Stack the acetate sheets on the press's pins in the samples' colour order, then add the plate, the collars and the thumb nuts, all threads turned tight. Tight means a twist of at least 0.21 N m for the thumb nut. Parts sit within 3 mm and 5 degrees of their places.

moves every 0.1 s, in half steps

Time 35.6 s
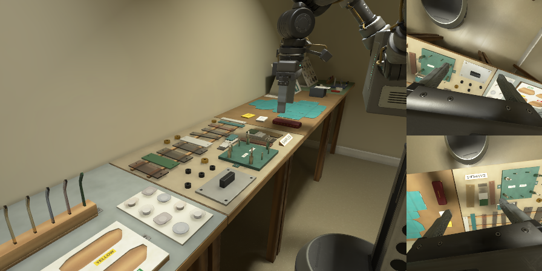C521 R591544544500600500452500412110e647444569 L557547428500600500452500412110e594458381

hold
R500496500 L500496500
R500486500e500486500 L500486500e500486500
R500470500e500470500 L500470500e500470500
R502454501e500456500 L502454501e500456500
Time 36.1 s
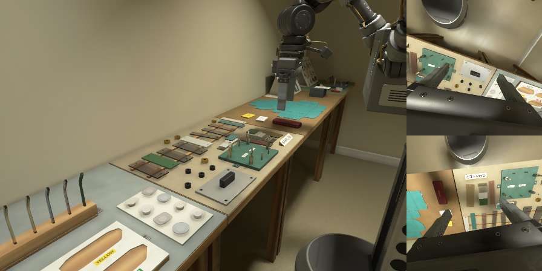C521 R591541544500600500452500412110e647441569 L557544428500600500452500412110e595456381

R502446501e503450500 L502444501e504450501
R502444501e504450498 L502444501e504448501
R500450500e503452500 L500450500e502452501
R500456500e500456500 L500456500e500456500
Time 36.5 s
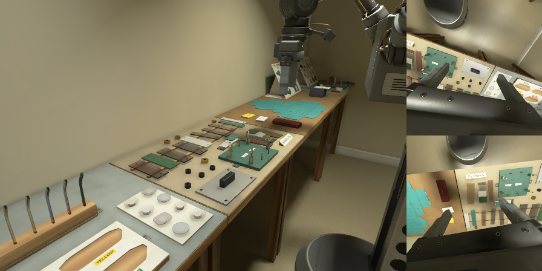C521 R591530544500600500452500412110e648432568 L557534428500600500452500412110e595446382

R500456500e500456500 L500456500e500456500
R500456500e500456500 L500456500e500456500
R500456500e499456502 L500456500e500456500
R502456501e499456502 L500454500e500456500
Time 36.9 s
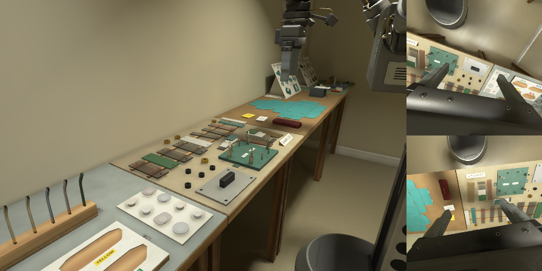C521 R591522544500600500452500412110e648423568 L557525428500600500452500412110e595437382

R502456501e500456500 L502456501e500456500
R500458500e500456500 L502458501e500456500
R500458500e498456499 L500458500e498456499
R500466500e494458500 L500464500e494460498
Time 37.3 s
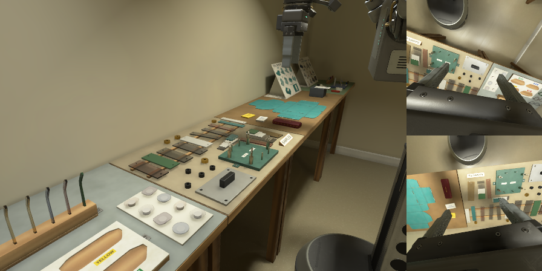C521 R591513544500600500452500412110e647414568 L557517428500600500452500412110e595429382

R500478500e493470502 L500476500e494472498
R501492498
hold
L500500500
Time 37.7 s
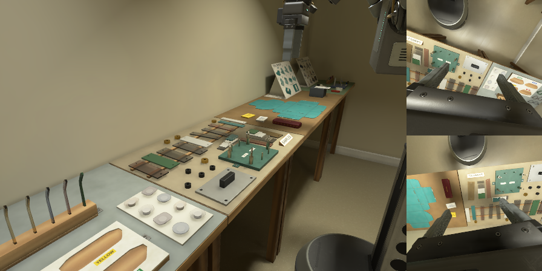C521 R591511544500600500452500412110e646411569 L557514428500600500452500412110e594425381

hold
R502498501
hold
B500500505
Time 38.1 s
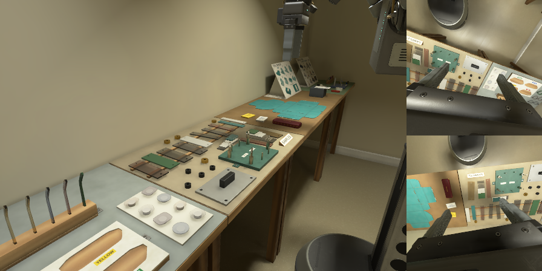C521 R591510544500600500452500412110e647411569 L557514428500600500452500412110e594425381

B500500514
B500500527
L501500496 B500500538
R500498494 B500500549
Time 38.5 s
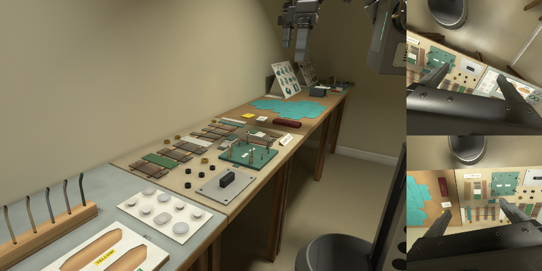C521 R587511536500600500460500409110e642411566 L562514418500600500460500409110e601425375

L502500494 B500500558
B500500566
R501500498 B500500572
B500500577
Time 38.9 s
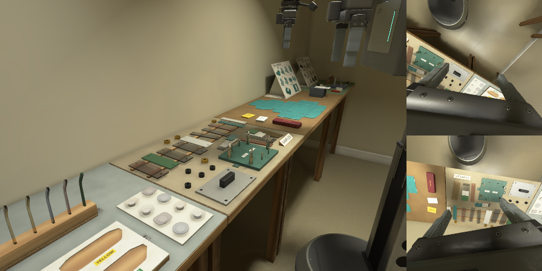C521 R579510515500600500478500403110e628411556 L578514395500600500478500403110e623425361

L503498500 B500500582
R501498498 B500500584
B500500584
B500500583
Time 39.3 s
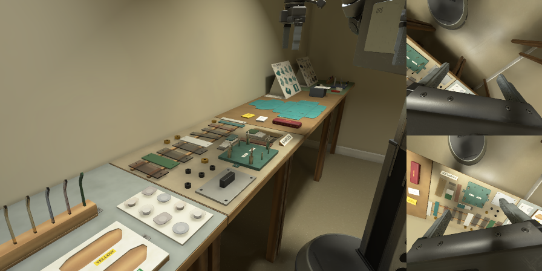C521 R576510488500600500501500400110e614411539 L603514370500600500501500400110e655425349

B500500580
B500500575
B500500569
B500500562
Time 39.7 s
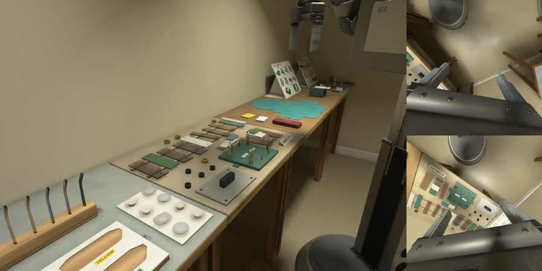C521 R578510464500600500522500402110e604411521 L629514355500600500522500403110e685425344

L499500502 B500500554
R500500503 L499500502 B500500543
R499500504 L497500503 B500500532
B500500521
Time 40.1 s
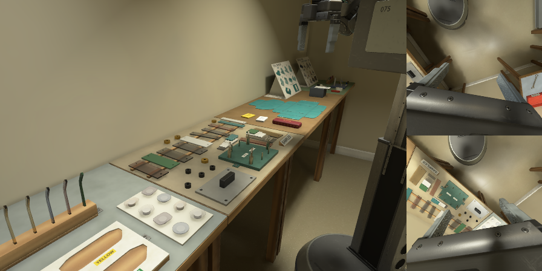C521 R582510451500600500533500406110e601411510 L645514349500600500533501406110e704425345

R496500505 L496498505 B500500510
L495498503 B505500502
R497500503 B515500499
B528500499
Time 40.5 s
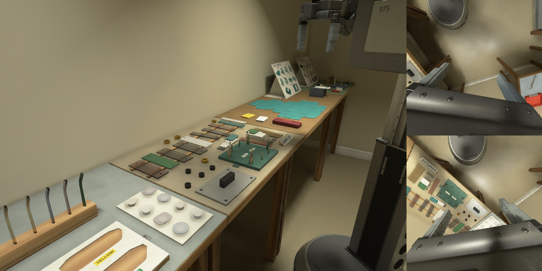C521 R580510450499600500534500406110e598411508 L644513348499600500534500406110e704425345

B540500500
B550500500
B559500500
B564500500
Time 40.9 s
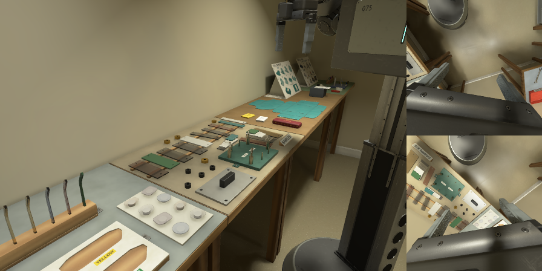C521 R558510442500600500534500406110e580411501 L622514340500600500534500406110e685425338

B568500500
B570500500
B569500501
B566500501
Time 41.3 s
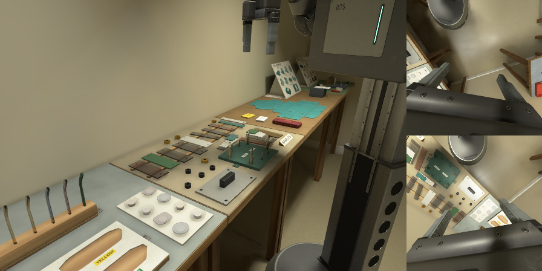C521 R532510432500600500534500406110e553411492 L596514330500600500534500406110e659425328

B560500501
B552500500
B542500500
B531500500
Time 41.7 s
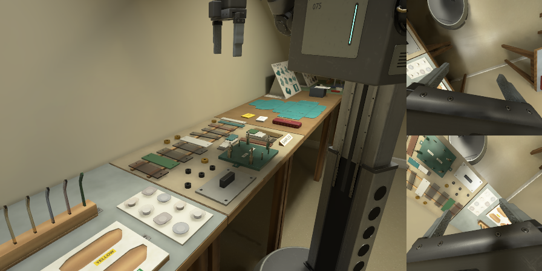C521 R512511425501600500534500406110e533411484 L576514323500600500534500406110e639425321

B519500500
B507500499
B501500493
B499500483
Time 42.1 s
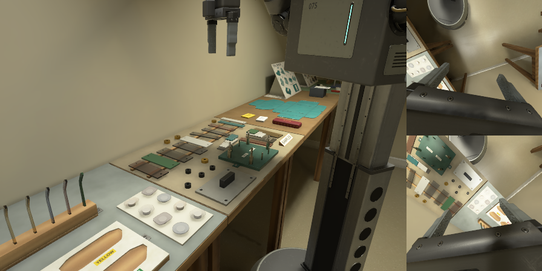C521 R510510425500600500533500406110e528411483 L573514323500600500533500406110e633425319

B500500472
R495502503 B500500461
L490500502 B500500451
R493502505 B500500442
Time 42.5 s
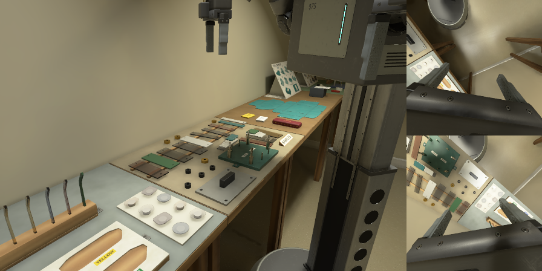C521 R506511438500600500522500402110e531411492 L557514329500600500522500403110e619425318

B500500435
L502498504 B500500428
B500500423
B500500418
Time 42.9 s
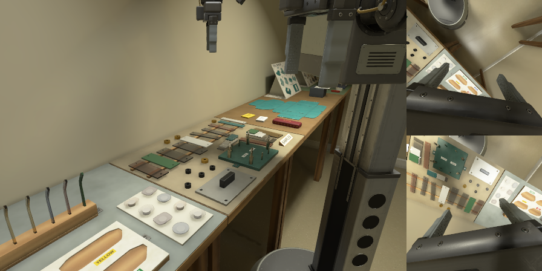C521 R504510459500600500504500400110e539411509 L534514342500600500504500400110e590425321

B500500416
B500500415
B500500415
R503498503 B500500418
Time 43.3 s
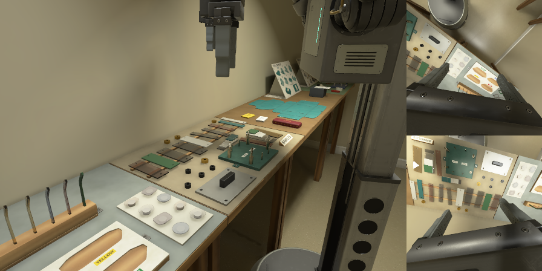C521 R506511486500600500481500402110e552411526 L508514366500600500481500402110e558425332

B500500419
B500500424
B500500431
B500500439
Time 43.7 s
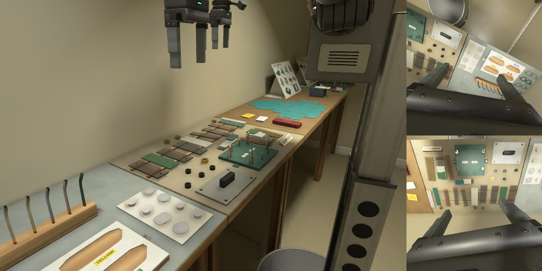C521 R516510512500600500458500409110e568411539 L489514395500600500458500409110e531425348

R500500497 B500500447
L503500497 B500500456
B500500466
B500500477
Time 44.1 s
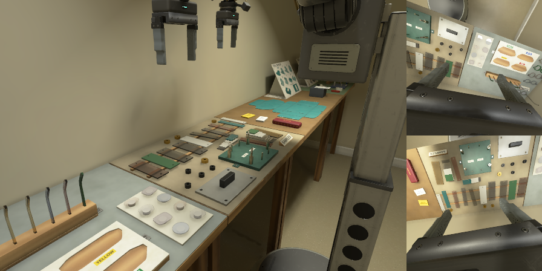C521 R523510524500600500447500415110e579411545 L482514410500600500447500415110e517425360

R500500497 L500500497 B500500488
R498500496 L501500496
hold
hold
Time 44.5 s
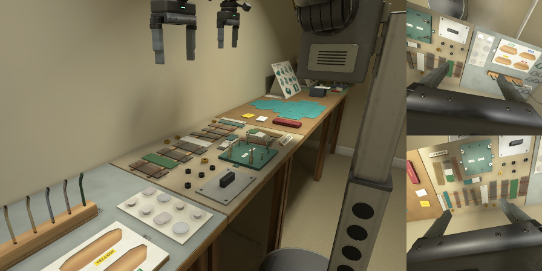C521 R523510524500600500446500416110e581411545 L482514412500600500446500416110e515425362

hold
hold
hold
L500500500
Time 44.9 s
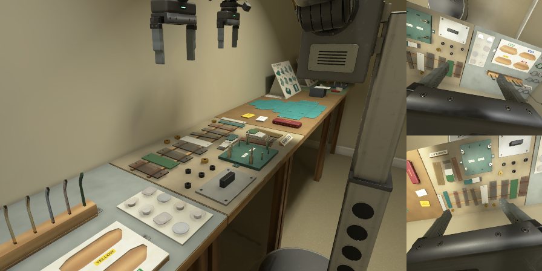C521 R524510525500600500446500416110e581411545 L482514412500600500446500416110e516425362

L500502494
L498506487503504500500
L496510483506506500500
L495516478510508501500e511524465
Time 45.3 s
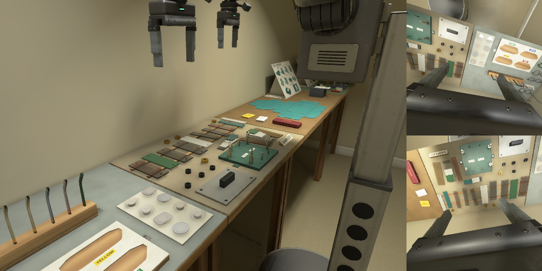C521 R524510525500600500446500416110e581411545 L481515409500600503444502417110e516427359

L495522472510510501500e514532459
L496530468513514500500e515542452
L497540466514518502500e514554446
L497550469517522501500
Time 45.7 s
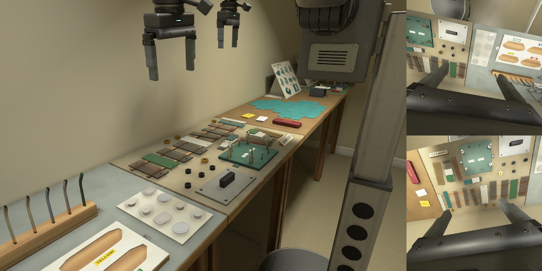C521 R524510525500600500446500416110e581411545 L480521404500599511437508423110e519435350

L501560474517528501500
L503570481519532503500
L506578492520536504500e503594456
L511588509521542502500e493604465
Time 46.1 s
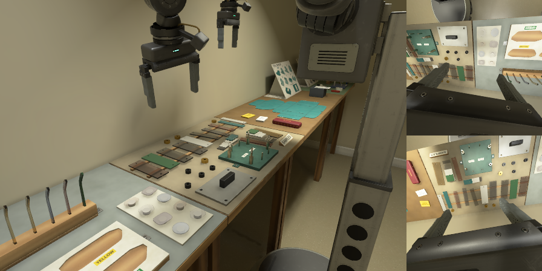C521 R524510524500600500446500416110e580411545 L481536400503597525420517442110e520452340

L513594524522550505500e484612476
L516600543523556507500e476620485
L519600561523562509500e467618498
L523596578522568511500e453614521
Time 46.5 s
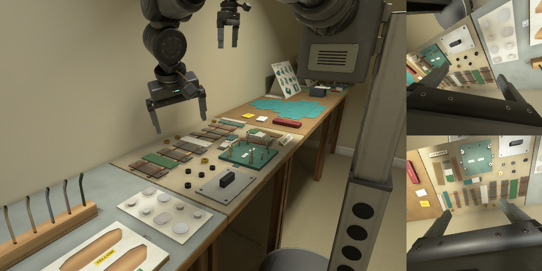C521 R524510524500600500446500416110e581411545 L484556409511592537404520480110e516474337

L526592590521574515500e446606533
L530584601520578517500e439596550
L530576607519584521500e434584565
L529566608518588526500e428568578
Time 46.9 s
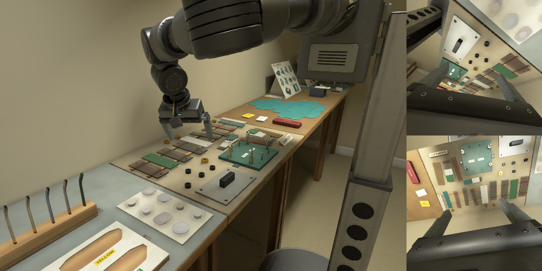C521 R524510524500600500446500416110e581411545 L490572429522589541406507535110e504493346

L531558602514590527500e429552587
L528548597512590529500e428536597
L523540585508590531500e430518604
L514534573507590532500e436502603
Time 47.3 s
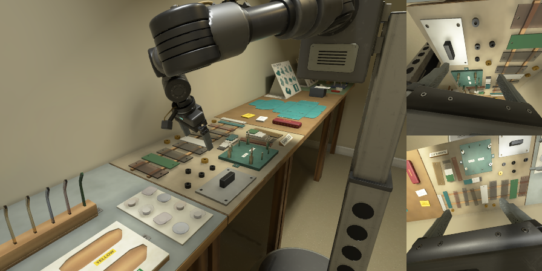C521 R523510525500600500446500416110e581411545 L494581447527591532444487582110e490502364

L506526560503588534500e440486604
L497520547500584534500e447472602
L486514535497580531500e455464596
L479508524495574530500e465460588
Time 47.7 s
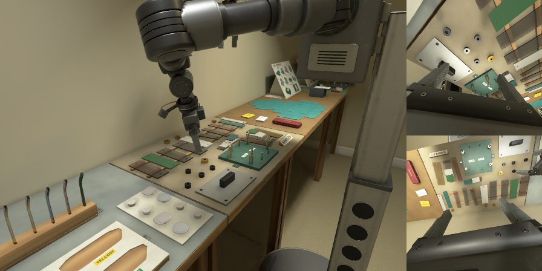C521 R524510525500600500446500416110e581411545 L493585456521596518501481598110e480497384

L474504518492568528500e471454580
L470498511491562526500e478454573
L466496506489554525500e484458562
L467492501490544521500e489462553
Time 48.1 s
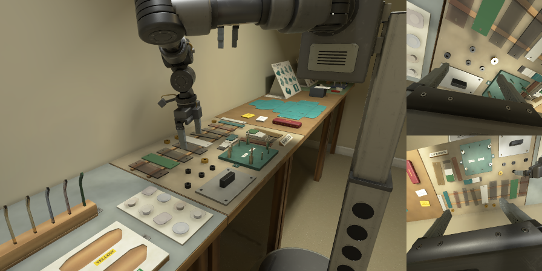C521 R523510525500600500446500416110e581411545 L487585458508599506543491590110e475489399

L472492499490536518500e492464543
L476494498491528513500e493474536
L483494499495520509500e498478521
L490496499498510506500
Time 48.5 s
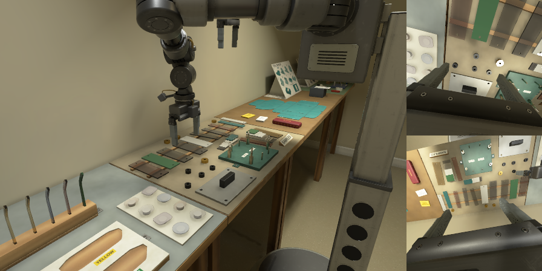C521 R524510525500600500446500416110e581411545 L483584458501600500558499581110e474483406

L496498499499504502500
hold
L500500500500500500500
hold
L502500501500500500460
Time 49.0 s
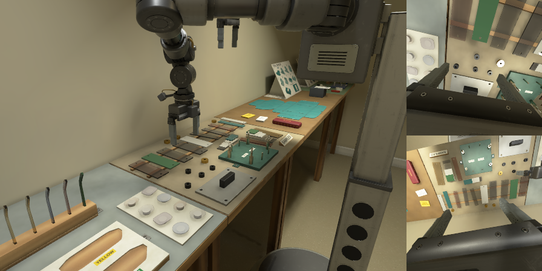C521 R523510525500600500446500416110e581411545 L482583458500600500559500581110e474482406

R510514503502512501500 L502512501
R523536509505532507460 L502530501
R541564519509556511500 L502540501
R555584528512574513500 L502534501
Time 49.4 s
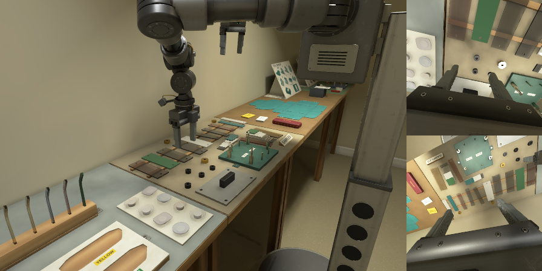C521 R529519527496600505427500432095e580412548 L482589458500600500559500581070e474485407

R565598532517584511500 L502522501
R568598531519588511500e451546508
R569598530520590507500e439558498
R569598530523590504500e430580506
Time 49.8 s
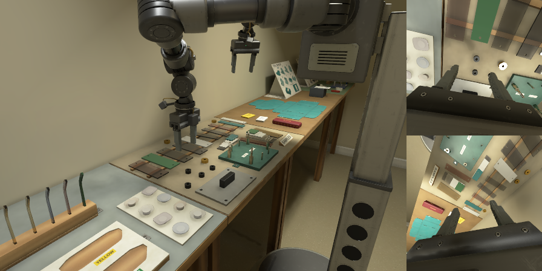C521 R542538533497598520401500485070e572420551 L483591458500600500559500581070e474487408

R571600531523590501500e425604518
R573600531523588498500e428616523
R576598531521590494500e437626531
R578598529521590491500e449636541
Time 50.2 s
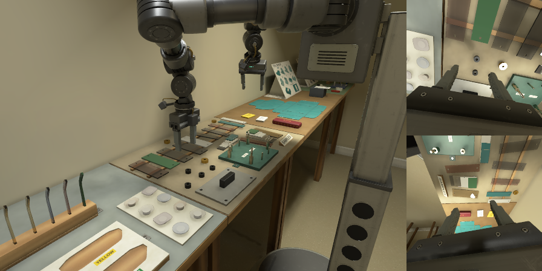C521 R556558539515594531410500543070e558442555 L482591458500600500559500581070e474487408

R579598525519590487500e466640555
R578598522517588486500
R577596521514588483500
R578596519513588482500
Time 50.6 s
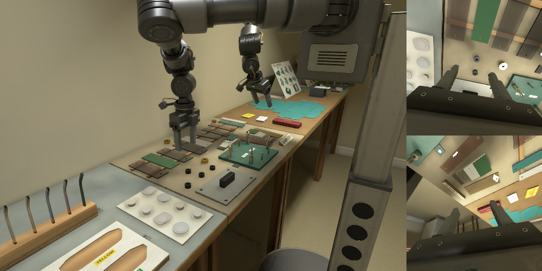C521 R569574543539589526444500583070e554468565 L482591458500600500559500581070e474487408

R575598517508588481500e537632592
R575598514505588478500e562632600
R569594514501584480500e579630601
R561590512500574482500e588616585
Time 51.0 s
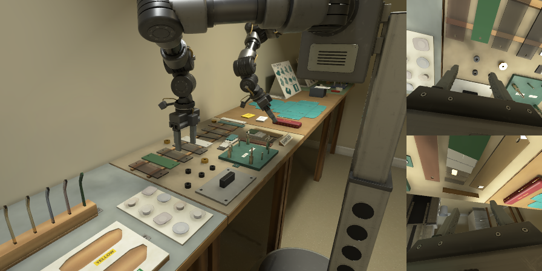C521 R585596546560580496507500600070e564493583 L482591458500600500559500581070e474487408

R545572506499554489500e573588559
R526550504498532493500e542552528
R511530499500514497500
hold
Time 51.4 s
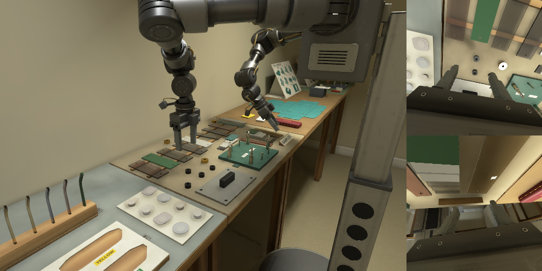C521 R590605547562576482528500596070e574506591 L483591458500600500559500581070e474487408

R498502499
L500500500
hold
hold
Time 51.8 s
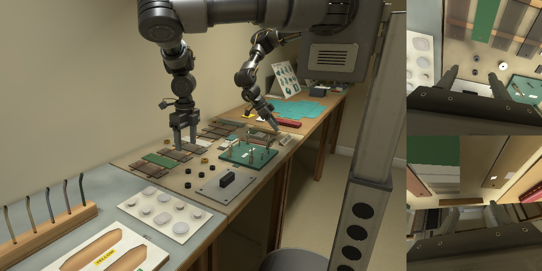C521 R590605547562576482527500596070e574506591 L483591458500600500559500581070e474487408

R500496500500502500500
R495474496500504500500 L500500500500498500500
R485452493500512500500
R456440478499532502500 L500498500
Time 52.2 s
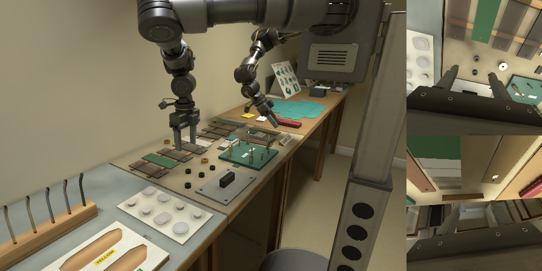C521 R588599546561577479533500595070e575503593 L483591458500600500558500581070e474487408

R427444462500556500500
R404464450500574500500
R391486447498584499500
R383500446498588499500
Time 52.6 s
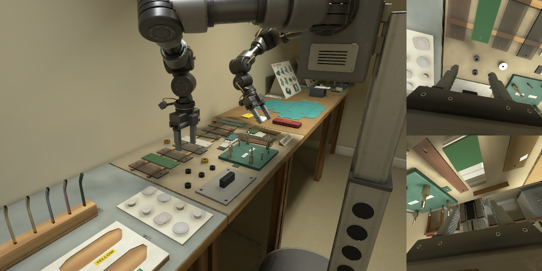C521 R569593536544577453574500568070e580502598 L483591458500600500558500581070e474487408

R382504447500588500500
R381504446500588500500e533544510
R378506449499590502500e532548506
R377506451499590502500
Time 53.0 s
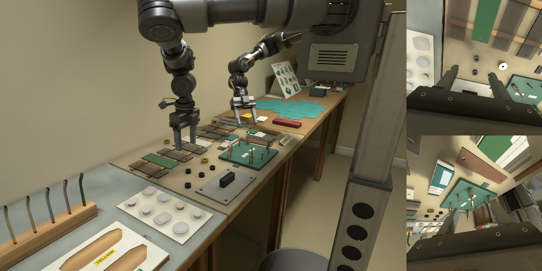C521 R549594527515576437597499523070e586510599 L483591458500600500558500581070e474487408

R379506455499590502500
R377510456500588500500
R383516459502586501500
R401534466502574501500
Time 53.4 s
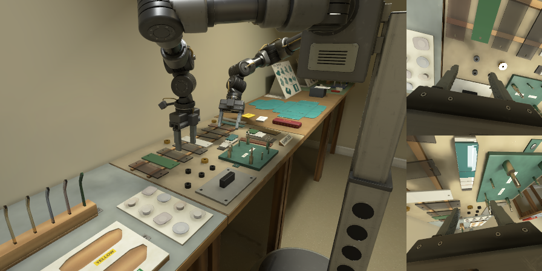C521 R523596518474577441591499459070e588521596 L483591458500600500558500581070e474487408

R425548473500558503500
R455550485500534503500e495544469
R480540493502516501500
R496522499
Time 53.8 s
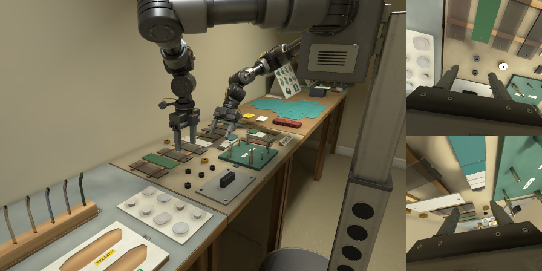C521 R515604516462577448581500441070e587530590 L482591458500600500558500581070e474487408

hold
hold
hold
hold
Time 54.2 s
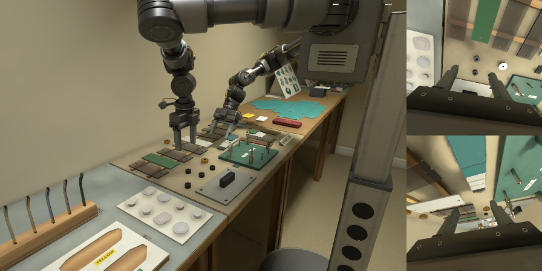C521 R515605516462577448581500441070e587531589 L483591458500600500558500581070e474487408

R502490513505484497500 L492508522
R504482529512466492480 L480518548500502500495
R502484554522444490500 L468528578
R506496570532428487500 L459534594498504499500
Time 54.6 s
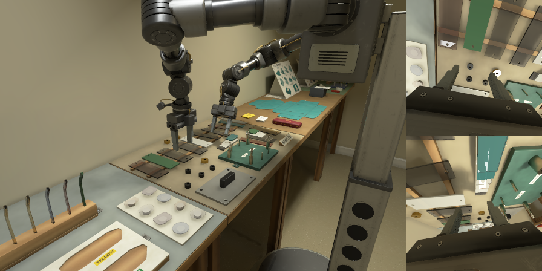C521 R516603522479583449593501464051e580523589 L478595468500600500559500581065e474490416

R504500582536418491500 L457536603
R504500585539416494500 L457536603500504500500
R503502586540416500500e424422441 L463538590e524528602
R500500587540416505500e440430444 L470540579502504501500
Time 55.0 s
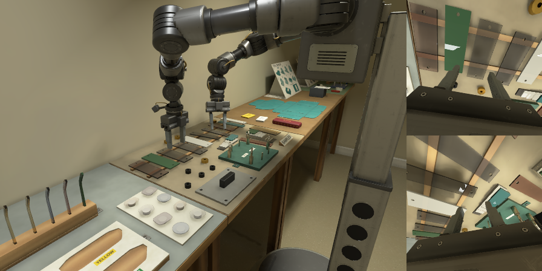C521 R516603537504593465599501512050e565507580 L471601485501600499561500579065e477496436

R496502588538416511500e458442457 L479536553
R494504587535418517500e471454475 L488530529
R492508580531424519500 L495518509
R493512567526434519500
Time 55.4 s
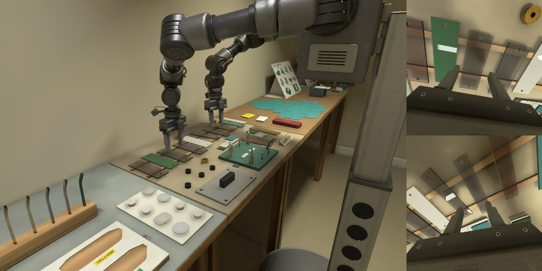C521 R515604555505600493574501567050e559497575 L468607493501600499562500579065e480500446

R494518545517454514500e508504509
R498522524508474509500e509520511
R499516510503488505500
R499506504502496501500
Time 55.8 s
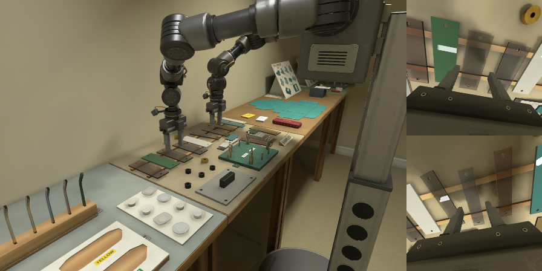C521 R514607560500600499562501579050e560499576 L468607493501600500562500579065e480501445

hold
hold
hold
hold
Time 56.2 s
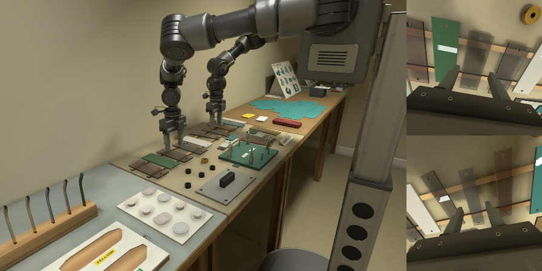C521 R514607560500600500562500579050e560498576 L468607493501600500562500579065e480500445

R500514500
R497528500500498500500
R497538500
R497534500
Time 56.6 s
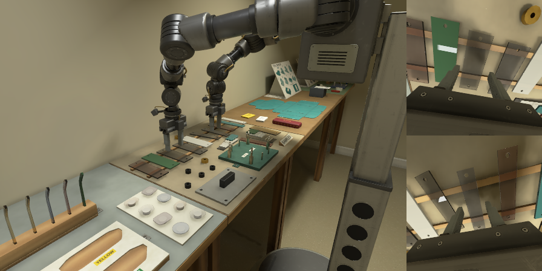C521 R514613560500600500561500579050e559502574 L468607493501600500562500579065e480500445

R500526500e507532495
R503516500e507526501
R502508501
hold
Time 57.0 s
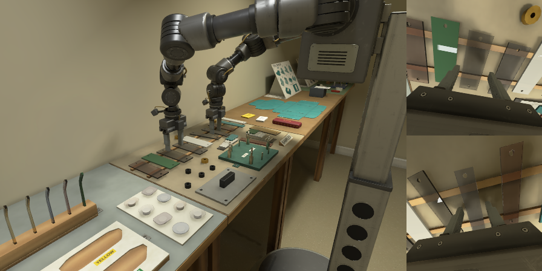C521 R514616560500600500561500579050e560507573 L468607493501600500562500579065e480500445

hold
R500500500500500500469
hold
hold
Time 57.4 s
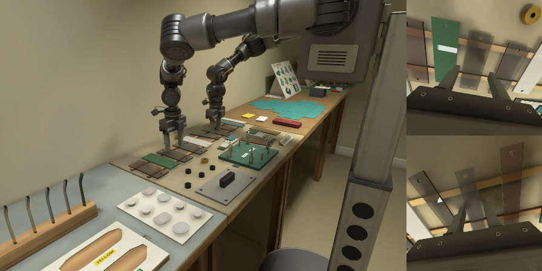C521 R514616560500600500561500579041e560507573 L468607493501600500562500579065e480500445

hold
hold
hold
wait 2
R501470498
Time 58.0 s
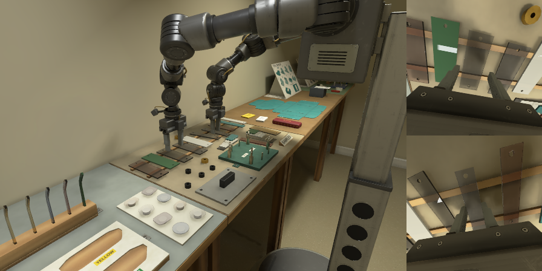C521 R514616560500600500561500579033e560507573 L468607493501600500562500579065e480500445

R501440496
R507408485
R522402468
R539416444
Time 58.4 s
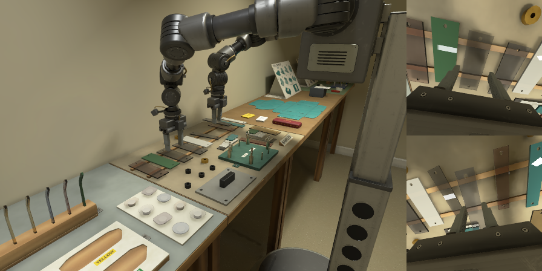C521 R516599556500600500561500579033e561496579 L468607493501600500562500579065e480500445

R556442419
R566472401498498499500
R567486397e489498485
R567494397498498499500e482502474
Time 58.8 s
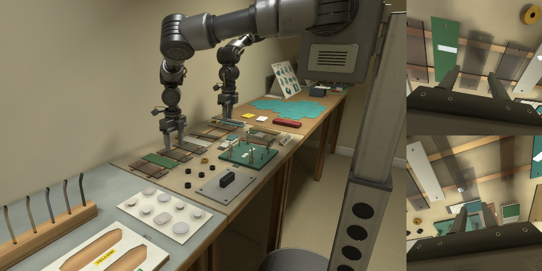C521 R529593538500600499560501580033e561492580 L468607493501600500562500579065e480501445

R570494396e474504460
R571494395500498500500e472512453
R571496395500496500500e468516442
R568504398
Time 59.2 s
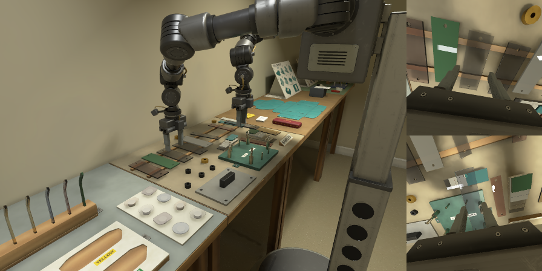C521 R542592518499600500559501581033e556493571 L468607493501600500562500579065e480501445

R564512402
R553540419
R538562443
R522562468 L500500500
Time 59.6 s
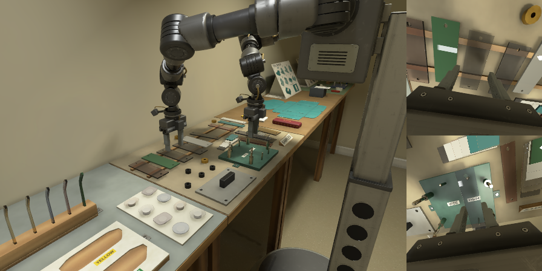C521 R551600503500600500559500581033e552502559 L468607493501600500562500579065e480500445

R509544489
R501522498500498500500
hold
R500500500
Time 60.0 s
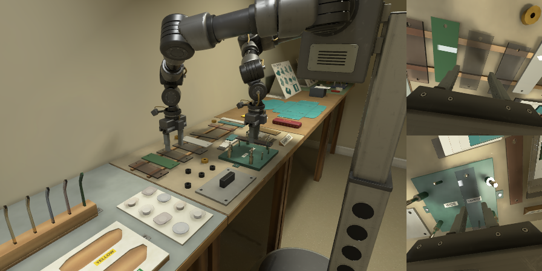C521 R552605502500600500558500581033e552507557 L468607493501600500562500579065e480500445

hold
hold
R500502500 L500502500500500500503
R501506498500502500500 L500506500
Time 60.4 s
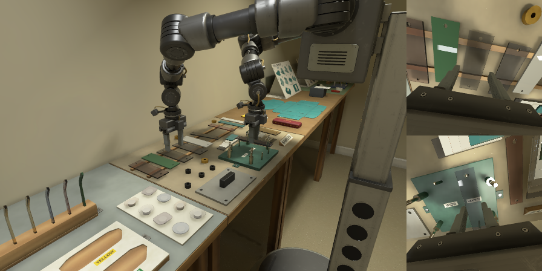C521 R552605502500600500558500581033e552507557 L468607493501600500562500579065e480501445

R501510498 L499510502
R501510498500502500500 L499512502500498500500
R500510500 L500512503
R502512501 L502512501
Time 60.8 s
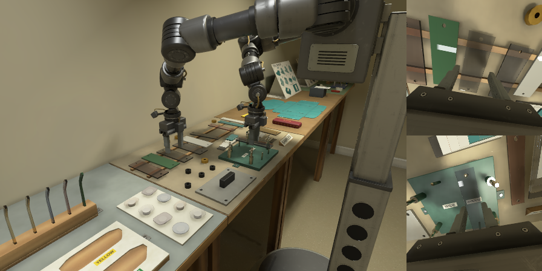C521 R552607502500600500559500581033e553509556 L468610493501600500561500579067e481502446

R500512500 L499512502
R500512500 L500512500
R500512500 L500512500
R501512498 L501512498
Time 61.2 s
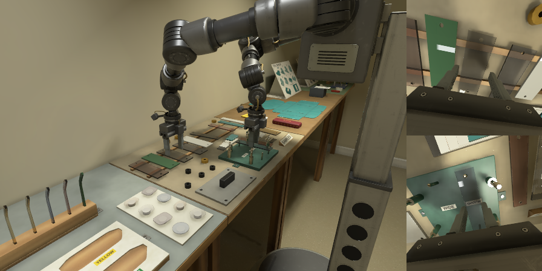C521 R552609502500600500559500581033e553511556 L468612493501600500561500579068e481504447

R500512500 L500512500
R500510500 L500512500
R500512500 L500510500
R501512498 L500510500
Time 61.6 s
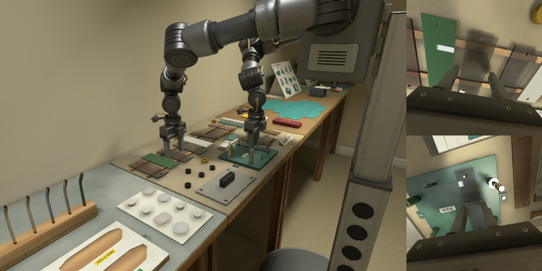C521 R552612502500600500559500581033e554513556 L468615493501600500561500579068e482506448

R501512498 L500508500
R501510498
R500510500
R500510500
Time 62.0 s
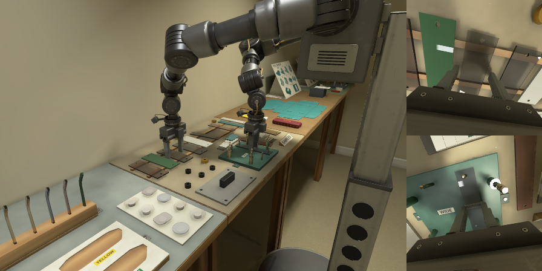C521 R552614502500600500559500581033e554514556 L468615493501600500561500579068e482507448

hold
hold
R500502500
R500502500500500500510 L500500500500500500473
R500502500500500500509
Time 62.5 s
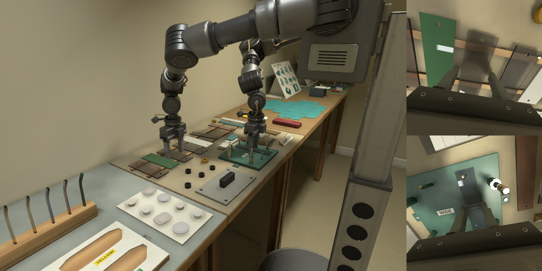C521 R552614502500600500559500581036e554515556 L468615493501600500561500579068e482507448

hold
hold
R502502501
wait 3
R502476501 L500474500
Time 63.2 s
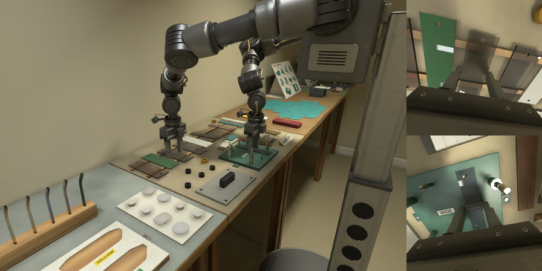C521 R552614502500600500559500581042e554515555 L468615493501600500561500579055e482507448

R503448503e488458508 L503446500
R504414508e484430515 L513414500
R510404519500502500529e490422528 L533404499500500500500
R522416548 L561412496
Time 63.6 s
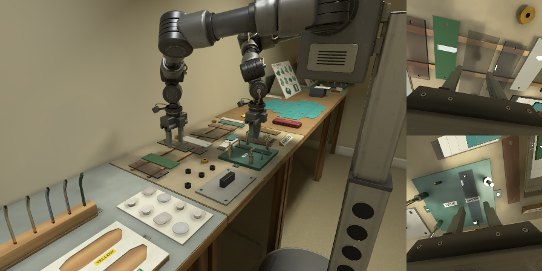C521 R553601504500600500559501581042e552504558 L470602493500600500561500579055e479497444

R539446578500504497500 L588438496
R548482598500506497500 L606468496498498499500
R550506605500506500500 L613484499
R551522606500506500500 L619494496
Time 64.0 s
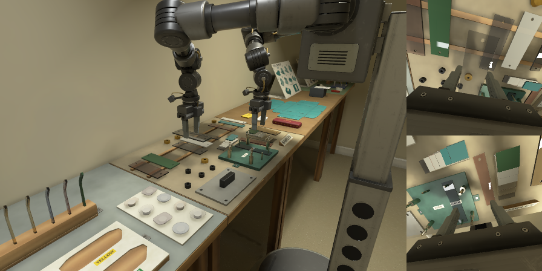C521 R561595521500600500562500579071e559499575 L489593492500600500560500580055e478492441

R551522604e578508600 L619494493
R551522604500506500500e586504597 L617494492e515506539
R551520601500506500500 L617494492500498500500
R551522604500506500500 L617494495
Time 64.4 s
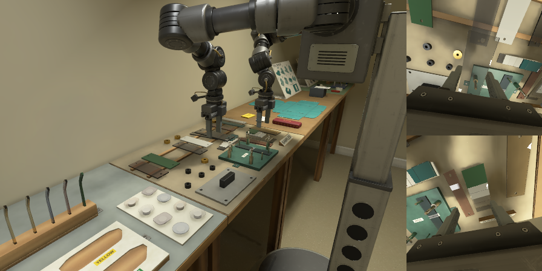C521 R571599541500600499565500576071e576500595 L512592490500600500560500580055e480494448

R550526602500504500500 L617496495
R545534593500504500500 L615506495
R536542575500504500500 L609520493
R524540546e566530524 L586544494498498499500
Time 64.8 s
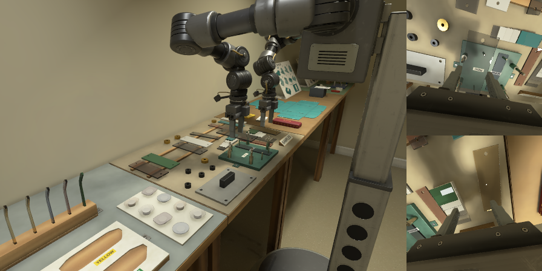C521 R579605559500600499567501574071e597503608 L534593490500600500559500580055e487499461

R510532522e542534509 L559560495
R500518506 L529558496
L511542496
R498500499 L501522498
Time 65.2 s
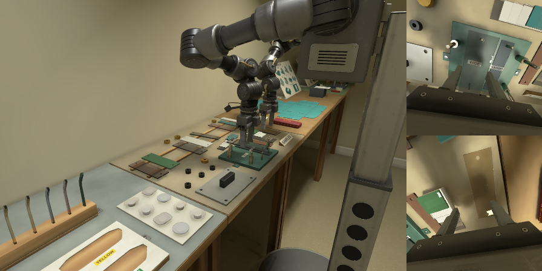C521 R581610562500600499567501574071e603507610 L542603489500600499559500581055e492510465

hold
hold
hold
hold
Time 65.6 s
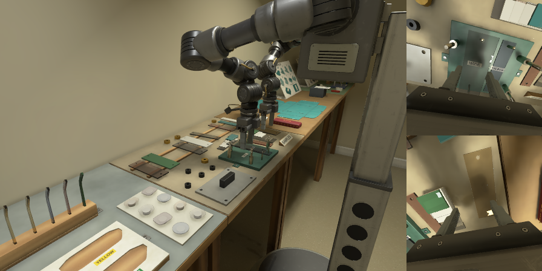C521 R581610562500600499567501574071e603507610 L542604489500600499559500581055e492511465

L500502500
L500506500502500501500
L501510498
L503510500
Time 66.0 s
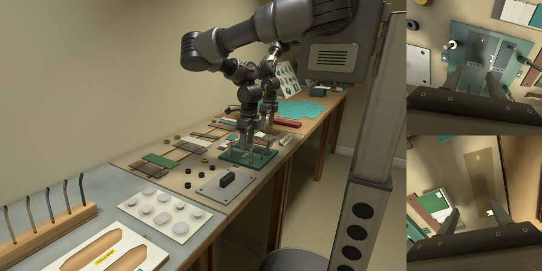C521 R581610562500600499567500574071e603507610 L542605489500600500559500581055e493511465

L500510500
L500510500
L500512500
L500512500
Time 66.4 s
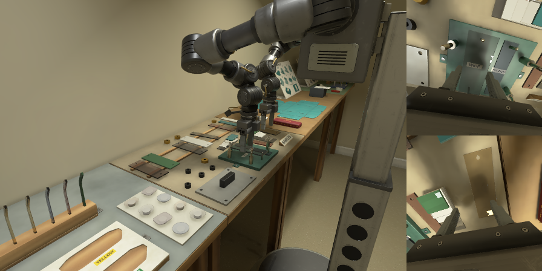C521 R581610562500600499567500574071e603507610 L542608489500600500559500581055e493513464

L500512500
L500510500
L500510500
L500510500
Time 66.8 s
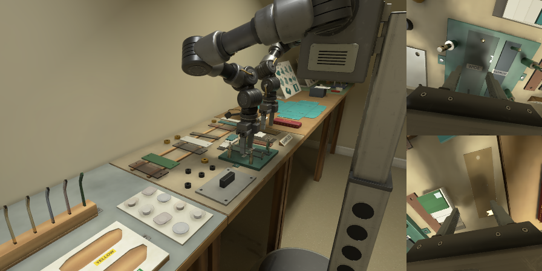C521 R581610562500600499567500574071e603507610 L542610489500600500559500581055e493515464

L501512498
L501512498
L500512500
L500510500
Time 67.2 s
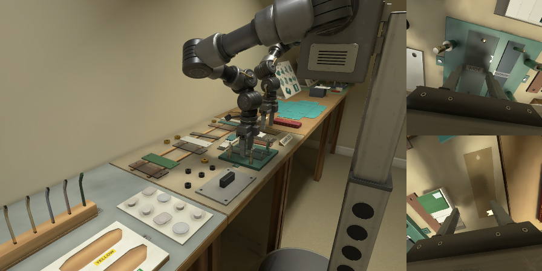C521 R581610562500600499567500574071e603507610 L542612489500600500559500581055e494517463

L500510500
L500508500
L500506500500500500510
L500504500500500500509
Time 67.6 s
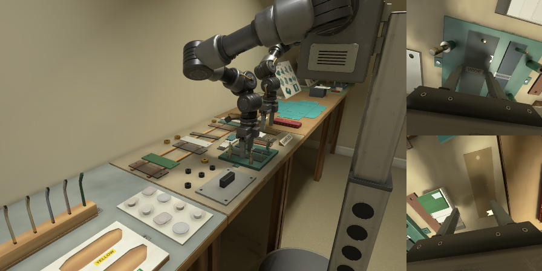C521 R581610562500600499567500574071e603507610 L542614489500600500559500581055e494518463

Le499496502
hold
hold
hold
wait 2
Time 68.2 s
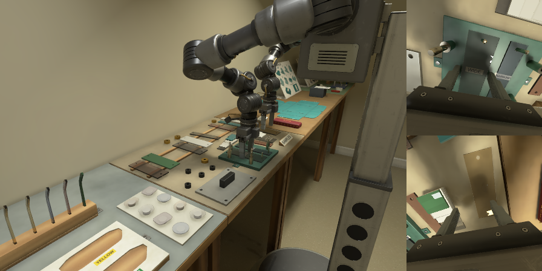C521 R581610562500600499567500574071e603507610 L542614489500600500559500581064e494518463

R501476508501500498500 L500474500
R502460520 L498446499
R501472543500502500500 L493414499
R503506555 L481404494500500500504
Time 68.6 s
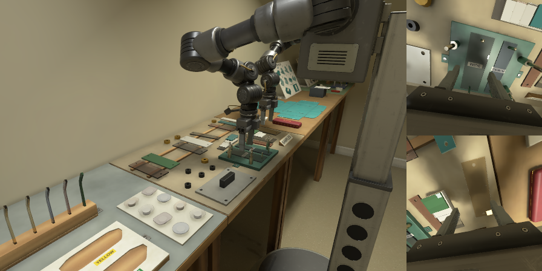C521 R581605567501600500568500574071e605502612 L541603489500600500559500581064e492511464

R502526547500502500500 L451414487
R502530523 L422440478e448432438
R500520503 L400476470e444456411
L388500465e451474400
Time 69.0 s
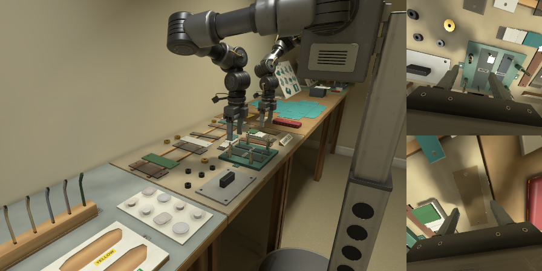C521 R581610572501600499568500573071e610504613 L526593485500600500559500581068e483498455

L386512464e459488397
R500498500 L391512468500502500500e468488405
L391512471e476488414
L390514472
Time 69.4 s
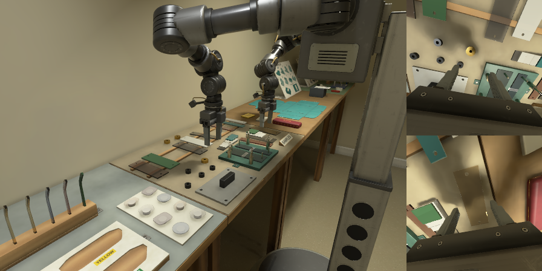C521 R581610571501600500568500573071e610504613 L507595479500600500560500580068e477496436

L388514468
L388514465
L389514467
L390514469
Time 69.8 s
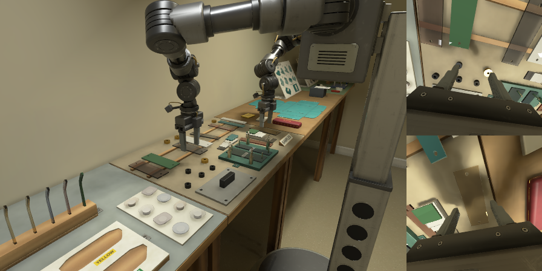C521 R581610571501600500568500573071e610504613 L483598472500600500560500580068e475495423

L391512471500502500500
L391512471
L390514469
L391516468
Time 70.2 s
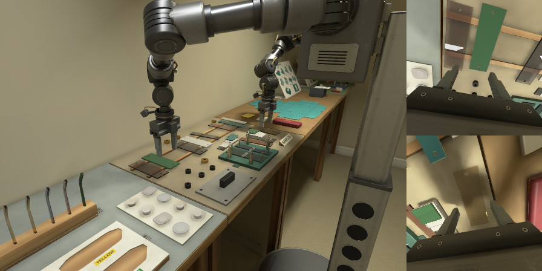C521 R581610572501600500568500573071e610504613 L461601466501600500560500580068e474495419

L400520470
L414524477
L442526485
L470524493
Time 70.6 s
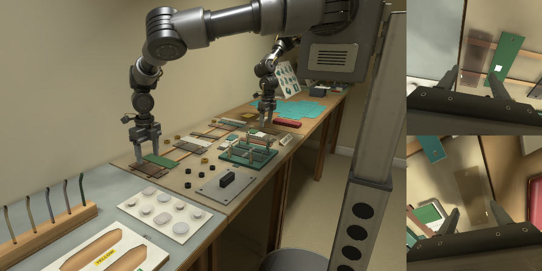C521 R581610571501600500568500573071e610504613 L446606462501600500560500580068e475498422

L490514497
hold
hold
L500500500
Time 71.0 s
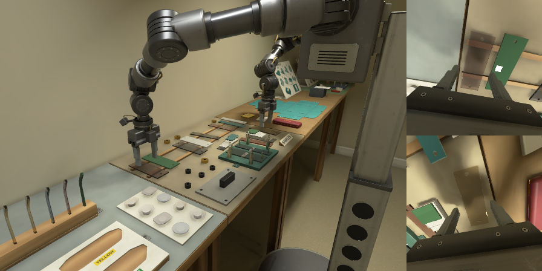C521 R581610571501600500568500573071e610504613 L446607462500600500560500580068e475500422

hold
R499508502
R499520502502500501500
R497532500
R500536500
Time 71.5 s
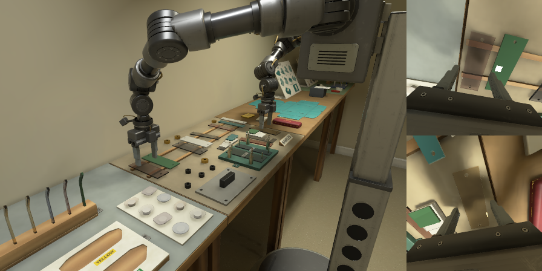C521 R581613572500600500568500573071e610507612 L446607462500600500560500580068e475500423

R500530500
R501522498
R500512500
hold
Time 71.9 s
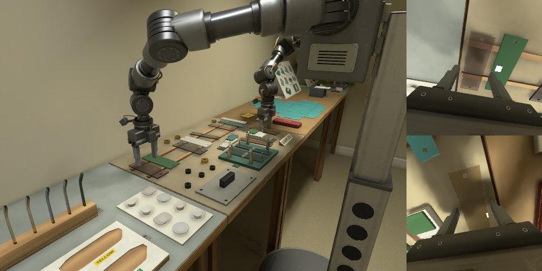C521 R581618572500600500568500573071e610510611 L446607462500600500560500580068e475500423

hold
hold
R500500500500500500470
hold
hold
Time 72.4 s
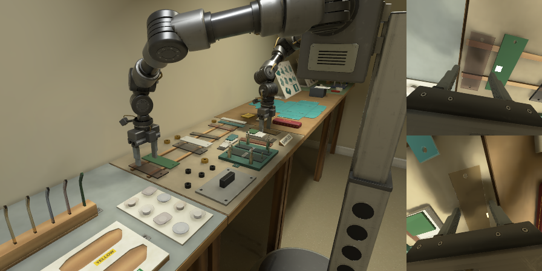C521 R581618572500600500568500573066e610510611 L446607462500600500560500580068e475500423

hold
hold
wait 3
R500470500
R500440497
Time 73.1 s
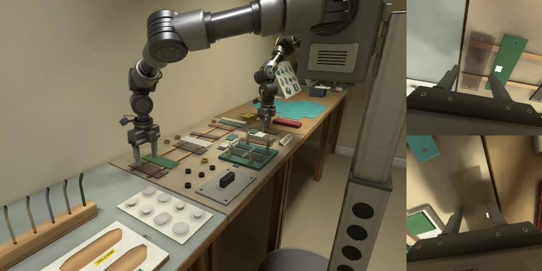C521 R581617572500600500568500573055e610509612 L446607462500600500560500580068e475500423

R493408489e488436514
R489396475e471430507 Le500494503
R476406448500498500500e436442485
R464432419500496497500e404466465
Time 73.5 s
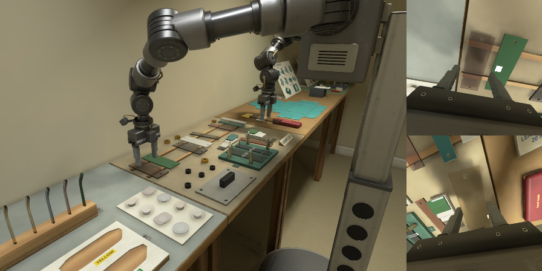C521 R580600569499600500568500573055e605497613 L446607462500600500560500580068e475499423

R450464398500496497500e376490442
R447484389500496500500e372502425
R447494387500496500500
R450494386500494500500
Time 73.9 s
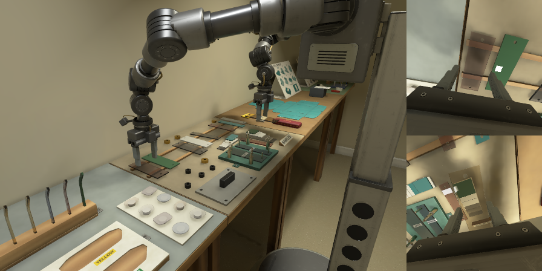C521 R569593547500600500566500576055e581497599 L445607462500600500560500580068e475499423

R448494388
R448494388499496502500
R448496388499496502500
R450496386499494502500e421488389
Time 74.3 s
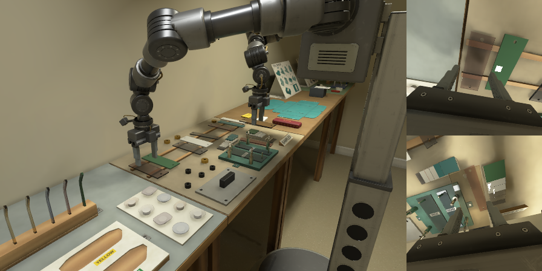C521 R559592525500600500563500577055e562499580 L446607462500600500560500580068e475499423

R448496388500494500500e423470377
R447494389500494500500
R448502388
R452514393499496502500
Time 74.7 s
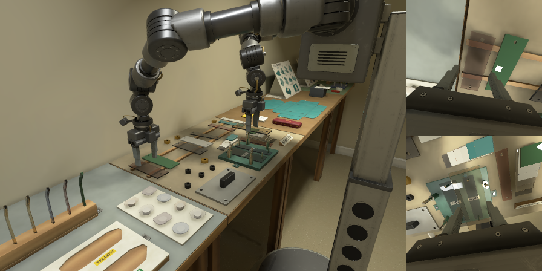C521 R549592503500600500560499580055e550496557 L445607462500600500560500580068e475499423

R460540414
R471560439e495556435
R486562467500498500500e504558461
R495546488
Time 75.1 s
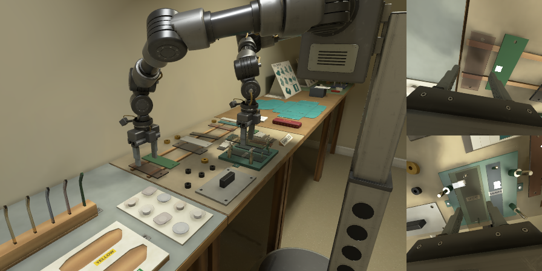C521 R542602489500600500559500581055e548505542 L445607462500600500560500580068e475499423

R499524502
R500508503
hold
hold
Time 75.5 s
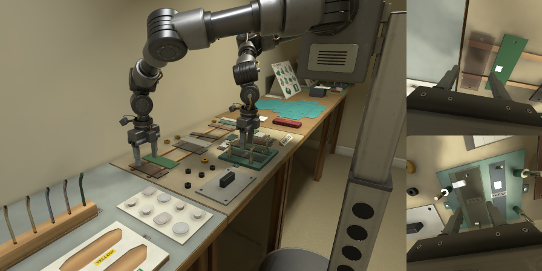C521 R542605489500600500559500581055e548507542 L446607462500600500560500580068e475499423

hold
R502502501 L500502500
R502506501 L500506500500502500500
R502510501 L500510500
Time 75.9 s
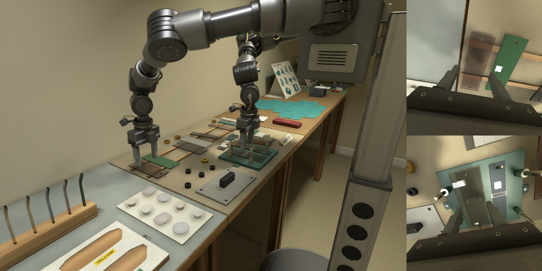C521 R542605489500600500559500581055e548508542 L445607462500600500561500580068e475500423

R500510500 L500512500
R501510498 L500514500
R501510498 L500514500
R500512500 L500512500
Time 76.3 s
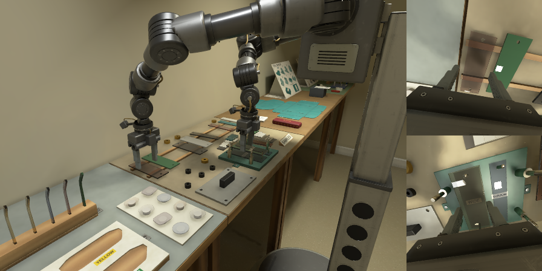C521 R542607489500600500559500581055e549509541 L446610462500600500561500579068e476502424

R500512500498500499500 L499510502
R500512500 L500512500
R500510500e506516502 L500512500
R500510500e507520504 L501512498
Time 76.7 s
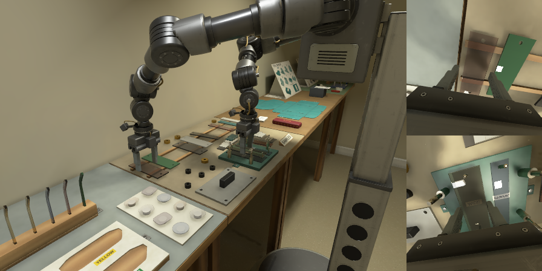C521 R542609489501600500559500581055e549511542 L445612462500600500561500579068e476503425

R500510500e509524505 L500512500
R500510500e507520504 L500512500
R500510500 L500510500
R500510500 L502508501
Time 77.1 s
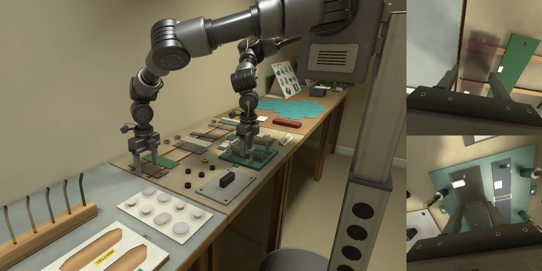C521 R542612489501600500559500581055e551515542 L445615462500600500561500579068e477505426

R500510500
R500508500
hold
hold
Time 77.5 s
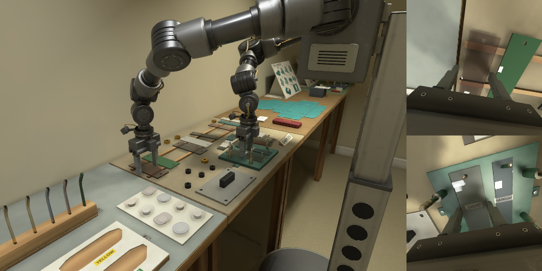C521 R542613489501600500559500581055e551516542 L446615462500600500561500579068e477506426

hold
R500500500500500500510 L500500500500500500473
R500500500500500500509
hold
hold
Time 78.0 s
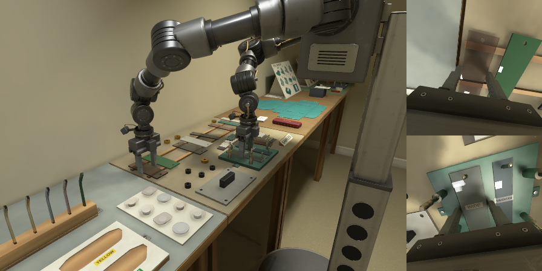C521 R542613489501600500559500581064e551516542 L445615462500600500561500579055e477506426

hold
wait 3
R502472501 L500474500
R500444503 L506446502
R500412513 L522418508
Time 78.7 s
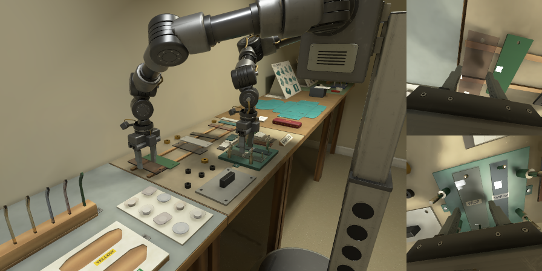C521 R542606489501600500559500581064e550513543 L446609462500600500561500579055e476502424

R501404530500500500484e486420538 L548414512
R501420564e497420566 L577428521
R501450595 L597454527
R501484616 L610478531
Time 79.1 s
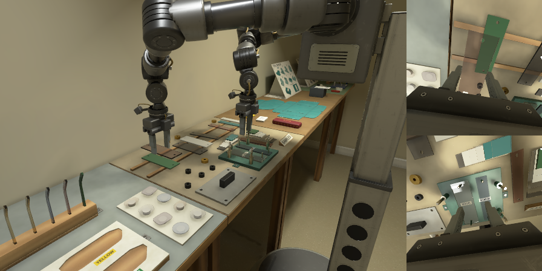C521 R542593502500600500559500581048e550500555 L461597466500600500561500579055e474492418

R499502622 L609486535e500492513
R499512622 L613492533
R498512619 L612492532498498499500
R501514619 L614492529
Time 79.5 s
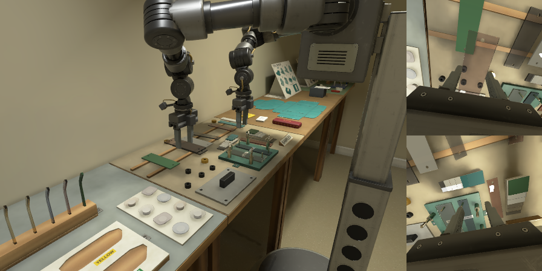C521 R542595526501600500559500581048e559498574 L483595472500600500560500580055e474492421

R501512619 L613490530
R500512621 L612492532501500498500
R500512621 L612492532
R500512621e558486562 L612492532e518508581
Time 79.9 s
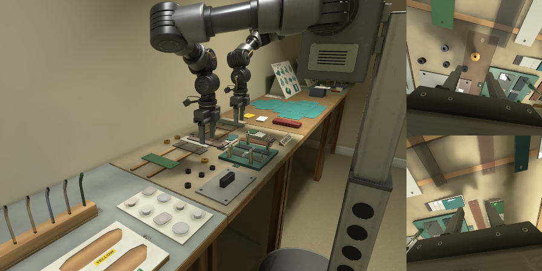C521 R542597550501600500559500581048e571497590 L505593478500600500560500580055e476495431

R498512619e556486555 L613492530500498500500e523508590
R498510619e554490548 L612492532
R501512619e549492541 L612492532
R498512619 L610500531
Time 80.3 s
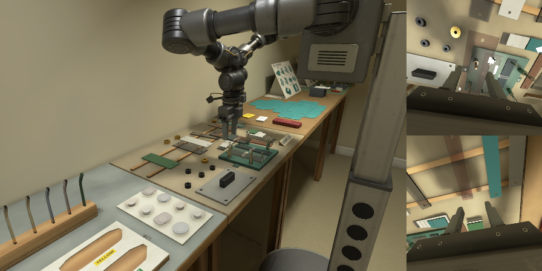C521 R542600573501600499559500581048e581494600 L527592485500600500559500581055e481497450

R498512619 L606514530e554522603
R498512619 L586540523e552536581
R500514618 L558560515
R500518608 L530558507
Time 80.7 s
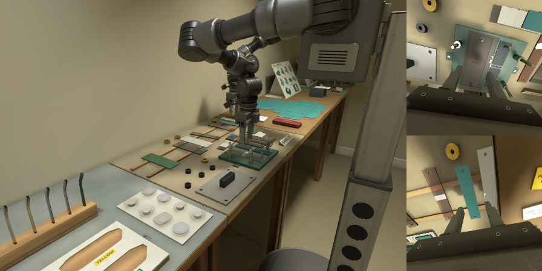C521 R542602597501600499559500581048e588494605 L542600489500600500559500581055e491504466

R498522592 L510542503
R497524563 L498520499
R499524536
R501516514
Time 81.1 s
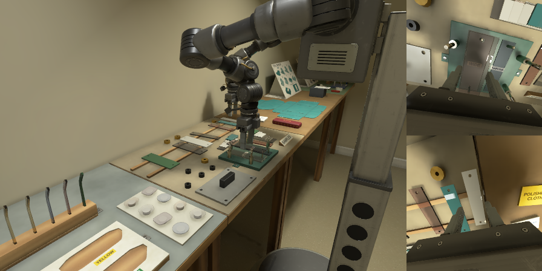C521 R541607608501600499559500581048e589497604 L542604489500600500559500581055e492509466

hold
hold
hold
hold
R501502498 L500502500500498500500
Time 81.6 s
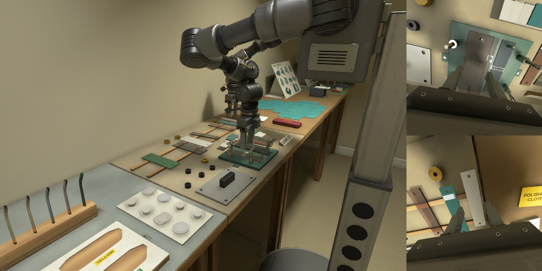C521 R541607608500600500559500581048e589498604 L542604489500600500559500581055e492509466

R501506498500502500500 L500506500498498499500
R504510498 L500510500498498499500
R504510498 L500510500
R504512498 L501510498
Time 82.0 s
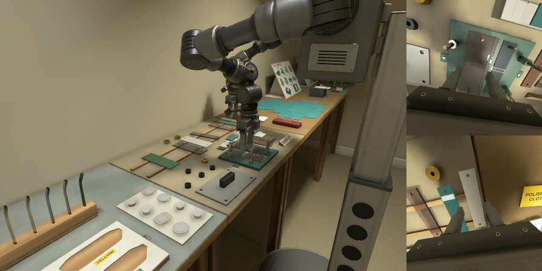C521 R542609608500600500560500580048e589499604 L542606489501600500558500581055e492510465

R503512500502502501500 L501510498
R503512500 L501510498
R503512500 L500512500
R501512498 L500512500
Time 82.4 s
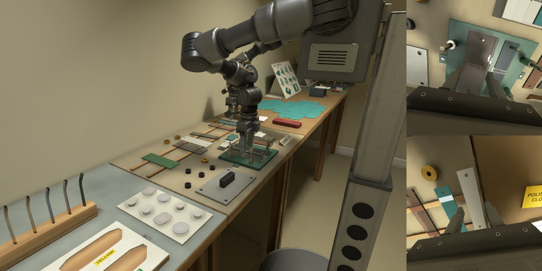C521 R542612608500600500560500580048e589501604 L542608489501600500558500581055e493512465

R500512500 L500512500
R500512500 L501510498
R500512500 L501510498
R500512500 L501510498
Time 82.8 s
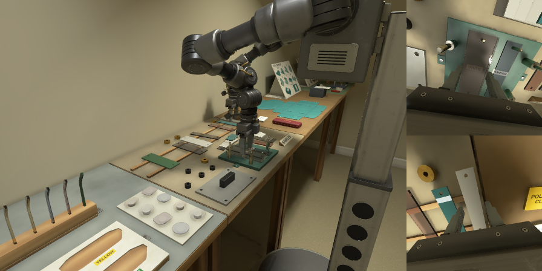C521 R542614608500600500560500580048e588503603 L542610489501600500559500581055e493513465

R500510500 L500510500
R501508498 L500508500
hold
R500500500
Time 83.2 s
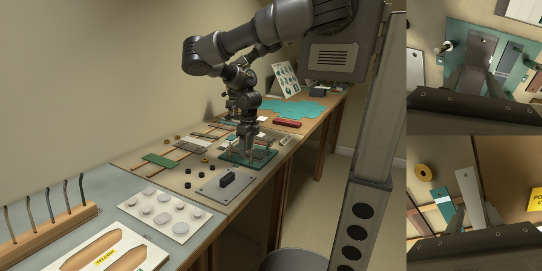C521 R542616608500600500560500580048e588504603 L542612489500600500558500581055e493514464

L501500498
R499498502500500500471 L501500498498500499510
L501500498498500499509
hold
hold
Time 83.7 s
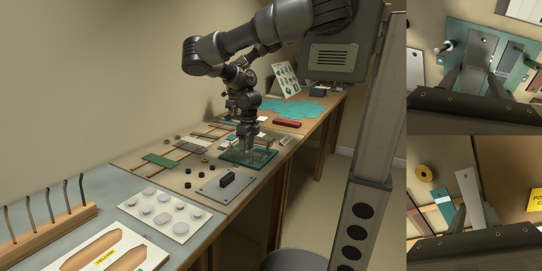C521 R542615608500600500560500580035e588504603 L543612489501600500558500581065e493515464

hold
hold
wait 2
R501474498 L500476500
R501444493 L499448502
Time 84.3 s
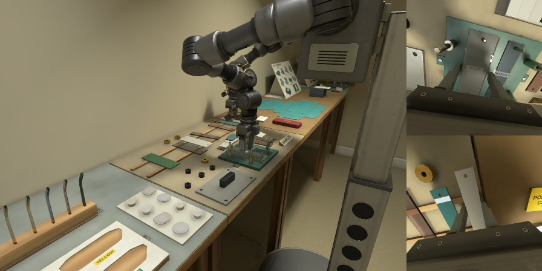C521 R542614608500600500560500580033e588503603 L543611489501600499558500581064e493514464

R502416473 L489420509
R507414446 L476412519e484422510
R509432416 L451430537e480424499
R508458394 L426460553
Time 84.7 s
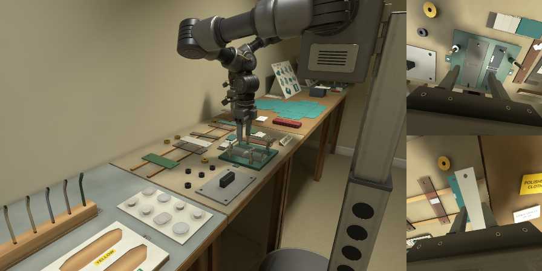C521 R543599599499600501560500580033e592493607 L538595493501600500558500581064e490500466

R509480382e476486488 L413494562500500500500
R510488380 L407512566500502500500
R510492380498498499500 L410520566
R511492378 L411520568
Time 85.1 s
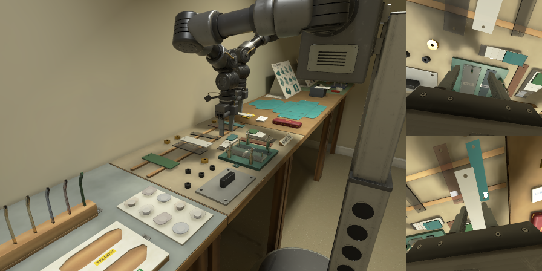C521 R545596579500600501560500580033e587491604 L523595503501600499559500581064e488497464

R511492378 L413520568
R513492380 L412520567502502501500
R512492381 L412520564
R511492378 L412524564e533508544
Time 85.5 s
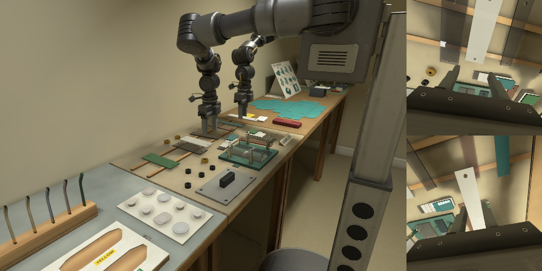C521 R548594552500600500560500580033e576494596 L503600518501600499560500580064e491498468

R511492378 L421528559
R511492378e430510419 L432530552502502501500
R513492377e430510412 L456530533
R511492378500498500500e432508403 L474526518
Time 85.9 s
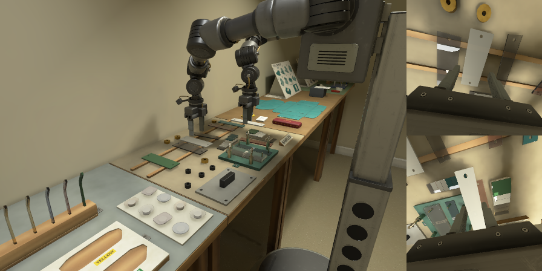C521 R550593529500600500560500580033e563496581 L490605528501600499561500580064e499502477

R511500378 L492516506
R512512384
R509536406
R507558433
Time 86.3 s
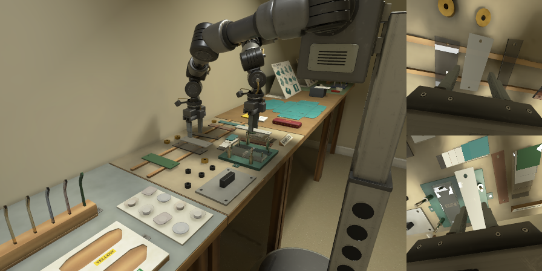C521 R552595507500600500559500581033e553501562 L489607529501600500561500580064e501504479

R503560466
R502544488
R500522497
hold
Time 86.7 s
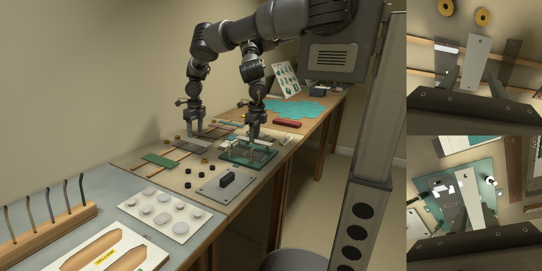C521 R552604502500600500559500581033e553509557 L489607529501600500561500580064e501504479

R500500500
hold
hold
hold
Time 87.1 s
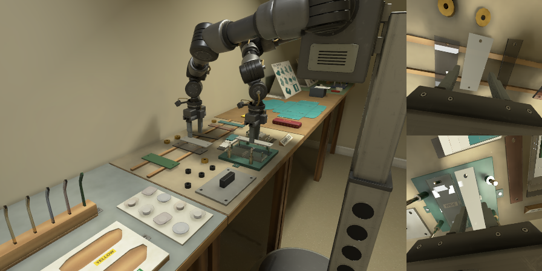C521 R552604502500600500559500581033e553509557 L489607529501600500561500580064e501504479

R502506501
R502510501498500499500
R500512500
R500510500
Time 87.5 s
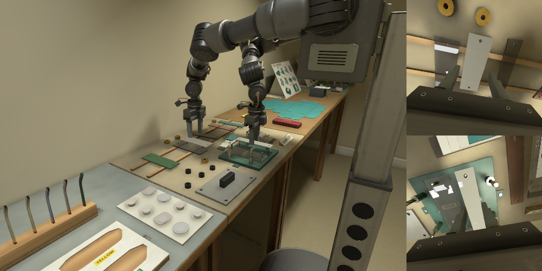C521 R552606502501600499559500581033e553511557 L489607529501600500561500580064e501504479

R500510500
R500510500
R500510500
R501510498
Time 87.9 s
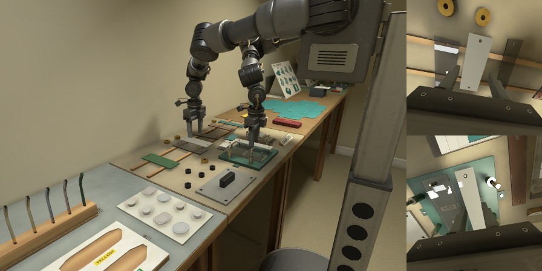C521 R552608502501600499559500581033e554512557 L489607529501600500561500580064e501504479

R501512498
R501512498
R500510500
R500510500
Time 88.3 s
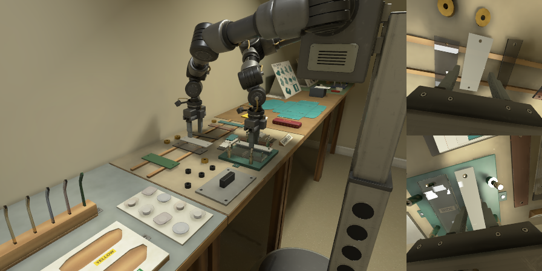C521 R552610502501600499559500581033e554514557 L489607529501600500561500580064e501504479

R500510500
R500510500
R500510500
R500508500500500500510
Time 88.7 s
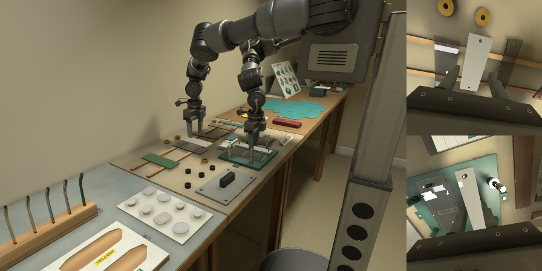C521 R552612502501600499559500581033e555515557 L489607529501600500561500580064e501504479

R501504498500500500509
hold
hold
hold
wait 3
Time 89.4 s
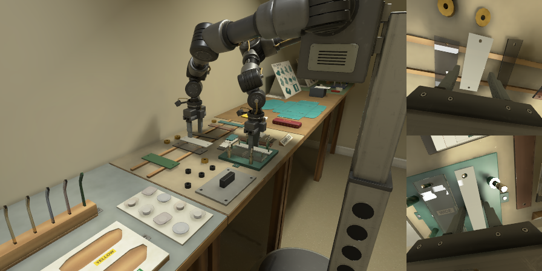C521 R552613502501600499559500581042e555516556 L489607529501600500561500580064e501504479

R500474500
R500446503
R502416513500498500500e484432518
R509408529500498500503
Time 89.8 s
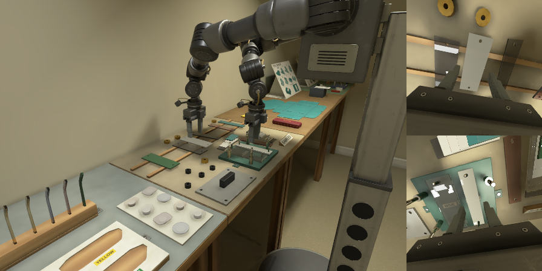C521 R552604503501600499559500581042e553509558 L489607529501600500561500580064e501504479

R516426561500496500500
R527460589500494500500
R531500605501492498500
R531528605500492500500
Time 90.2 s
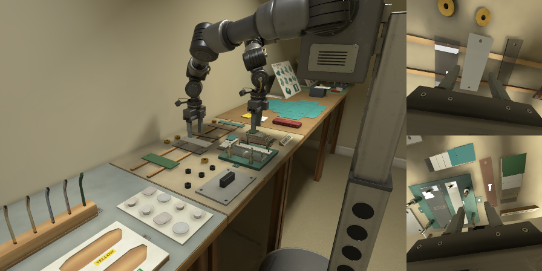C521 R557595520500600500555500583045e558500573 L489607529501600500561500580064e501504478

R525554584500494500500
R520564559
R511558530501498498500e527536520
R502540513
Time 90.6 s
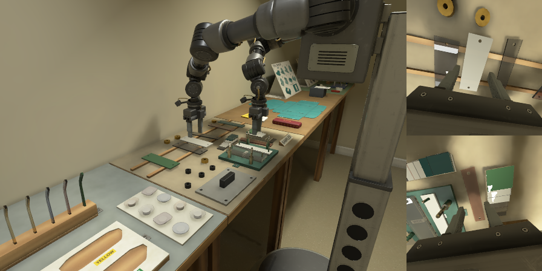C521 R561605531501600499553500585045e568507584 L489607529501600500561500580064e501504478

R499522502
R500508500
hold
hold
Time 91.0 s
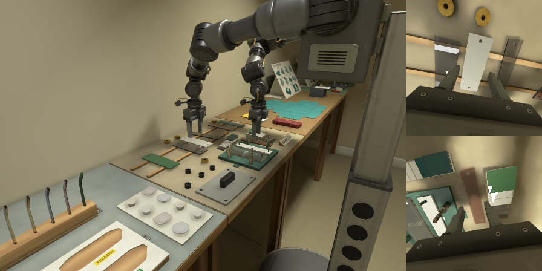C521 R561608531501600500553500585045e568509584 L489607529501600500561500580064e501504478

hold
hold
R501504498
R504506495
R507510495
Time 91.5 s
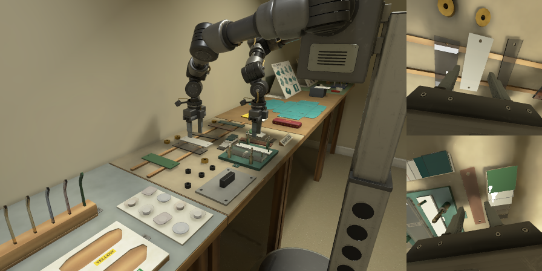C521 R561609531501600500553500585045e569510584 L489607529501600500561500580064e501504478

R507510495499502502500
R507510495
R505510494
R504510495
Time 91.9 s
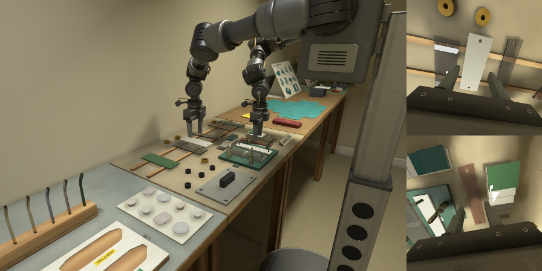C521 R562611530500600499554501584045e569512583 L489607529501600500561500580064e501504478

R501510498
R500510500
R500512500
R500512500
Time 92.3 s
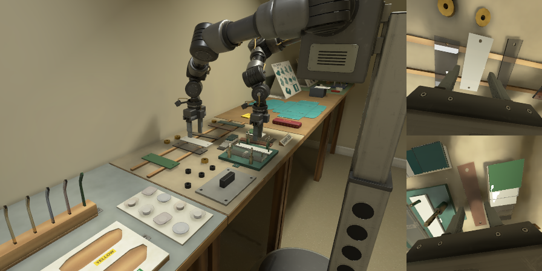C521 R562612530500600499554501584045e570513583 L489607529501600500561500580064e501504478

R500512500
R500512500
R500512500
R500512500
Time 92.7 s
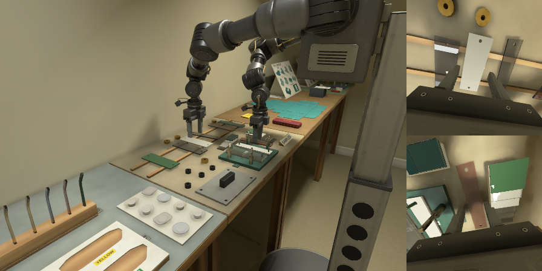C521 R562615530500600499554501584045e570515583 L489607529501600500561500580064e501504478

R500510500
R501510498
R501508498
R501506498
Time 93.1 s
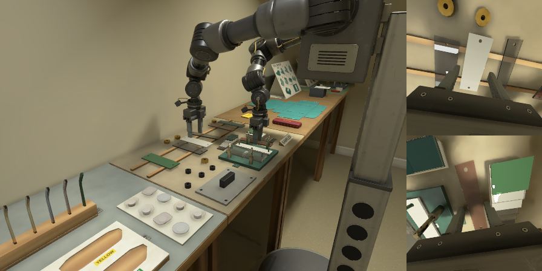C521 R562617529500600499554501584045e571517583 L489607529501600500561500580064e501504478

hold
hold
R499500502502500501474
hold
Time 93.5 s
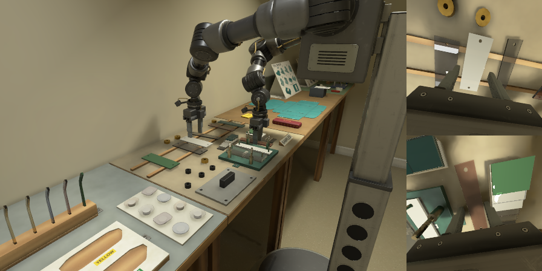C521 R562618530500600500554501584045e571517582 L489607529501600500561500580064e501504478

R500500500
hold
hold
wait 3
R500472500
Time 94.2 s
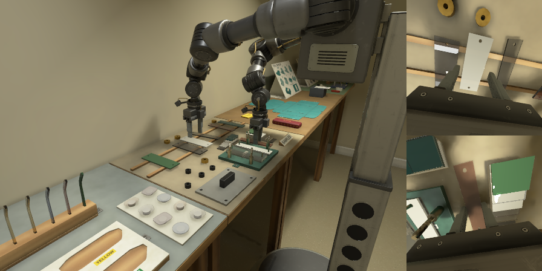C521 R562618530499600500554500584033e571517582 L489607529501600500561500580064e501504478

R501442498
R498408490e472430499
R494398476500502497500e461420488
R484404447e444426455
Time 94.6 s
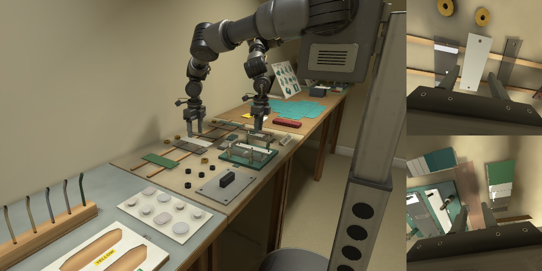C521 R561600527500600499555501584033e566506582 L489607529501600500561500580064e501504479

R476426420501504498500
R470460396500506500500
R470492390500508500500e440494389
R474530407e458518404
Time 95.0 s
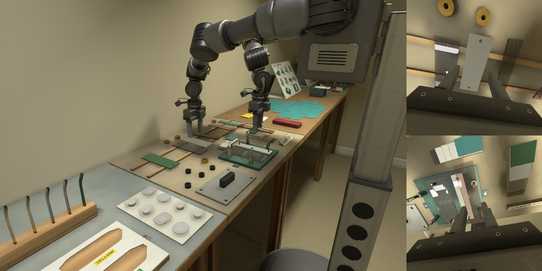C521 R556594508500600500558500582033e554500565 L489607529501600500561500580064e501504479

R482554432500504500500
R491558464
R498544487
R500524500
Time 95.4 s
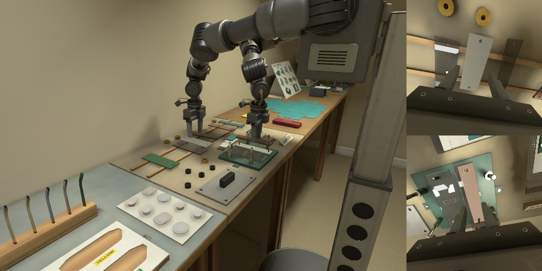C521 R554604501500600500559500581033e552507555 L489607529501600500561500580064e501504479

hold
hold
hold
R500502500 L501502498500500500503
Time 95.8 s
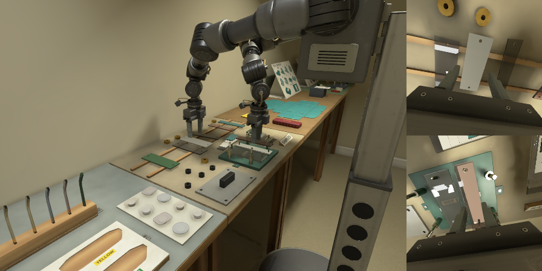C521 R554604501500600500559500581033e552508555 L489607529501600500561500580064e501504479

R499506502 L503508500
R499510502 L503512500
R500510500 L503512500
R501510498 L503512500500498500500
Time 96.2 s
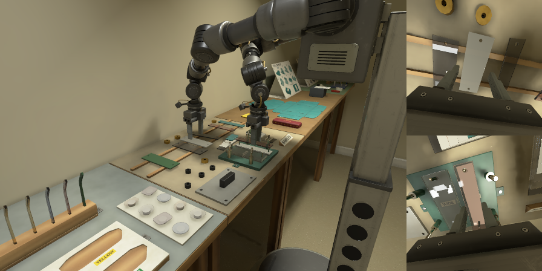C521 R554606501500600500559500581033e552509555 L489609529501600500560500580067e502506479

R501510498 L503512500
R500510500 L502512501
R500512500 L500512500
R501512498 L500512500
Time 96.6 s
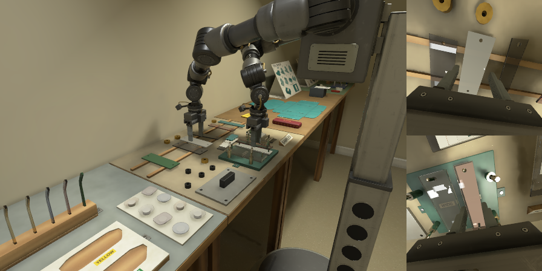C521 R554608501500600500559500581033e553511555 L489612529501600500560500580067e503508479

R501510498 L500512500
R500510500 L500512500
R500510500 L501512498
R500512500 L501512498
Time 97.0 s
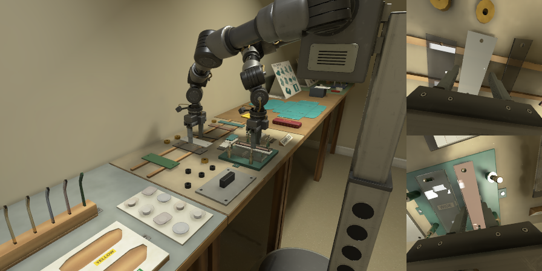C521 R554610501500600500559500581033e553512555 L489614529501600500560500580067e504510480

R501510498 L500510500
R500506500 L500508500
hold
hold
hold
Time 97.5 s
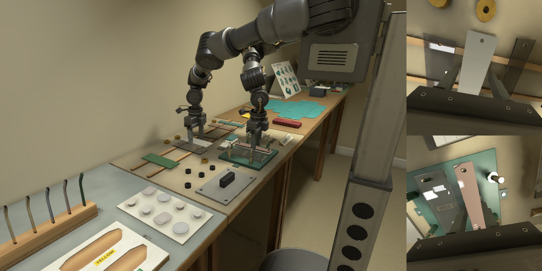C521 R554611501500600500559500581033e554513555 L490615529501600500560500580067e505511480

R501502498500500500510 L500500500500500500474
R501502498500500500509
hold
hold
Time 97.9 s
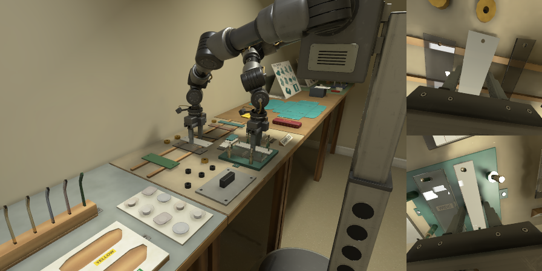C521 R554612501500600500559500581042e554514555 L489615529501600500560500580055e505511480

hold
hold
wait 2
R499472502 L503476497
R499444504 L509452492
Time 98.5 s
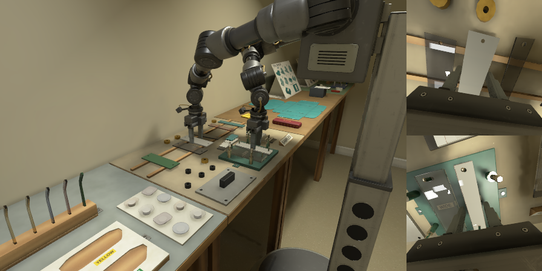C521 R554609501500600500559500581042e553513555 L490613529500600500560500580055e504510480

R497414516500498500500 L527430478
R499408536501496498508 L551430462500500500500
R497424568501494498500e510422566 L571440447
R497454597500494500500 L583460439
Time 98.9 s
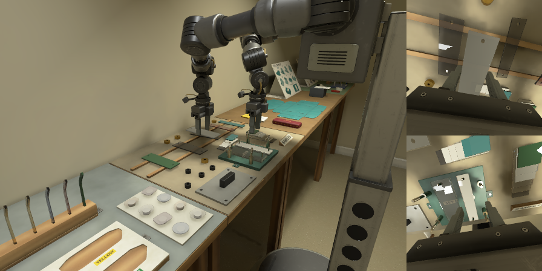C521 R553593510500600500556500583050e553499562 L500601521500600500560500580055e493500471

R494482615500492500500 L588474436
R493496623500492500500 L590478434498498499500e479492472
R494504621500490500500 L590480434e486492480
R493504620500490500500 L591482430e492496488
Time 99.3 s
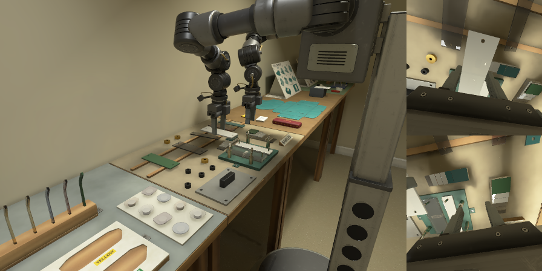C521 R552592530500600500552500585050e563494582 L515597510500600500559500581055e488497464

R493504610500492500500 L589482429
R494504600500492500500 L589482432
R498504574 L589492432
R498502548500496500500 L586508436
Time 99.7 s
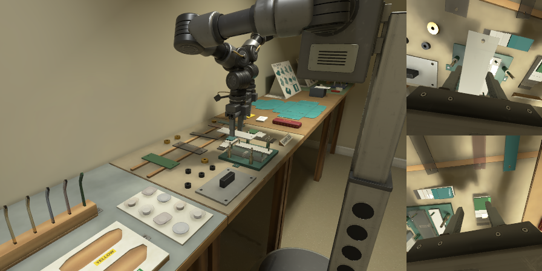C521 R551593551500600499547501588050e575491596 L534594495500600500559500581055e488498464

R498500521 L568534448497498500500
L545554465
L521554481
L508538491
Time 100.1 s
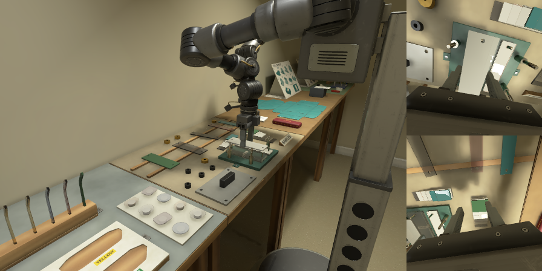C521 R551593553500600500547500588050e577491597 L542603489500600499558501581055e492508466

R500500500 L501518498
hold
L502500501
hold
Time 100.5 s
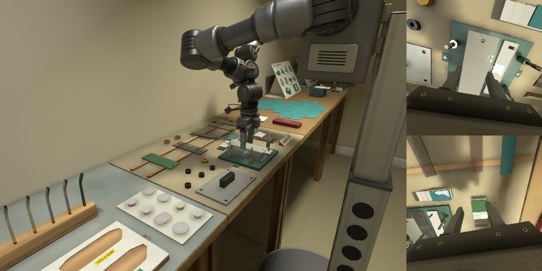C521 R551593553500600500547500588050e577491597 L542604489500600499558501581055e493510466

hold
L500502500
L500506500501502498500
L500510500
L500510500
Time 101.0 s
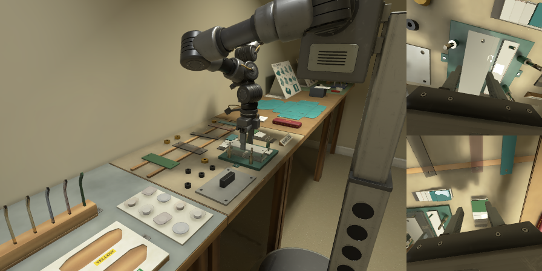C521 R551593553500600500547500588050e577491597 L542605489501600500559500581055e492511465

L500510500
L500510500
L500510500
L501510498
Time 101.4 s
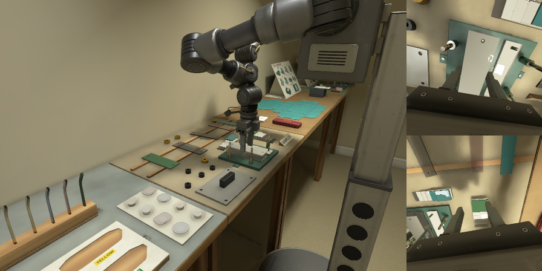C521 R551593553500600500547500588050e577491597 L542607489501600500559500581055e493512464

L501510498
L501512498
L500510500
L500510500
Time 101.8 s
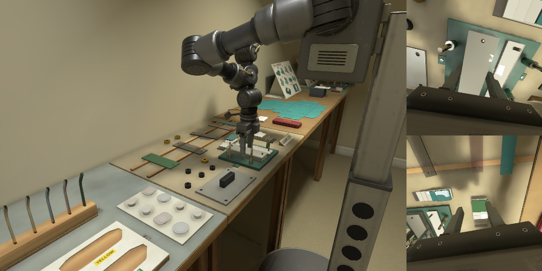C521 R551593553500600500547500588050e577491597 L542609489500600500559500581055e493514464

L500506500500500500510
L501504498500500500509
hold
L500500500
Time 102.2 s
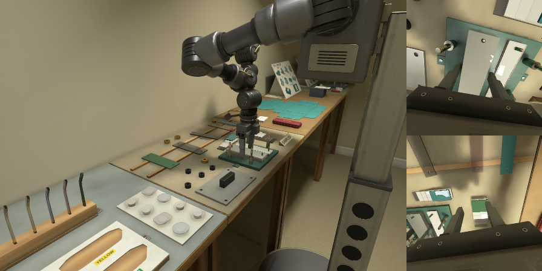C521 R551593553500600500547500588050e577491597 L542611489501600500559500581064e493515464

hold
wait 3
R476506498 L500472500e495474509
R447510494 L496442502e490450512
R414516490 L477416509e478424505
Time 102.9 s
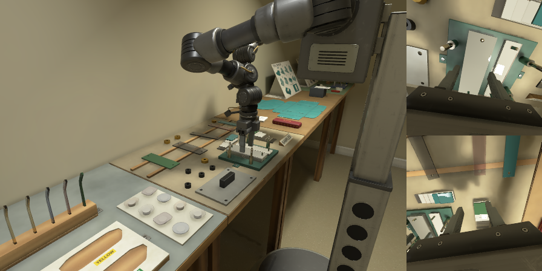C521 R546594552500600500547500588050e575492595 L542605489501600500559500581064e492510465

R395520487 L452414517500500500508
R387524485 L420440526
R384522485 L398476534500502500500
R384522488 L387504538
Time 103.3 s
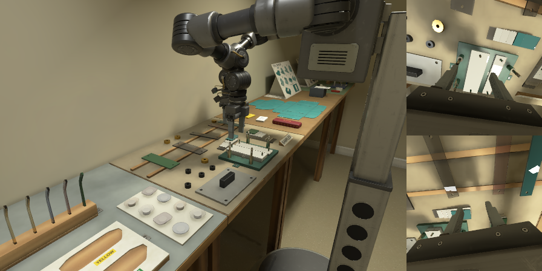C521 R528598550500600500547500588050e564495583 L532594493500600500559500581072e486498460

R387524488 L384514541500502500500
R396530490 L386518542500502500500e488490480
R410532492 L386518542500504500500
R440532494 L386518542
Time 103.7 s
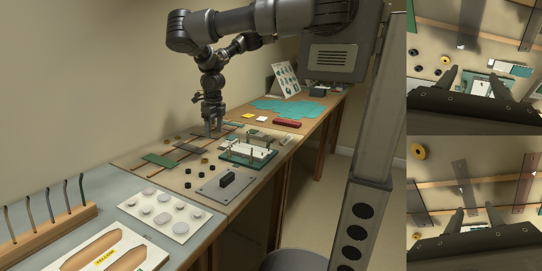C521 R505604548501600499547500588050e554501565 L506597502501600499561500579072e483496455

R467526496 L387522540502502501500
R489516501 L399532535502502501500
R497506503 L416540531
L446540520
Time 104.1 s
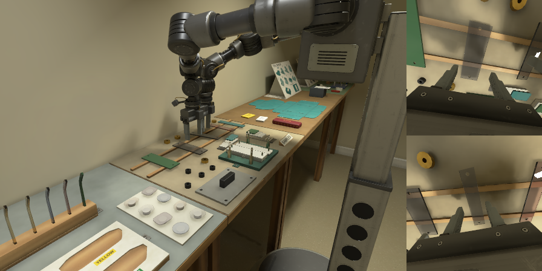C521 R501607547500600499547500588050e552505558 L486602509501600500562499578072e485499458

L475534511
L495522503
hold
hold
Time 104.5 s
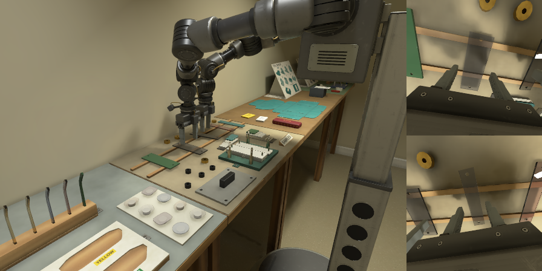C521 R501607547500600500547500588050e552505558 L482607510501600500562500578072e487503460

hold
hold
hold
R498514499
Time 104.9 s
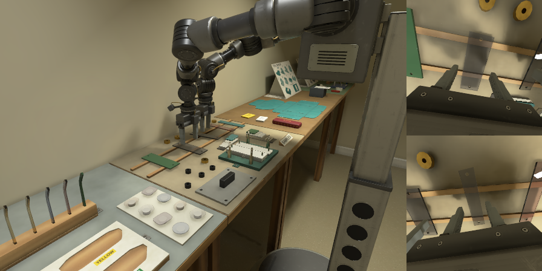C521 R501607547500600500547500588050e552505558 L483607510501600500562500578072e487503460

R497528500501502498500
R498538499
R497534500
R498526499
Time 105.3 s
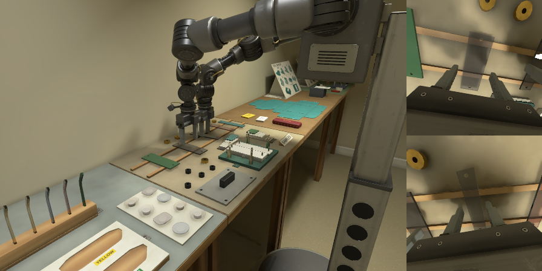C521 R500613547501600500548500588050e552510553 L483607510501600500562500578072e487503460

R500518500
hold
hold
hold
R500500500500500500469
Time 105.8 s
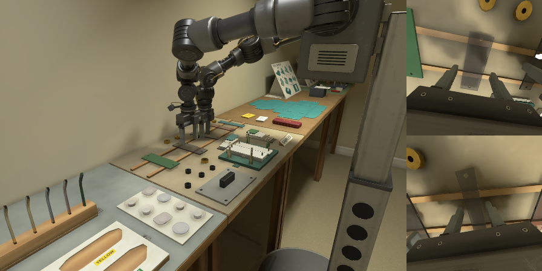C521 R500616547501600500548500588050e552512551 L483607510501600500562500578072e487503460

hold
hold
hold
hold
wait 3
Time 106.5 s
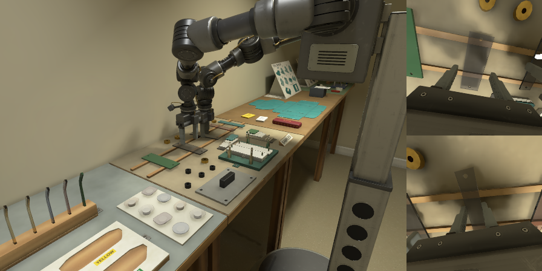C521 R500616547501600500548500588033e552512551 L483607510501600500562500578072e487503460

R500470500 L485480490
R503440500 L468460478
R512410492500502500500 L441448461
R529402475 L427452446
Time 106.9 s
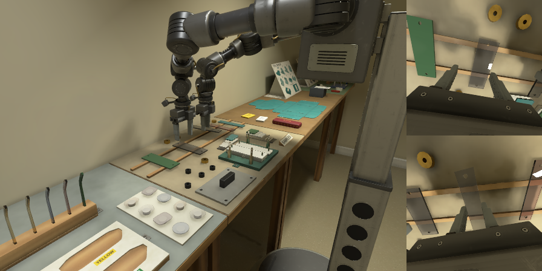C521 R502604546500600500548500588033e552504558 L475600505500600500562500578072e484498456

R552414455500504500500 L417456440
R573442436498504499500 L423462445
R589472423498506499500 L444474458
R591486420498506499500 L464482475
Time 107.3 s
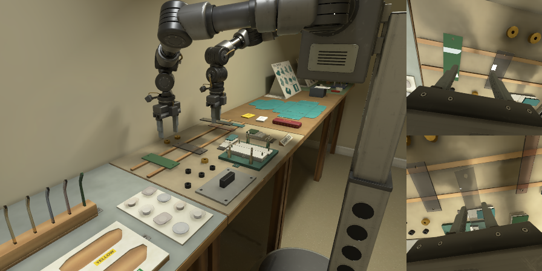C521 R513593536500600500551500586033e555496569 L462594496501600500562499578072e479492447

R595494418498508499500 L483494489
R594496420498508499500
R593494419498506499500e490500481
R594496417501506498500e482496466
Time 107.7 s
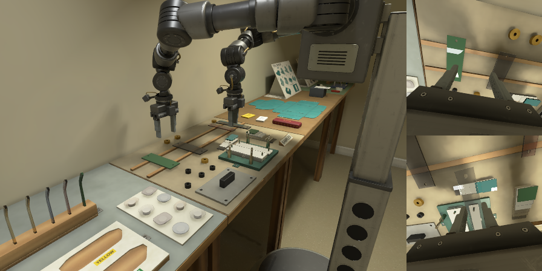C521 R534592518500600500555500584033e556498570 L460593495501600500562500578072e479491446

R594502417501506498500e475492452
R590514422500506497500e474502441
R574538437498506499500e483528446
R553560456e494552458
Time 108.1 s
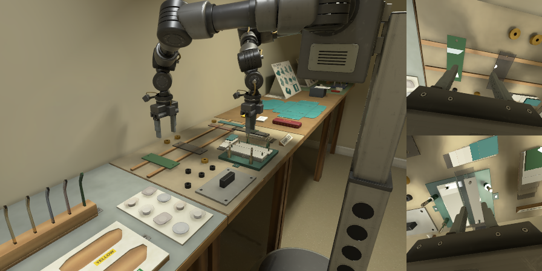C521 R550596504500600500558500581033e551498559 L460593495501600500562500578072e479491446

R531562476e504558474 Le500492503
R511546491e509548492
R503524500e510532501
Re504516501
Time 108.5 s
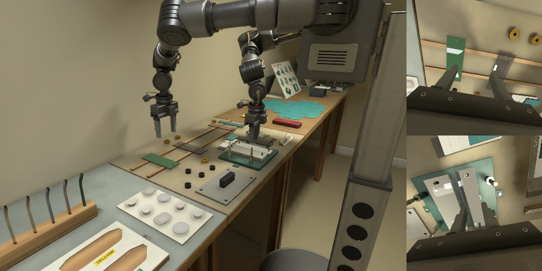C521 R552605502501600500559500581033e552508557 L460593495501600500562500578072e479490446

L501498498
hold
hold
R500500500
R500504500
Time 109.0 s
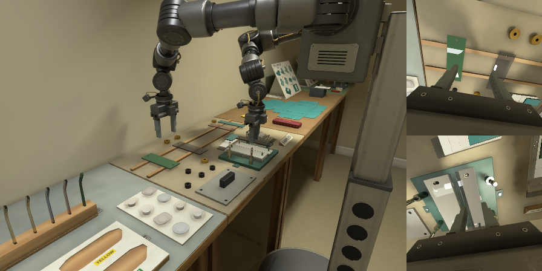C521 R552605502500600500559500581033e553508557 L460593495501600500562500578072e479490446

R500508500
R500512500
R500512500
R501510498
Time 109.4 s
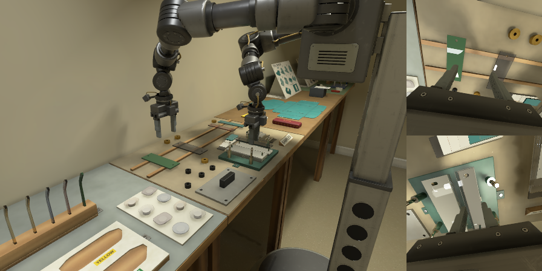C521 R552606502500600500559500581033e553510557 L460593495501600500562500578072e479490446

R501510498
R500510500
R500510500
R500510500
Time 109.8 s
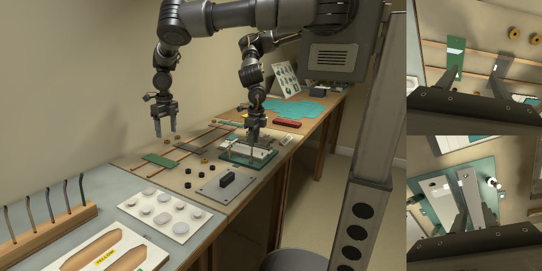C521 R552609502500600500559500581033e553511556 L460593495501600500562500578072e479490446

R501510498
R500508500
R500506500500502500510
R500504500500502500509
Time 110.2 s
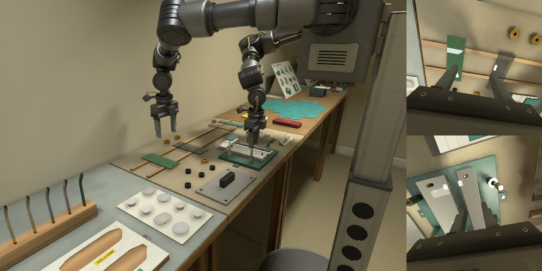C521 R552610502500600500559500581033e554513556 L460593495501600500562500578072e479490446

hold
hold
hold
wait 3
R500474500 L521510515
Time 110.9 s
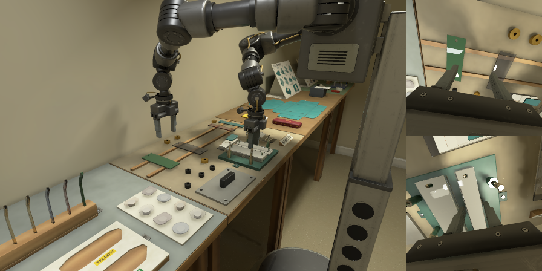C521 R552611502500600500559500580042e554513556 L460593495501600500562500578072e479490446

R500446503 L545520530
R496420517 L571532550
R495414540500498500508 L583538557
R490434570 L584544558
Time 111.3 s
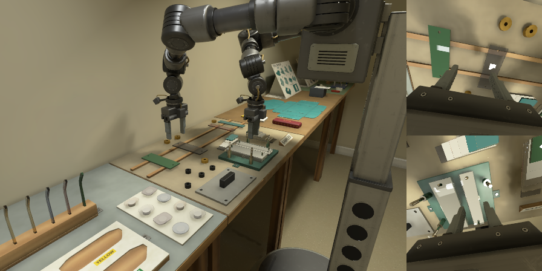C521 R551600504500600500559500580042e553503561 L469597501501600500562500578072e482495453

R487464596 L574546552
R484496612 L550542537
R482508614 L526532519
R482516614e553488579 L508518506
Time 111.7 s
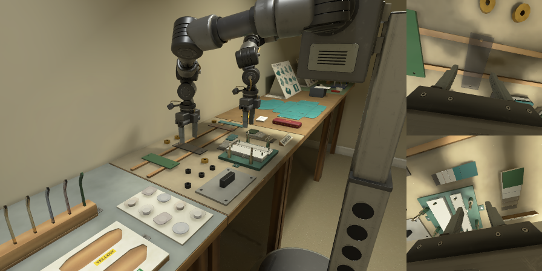C521 R549594525500600499559500581050e561497578 L482606510501600500562500578072e487502460

R481514609
R482514611
R484514612
R484516615
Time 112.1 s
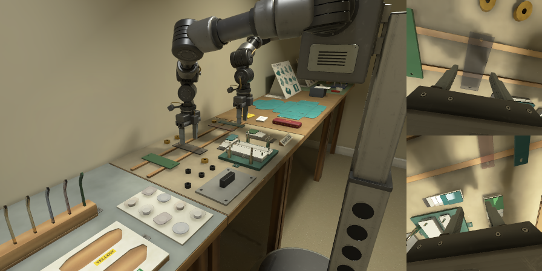C521 R545597547501600499559500581050e572495591 L482607510501600500562500578072e487502460

R482516614
R482514614
R482514611
R482514611
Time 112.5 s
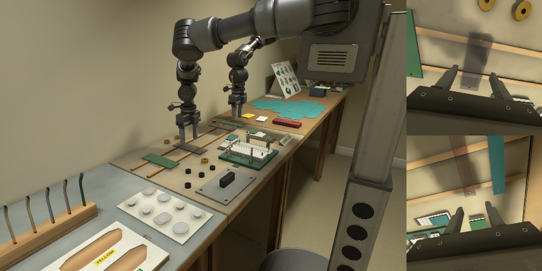C521 R541600569501600499559500581050e581495600 L482607511501600500562500578072e487502460

R483518609e523498517
R484522602
R486526588
R491526558
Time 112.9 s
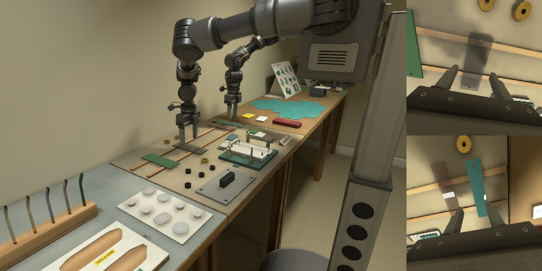C521 R539603587501600499559500581050e584496602 L482607511500600500562500578072e487502460

R495524530503500500500
R498514509
hold
R500500500
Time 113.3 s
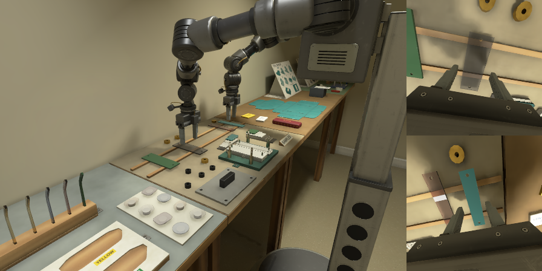C521 R538607593501600500559499581050e584498601 L482607510501600500562500578072e487502460

hold
hold
L501514498
L503528497
L503538497
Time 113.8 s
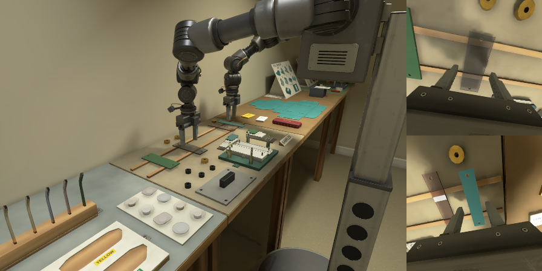C521 R538607593501600500559499581050e584498601 L483609510501600500562500578072e488504461

L500534500
L500526500
L500516500
L501508498
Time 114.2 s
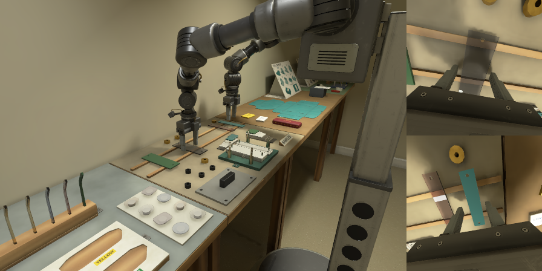C521 R538607593501600500559499581050e584498601 L483615510501600500562500578072e490508462

hold
hold
L500500500500500500469
hold
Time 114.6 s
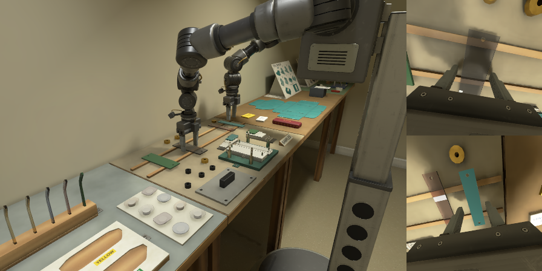C521 R538607593501600500559499581050e584498601 L483615510501600500562500578072e490508462

hold
L500498500
hold
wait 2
L500474500
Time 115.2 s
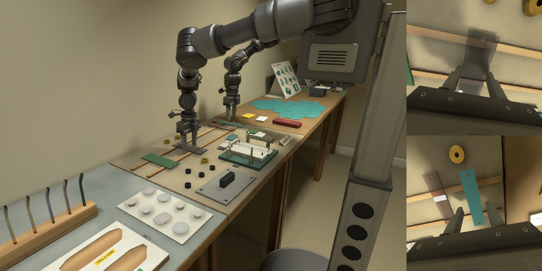C521 R538607593501600500559499581050e584498601 L483615510501600500562500578055e490508462

L503446500
L511414496
L529404488
L557414480e475438474
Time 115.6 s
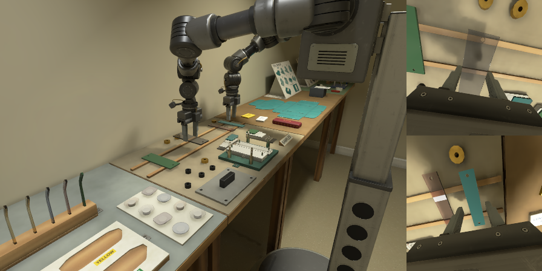C521 R538607593501600500559499581050e584498601 L485602509500600500562500578055e485499458

L583438471498498499500e483456477
L602466463e490480484
L609482461498498499500e495496490
L610494460498498499500
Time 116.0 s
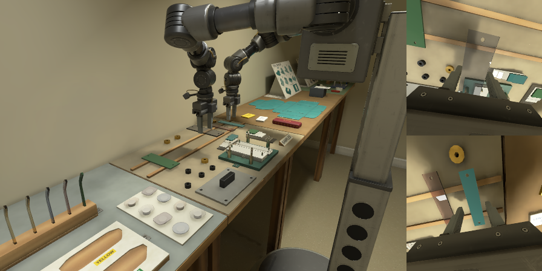C521 R538607593501600500559499581050e584498601 L503593503500600500561500579055e483493454

L612496461500498500500
R500498500 L612494461500498500500
L613496460
L612504461498498499500
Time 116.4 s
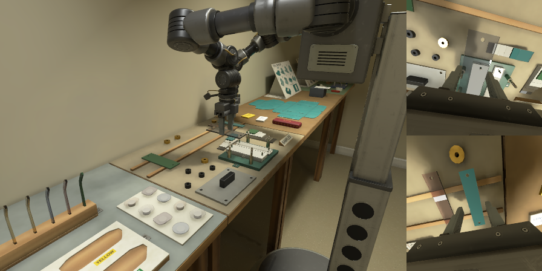C521 R538607593501600500559499581050e584498601 L524592495500600501560500580055e485496458

L605518463
L584542469498498499500e536548541
L557560480
L530558489
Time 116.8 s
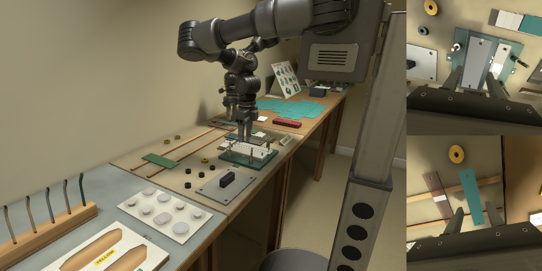C521 R538607593501600500559499581050e584498601 L540597490500600500559500581055e491505465

L512542495
L501520498
L498508499
hold
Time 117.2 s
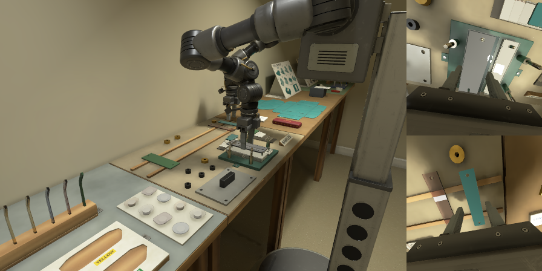C521 R538607593501600500559499581050e584498601 L543604489501600500559500581055e492510465

hold
hold
R500502500 L500500500
R498506499499500502500 L500504500500498500500
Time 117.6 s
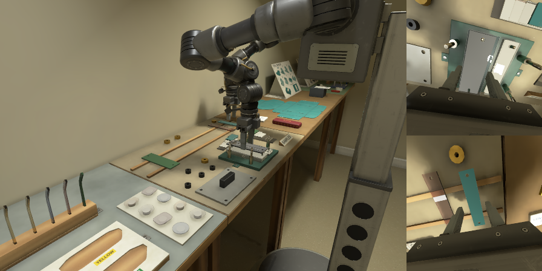C521 R538607593501600500559499581050e584498601 L543605489501600500559500581055e492510465

R500510497 L500508500
R501512498 L500510500
R500512500 L500510500
R500512500 L500510500
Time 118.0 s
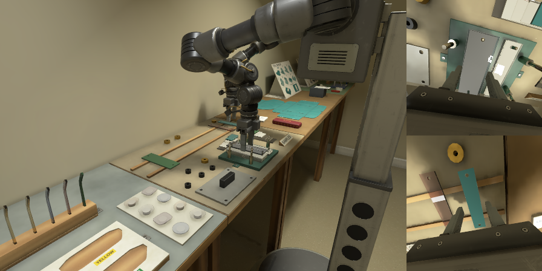C521 R538610593500600500559500581050e584500601 L543606489501600500559500581055e493512465

R500512497 L500510500
R501512498 L500512500
R500512500 L500510500
R500512500 L500508500
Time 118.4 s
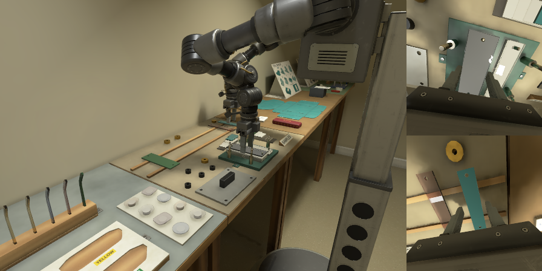C521 R538612593500600500559500581050e584502600 L543608489501600500559500581055e493513464

R500512500 L500506500
R500512500
R500512500
R500510500
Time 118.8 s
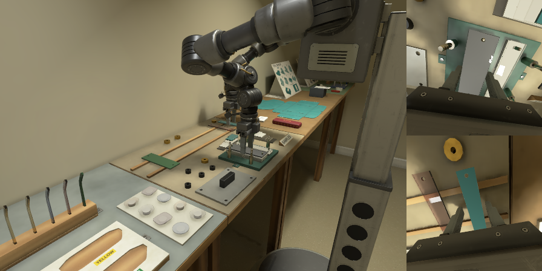C521 R538615593500600500559500581050e583503599 L543609489501600500559500581055e493514464

R500508500
hold
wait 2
R500500500500500500469 L500500500500498500510
L500500500500498500509
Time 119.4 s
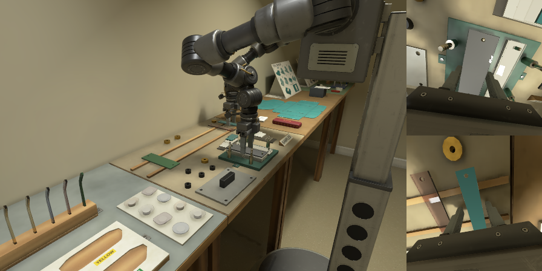C521 R538615593500600500559500581050e583504599 L543609489501600500559500581055e493514464

hold
hold
hold
hold
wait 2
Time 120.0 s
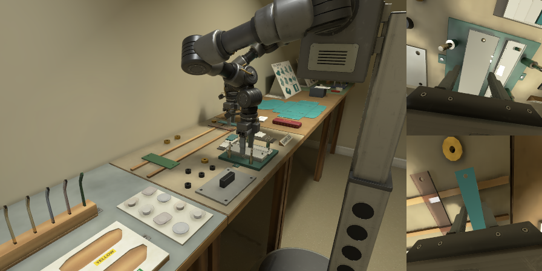C521 R538616593500600500559500581033e583504599 L543609489501600500558500581064e493514464

R501472498 L500474500
R501444493 L494444500
R504418474 L473420498
R509414450 L446418493500502500508
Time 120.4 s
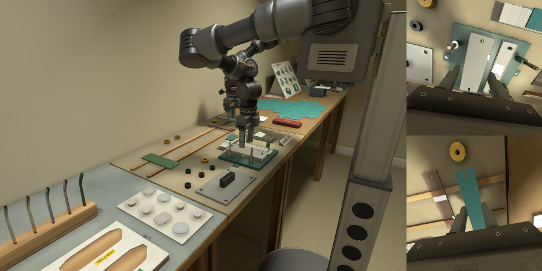C521 R538607591500600500559500581033e584498602 L541600489501600500558500581064e491507464

R513430422e498450506 L415444488
R514454397 L393476488
R517478384 L380506484e457476414
R517486381 L377514487
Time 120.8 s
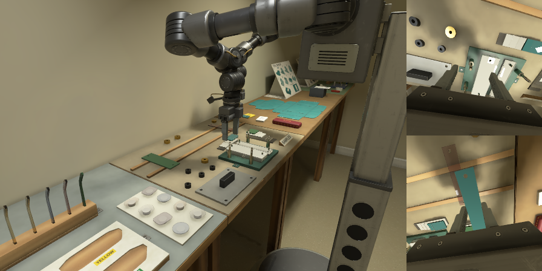C521 R540597576500600500559500581033e582492601 L525593487501600500559500581072e481498450

R519490382 L380516487
R520492383 L381516488
R520492383 L381516488
R519490382 L380516487502502501500
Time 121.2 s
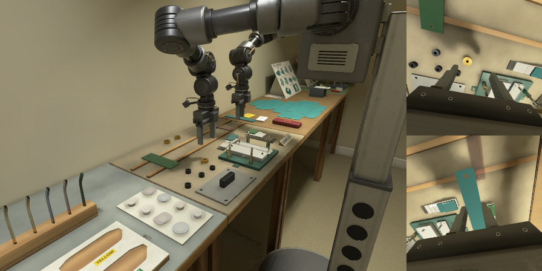C521 R545595551500600500559500581033e574494594 L498597485501600500559500581072e477496437

R517490381e439506435 L381516486
R517490381e436504424 L380516487
R519492382 L380516487
R520492383 L383518487
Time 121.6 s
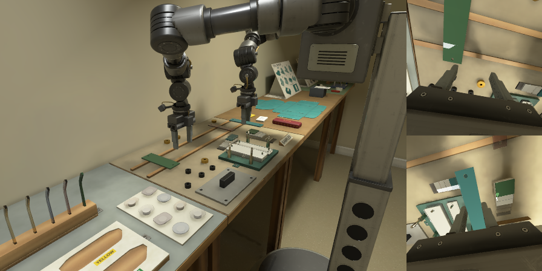C521 R548593528500600500559500581033e562495580 L475600482501600500560499580072e476496432

R520500383 L391522489
R518512389 L404526492
R514538412 L436528493499502502500
R511558438 L466526497
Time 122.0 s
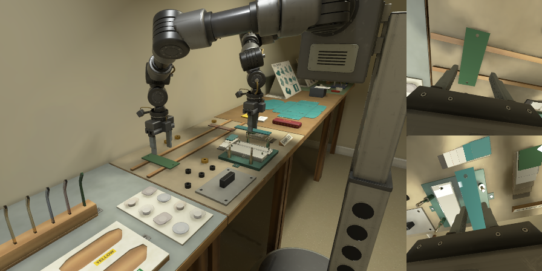C521 R551595506500600500558500581033e553501562 L456605480501600500560499580072e477499435

R507558467 L487516500
R505542488
R501520498
R502508501
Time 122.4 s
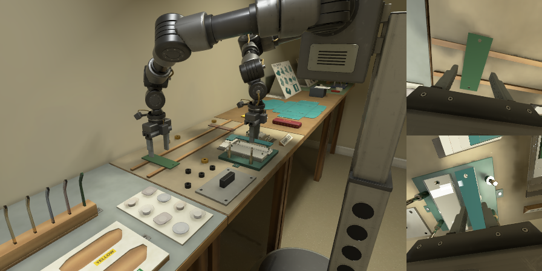C521 R552604502500600500559500581033e553509557 L454607480500600500560500580072e478501436

hold
hold
hold
R500502500 L502502501
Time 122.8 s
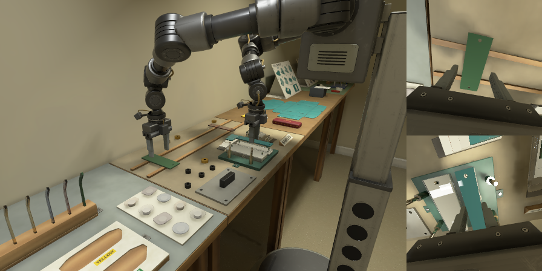C521 R552604502500600500559500581033e553509557 L454607480500600500560500580072e478501436

R500506500 L501506498500498500500
R500508500 L503512497
R500510500 L501512496
R500510500 L500512497500498500500
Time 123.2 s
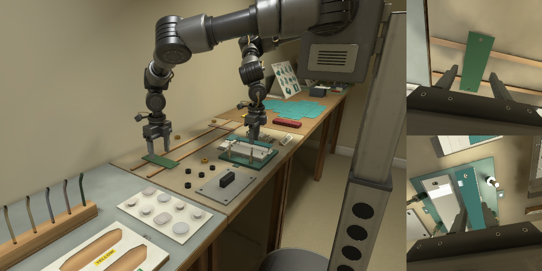C521 R552606502500600500559500581033e553510557 L455609479500600500559500580072e478502436

R500510500 L500512497
R500510500 L501512498
R501512498 L501512498
R500510500 L500512500
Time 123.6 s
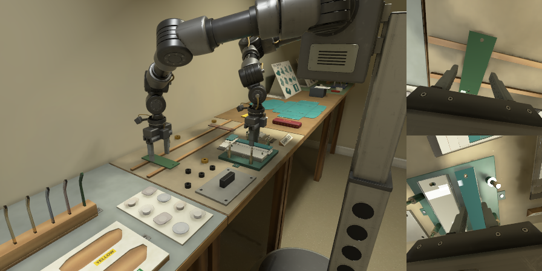C521 R552608502500600500559500581033e554512557 L455612479500600500559500581072e478504437

R500508500 L500512500
R500506500 L500512500
L500512500
L500512500
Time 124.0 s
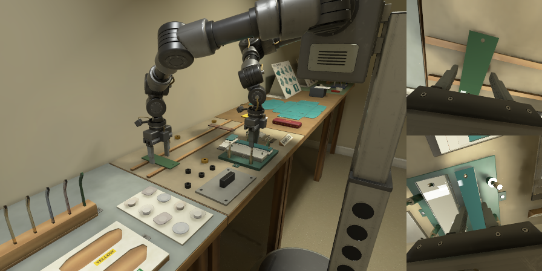C521 R552609502500600500559500581033e554513557 L454614479500600500559500581072e479506437

L500510500
L502508501
hold
hold
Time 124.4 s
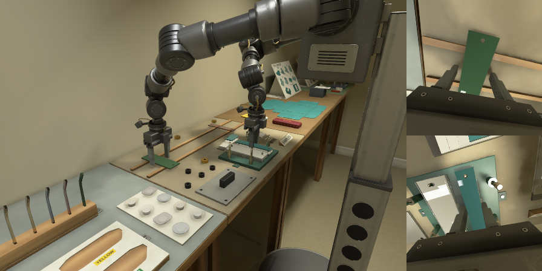C521 R552609502500600500559500581033e554513557 L455615479500600500559500581072e479507438

hold
R501500498500500500510 L498500499500500500469
R501500498500500500509
hold
hold
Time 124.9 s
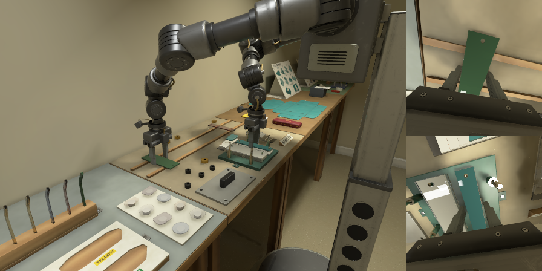C521 R552609502500600500559500581042e554513557 L454615479500600500559500581055e480507438

hold
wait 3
R499474502 L502472501e492474494
R498448506 L504444501e486450483
R492424522 L514412502
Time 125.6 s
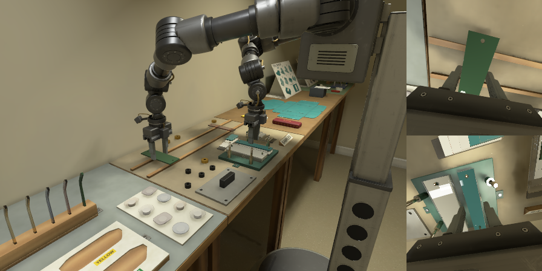C521 R552603503500600500559500581042e553509557 L455609479500600500559500581055e478503437

R485420542500502500508e499426544 L533404502
R473440572e514434564 L562414508
R465472594 L592440512
R460502605 L612470514
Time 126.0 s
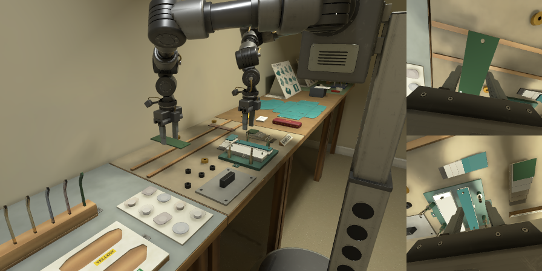C521 R546593517500600500559500581050e555498569 L468594481500600500559500581055e475491430

R458512608500502500500 L618486516
R459516607 L619494514
R459516607 L619496512
R460518605 L620496513e509510539
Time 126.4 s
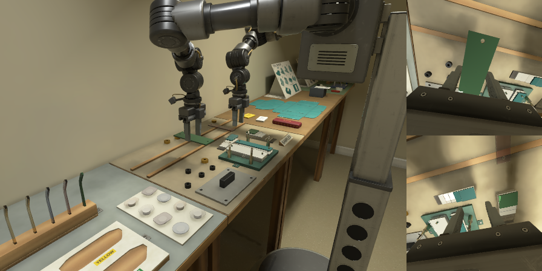C521 R539596535500600500560500580050e564496582 L488593483500600500559500581055e476492432

R459518607500502500500 L620496513e511506549
R459516607 L619496514
R459516607 L617496513
R459516604 L617496513
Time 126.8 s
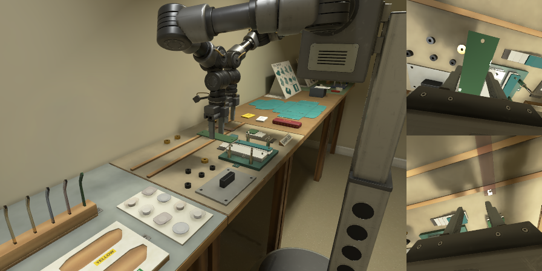C521 R530600559501600499561500580050e570496589 L514592486500600500559500581055e478494443

R459518601502502501500e508500509 L619496514500498500500
R464522595 L617504513
R470526582 L610518512
R480528554 L589542510
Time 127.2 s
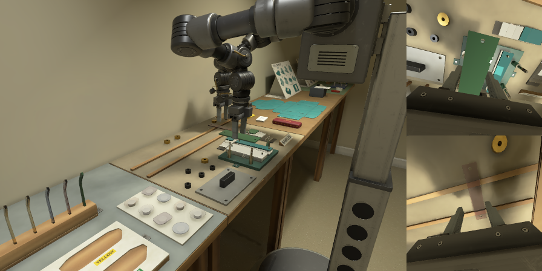C521 R523604576501600500561500579050e571498590 L536594488500600500558500581055e486500460

R488524529 L564562507
R495516509 L533560502
L511542499e513532503
L501520498e503512497
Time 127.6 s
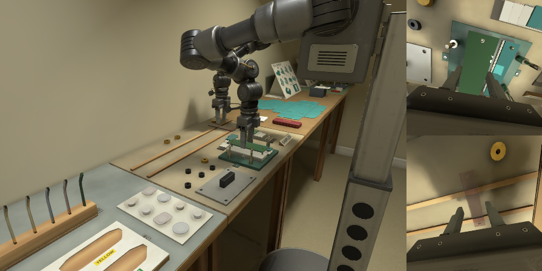C521 R522607579500600500561500579050e570500589 L542604489500600500558500581055e492510465

Le500500500
hold
hold
hold
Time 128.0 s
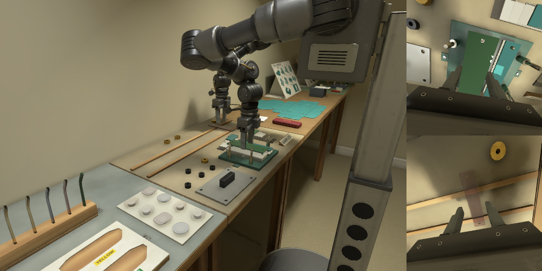C521 R522607579500600500561500579050e570500589 L543604489500600500558500581055e492510465

R498502499 L498502499
R500506497 L498506499500502500500
R503510497 L500508500
R504512498 L500508500
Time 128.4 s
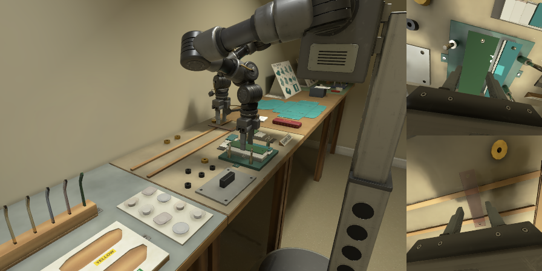C521 R522608578500600500561500579050e570501588 L542605489500600500559500581055e493511465

R504512498 L500508500
R504512498498502499500 L500510500
R501512498 L500510500
R500512500 L500510500
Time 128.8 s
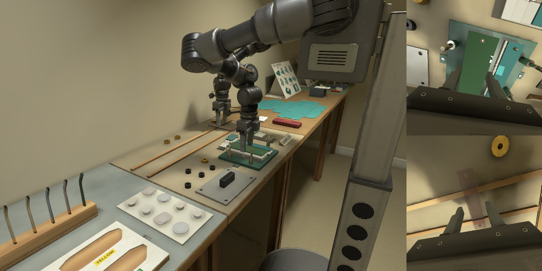C521 R523611578501600499562500578050e570503588 L542607489500600500559500581055e493512465

R500512500 L500506500
R500512500
R500512500
R500512500
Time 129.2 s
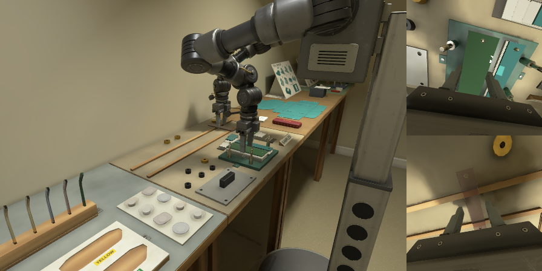C521 R523613578501600499562500578050e570505587 L542608489500600500559500581055e493513464

R501512498
R501512498
R500508500
hold
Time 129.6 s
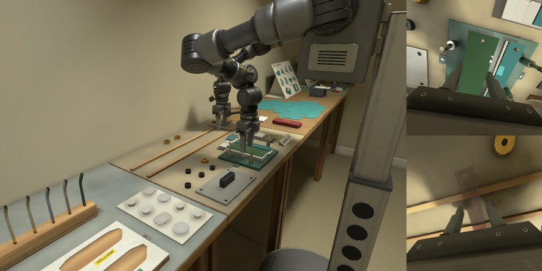C521 R523615578501600499562500578050e570506586 L542608489500600500559500581055e493513464

hold
hold
R501500498502500501469 L501500498500500500510
L501500498500500500509
hold
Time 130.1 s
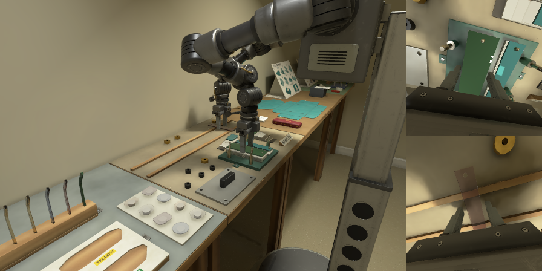C521 R523616578500600500562500578050e570506586 L542608489500600500559500581060e493513464

L500500500
hold
hold
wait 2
R500470500 L500476500
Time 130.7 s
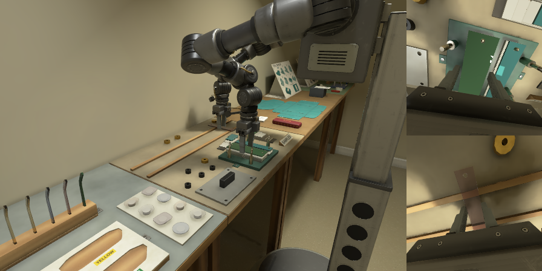C521 R523616578500600500562500578033e570506586 L542608489500600500559500581064e493513464

R500440497 L497450495500506500500
R504408485 L489426475500522500500
R515404463498498499500 L480424452500540500472
R526416433 L467444427500564500500
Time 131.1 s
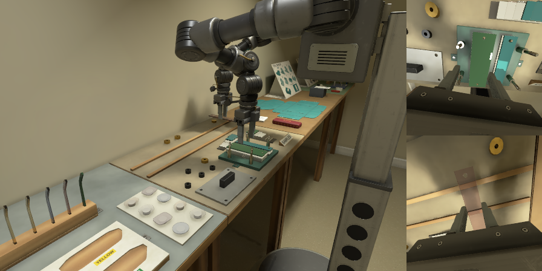C521 R525599574500600500562500579033e572496591 L540594484500600500572500569063e489503463

R535442406e499460504 L455474407500580500500
R541472390e488482490 L452498396500590500500
R541486383498498499500e478494479 L450506395500590500500
R544494383 L452512396498590499500
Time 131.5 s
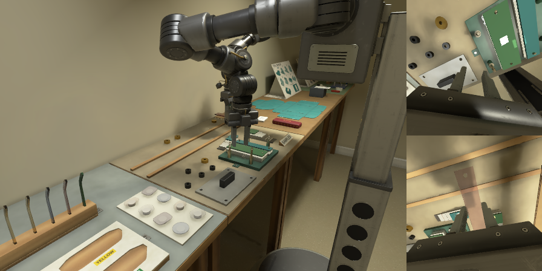C521 R532593553500600499561500579033e570491590 L530594464500600500599500517036e480500445

R546496384 L453514397498592499500
R546494384500498500500 L455516399500592500500e480506347
R546496384 L457524403500588500500
R546494381 L461538417500574500500
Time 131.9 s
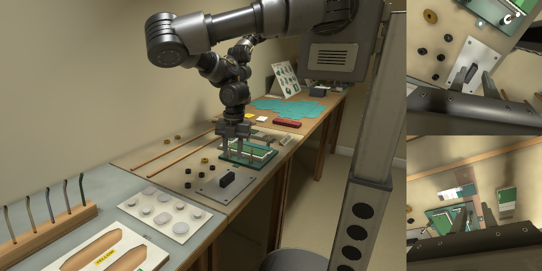C521 R540592533500600500560500580033e563493582 L523596447500600500593500464036e476502416

R546498384 L472552437500556500500
R543502384498498499500 L483548465500534500500
R542514392 L492536485
R535540412 L498518499500504500500
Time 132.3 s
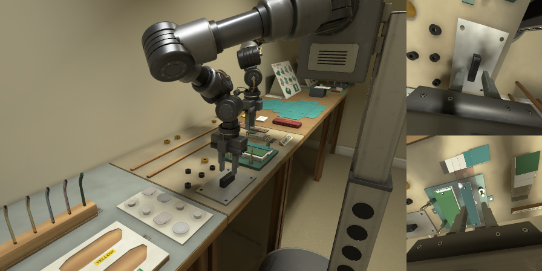C521 R550593508500600499559500580033e554498566 L518606438501600499581499441036e478508400

R527562437
R516562466 L502500501
R506544487
R501522498
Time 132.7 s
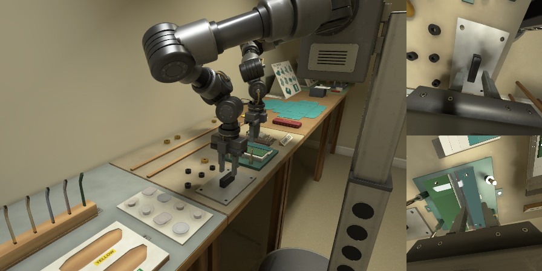C521 R552603502501600499560500580033e553509558 L518606438501600500581499441036e478508400

R502508501500498500500
hold
R500500500
hold
R500502500 L500502500
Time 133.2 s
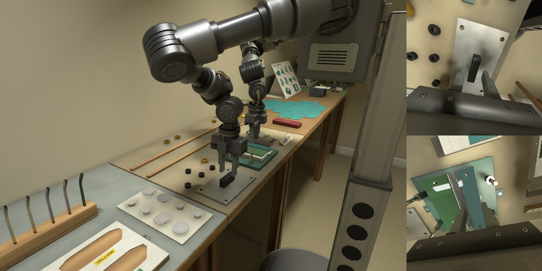C521 R552604502501600499559500581033e553509557 L518606438501600500581499441036e478508400

R500504500502500501500 L500506500502502501500
R500508500 L500510500
R500510500 L498512499
R500510500 L498512499500502500500
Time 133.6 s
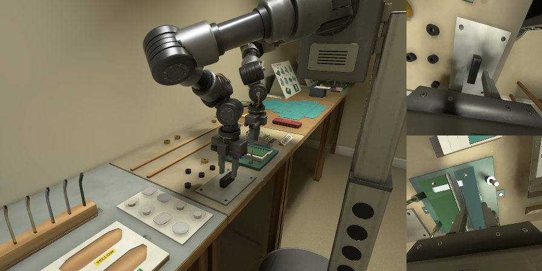C521 R552606502500600500559500581033e553510557 L518608438500600500580500440036e479510399

R500508500e498500499 L498512499
R500508500 L500512500500502500500
R500508500 L500512500
R500506500 L500512500
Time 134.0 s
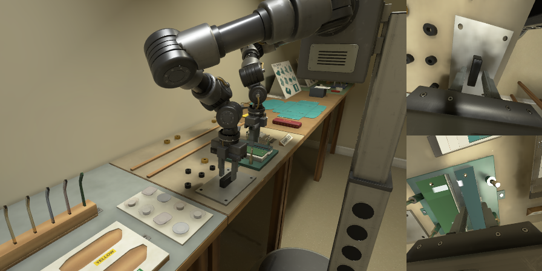C521 R552608502500600500559500581033e553511556 L518611438500600500579500439036e479511398

L500514500
L500512500
L500512500
L500512500
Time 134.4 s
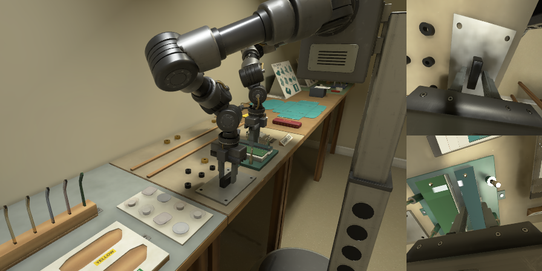C521 R552608502500600500559500581033e553511556 L518613438500600500579500439036e480513398

L500512500
L500508500
hold
hold
hold
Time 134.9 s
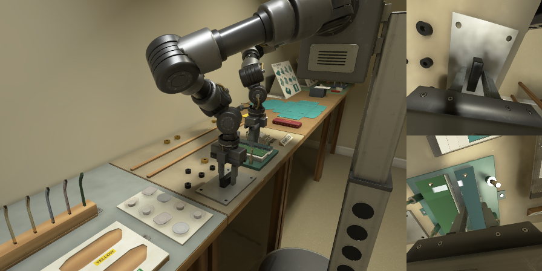C521 R552608502500600500559500581033e553511556 L518615438500600500579500439036e481514398

R500500500500500500510 L500500500500500500471
R500500500500500500509
hold
hold
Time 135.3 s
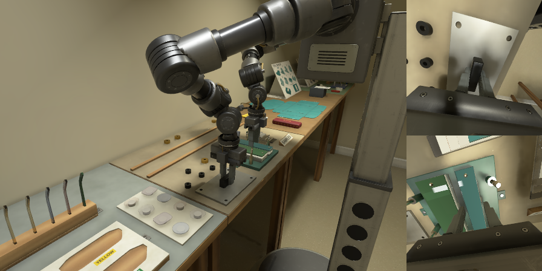C521 R552608502500600500559500581042e553511556 L518615438500600500579500439020e481514398

hold
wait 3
R500476500 L502472501
R502450504502496501500 L502444501
R506424521504480508500 L500410503e477434517
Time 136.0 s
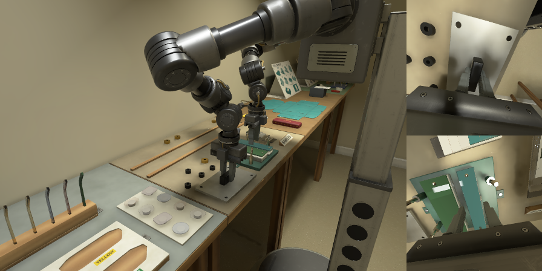C521 R552604502500600500558500581042e552508557 L518610438500600500579500439020e480511398

R513420543508462515496 L504390508
R520438566511440525500 L515388531
R522466579511426530500 L529406556
R525490584507420535500 L541442579
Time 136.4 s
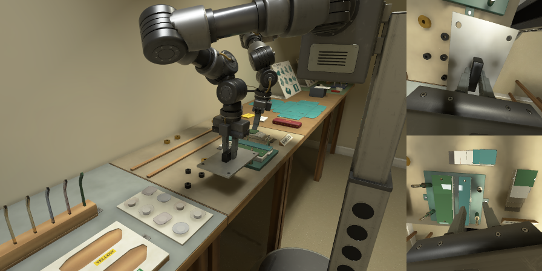C521 R555592513484599504526501596038e553497564 L520591442500600501580500439020e475498410

R524500580503420534500 L545472593
R522504566499432528500 L544490587500498500500e516494639
R518502552498444524500 L536494572e519494608
R516500540496454520500 L532496556e520496582
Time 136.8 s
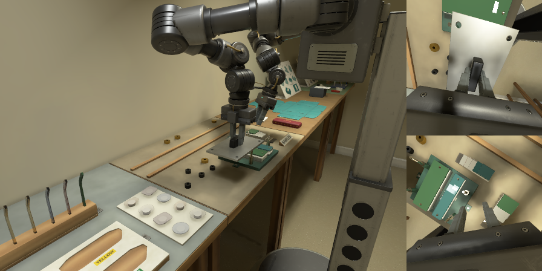C521 R559592525467594494484501599038e573505590 L527588457500600500580500440020e477495436

R516500537494456519500 L530498554e522498576
R516500537492454519500 L533498560e526498580
R516500543490454521500 L537496571e531496584
R516498540490456518500 L541496582500498500500e540488592
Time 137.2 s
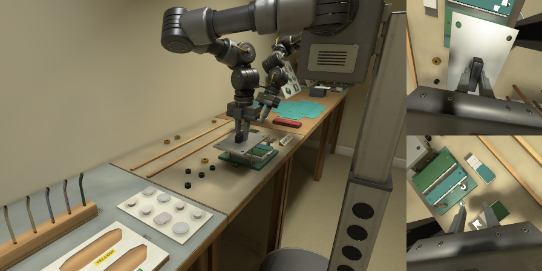C521 R562592534459588477452501587038e610514610 L534588470500600500580500440020e482496452

R511498530491466516500 L545496593e550472602
R507498516492476512500 L548500595e558476602
L544508590e557496585
R500498500499494502500 L537516574e546512560
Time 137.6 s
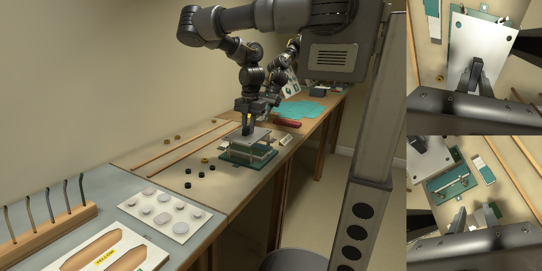C521 R564592539457584466437500578038e627514614 L543589489500600500581500441020e492493471

L522522545e528520532
L510520519e512516513
Le502508501
hold
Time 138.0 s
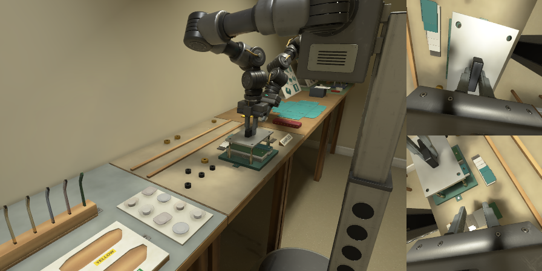C521 R564592539458584465436500577038e626514614 L547593495500600500581500441020e496496475

hold
L500496500
L500498500500498500500
L500500500
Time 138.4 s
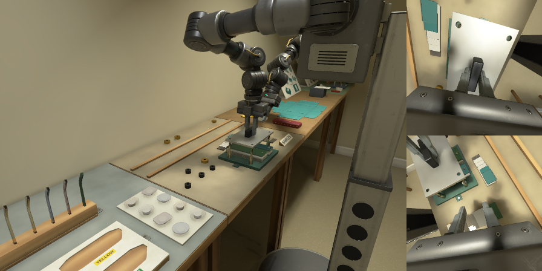C521 R564592538458584465436500577038e626514614 L547593495500600500581500441020e496496475

L498504499
L498508499
L500510500
L501510498
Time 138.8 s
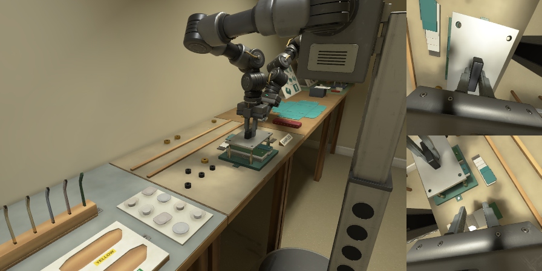C521 R564592538458584465436500577038e626514614 L546595495500600500581500441020e496498475

L501508498497498500500
L500508500
L500508500
L500510500
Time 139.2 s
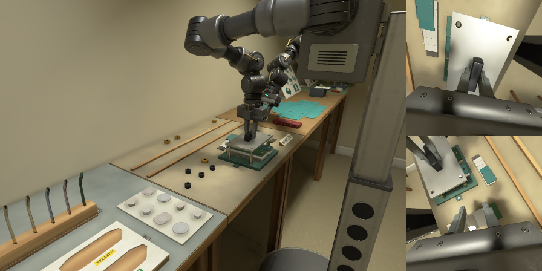C521 R564592538458584465436500577038e626514614 L546597495500600499581499442020e496500475

L500508500502500501500
L500508500
L500508500
L501510498
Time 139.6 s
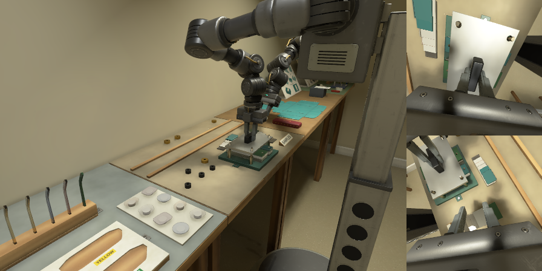C521 R564592538458584465436500577038e626514614 L546600495500600500581500442020e497502474

L500510500
L500510500
L500508500
L501508498
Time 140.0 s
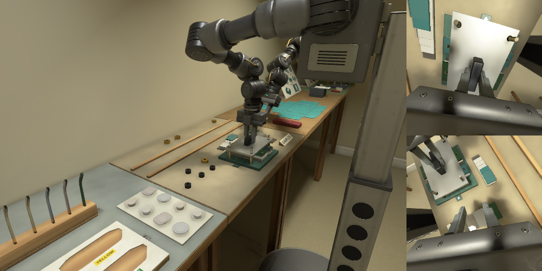C521 R564592538458584465436500577038e626514614 L546602495500600500581500442020e497504474

L501510498500500500510
L500508500500500500508
hold
L500500500
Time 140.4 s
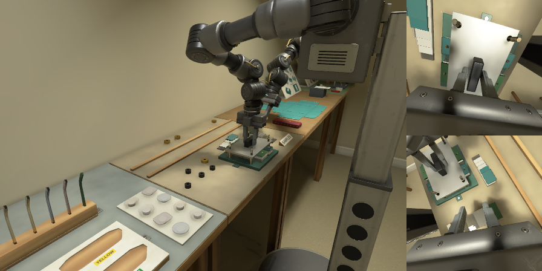C521 R564592538458584465436500577038e626514614 L546604495500600500581500442030e497505474

hold
hold
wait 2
L495474496500498500500
R497498497 L489452488500492500510
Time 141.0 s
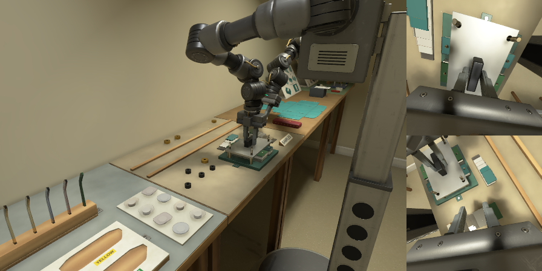C521 R564592538458584465436500577038e626514614 L546603494500600500582500442028e497504474

R486494480 L466440469500476500500
R468492460 L446448446500460500500
R449492433e398512471 L425470428500446500500
R434496417e374514456 L418496420500442500500
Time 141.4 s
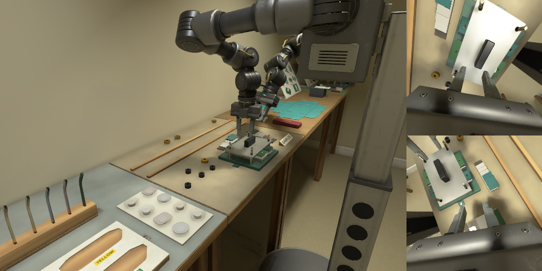C521 R559591532458584465436500577038e616515611 L537592486500600500593500463038e488496463

R426498408 L415510418500440500500
R426498408 L417512419500440500500e449496375
R430498409 L418512420500438500500e458494370
R432500411 L418512420500438500500e468494365
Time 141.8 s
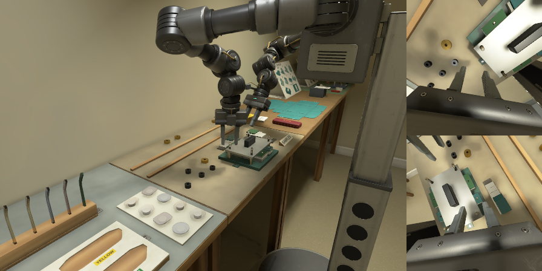C521 R545590514458584465436500577038e590518599 L521595470500600500600500503038e477496439

R430500409 L418512420500440500500e478494366
R429500408 L417514419500440500500
R429498408 L415514420500438500500
R429498411 L418512420500438500500
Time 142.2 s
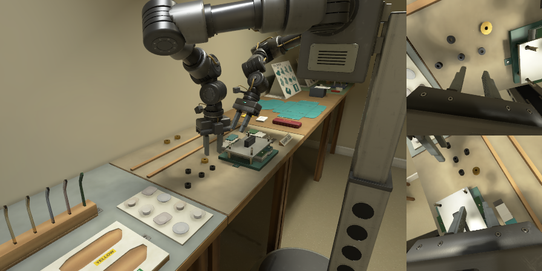C521 R530591496458584465436500577038e572519582 L504597455500600500590500544038e474495412

R430498412 L420514421499440502500
R432500411 L423520424499442502500
R430500409e444496402 L431534433499450502500
R429500408 L443546446500460500500
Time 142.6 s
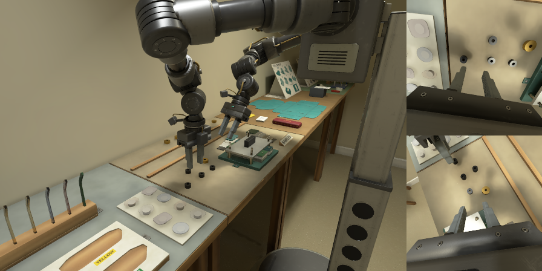C521 R517591479458584465436500577038e560520563 L489602440500600499566500575038e477495392

R427498409 L466544469500476500500e508518478
R430502412 L485534487e503514500
R435520419 L498518499
R445542429
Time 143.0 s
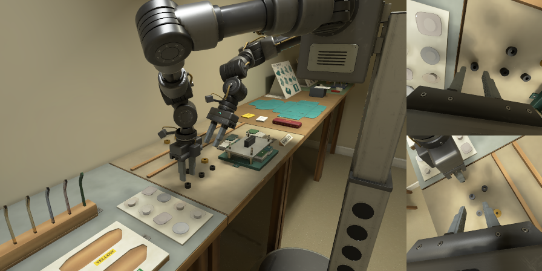C521 R503592461458584465436500577038e552519543 L485609435500600499558500581038e478498390

R462564452
R479576475
R492566494 L500500500500498500500
R499546502
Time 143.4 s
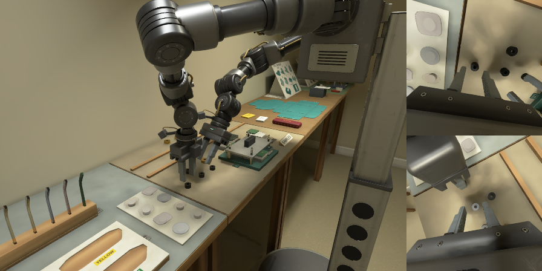C521 R497605454458584466436500577038e553525531 L485609435500600500558500582038e478498390

R500522506
hold
hold
hold
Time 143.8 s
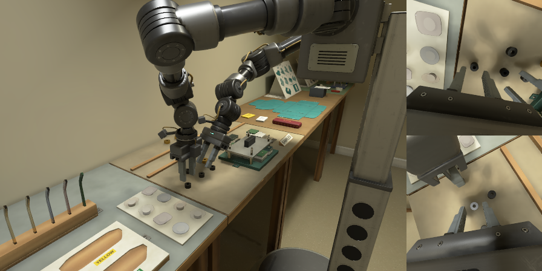C521 R497608454458584465436500577038e554527531 L485609435500600500557500582038e478498390

hold
R501512498 L500514503500502500500
R504520498498500499500 L499524502
R504518498 L500522500500502500500
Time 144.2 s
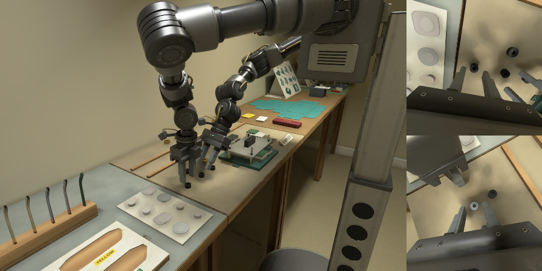C521 R498610454458584465436500577038e555528530 L485611436500600499558500581038e478500391

L500510500
hold
hold
hold
hold
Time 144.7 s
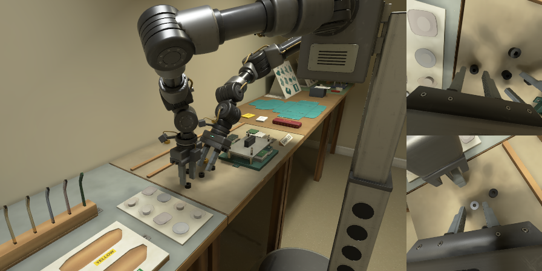C521 R498610454458584465436501577038e555528530 L485613436500600500558500581038e478501391

R500506500499500504500 L500512500
R503512500496502507500 L498522499
R504522501495502506500 L500526500
R503524503496500505500 L500518500
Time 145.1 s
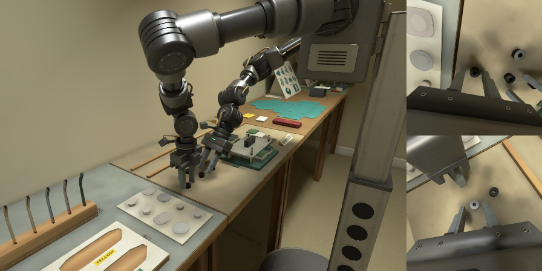C521 R498613454455582464437500578038e556531531 L484616435500600500558500581038e479503392

R500520500
R501514498
L500500500
R500502500
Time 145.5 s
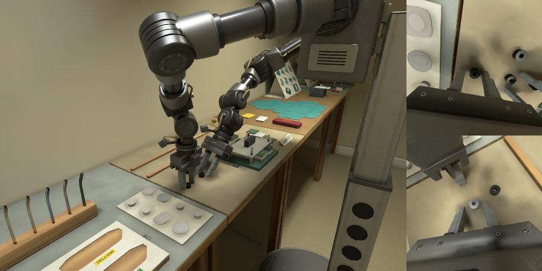C521 R498616454455581463437500577038e557533530 L484617435500600500558500581038e479504392

hold
R499500502500500500471 L502500501500500500471
hold
hold
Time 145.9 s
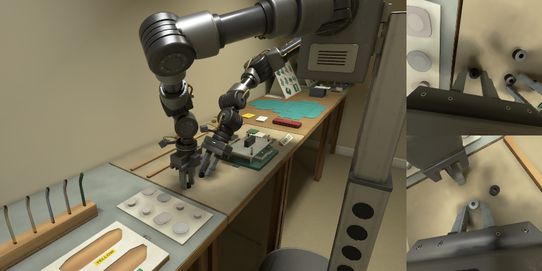C521 R498616454455581463437500577029e557533530 L485617436500600500558500581031e479504392

hold
R502500501
hold
hold
L500498500
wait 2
L500500500
hold
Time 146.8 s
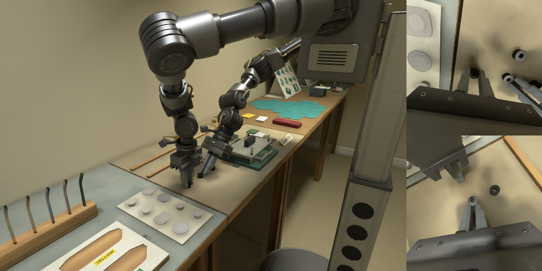C521 R498616454455581463437500577008e557533530 L484617436500600500558500581020e479504392

R500500500499500502530
hold
R502500501500500500500
hold
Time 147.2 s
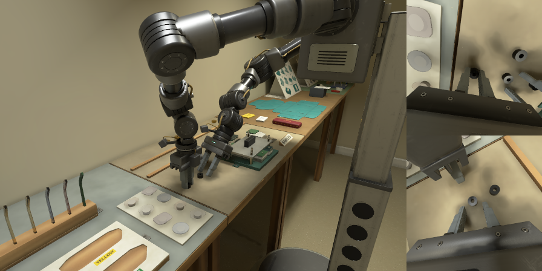C521 R498616454455581463437500577038e558533531 L484617436500600500558500581020e479504392

hold
hold
R500500497499500502500
R495498496497498503500
R492500494496496505500
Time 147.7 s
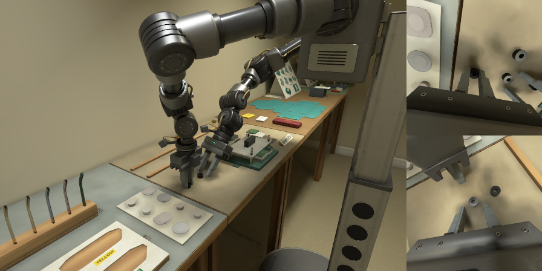C521 R498616454454580462436500577038e558533531 L484617436500600500558500581020e479504392

R490500494495496506500
R491500492495494506500
R492498494495494506500
R492498494495494506500
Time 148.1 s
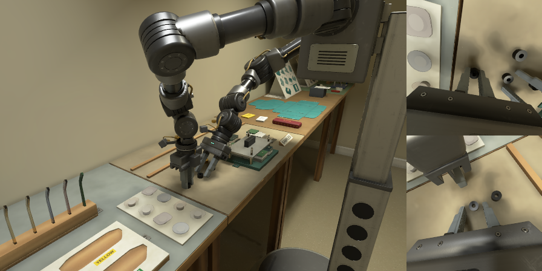C521 R496616452452577457433500574038e558533530 L484617436500600500558500581020e479504392

R492498494493496505500
R492500494495496506500
R494500495496498505500
R497500495497498503500
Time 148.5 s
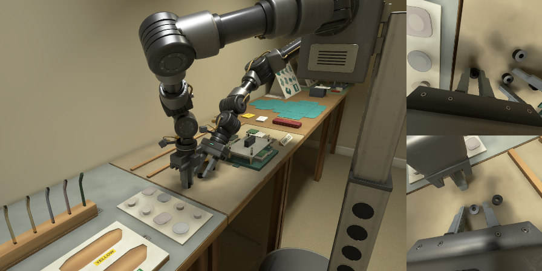C521 R494616451451574454432500573038e559534530 L484617436500600500558500581020e479504392

hold
hold
hold
R502500501500500500471
hold
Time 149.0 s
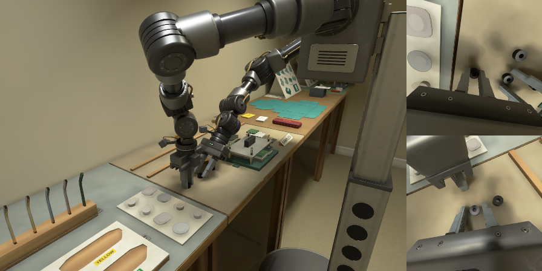C521 R494616451451574453431500573027e559535530 L484617436500600500558500581020e479504392

hold
hold
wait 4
R500472500
R502440501 L502496501
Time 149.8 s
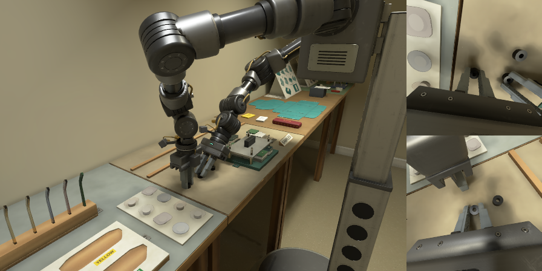C521 R494614451451574453431500573020e558534531 L484617436500600500558500581020e479504392

R505406510 L505472504
R516396521 L512444508
R536408547 L534424521
R558432570 L561420536e488462521
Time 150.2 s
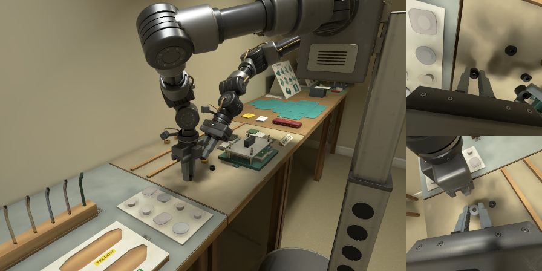C521 R497596454451574454431500573020e555524543 L487608437500600500558500581020e478499391

R571464589 L584438553e483478554
R578482597 L596456560e482494579
R581496600 L603474564e484508605
R579498599 L604478562e490512620
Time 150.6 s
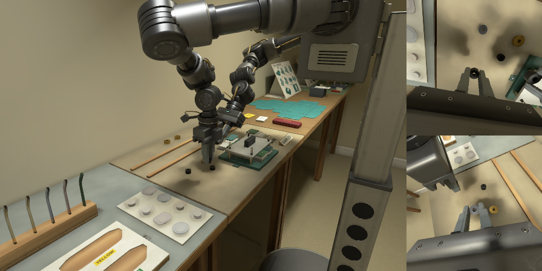C521 R512591472450573453431500573020e561521565 L504598448500600500558500581020e475497404

R580498597 L607480562e496512638
R579496596 L607478562e507510650
R580496597 L607478562e520508662
R580496597 L604478562e536506664
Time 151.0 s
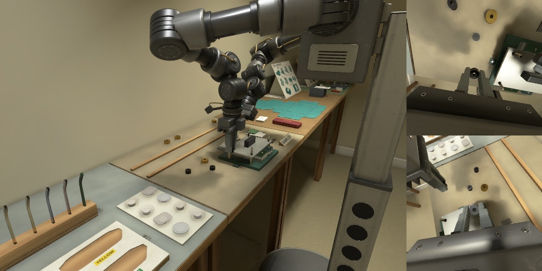C521 R527590491451574453431500573020e574520585 L525594460500600500559500581020e477499433

R579496596 L599486560e550512655
R577498594 L588496554e556516634
R572504588 L564508536e546518591
R564512576 L536516520e526518546
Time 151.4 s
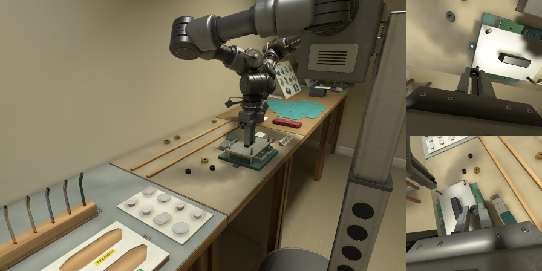C521 R542590510451573453431500573020e594518601 L542593470500600500559500581020e487502460

R544522550 L513514506
R522524527 L503508500501500498500
R506518508
R500508503
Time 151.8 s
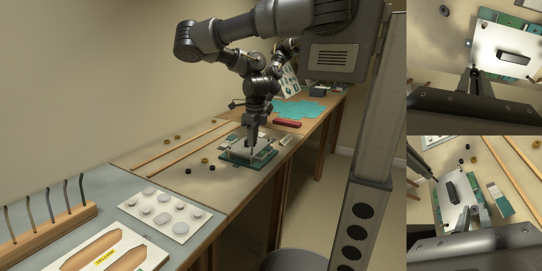C521 R548594517451573453431500573020e605519606 L544595471501600500559500581020e488504461

hold
hold
hold
R500502500 L500502500
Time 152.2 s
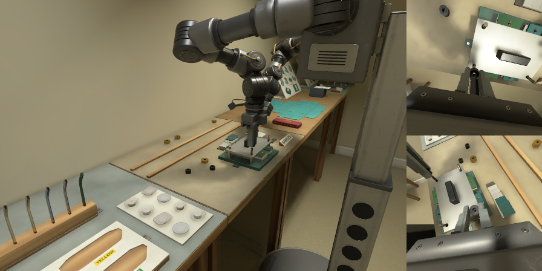C521 R548594517451573453431500573020e605519606 L544595471501600500559500581020e488504461

R500506500 L498506499
R502510501 L498510499
R502512501 L500512500
R502512501 L500512500
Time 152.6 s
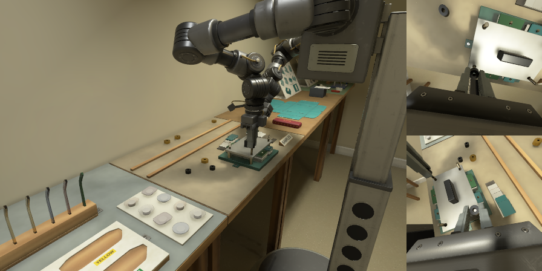C521 R548595518451574453431500573020e605520606 L544596471501600500559500581020e488505460

R501512498 L500512500
R501512498 L500510500
R501512498 L500510500
R500512500 L500512500
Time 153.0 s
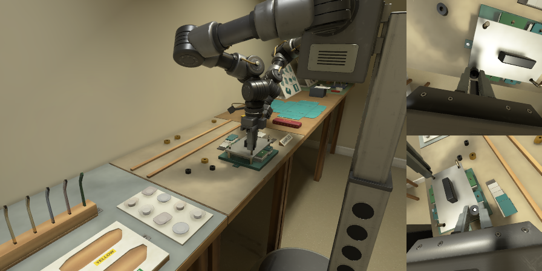C521 R548598517451573453431500573020e606522605 L544599471501600500559500581020e488507459

R500512500 L500512500
R500510500 L500512500
R500510500 L500510500
R500512500 L500512500
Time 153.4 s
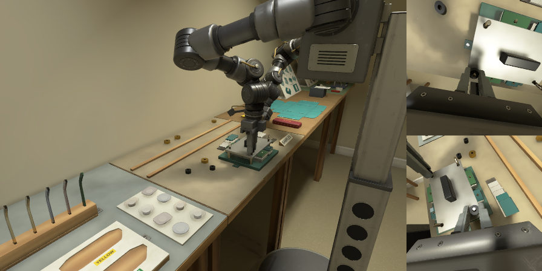C521 R548600517451573453431500573020e606523605 L544601471501600500559500581020e488509458

R500512500 L500512500
R500500500 L500500500
hold
hold
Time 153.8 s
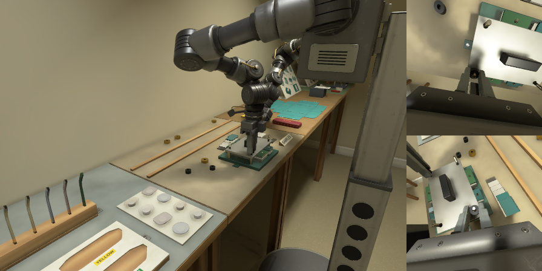C521 R548601517451573453431500573020e606524604 L544602471501600500559500581020e488510458

hold
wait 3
R502502501 L502500501
R502508501501500498500 L503502503
R502512501 L505502504
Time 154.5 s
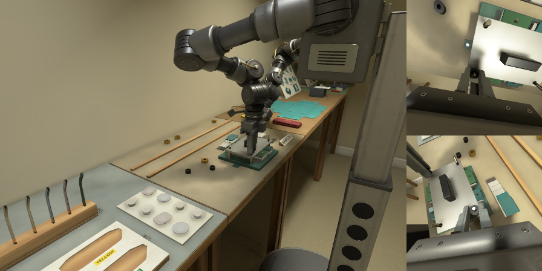C521 R548601517451574453431500573020e606524604 L544602471501600500559500581020e488510459

R502512501
R502508501 L500502500
L497500497
L497500495
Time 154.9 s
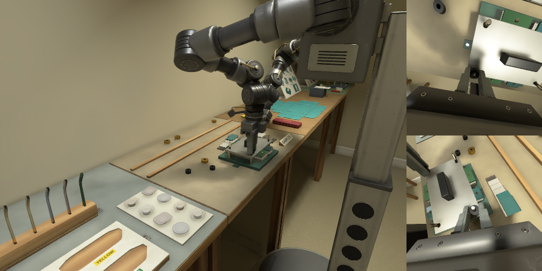C521 R548603518451574454431500573020e606525604 L544602471501600500559500581020e488510458

L498500496
L498502499499500502500
L500504500
L502506501
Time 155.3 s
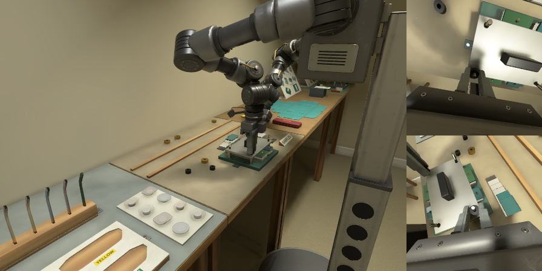C521 R548603518451574454431500573020e606525604 L544602471501600500559500581020e488510458

L502508501
L502508501
R502500501500500500510 L500506500500500500510
L500504500
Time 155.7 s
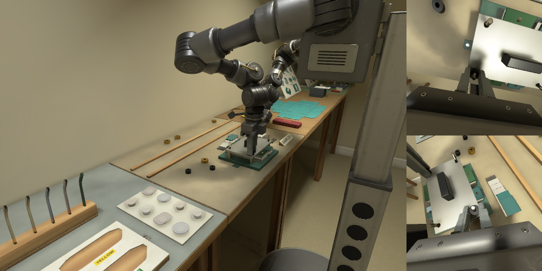C521 R548603518451574454431500573020e606525604 L544604471500600499558500581020e489512458

hold
hold
hold
hold
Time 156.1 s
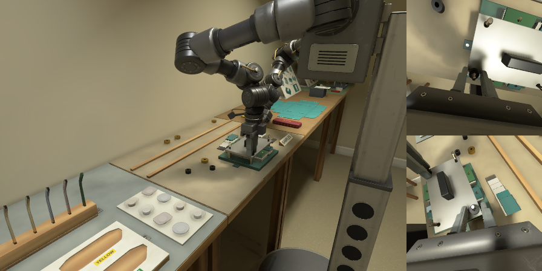C521 R548603518451574454431500573030e606525604 L544604471500600499558500581030e489512458

hold
R500496500 L500496500
R502476504501500498500 L496476499
R502454513505498494512 L487456500500500500508
R502442538517496480500 L459450496
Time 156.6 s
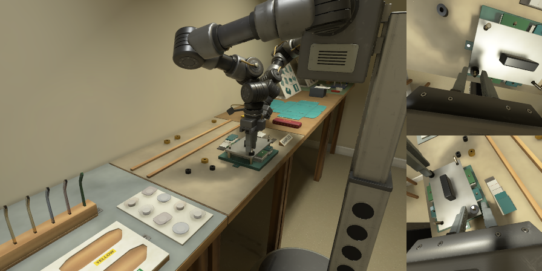C521 R549597519453576455431500572040e605521605 L542599471500600500558500581030e488508458

R504446569531494466500 L427460490
R504468600546494455500e390350488 L402488485
R505492615553494450500e388364465 L395514484
R505506617553494450500 L394532483
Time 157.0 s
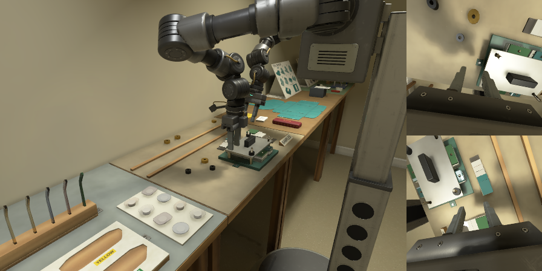C521 R550592538480596479428500569042e588496604 L524597469501600499558500581038e479501442

R509506607546494455500 L400538488
R510504582534496466500 L416542491502498501500
R507502553524498478500 L431546494e496514452
R505502525 L457540495
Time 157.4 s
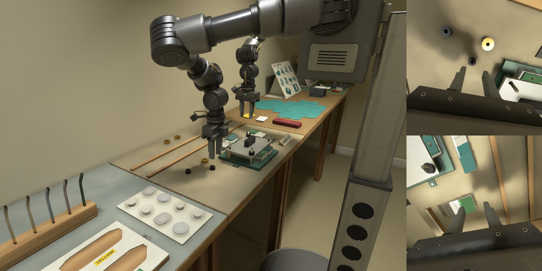C521 R551593552500600499426501568042e576486596 L508606467500600500558500582038e476503427

R502502510507500495500 L479532498
L496516499
R500500500 L500506500
hold
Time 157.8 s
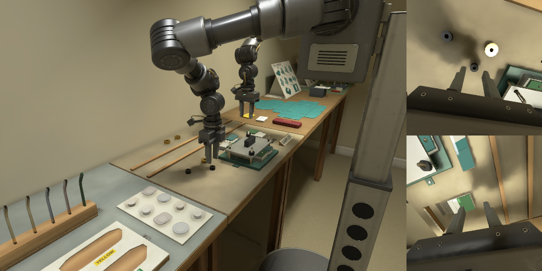C521 R551593553501600500426500568042e574486595 L506609466500600500558500582038e477505425

hold
hold
L500514500
L501528498498502499500
L501536498
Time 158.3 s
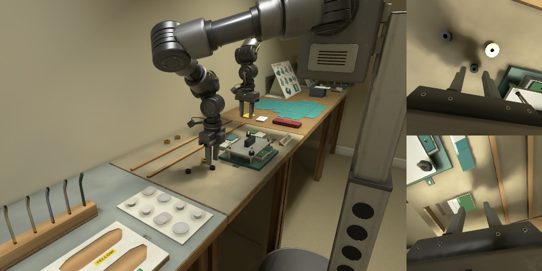C521 R551593553501600500426500568042e574486595 L506612466500600500558500581038e477507425

L502534501
L502526501
L501516498
L500506500
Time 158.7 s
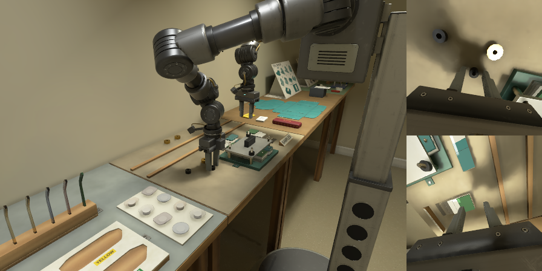C521 R551593553501600500426500568042e574486595 L507617466501600499559500581038e478510426

hold
hold
L500500500500500500471
hold
hold
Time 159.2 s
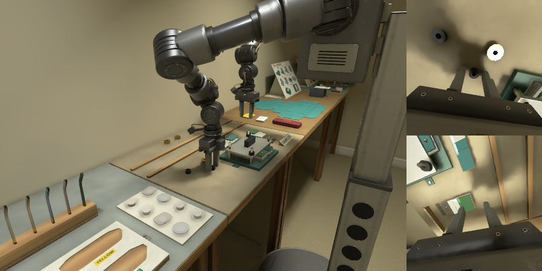C521 R551593553501600500426500568042e574486595 L507617466501600499558500581031e478511426

hold
hold
hold
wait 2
L500472500
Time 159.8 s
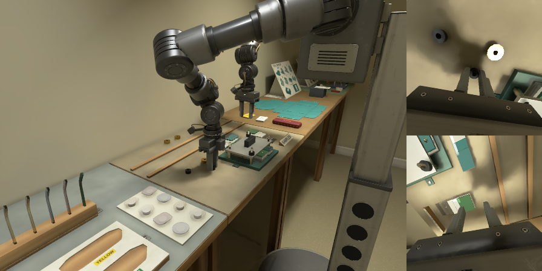C521 R551593553501600500426500568042e574486595 L507617466501600499558500581021e478511426

L502442501
L509410508
L524398515e486428522
L551408530500500500500e496440554
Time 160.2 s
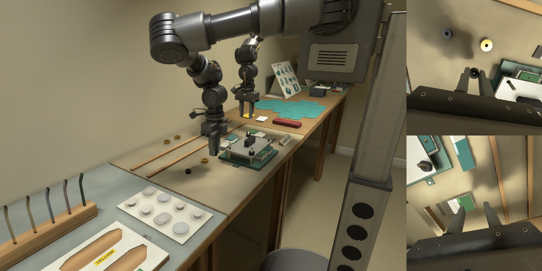C521 R551593553501600500426500568042e574486595 L509600468500600500558500581021e476501427

L576432546e509460589
L594464559e527490617
L602482565e539502630
L605492565
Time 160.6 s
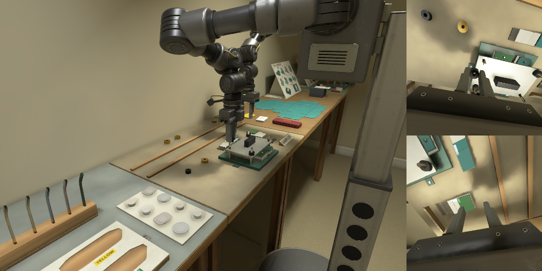C521 R551593553501600500426500568042e574486595 L527593479500600500558500581021e480497447

L606494564
L606494564
L606494564e581486627
L605494565e589480620
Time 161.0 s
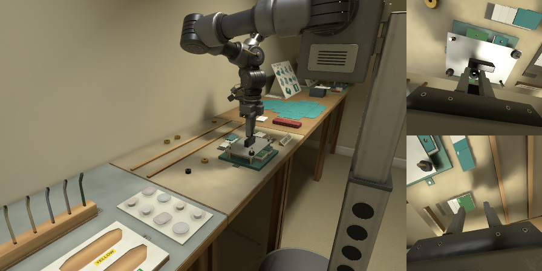C521 R551593553501600500426500568042e574486595 L548592492500600500558500581021e493498471

L603496564e594490606
L599502560e588510582
L585510551
L558518536
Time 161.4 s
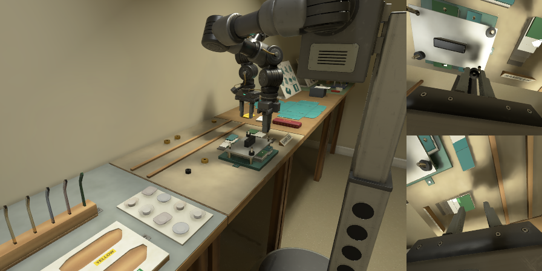C521 R551593553501600500426500568042e574486595 L564592502500600499558500581021e511498489

L531522519
L510514506
hold
L500500500
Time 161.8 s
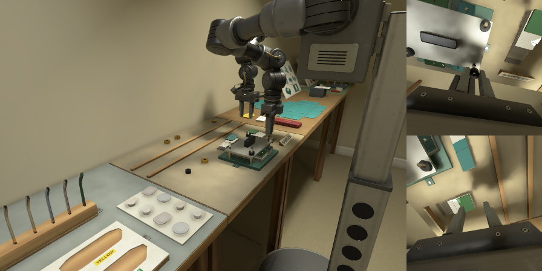C521 R551593553501600500426500568042e574486595 L568595505501600500558500581021e515501492

hold
hold
L500502500500502500500
L501506498
L500510497
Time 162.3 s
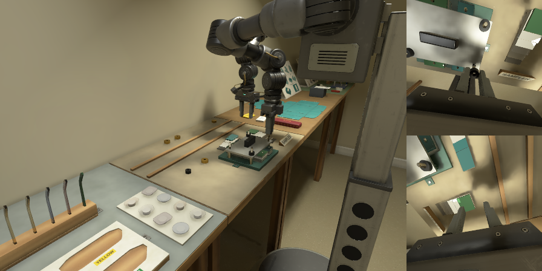C521 R551593553501600500426500568042e574486595 L569596505501600500559500581021e515501491

L501512498
L500512500
L500512500
L500512500
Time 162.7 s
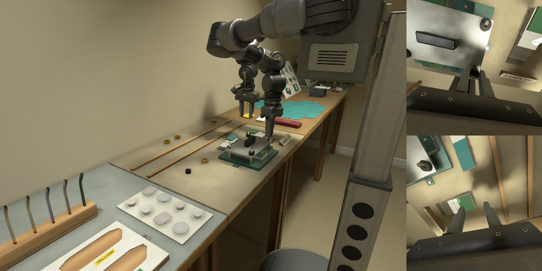C521 R551593553501600500426500568042e574486595 L569598504501600500559500581021e515503491

L500512500
L501512498
L501512498
L500512500
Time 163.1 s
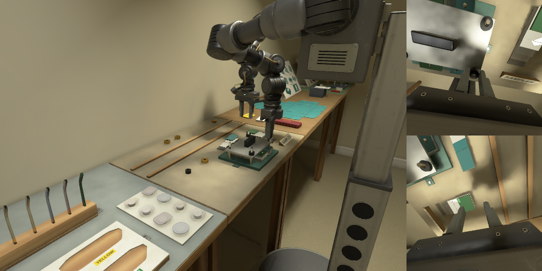C521 R551593553501600500426500568042e574486595 L569600504501600500559500581021e515505491

L500512500
L500512500
L500512500
L500510500
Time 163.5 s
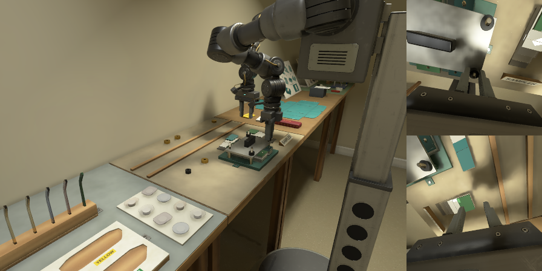C521 R551593553501600500426500568042e574486595 L569603504501600500559500581021e516507490

L501510498
L501508498500500500510
L500504500500500500509
hold
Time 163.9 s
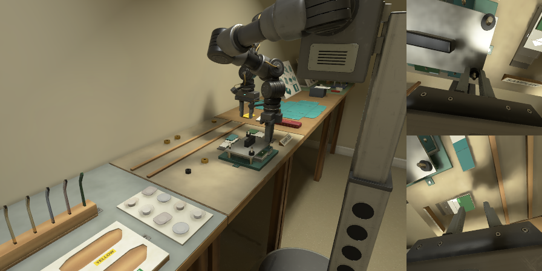C521 R551593553501600500426500568042e574486595 L569604504500600500559500581021e516508490

hold
hold
hold
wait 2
L497472497
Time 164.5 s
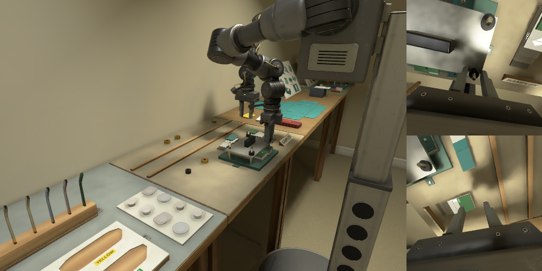C521 R551593553501600500426500568042e574486595 L569604504501600500559500581030e516508490

L488446492500500500508
L462430480
L432438463
L405460451
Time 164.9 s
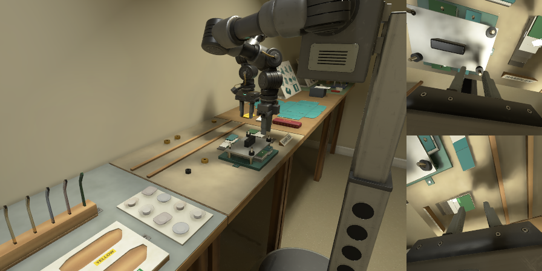C521 R552593553501600500426500568042e574486595 L564595502500600500559500581038e508499487

L393484443e410466418
L389500442
L390502441
L392502442
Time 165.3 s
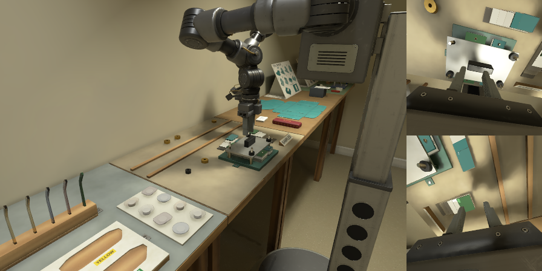C521 R551593553501600500426500568042e574486595 L544591492501600500559500581038e491494469

L393500443
L392500442
L392500442
L390502441e461476383
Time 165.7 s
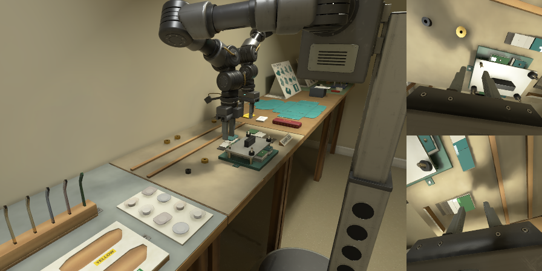C521 R551593553501600500426500568042e574486595 L520591479501600500559500581038e479491445

L390502444e469476388
L392500445
L393504443
L395516445
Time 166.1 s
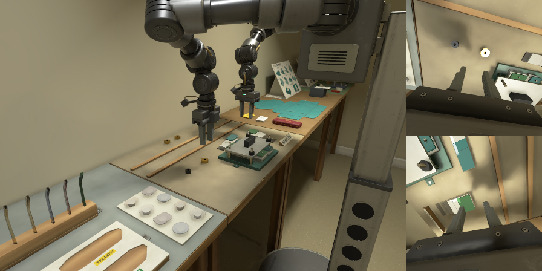C521 R551593553501600500426500568042e574486595 L498592468501600500559500581038e474487424

L405536451
L433564464
L462580480e507566480
L487572491
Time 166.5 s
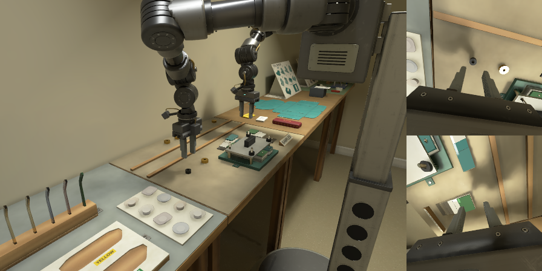C521 R551593553501600500426500568042e574486595 L484602460501600500559500581038e474494414

L497550497
L502522501
L503508500
L502500501502498501500
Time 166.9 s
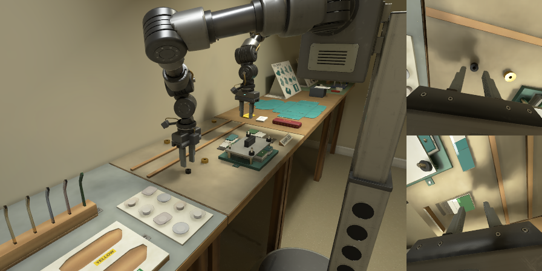C521 R551593553501600500426500568042e574486595 L484609460501600500559500581038e475499414

hold
hold
L500514500
L500528500
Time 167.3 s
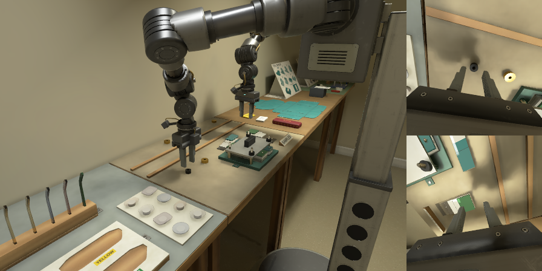C521 R551593553501600500426500568042e574486595 L484610460500600500558500581038e475500414

L501536498
L500534500
L500526500
L500516500
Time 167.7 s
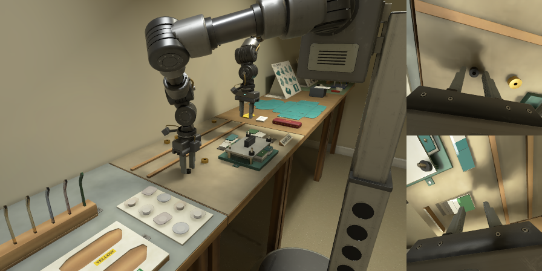C521 R551593553501600500426500568042e574486595 L484616460500600500558500581038e476505415

L500506500500498500500
hold
hold
L500500500500500500471
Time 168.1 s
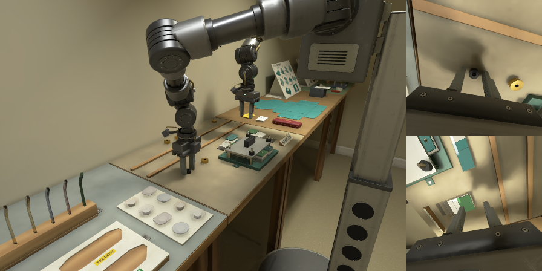C521 R551593553501600500426500568042e574486595 L484617460500600500558500582038e476505415

hold
hold
hold
hold
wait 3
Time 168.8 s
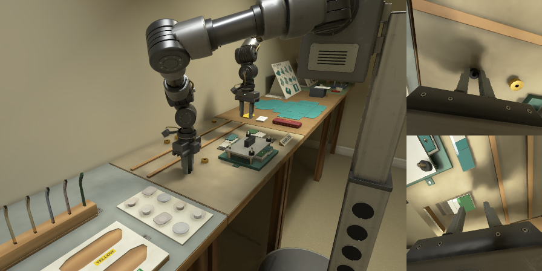C521 R551593553501600500426500568042e574486595 L484617460500600500558500582021e476505415

L504476501
L509452505
L525426516
L545422528
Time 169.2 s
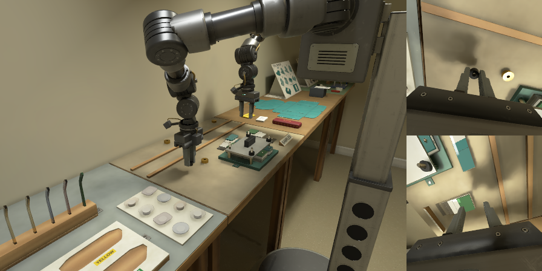C521 R551593553501600500426500568042e574486595 L487607462500600500558500582021e475501414

L567430541e494458545
L581448550e498474564
L590464555e505488583
L591470556
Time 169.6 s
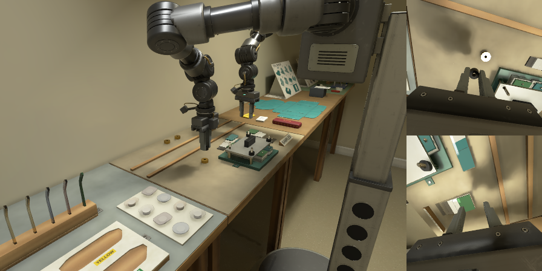C521 R551593553501600500426500568042e574486595 L500598470500600500558500582021e475495425

L591474556
L591476556500502500500
L585484551
L576494546
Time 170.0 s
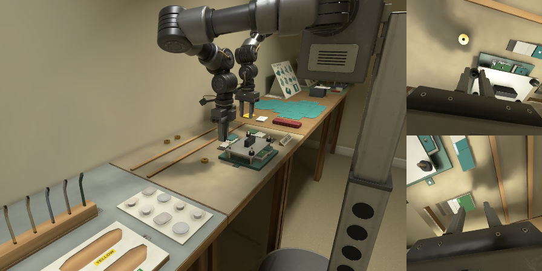C521 R551593553501600500426500568042e574486595 L517594481500600500559500581021e479495444

L552506531
L528514516
L507514504
hold
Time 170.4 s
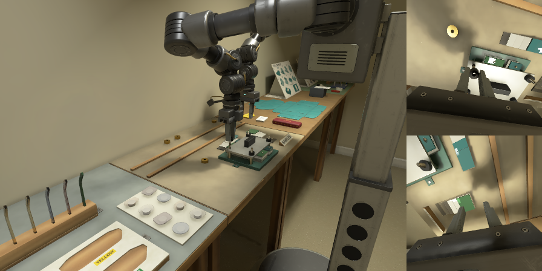C521 R551593553501600500426500568042e574486595 L525595485500600500559500581021e482498452

L498502499
hold
hold
hold
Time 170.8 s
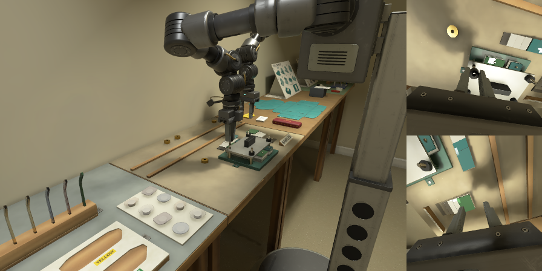C521 R551593553501600500426500568042e574486595 L525596485500600500559500581021e482499451

L500506500
L498510499
L500512500
L500510500
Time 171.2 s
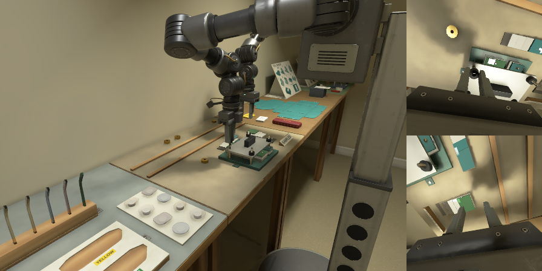C521 R551593553501600500426500568042e574486595 L524597485500600500558500581021e482500451

L501512498
L501512498
L500512500
L500510500
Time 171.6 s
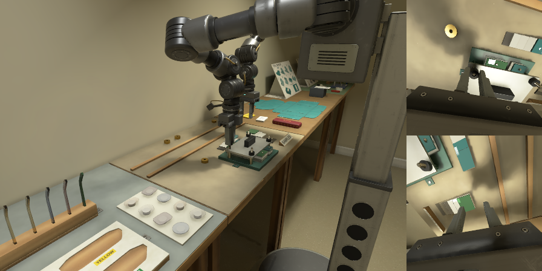C521 R551593553501600500426500568042e574486595 L524600485500600500559500581021e483502451

L500510500
L500510500
L500512500
L500512500
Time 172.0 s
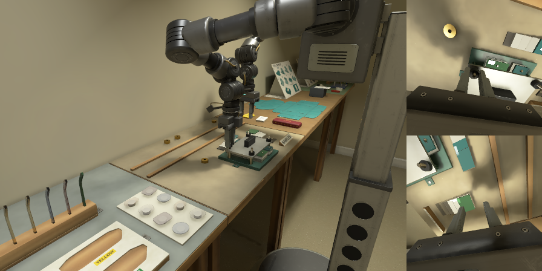C521 R551593553501600500426500568042e574486595 L524602485500600500559500581021e483504451

L500512500
L500510500
L501510498
L501506498500500500510
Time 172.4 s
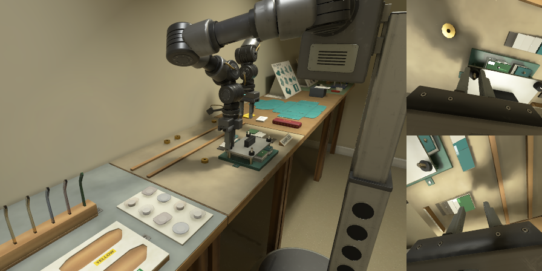C521 R551593553501600500426500568042e574486595 L525604485500600500559500581021e483505451

L500504500500500500509
hold
hold
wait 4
L496472505e496472507
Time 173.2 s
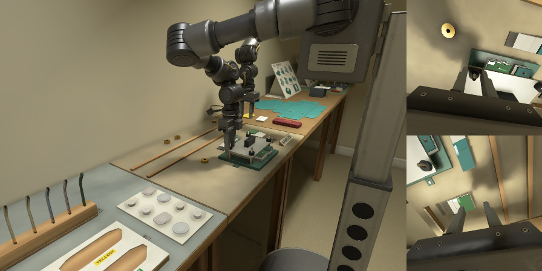C521 R551593553501600500426500568042e574486595 L524604485500600500558500581030e483506451

L488446514500500503516
L463436537505500507500
L441450560507502511500
L420476579510502513500
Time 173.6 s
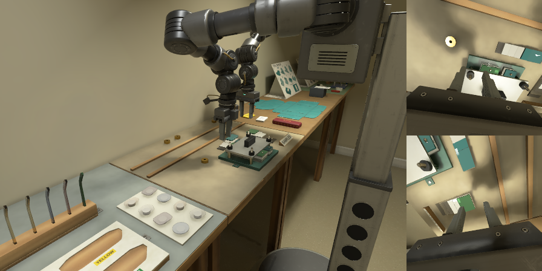C521 R551593553501600500426500568042e574486595 L518594491496600502559500581045e482496453

L415500585511502515500
L412516588511500515500e510500522
L412518588511502515500e514502527
L411518590513502516500e515506529
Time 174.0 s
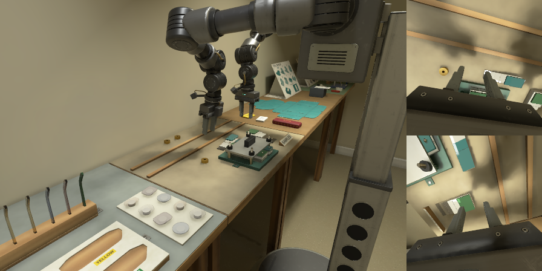C521 R551593553501600500426500568042e574486595 L501595508487599509559500580046e484495457

L411518590513502516500
L411518590513502516500
L410518591513502516500
L411520590513502516500
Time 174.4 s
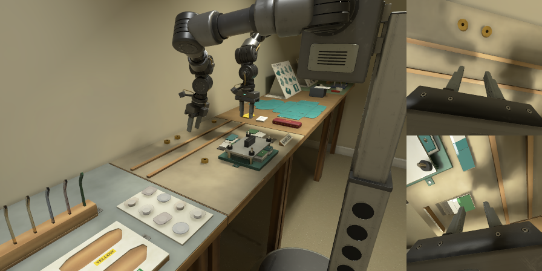C521 R551593553501600500426500568042e574486595 L484599526478596517561500580046e488498464

L413520587513502516500
L421528580513502516500
L432534568510500513500
L456538546508500509500
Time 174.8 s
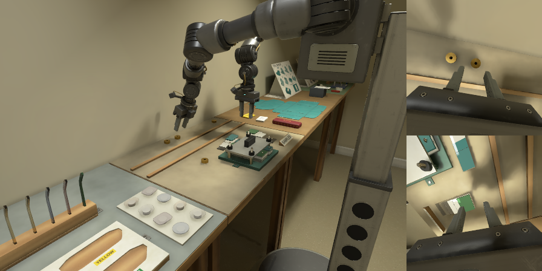C521 R551593553501600500426500568042e574486595 L468604541469592524561500579046e497506473

L476532525
L494522508
hold
L500502500
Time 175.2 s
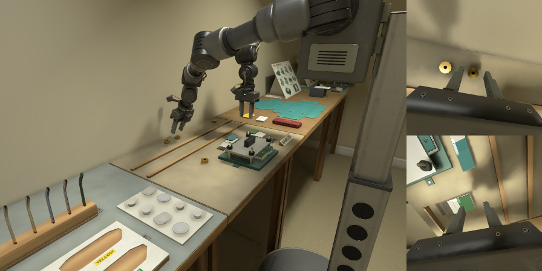C521 R551593553501600500426500568042e574486595 L465608545467591526561500579046e501511476

hold
hold
L502514501499502502500
L503528500
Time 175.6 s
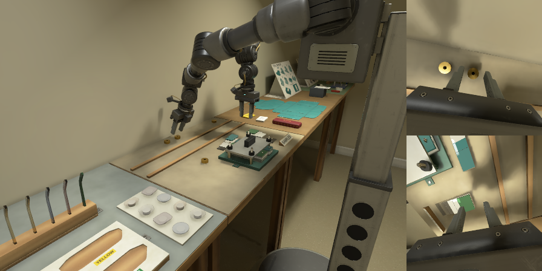C521 R551593553501600500426500568042e574486595 L465610545467591526562500579046e502511477

L503536500
L500534497
L500526500502500501500
L500518500
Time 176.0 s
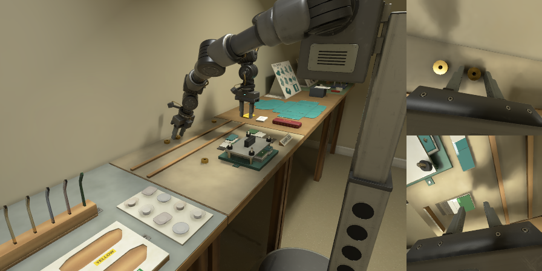C521 R551593553501600500426500568042e574486595 L466616545467591526562500578046e506517478

hold
L500502500
hold
L501500498500500500467
hold
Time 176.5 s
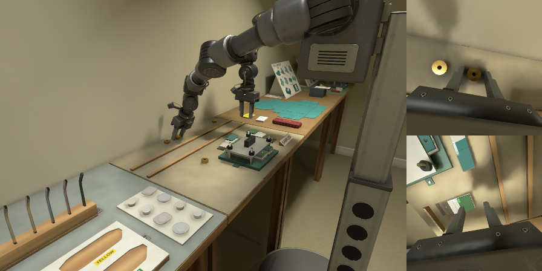C521 R551593553501600500426500568042e574486595 L466616545467591526562500578046e507518478

hold
hold
hold
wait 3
R511500515 L503474500
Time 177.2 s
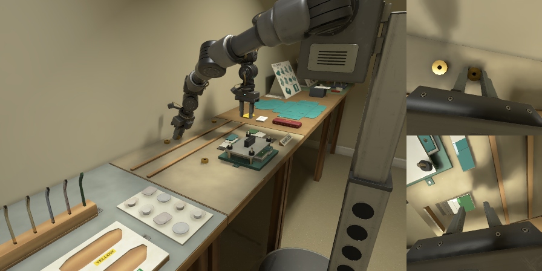C521 R551593553501600500426500568042e574486595 L466616545467591526562500579028e507518478

R522500529 L511448496
R532500543e546504539 L532424490500504500500
R533498544e553514540 L562426482498508499500
R528498535 L586438473500510500500e451448461
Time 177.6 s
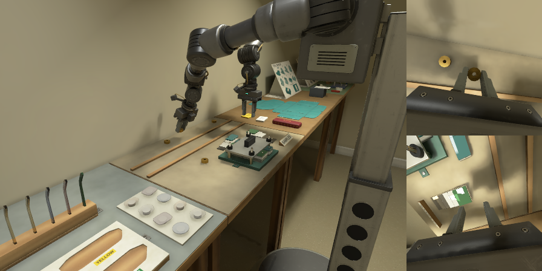C521 R555593559501600500426500568042e582487601 L470607543467590526563501578028e497507473

R517498523 L601460468500510500500
R509502511 L611478465500512500500
L611482465498512499500
L612484467498512499500
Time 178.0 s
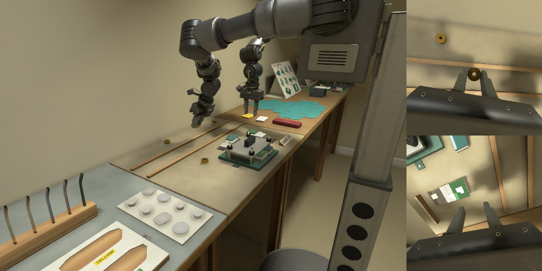C521 R559593563501600500426500568042e586488604 L492598536469590529569501572028e492502468

L611484468498512499500
L614486468498512499500
L613484465498512499500e519498527
L613486465500512500500e526500535
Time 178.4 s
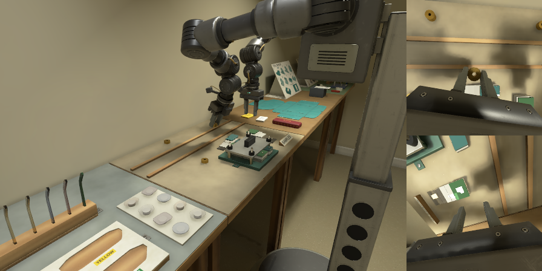C521 R559593563501600500426500568042e586488604 L513595530472591531575501566028e494502471

L612484467500512500500e533498544
L613486465500512500500e543500552
L609486467498512499500e558490562
L602494469498510499500e565482568
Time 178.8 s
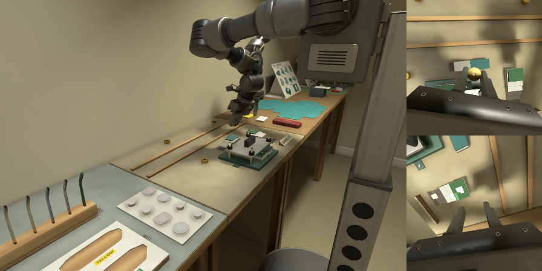C521 R559593563501600500426500568042e586488604 L535592523475590534580500560028e501501480

L590502474499510502500
L562512482
L536516489500504500500
L511514493
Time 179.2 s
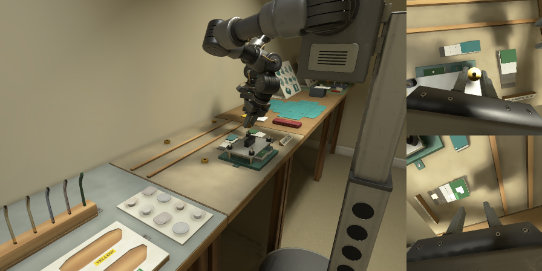C521 R559593563501600500426500568042e586488604 L548594520476590535583501556028e512502489

hold
hold
hold
hold
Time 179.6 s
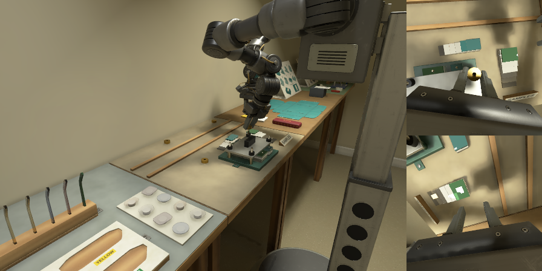C521 R558593563501600500426500568042e586488604 L548595519476591535583500556028e512503489

hold
L500500500
L500504500
L501508498498500499500
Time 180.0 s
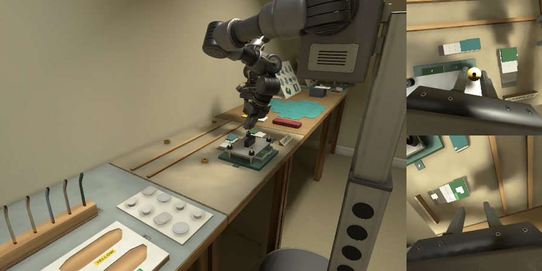C521 R559593563501600500426500568042e586488604 L548595519476591535583500556028e512503489

L501512498
L500512500
L500512500
L500510500
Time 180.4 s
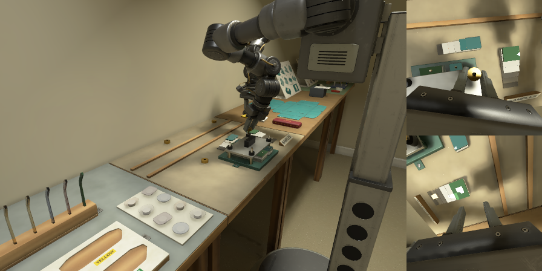C521 R559593563501600500426500568042e586488604 L549597519477591534583500556028e511505488

L500510500
L500510500500500500510
hold
hold
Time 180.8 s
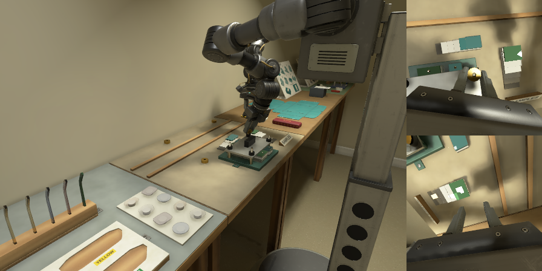C521 R559593563501600500426500568042e586488604 L549599519477591534583500556028e511506488

hold
hold
hold
L494480492498496499500
R498500496 L480462483497492497508
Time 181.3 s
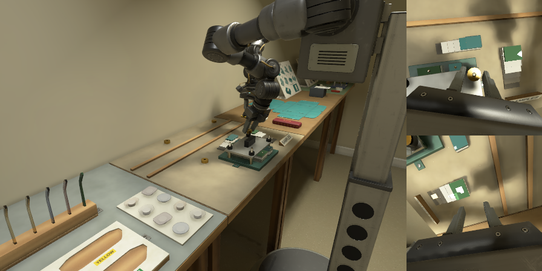C521 R559593563501600500426500568042e586488604 L548598519477591534582500557038e511506488

R495498478 L453460463492484494500e455452475
R491496455 L427476444488478490500e434450452
R482496425 L412496431483472486500
R477496404 L409510428482472484500
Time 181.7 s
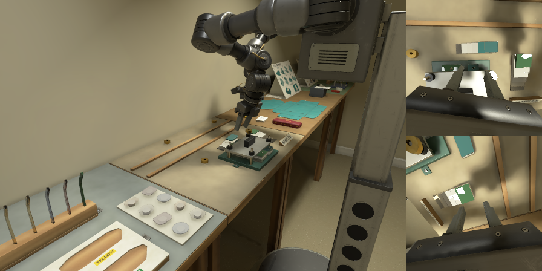C521 R557593556501600500426500568042e580488600 L537593510478595524574500567046e500497479

R476494393 L410518426485472484500
R479494395 L412518428486472483500
R481496395 L415518430486470483500
R482498398 L415516433486470483500e445492395
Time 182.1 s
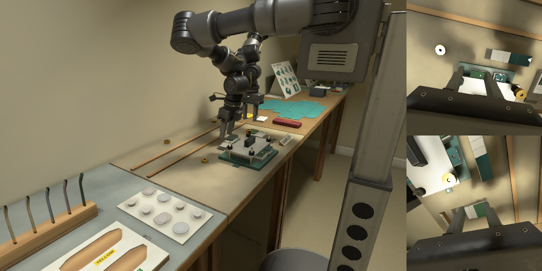C521 R553592535501600501426500568042e565491585 L519596496486599510560500580046e485497459

R481504408 L418520433489472482500e456494400
R482512422 L418526433490472481500
R489520448 L430538443492476485500
R495520472 L445548456493482486500
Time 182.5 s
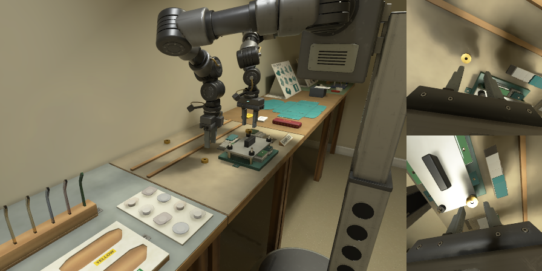C521 R550593520501600501426500568042e556495571 L505601484496600502545500589046e478498440

L471546475495490493500
R502506501 L487534491
L500518500500498500500
hold
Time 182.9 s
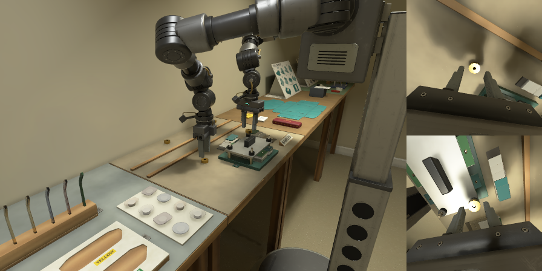C521 R549596518501600500426500568042e556496570 L499609480500600499539501592046e478502436

hold
hold
L500514500
L502528501
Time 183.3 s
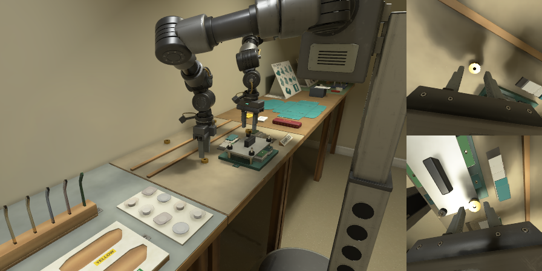C521 R549596518501600500426500568042e556496570 L499610480500600500539500592046e478503436

L503536500
L500534500
L500526500
L500516500
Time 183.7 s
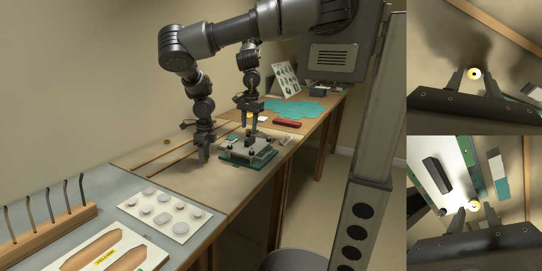C521 R549596518501600500426500568042e556496570 L499616480501600500539500592046e479508436

L500506500
hold
hold
L500500500500502500467
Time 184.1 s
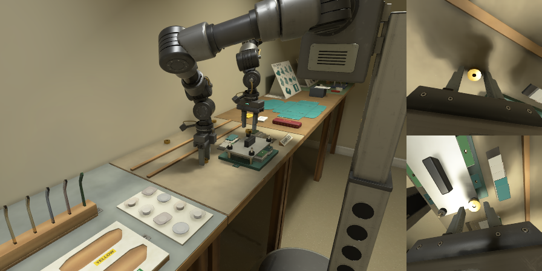C521 R549596518501600500426500568042e556496570 L499617480500600500539500592046e480509437

hold
hold
hold
hold
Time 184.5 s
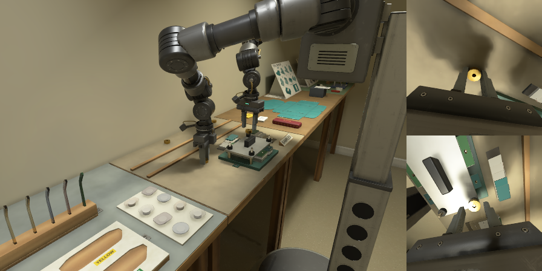C521 R549596518501600500426500568042e556496570 L499617480500600500540500592028e480509437

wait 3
L501472498
L503444500
L508412499502496501500e484436494
Re498496499 L524402497500494500500
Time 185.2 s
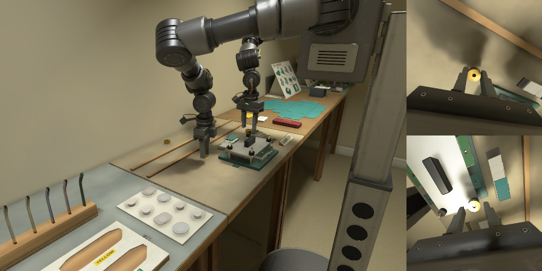C521 R549596518501600500426500568042e556496570 L500608480500600500539500592028e478502435

L550406490500488500500
L578428485498480499500
L601458480498474499500
L610478478498472499500
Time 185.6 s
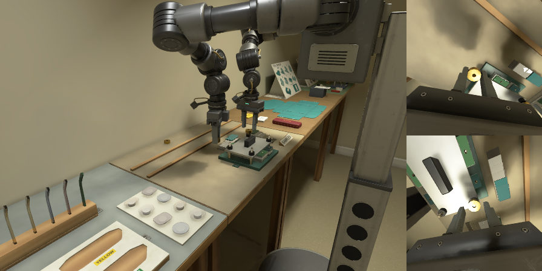C521 R549595518501600501426500568042e556496570 L513593477500600500528500596028e477494438

L616490478498472499500
L616494478500470500500e534522587
L607500478500472500500e542524593
L595508481500476500500
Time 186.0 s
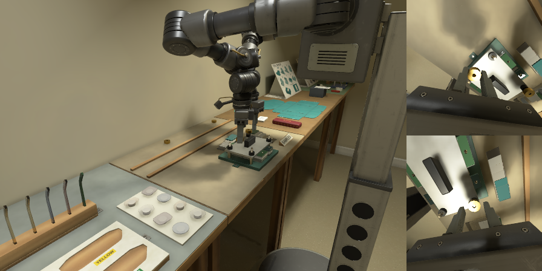C521 R549595518501600500426500568042e556496570 L535592473500600501509499600028e483498453

L566516488498484499500
L535520493498490499500
L511516496
hold
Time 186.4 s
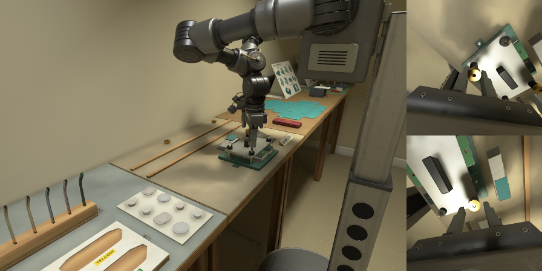C521 R549595518501600500426500568042e556496570 L544595471500600500501500600028e488504461

hold
hold
hold
hold
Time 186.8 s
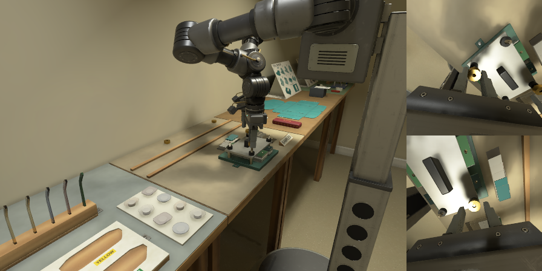C521 R549595518501600500426500568042e556496570 L544595471501600500501500600028e488504461

L500500500
R500504500 L500504500
R500508500499498502500 L500508500
R500512500 L500512500
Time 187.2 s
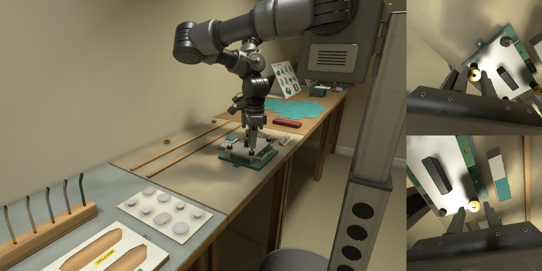C521 R549596518501600500426500568042e556496570 L544596471501600500501500600028e488505461

R500512500 L500512500
R500512500 L500512500
R501512498 L500512500
R501512498 L500510500
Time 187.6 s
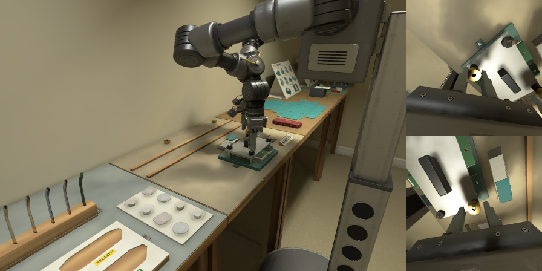C521 R549599518500600500426500567042e556498570 L544599471501600500501500600028e488507460

R500510500 L500508500
L500506500
hold
L502500501
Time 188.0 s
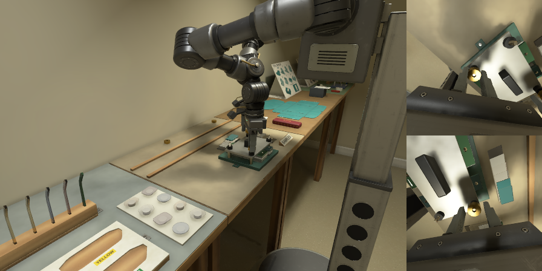C521 R549600518500600500426500567042e557500570 L544600471501600500501500600027e488508459

R500500500500500500471
hold
hold
hold
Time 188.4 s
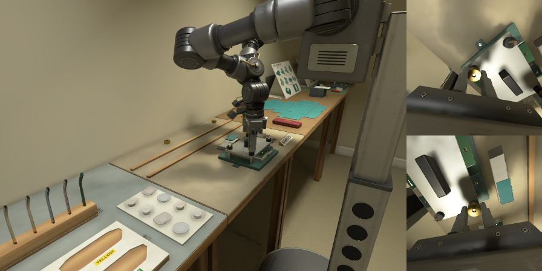C521 R549600518500600500426500567029e556500570 L544600471501600500501500600027e488508459

hold
hold
R502500501500550500500 L502500501502548501500
R502500501500600500500 L502500501502598501500
R502500501500632500500e509520508 L502500501502630501500
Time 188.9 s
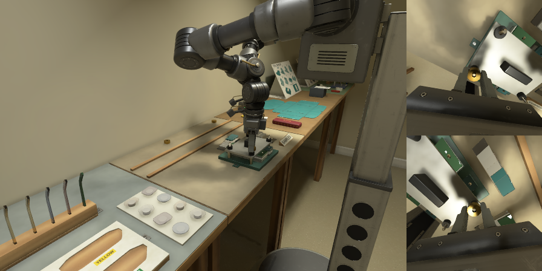C521 R549600518500600500460500591029e557502571 L544600471500600500541500591027e488509459

R502500501500632500500 L502500501500634500500e502496504
R502500501500632500500 L502500501500634500500
R502500501500634500500 L503500500500634500500
R502500501500636500500e502504501 L503500500500634500500
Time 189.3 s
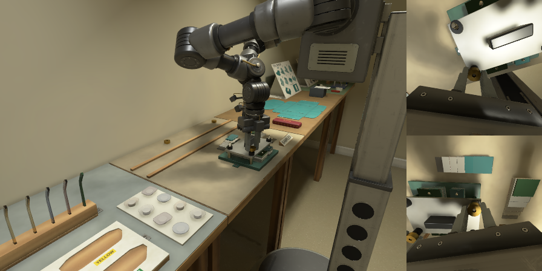C521 R549600518500600500546500589029e559506572 L544600471500600500597500526027e489508460

R502500501500634500500 L501500498501634498500
R502500501501634498500e500500500 L501500498501634498500e499494502
R502500501500634497500e498496499 L501500498500634500500
R502500501500634500500e497494497 L501500498500634500500
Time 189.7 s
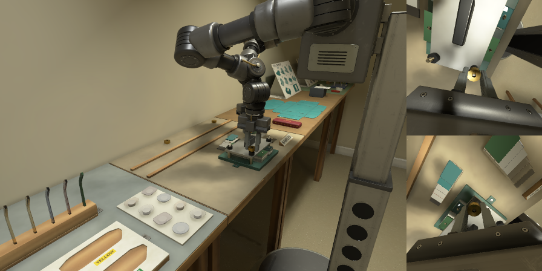C521 R549600518500600499598500520029e559506573 L544600471500600500580500440027e489507461

R502500501500634500500 L500500500500634500500
R502500501501634498500e498498499 L498500499500634500500
R502500501500632497500e498496499 L498500499499634502500
R502500501501632498500e500500500 L498500499499634502500
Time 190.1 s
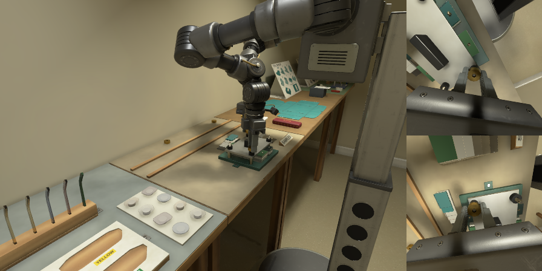C521 R549600518500600500577500436029e559505572 L544600471500600500503500400027e489507461

R502500501500634500500e498496499 L498500499500634500500
R502500501500630500500 L497500500500628500500
R502500501500618500500e502504501 L499500502500618500500
R502500501500576497500 L499500502500580500500
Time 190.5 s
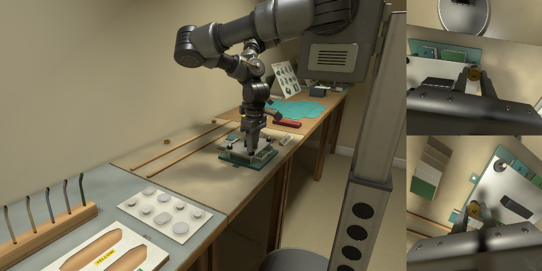C521 R549600518500600500505500400029e560506573 L544600471500600500429500430027e489507460

R502500501498534499500
hold
R502500501500500500500
hold
hold
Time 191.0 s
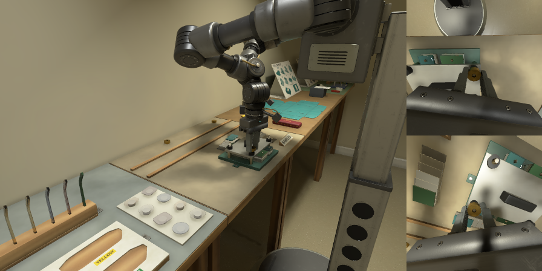C521 R549600518500600500498500400029e560507573 L544600471501600500424500436027e489507460

R502500501500498500510 L499500502499500502511
R502500501500498500509
hold
hold
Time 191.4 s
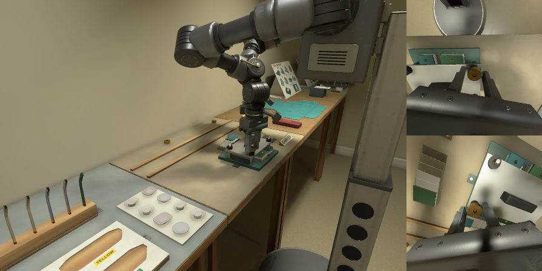C521 R549600519500600500498500400038e560507573 L544600471500600500423500436038e489507461

hold
hold
R500500497500474500500 L500500500500472500500
R501500498500428500500 L502500501500426500500
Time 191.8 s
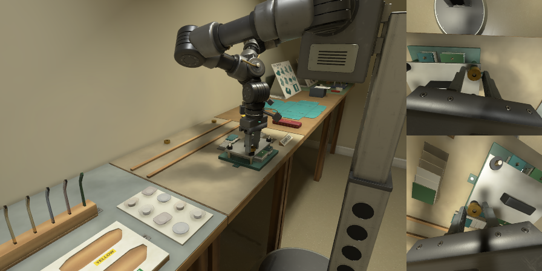C521 R549600518500600500509500400038e560506573 L544600471500600499431500427038e489507461

R500500500500388500500 L502500501500386500500
R500498500500372500500e488474492 L500500500502370501500e500500500
R500498500500370500500 L500500500502366501500
R500498500500370500500 L500500500500366500500
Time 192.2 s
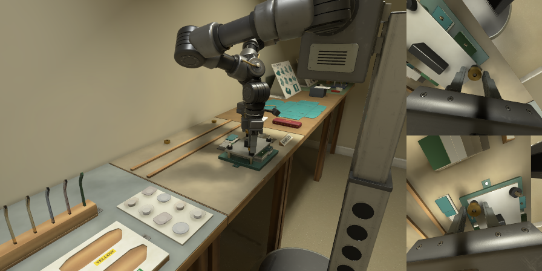C521 R549600518500600500580500440038e558502571 L544600471500600500510500401038e489507461

R500500500500370500500e488474490 L503500500500366500500
R500500500499368502500 L500500500500366500500
R500500500500368500500 L502498501500366500500e499496502
R501500498500370500500 L499498502500366500500
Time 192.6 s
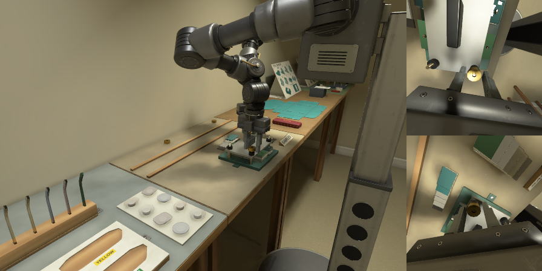C521 R549600518500600500597500524038e556498569 L544600471500600500584499446038e489508460

R498500499500370500500e487472484 L499500502502366501500
R502500501500370500500 L500502500500366500500
R500498500500368500500 L500500500500366500500
R500498500499368502500e497492497 L500500500500366500500e502496504
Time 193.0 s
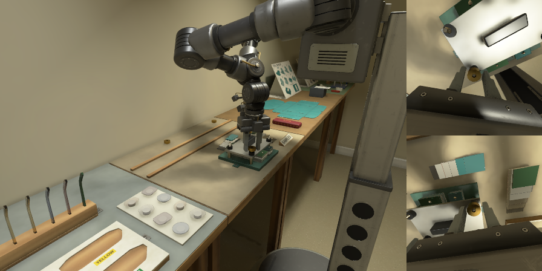C521 R549600518500600500553500585038e553493566 L544600471500600500598500522038e488509459

R500500500497370500500 L500498500499368502500
R502500501500370500500e500498503 L500498500499368502500
R502500501500370500500e500502500 L502500501500366500500
R500500500500370500500 L501502498500366500500
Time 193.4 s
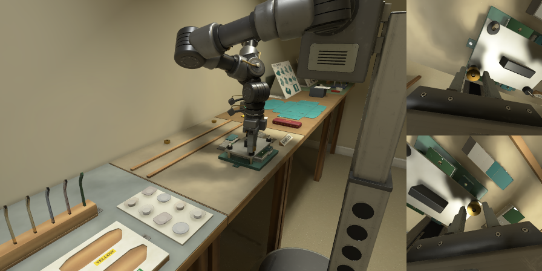C521 R549600518500600500458500591038e553492566 L544600471500600500533500594038e489508460

R498500499500370500500e502504504 L500500497500366500500
R498498499499370502500 L498498499500368500500
R500500500499370502500e500498500 L500500500500366500500
R502500501500368500500e500502500 L502500501500366500500
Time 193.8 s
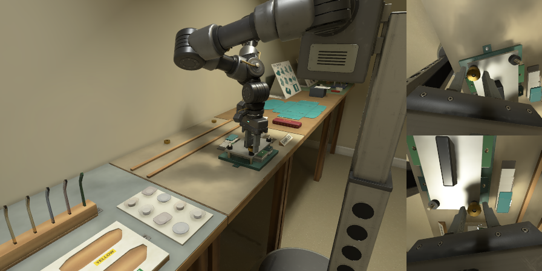C521 R549600518500600500407500536038e553492566 L544600471500600500457500590038e488509459

R502500501500370500500 L501500498499366502500
R500500500500370500500e502504501 L500500500500366500500
R500500500500368500500e500500500 L501500498500386500500
R501500498500370500500 L500500500500424500500
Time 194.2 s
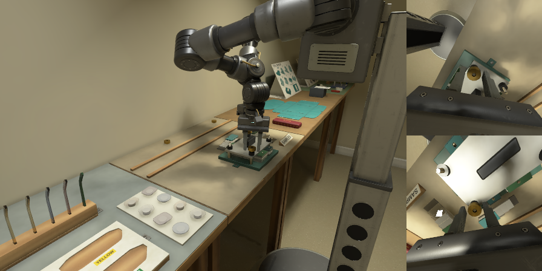C521 R549600518500600500418500442038e553493566 L544600471500600500402500520038e488510459

R500500500500392500500 L500500500500462500500
R500500500500436500500 L500500500500486500500
R500500500500474500475 L501500498500496500475
hold
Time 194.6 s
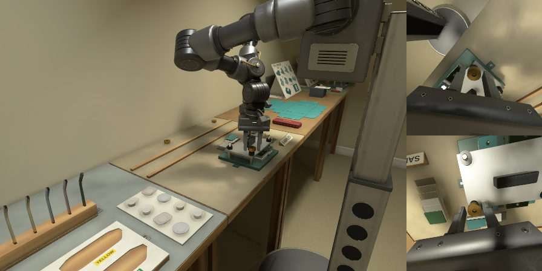C521 R549600518500600500448500415038e553491565 L544600471500600500400500509038e488510459

R500500500
hold
hold
hold
R502500501500526500500 L500498500500528500500
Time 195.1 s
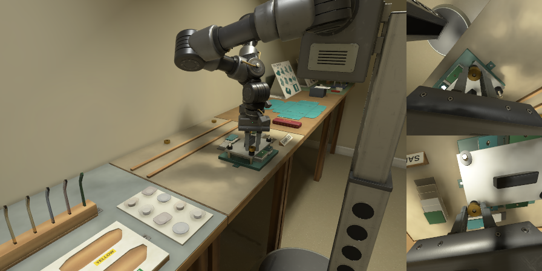C521 R549600518500600500448500415029e553491565 L544600471500600500400500509027e488510459

R502500501500574500500 L500500500500574500500e500494506
R502500501500614500500 L500500500500614500500
R502500501500632500500 L500500500500632500500
R502500501500634500500 L500500500500634500500
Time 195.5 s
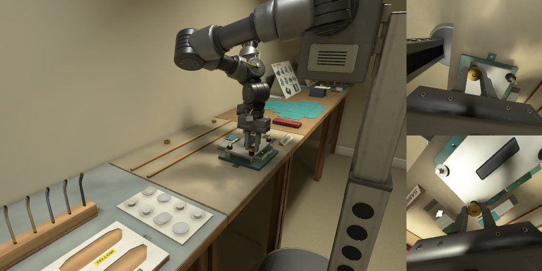C521 R549600518500600500407500463029e554495567 L544600471500600500426500567027e488509459

R502500501500634500500e511522515 L500500500500634500500
R502500501500634500500 L500500500500634500500
R502500501500634500500 L500500500500634500500e502494504
R502500501500632500500 L500500500500632500500
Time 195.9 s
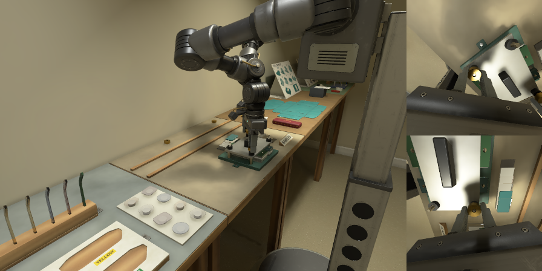C521 R549600518500600500413500549029e556499570 L544600471500600500505500600027e488509459

R502500501500634500500 L500500500500634500500
R502500501500634500500 L500500500500634500500
R502500501500634500500e511520509 L500500500500634500500e502496504
R503500500498634499500 L500500500500634500500
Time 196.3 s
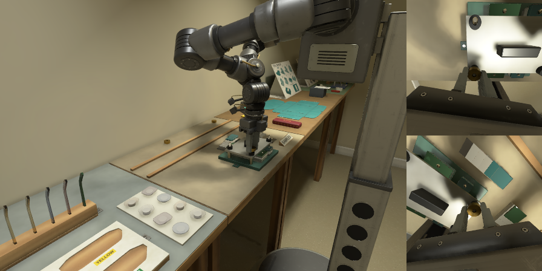C521 R549600518500600500484500599029e559504572 L544600471500600500582500558027e488509459

R503500500498634499500e506510505 L500500500500634500500
R503500500498634499500e500498500 L499500502500634500500
R503500500501634498500 L500500500500634500500
R503500500501634498500e498500499 L500500500500634500500
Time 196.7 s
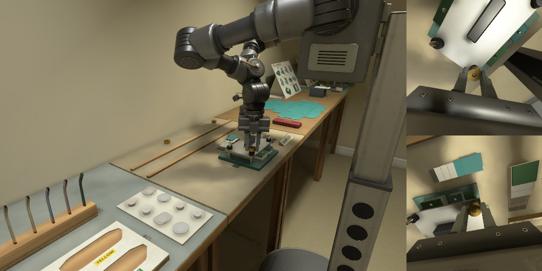C521 R549600518500600500559500581029e559505572 L544601471500600500599500483027e489508460

R503500500498634499500e500498500 L502500501500634500500
R503500500498634499500 L502500501500634500500
R503500500500632500500e503506503 L502500501500632500500
R503500500500634500500e498498499 L502500501500634500500
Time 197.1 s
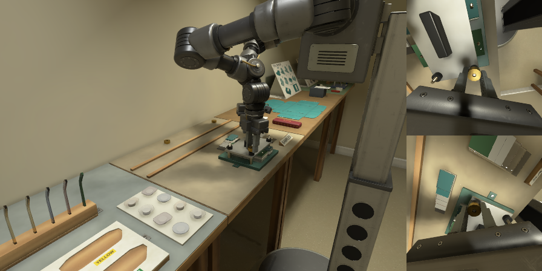C521 R549601518500600500600500493029e560506573 L544601471500600500538500408027e489508460

R503500500498632499500 L502500501500634500500
R501500498498634499500e500500500 L502500501500634500500e499494504
R501500498498634499500e498496499 L502500501500632500500
R500500500500630500500 L500500500500612500500
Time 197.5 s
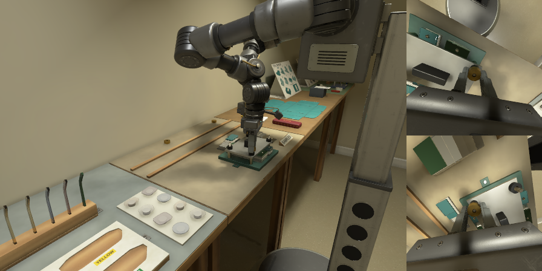C521 R549601518500600500565500424029e559506572 L544601471500600500461500408027e489507461

R500500500498624499500 L500500500500578500500
R502500501498594499500 L500500500500542500500
R502500501500552500500
hold
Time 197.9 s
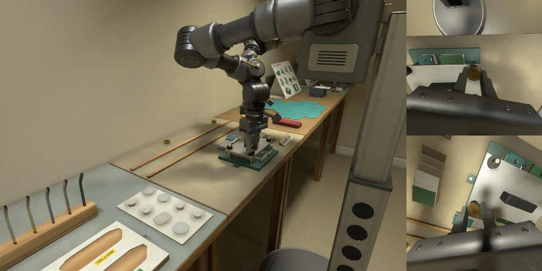C521 R549601518500600500496500400029e561509573 L544601471500600500423500436027e489508461

hold
hold
R502500501500500500510 L500500500500500500511
R502500501500500500509
hold
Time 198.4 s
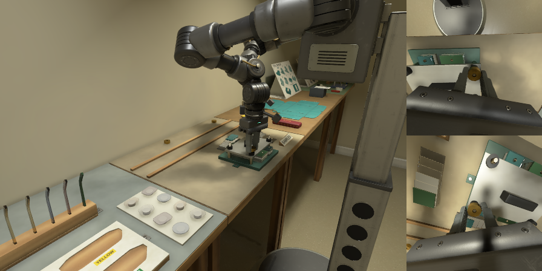C521 R549601518500600500495500400039e561509573 L544601471500600500423500437028e489508461

hold
hold
hold
R498500499500474500500e494488495 L500498500500472500500
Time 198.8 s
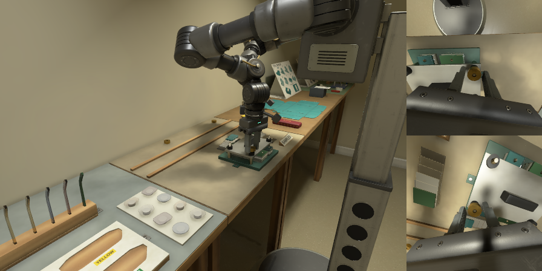C521 R549601518500600500495500400038e561509573 L544601471500600500423500436038e489508461

R500500500500426500500 L502498501500426500500
R500498500500386500500 L502500501500386500500
R501498498500370500500 L501502498500370500500e502502501
R500500497500368500500 L500500500500366500500
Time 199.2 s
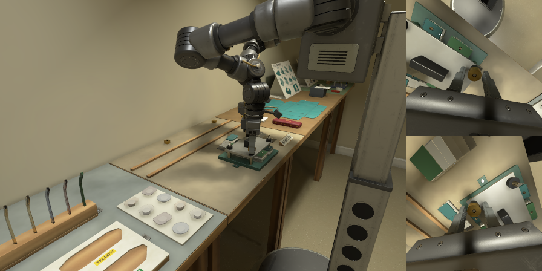C521 R549601518500600500564500423038e559505572 L544601471500600500487500401038e489508460

R500500500500368500500e487470491 L500498500500366500500
R500500500500368500500 L500498500500366500500
R500498500500368500500 L500500500500366500500
R501500498500368500500 L500500500500366500500e500498500
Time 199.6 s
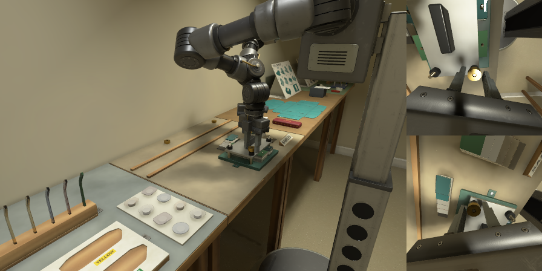C521 R549601518500600500599500490038e557500570 L544601471500600500561500421038e489508460

R500500500500366500500 L500500500502366501500
R500500500500368500500e488472487 L500500500502368501500
R500500500499368502500 L501500498500368500500
R500498500499368502500e489470485 L500500500500366500500
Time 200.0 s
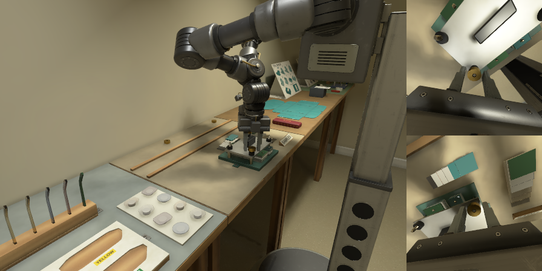C521 R549601518500600500562500579038e554495568 L544601471500600500600500509038e488508460

R500500500500368500500e492480491 L500500500500366500500
R500498500500368500500e498496496 L502500501500366500500
R502500501500368500500 L500500500500368500500
R502500501500368500500e502502504 L500500500500366500500
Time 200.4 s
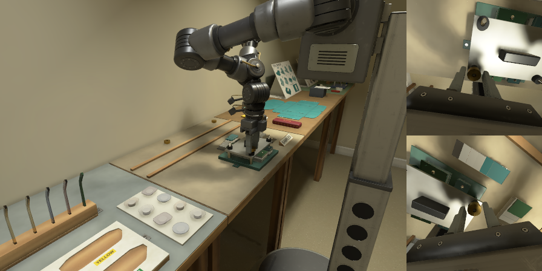C521 R549601518500600500489500599038e554493567 L544601471500600500564500577038e488509459

R500500500500368500500 L500500500500366500500
R500500500500368500500e498496499 L500500500500366500500
R500500500500368500500e502502504 L500500500500368500500
R500500500500368500500 L501500498500366500500e503498505
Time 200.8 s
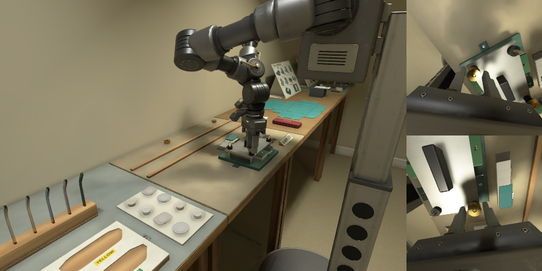C521 R549601518500600500410500544038e553493566 L544601471500600501469499595038e488510459

R500500500500368500500e500500503 L502498501498366499500
R500500500499368502500e500498500 L502500501498368499500
R502500501500368500500 L500500500500366500500
R500500500500368500500 L500500497500388500500
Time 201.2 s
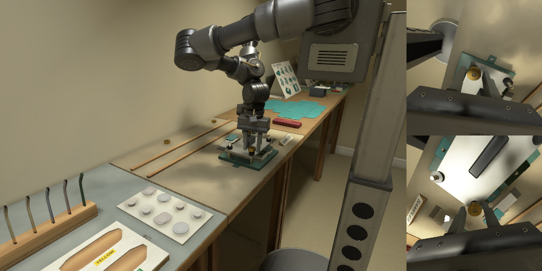C521 R549601519500600500409500459038e553492566 L544601471500600500406500535038e488510459

R498498499500368500500 L501500498500422500500
R500498500500392500500 L500500500500460500500
R500500500500436500500 L500500500500484500500
R502500501500474500475 L500498500500496500475
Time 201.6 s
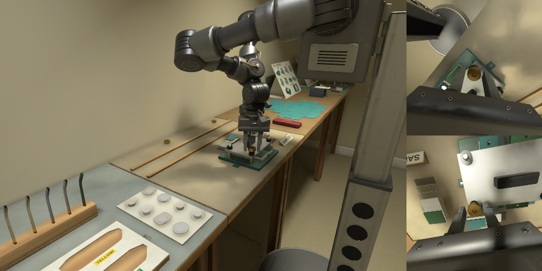C521 R549601518500600500448500414038e552488563 L544601471500600500400500510038e488510458

R500500500
R500500500500498500500
L500500500
hold
hold
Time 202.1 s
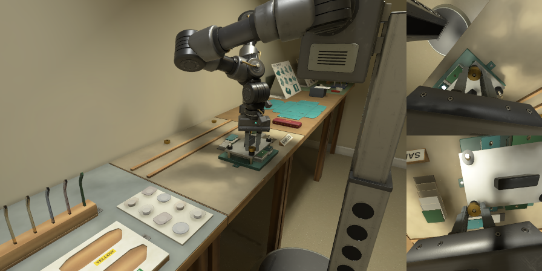C521 R549601518500600500451500413027e552488563 L544600471500600500400500509027e488510458

R502500501500528500500 L500500500500526500500
R502500501500576500500 L500500500500574500500
R502500501498614499500 L500500500500616500500e500492506
R502500501498632499500 L500500500500632500500
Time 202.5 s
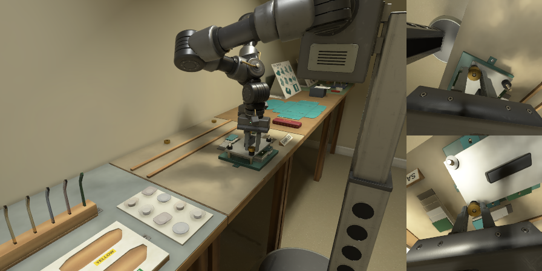C521 R549601518500600500427500432027e553491565 L544601471500600500408500539027e488510459

R502500501501634498500 L500500500500632500500
R502500501501634498500e510524513 L500500500500634500500
R502500501500634500500 L500500500500634500500
R502500501500634500500 L500500500500634500500
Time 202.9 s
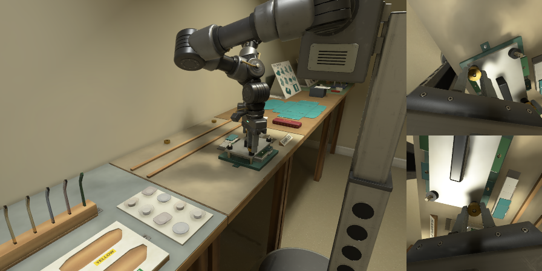C521 R549601518500600500401500514027e555496568 L544601471500600500473500596027e489509459

R502500501498634499500 L500500500500634500500e502496504
R502500501498634499500 L500500500500634500500
R502500501501634498500e509524508 L499500502500634500500
R502500501500634497500 L499500502500634500500
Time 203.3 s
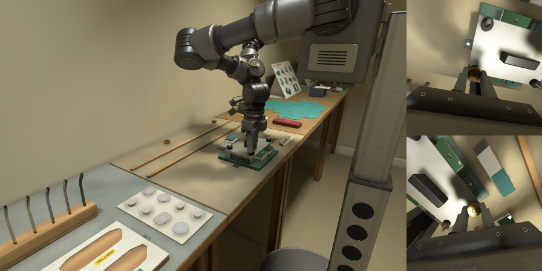C521 R549601518500600500459500591027e557501571 L544601471500600500567500575027e489509459

R503500500498634499500e509518508 L499500502500634500500
R503500500500634500500 L499500502500634500500
R503500500500634500500 L499500502500634500500e502496504
R503500500498634499500e509518505 L500500503500634500500
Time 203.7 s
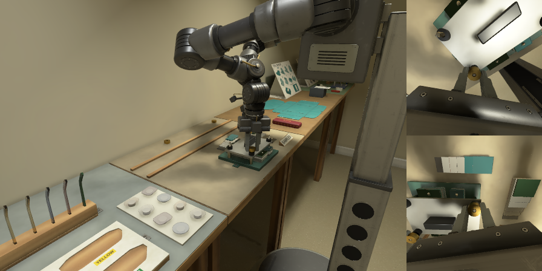C521 R549601518500600500546500589027e559505572 L544601471500600500600500494027e489509460

R503500500498634499500e502502501 L502500501500634500500
R503500500498632499500 L502500501500632500500
R503500500498634499500e500500500 L502500501500634500500
R503500500498632499500e498496499 L502500501500634500500
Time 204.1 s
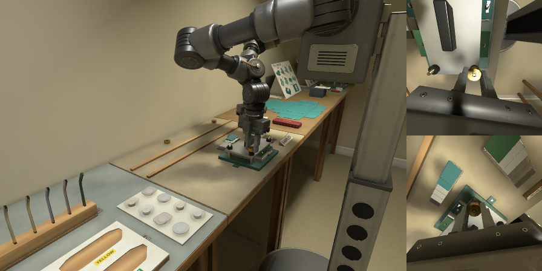C521 R549601518500600500598500519027e560507573 L544601471500600500558500418027e489508461

R503500500500634500500 L502500501500634500500
R503500500500634500500e500500500 L502500501500634500500e499494502
R503500500498634499500e500498500 L502500501500632500500
R503500500498634499500 L502500501500634500500
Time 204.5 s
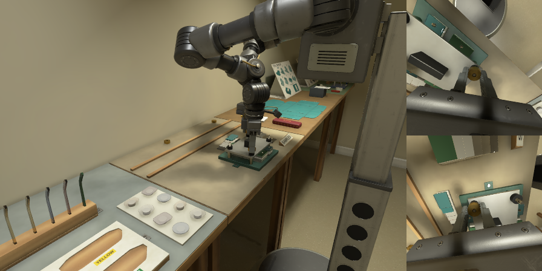C521 R549601518500600500576500435027e559506572 L544601471500600500472500404027e489508461

R502500501498634499500 L502500501500614500500
R502500501498634499500e501502498 L500500500500580500500
R502500501498606499500 L500500500500542500500
R502500501498558499500e495488496
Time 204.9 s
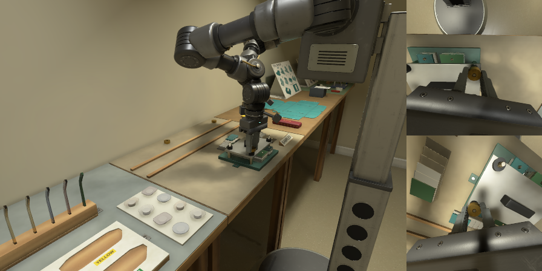C521 R549601518500600500502500400027e560507572 L544601471500600500424500435027e489508461

hold
hold
hold
R502500501500500500511 L500500500500500500511
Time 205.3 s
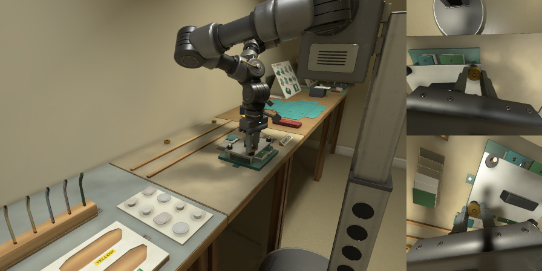C521 R549601518500600500494500400027e559506572 L544601471500600500423500436027e489508461

hold
hold
hold
R500500497498472499500 L502500501500474500500
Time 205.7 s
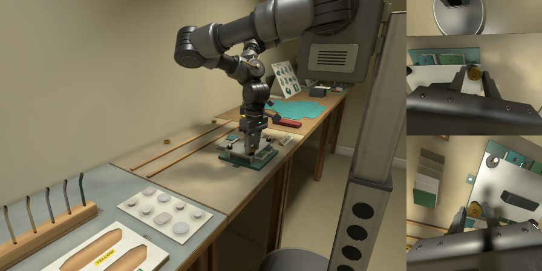C521 R549601518500600500494500400038e559506572 L544601471500600500423500436038e489508461

R500500497500424500500 L500500500500426500500
R500500500500386500500 L500500500500386500500e500500500
R500500500500370500500 L500500500500368500500
R500500500500368500500e488474490 L500500500500366500500
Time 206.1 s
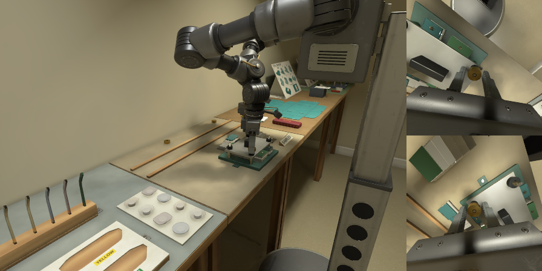C521 R549601518500600500563500422038e558504572 L544601471500600500486500401038e489508461

R500500500500366500500 L501500498500366500500
R500498500500364500500e486468488 L501500498500366500500e500500500
R500498500500366500500 L502500501500368500500
R500498500499368502500 L500500500500368500500
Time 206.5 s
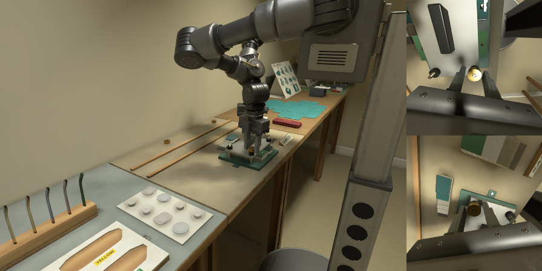C521 R549601518500600500600500501038e556498569 L544601471500600500569500427038e489508460

R501500498500366500500e488472487 L500500500500366500500
R500500500500366500500 L500498500500366500500
R500500500500366500500 L502498501500368500500e502496504
R500500500500368500500e498496499 L500500500500368500500
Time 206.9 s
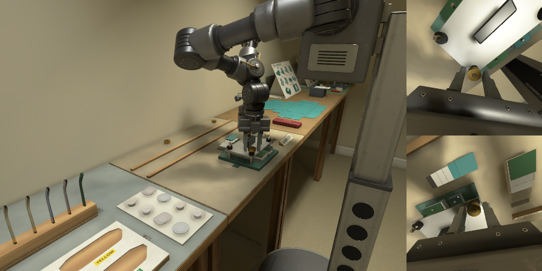C521 R549601518500600500561500579038e554493566 L544601471501600500600499509038e488509459

R500500500500366500500 L500500500499366502500
R502500501500368500500e503508505 L500500500499366502500
R500500500499366502500 L502500501500366500500
R501500498498366499500 L500500500502366501500
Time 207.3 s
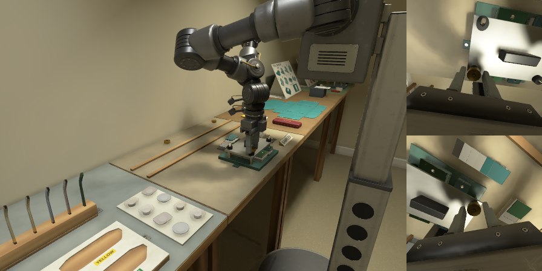C521 R549601518500600500476500597038e554494567 L544601471500600500555500583038e488509459

R500500500500366500500e500500500 L500500500500366500500
R500498500500366500500 L501500498499366502500
R500500500499366502500e505510510 L500500500500366500500e503498503
R499500502499366502500 L502500501500366500500
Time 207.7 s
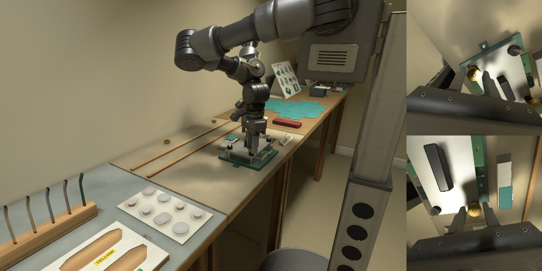C521 R549601518500600500409500542038e553493566 L544601471500600500469500595038e489510459

R502502501500368500500e500500503 L500500500500366500500
R500500500500366500500e500500500 L501500498500366500500
R501500498500366500500 L500500497500366500500
R500498500500386500500 L500500500500386500500
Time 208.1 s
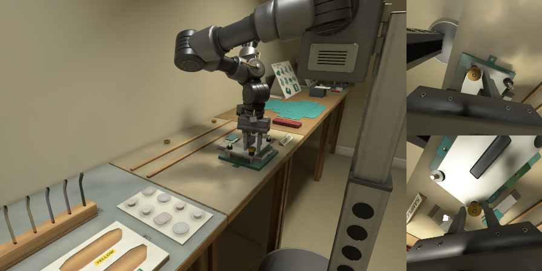C521 R549601518500600500410500456038e554493566 L544601471500600500406500535038e489510459

R500500500500422500500 L500500500500422500500
R500498500500460500475 L500498500500460500475
R500500500 L500498500500484500500
hold
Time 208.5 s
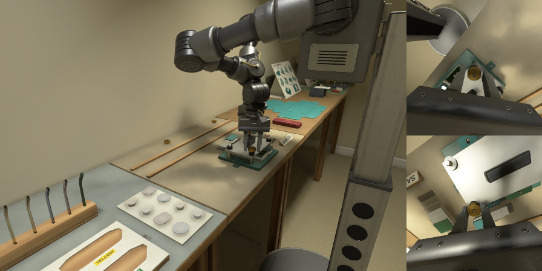C521 R549601518500600500425500434027e553491565 L544601471500600500400500509030e488511458

hold
hold
hold
R502500501500526500500 L500500500500526500500
R502500501500574500500 L500500500500574500500e500494506
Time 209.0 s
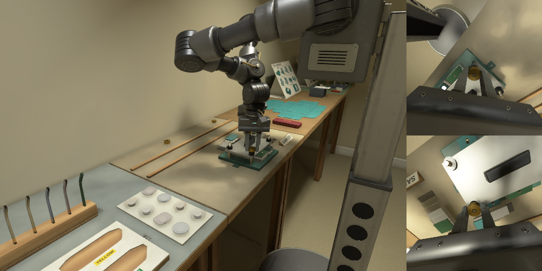C521 R549601518500600500422500438027e553491565 L544601471500600500401500514027e489511458

R502500501500614500500 L500500500500614500500
R502500501500632500500 L500500500500632500500
R502500501500634500500 L500500500500634500500
R502500501500634500500 L500500500500632500500e499494502
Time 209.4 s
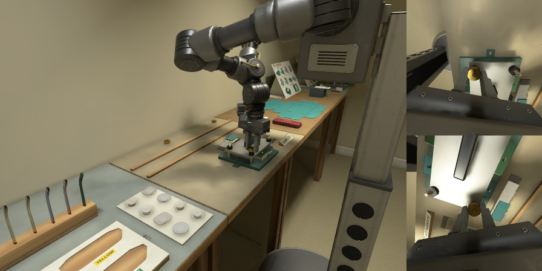C521 R549601518500600500401500514027e555497568 L544601471500600500443500582027e489510459

R502500501498634499500 L500500500500632500500
R502500501498634499500 L500500500500634500500
R502500501498634499500e511522509 L500500500500634500500
R502500501500634497500 L499500502500634500500
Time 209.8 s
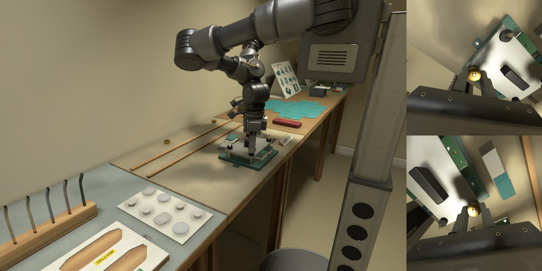C521 R549601518500600500440500580027e557502571 L544601471500600500517500599027e489510459

R503500500500634497500 L499500502500634500500
R503500500498634499500 L499500502500634500500e502494504
R503502500500634500500 L499500502500634500500
R503502500498632499500e503504503 L499500502500634500500
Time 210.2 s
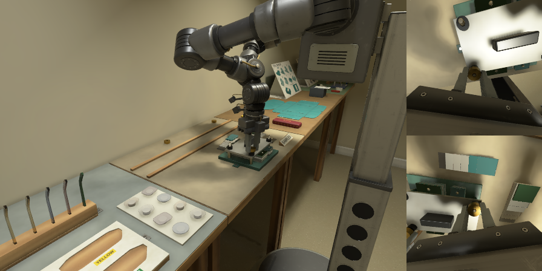C521 R549601518500600500525500597027e559506572 L544601471500600500588500548027e489509460

R503502500498634499500 L499500502500634500500
R503502500498634499500e502502501 L500500503500634500500
R503502500498634499500e498498499 L500500503500632500500
R503502500498632499500 L500500503500632500500
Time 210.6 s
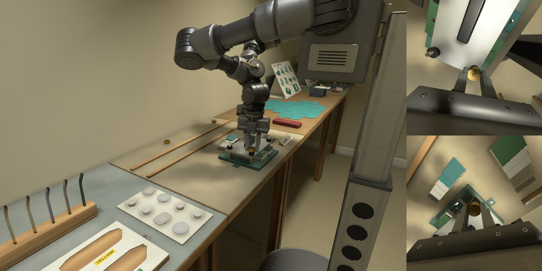C521 R549601518500600500595500530027e559506572 L544601471500600500587500451027e489509460

R503502500498634499500e504508501 L502500501500634500500e502494507
R503502500498632499500e500498500 L502500501500634500500
R503502500498634499500 L502500501500634500500
R503502500498634499500e505508504 L502500501500634500500
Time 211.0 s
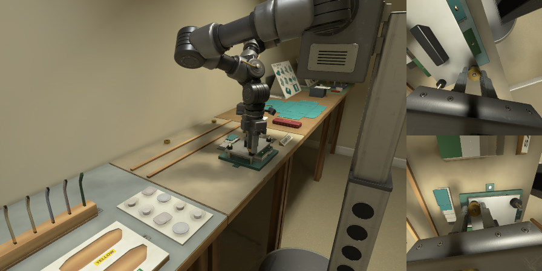C521 R549601518500600500583500445027e559506572 L544601471500600500517500401027e489508461

R502502501498634499500e500500500 L502500501500634500500
R502502501498634499500e498496499 L502500501500634500500
R502502501498612499500 L502500501500612500500
R502500501498576499500 L502500501500578500500
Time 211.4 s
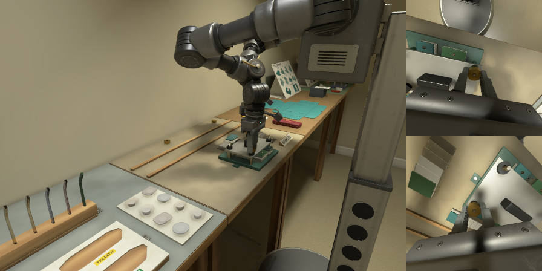C521 R549601518500600500512500401027e559507572 L544601471500600500436500423027e489508461

R502500501498538499500 L500500500500542500500
hold
hold
hold
R502500501500500500511 L500500500500500500511
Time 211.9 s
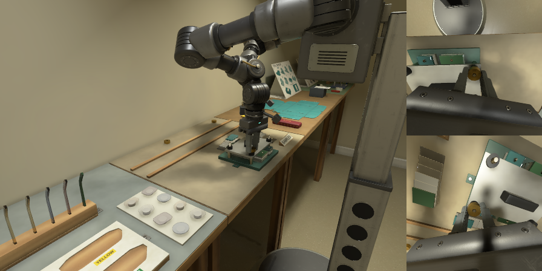C521 R549601518500600500495500400027e560508573 L544601471500600500423500436027e489508461

hold
hold
hold
hold
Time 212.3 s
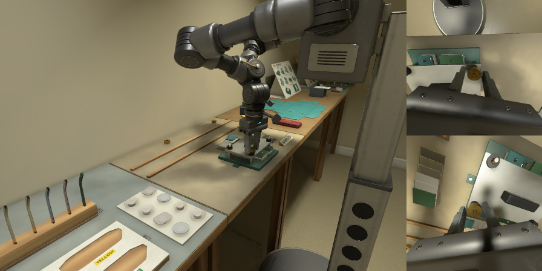C521 R549601519500600500495500400038e560508573 L544601471500600500423500437038e489508461

hold
R498500499500474500500 L500500500500474500500
R498500499500430500500 L500500500500426500500
R500500500500392500500e490478494 L500500500500386500500e500498500
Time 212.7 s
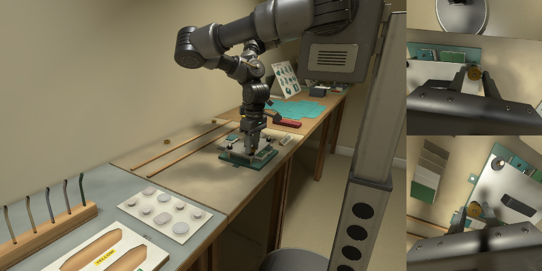C521 R549601518500600500514500401038e560507572 L544601471500600500437500422038e489508461

R501500498500376500500 L500500500500370500500
R501500498500372500500 L500500500500366500500
R500500500500374500500e489478491 L503500500500366500500
R500500500500374500500 L501500498500366500500
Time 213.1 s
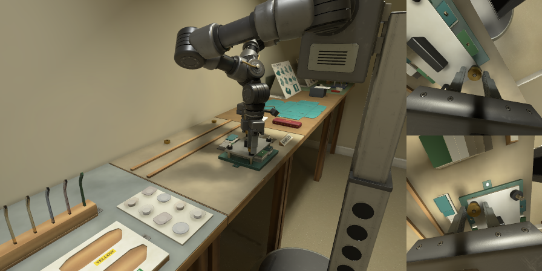C521 R549601518500600500577500436038e558503571 L544601471500600500509500400038e489508460

R500498500500376500500e488472490 L500500500500368500500e500500500
R501500498498374499500 L500500500500366500500
R500500500500374500500 L500500500500366500500
R500500500500372500500e489474488 L500500500500366500500
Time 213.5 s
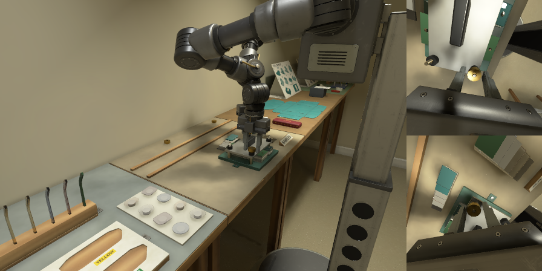C521 R549601518501600500599500515038e555498569 L544601471500600500584500445038e489509460

R500498500500374500500 L500500500502366501500
R500498500500374500500 L502500501502366501500e503498505
R501500498499374502500e497492495 L503500500500366500500
R502500501499374502500 L500498500500368500500
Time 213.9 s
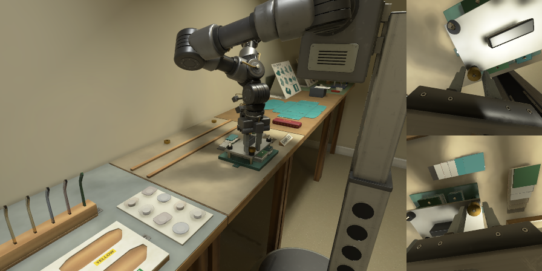C521 R549601518500600500545500589038e554494566 L544601471500600500591500542038e489509460

R500500500498374499500e502502504 L500498500500366500500
R499500502500372500500e502504501 L500500500500366500500
R500500500500374500500 L500500500500366500500
R501500498499374502500e502502501 L500500500500366500500
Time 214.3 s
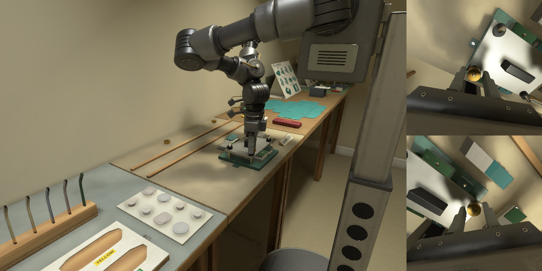C521 R549601518500600500462500593038e554494566 L544601471500600500524500597038e488510459

R500498500500374500500 L500500500500368500500
R502500501500374500500 L500500500498366499500
R499500502500374500500e502502501 L500500500498366499500e502498501
R501500498500396500500 L501500498500366500500
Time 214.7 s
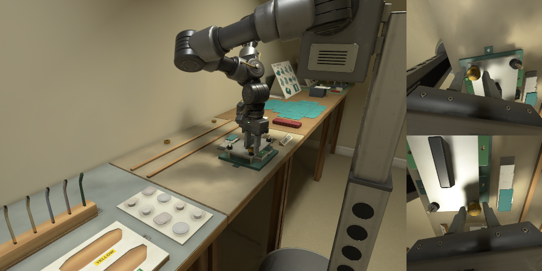C521 R549601518500600500406500533038e553493566 L544601471500600500439500579038e488510458

R500500500500436500500 L500500500499366502500
R500500500500474500500 L502500501500386500500
R500500500 L500500500500422500500
R501500498500500500475 L501500498500460500475
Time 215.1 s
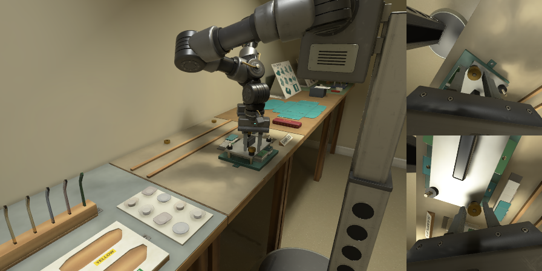C521 R549601518500600500400500505038e553493566 L544601471500600500402500521038e488511458

L500500500500484500500
L500500500
hold
R502500501
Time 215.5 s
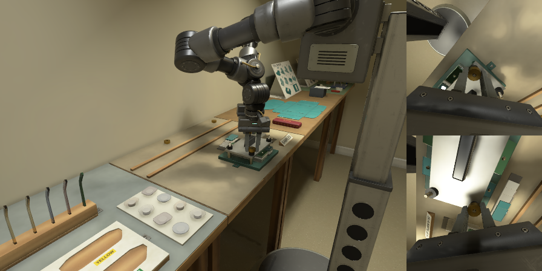C521 R549601518500600500400500505027e553493566 L544601471500600500400500509027e489511458

hold
L500500500500526500500
L500500500500574500500
L500500500500614500500e500494503
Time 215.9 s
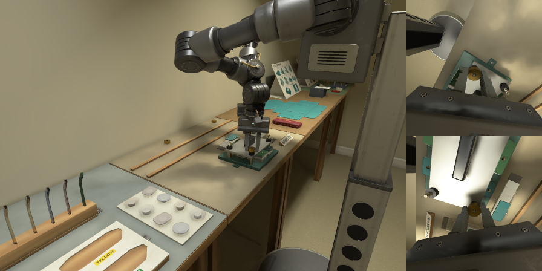C521 R549601518500600500400500505027e553493566 L544601471500600500408500539027e489511458

L500500500500632500500
R502500501500526500500 L500500500500632500500
R502500501500574500500 L500500500500634500500
R502500501500614500500 L500500500500634500500
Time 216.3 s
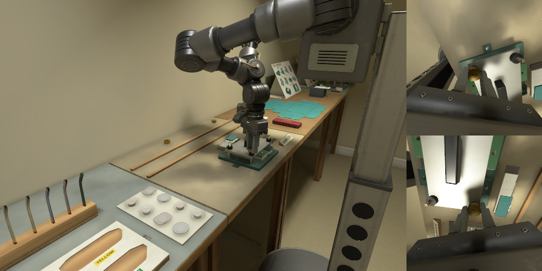C521 R549601518500600500403500524027e554494567 L544601471500600500462500592027e489511459

R502500501500632500500 L500500500500634500500e499494504
R502500501500636500500 L499500502500634500500
R502500501500636500500 L499500502500634500500
R502500501500634500500 L499500502500634500500
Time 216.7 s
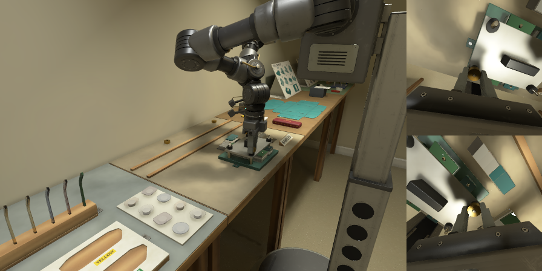C521 R549601518500600500468500595027e556500570 L544601471500600500558500582027e489510459

R503500500500634500500 L499500502500632500500e500494503
R503500500500636500500 L499500502500634500500
R503500500500636500500e511522509 L499500502500634500500
R503500500500636500500 L500500503500634500500
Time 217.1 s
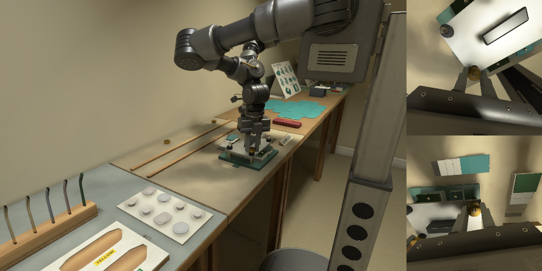C521 R549601518500600500554500584027e559505572 L544601471500600500600500505027e489509460

R503500500500634500500e506512505 L500500503500632500500
R503500500498636499500e500498500 L500500503500634500500
R503500500498636499500 L500500503500634500500
R503500500500634500500e500500500 L500500503500634500500
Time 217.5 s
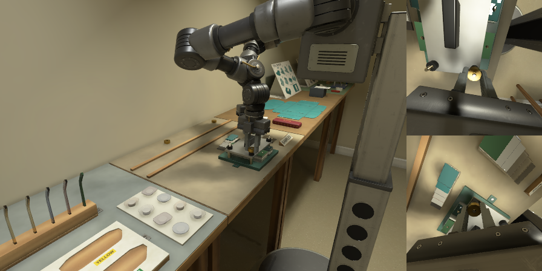C521 R549601518500600500599500510027e559506572 L544601471500600500567500426027e489509460

R503500500500636500500e498498499 L502500501500634500500
R503500500498632499500 L502500501500612500500
R503500500498626499500e503504503 L502500501500572500500
R503500500500608500500e497494497 L502500501500546500500
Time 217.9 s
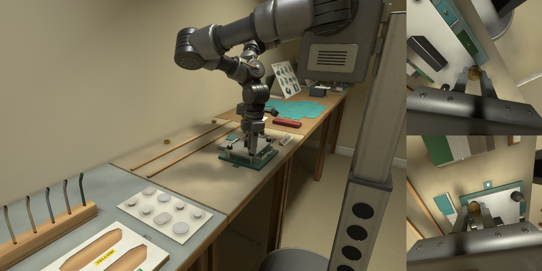C521 R549601518500600500573500431027e560507573 L544601471500600500508500400027e489509460

R502500501500582500500 L502500501500542500500
R502500501500554500500 L502500501500540500500e499494504
R500500500498532499500 L502500501500530500500
R500500500498518499500 L502500501500516500500
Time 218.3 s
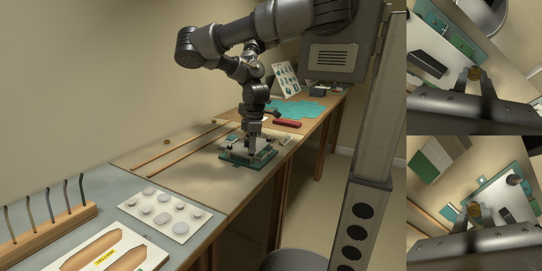C521 R549601518500600500548500412028e560507572 L544601471500600500486500401027e489508461

hold
hold
hold
R500500500500504500513 L500500500500502500513
hold
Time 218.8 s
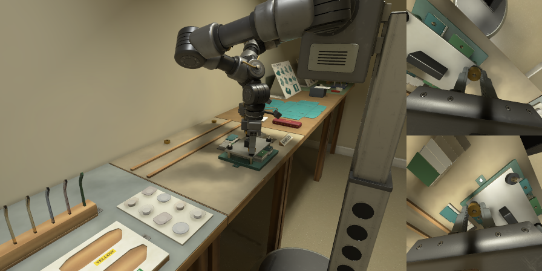C521 R549601518500600500546499411027e560507573 L544601471500600500485500401027e489508461

hold
hold
hold
hold
hold
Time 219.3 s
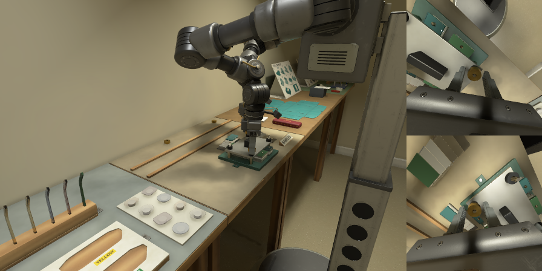C521 R549601518500600500544499410040e560507573 L544601471500600500484500401040e489508461

hold
R498474509500490500500 L493474505500494497500
R493450520501476498505 L480450514500482497506
R483448548503448497500e502436528 L452444535501452493500
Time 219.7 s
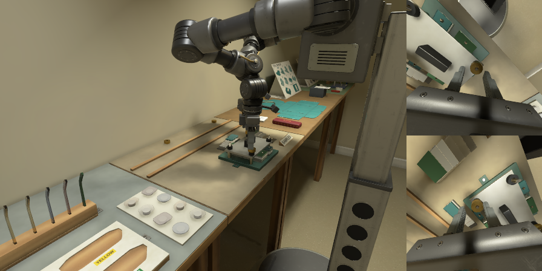C521 R549597520501600500550499414040e560503574 L542597472501600500489500401042e487503460

R475468573504420495500e511442536 L428462554501426490500
R468488591507404495500e517454538 L407482566502408486500
R464502592507398495500e518466534 L399496572504402485500
R464512592507398498500e516474527 L399506572509402487500
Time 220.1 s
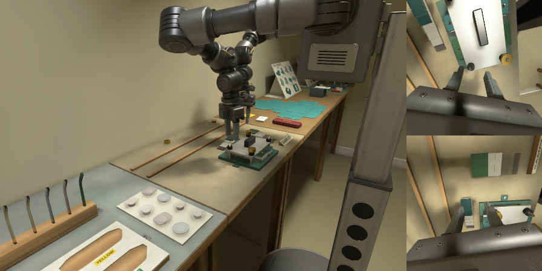C521 R542594538502600505593499463045e562494581 L524592485509599505551499414046e479496446

R465512594507398498500e518472528 L398506574512400489500
R466512592507398501500e518474526 L398506574512402492500
R465510594507398501500e522478529 L397506575514400493500
R464512592507398504500e534500540 L398508574515402494500
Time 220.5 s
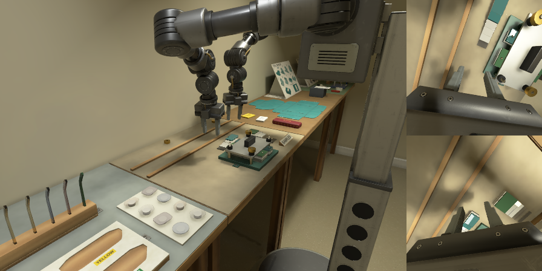C521 R535596556497600509595500531045e566489586 L504593500507598519594500465046e477498437

R462512594507396504500e539498544 L394508575515400497500
R463512590506398505500e545504546 L394506573516402500500
R462510588505398507500e548512546 L394506573516402503500
R463512587504398508500e556522548 L392506571515402507500
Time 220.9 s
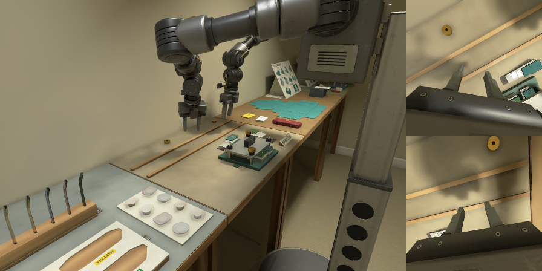C521 R528598573488599508554500584045e574490594 L483595514492595529595499530046e478502437

R463512587504396508500e552524541 L391508570513400509500
R465512588502398510500e545518533 L391510570512402510500
R466514587501398508500e532520522 L399524564509406511500
R464510585499398510500e513514509 L413540553508422512500
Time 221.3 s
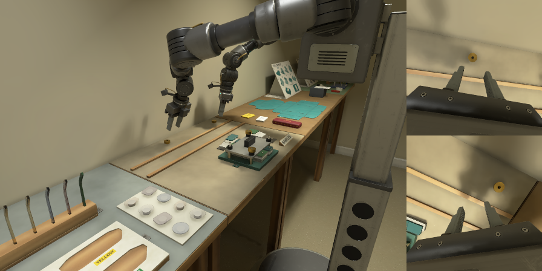C521 R521601591480598497489501599045e582494601 L461597527469592523558499582046e484508452

R466512584498398509500e494522492 L439560538505440510500
R469522576498404509500e474540475 L465560520502466507500
R473530566498416506500e456558452 L487544510500486506500
R481532544499442504500e457556448 L499524502
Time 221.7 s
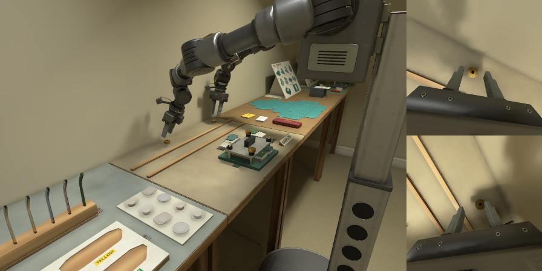C521 R515606605482597483434501575045e578501596 L455607530461591516539500592046e494516464

R491528523500468503500e470550459
R496516507500488503500 L503500500500500500500
hold
R500500503
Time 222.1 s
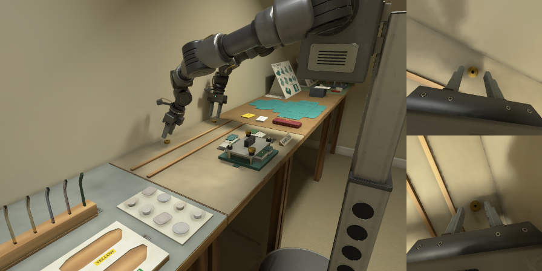C521 R514609607482596481427500569045e575508591 L455608530461591517539500592046e495516465

hold
hold
R500514500501502498500
R500528500
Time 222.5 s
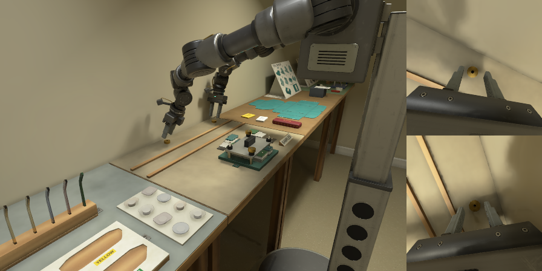C521 R514610607483597481428500569045e574508590 L455608530461591516539500592046e495516465

R501538498
R498532499
R498526499
R500516500
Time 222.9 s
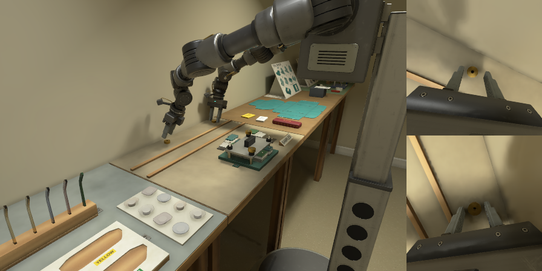C521 R514616607483597481428501569045e572515585 L455608530461591516539500592046e495516465

R500508500
R500502500
hold
R500500500500500500467
hold
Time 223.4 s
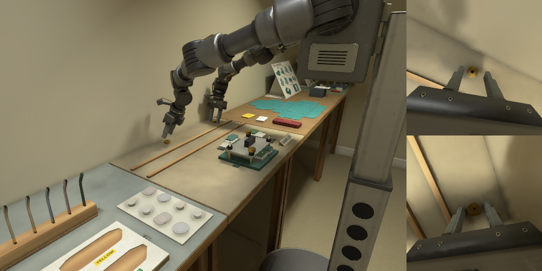C521 R514617607483597481428500569045e572517584 L455608530461591516539500592046e495516465

R500500500
hold
hold
hold
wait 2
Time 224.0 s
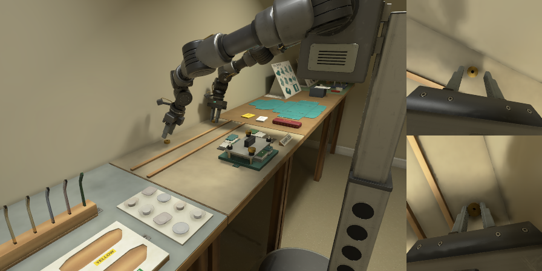C521 R514617607483597481428501569027e572517584 L455608530461591516539500592046e495516465

R503472497
R508446488500502500500
R517426467500506500500e552420584
R532428441500510500500
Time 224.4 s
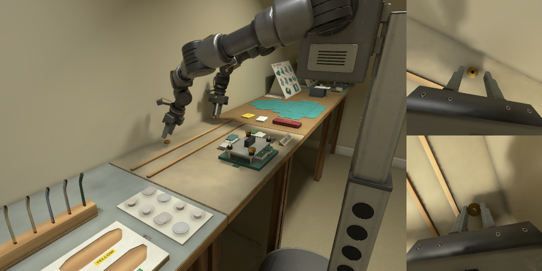C521 R515609604482597482429500571027e577507593 L455608530461591516539500592046e495516465

R543442418500514500500
R550460404500516500500
R555478392498518499500
R553484391498520499500
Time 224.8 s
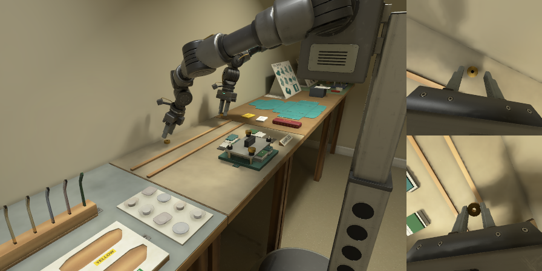C521 R526600584480597485439500579027e590500605 L455608530461591516539500592046e495517465

R556488390498520499500
R556488390497520500500
R558488392499518502500
R559488390500518500500
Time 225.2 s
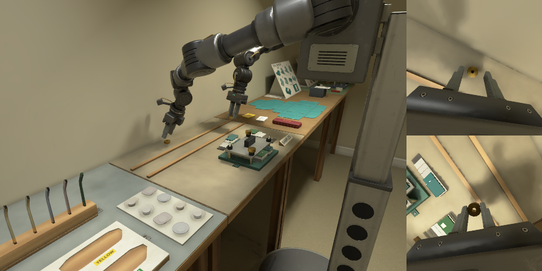C521 R537598564478597488450499586027e595502607 L455608530461591516539500592046e495517465

R556488390500518500500
R555486389498520499500
R556488390498520499500e450514466
R558488392498520499500e434510452
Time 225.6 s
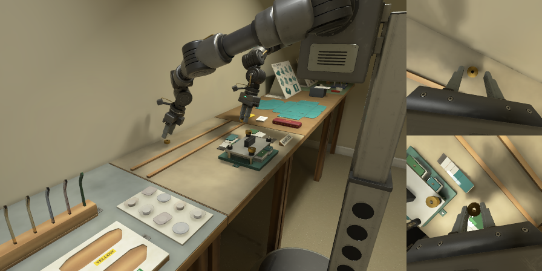C521 R548595542476597490461500592027e589505603 L455608530461591516539500592046e495517465

R557488393500520500500
R557488393500520500500e398502410
R556486390501520498500e378496384
R555488392500520497500e366470349
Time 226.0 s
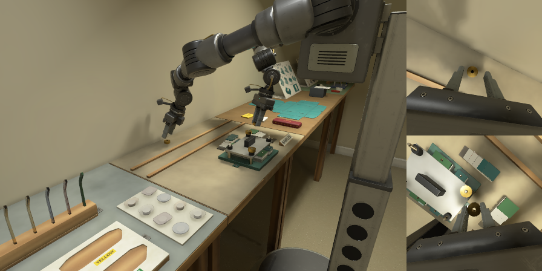C521 R558593524475597493472500596027e570506587 L455608530461591516539500592046e495516465

R551494396500520497500e372464323
R549502408501518498500e395476314
R537510432500514500500e439500356
R524518460500508500500
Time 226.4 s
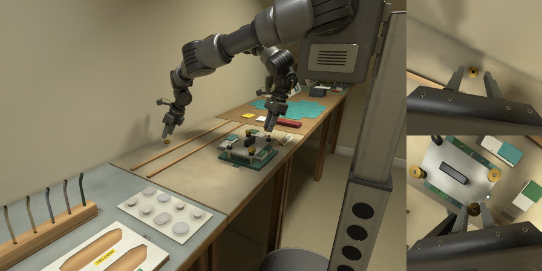C521 R567594505475597496484500599027e550502554 L455608530461591517539500592046e495516465

R510516485
hold
hold
hold
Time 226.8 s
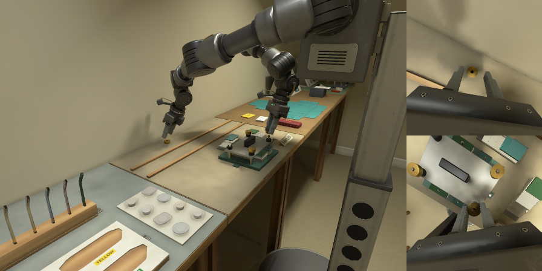C521 R568595504475597496485500599027e549504550 L455608531461591516539500592046e495516465

hold
R501500498
hold
R502504501 L499504502
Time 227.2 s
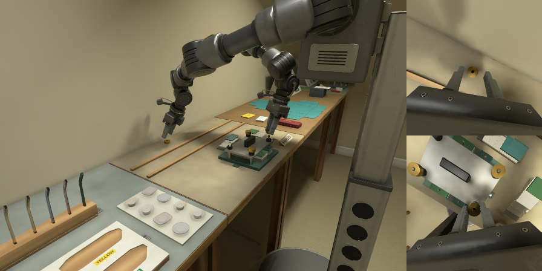C521 R568595504475597496485500599027e549504550 L455608530461591516539500592046e495516465

R502508501499500502500 L497508500
R503510500 L498512499
R501512498 L498512499
R500512500 L498512499
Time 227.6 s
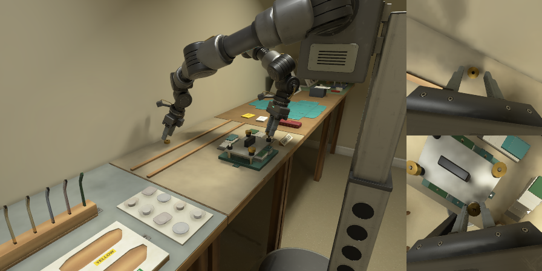C521 R568597504475597496484500599027e550507551 L455610530461591516539500592046e496518466

R500512500 L497512500
R500510500 L500512500
R500510500 L502512501
L500512500
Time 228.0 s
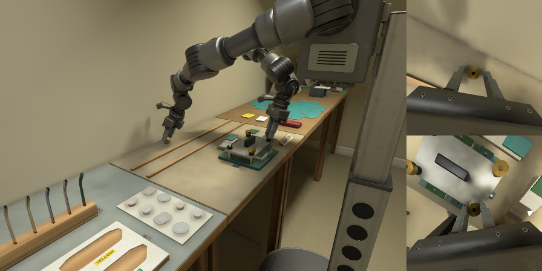C521 R568600504475597496485500599027e551509553 L454613530461591516539500592046e497519466

L500512500
L501512498
L501512498
L500510500
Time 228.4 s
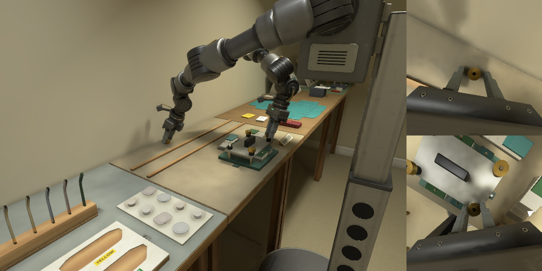C521 R568600504475597496485500599027e551509553 L454615530461591516539500592046e499521467

L502510501
hold
hold
L500500500
R502500501500500500511 L500500500500500500467
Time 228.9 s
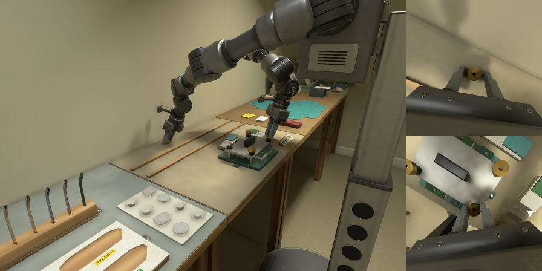C521 R568600504475597496485500599027e552509553 L454616530461591516539500592046e500522468

hold
hold
hold
hold
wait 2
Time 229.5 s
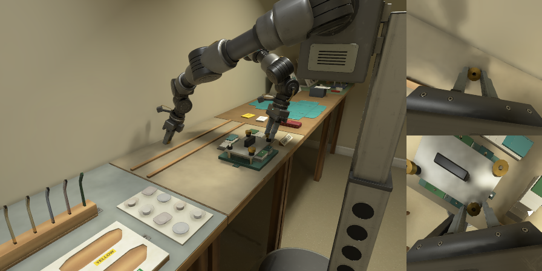C521 R568600504475597496485500599038e552509553 L454616530461591516539500592029e500522468

hold
R505478507501492498500 L504472498
R513456516502478494504 L512444492
R526452538505450488500 L535420477500504500500
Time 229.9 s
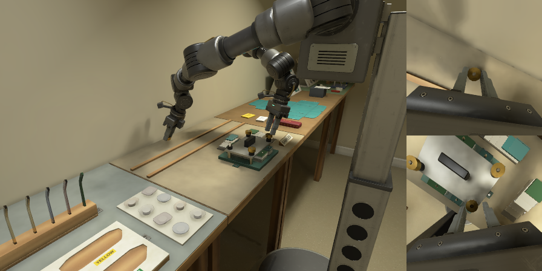C521 R570594506477597494475500597038e551506554 L456610529461591517539500592029e496519465

R540470561507426482500 L561422460500506500500
R549488575510412479500 L583440445500508500500
R551500580511408481500 L599462439498508499500
R546506573513412485500 L605478435498510499500
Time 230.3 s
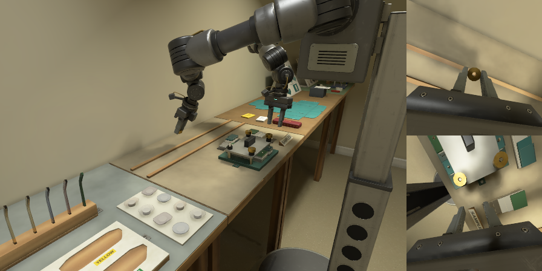C521 R579592521494600493426500568042e562503577 L473599519462591519544500590029e486513451

R538506564515422489500 L605480432498510499500
R526504546512442492500e511490518 L604482430500510500500e488494474
R517502530510464495500e502490504 L604482430500510500500e489470501
R508500515504482498500 L604484433498508499500e492448528
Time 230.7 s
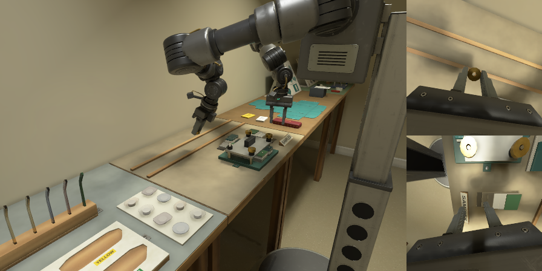C521 R583593529500600499408500539042e566501584 L490596507463590522550499587029e483512445

R505500507 L607484433498508499500e503438552
L608484434498510499500e516434577
L605484432497510500500e534436602
L599490432497508500500e557442627
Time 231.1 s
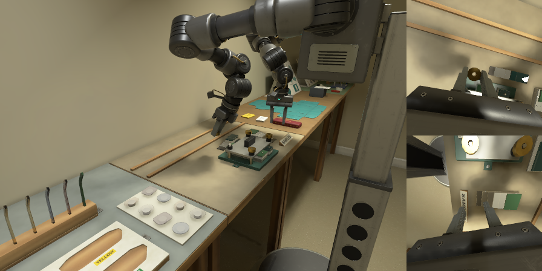C521 R584593529500600499407500536042e566502584 L513592493465590525556499583029e485500458

L589498439497506500500e578456634
L562510458497504500500e573478606
L536518476e549498565
L515516489e522508527
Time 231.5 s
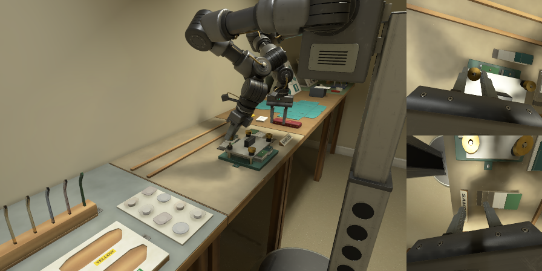C521 R584593530500600499407500536042e566502584 L524594486465591525558500581029e498495478

Le507502511
L500502497500502500500
hold
L502498501
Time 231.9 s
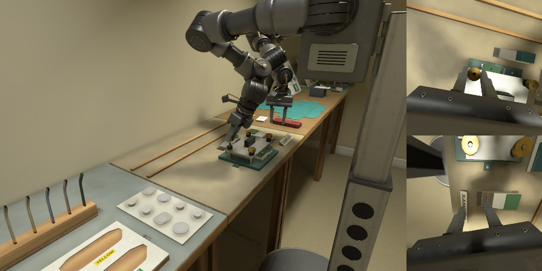C521 R584593529500600499407500536042e566502584 L524595485466591525559500581029e499496479

hold
hold
hold
L498504499
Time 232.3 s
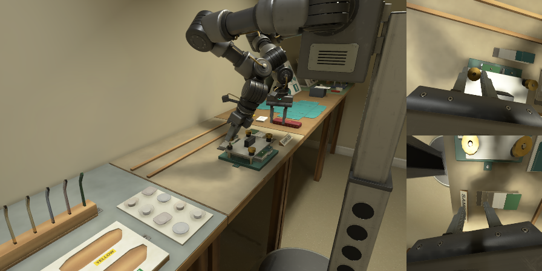C521 R584593529500600499407500536042e566502584 L524595485466591525559500581029e499496479

L500508500500498497500
L500512500
L500512500
L501512498
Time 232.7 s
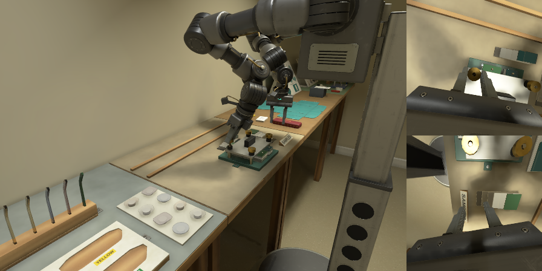C521 R584593529500600499407500536042e566502584 L524597485467591524558500581029e497497477

L501512498
L500510500
L500510500500500500510
L500506500500500500509
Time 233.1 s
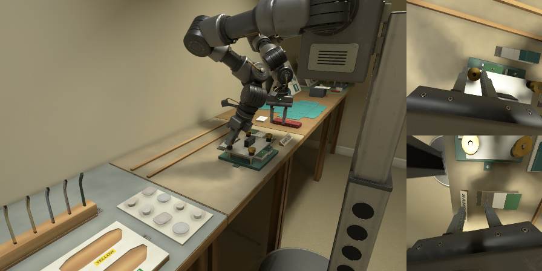C521 R584593529500600499407500536042e566502584 L524599485467591524558500581029e497499476

hold
hold
hold
hold
L498474499497490497500
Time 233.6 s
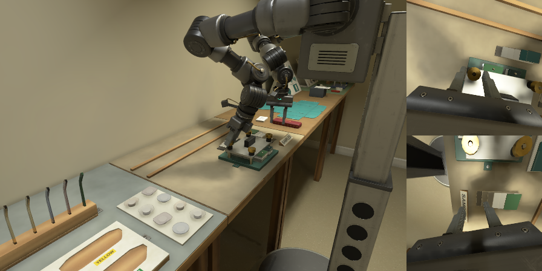C521 R584593529500600499407500536042e566502584 L524599485467591524558500582038e497500476

R498500496 L500454497494478492500
R487498478 L500452497490452481500
R474496454 L501470496488428471500
R456494426 L500486494490414463500e451460440
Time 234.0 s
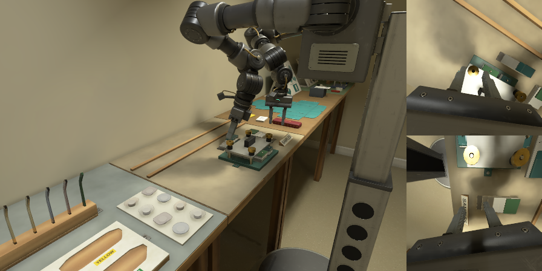C521 R581593524500600499407500536042e563501579 L524591485474596507525500597038e494490474

R443494407 L500498494494412461504
R441498403 L501506498500418463500
R449506415 L504514501503428469500
R468516444 L506520502504450477500
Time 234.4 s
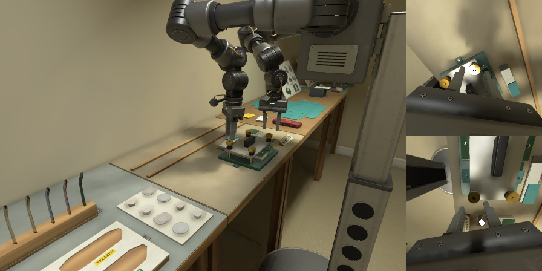C521 R570593506500600500407500536042e552501561 L524593484497600499473500596042e485489460

R482520472500500500500 L503524503503472487500
R495516490 L502516504502488494500
L500508503
hold
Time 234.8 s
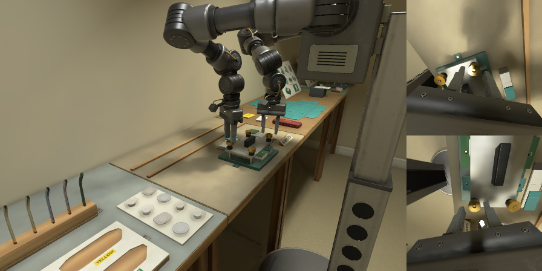C521 R568596504501600500407501536042e551504557 L525595485501600500465500594042e483493455

hold
hold
R500502500 L501502498
R500506503 L500506500
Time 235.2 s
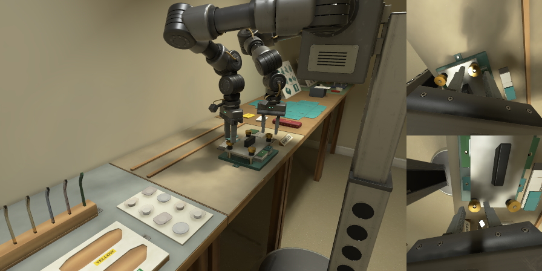C521 R568596504500600500407501536042e551504557 L525596485501600500465500594042e483493455

R500510503 L500510500500502500500
R500512500 L500512500
R500512497 L500512500
R501512498 L500512500
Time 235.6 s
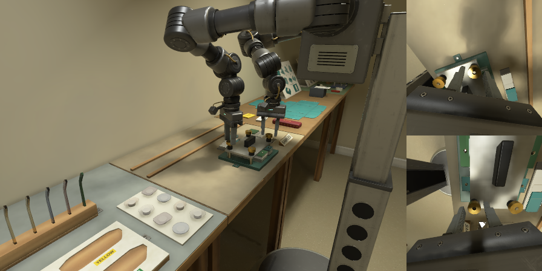C521 R568598504501600500407501536042e552506558 L525598485501600500466500594042e483495455

R500510500 L500510500
R500510500 L501510498
R500508500 L500508500
hold
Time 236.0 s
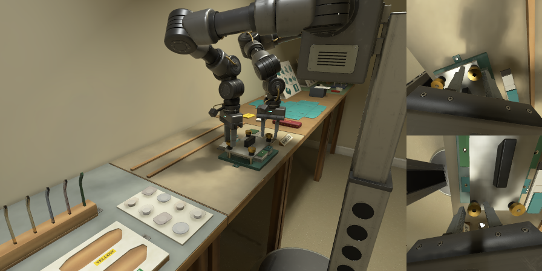C521 R568600504500600500407501536042e552507558 L525600485501600500466500594042e483497454

hold
hold
R502500501502500501471 L500500500500500500471
hold
R500500500
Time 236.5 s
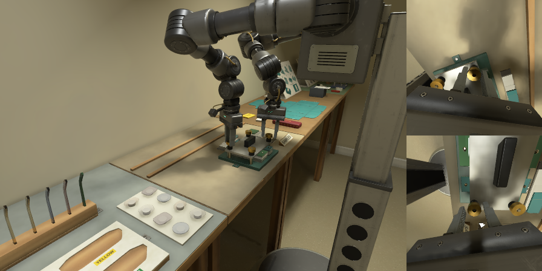C521 R569600504500600500407500536040e552508557 L525600485501600500466500594030e483497454

hold
hold
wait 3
R500500500500550500500 L503500500500550500500e504488511
R500500500500600500500 L503500500500600500500
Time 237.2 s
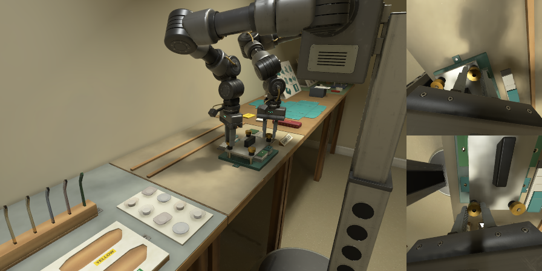C521 R568600504500600501407500538029e552508557 L525600485501600500467500594029e483496455

R500500500499630502500e503504505 L503500500500630500500
R500500500499632502500e494484495 L501500498500632500500e500502500
R500500500500632500500 L501500498500634500500
R500500500500632500500e498496499 L501500498501634498500
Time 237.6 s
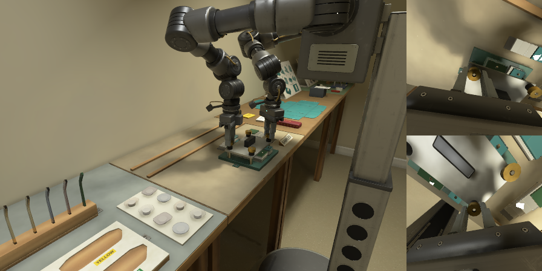C521 R569600504500600500478500597029e552507557 L525600485500600500558500581029e484495456

R500500500500634500500 L501500498501634498500e500502497
R500500500500636500500 L501500498501636498500
R500500500500634500500e500500500 L501500498501634498500
R499500502500632500500e494486495 L501500498500634500500e502496501
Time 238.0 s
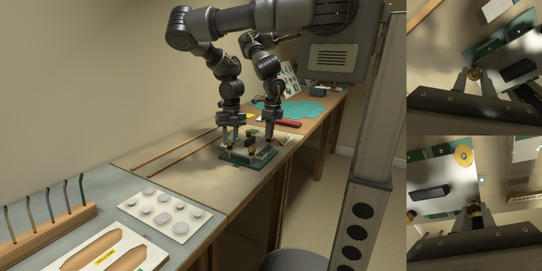C521 R569600504500600500563500578029e553508558 L525600485500600500600500504029e484494457

R499500502500632500500 L501500498500632500500e496510492
R499500502500634500500 L501500498500632500500
R500500503500634500500 L501500498500634500500
R500500503500632500500e505510504 L501500498500634500500e500500497
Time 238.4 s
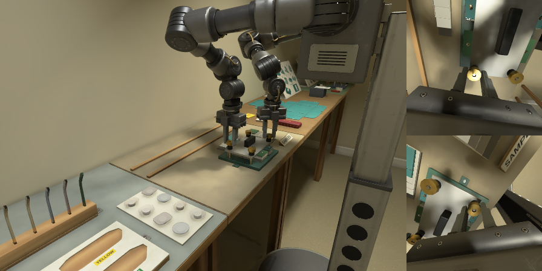C521 R568600504500600500600500500029e553508558 L525600485500600500566500425029e484494457

R502500501500634500500e495490496 L500500497500634500500
R502500501500632500500e492482494 L498500499500632500500
R502500501500626500500 L498500499500630500500
R502500501500612500500 L500500500500620500500
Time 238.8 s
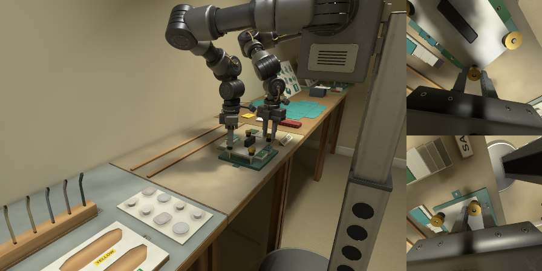C521 R568600504500600500564500423029e552507557 L525600485500600500483500401029e484493458

R502500501500574500500 L500500500500580500500
hold
L500500500500506500500
hold
hold
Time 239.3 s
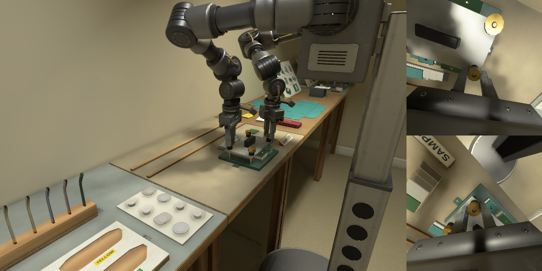C521 R568600504500600500536500407029e553508558 L525600485500600500450500413029e484492459

R502500501500500500510 L500500500500500500510
R502500501500500500509 L500500500500500500509
hold
hold
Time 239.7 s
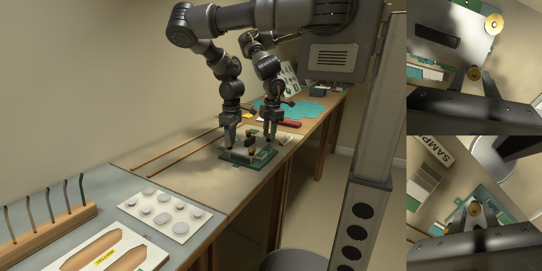C521 R568600504500600500536500407038e553508558 L525600485500600500450500413038e484492458

R501500498500474500500 L500500500500474500500
R501500498500426500500e495490493 L500500500500426500500
R500498500500386500500 L500500500500386500500
R500498500501370498500 L500500500500370500500
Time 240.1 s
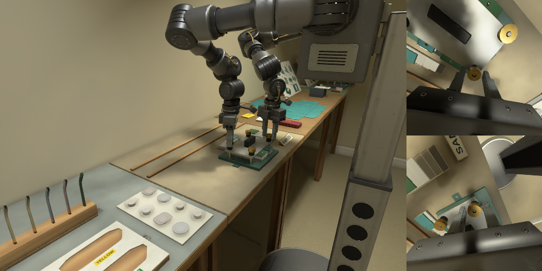C521 R569600504500600500570500429038e552506557 L525600485500600500489500401038e484494457

R500500500501368498500e492484491 L501500498500368500500
R500500500500366500500 L500498500500368500500
R500500500500368500500 L501500498500368500500
R501500498500368500500 L500500500500368500500
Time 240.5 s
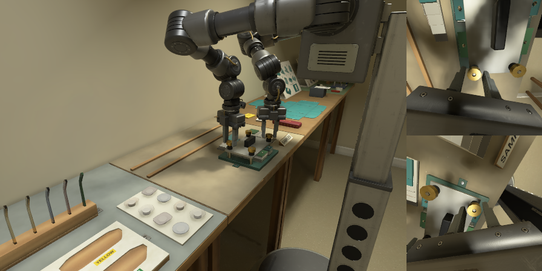C521 R568600504500600500600500509038e551504556 L525600485500600500570500429038e483498454

R500500500500368500500 L500500500500366500500e499514492
R500500500500368500500e503508505 L500500500499368502500
R500500500500366500500 L500500500499368502500
R500500500500368500500 L502500501500368500500
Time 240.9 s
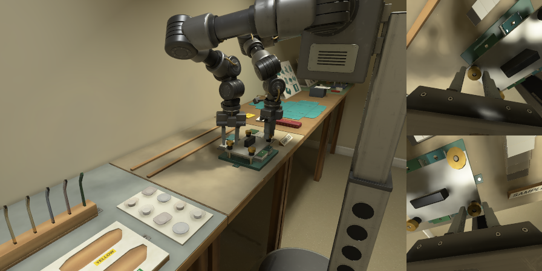C521 R569600504500600500555500583038e551504556 L525600485500600500600500509038e483501452

R500500500500366500500 L502500501500366500500
R500500500500368500500 L501500498500368500500
R501500498500368500500e502504504 L500500500500370500500
R500498500500368500500 L500500500500368500500
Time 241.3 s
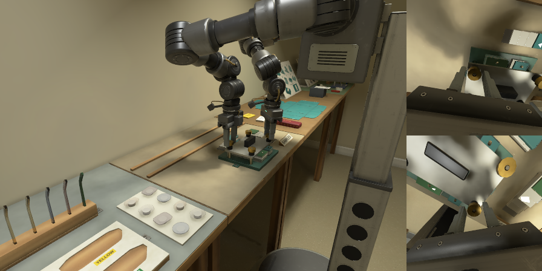C521 R568600504500600500481500598038e551503555 L525600485500600500564500577038e483505449

R502500501500368500500 L500500500500368500500e501512493
R500500503500368500500 L502500501500368500500e500496503
R500500500500368500500 L500500500500368500500e501488508
R498498499500368500500e502502501 L500498500498368499500
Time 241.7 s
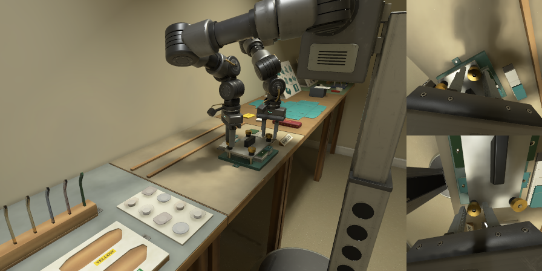C521 R568600504500600500407500536038e550502555 L525600485500600500469500595038e483505449

R501500498500368500500e508520512 L501500498498368499500
R503500500500368500500 L500500500500368500500e502500501
R500500500500368500500 L500500500499368502500e500494506
R500500500500368500500 L500498500499368502500
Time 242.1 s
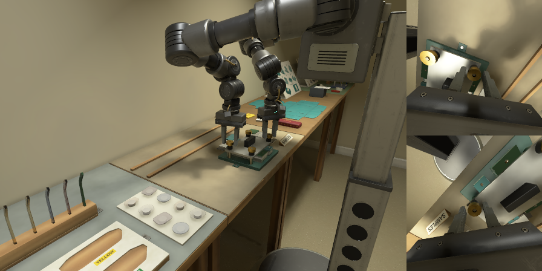C521 R569600504500600500413500450038e551504556 L525600485500600500407500536038e483505449

R500500500500368500500 L501500498500368500500e501510496
R500500500500368500500 L500500500500368500500
R500500500501392498500 L500500500500392500500
R500500500501434498500 L500500500500434500500
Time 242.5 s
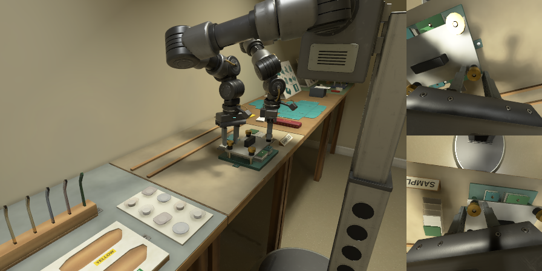C521 R568600504500600500473500404038e550501554 L525600485500600500408500461038e483508448

R500500500500474500475 L500500500500474500475
hold
hold
hold
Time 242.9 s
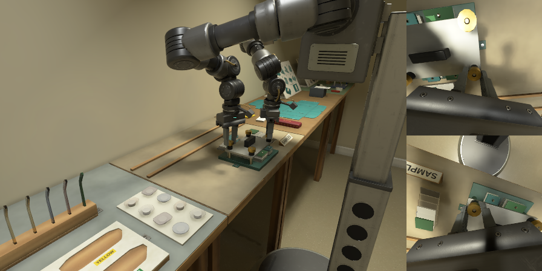C521 R568600504500600500492500400029e550501554 L525600485500600500417500444028e483508448

hold
hold
R500500500500526500500 L500500500500526500500
R500500500500574500500 L500500500500574500500e498488506
R500500500500614500500 L500500500500614500500
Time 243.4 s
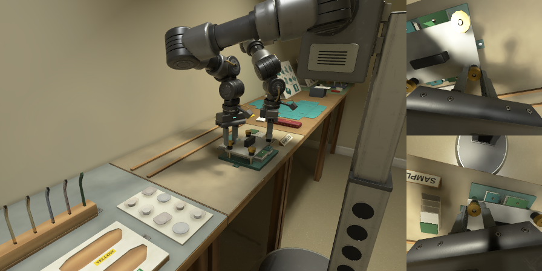C521 R568600504500600500481500402029e550502555 L525600485500600500412500453028e483508448

R500500500500630500500 L500500500500630500500
R500500500500634500500 L500500500500634500500e499482510
R500500500500634500500 L500500500500634500500
R500500500500632500500e503508505 L500500500500632500500
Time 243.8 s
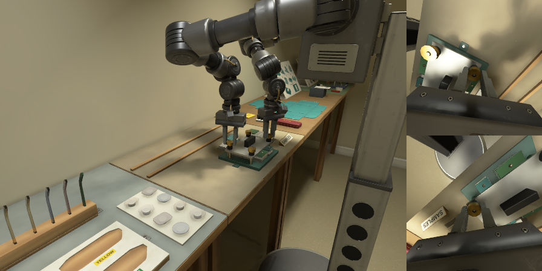C521 R568600504500600500413500451029e551505556 L525600485500600500407500537028e483504450

R500500500500632500500 L500500500500632500500
R500500500500632500500 L501500498500634500500e500478513
R500500500500632500500 L501500498500634500500
R500500500500634500500 L501500498500634500500
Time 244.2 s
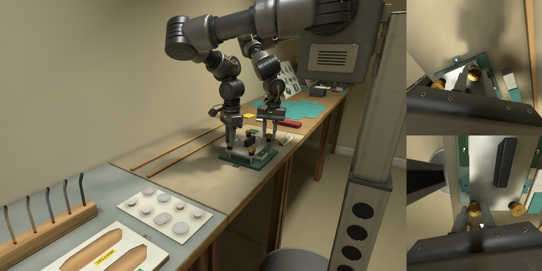C521 R568600504500600500412500547029e552507557 L525600485500600500481500598027e483501452

R500500500500634500500 L501500498500632500500e501482511
R500500500500632500500e503504503 L501500498500632500500
R500500500500632500500e494484492 L501500498500632500500
R500500500500632500500 L501500498500632500500
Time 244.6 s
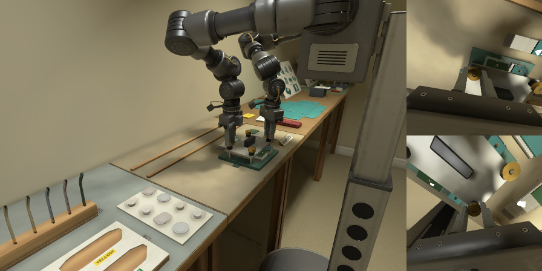C521 R568600504500600500481500598029e553508558 L525600485500600500565500576027e483497455

R500500500500634500500 L501500498500634500500
R500500500500634500500e505510504 L501500498500634500500
R500500500500632500500 L501500498500634500500e502500501
R500500500500632500500e497494497 L501500498500632500500
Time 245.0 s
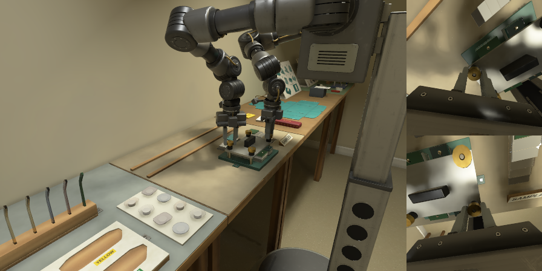C521 R568601504500600500565500576029e553508558 L525600485500600500600500497027e484495456

R500500500500634500500e494486495 L501500498500632500500
R500500500500634500500 L501500498500634500500e502496504
R500500500500634500500 L501500498500634500500e496508492
R500500500500632500500 L501500498500632500500
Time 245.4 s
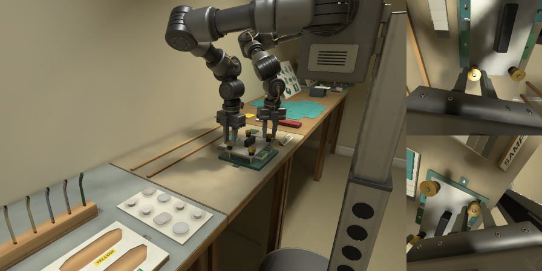C521 R568601504500600500600500497029e553508558 L525600485500600500560500420027e484495456

R500500500500632500500 L501500498500632500500
R500500500500632500500e497492495 L501500498500632500500
R500500500500634500500e491480492 L501500498500632500500
R500500500500610500500 L501500498500610500500
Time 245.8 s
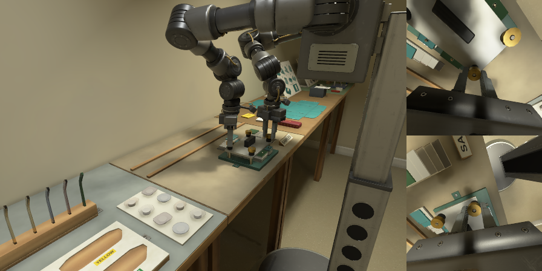C521 R568601504500600500561500420029e552507557 L525600485500600500476500403027e484493458

R500500500500566500500 L501500498500566500500
R500500500500526500500 L501500498500526500500
hold
L501500498500502500500
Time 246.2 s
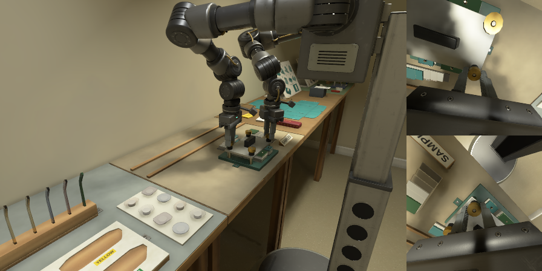C521 R568601504500600500534500406029e552507557 L525600485500600500448500414027e485492459

hold
hold
L500500500500500500500
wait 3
R500500500500500500510 L500500500500500500511
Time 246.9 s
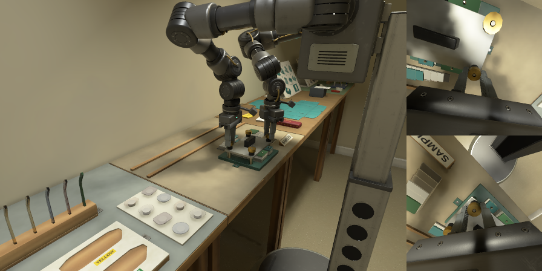C521 R568601504500600500534500406029e553507557 L525600485500600500447500415027e485492459

R500500500500500500509
hold
hold
hold
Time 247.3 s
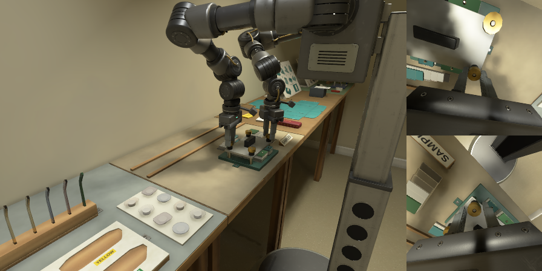C521 R568601504500600500534500406038e553507558 L525600485500600500447500415027e485492459

hold
hold
hold
R502500501500498500500 L500500500500496500500
R502500501500462500500 L500500500500458500500
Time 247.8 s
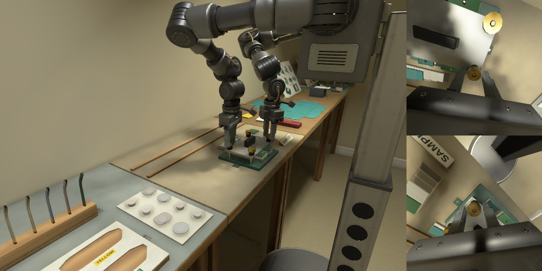C521 R568601504500600500535500406038e553507558 L525601485500600500448500415038e485492459

R500500500500414500500 L501500498500410500500
R501498498500382500500 L501500498500378500500
R501500498500372500500e492484491 L501500498500368500500
R500500500500372500500 L500500500500366500500
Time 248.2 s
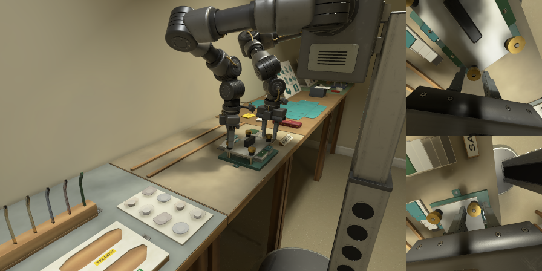C521 R569601504500600500586500448038e552506557 L525601485500600500515500401038e484495456

R499500502500370500500 L500500500500366500500e495512488
R500498500500370500500 L500500500500366500500
R502500501500370500500 L500500500500366500500
R500500500500370500500e503508503 L502500501500366500500
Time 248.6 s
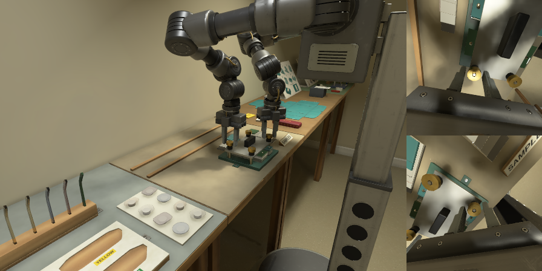C521 R569601504500600500595500533038e551503556 L525601485500600500587500451038e483498454

R500500500500372500500 L500500500500368500500
R500500500500372500500 L500500500500366500500
R502500501500370500500 L500500500500366500500e499512492
R501500498500370500500 L503500500500368500500
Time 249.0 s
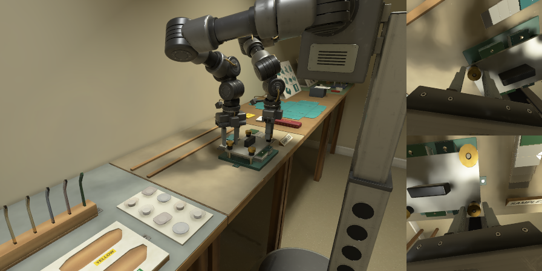C521 R568601504500600500537500593038e551504556 L525601485500600500593499538038e483502451

R501500498500370500500e502506501 L500498500499368502500
R500500500500372500500e505512507 L500500500498368499500
R499500502500372500500 L500500500500366500500
R499500502500372500500 L500500500500366500500
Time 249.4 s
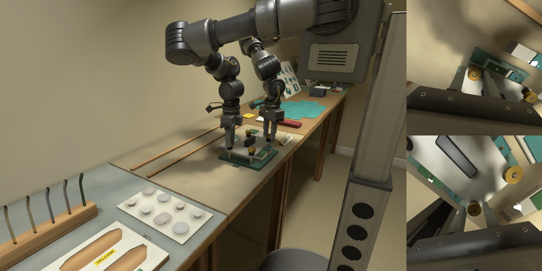C521 R569601504500600500462500593038e551504556 L525600485501600500539500592038e483505449

R500500500500370500500 L501500498499366502500e501508498
R501500498500370500500 L500500500500366500500e500492506
R501498498500370500500e504510508 L500500500500366500500
R500500500500372500500 L502500501500366500500
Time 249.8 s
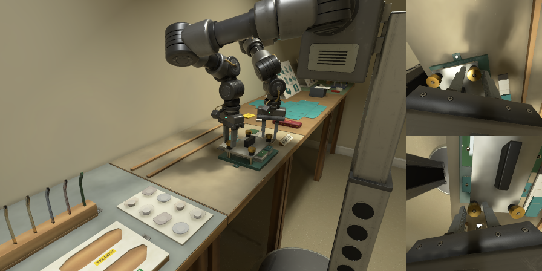C521 R568601504500600501402500520038e550503555 L525600485500600501442500582038e483506449

R502500501498372499500 L502500501498366499500e501506498
R499500502500372500500 L502500501498368499500e499488507
R500500500500370500500 L498500499500370500500
R501500498500370500500e503508503 L501500498500396500500
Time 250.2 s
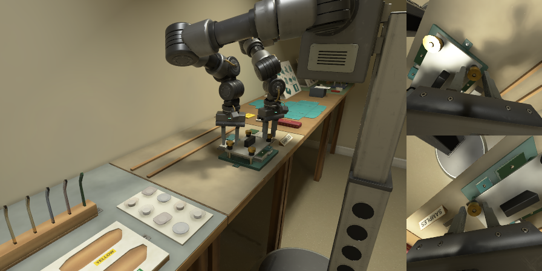C521 R568601504500600500415500448038e550503555 L525601485501600500402501518038e483506449

R501500498500372500500 L501498498500432500500
R500500500500406500500e505510507 L500498500500468500500
R499500502500448500475 L500500500500488500475
hold
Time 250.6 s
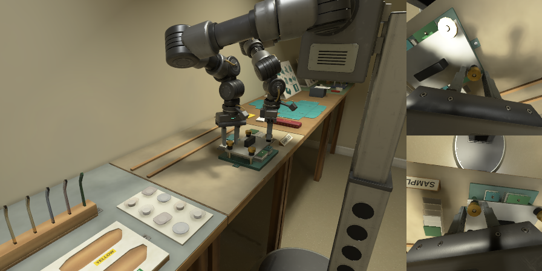C521 R568601504500600500474500403038e551504556 L525600485500600500403500475038e483507448

R500500500500496500500 L500500500
hold
hold
hold
R502500501500504500500 L500500500500504500500
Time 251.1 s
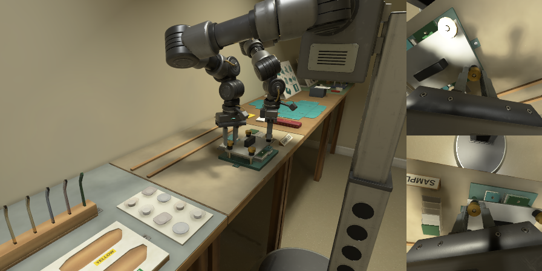C521 R568601504500600500476500403027e551504556 L525601485500600500403501475027e483507448

R502500501500540500500 L500500500500540500500
R502500501500588500500 L500500500500588500500e501486511
R500500500500622500500 L500500500500622500500
R500500500500634500500 L500500500500632500500
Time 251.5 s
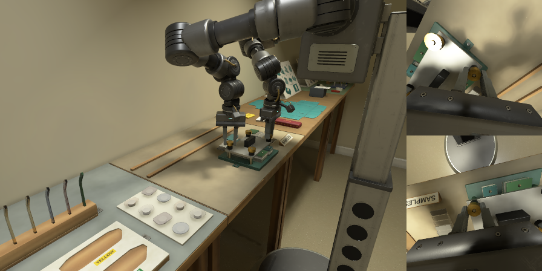C521 R568601504500600500434500425027e552506557 L525601485501600500403501523027e483505449

R500500500500634500500 L502500501500634500500e501480514
R500500500500634500500 L502500501500634500500
R500500500500632500500 L502500501500634500500
R500500500500634500500e500500500 L503500500500634500500
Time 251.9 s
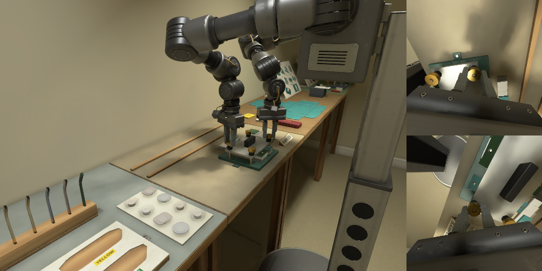C521 R568601504500600500400500505027e553509558 L524601485500600500457500590027e483501452

R500500500500634500500e492484494 L503500500501634498500
R500500500500634500500 L503500500501634498500
R500500500500634500500 L503500500501634498500e504482514
R500500500500634500500 L501500498500634500500
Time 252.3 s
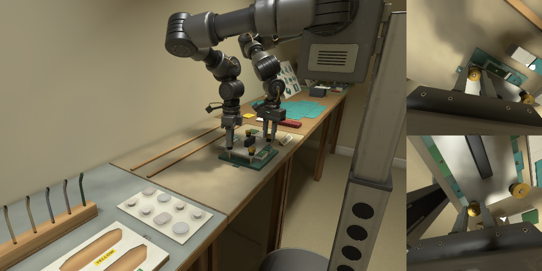C521 R568601504500600500442500581027e553508558 L524601485500600500544500590027e483498454

R500500500500634500500e503506503 L501500498501634498500
R500500500500634500500e494486492 L501500498501632498500
R500500500500632500500 L501500498501632498500
R500500500500634500500e497496497 L501500498500634500500e501498498
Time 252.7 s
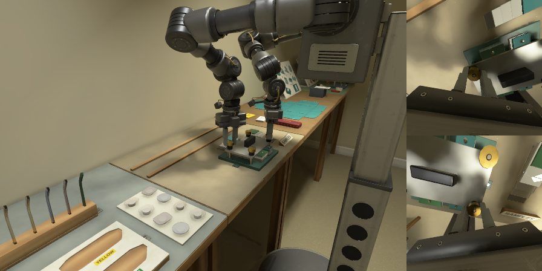C521 R568601504500600500527500596027e553507557 L525601485500600500598500522027e484495457

R500500500500634500500 L501500498500634500500
R500500500500634500500 L501500498500634500500e500504497
R500500500500634500500e500498500 L500500497500634500500e498506496
R500500500500634500500e494486492 L500500497500634500500
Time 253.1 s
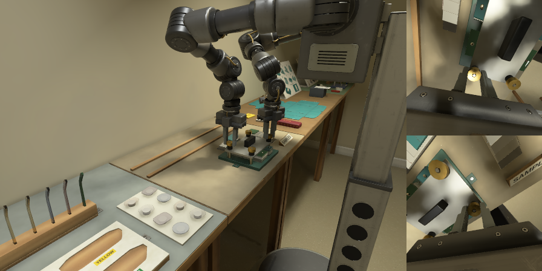C521 R568601504500600500592500538027e553509558 L525601485500600500578500437027e484495456

R500500500500632500500 L500500497500634500500
R500500500500634500500 L500500497500634500500e501504498
R502500501500634500500 L498500499500632500500
R502500501500634500500e505510504 L498500499500632500500
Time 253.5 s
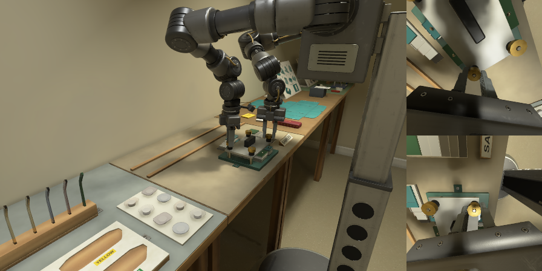C521 R568601504500600500588500452027e553509558 L525601485500600500500500400027e484495456

R502500501500620500500 L498500499500604500500
R502500501500602500500e494486495 L500500500500568500500
R502500501500568500500 L500500500500532500500
Re492482494
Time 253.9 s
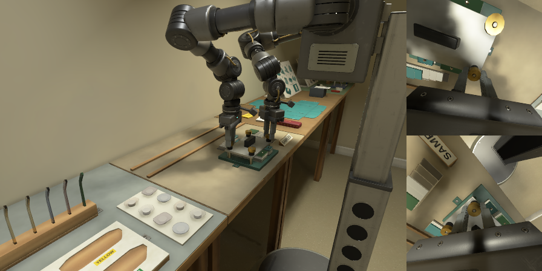C521 R568601504500600500541500409027e553508558 L525601485500600500450500413027e484494458

hold
hold
R502500501500500500511 L500500500500500500511
hold
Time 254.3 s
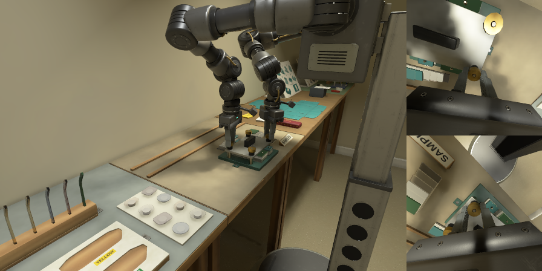C521 R568601504500600500534500406028e552507557 L525601485500600500448500414028e484494458

hold
hold
R501500498500496500500 L500500500500496500500
R500500497500458500500 L500500500500462500500
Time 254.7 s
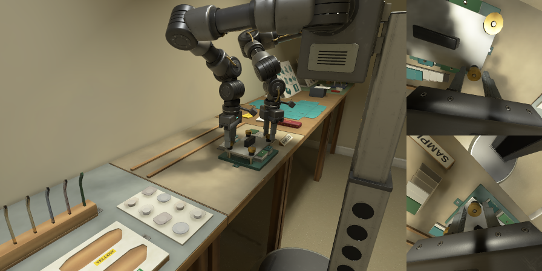C521 R569601504500600500534500406038e552507557 L525601485500600500449500414038e484494458

R500500500500410500500 L500500500500418500500
R500500500500378500500 L500500500500386500500
R500500500500368500500e493484489 L500498500500376500500
R498498499500366500500 L500500500500374500500
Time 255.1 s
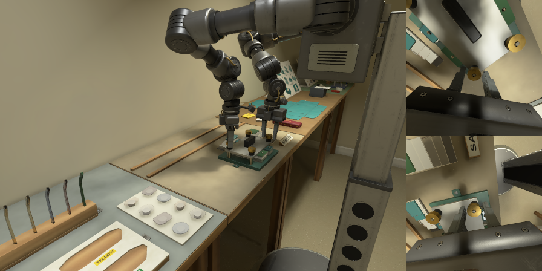C521 R569601504500600500581500441038e552505556 L525601485500600500501500400038e483497455

R499498502500368500500 L500500500500376500500
R501500498500366500500e502504501 L500500500500374500500
R500500500500366500500e505510504 L500500500500376500500
R500500500500366500500 L500500500500376500500
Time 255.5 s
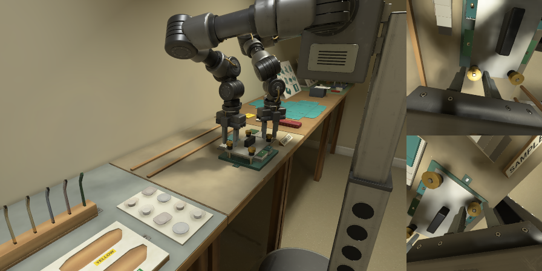C521 R568601504500600500593500537038e551505556 L525601485500600500582500443038e483500452

R502500501500368500500 L500500500500374500500
R500500500500368500500 L501500498500374500500e501510496
R501500498500366500500e500502500 L501500498499376502500
R500500500500366500500e505510504 L500500500499376502500
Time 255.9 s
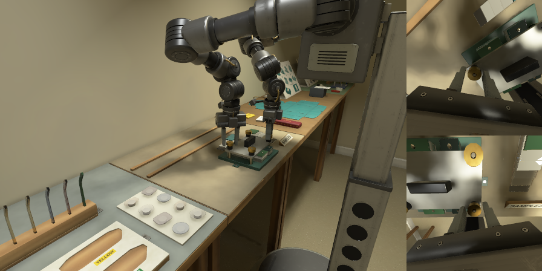C521 R568601504500600500540500592038e551504556 L525601485500600500599500513038e483503451

R502500501500366500500 L502500501500376500500
R500500500500366500500 L502500501500374500500
R500500500500366500500 L500500500500374500500
R500500497500368500500e500500500 L498500499500374500500e500504500
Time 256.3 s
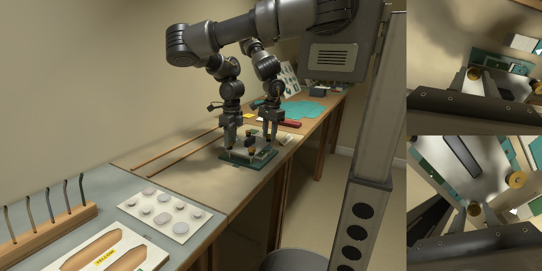C521 R569601504500600500453500588038e551504555 L525601485500600500557500582038e483507449

R500500500500368500500e505510507 L500500500500376500500e499492504
R500500500500366500500 L500498500500376500500
R500500503500366500500 L502498501500376500500
R500500500500366500500 L501500498500374500500e501510496
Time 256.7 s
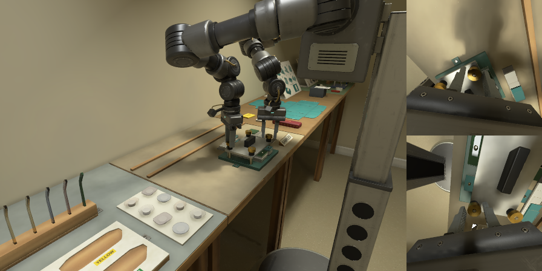C521 R568601504500600500400500507038e551504555 L525601485500600500466500594038e483507448

R501500498498366499500e499496502 L500500500500374500500e501490508
R501498498498368499500e506510508 L498500499498376499500
R500498503500368500500 L500500500498376499500
R500500503500396500500 L502500501498376499500e501508496
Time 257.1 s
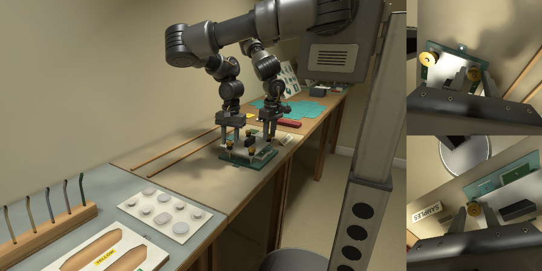C521 R569601504500600500432500427038e551505556 L525601485501600500408501538038e483507448

R500500500500432500500 L502500501500376500500e501488508
R500500497500468500500 L498500499499408502500
R501500498500488500475 L501500498500450500475
L501500498500482500500
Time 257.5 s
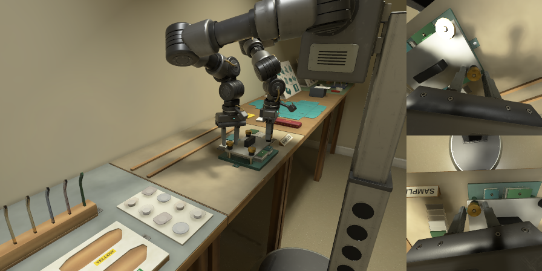C521 R568601504500600500458500409038e551504556 L525601485500600500403500477038e483506449

hold
L500500500
R500500500500504500500 L500500500500504500500
R500500500500540500500 L500500500500542500500
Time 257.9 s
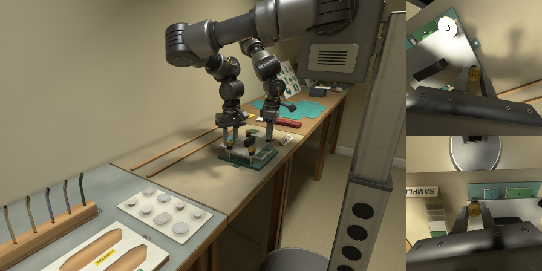C521 R569601504500600500458500409027e551504556 L525601485500600500403500474027e483506449

R500500500500588500500 L500500500500590500500
R500500500500624500500 L500500500500622500500e500480513
R500500500500632500500 L500500500500632500500
R500500500500634500500 L502500501500634500500
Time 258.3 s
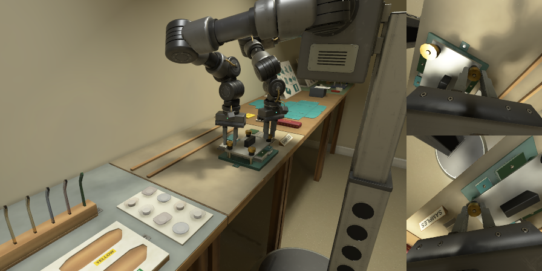C521 R568601504500600500409500458027e552507557 L525601485500600500410500544027e483503451

R500500500500634500500 L502500501500634500500e501484511
R502500501500634500500 L502500501500634500500
R502500501500634500500 L503500500500634500500e501478514
R502500501500634500500e495490496 L503500500501634498500
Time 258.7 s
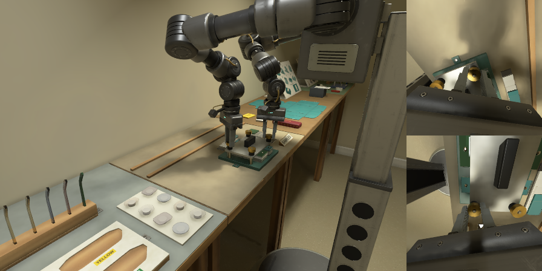C521 R568601504500600500411500545027e553509558 L524601485500600500478500598027e483500453

R502500501500632500500e492482494 L503500500501632498500
R502500501500632500500 L503500500501632498500
R502500501500634500500 L501500498500634500500
R502500501500634500500 L501500498500634500500
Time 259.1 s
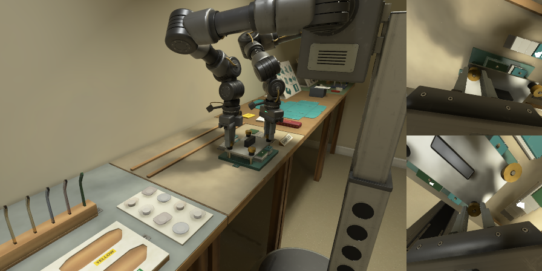C521 R568601504500600500479500598027e553508558 L524601485500600500562500578027e484496456

R502500501500634500500e500500500 L501500498500634500500e498500499
R502500501500634500500e492484494 L501500498500632500500
R502500501500634500500 L501500498500634500500
R503500500500634500500 L501500498500634500500e498504496
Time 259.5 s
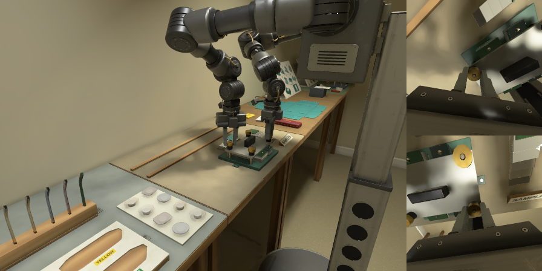C521 R568601504500600500564500577027e553508558 L525601485500600500600500500027e484495457

R501500498500634500500 L501500498500634500500
R501500498500632500500e503508503 L500500497500634500500
R501500498500632500500e494488495 L500500497500634500500e500500497
R501500498500632500500e492484494 L500500497500632500500
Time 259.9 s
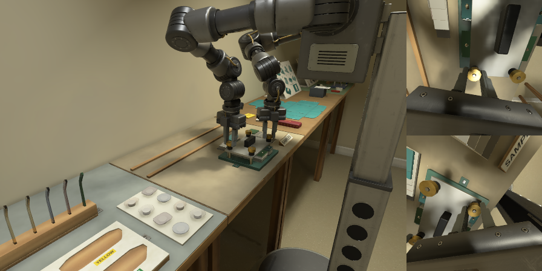C521 R568601504500600500600500499027e553509558 L525601485500600500562500422027e484495457

R500500500500634500500 L500500497500634500500e502500501
R500500500500636500500 L498500499500634500500
R500500500500634500500 L498500499500632500500
R500500500500604500500 L498500499500604500500
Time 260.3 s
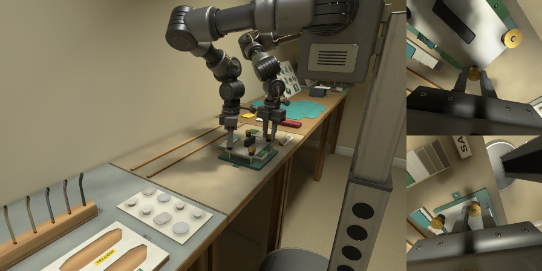C521 R569601504500600500561500421027e553510558 L525601485500600500478500402027e484494457

R500500500500566500500e502502501 L500500500500566500500
R500500500500532500500 L500500500500532500500
hold
hold
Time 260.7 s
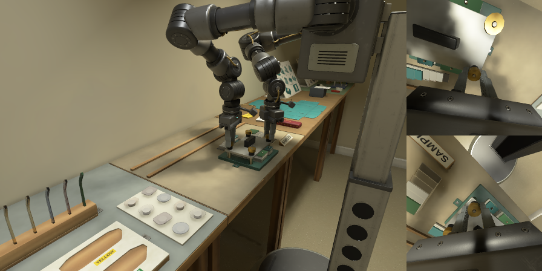C521 R569601504500600500534500406027e554510559 L525601485500600500449500414027e484493458

hold
R500500500500500500511 L500500500500500500511
hold
hold
hold
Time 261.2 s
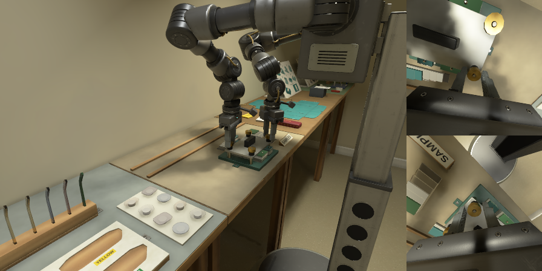C521 R568601504500600500534500406038e554510559 L525601485500600500449500414038e484493458

hold
hold
R500500500500482500500 L500500500500482500500
R500500500500438500500 L500500500500440500500
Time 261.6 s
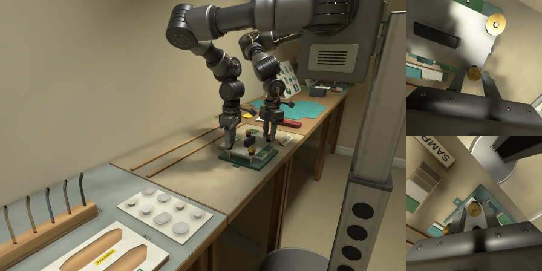C521 R568601504500600500537500407038e554510559 L525601485500600500452500412038e484493458

R500500500500398500500 L500500500500400500500
R500500500500378500500 L500500500500378500500e496514489
R500500500500374500500 L500500500500374500500
R500500500500372500500e492482491 L500498500500374500500
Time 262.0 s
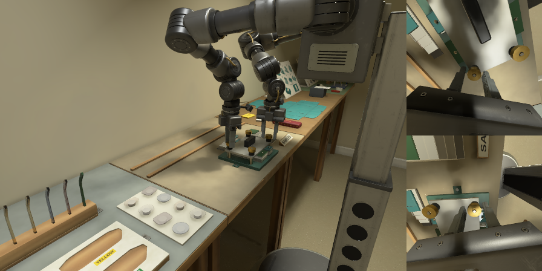C521 R568601504500600500594500466038e553508558 L525601485500600500534500406038e484496456

R500500500500374500500 L501500498498376499500
R500498500500374500500 L500500500500376500500
R501500498500374500500 L500500500500376500500
R500500500500374500500e492484491 L500500500500376500500e499514492
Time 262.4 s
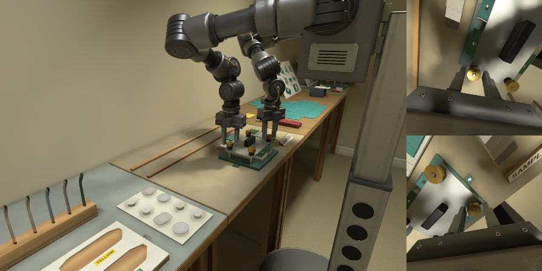C521 R569601504500600500587500549038e552506556 L525601485501600500592500462038e483500453

R500500500500374500500 L500500500499376502500
R500498500500374500500e497494497 L500500500499376502500
R501498498500374500500e505512507 L502500501500374500500
R500500500500374500500 L500500500500374500500
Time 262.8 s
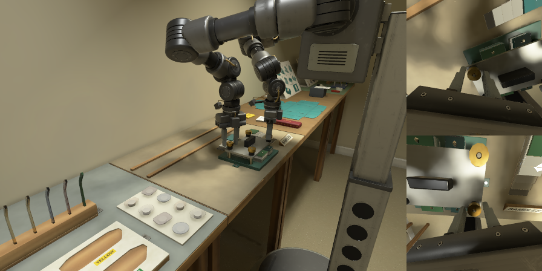C521 R568601504500600500532500595038e551504556 L525601485500600500594500533038e483503451

R500502500500372500500 L500500500500374500500
R500500500500372500500 L500500500500374500500
R500500500500374500500 L501500498500376500500e501514493
R500500500500374500500e504508508 L501500498500376500500
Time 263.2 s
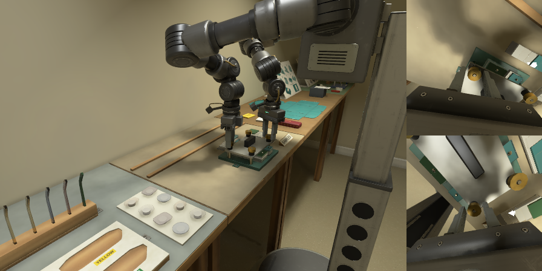C521 R568601504500600500441500581038e551504555 L525601485500600500528500596038e483506449

R500500500500374500500 L500500500499376502500
R502500501500374500500 L500500500497374500500e500494506
R502500501500374500500 L502500501500374500500
R500500500500374500500 L500498500500376500500e500498500
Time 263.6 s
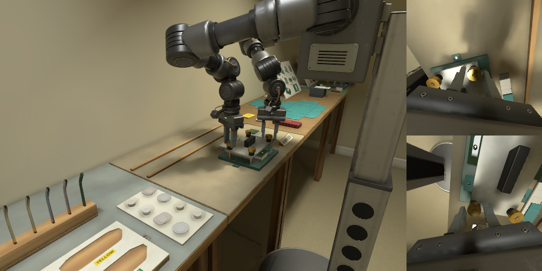C521 R569601504500600500402500519038e551504555 L525601485500600500456500590038e483506449

R500498497500390500500e500502506 L501500498500376500500
R498498499500430500500e507514511 L498500499500376500500e500490506
R502500501500468500500 L500500500500374500500
L500498503500374500500e498498499
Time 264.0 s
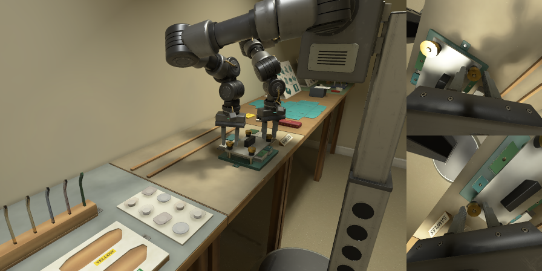C521 R568601504500600500406500467038e552505556 L525601485500600500404500527038e483506449

R502500501500498500500 L502500501498392499500
L500500500500430500500
R498500499500500500475 L498500499500468500475
hold
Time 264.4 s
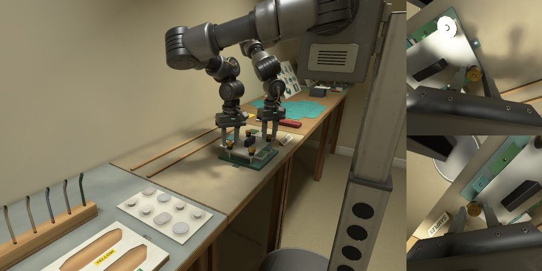C521 R568601504500600500406500466038e552505556 L525601485500600500403500474038e483508448

hold
hold
L500500500
hold
R500500500500518500500 L500500500500518500500
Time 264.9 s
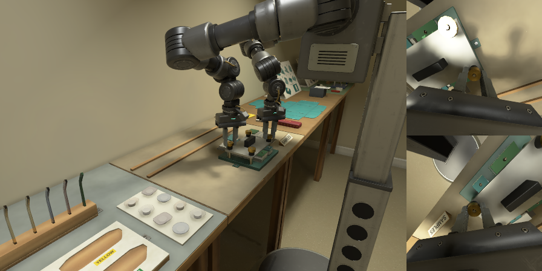C521 R568601504500600500406500466027e552505556 L525601485500600500403500474027e483508448

R500500500500564500500 L500500500500564500500
R500500500500608500500 L500500500500608500500e500480513
R500500500500630500500 L500500500500630500500
R500500500500634500500 L500500500500634500500
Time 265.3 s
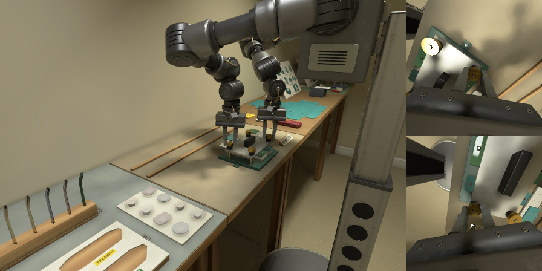C521 R568601504500600500403500524027e552508557 L525601485500600500405500533027e483505449

R500500500500632500500 L500500500500634500500
R500500500500632500500e499498502 L500500500500634500500
R500500500500634500500e495488496 L501500498500634500500e501480517
R500500500500632500500 L501500498500634500500
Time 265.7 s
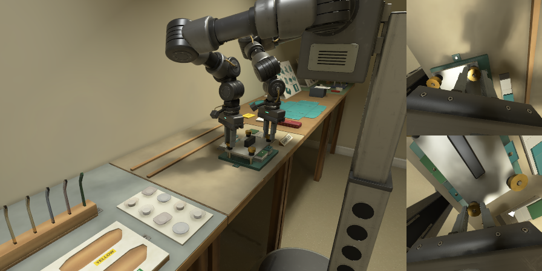C521 R568601504500600500458500591027e553508557 L525601485500600500466500594027e483502452

R500500500500632500500 L501500498501634498500
R500500500500632500500e505510507 L501500498501632498500e501482508
R500500500500634500500e503504505 L501500498500632500500
R500500500500634500500e495488496 L501500498500634500500
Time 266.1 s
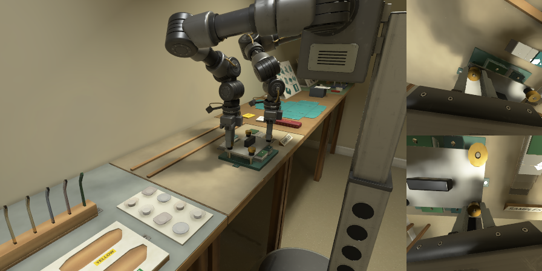C521 R568601504500600500544500590027e553509558 L525601485500600500553500585027e483498454

R500500500500634500500e494486495 L501500498500634500500
R500500500500632500500 L501500498501634498500
R500500500500632500500 L501500498501634498500e498496499
R500500500500632500500 L501500498501632498500e500506494
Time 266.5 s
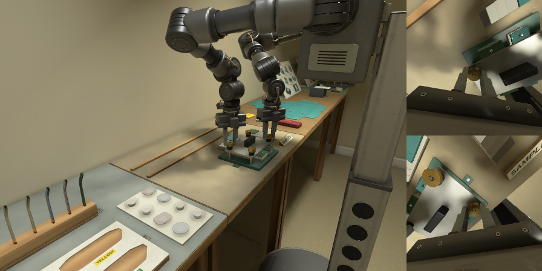C521 R568601504500600500595500532027e553509558 L525601485500600500597500522027e484496457

R500500500500632500500e497492497 L501500498500632500500
R500500500500616500500e494484492 L501500498500622500500
R500500500500576500500 L501500498500596500500e496508492
R500500500500542500500 L501500498500570500500
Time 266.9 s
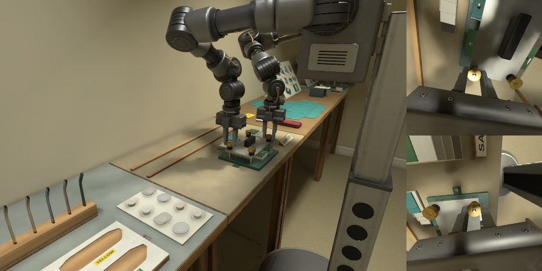C521 R568601504500600500588500453027e553508558 L525601485500600500582500442027e484495457

R500500500502534501500 L501500498500554500500
R500500500502538501500 L501500498498546499500
R500500500500532500500 L501500498498532499500
R500500500500518500500 L501500498500520500500
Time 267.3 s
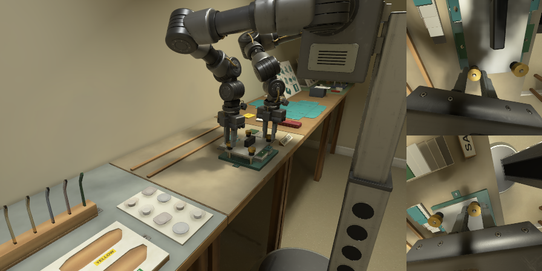C521 R568601504500600500574500432027e553508558 L525601485500600500556500417027e484496456

R500500500500508500500
hold
hold
R500500500500504500513 L501500498498502499513
hold
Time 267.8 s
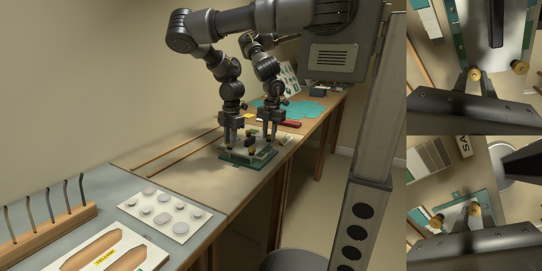C521 R568601504500600500572500430027e553509558 L525601485500600500553500415027e484496456

hold
R500500500500502500500 L500500500500502500500
hold
hold
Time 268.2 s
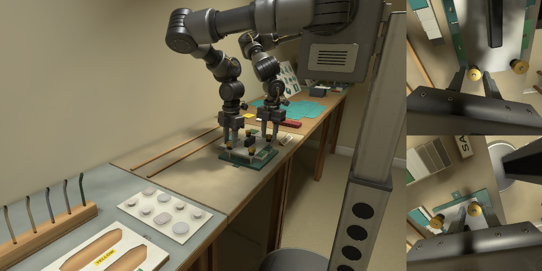C521 R568601504500600500571500430040e553509558 L525601485500600500552500415040e484496456

hold
hold
R502476507 L498478496
R502452520500500500520 L492458488500500500520
R501440551 L476444469
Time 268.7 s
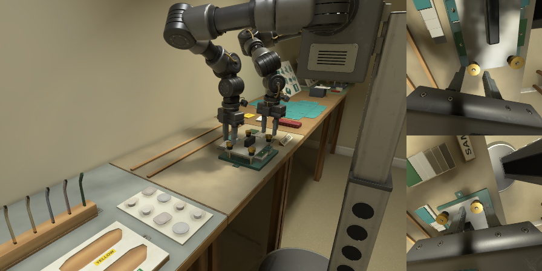C521 R568596507500600500571500430040e553505559 L524596483500600500552500415041e483493455

R502448581 L462446446
R503464605 L447458429
R504480613e565458615 L444474421
R505490609e573470609 L446488425e475496384
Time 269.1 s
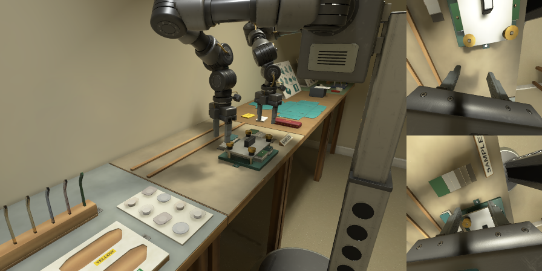C521 R569589527500600500571500430060e561496579 L514589470500600500552500415060e477485439

R502490596 L453490434e478506393
R503494568 L468496452e488506424
R502496544 L479496469
R502500523 L490498487
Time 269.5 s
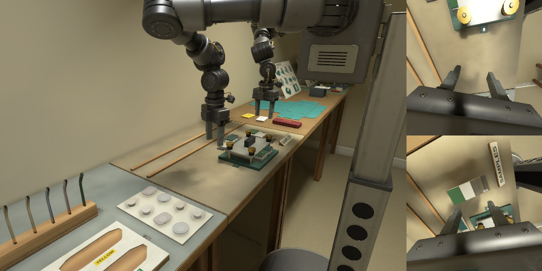C521 R570588539500600500571500430060e573492593 L508588461500600500552500415060e474485423

R499498510
hold
hold
hold
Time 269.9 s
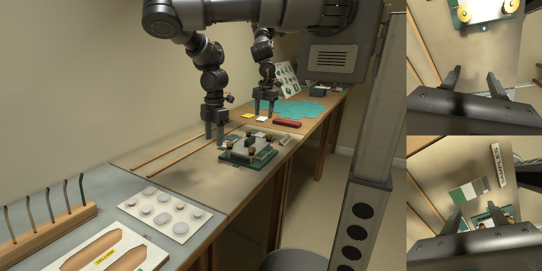C521 R569588540500600500571500430060e574492594 L507588461500600500552500415060e474485422

hold
hold
hold
hold
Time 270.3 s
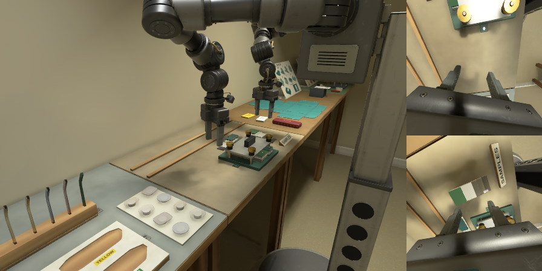C521 R569588540500600500571500430060e573492594 L508588461500600500552500415060e474485422

hold
hold
hold
hold
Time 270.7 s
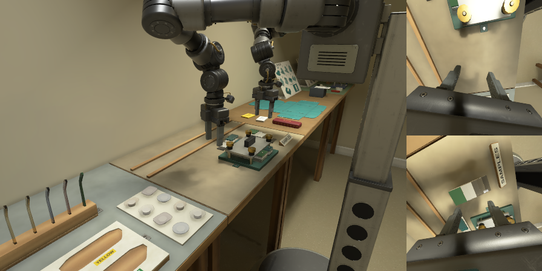C521 R569588540500600500571500430060e573492594 L507588461500600500552500415060e474485422

done
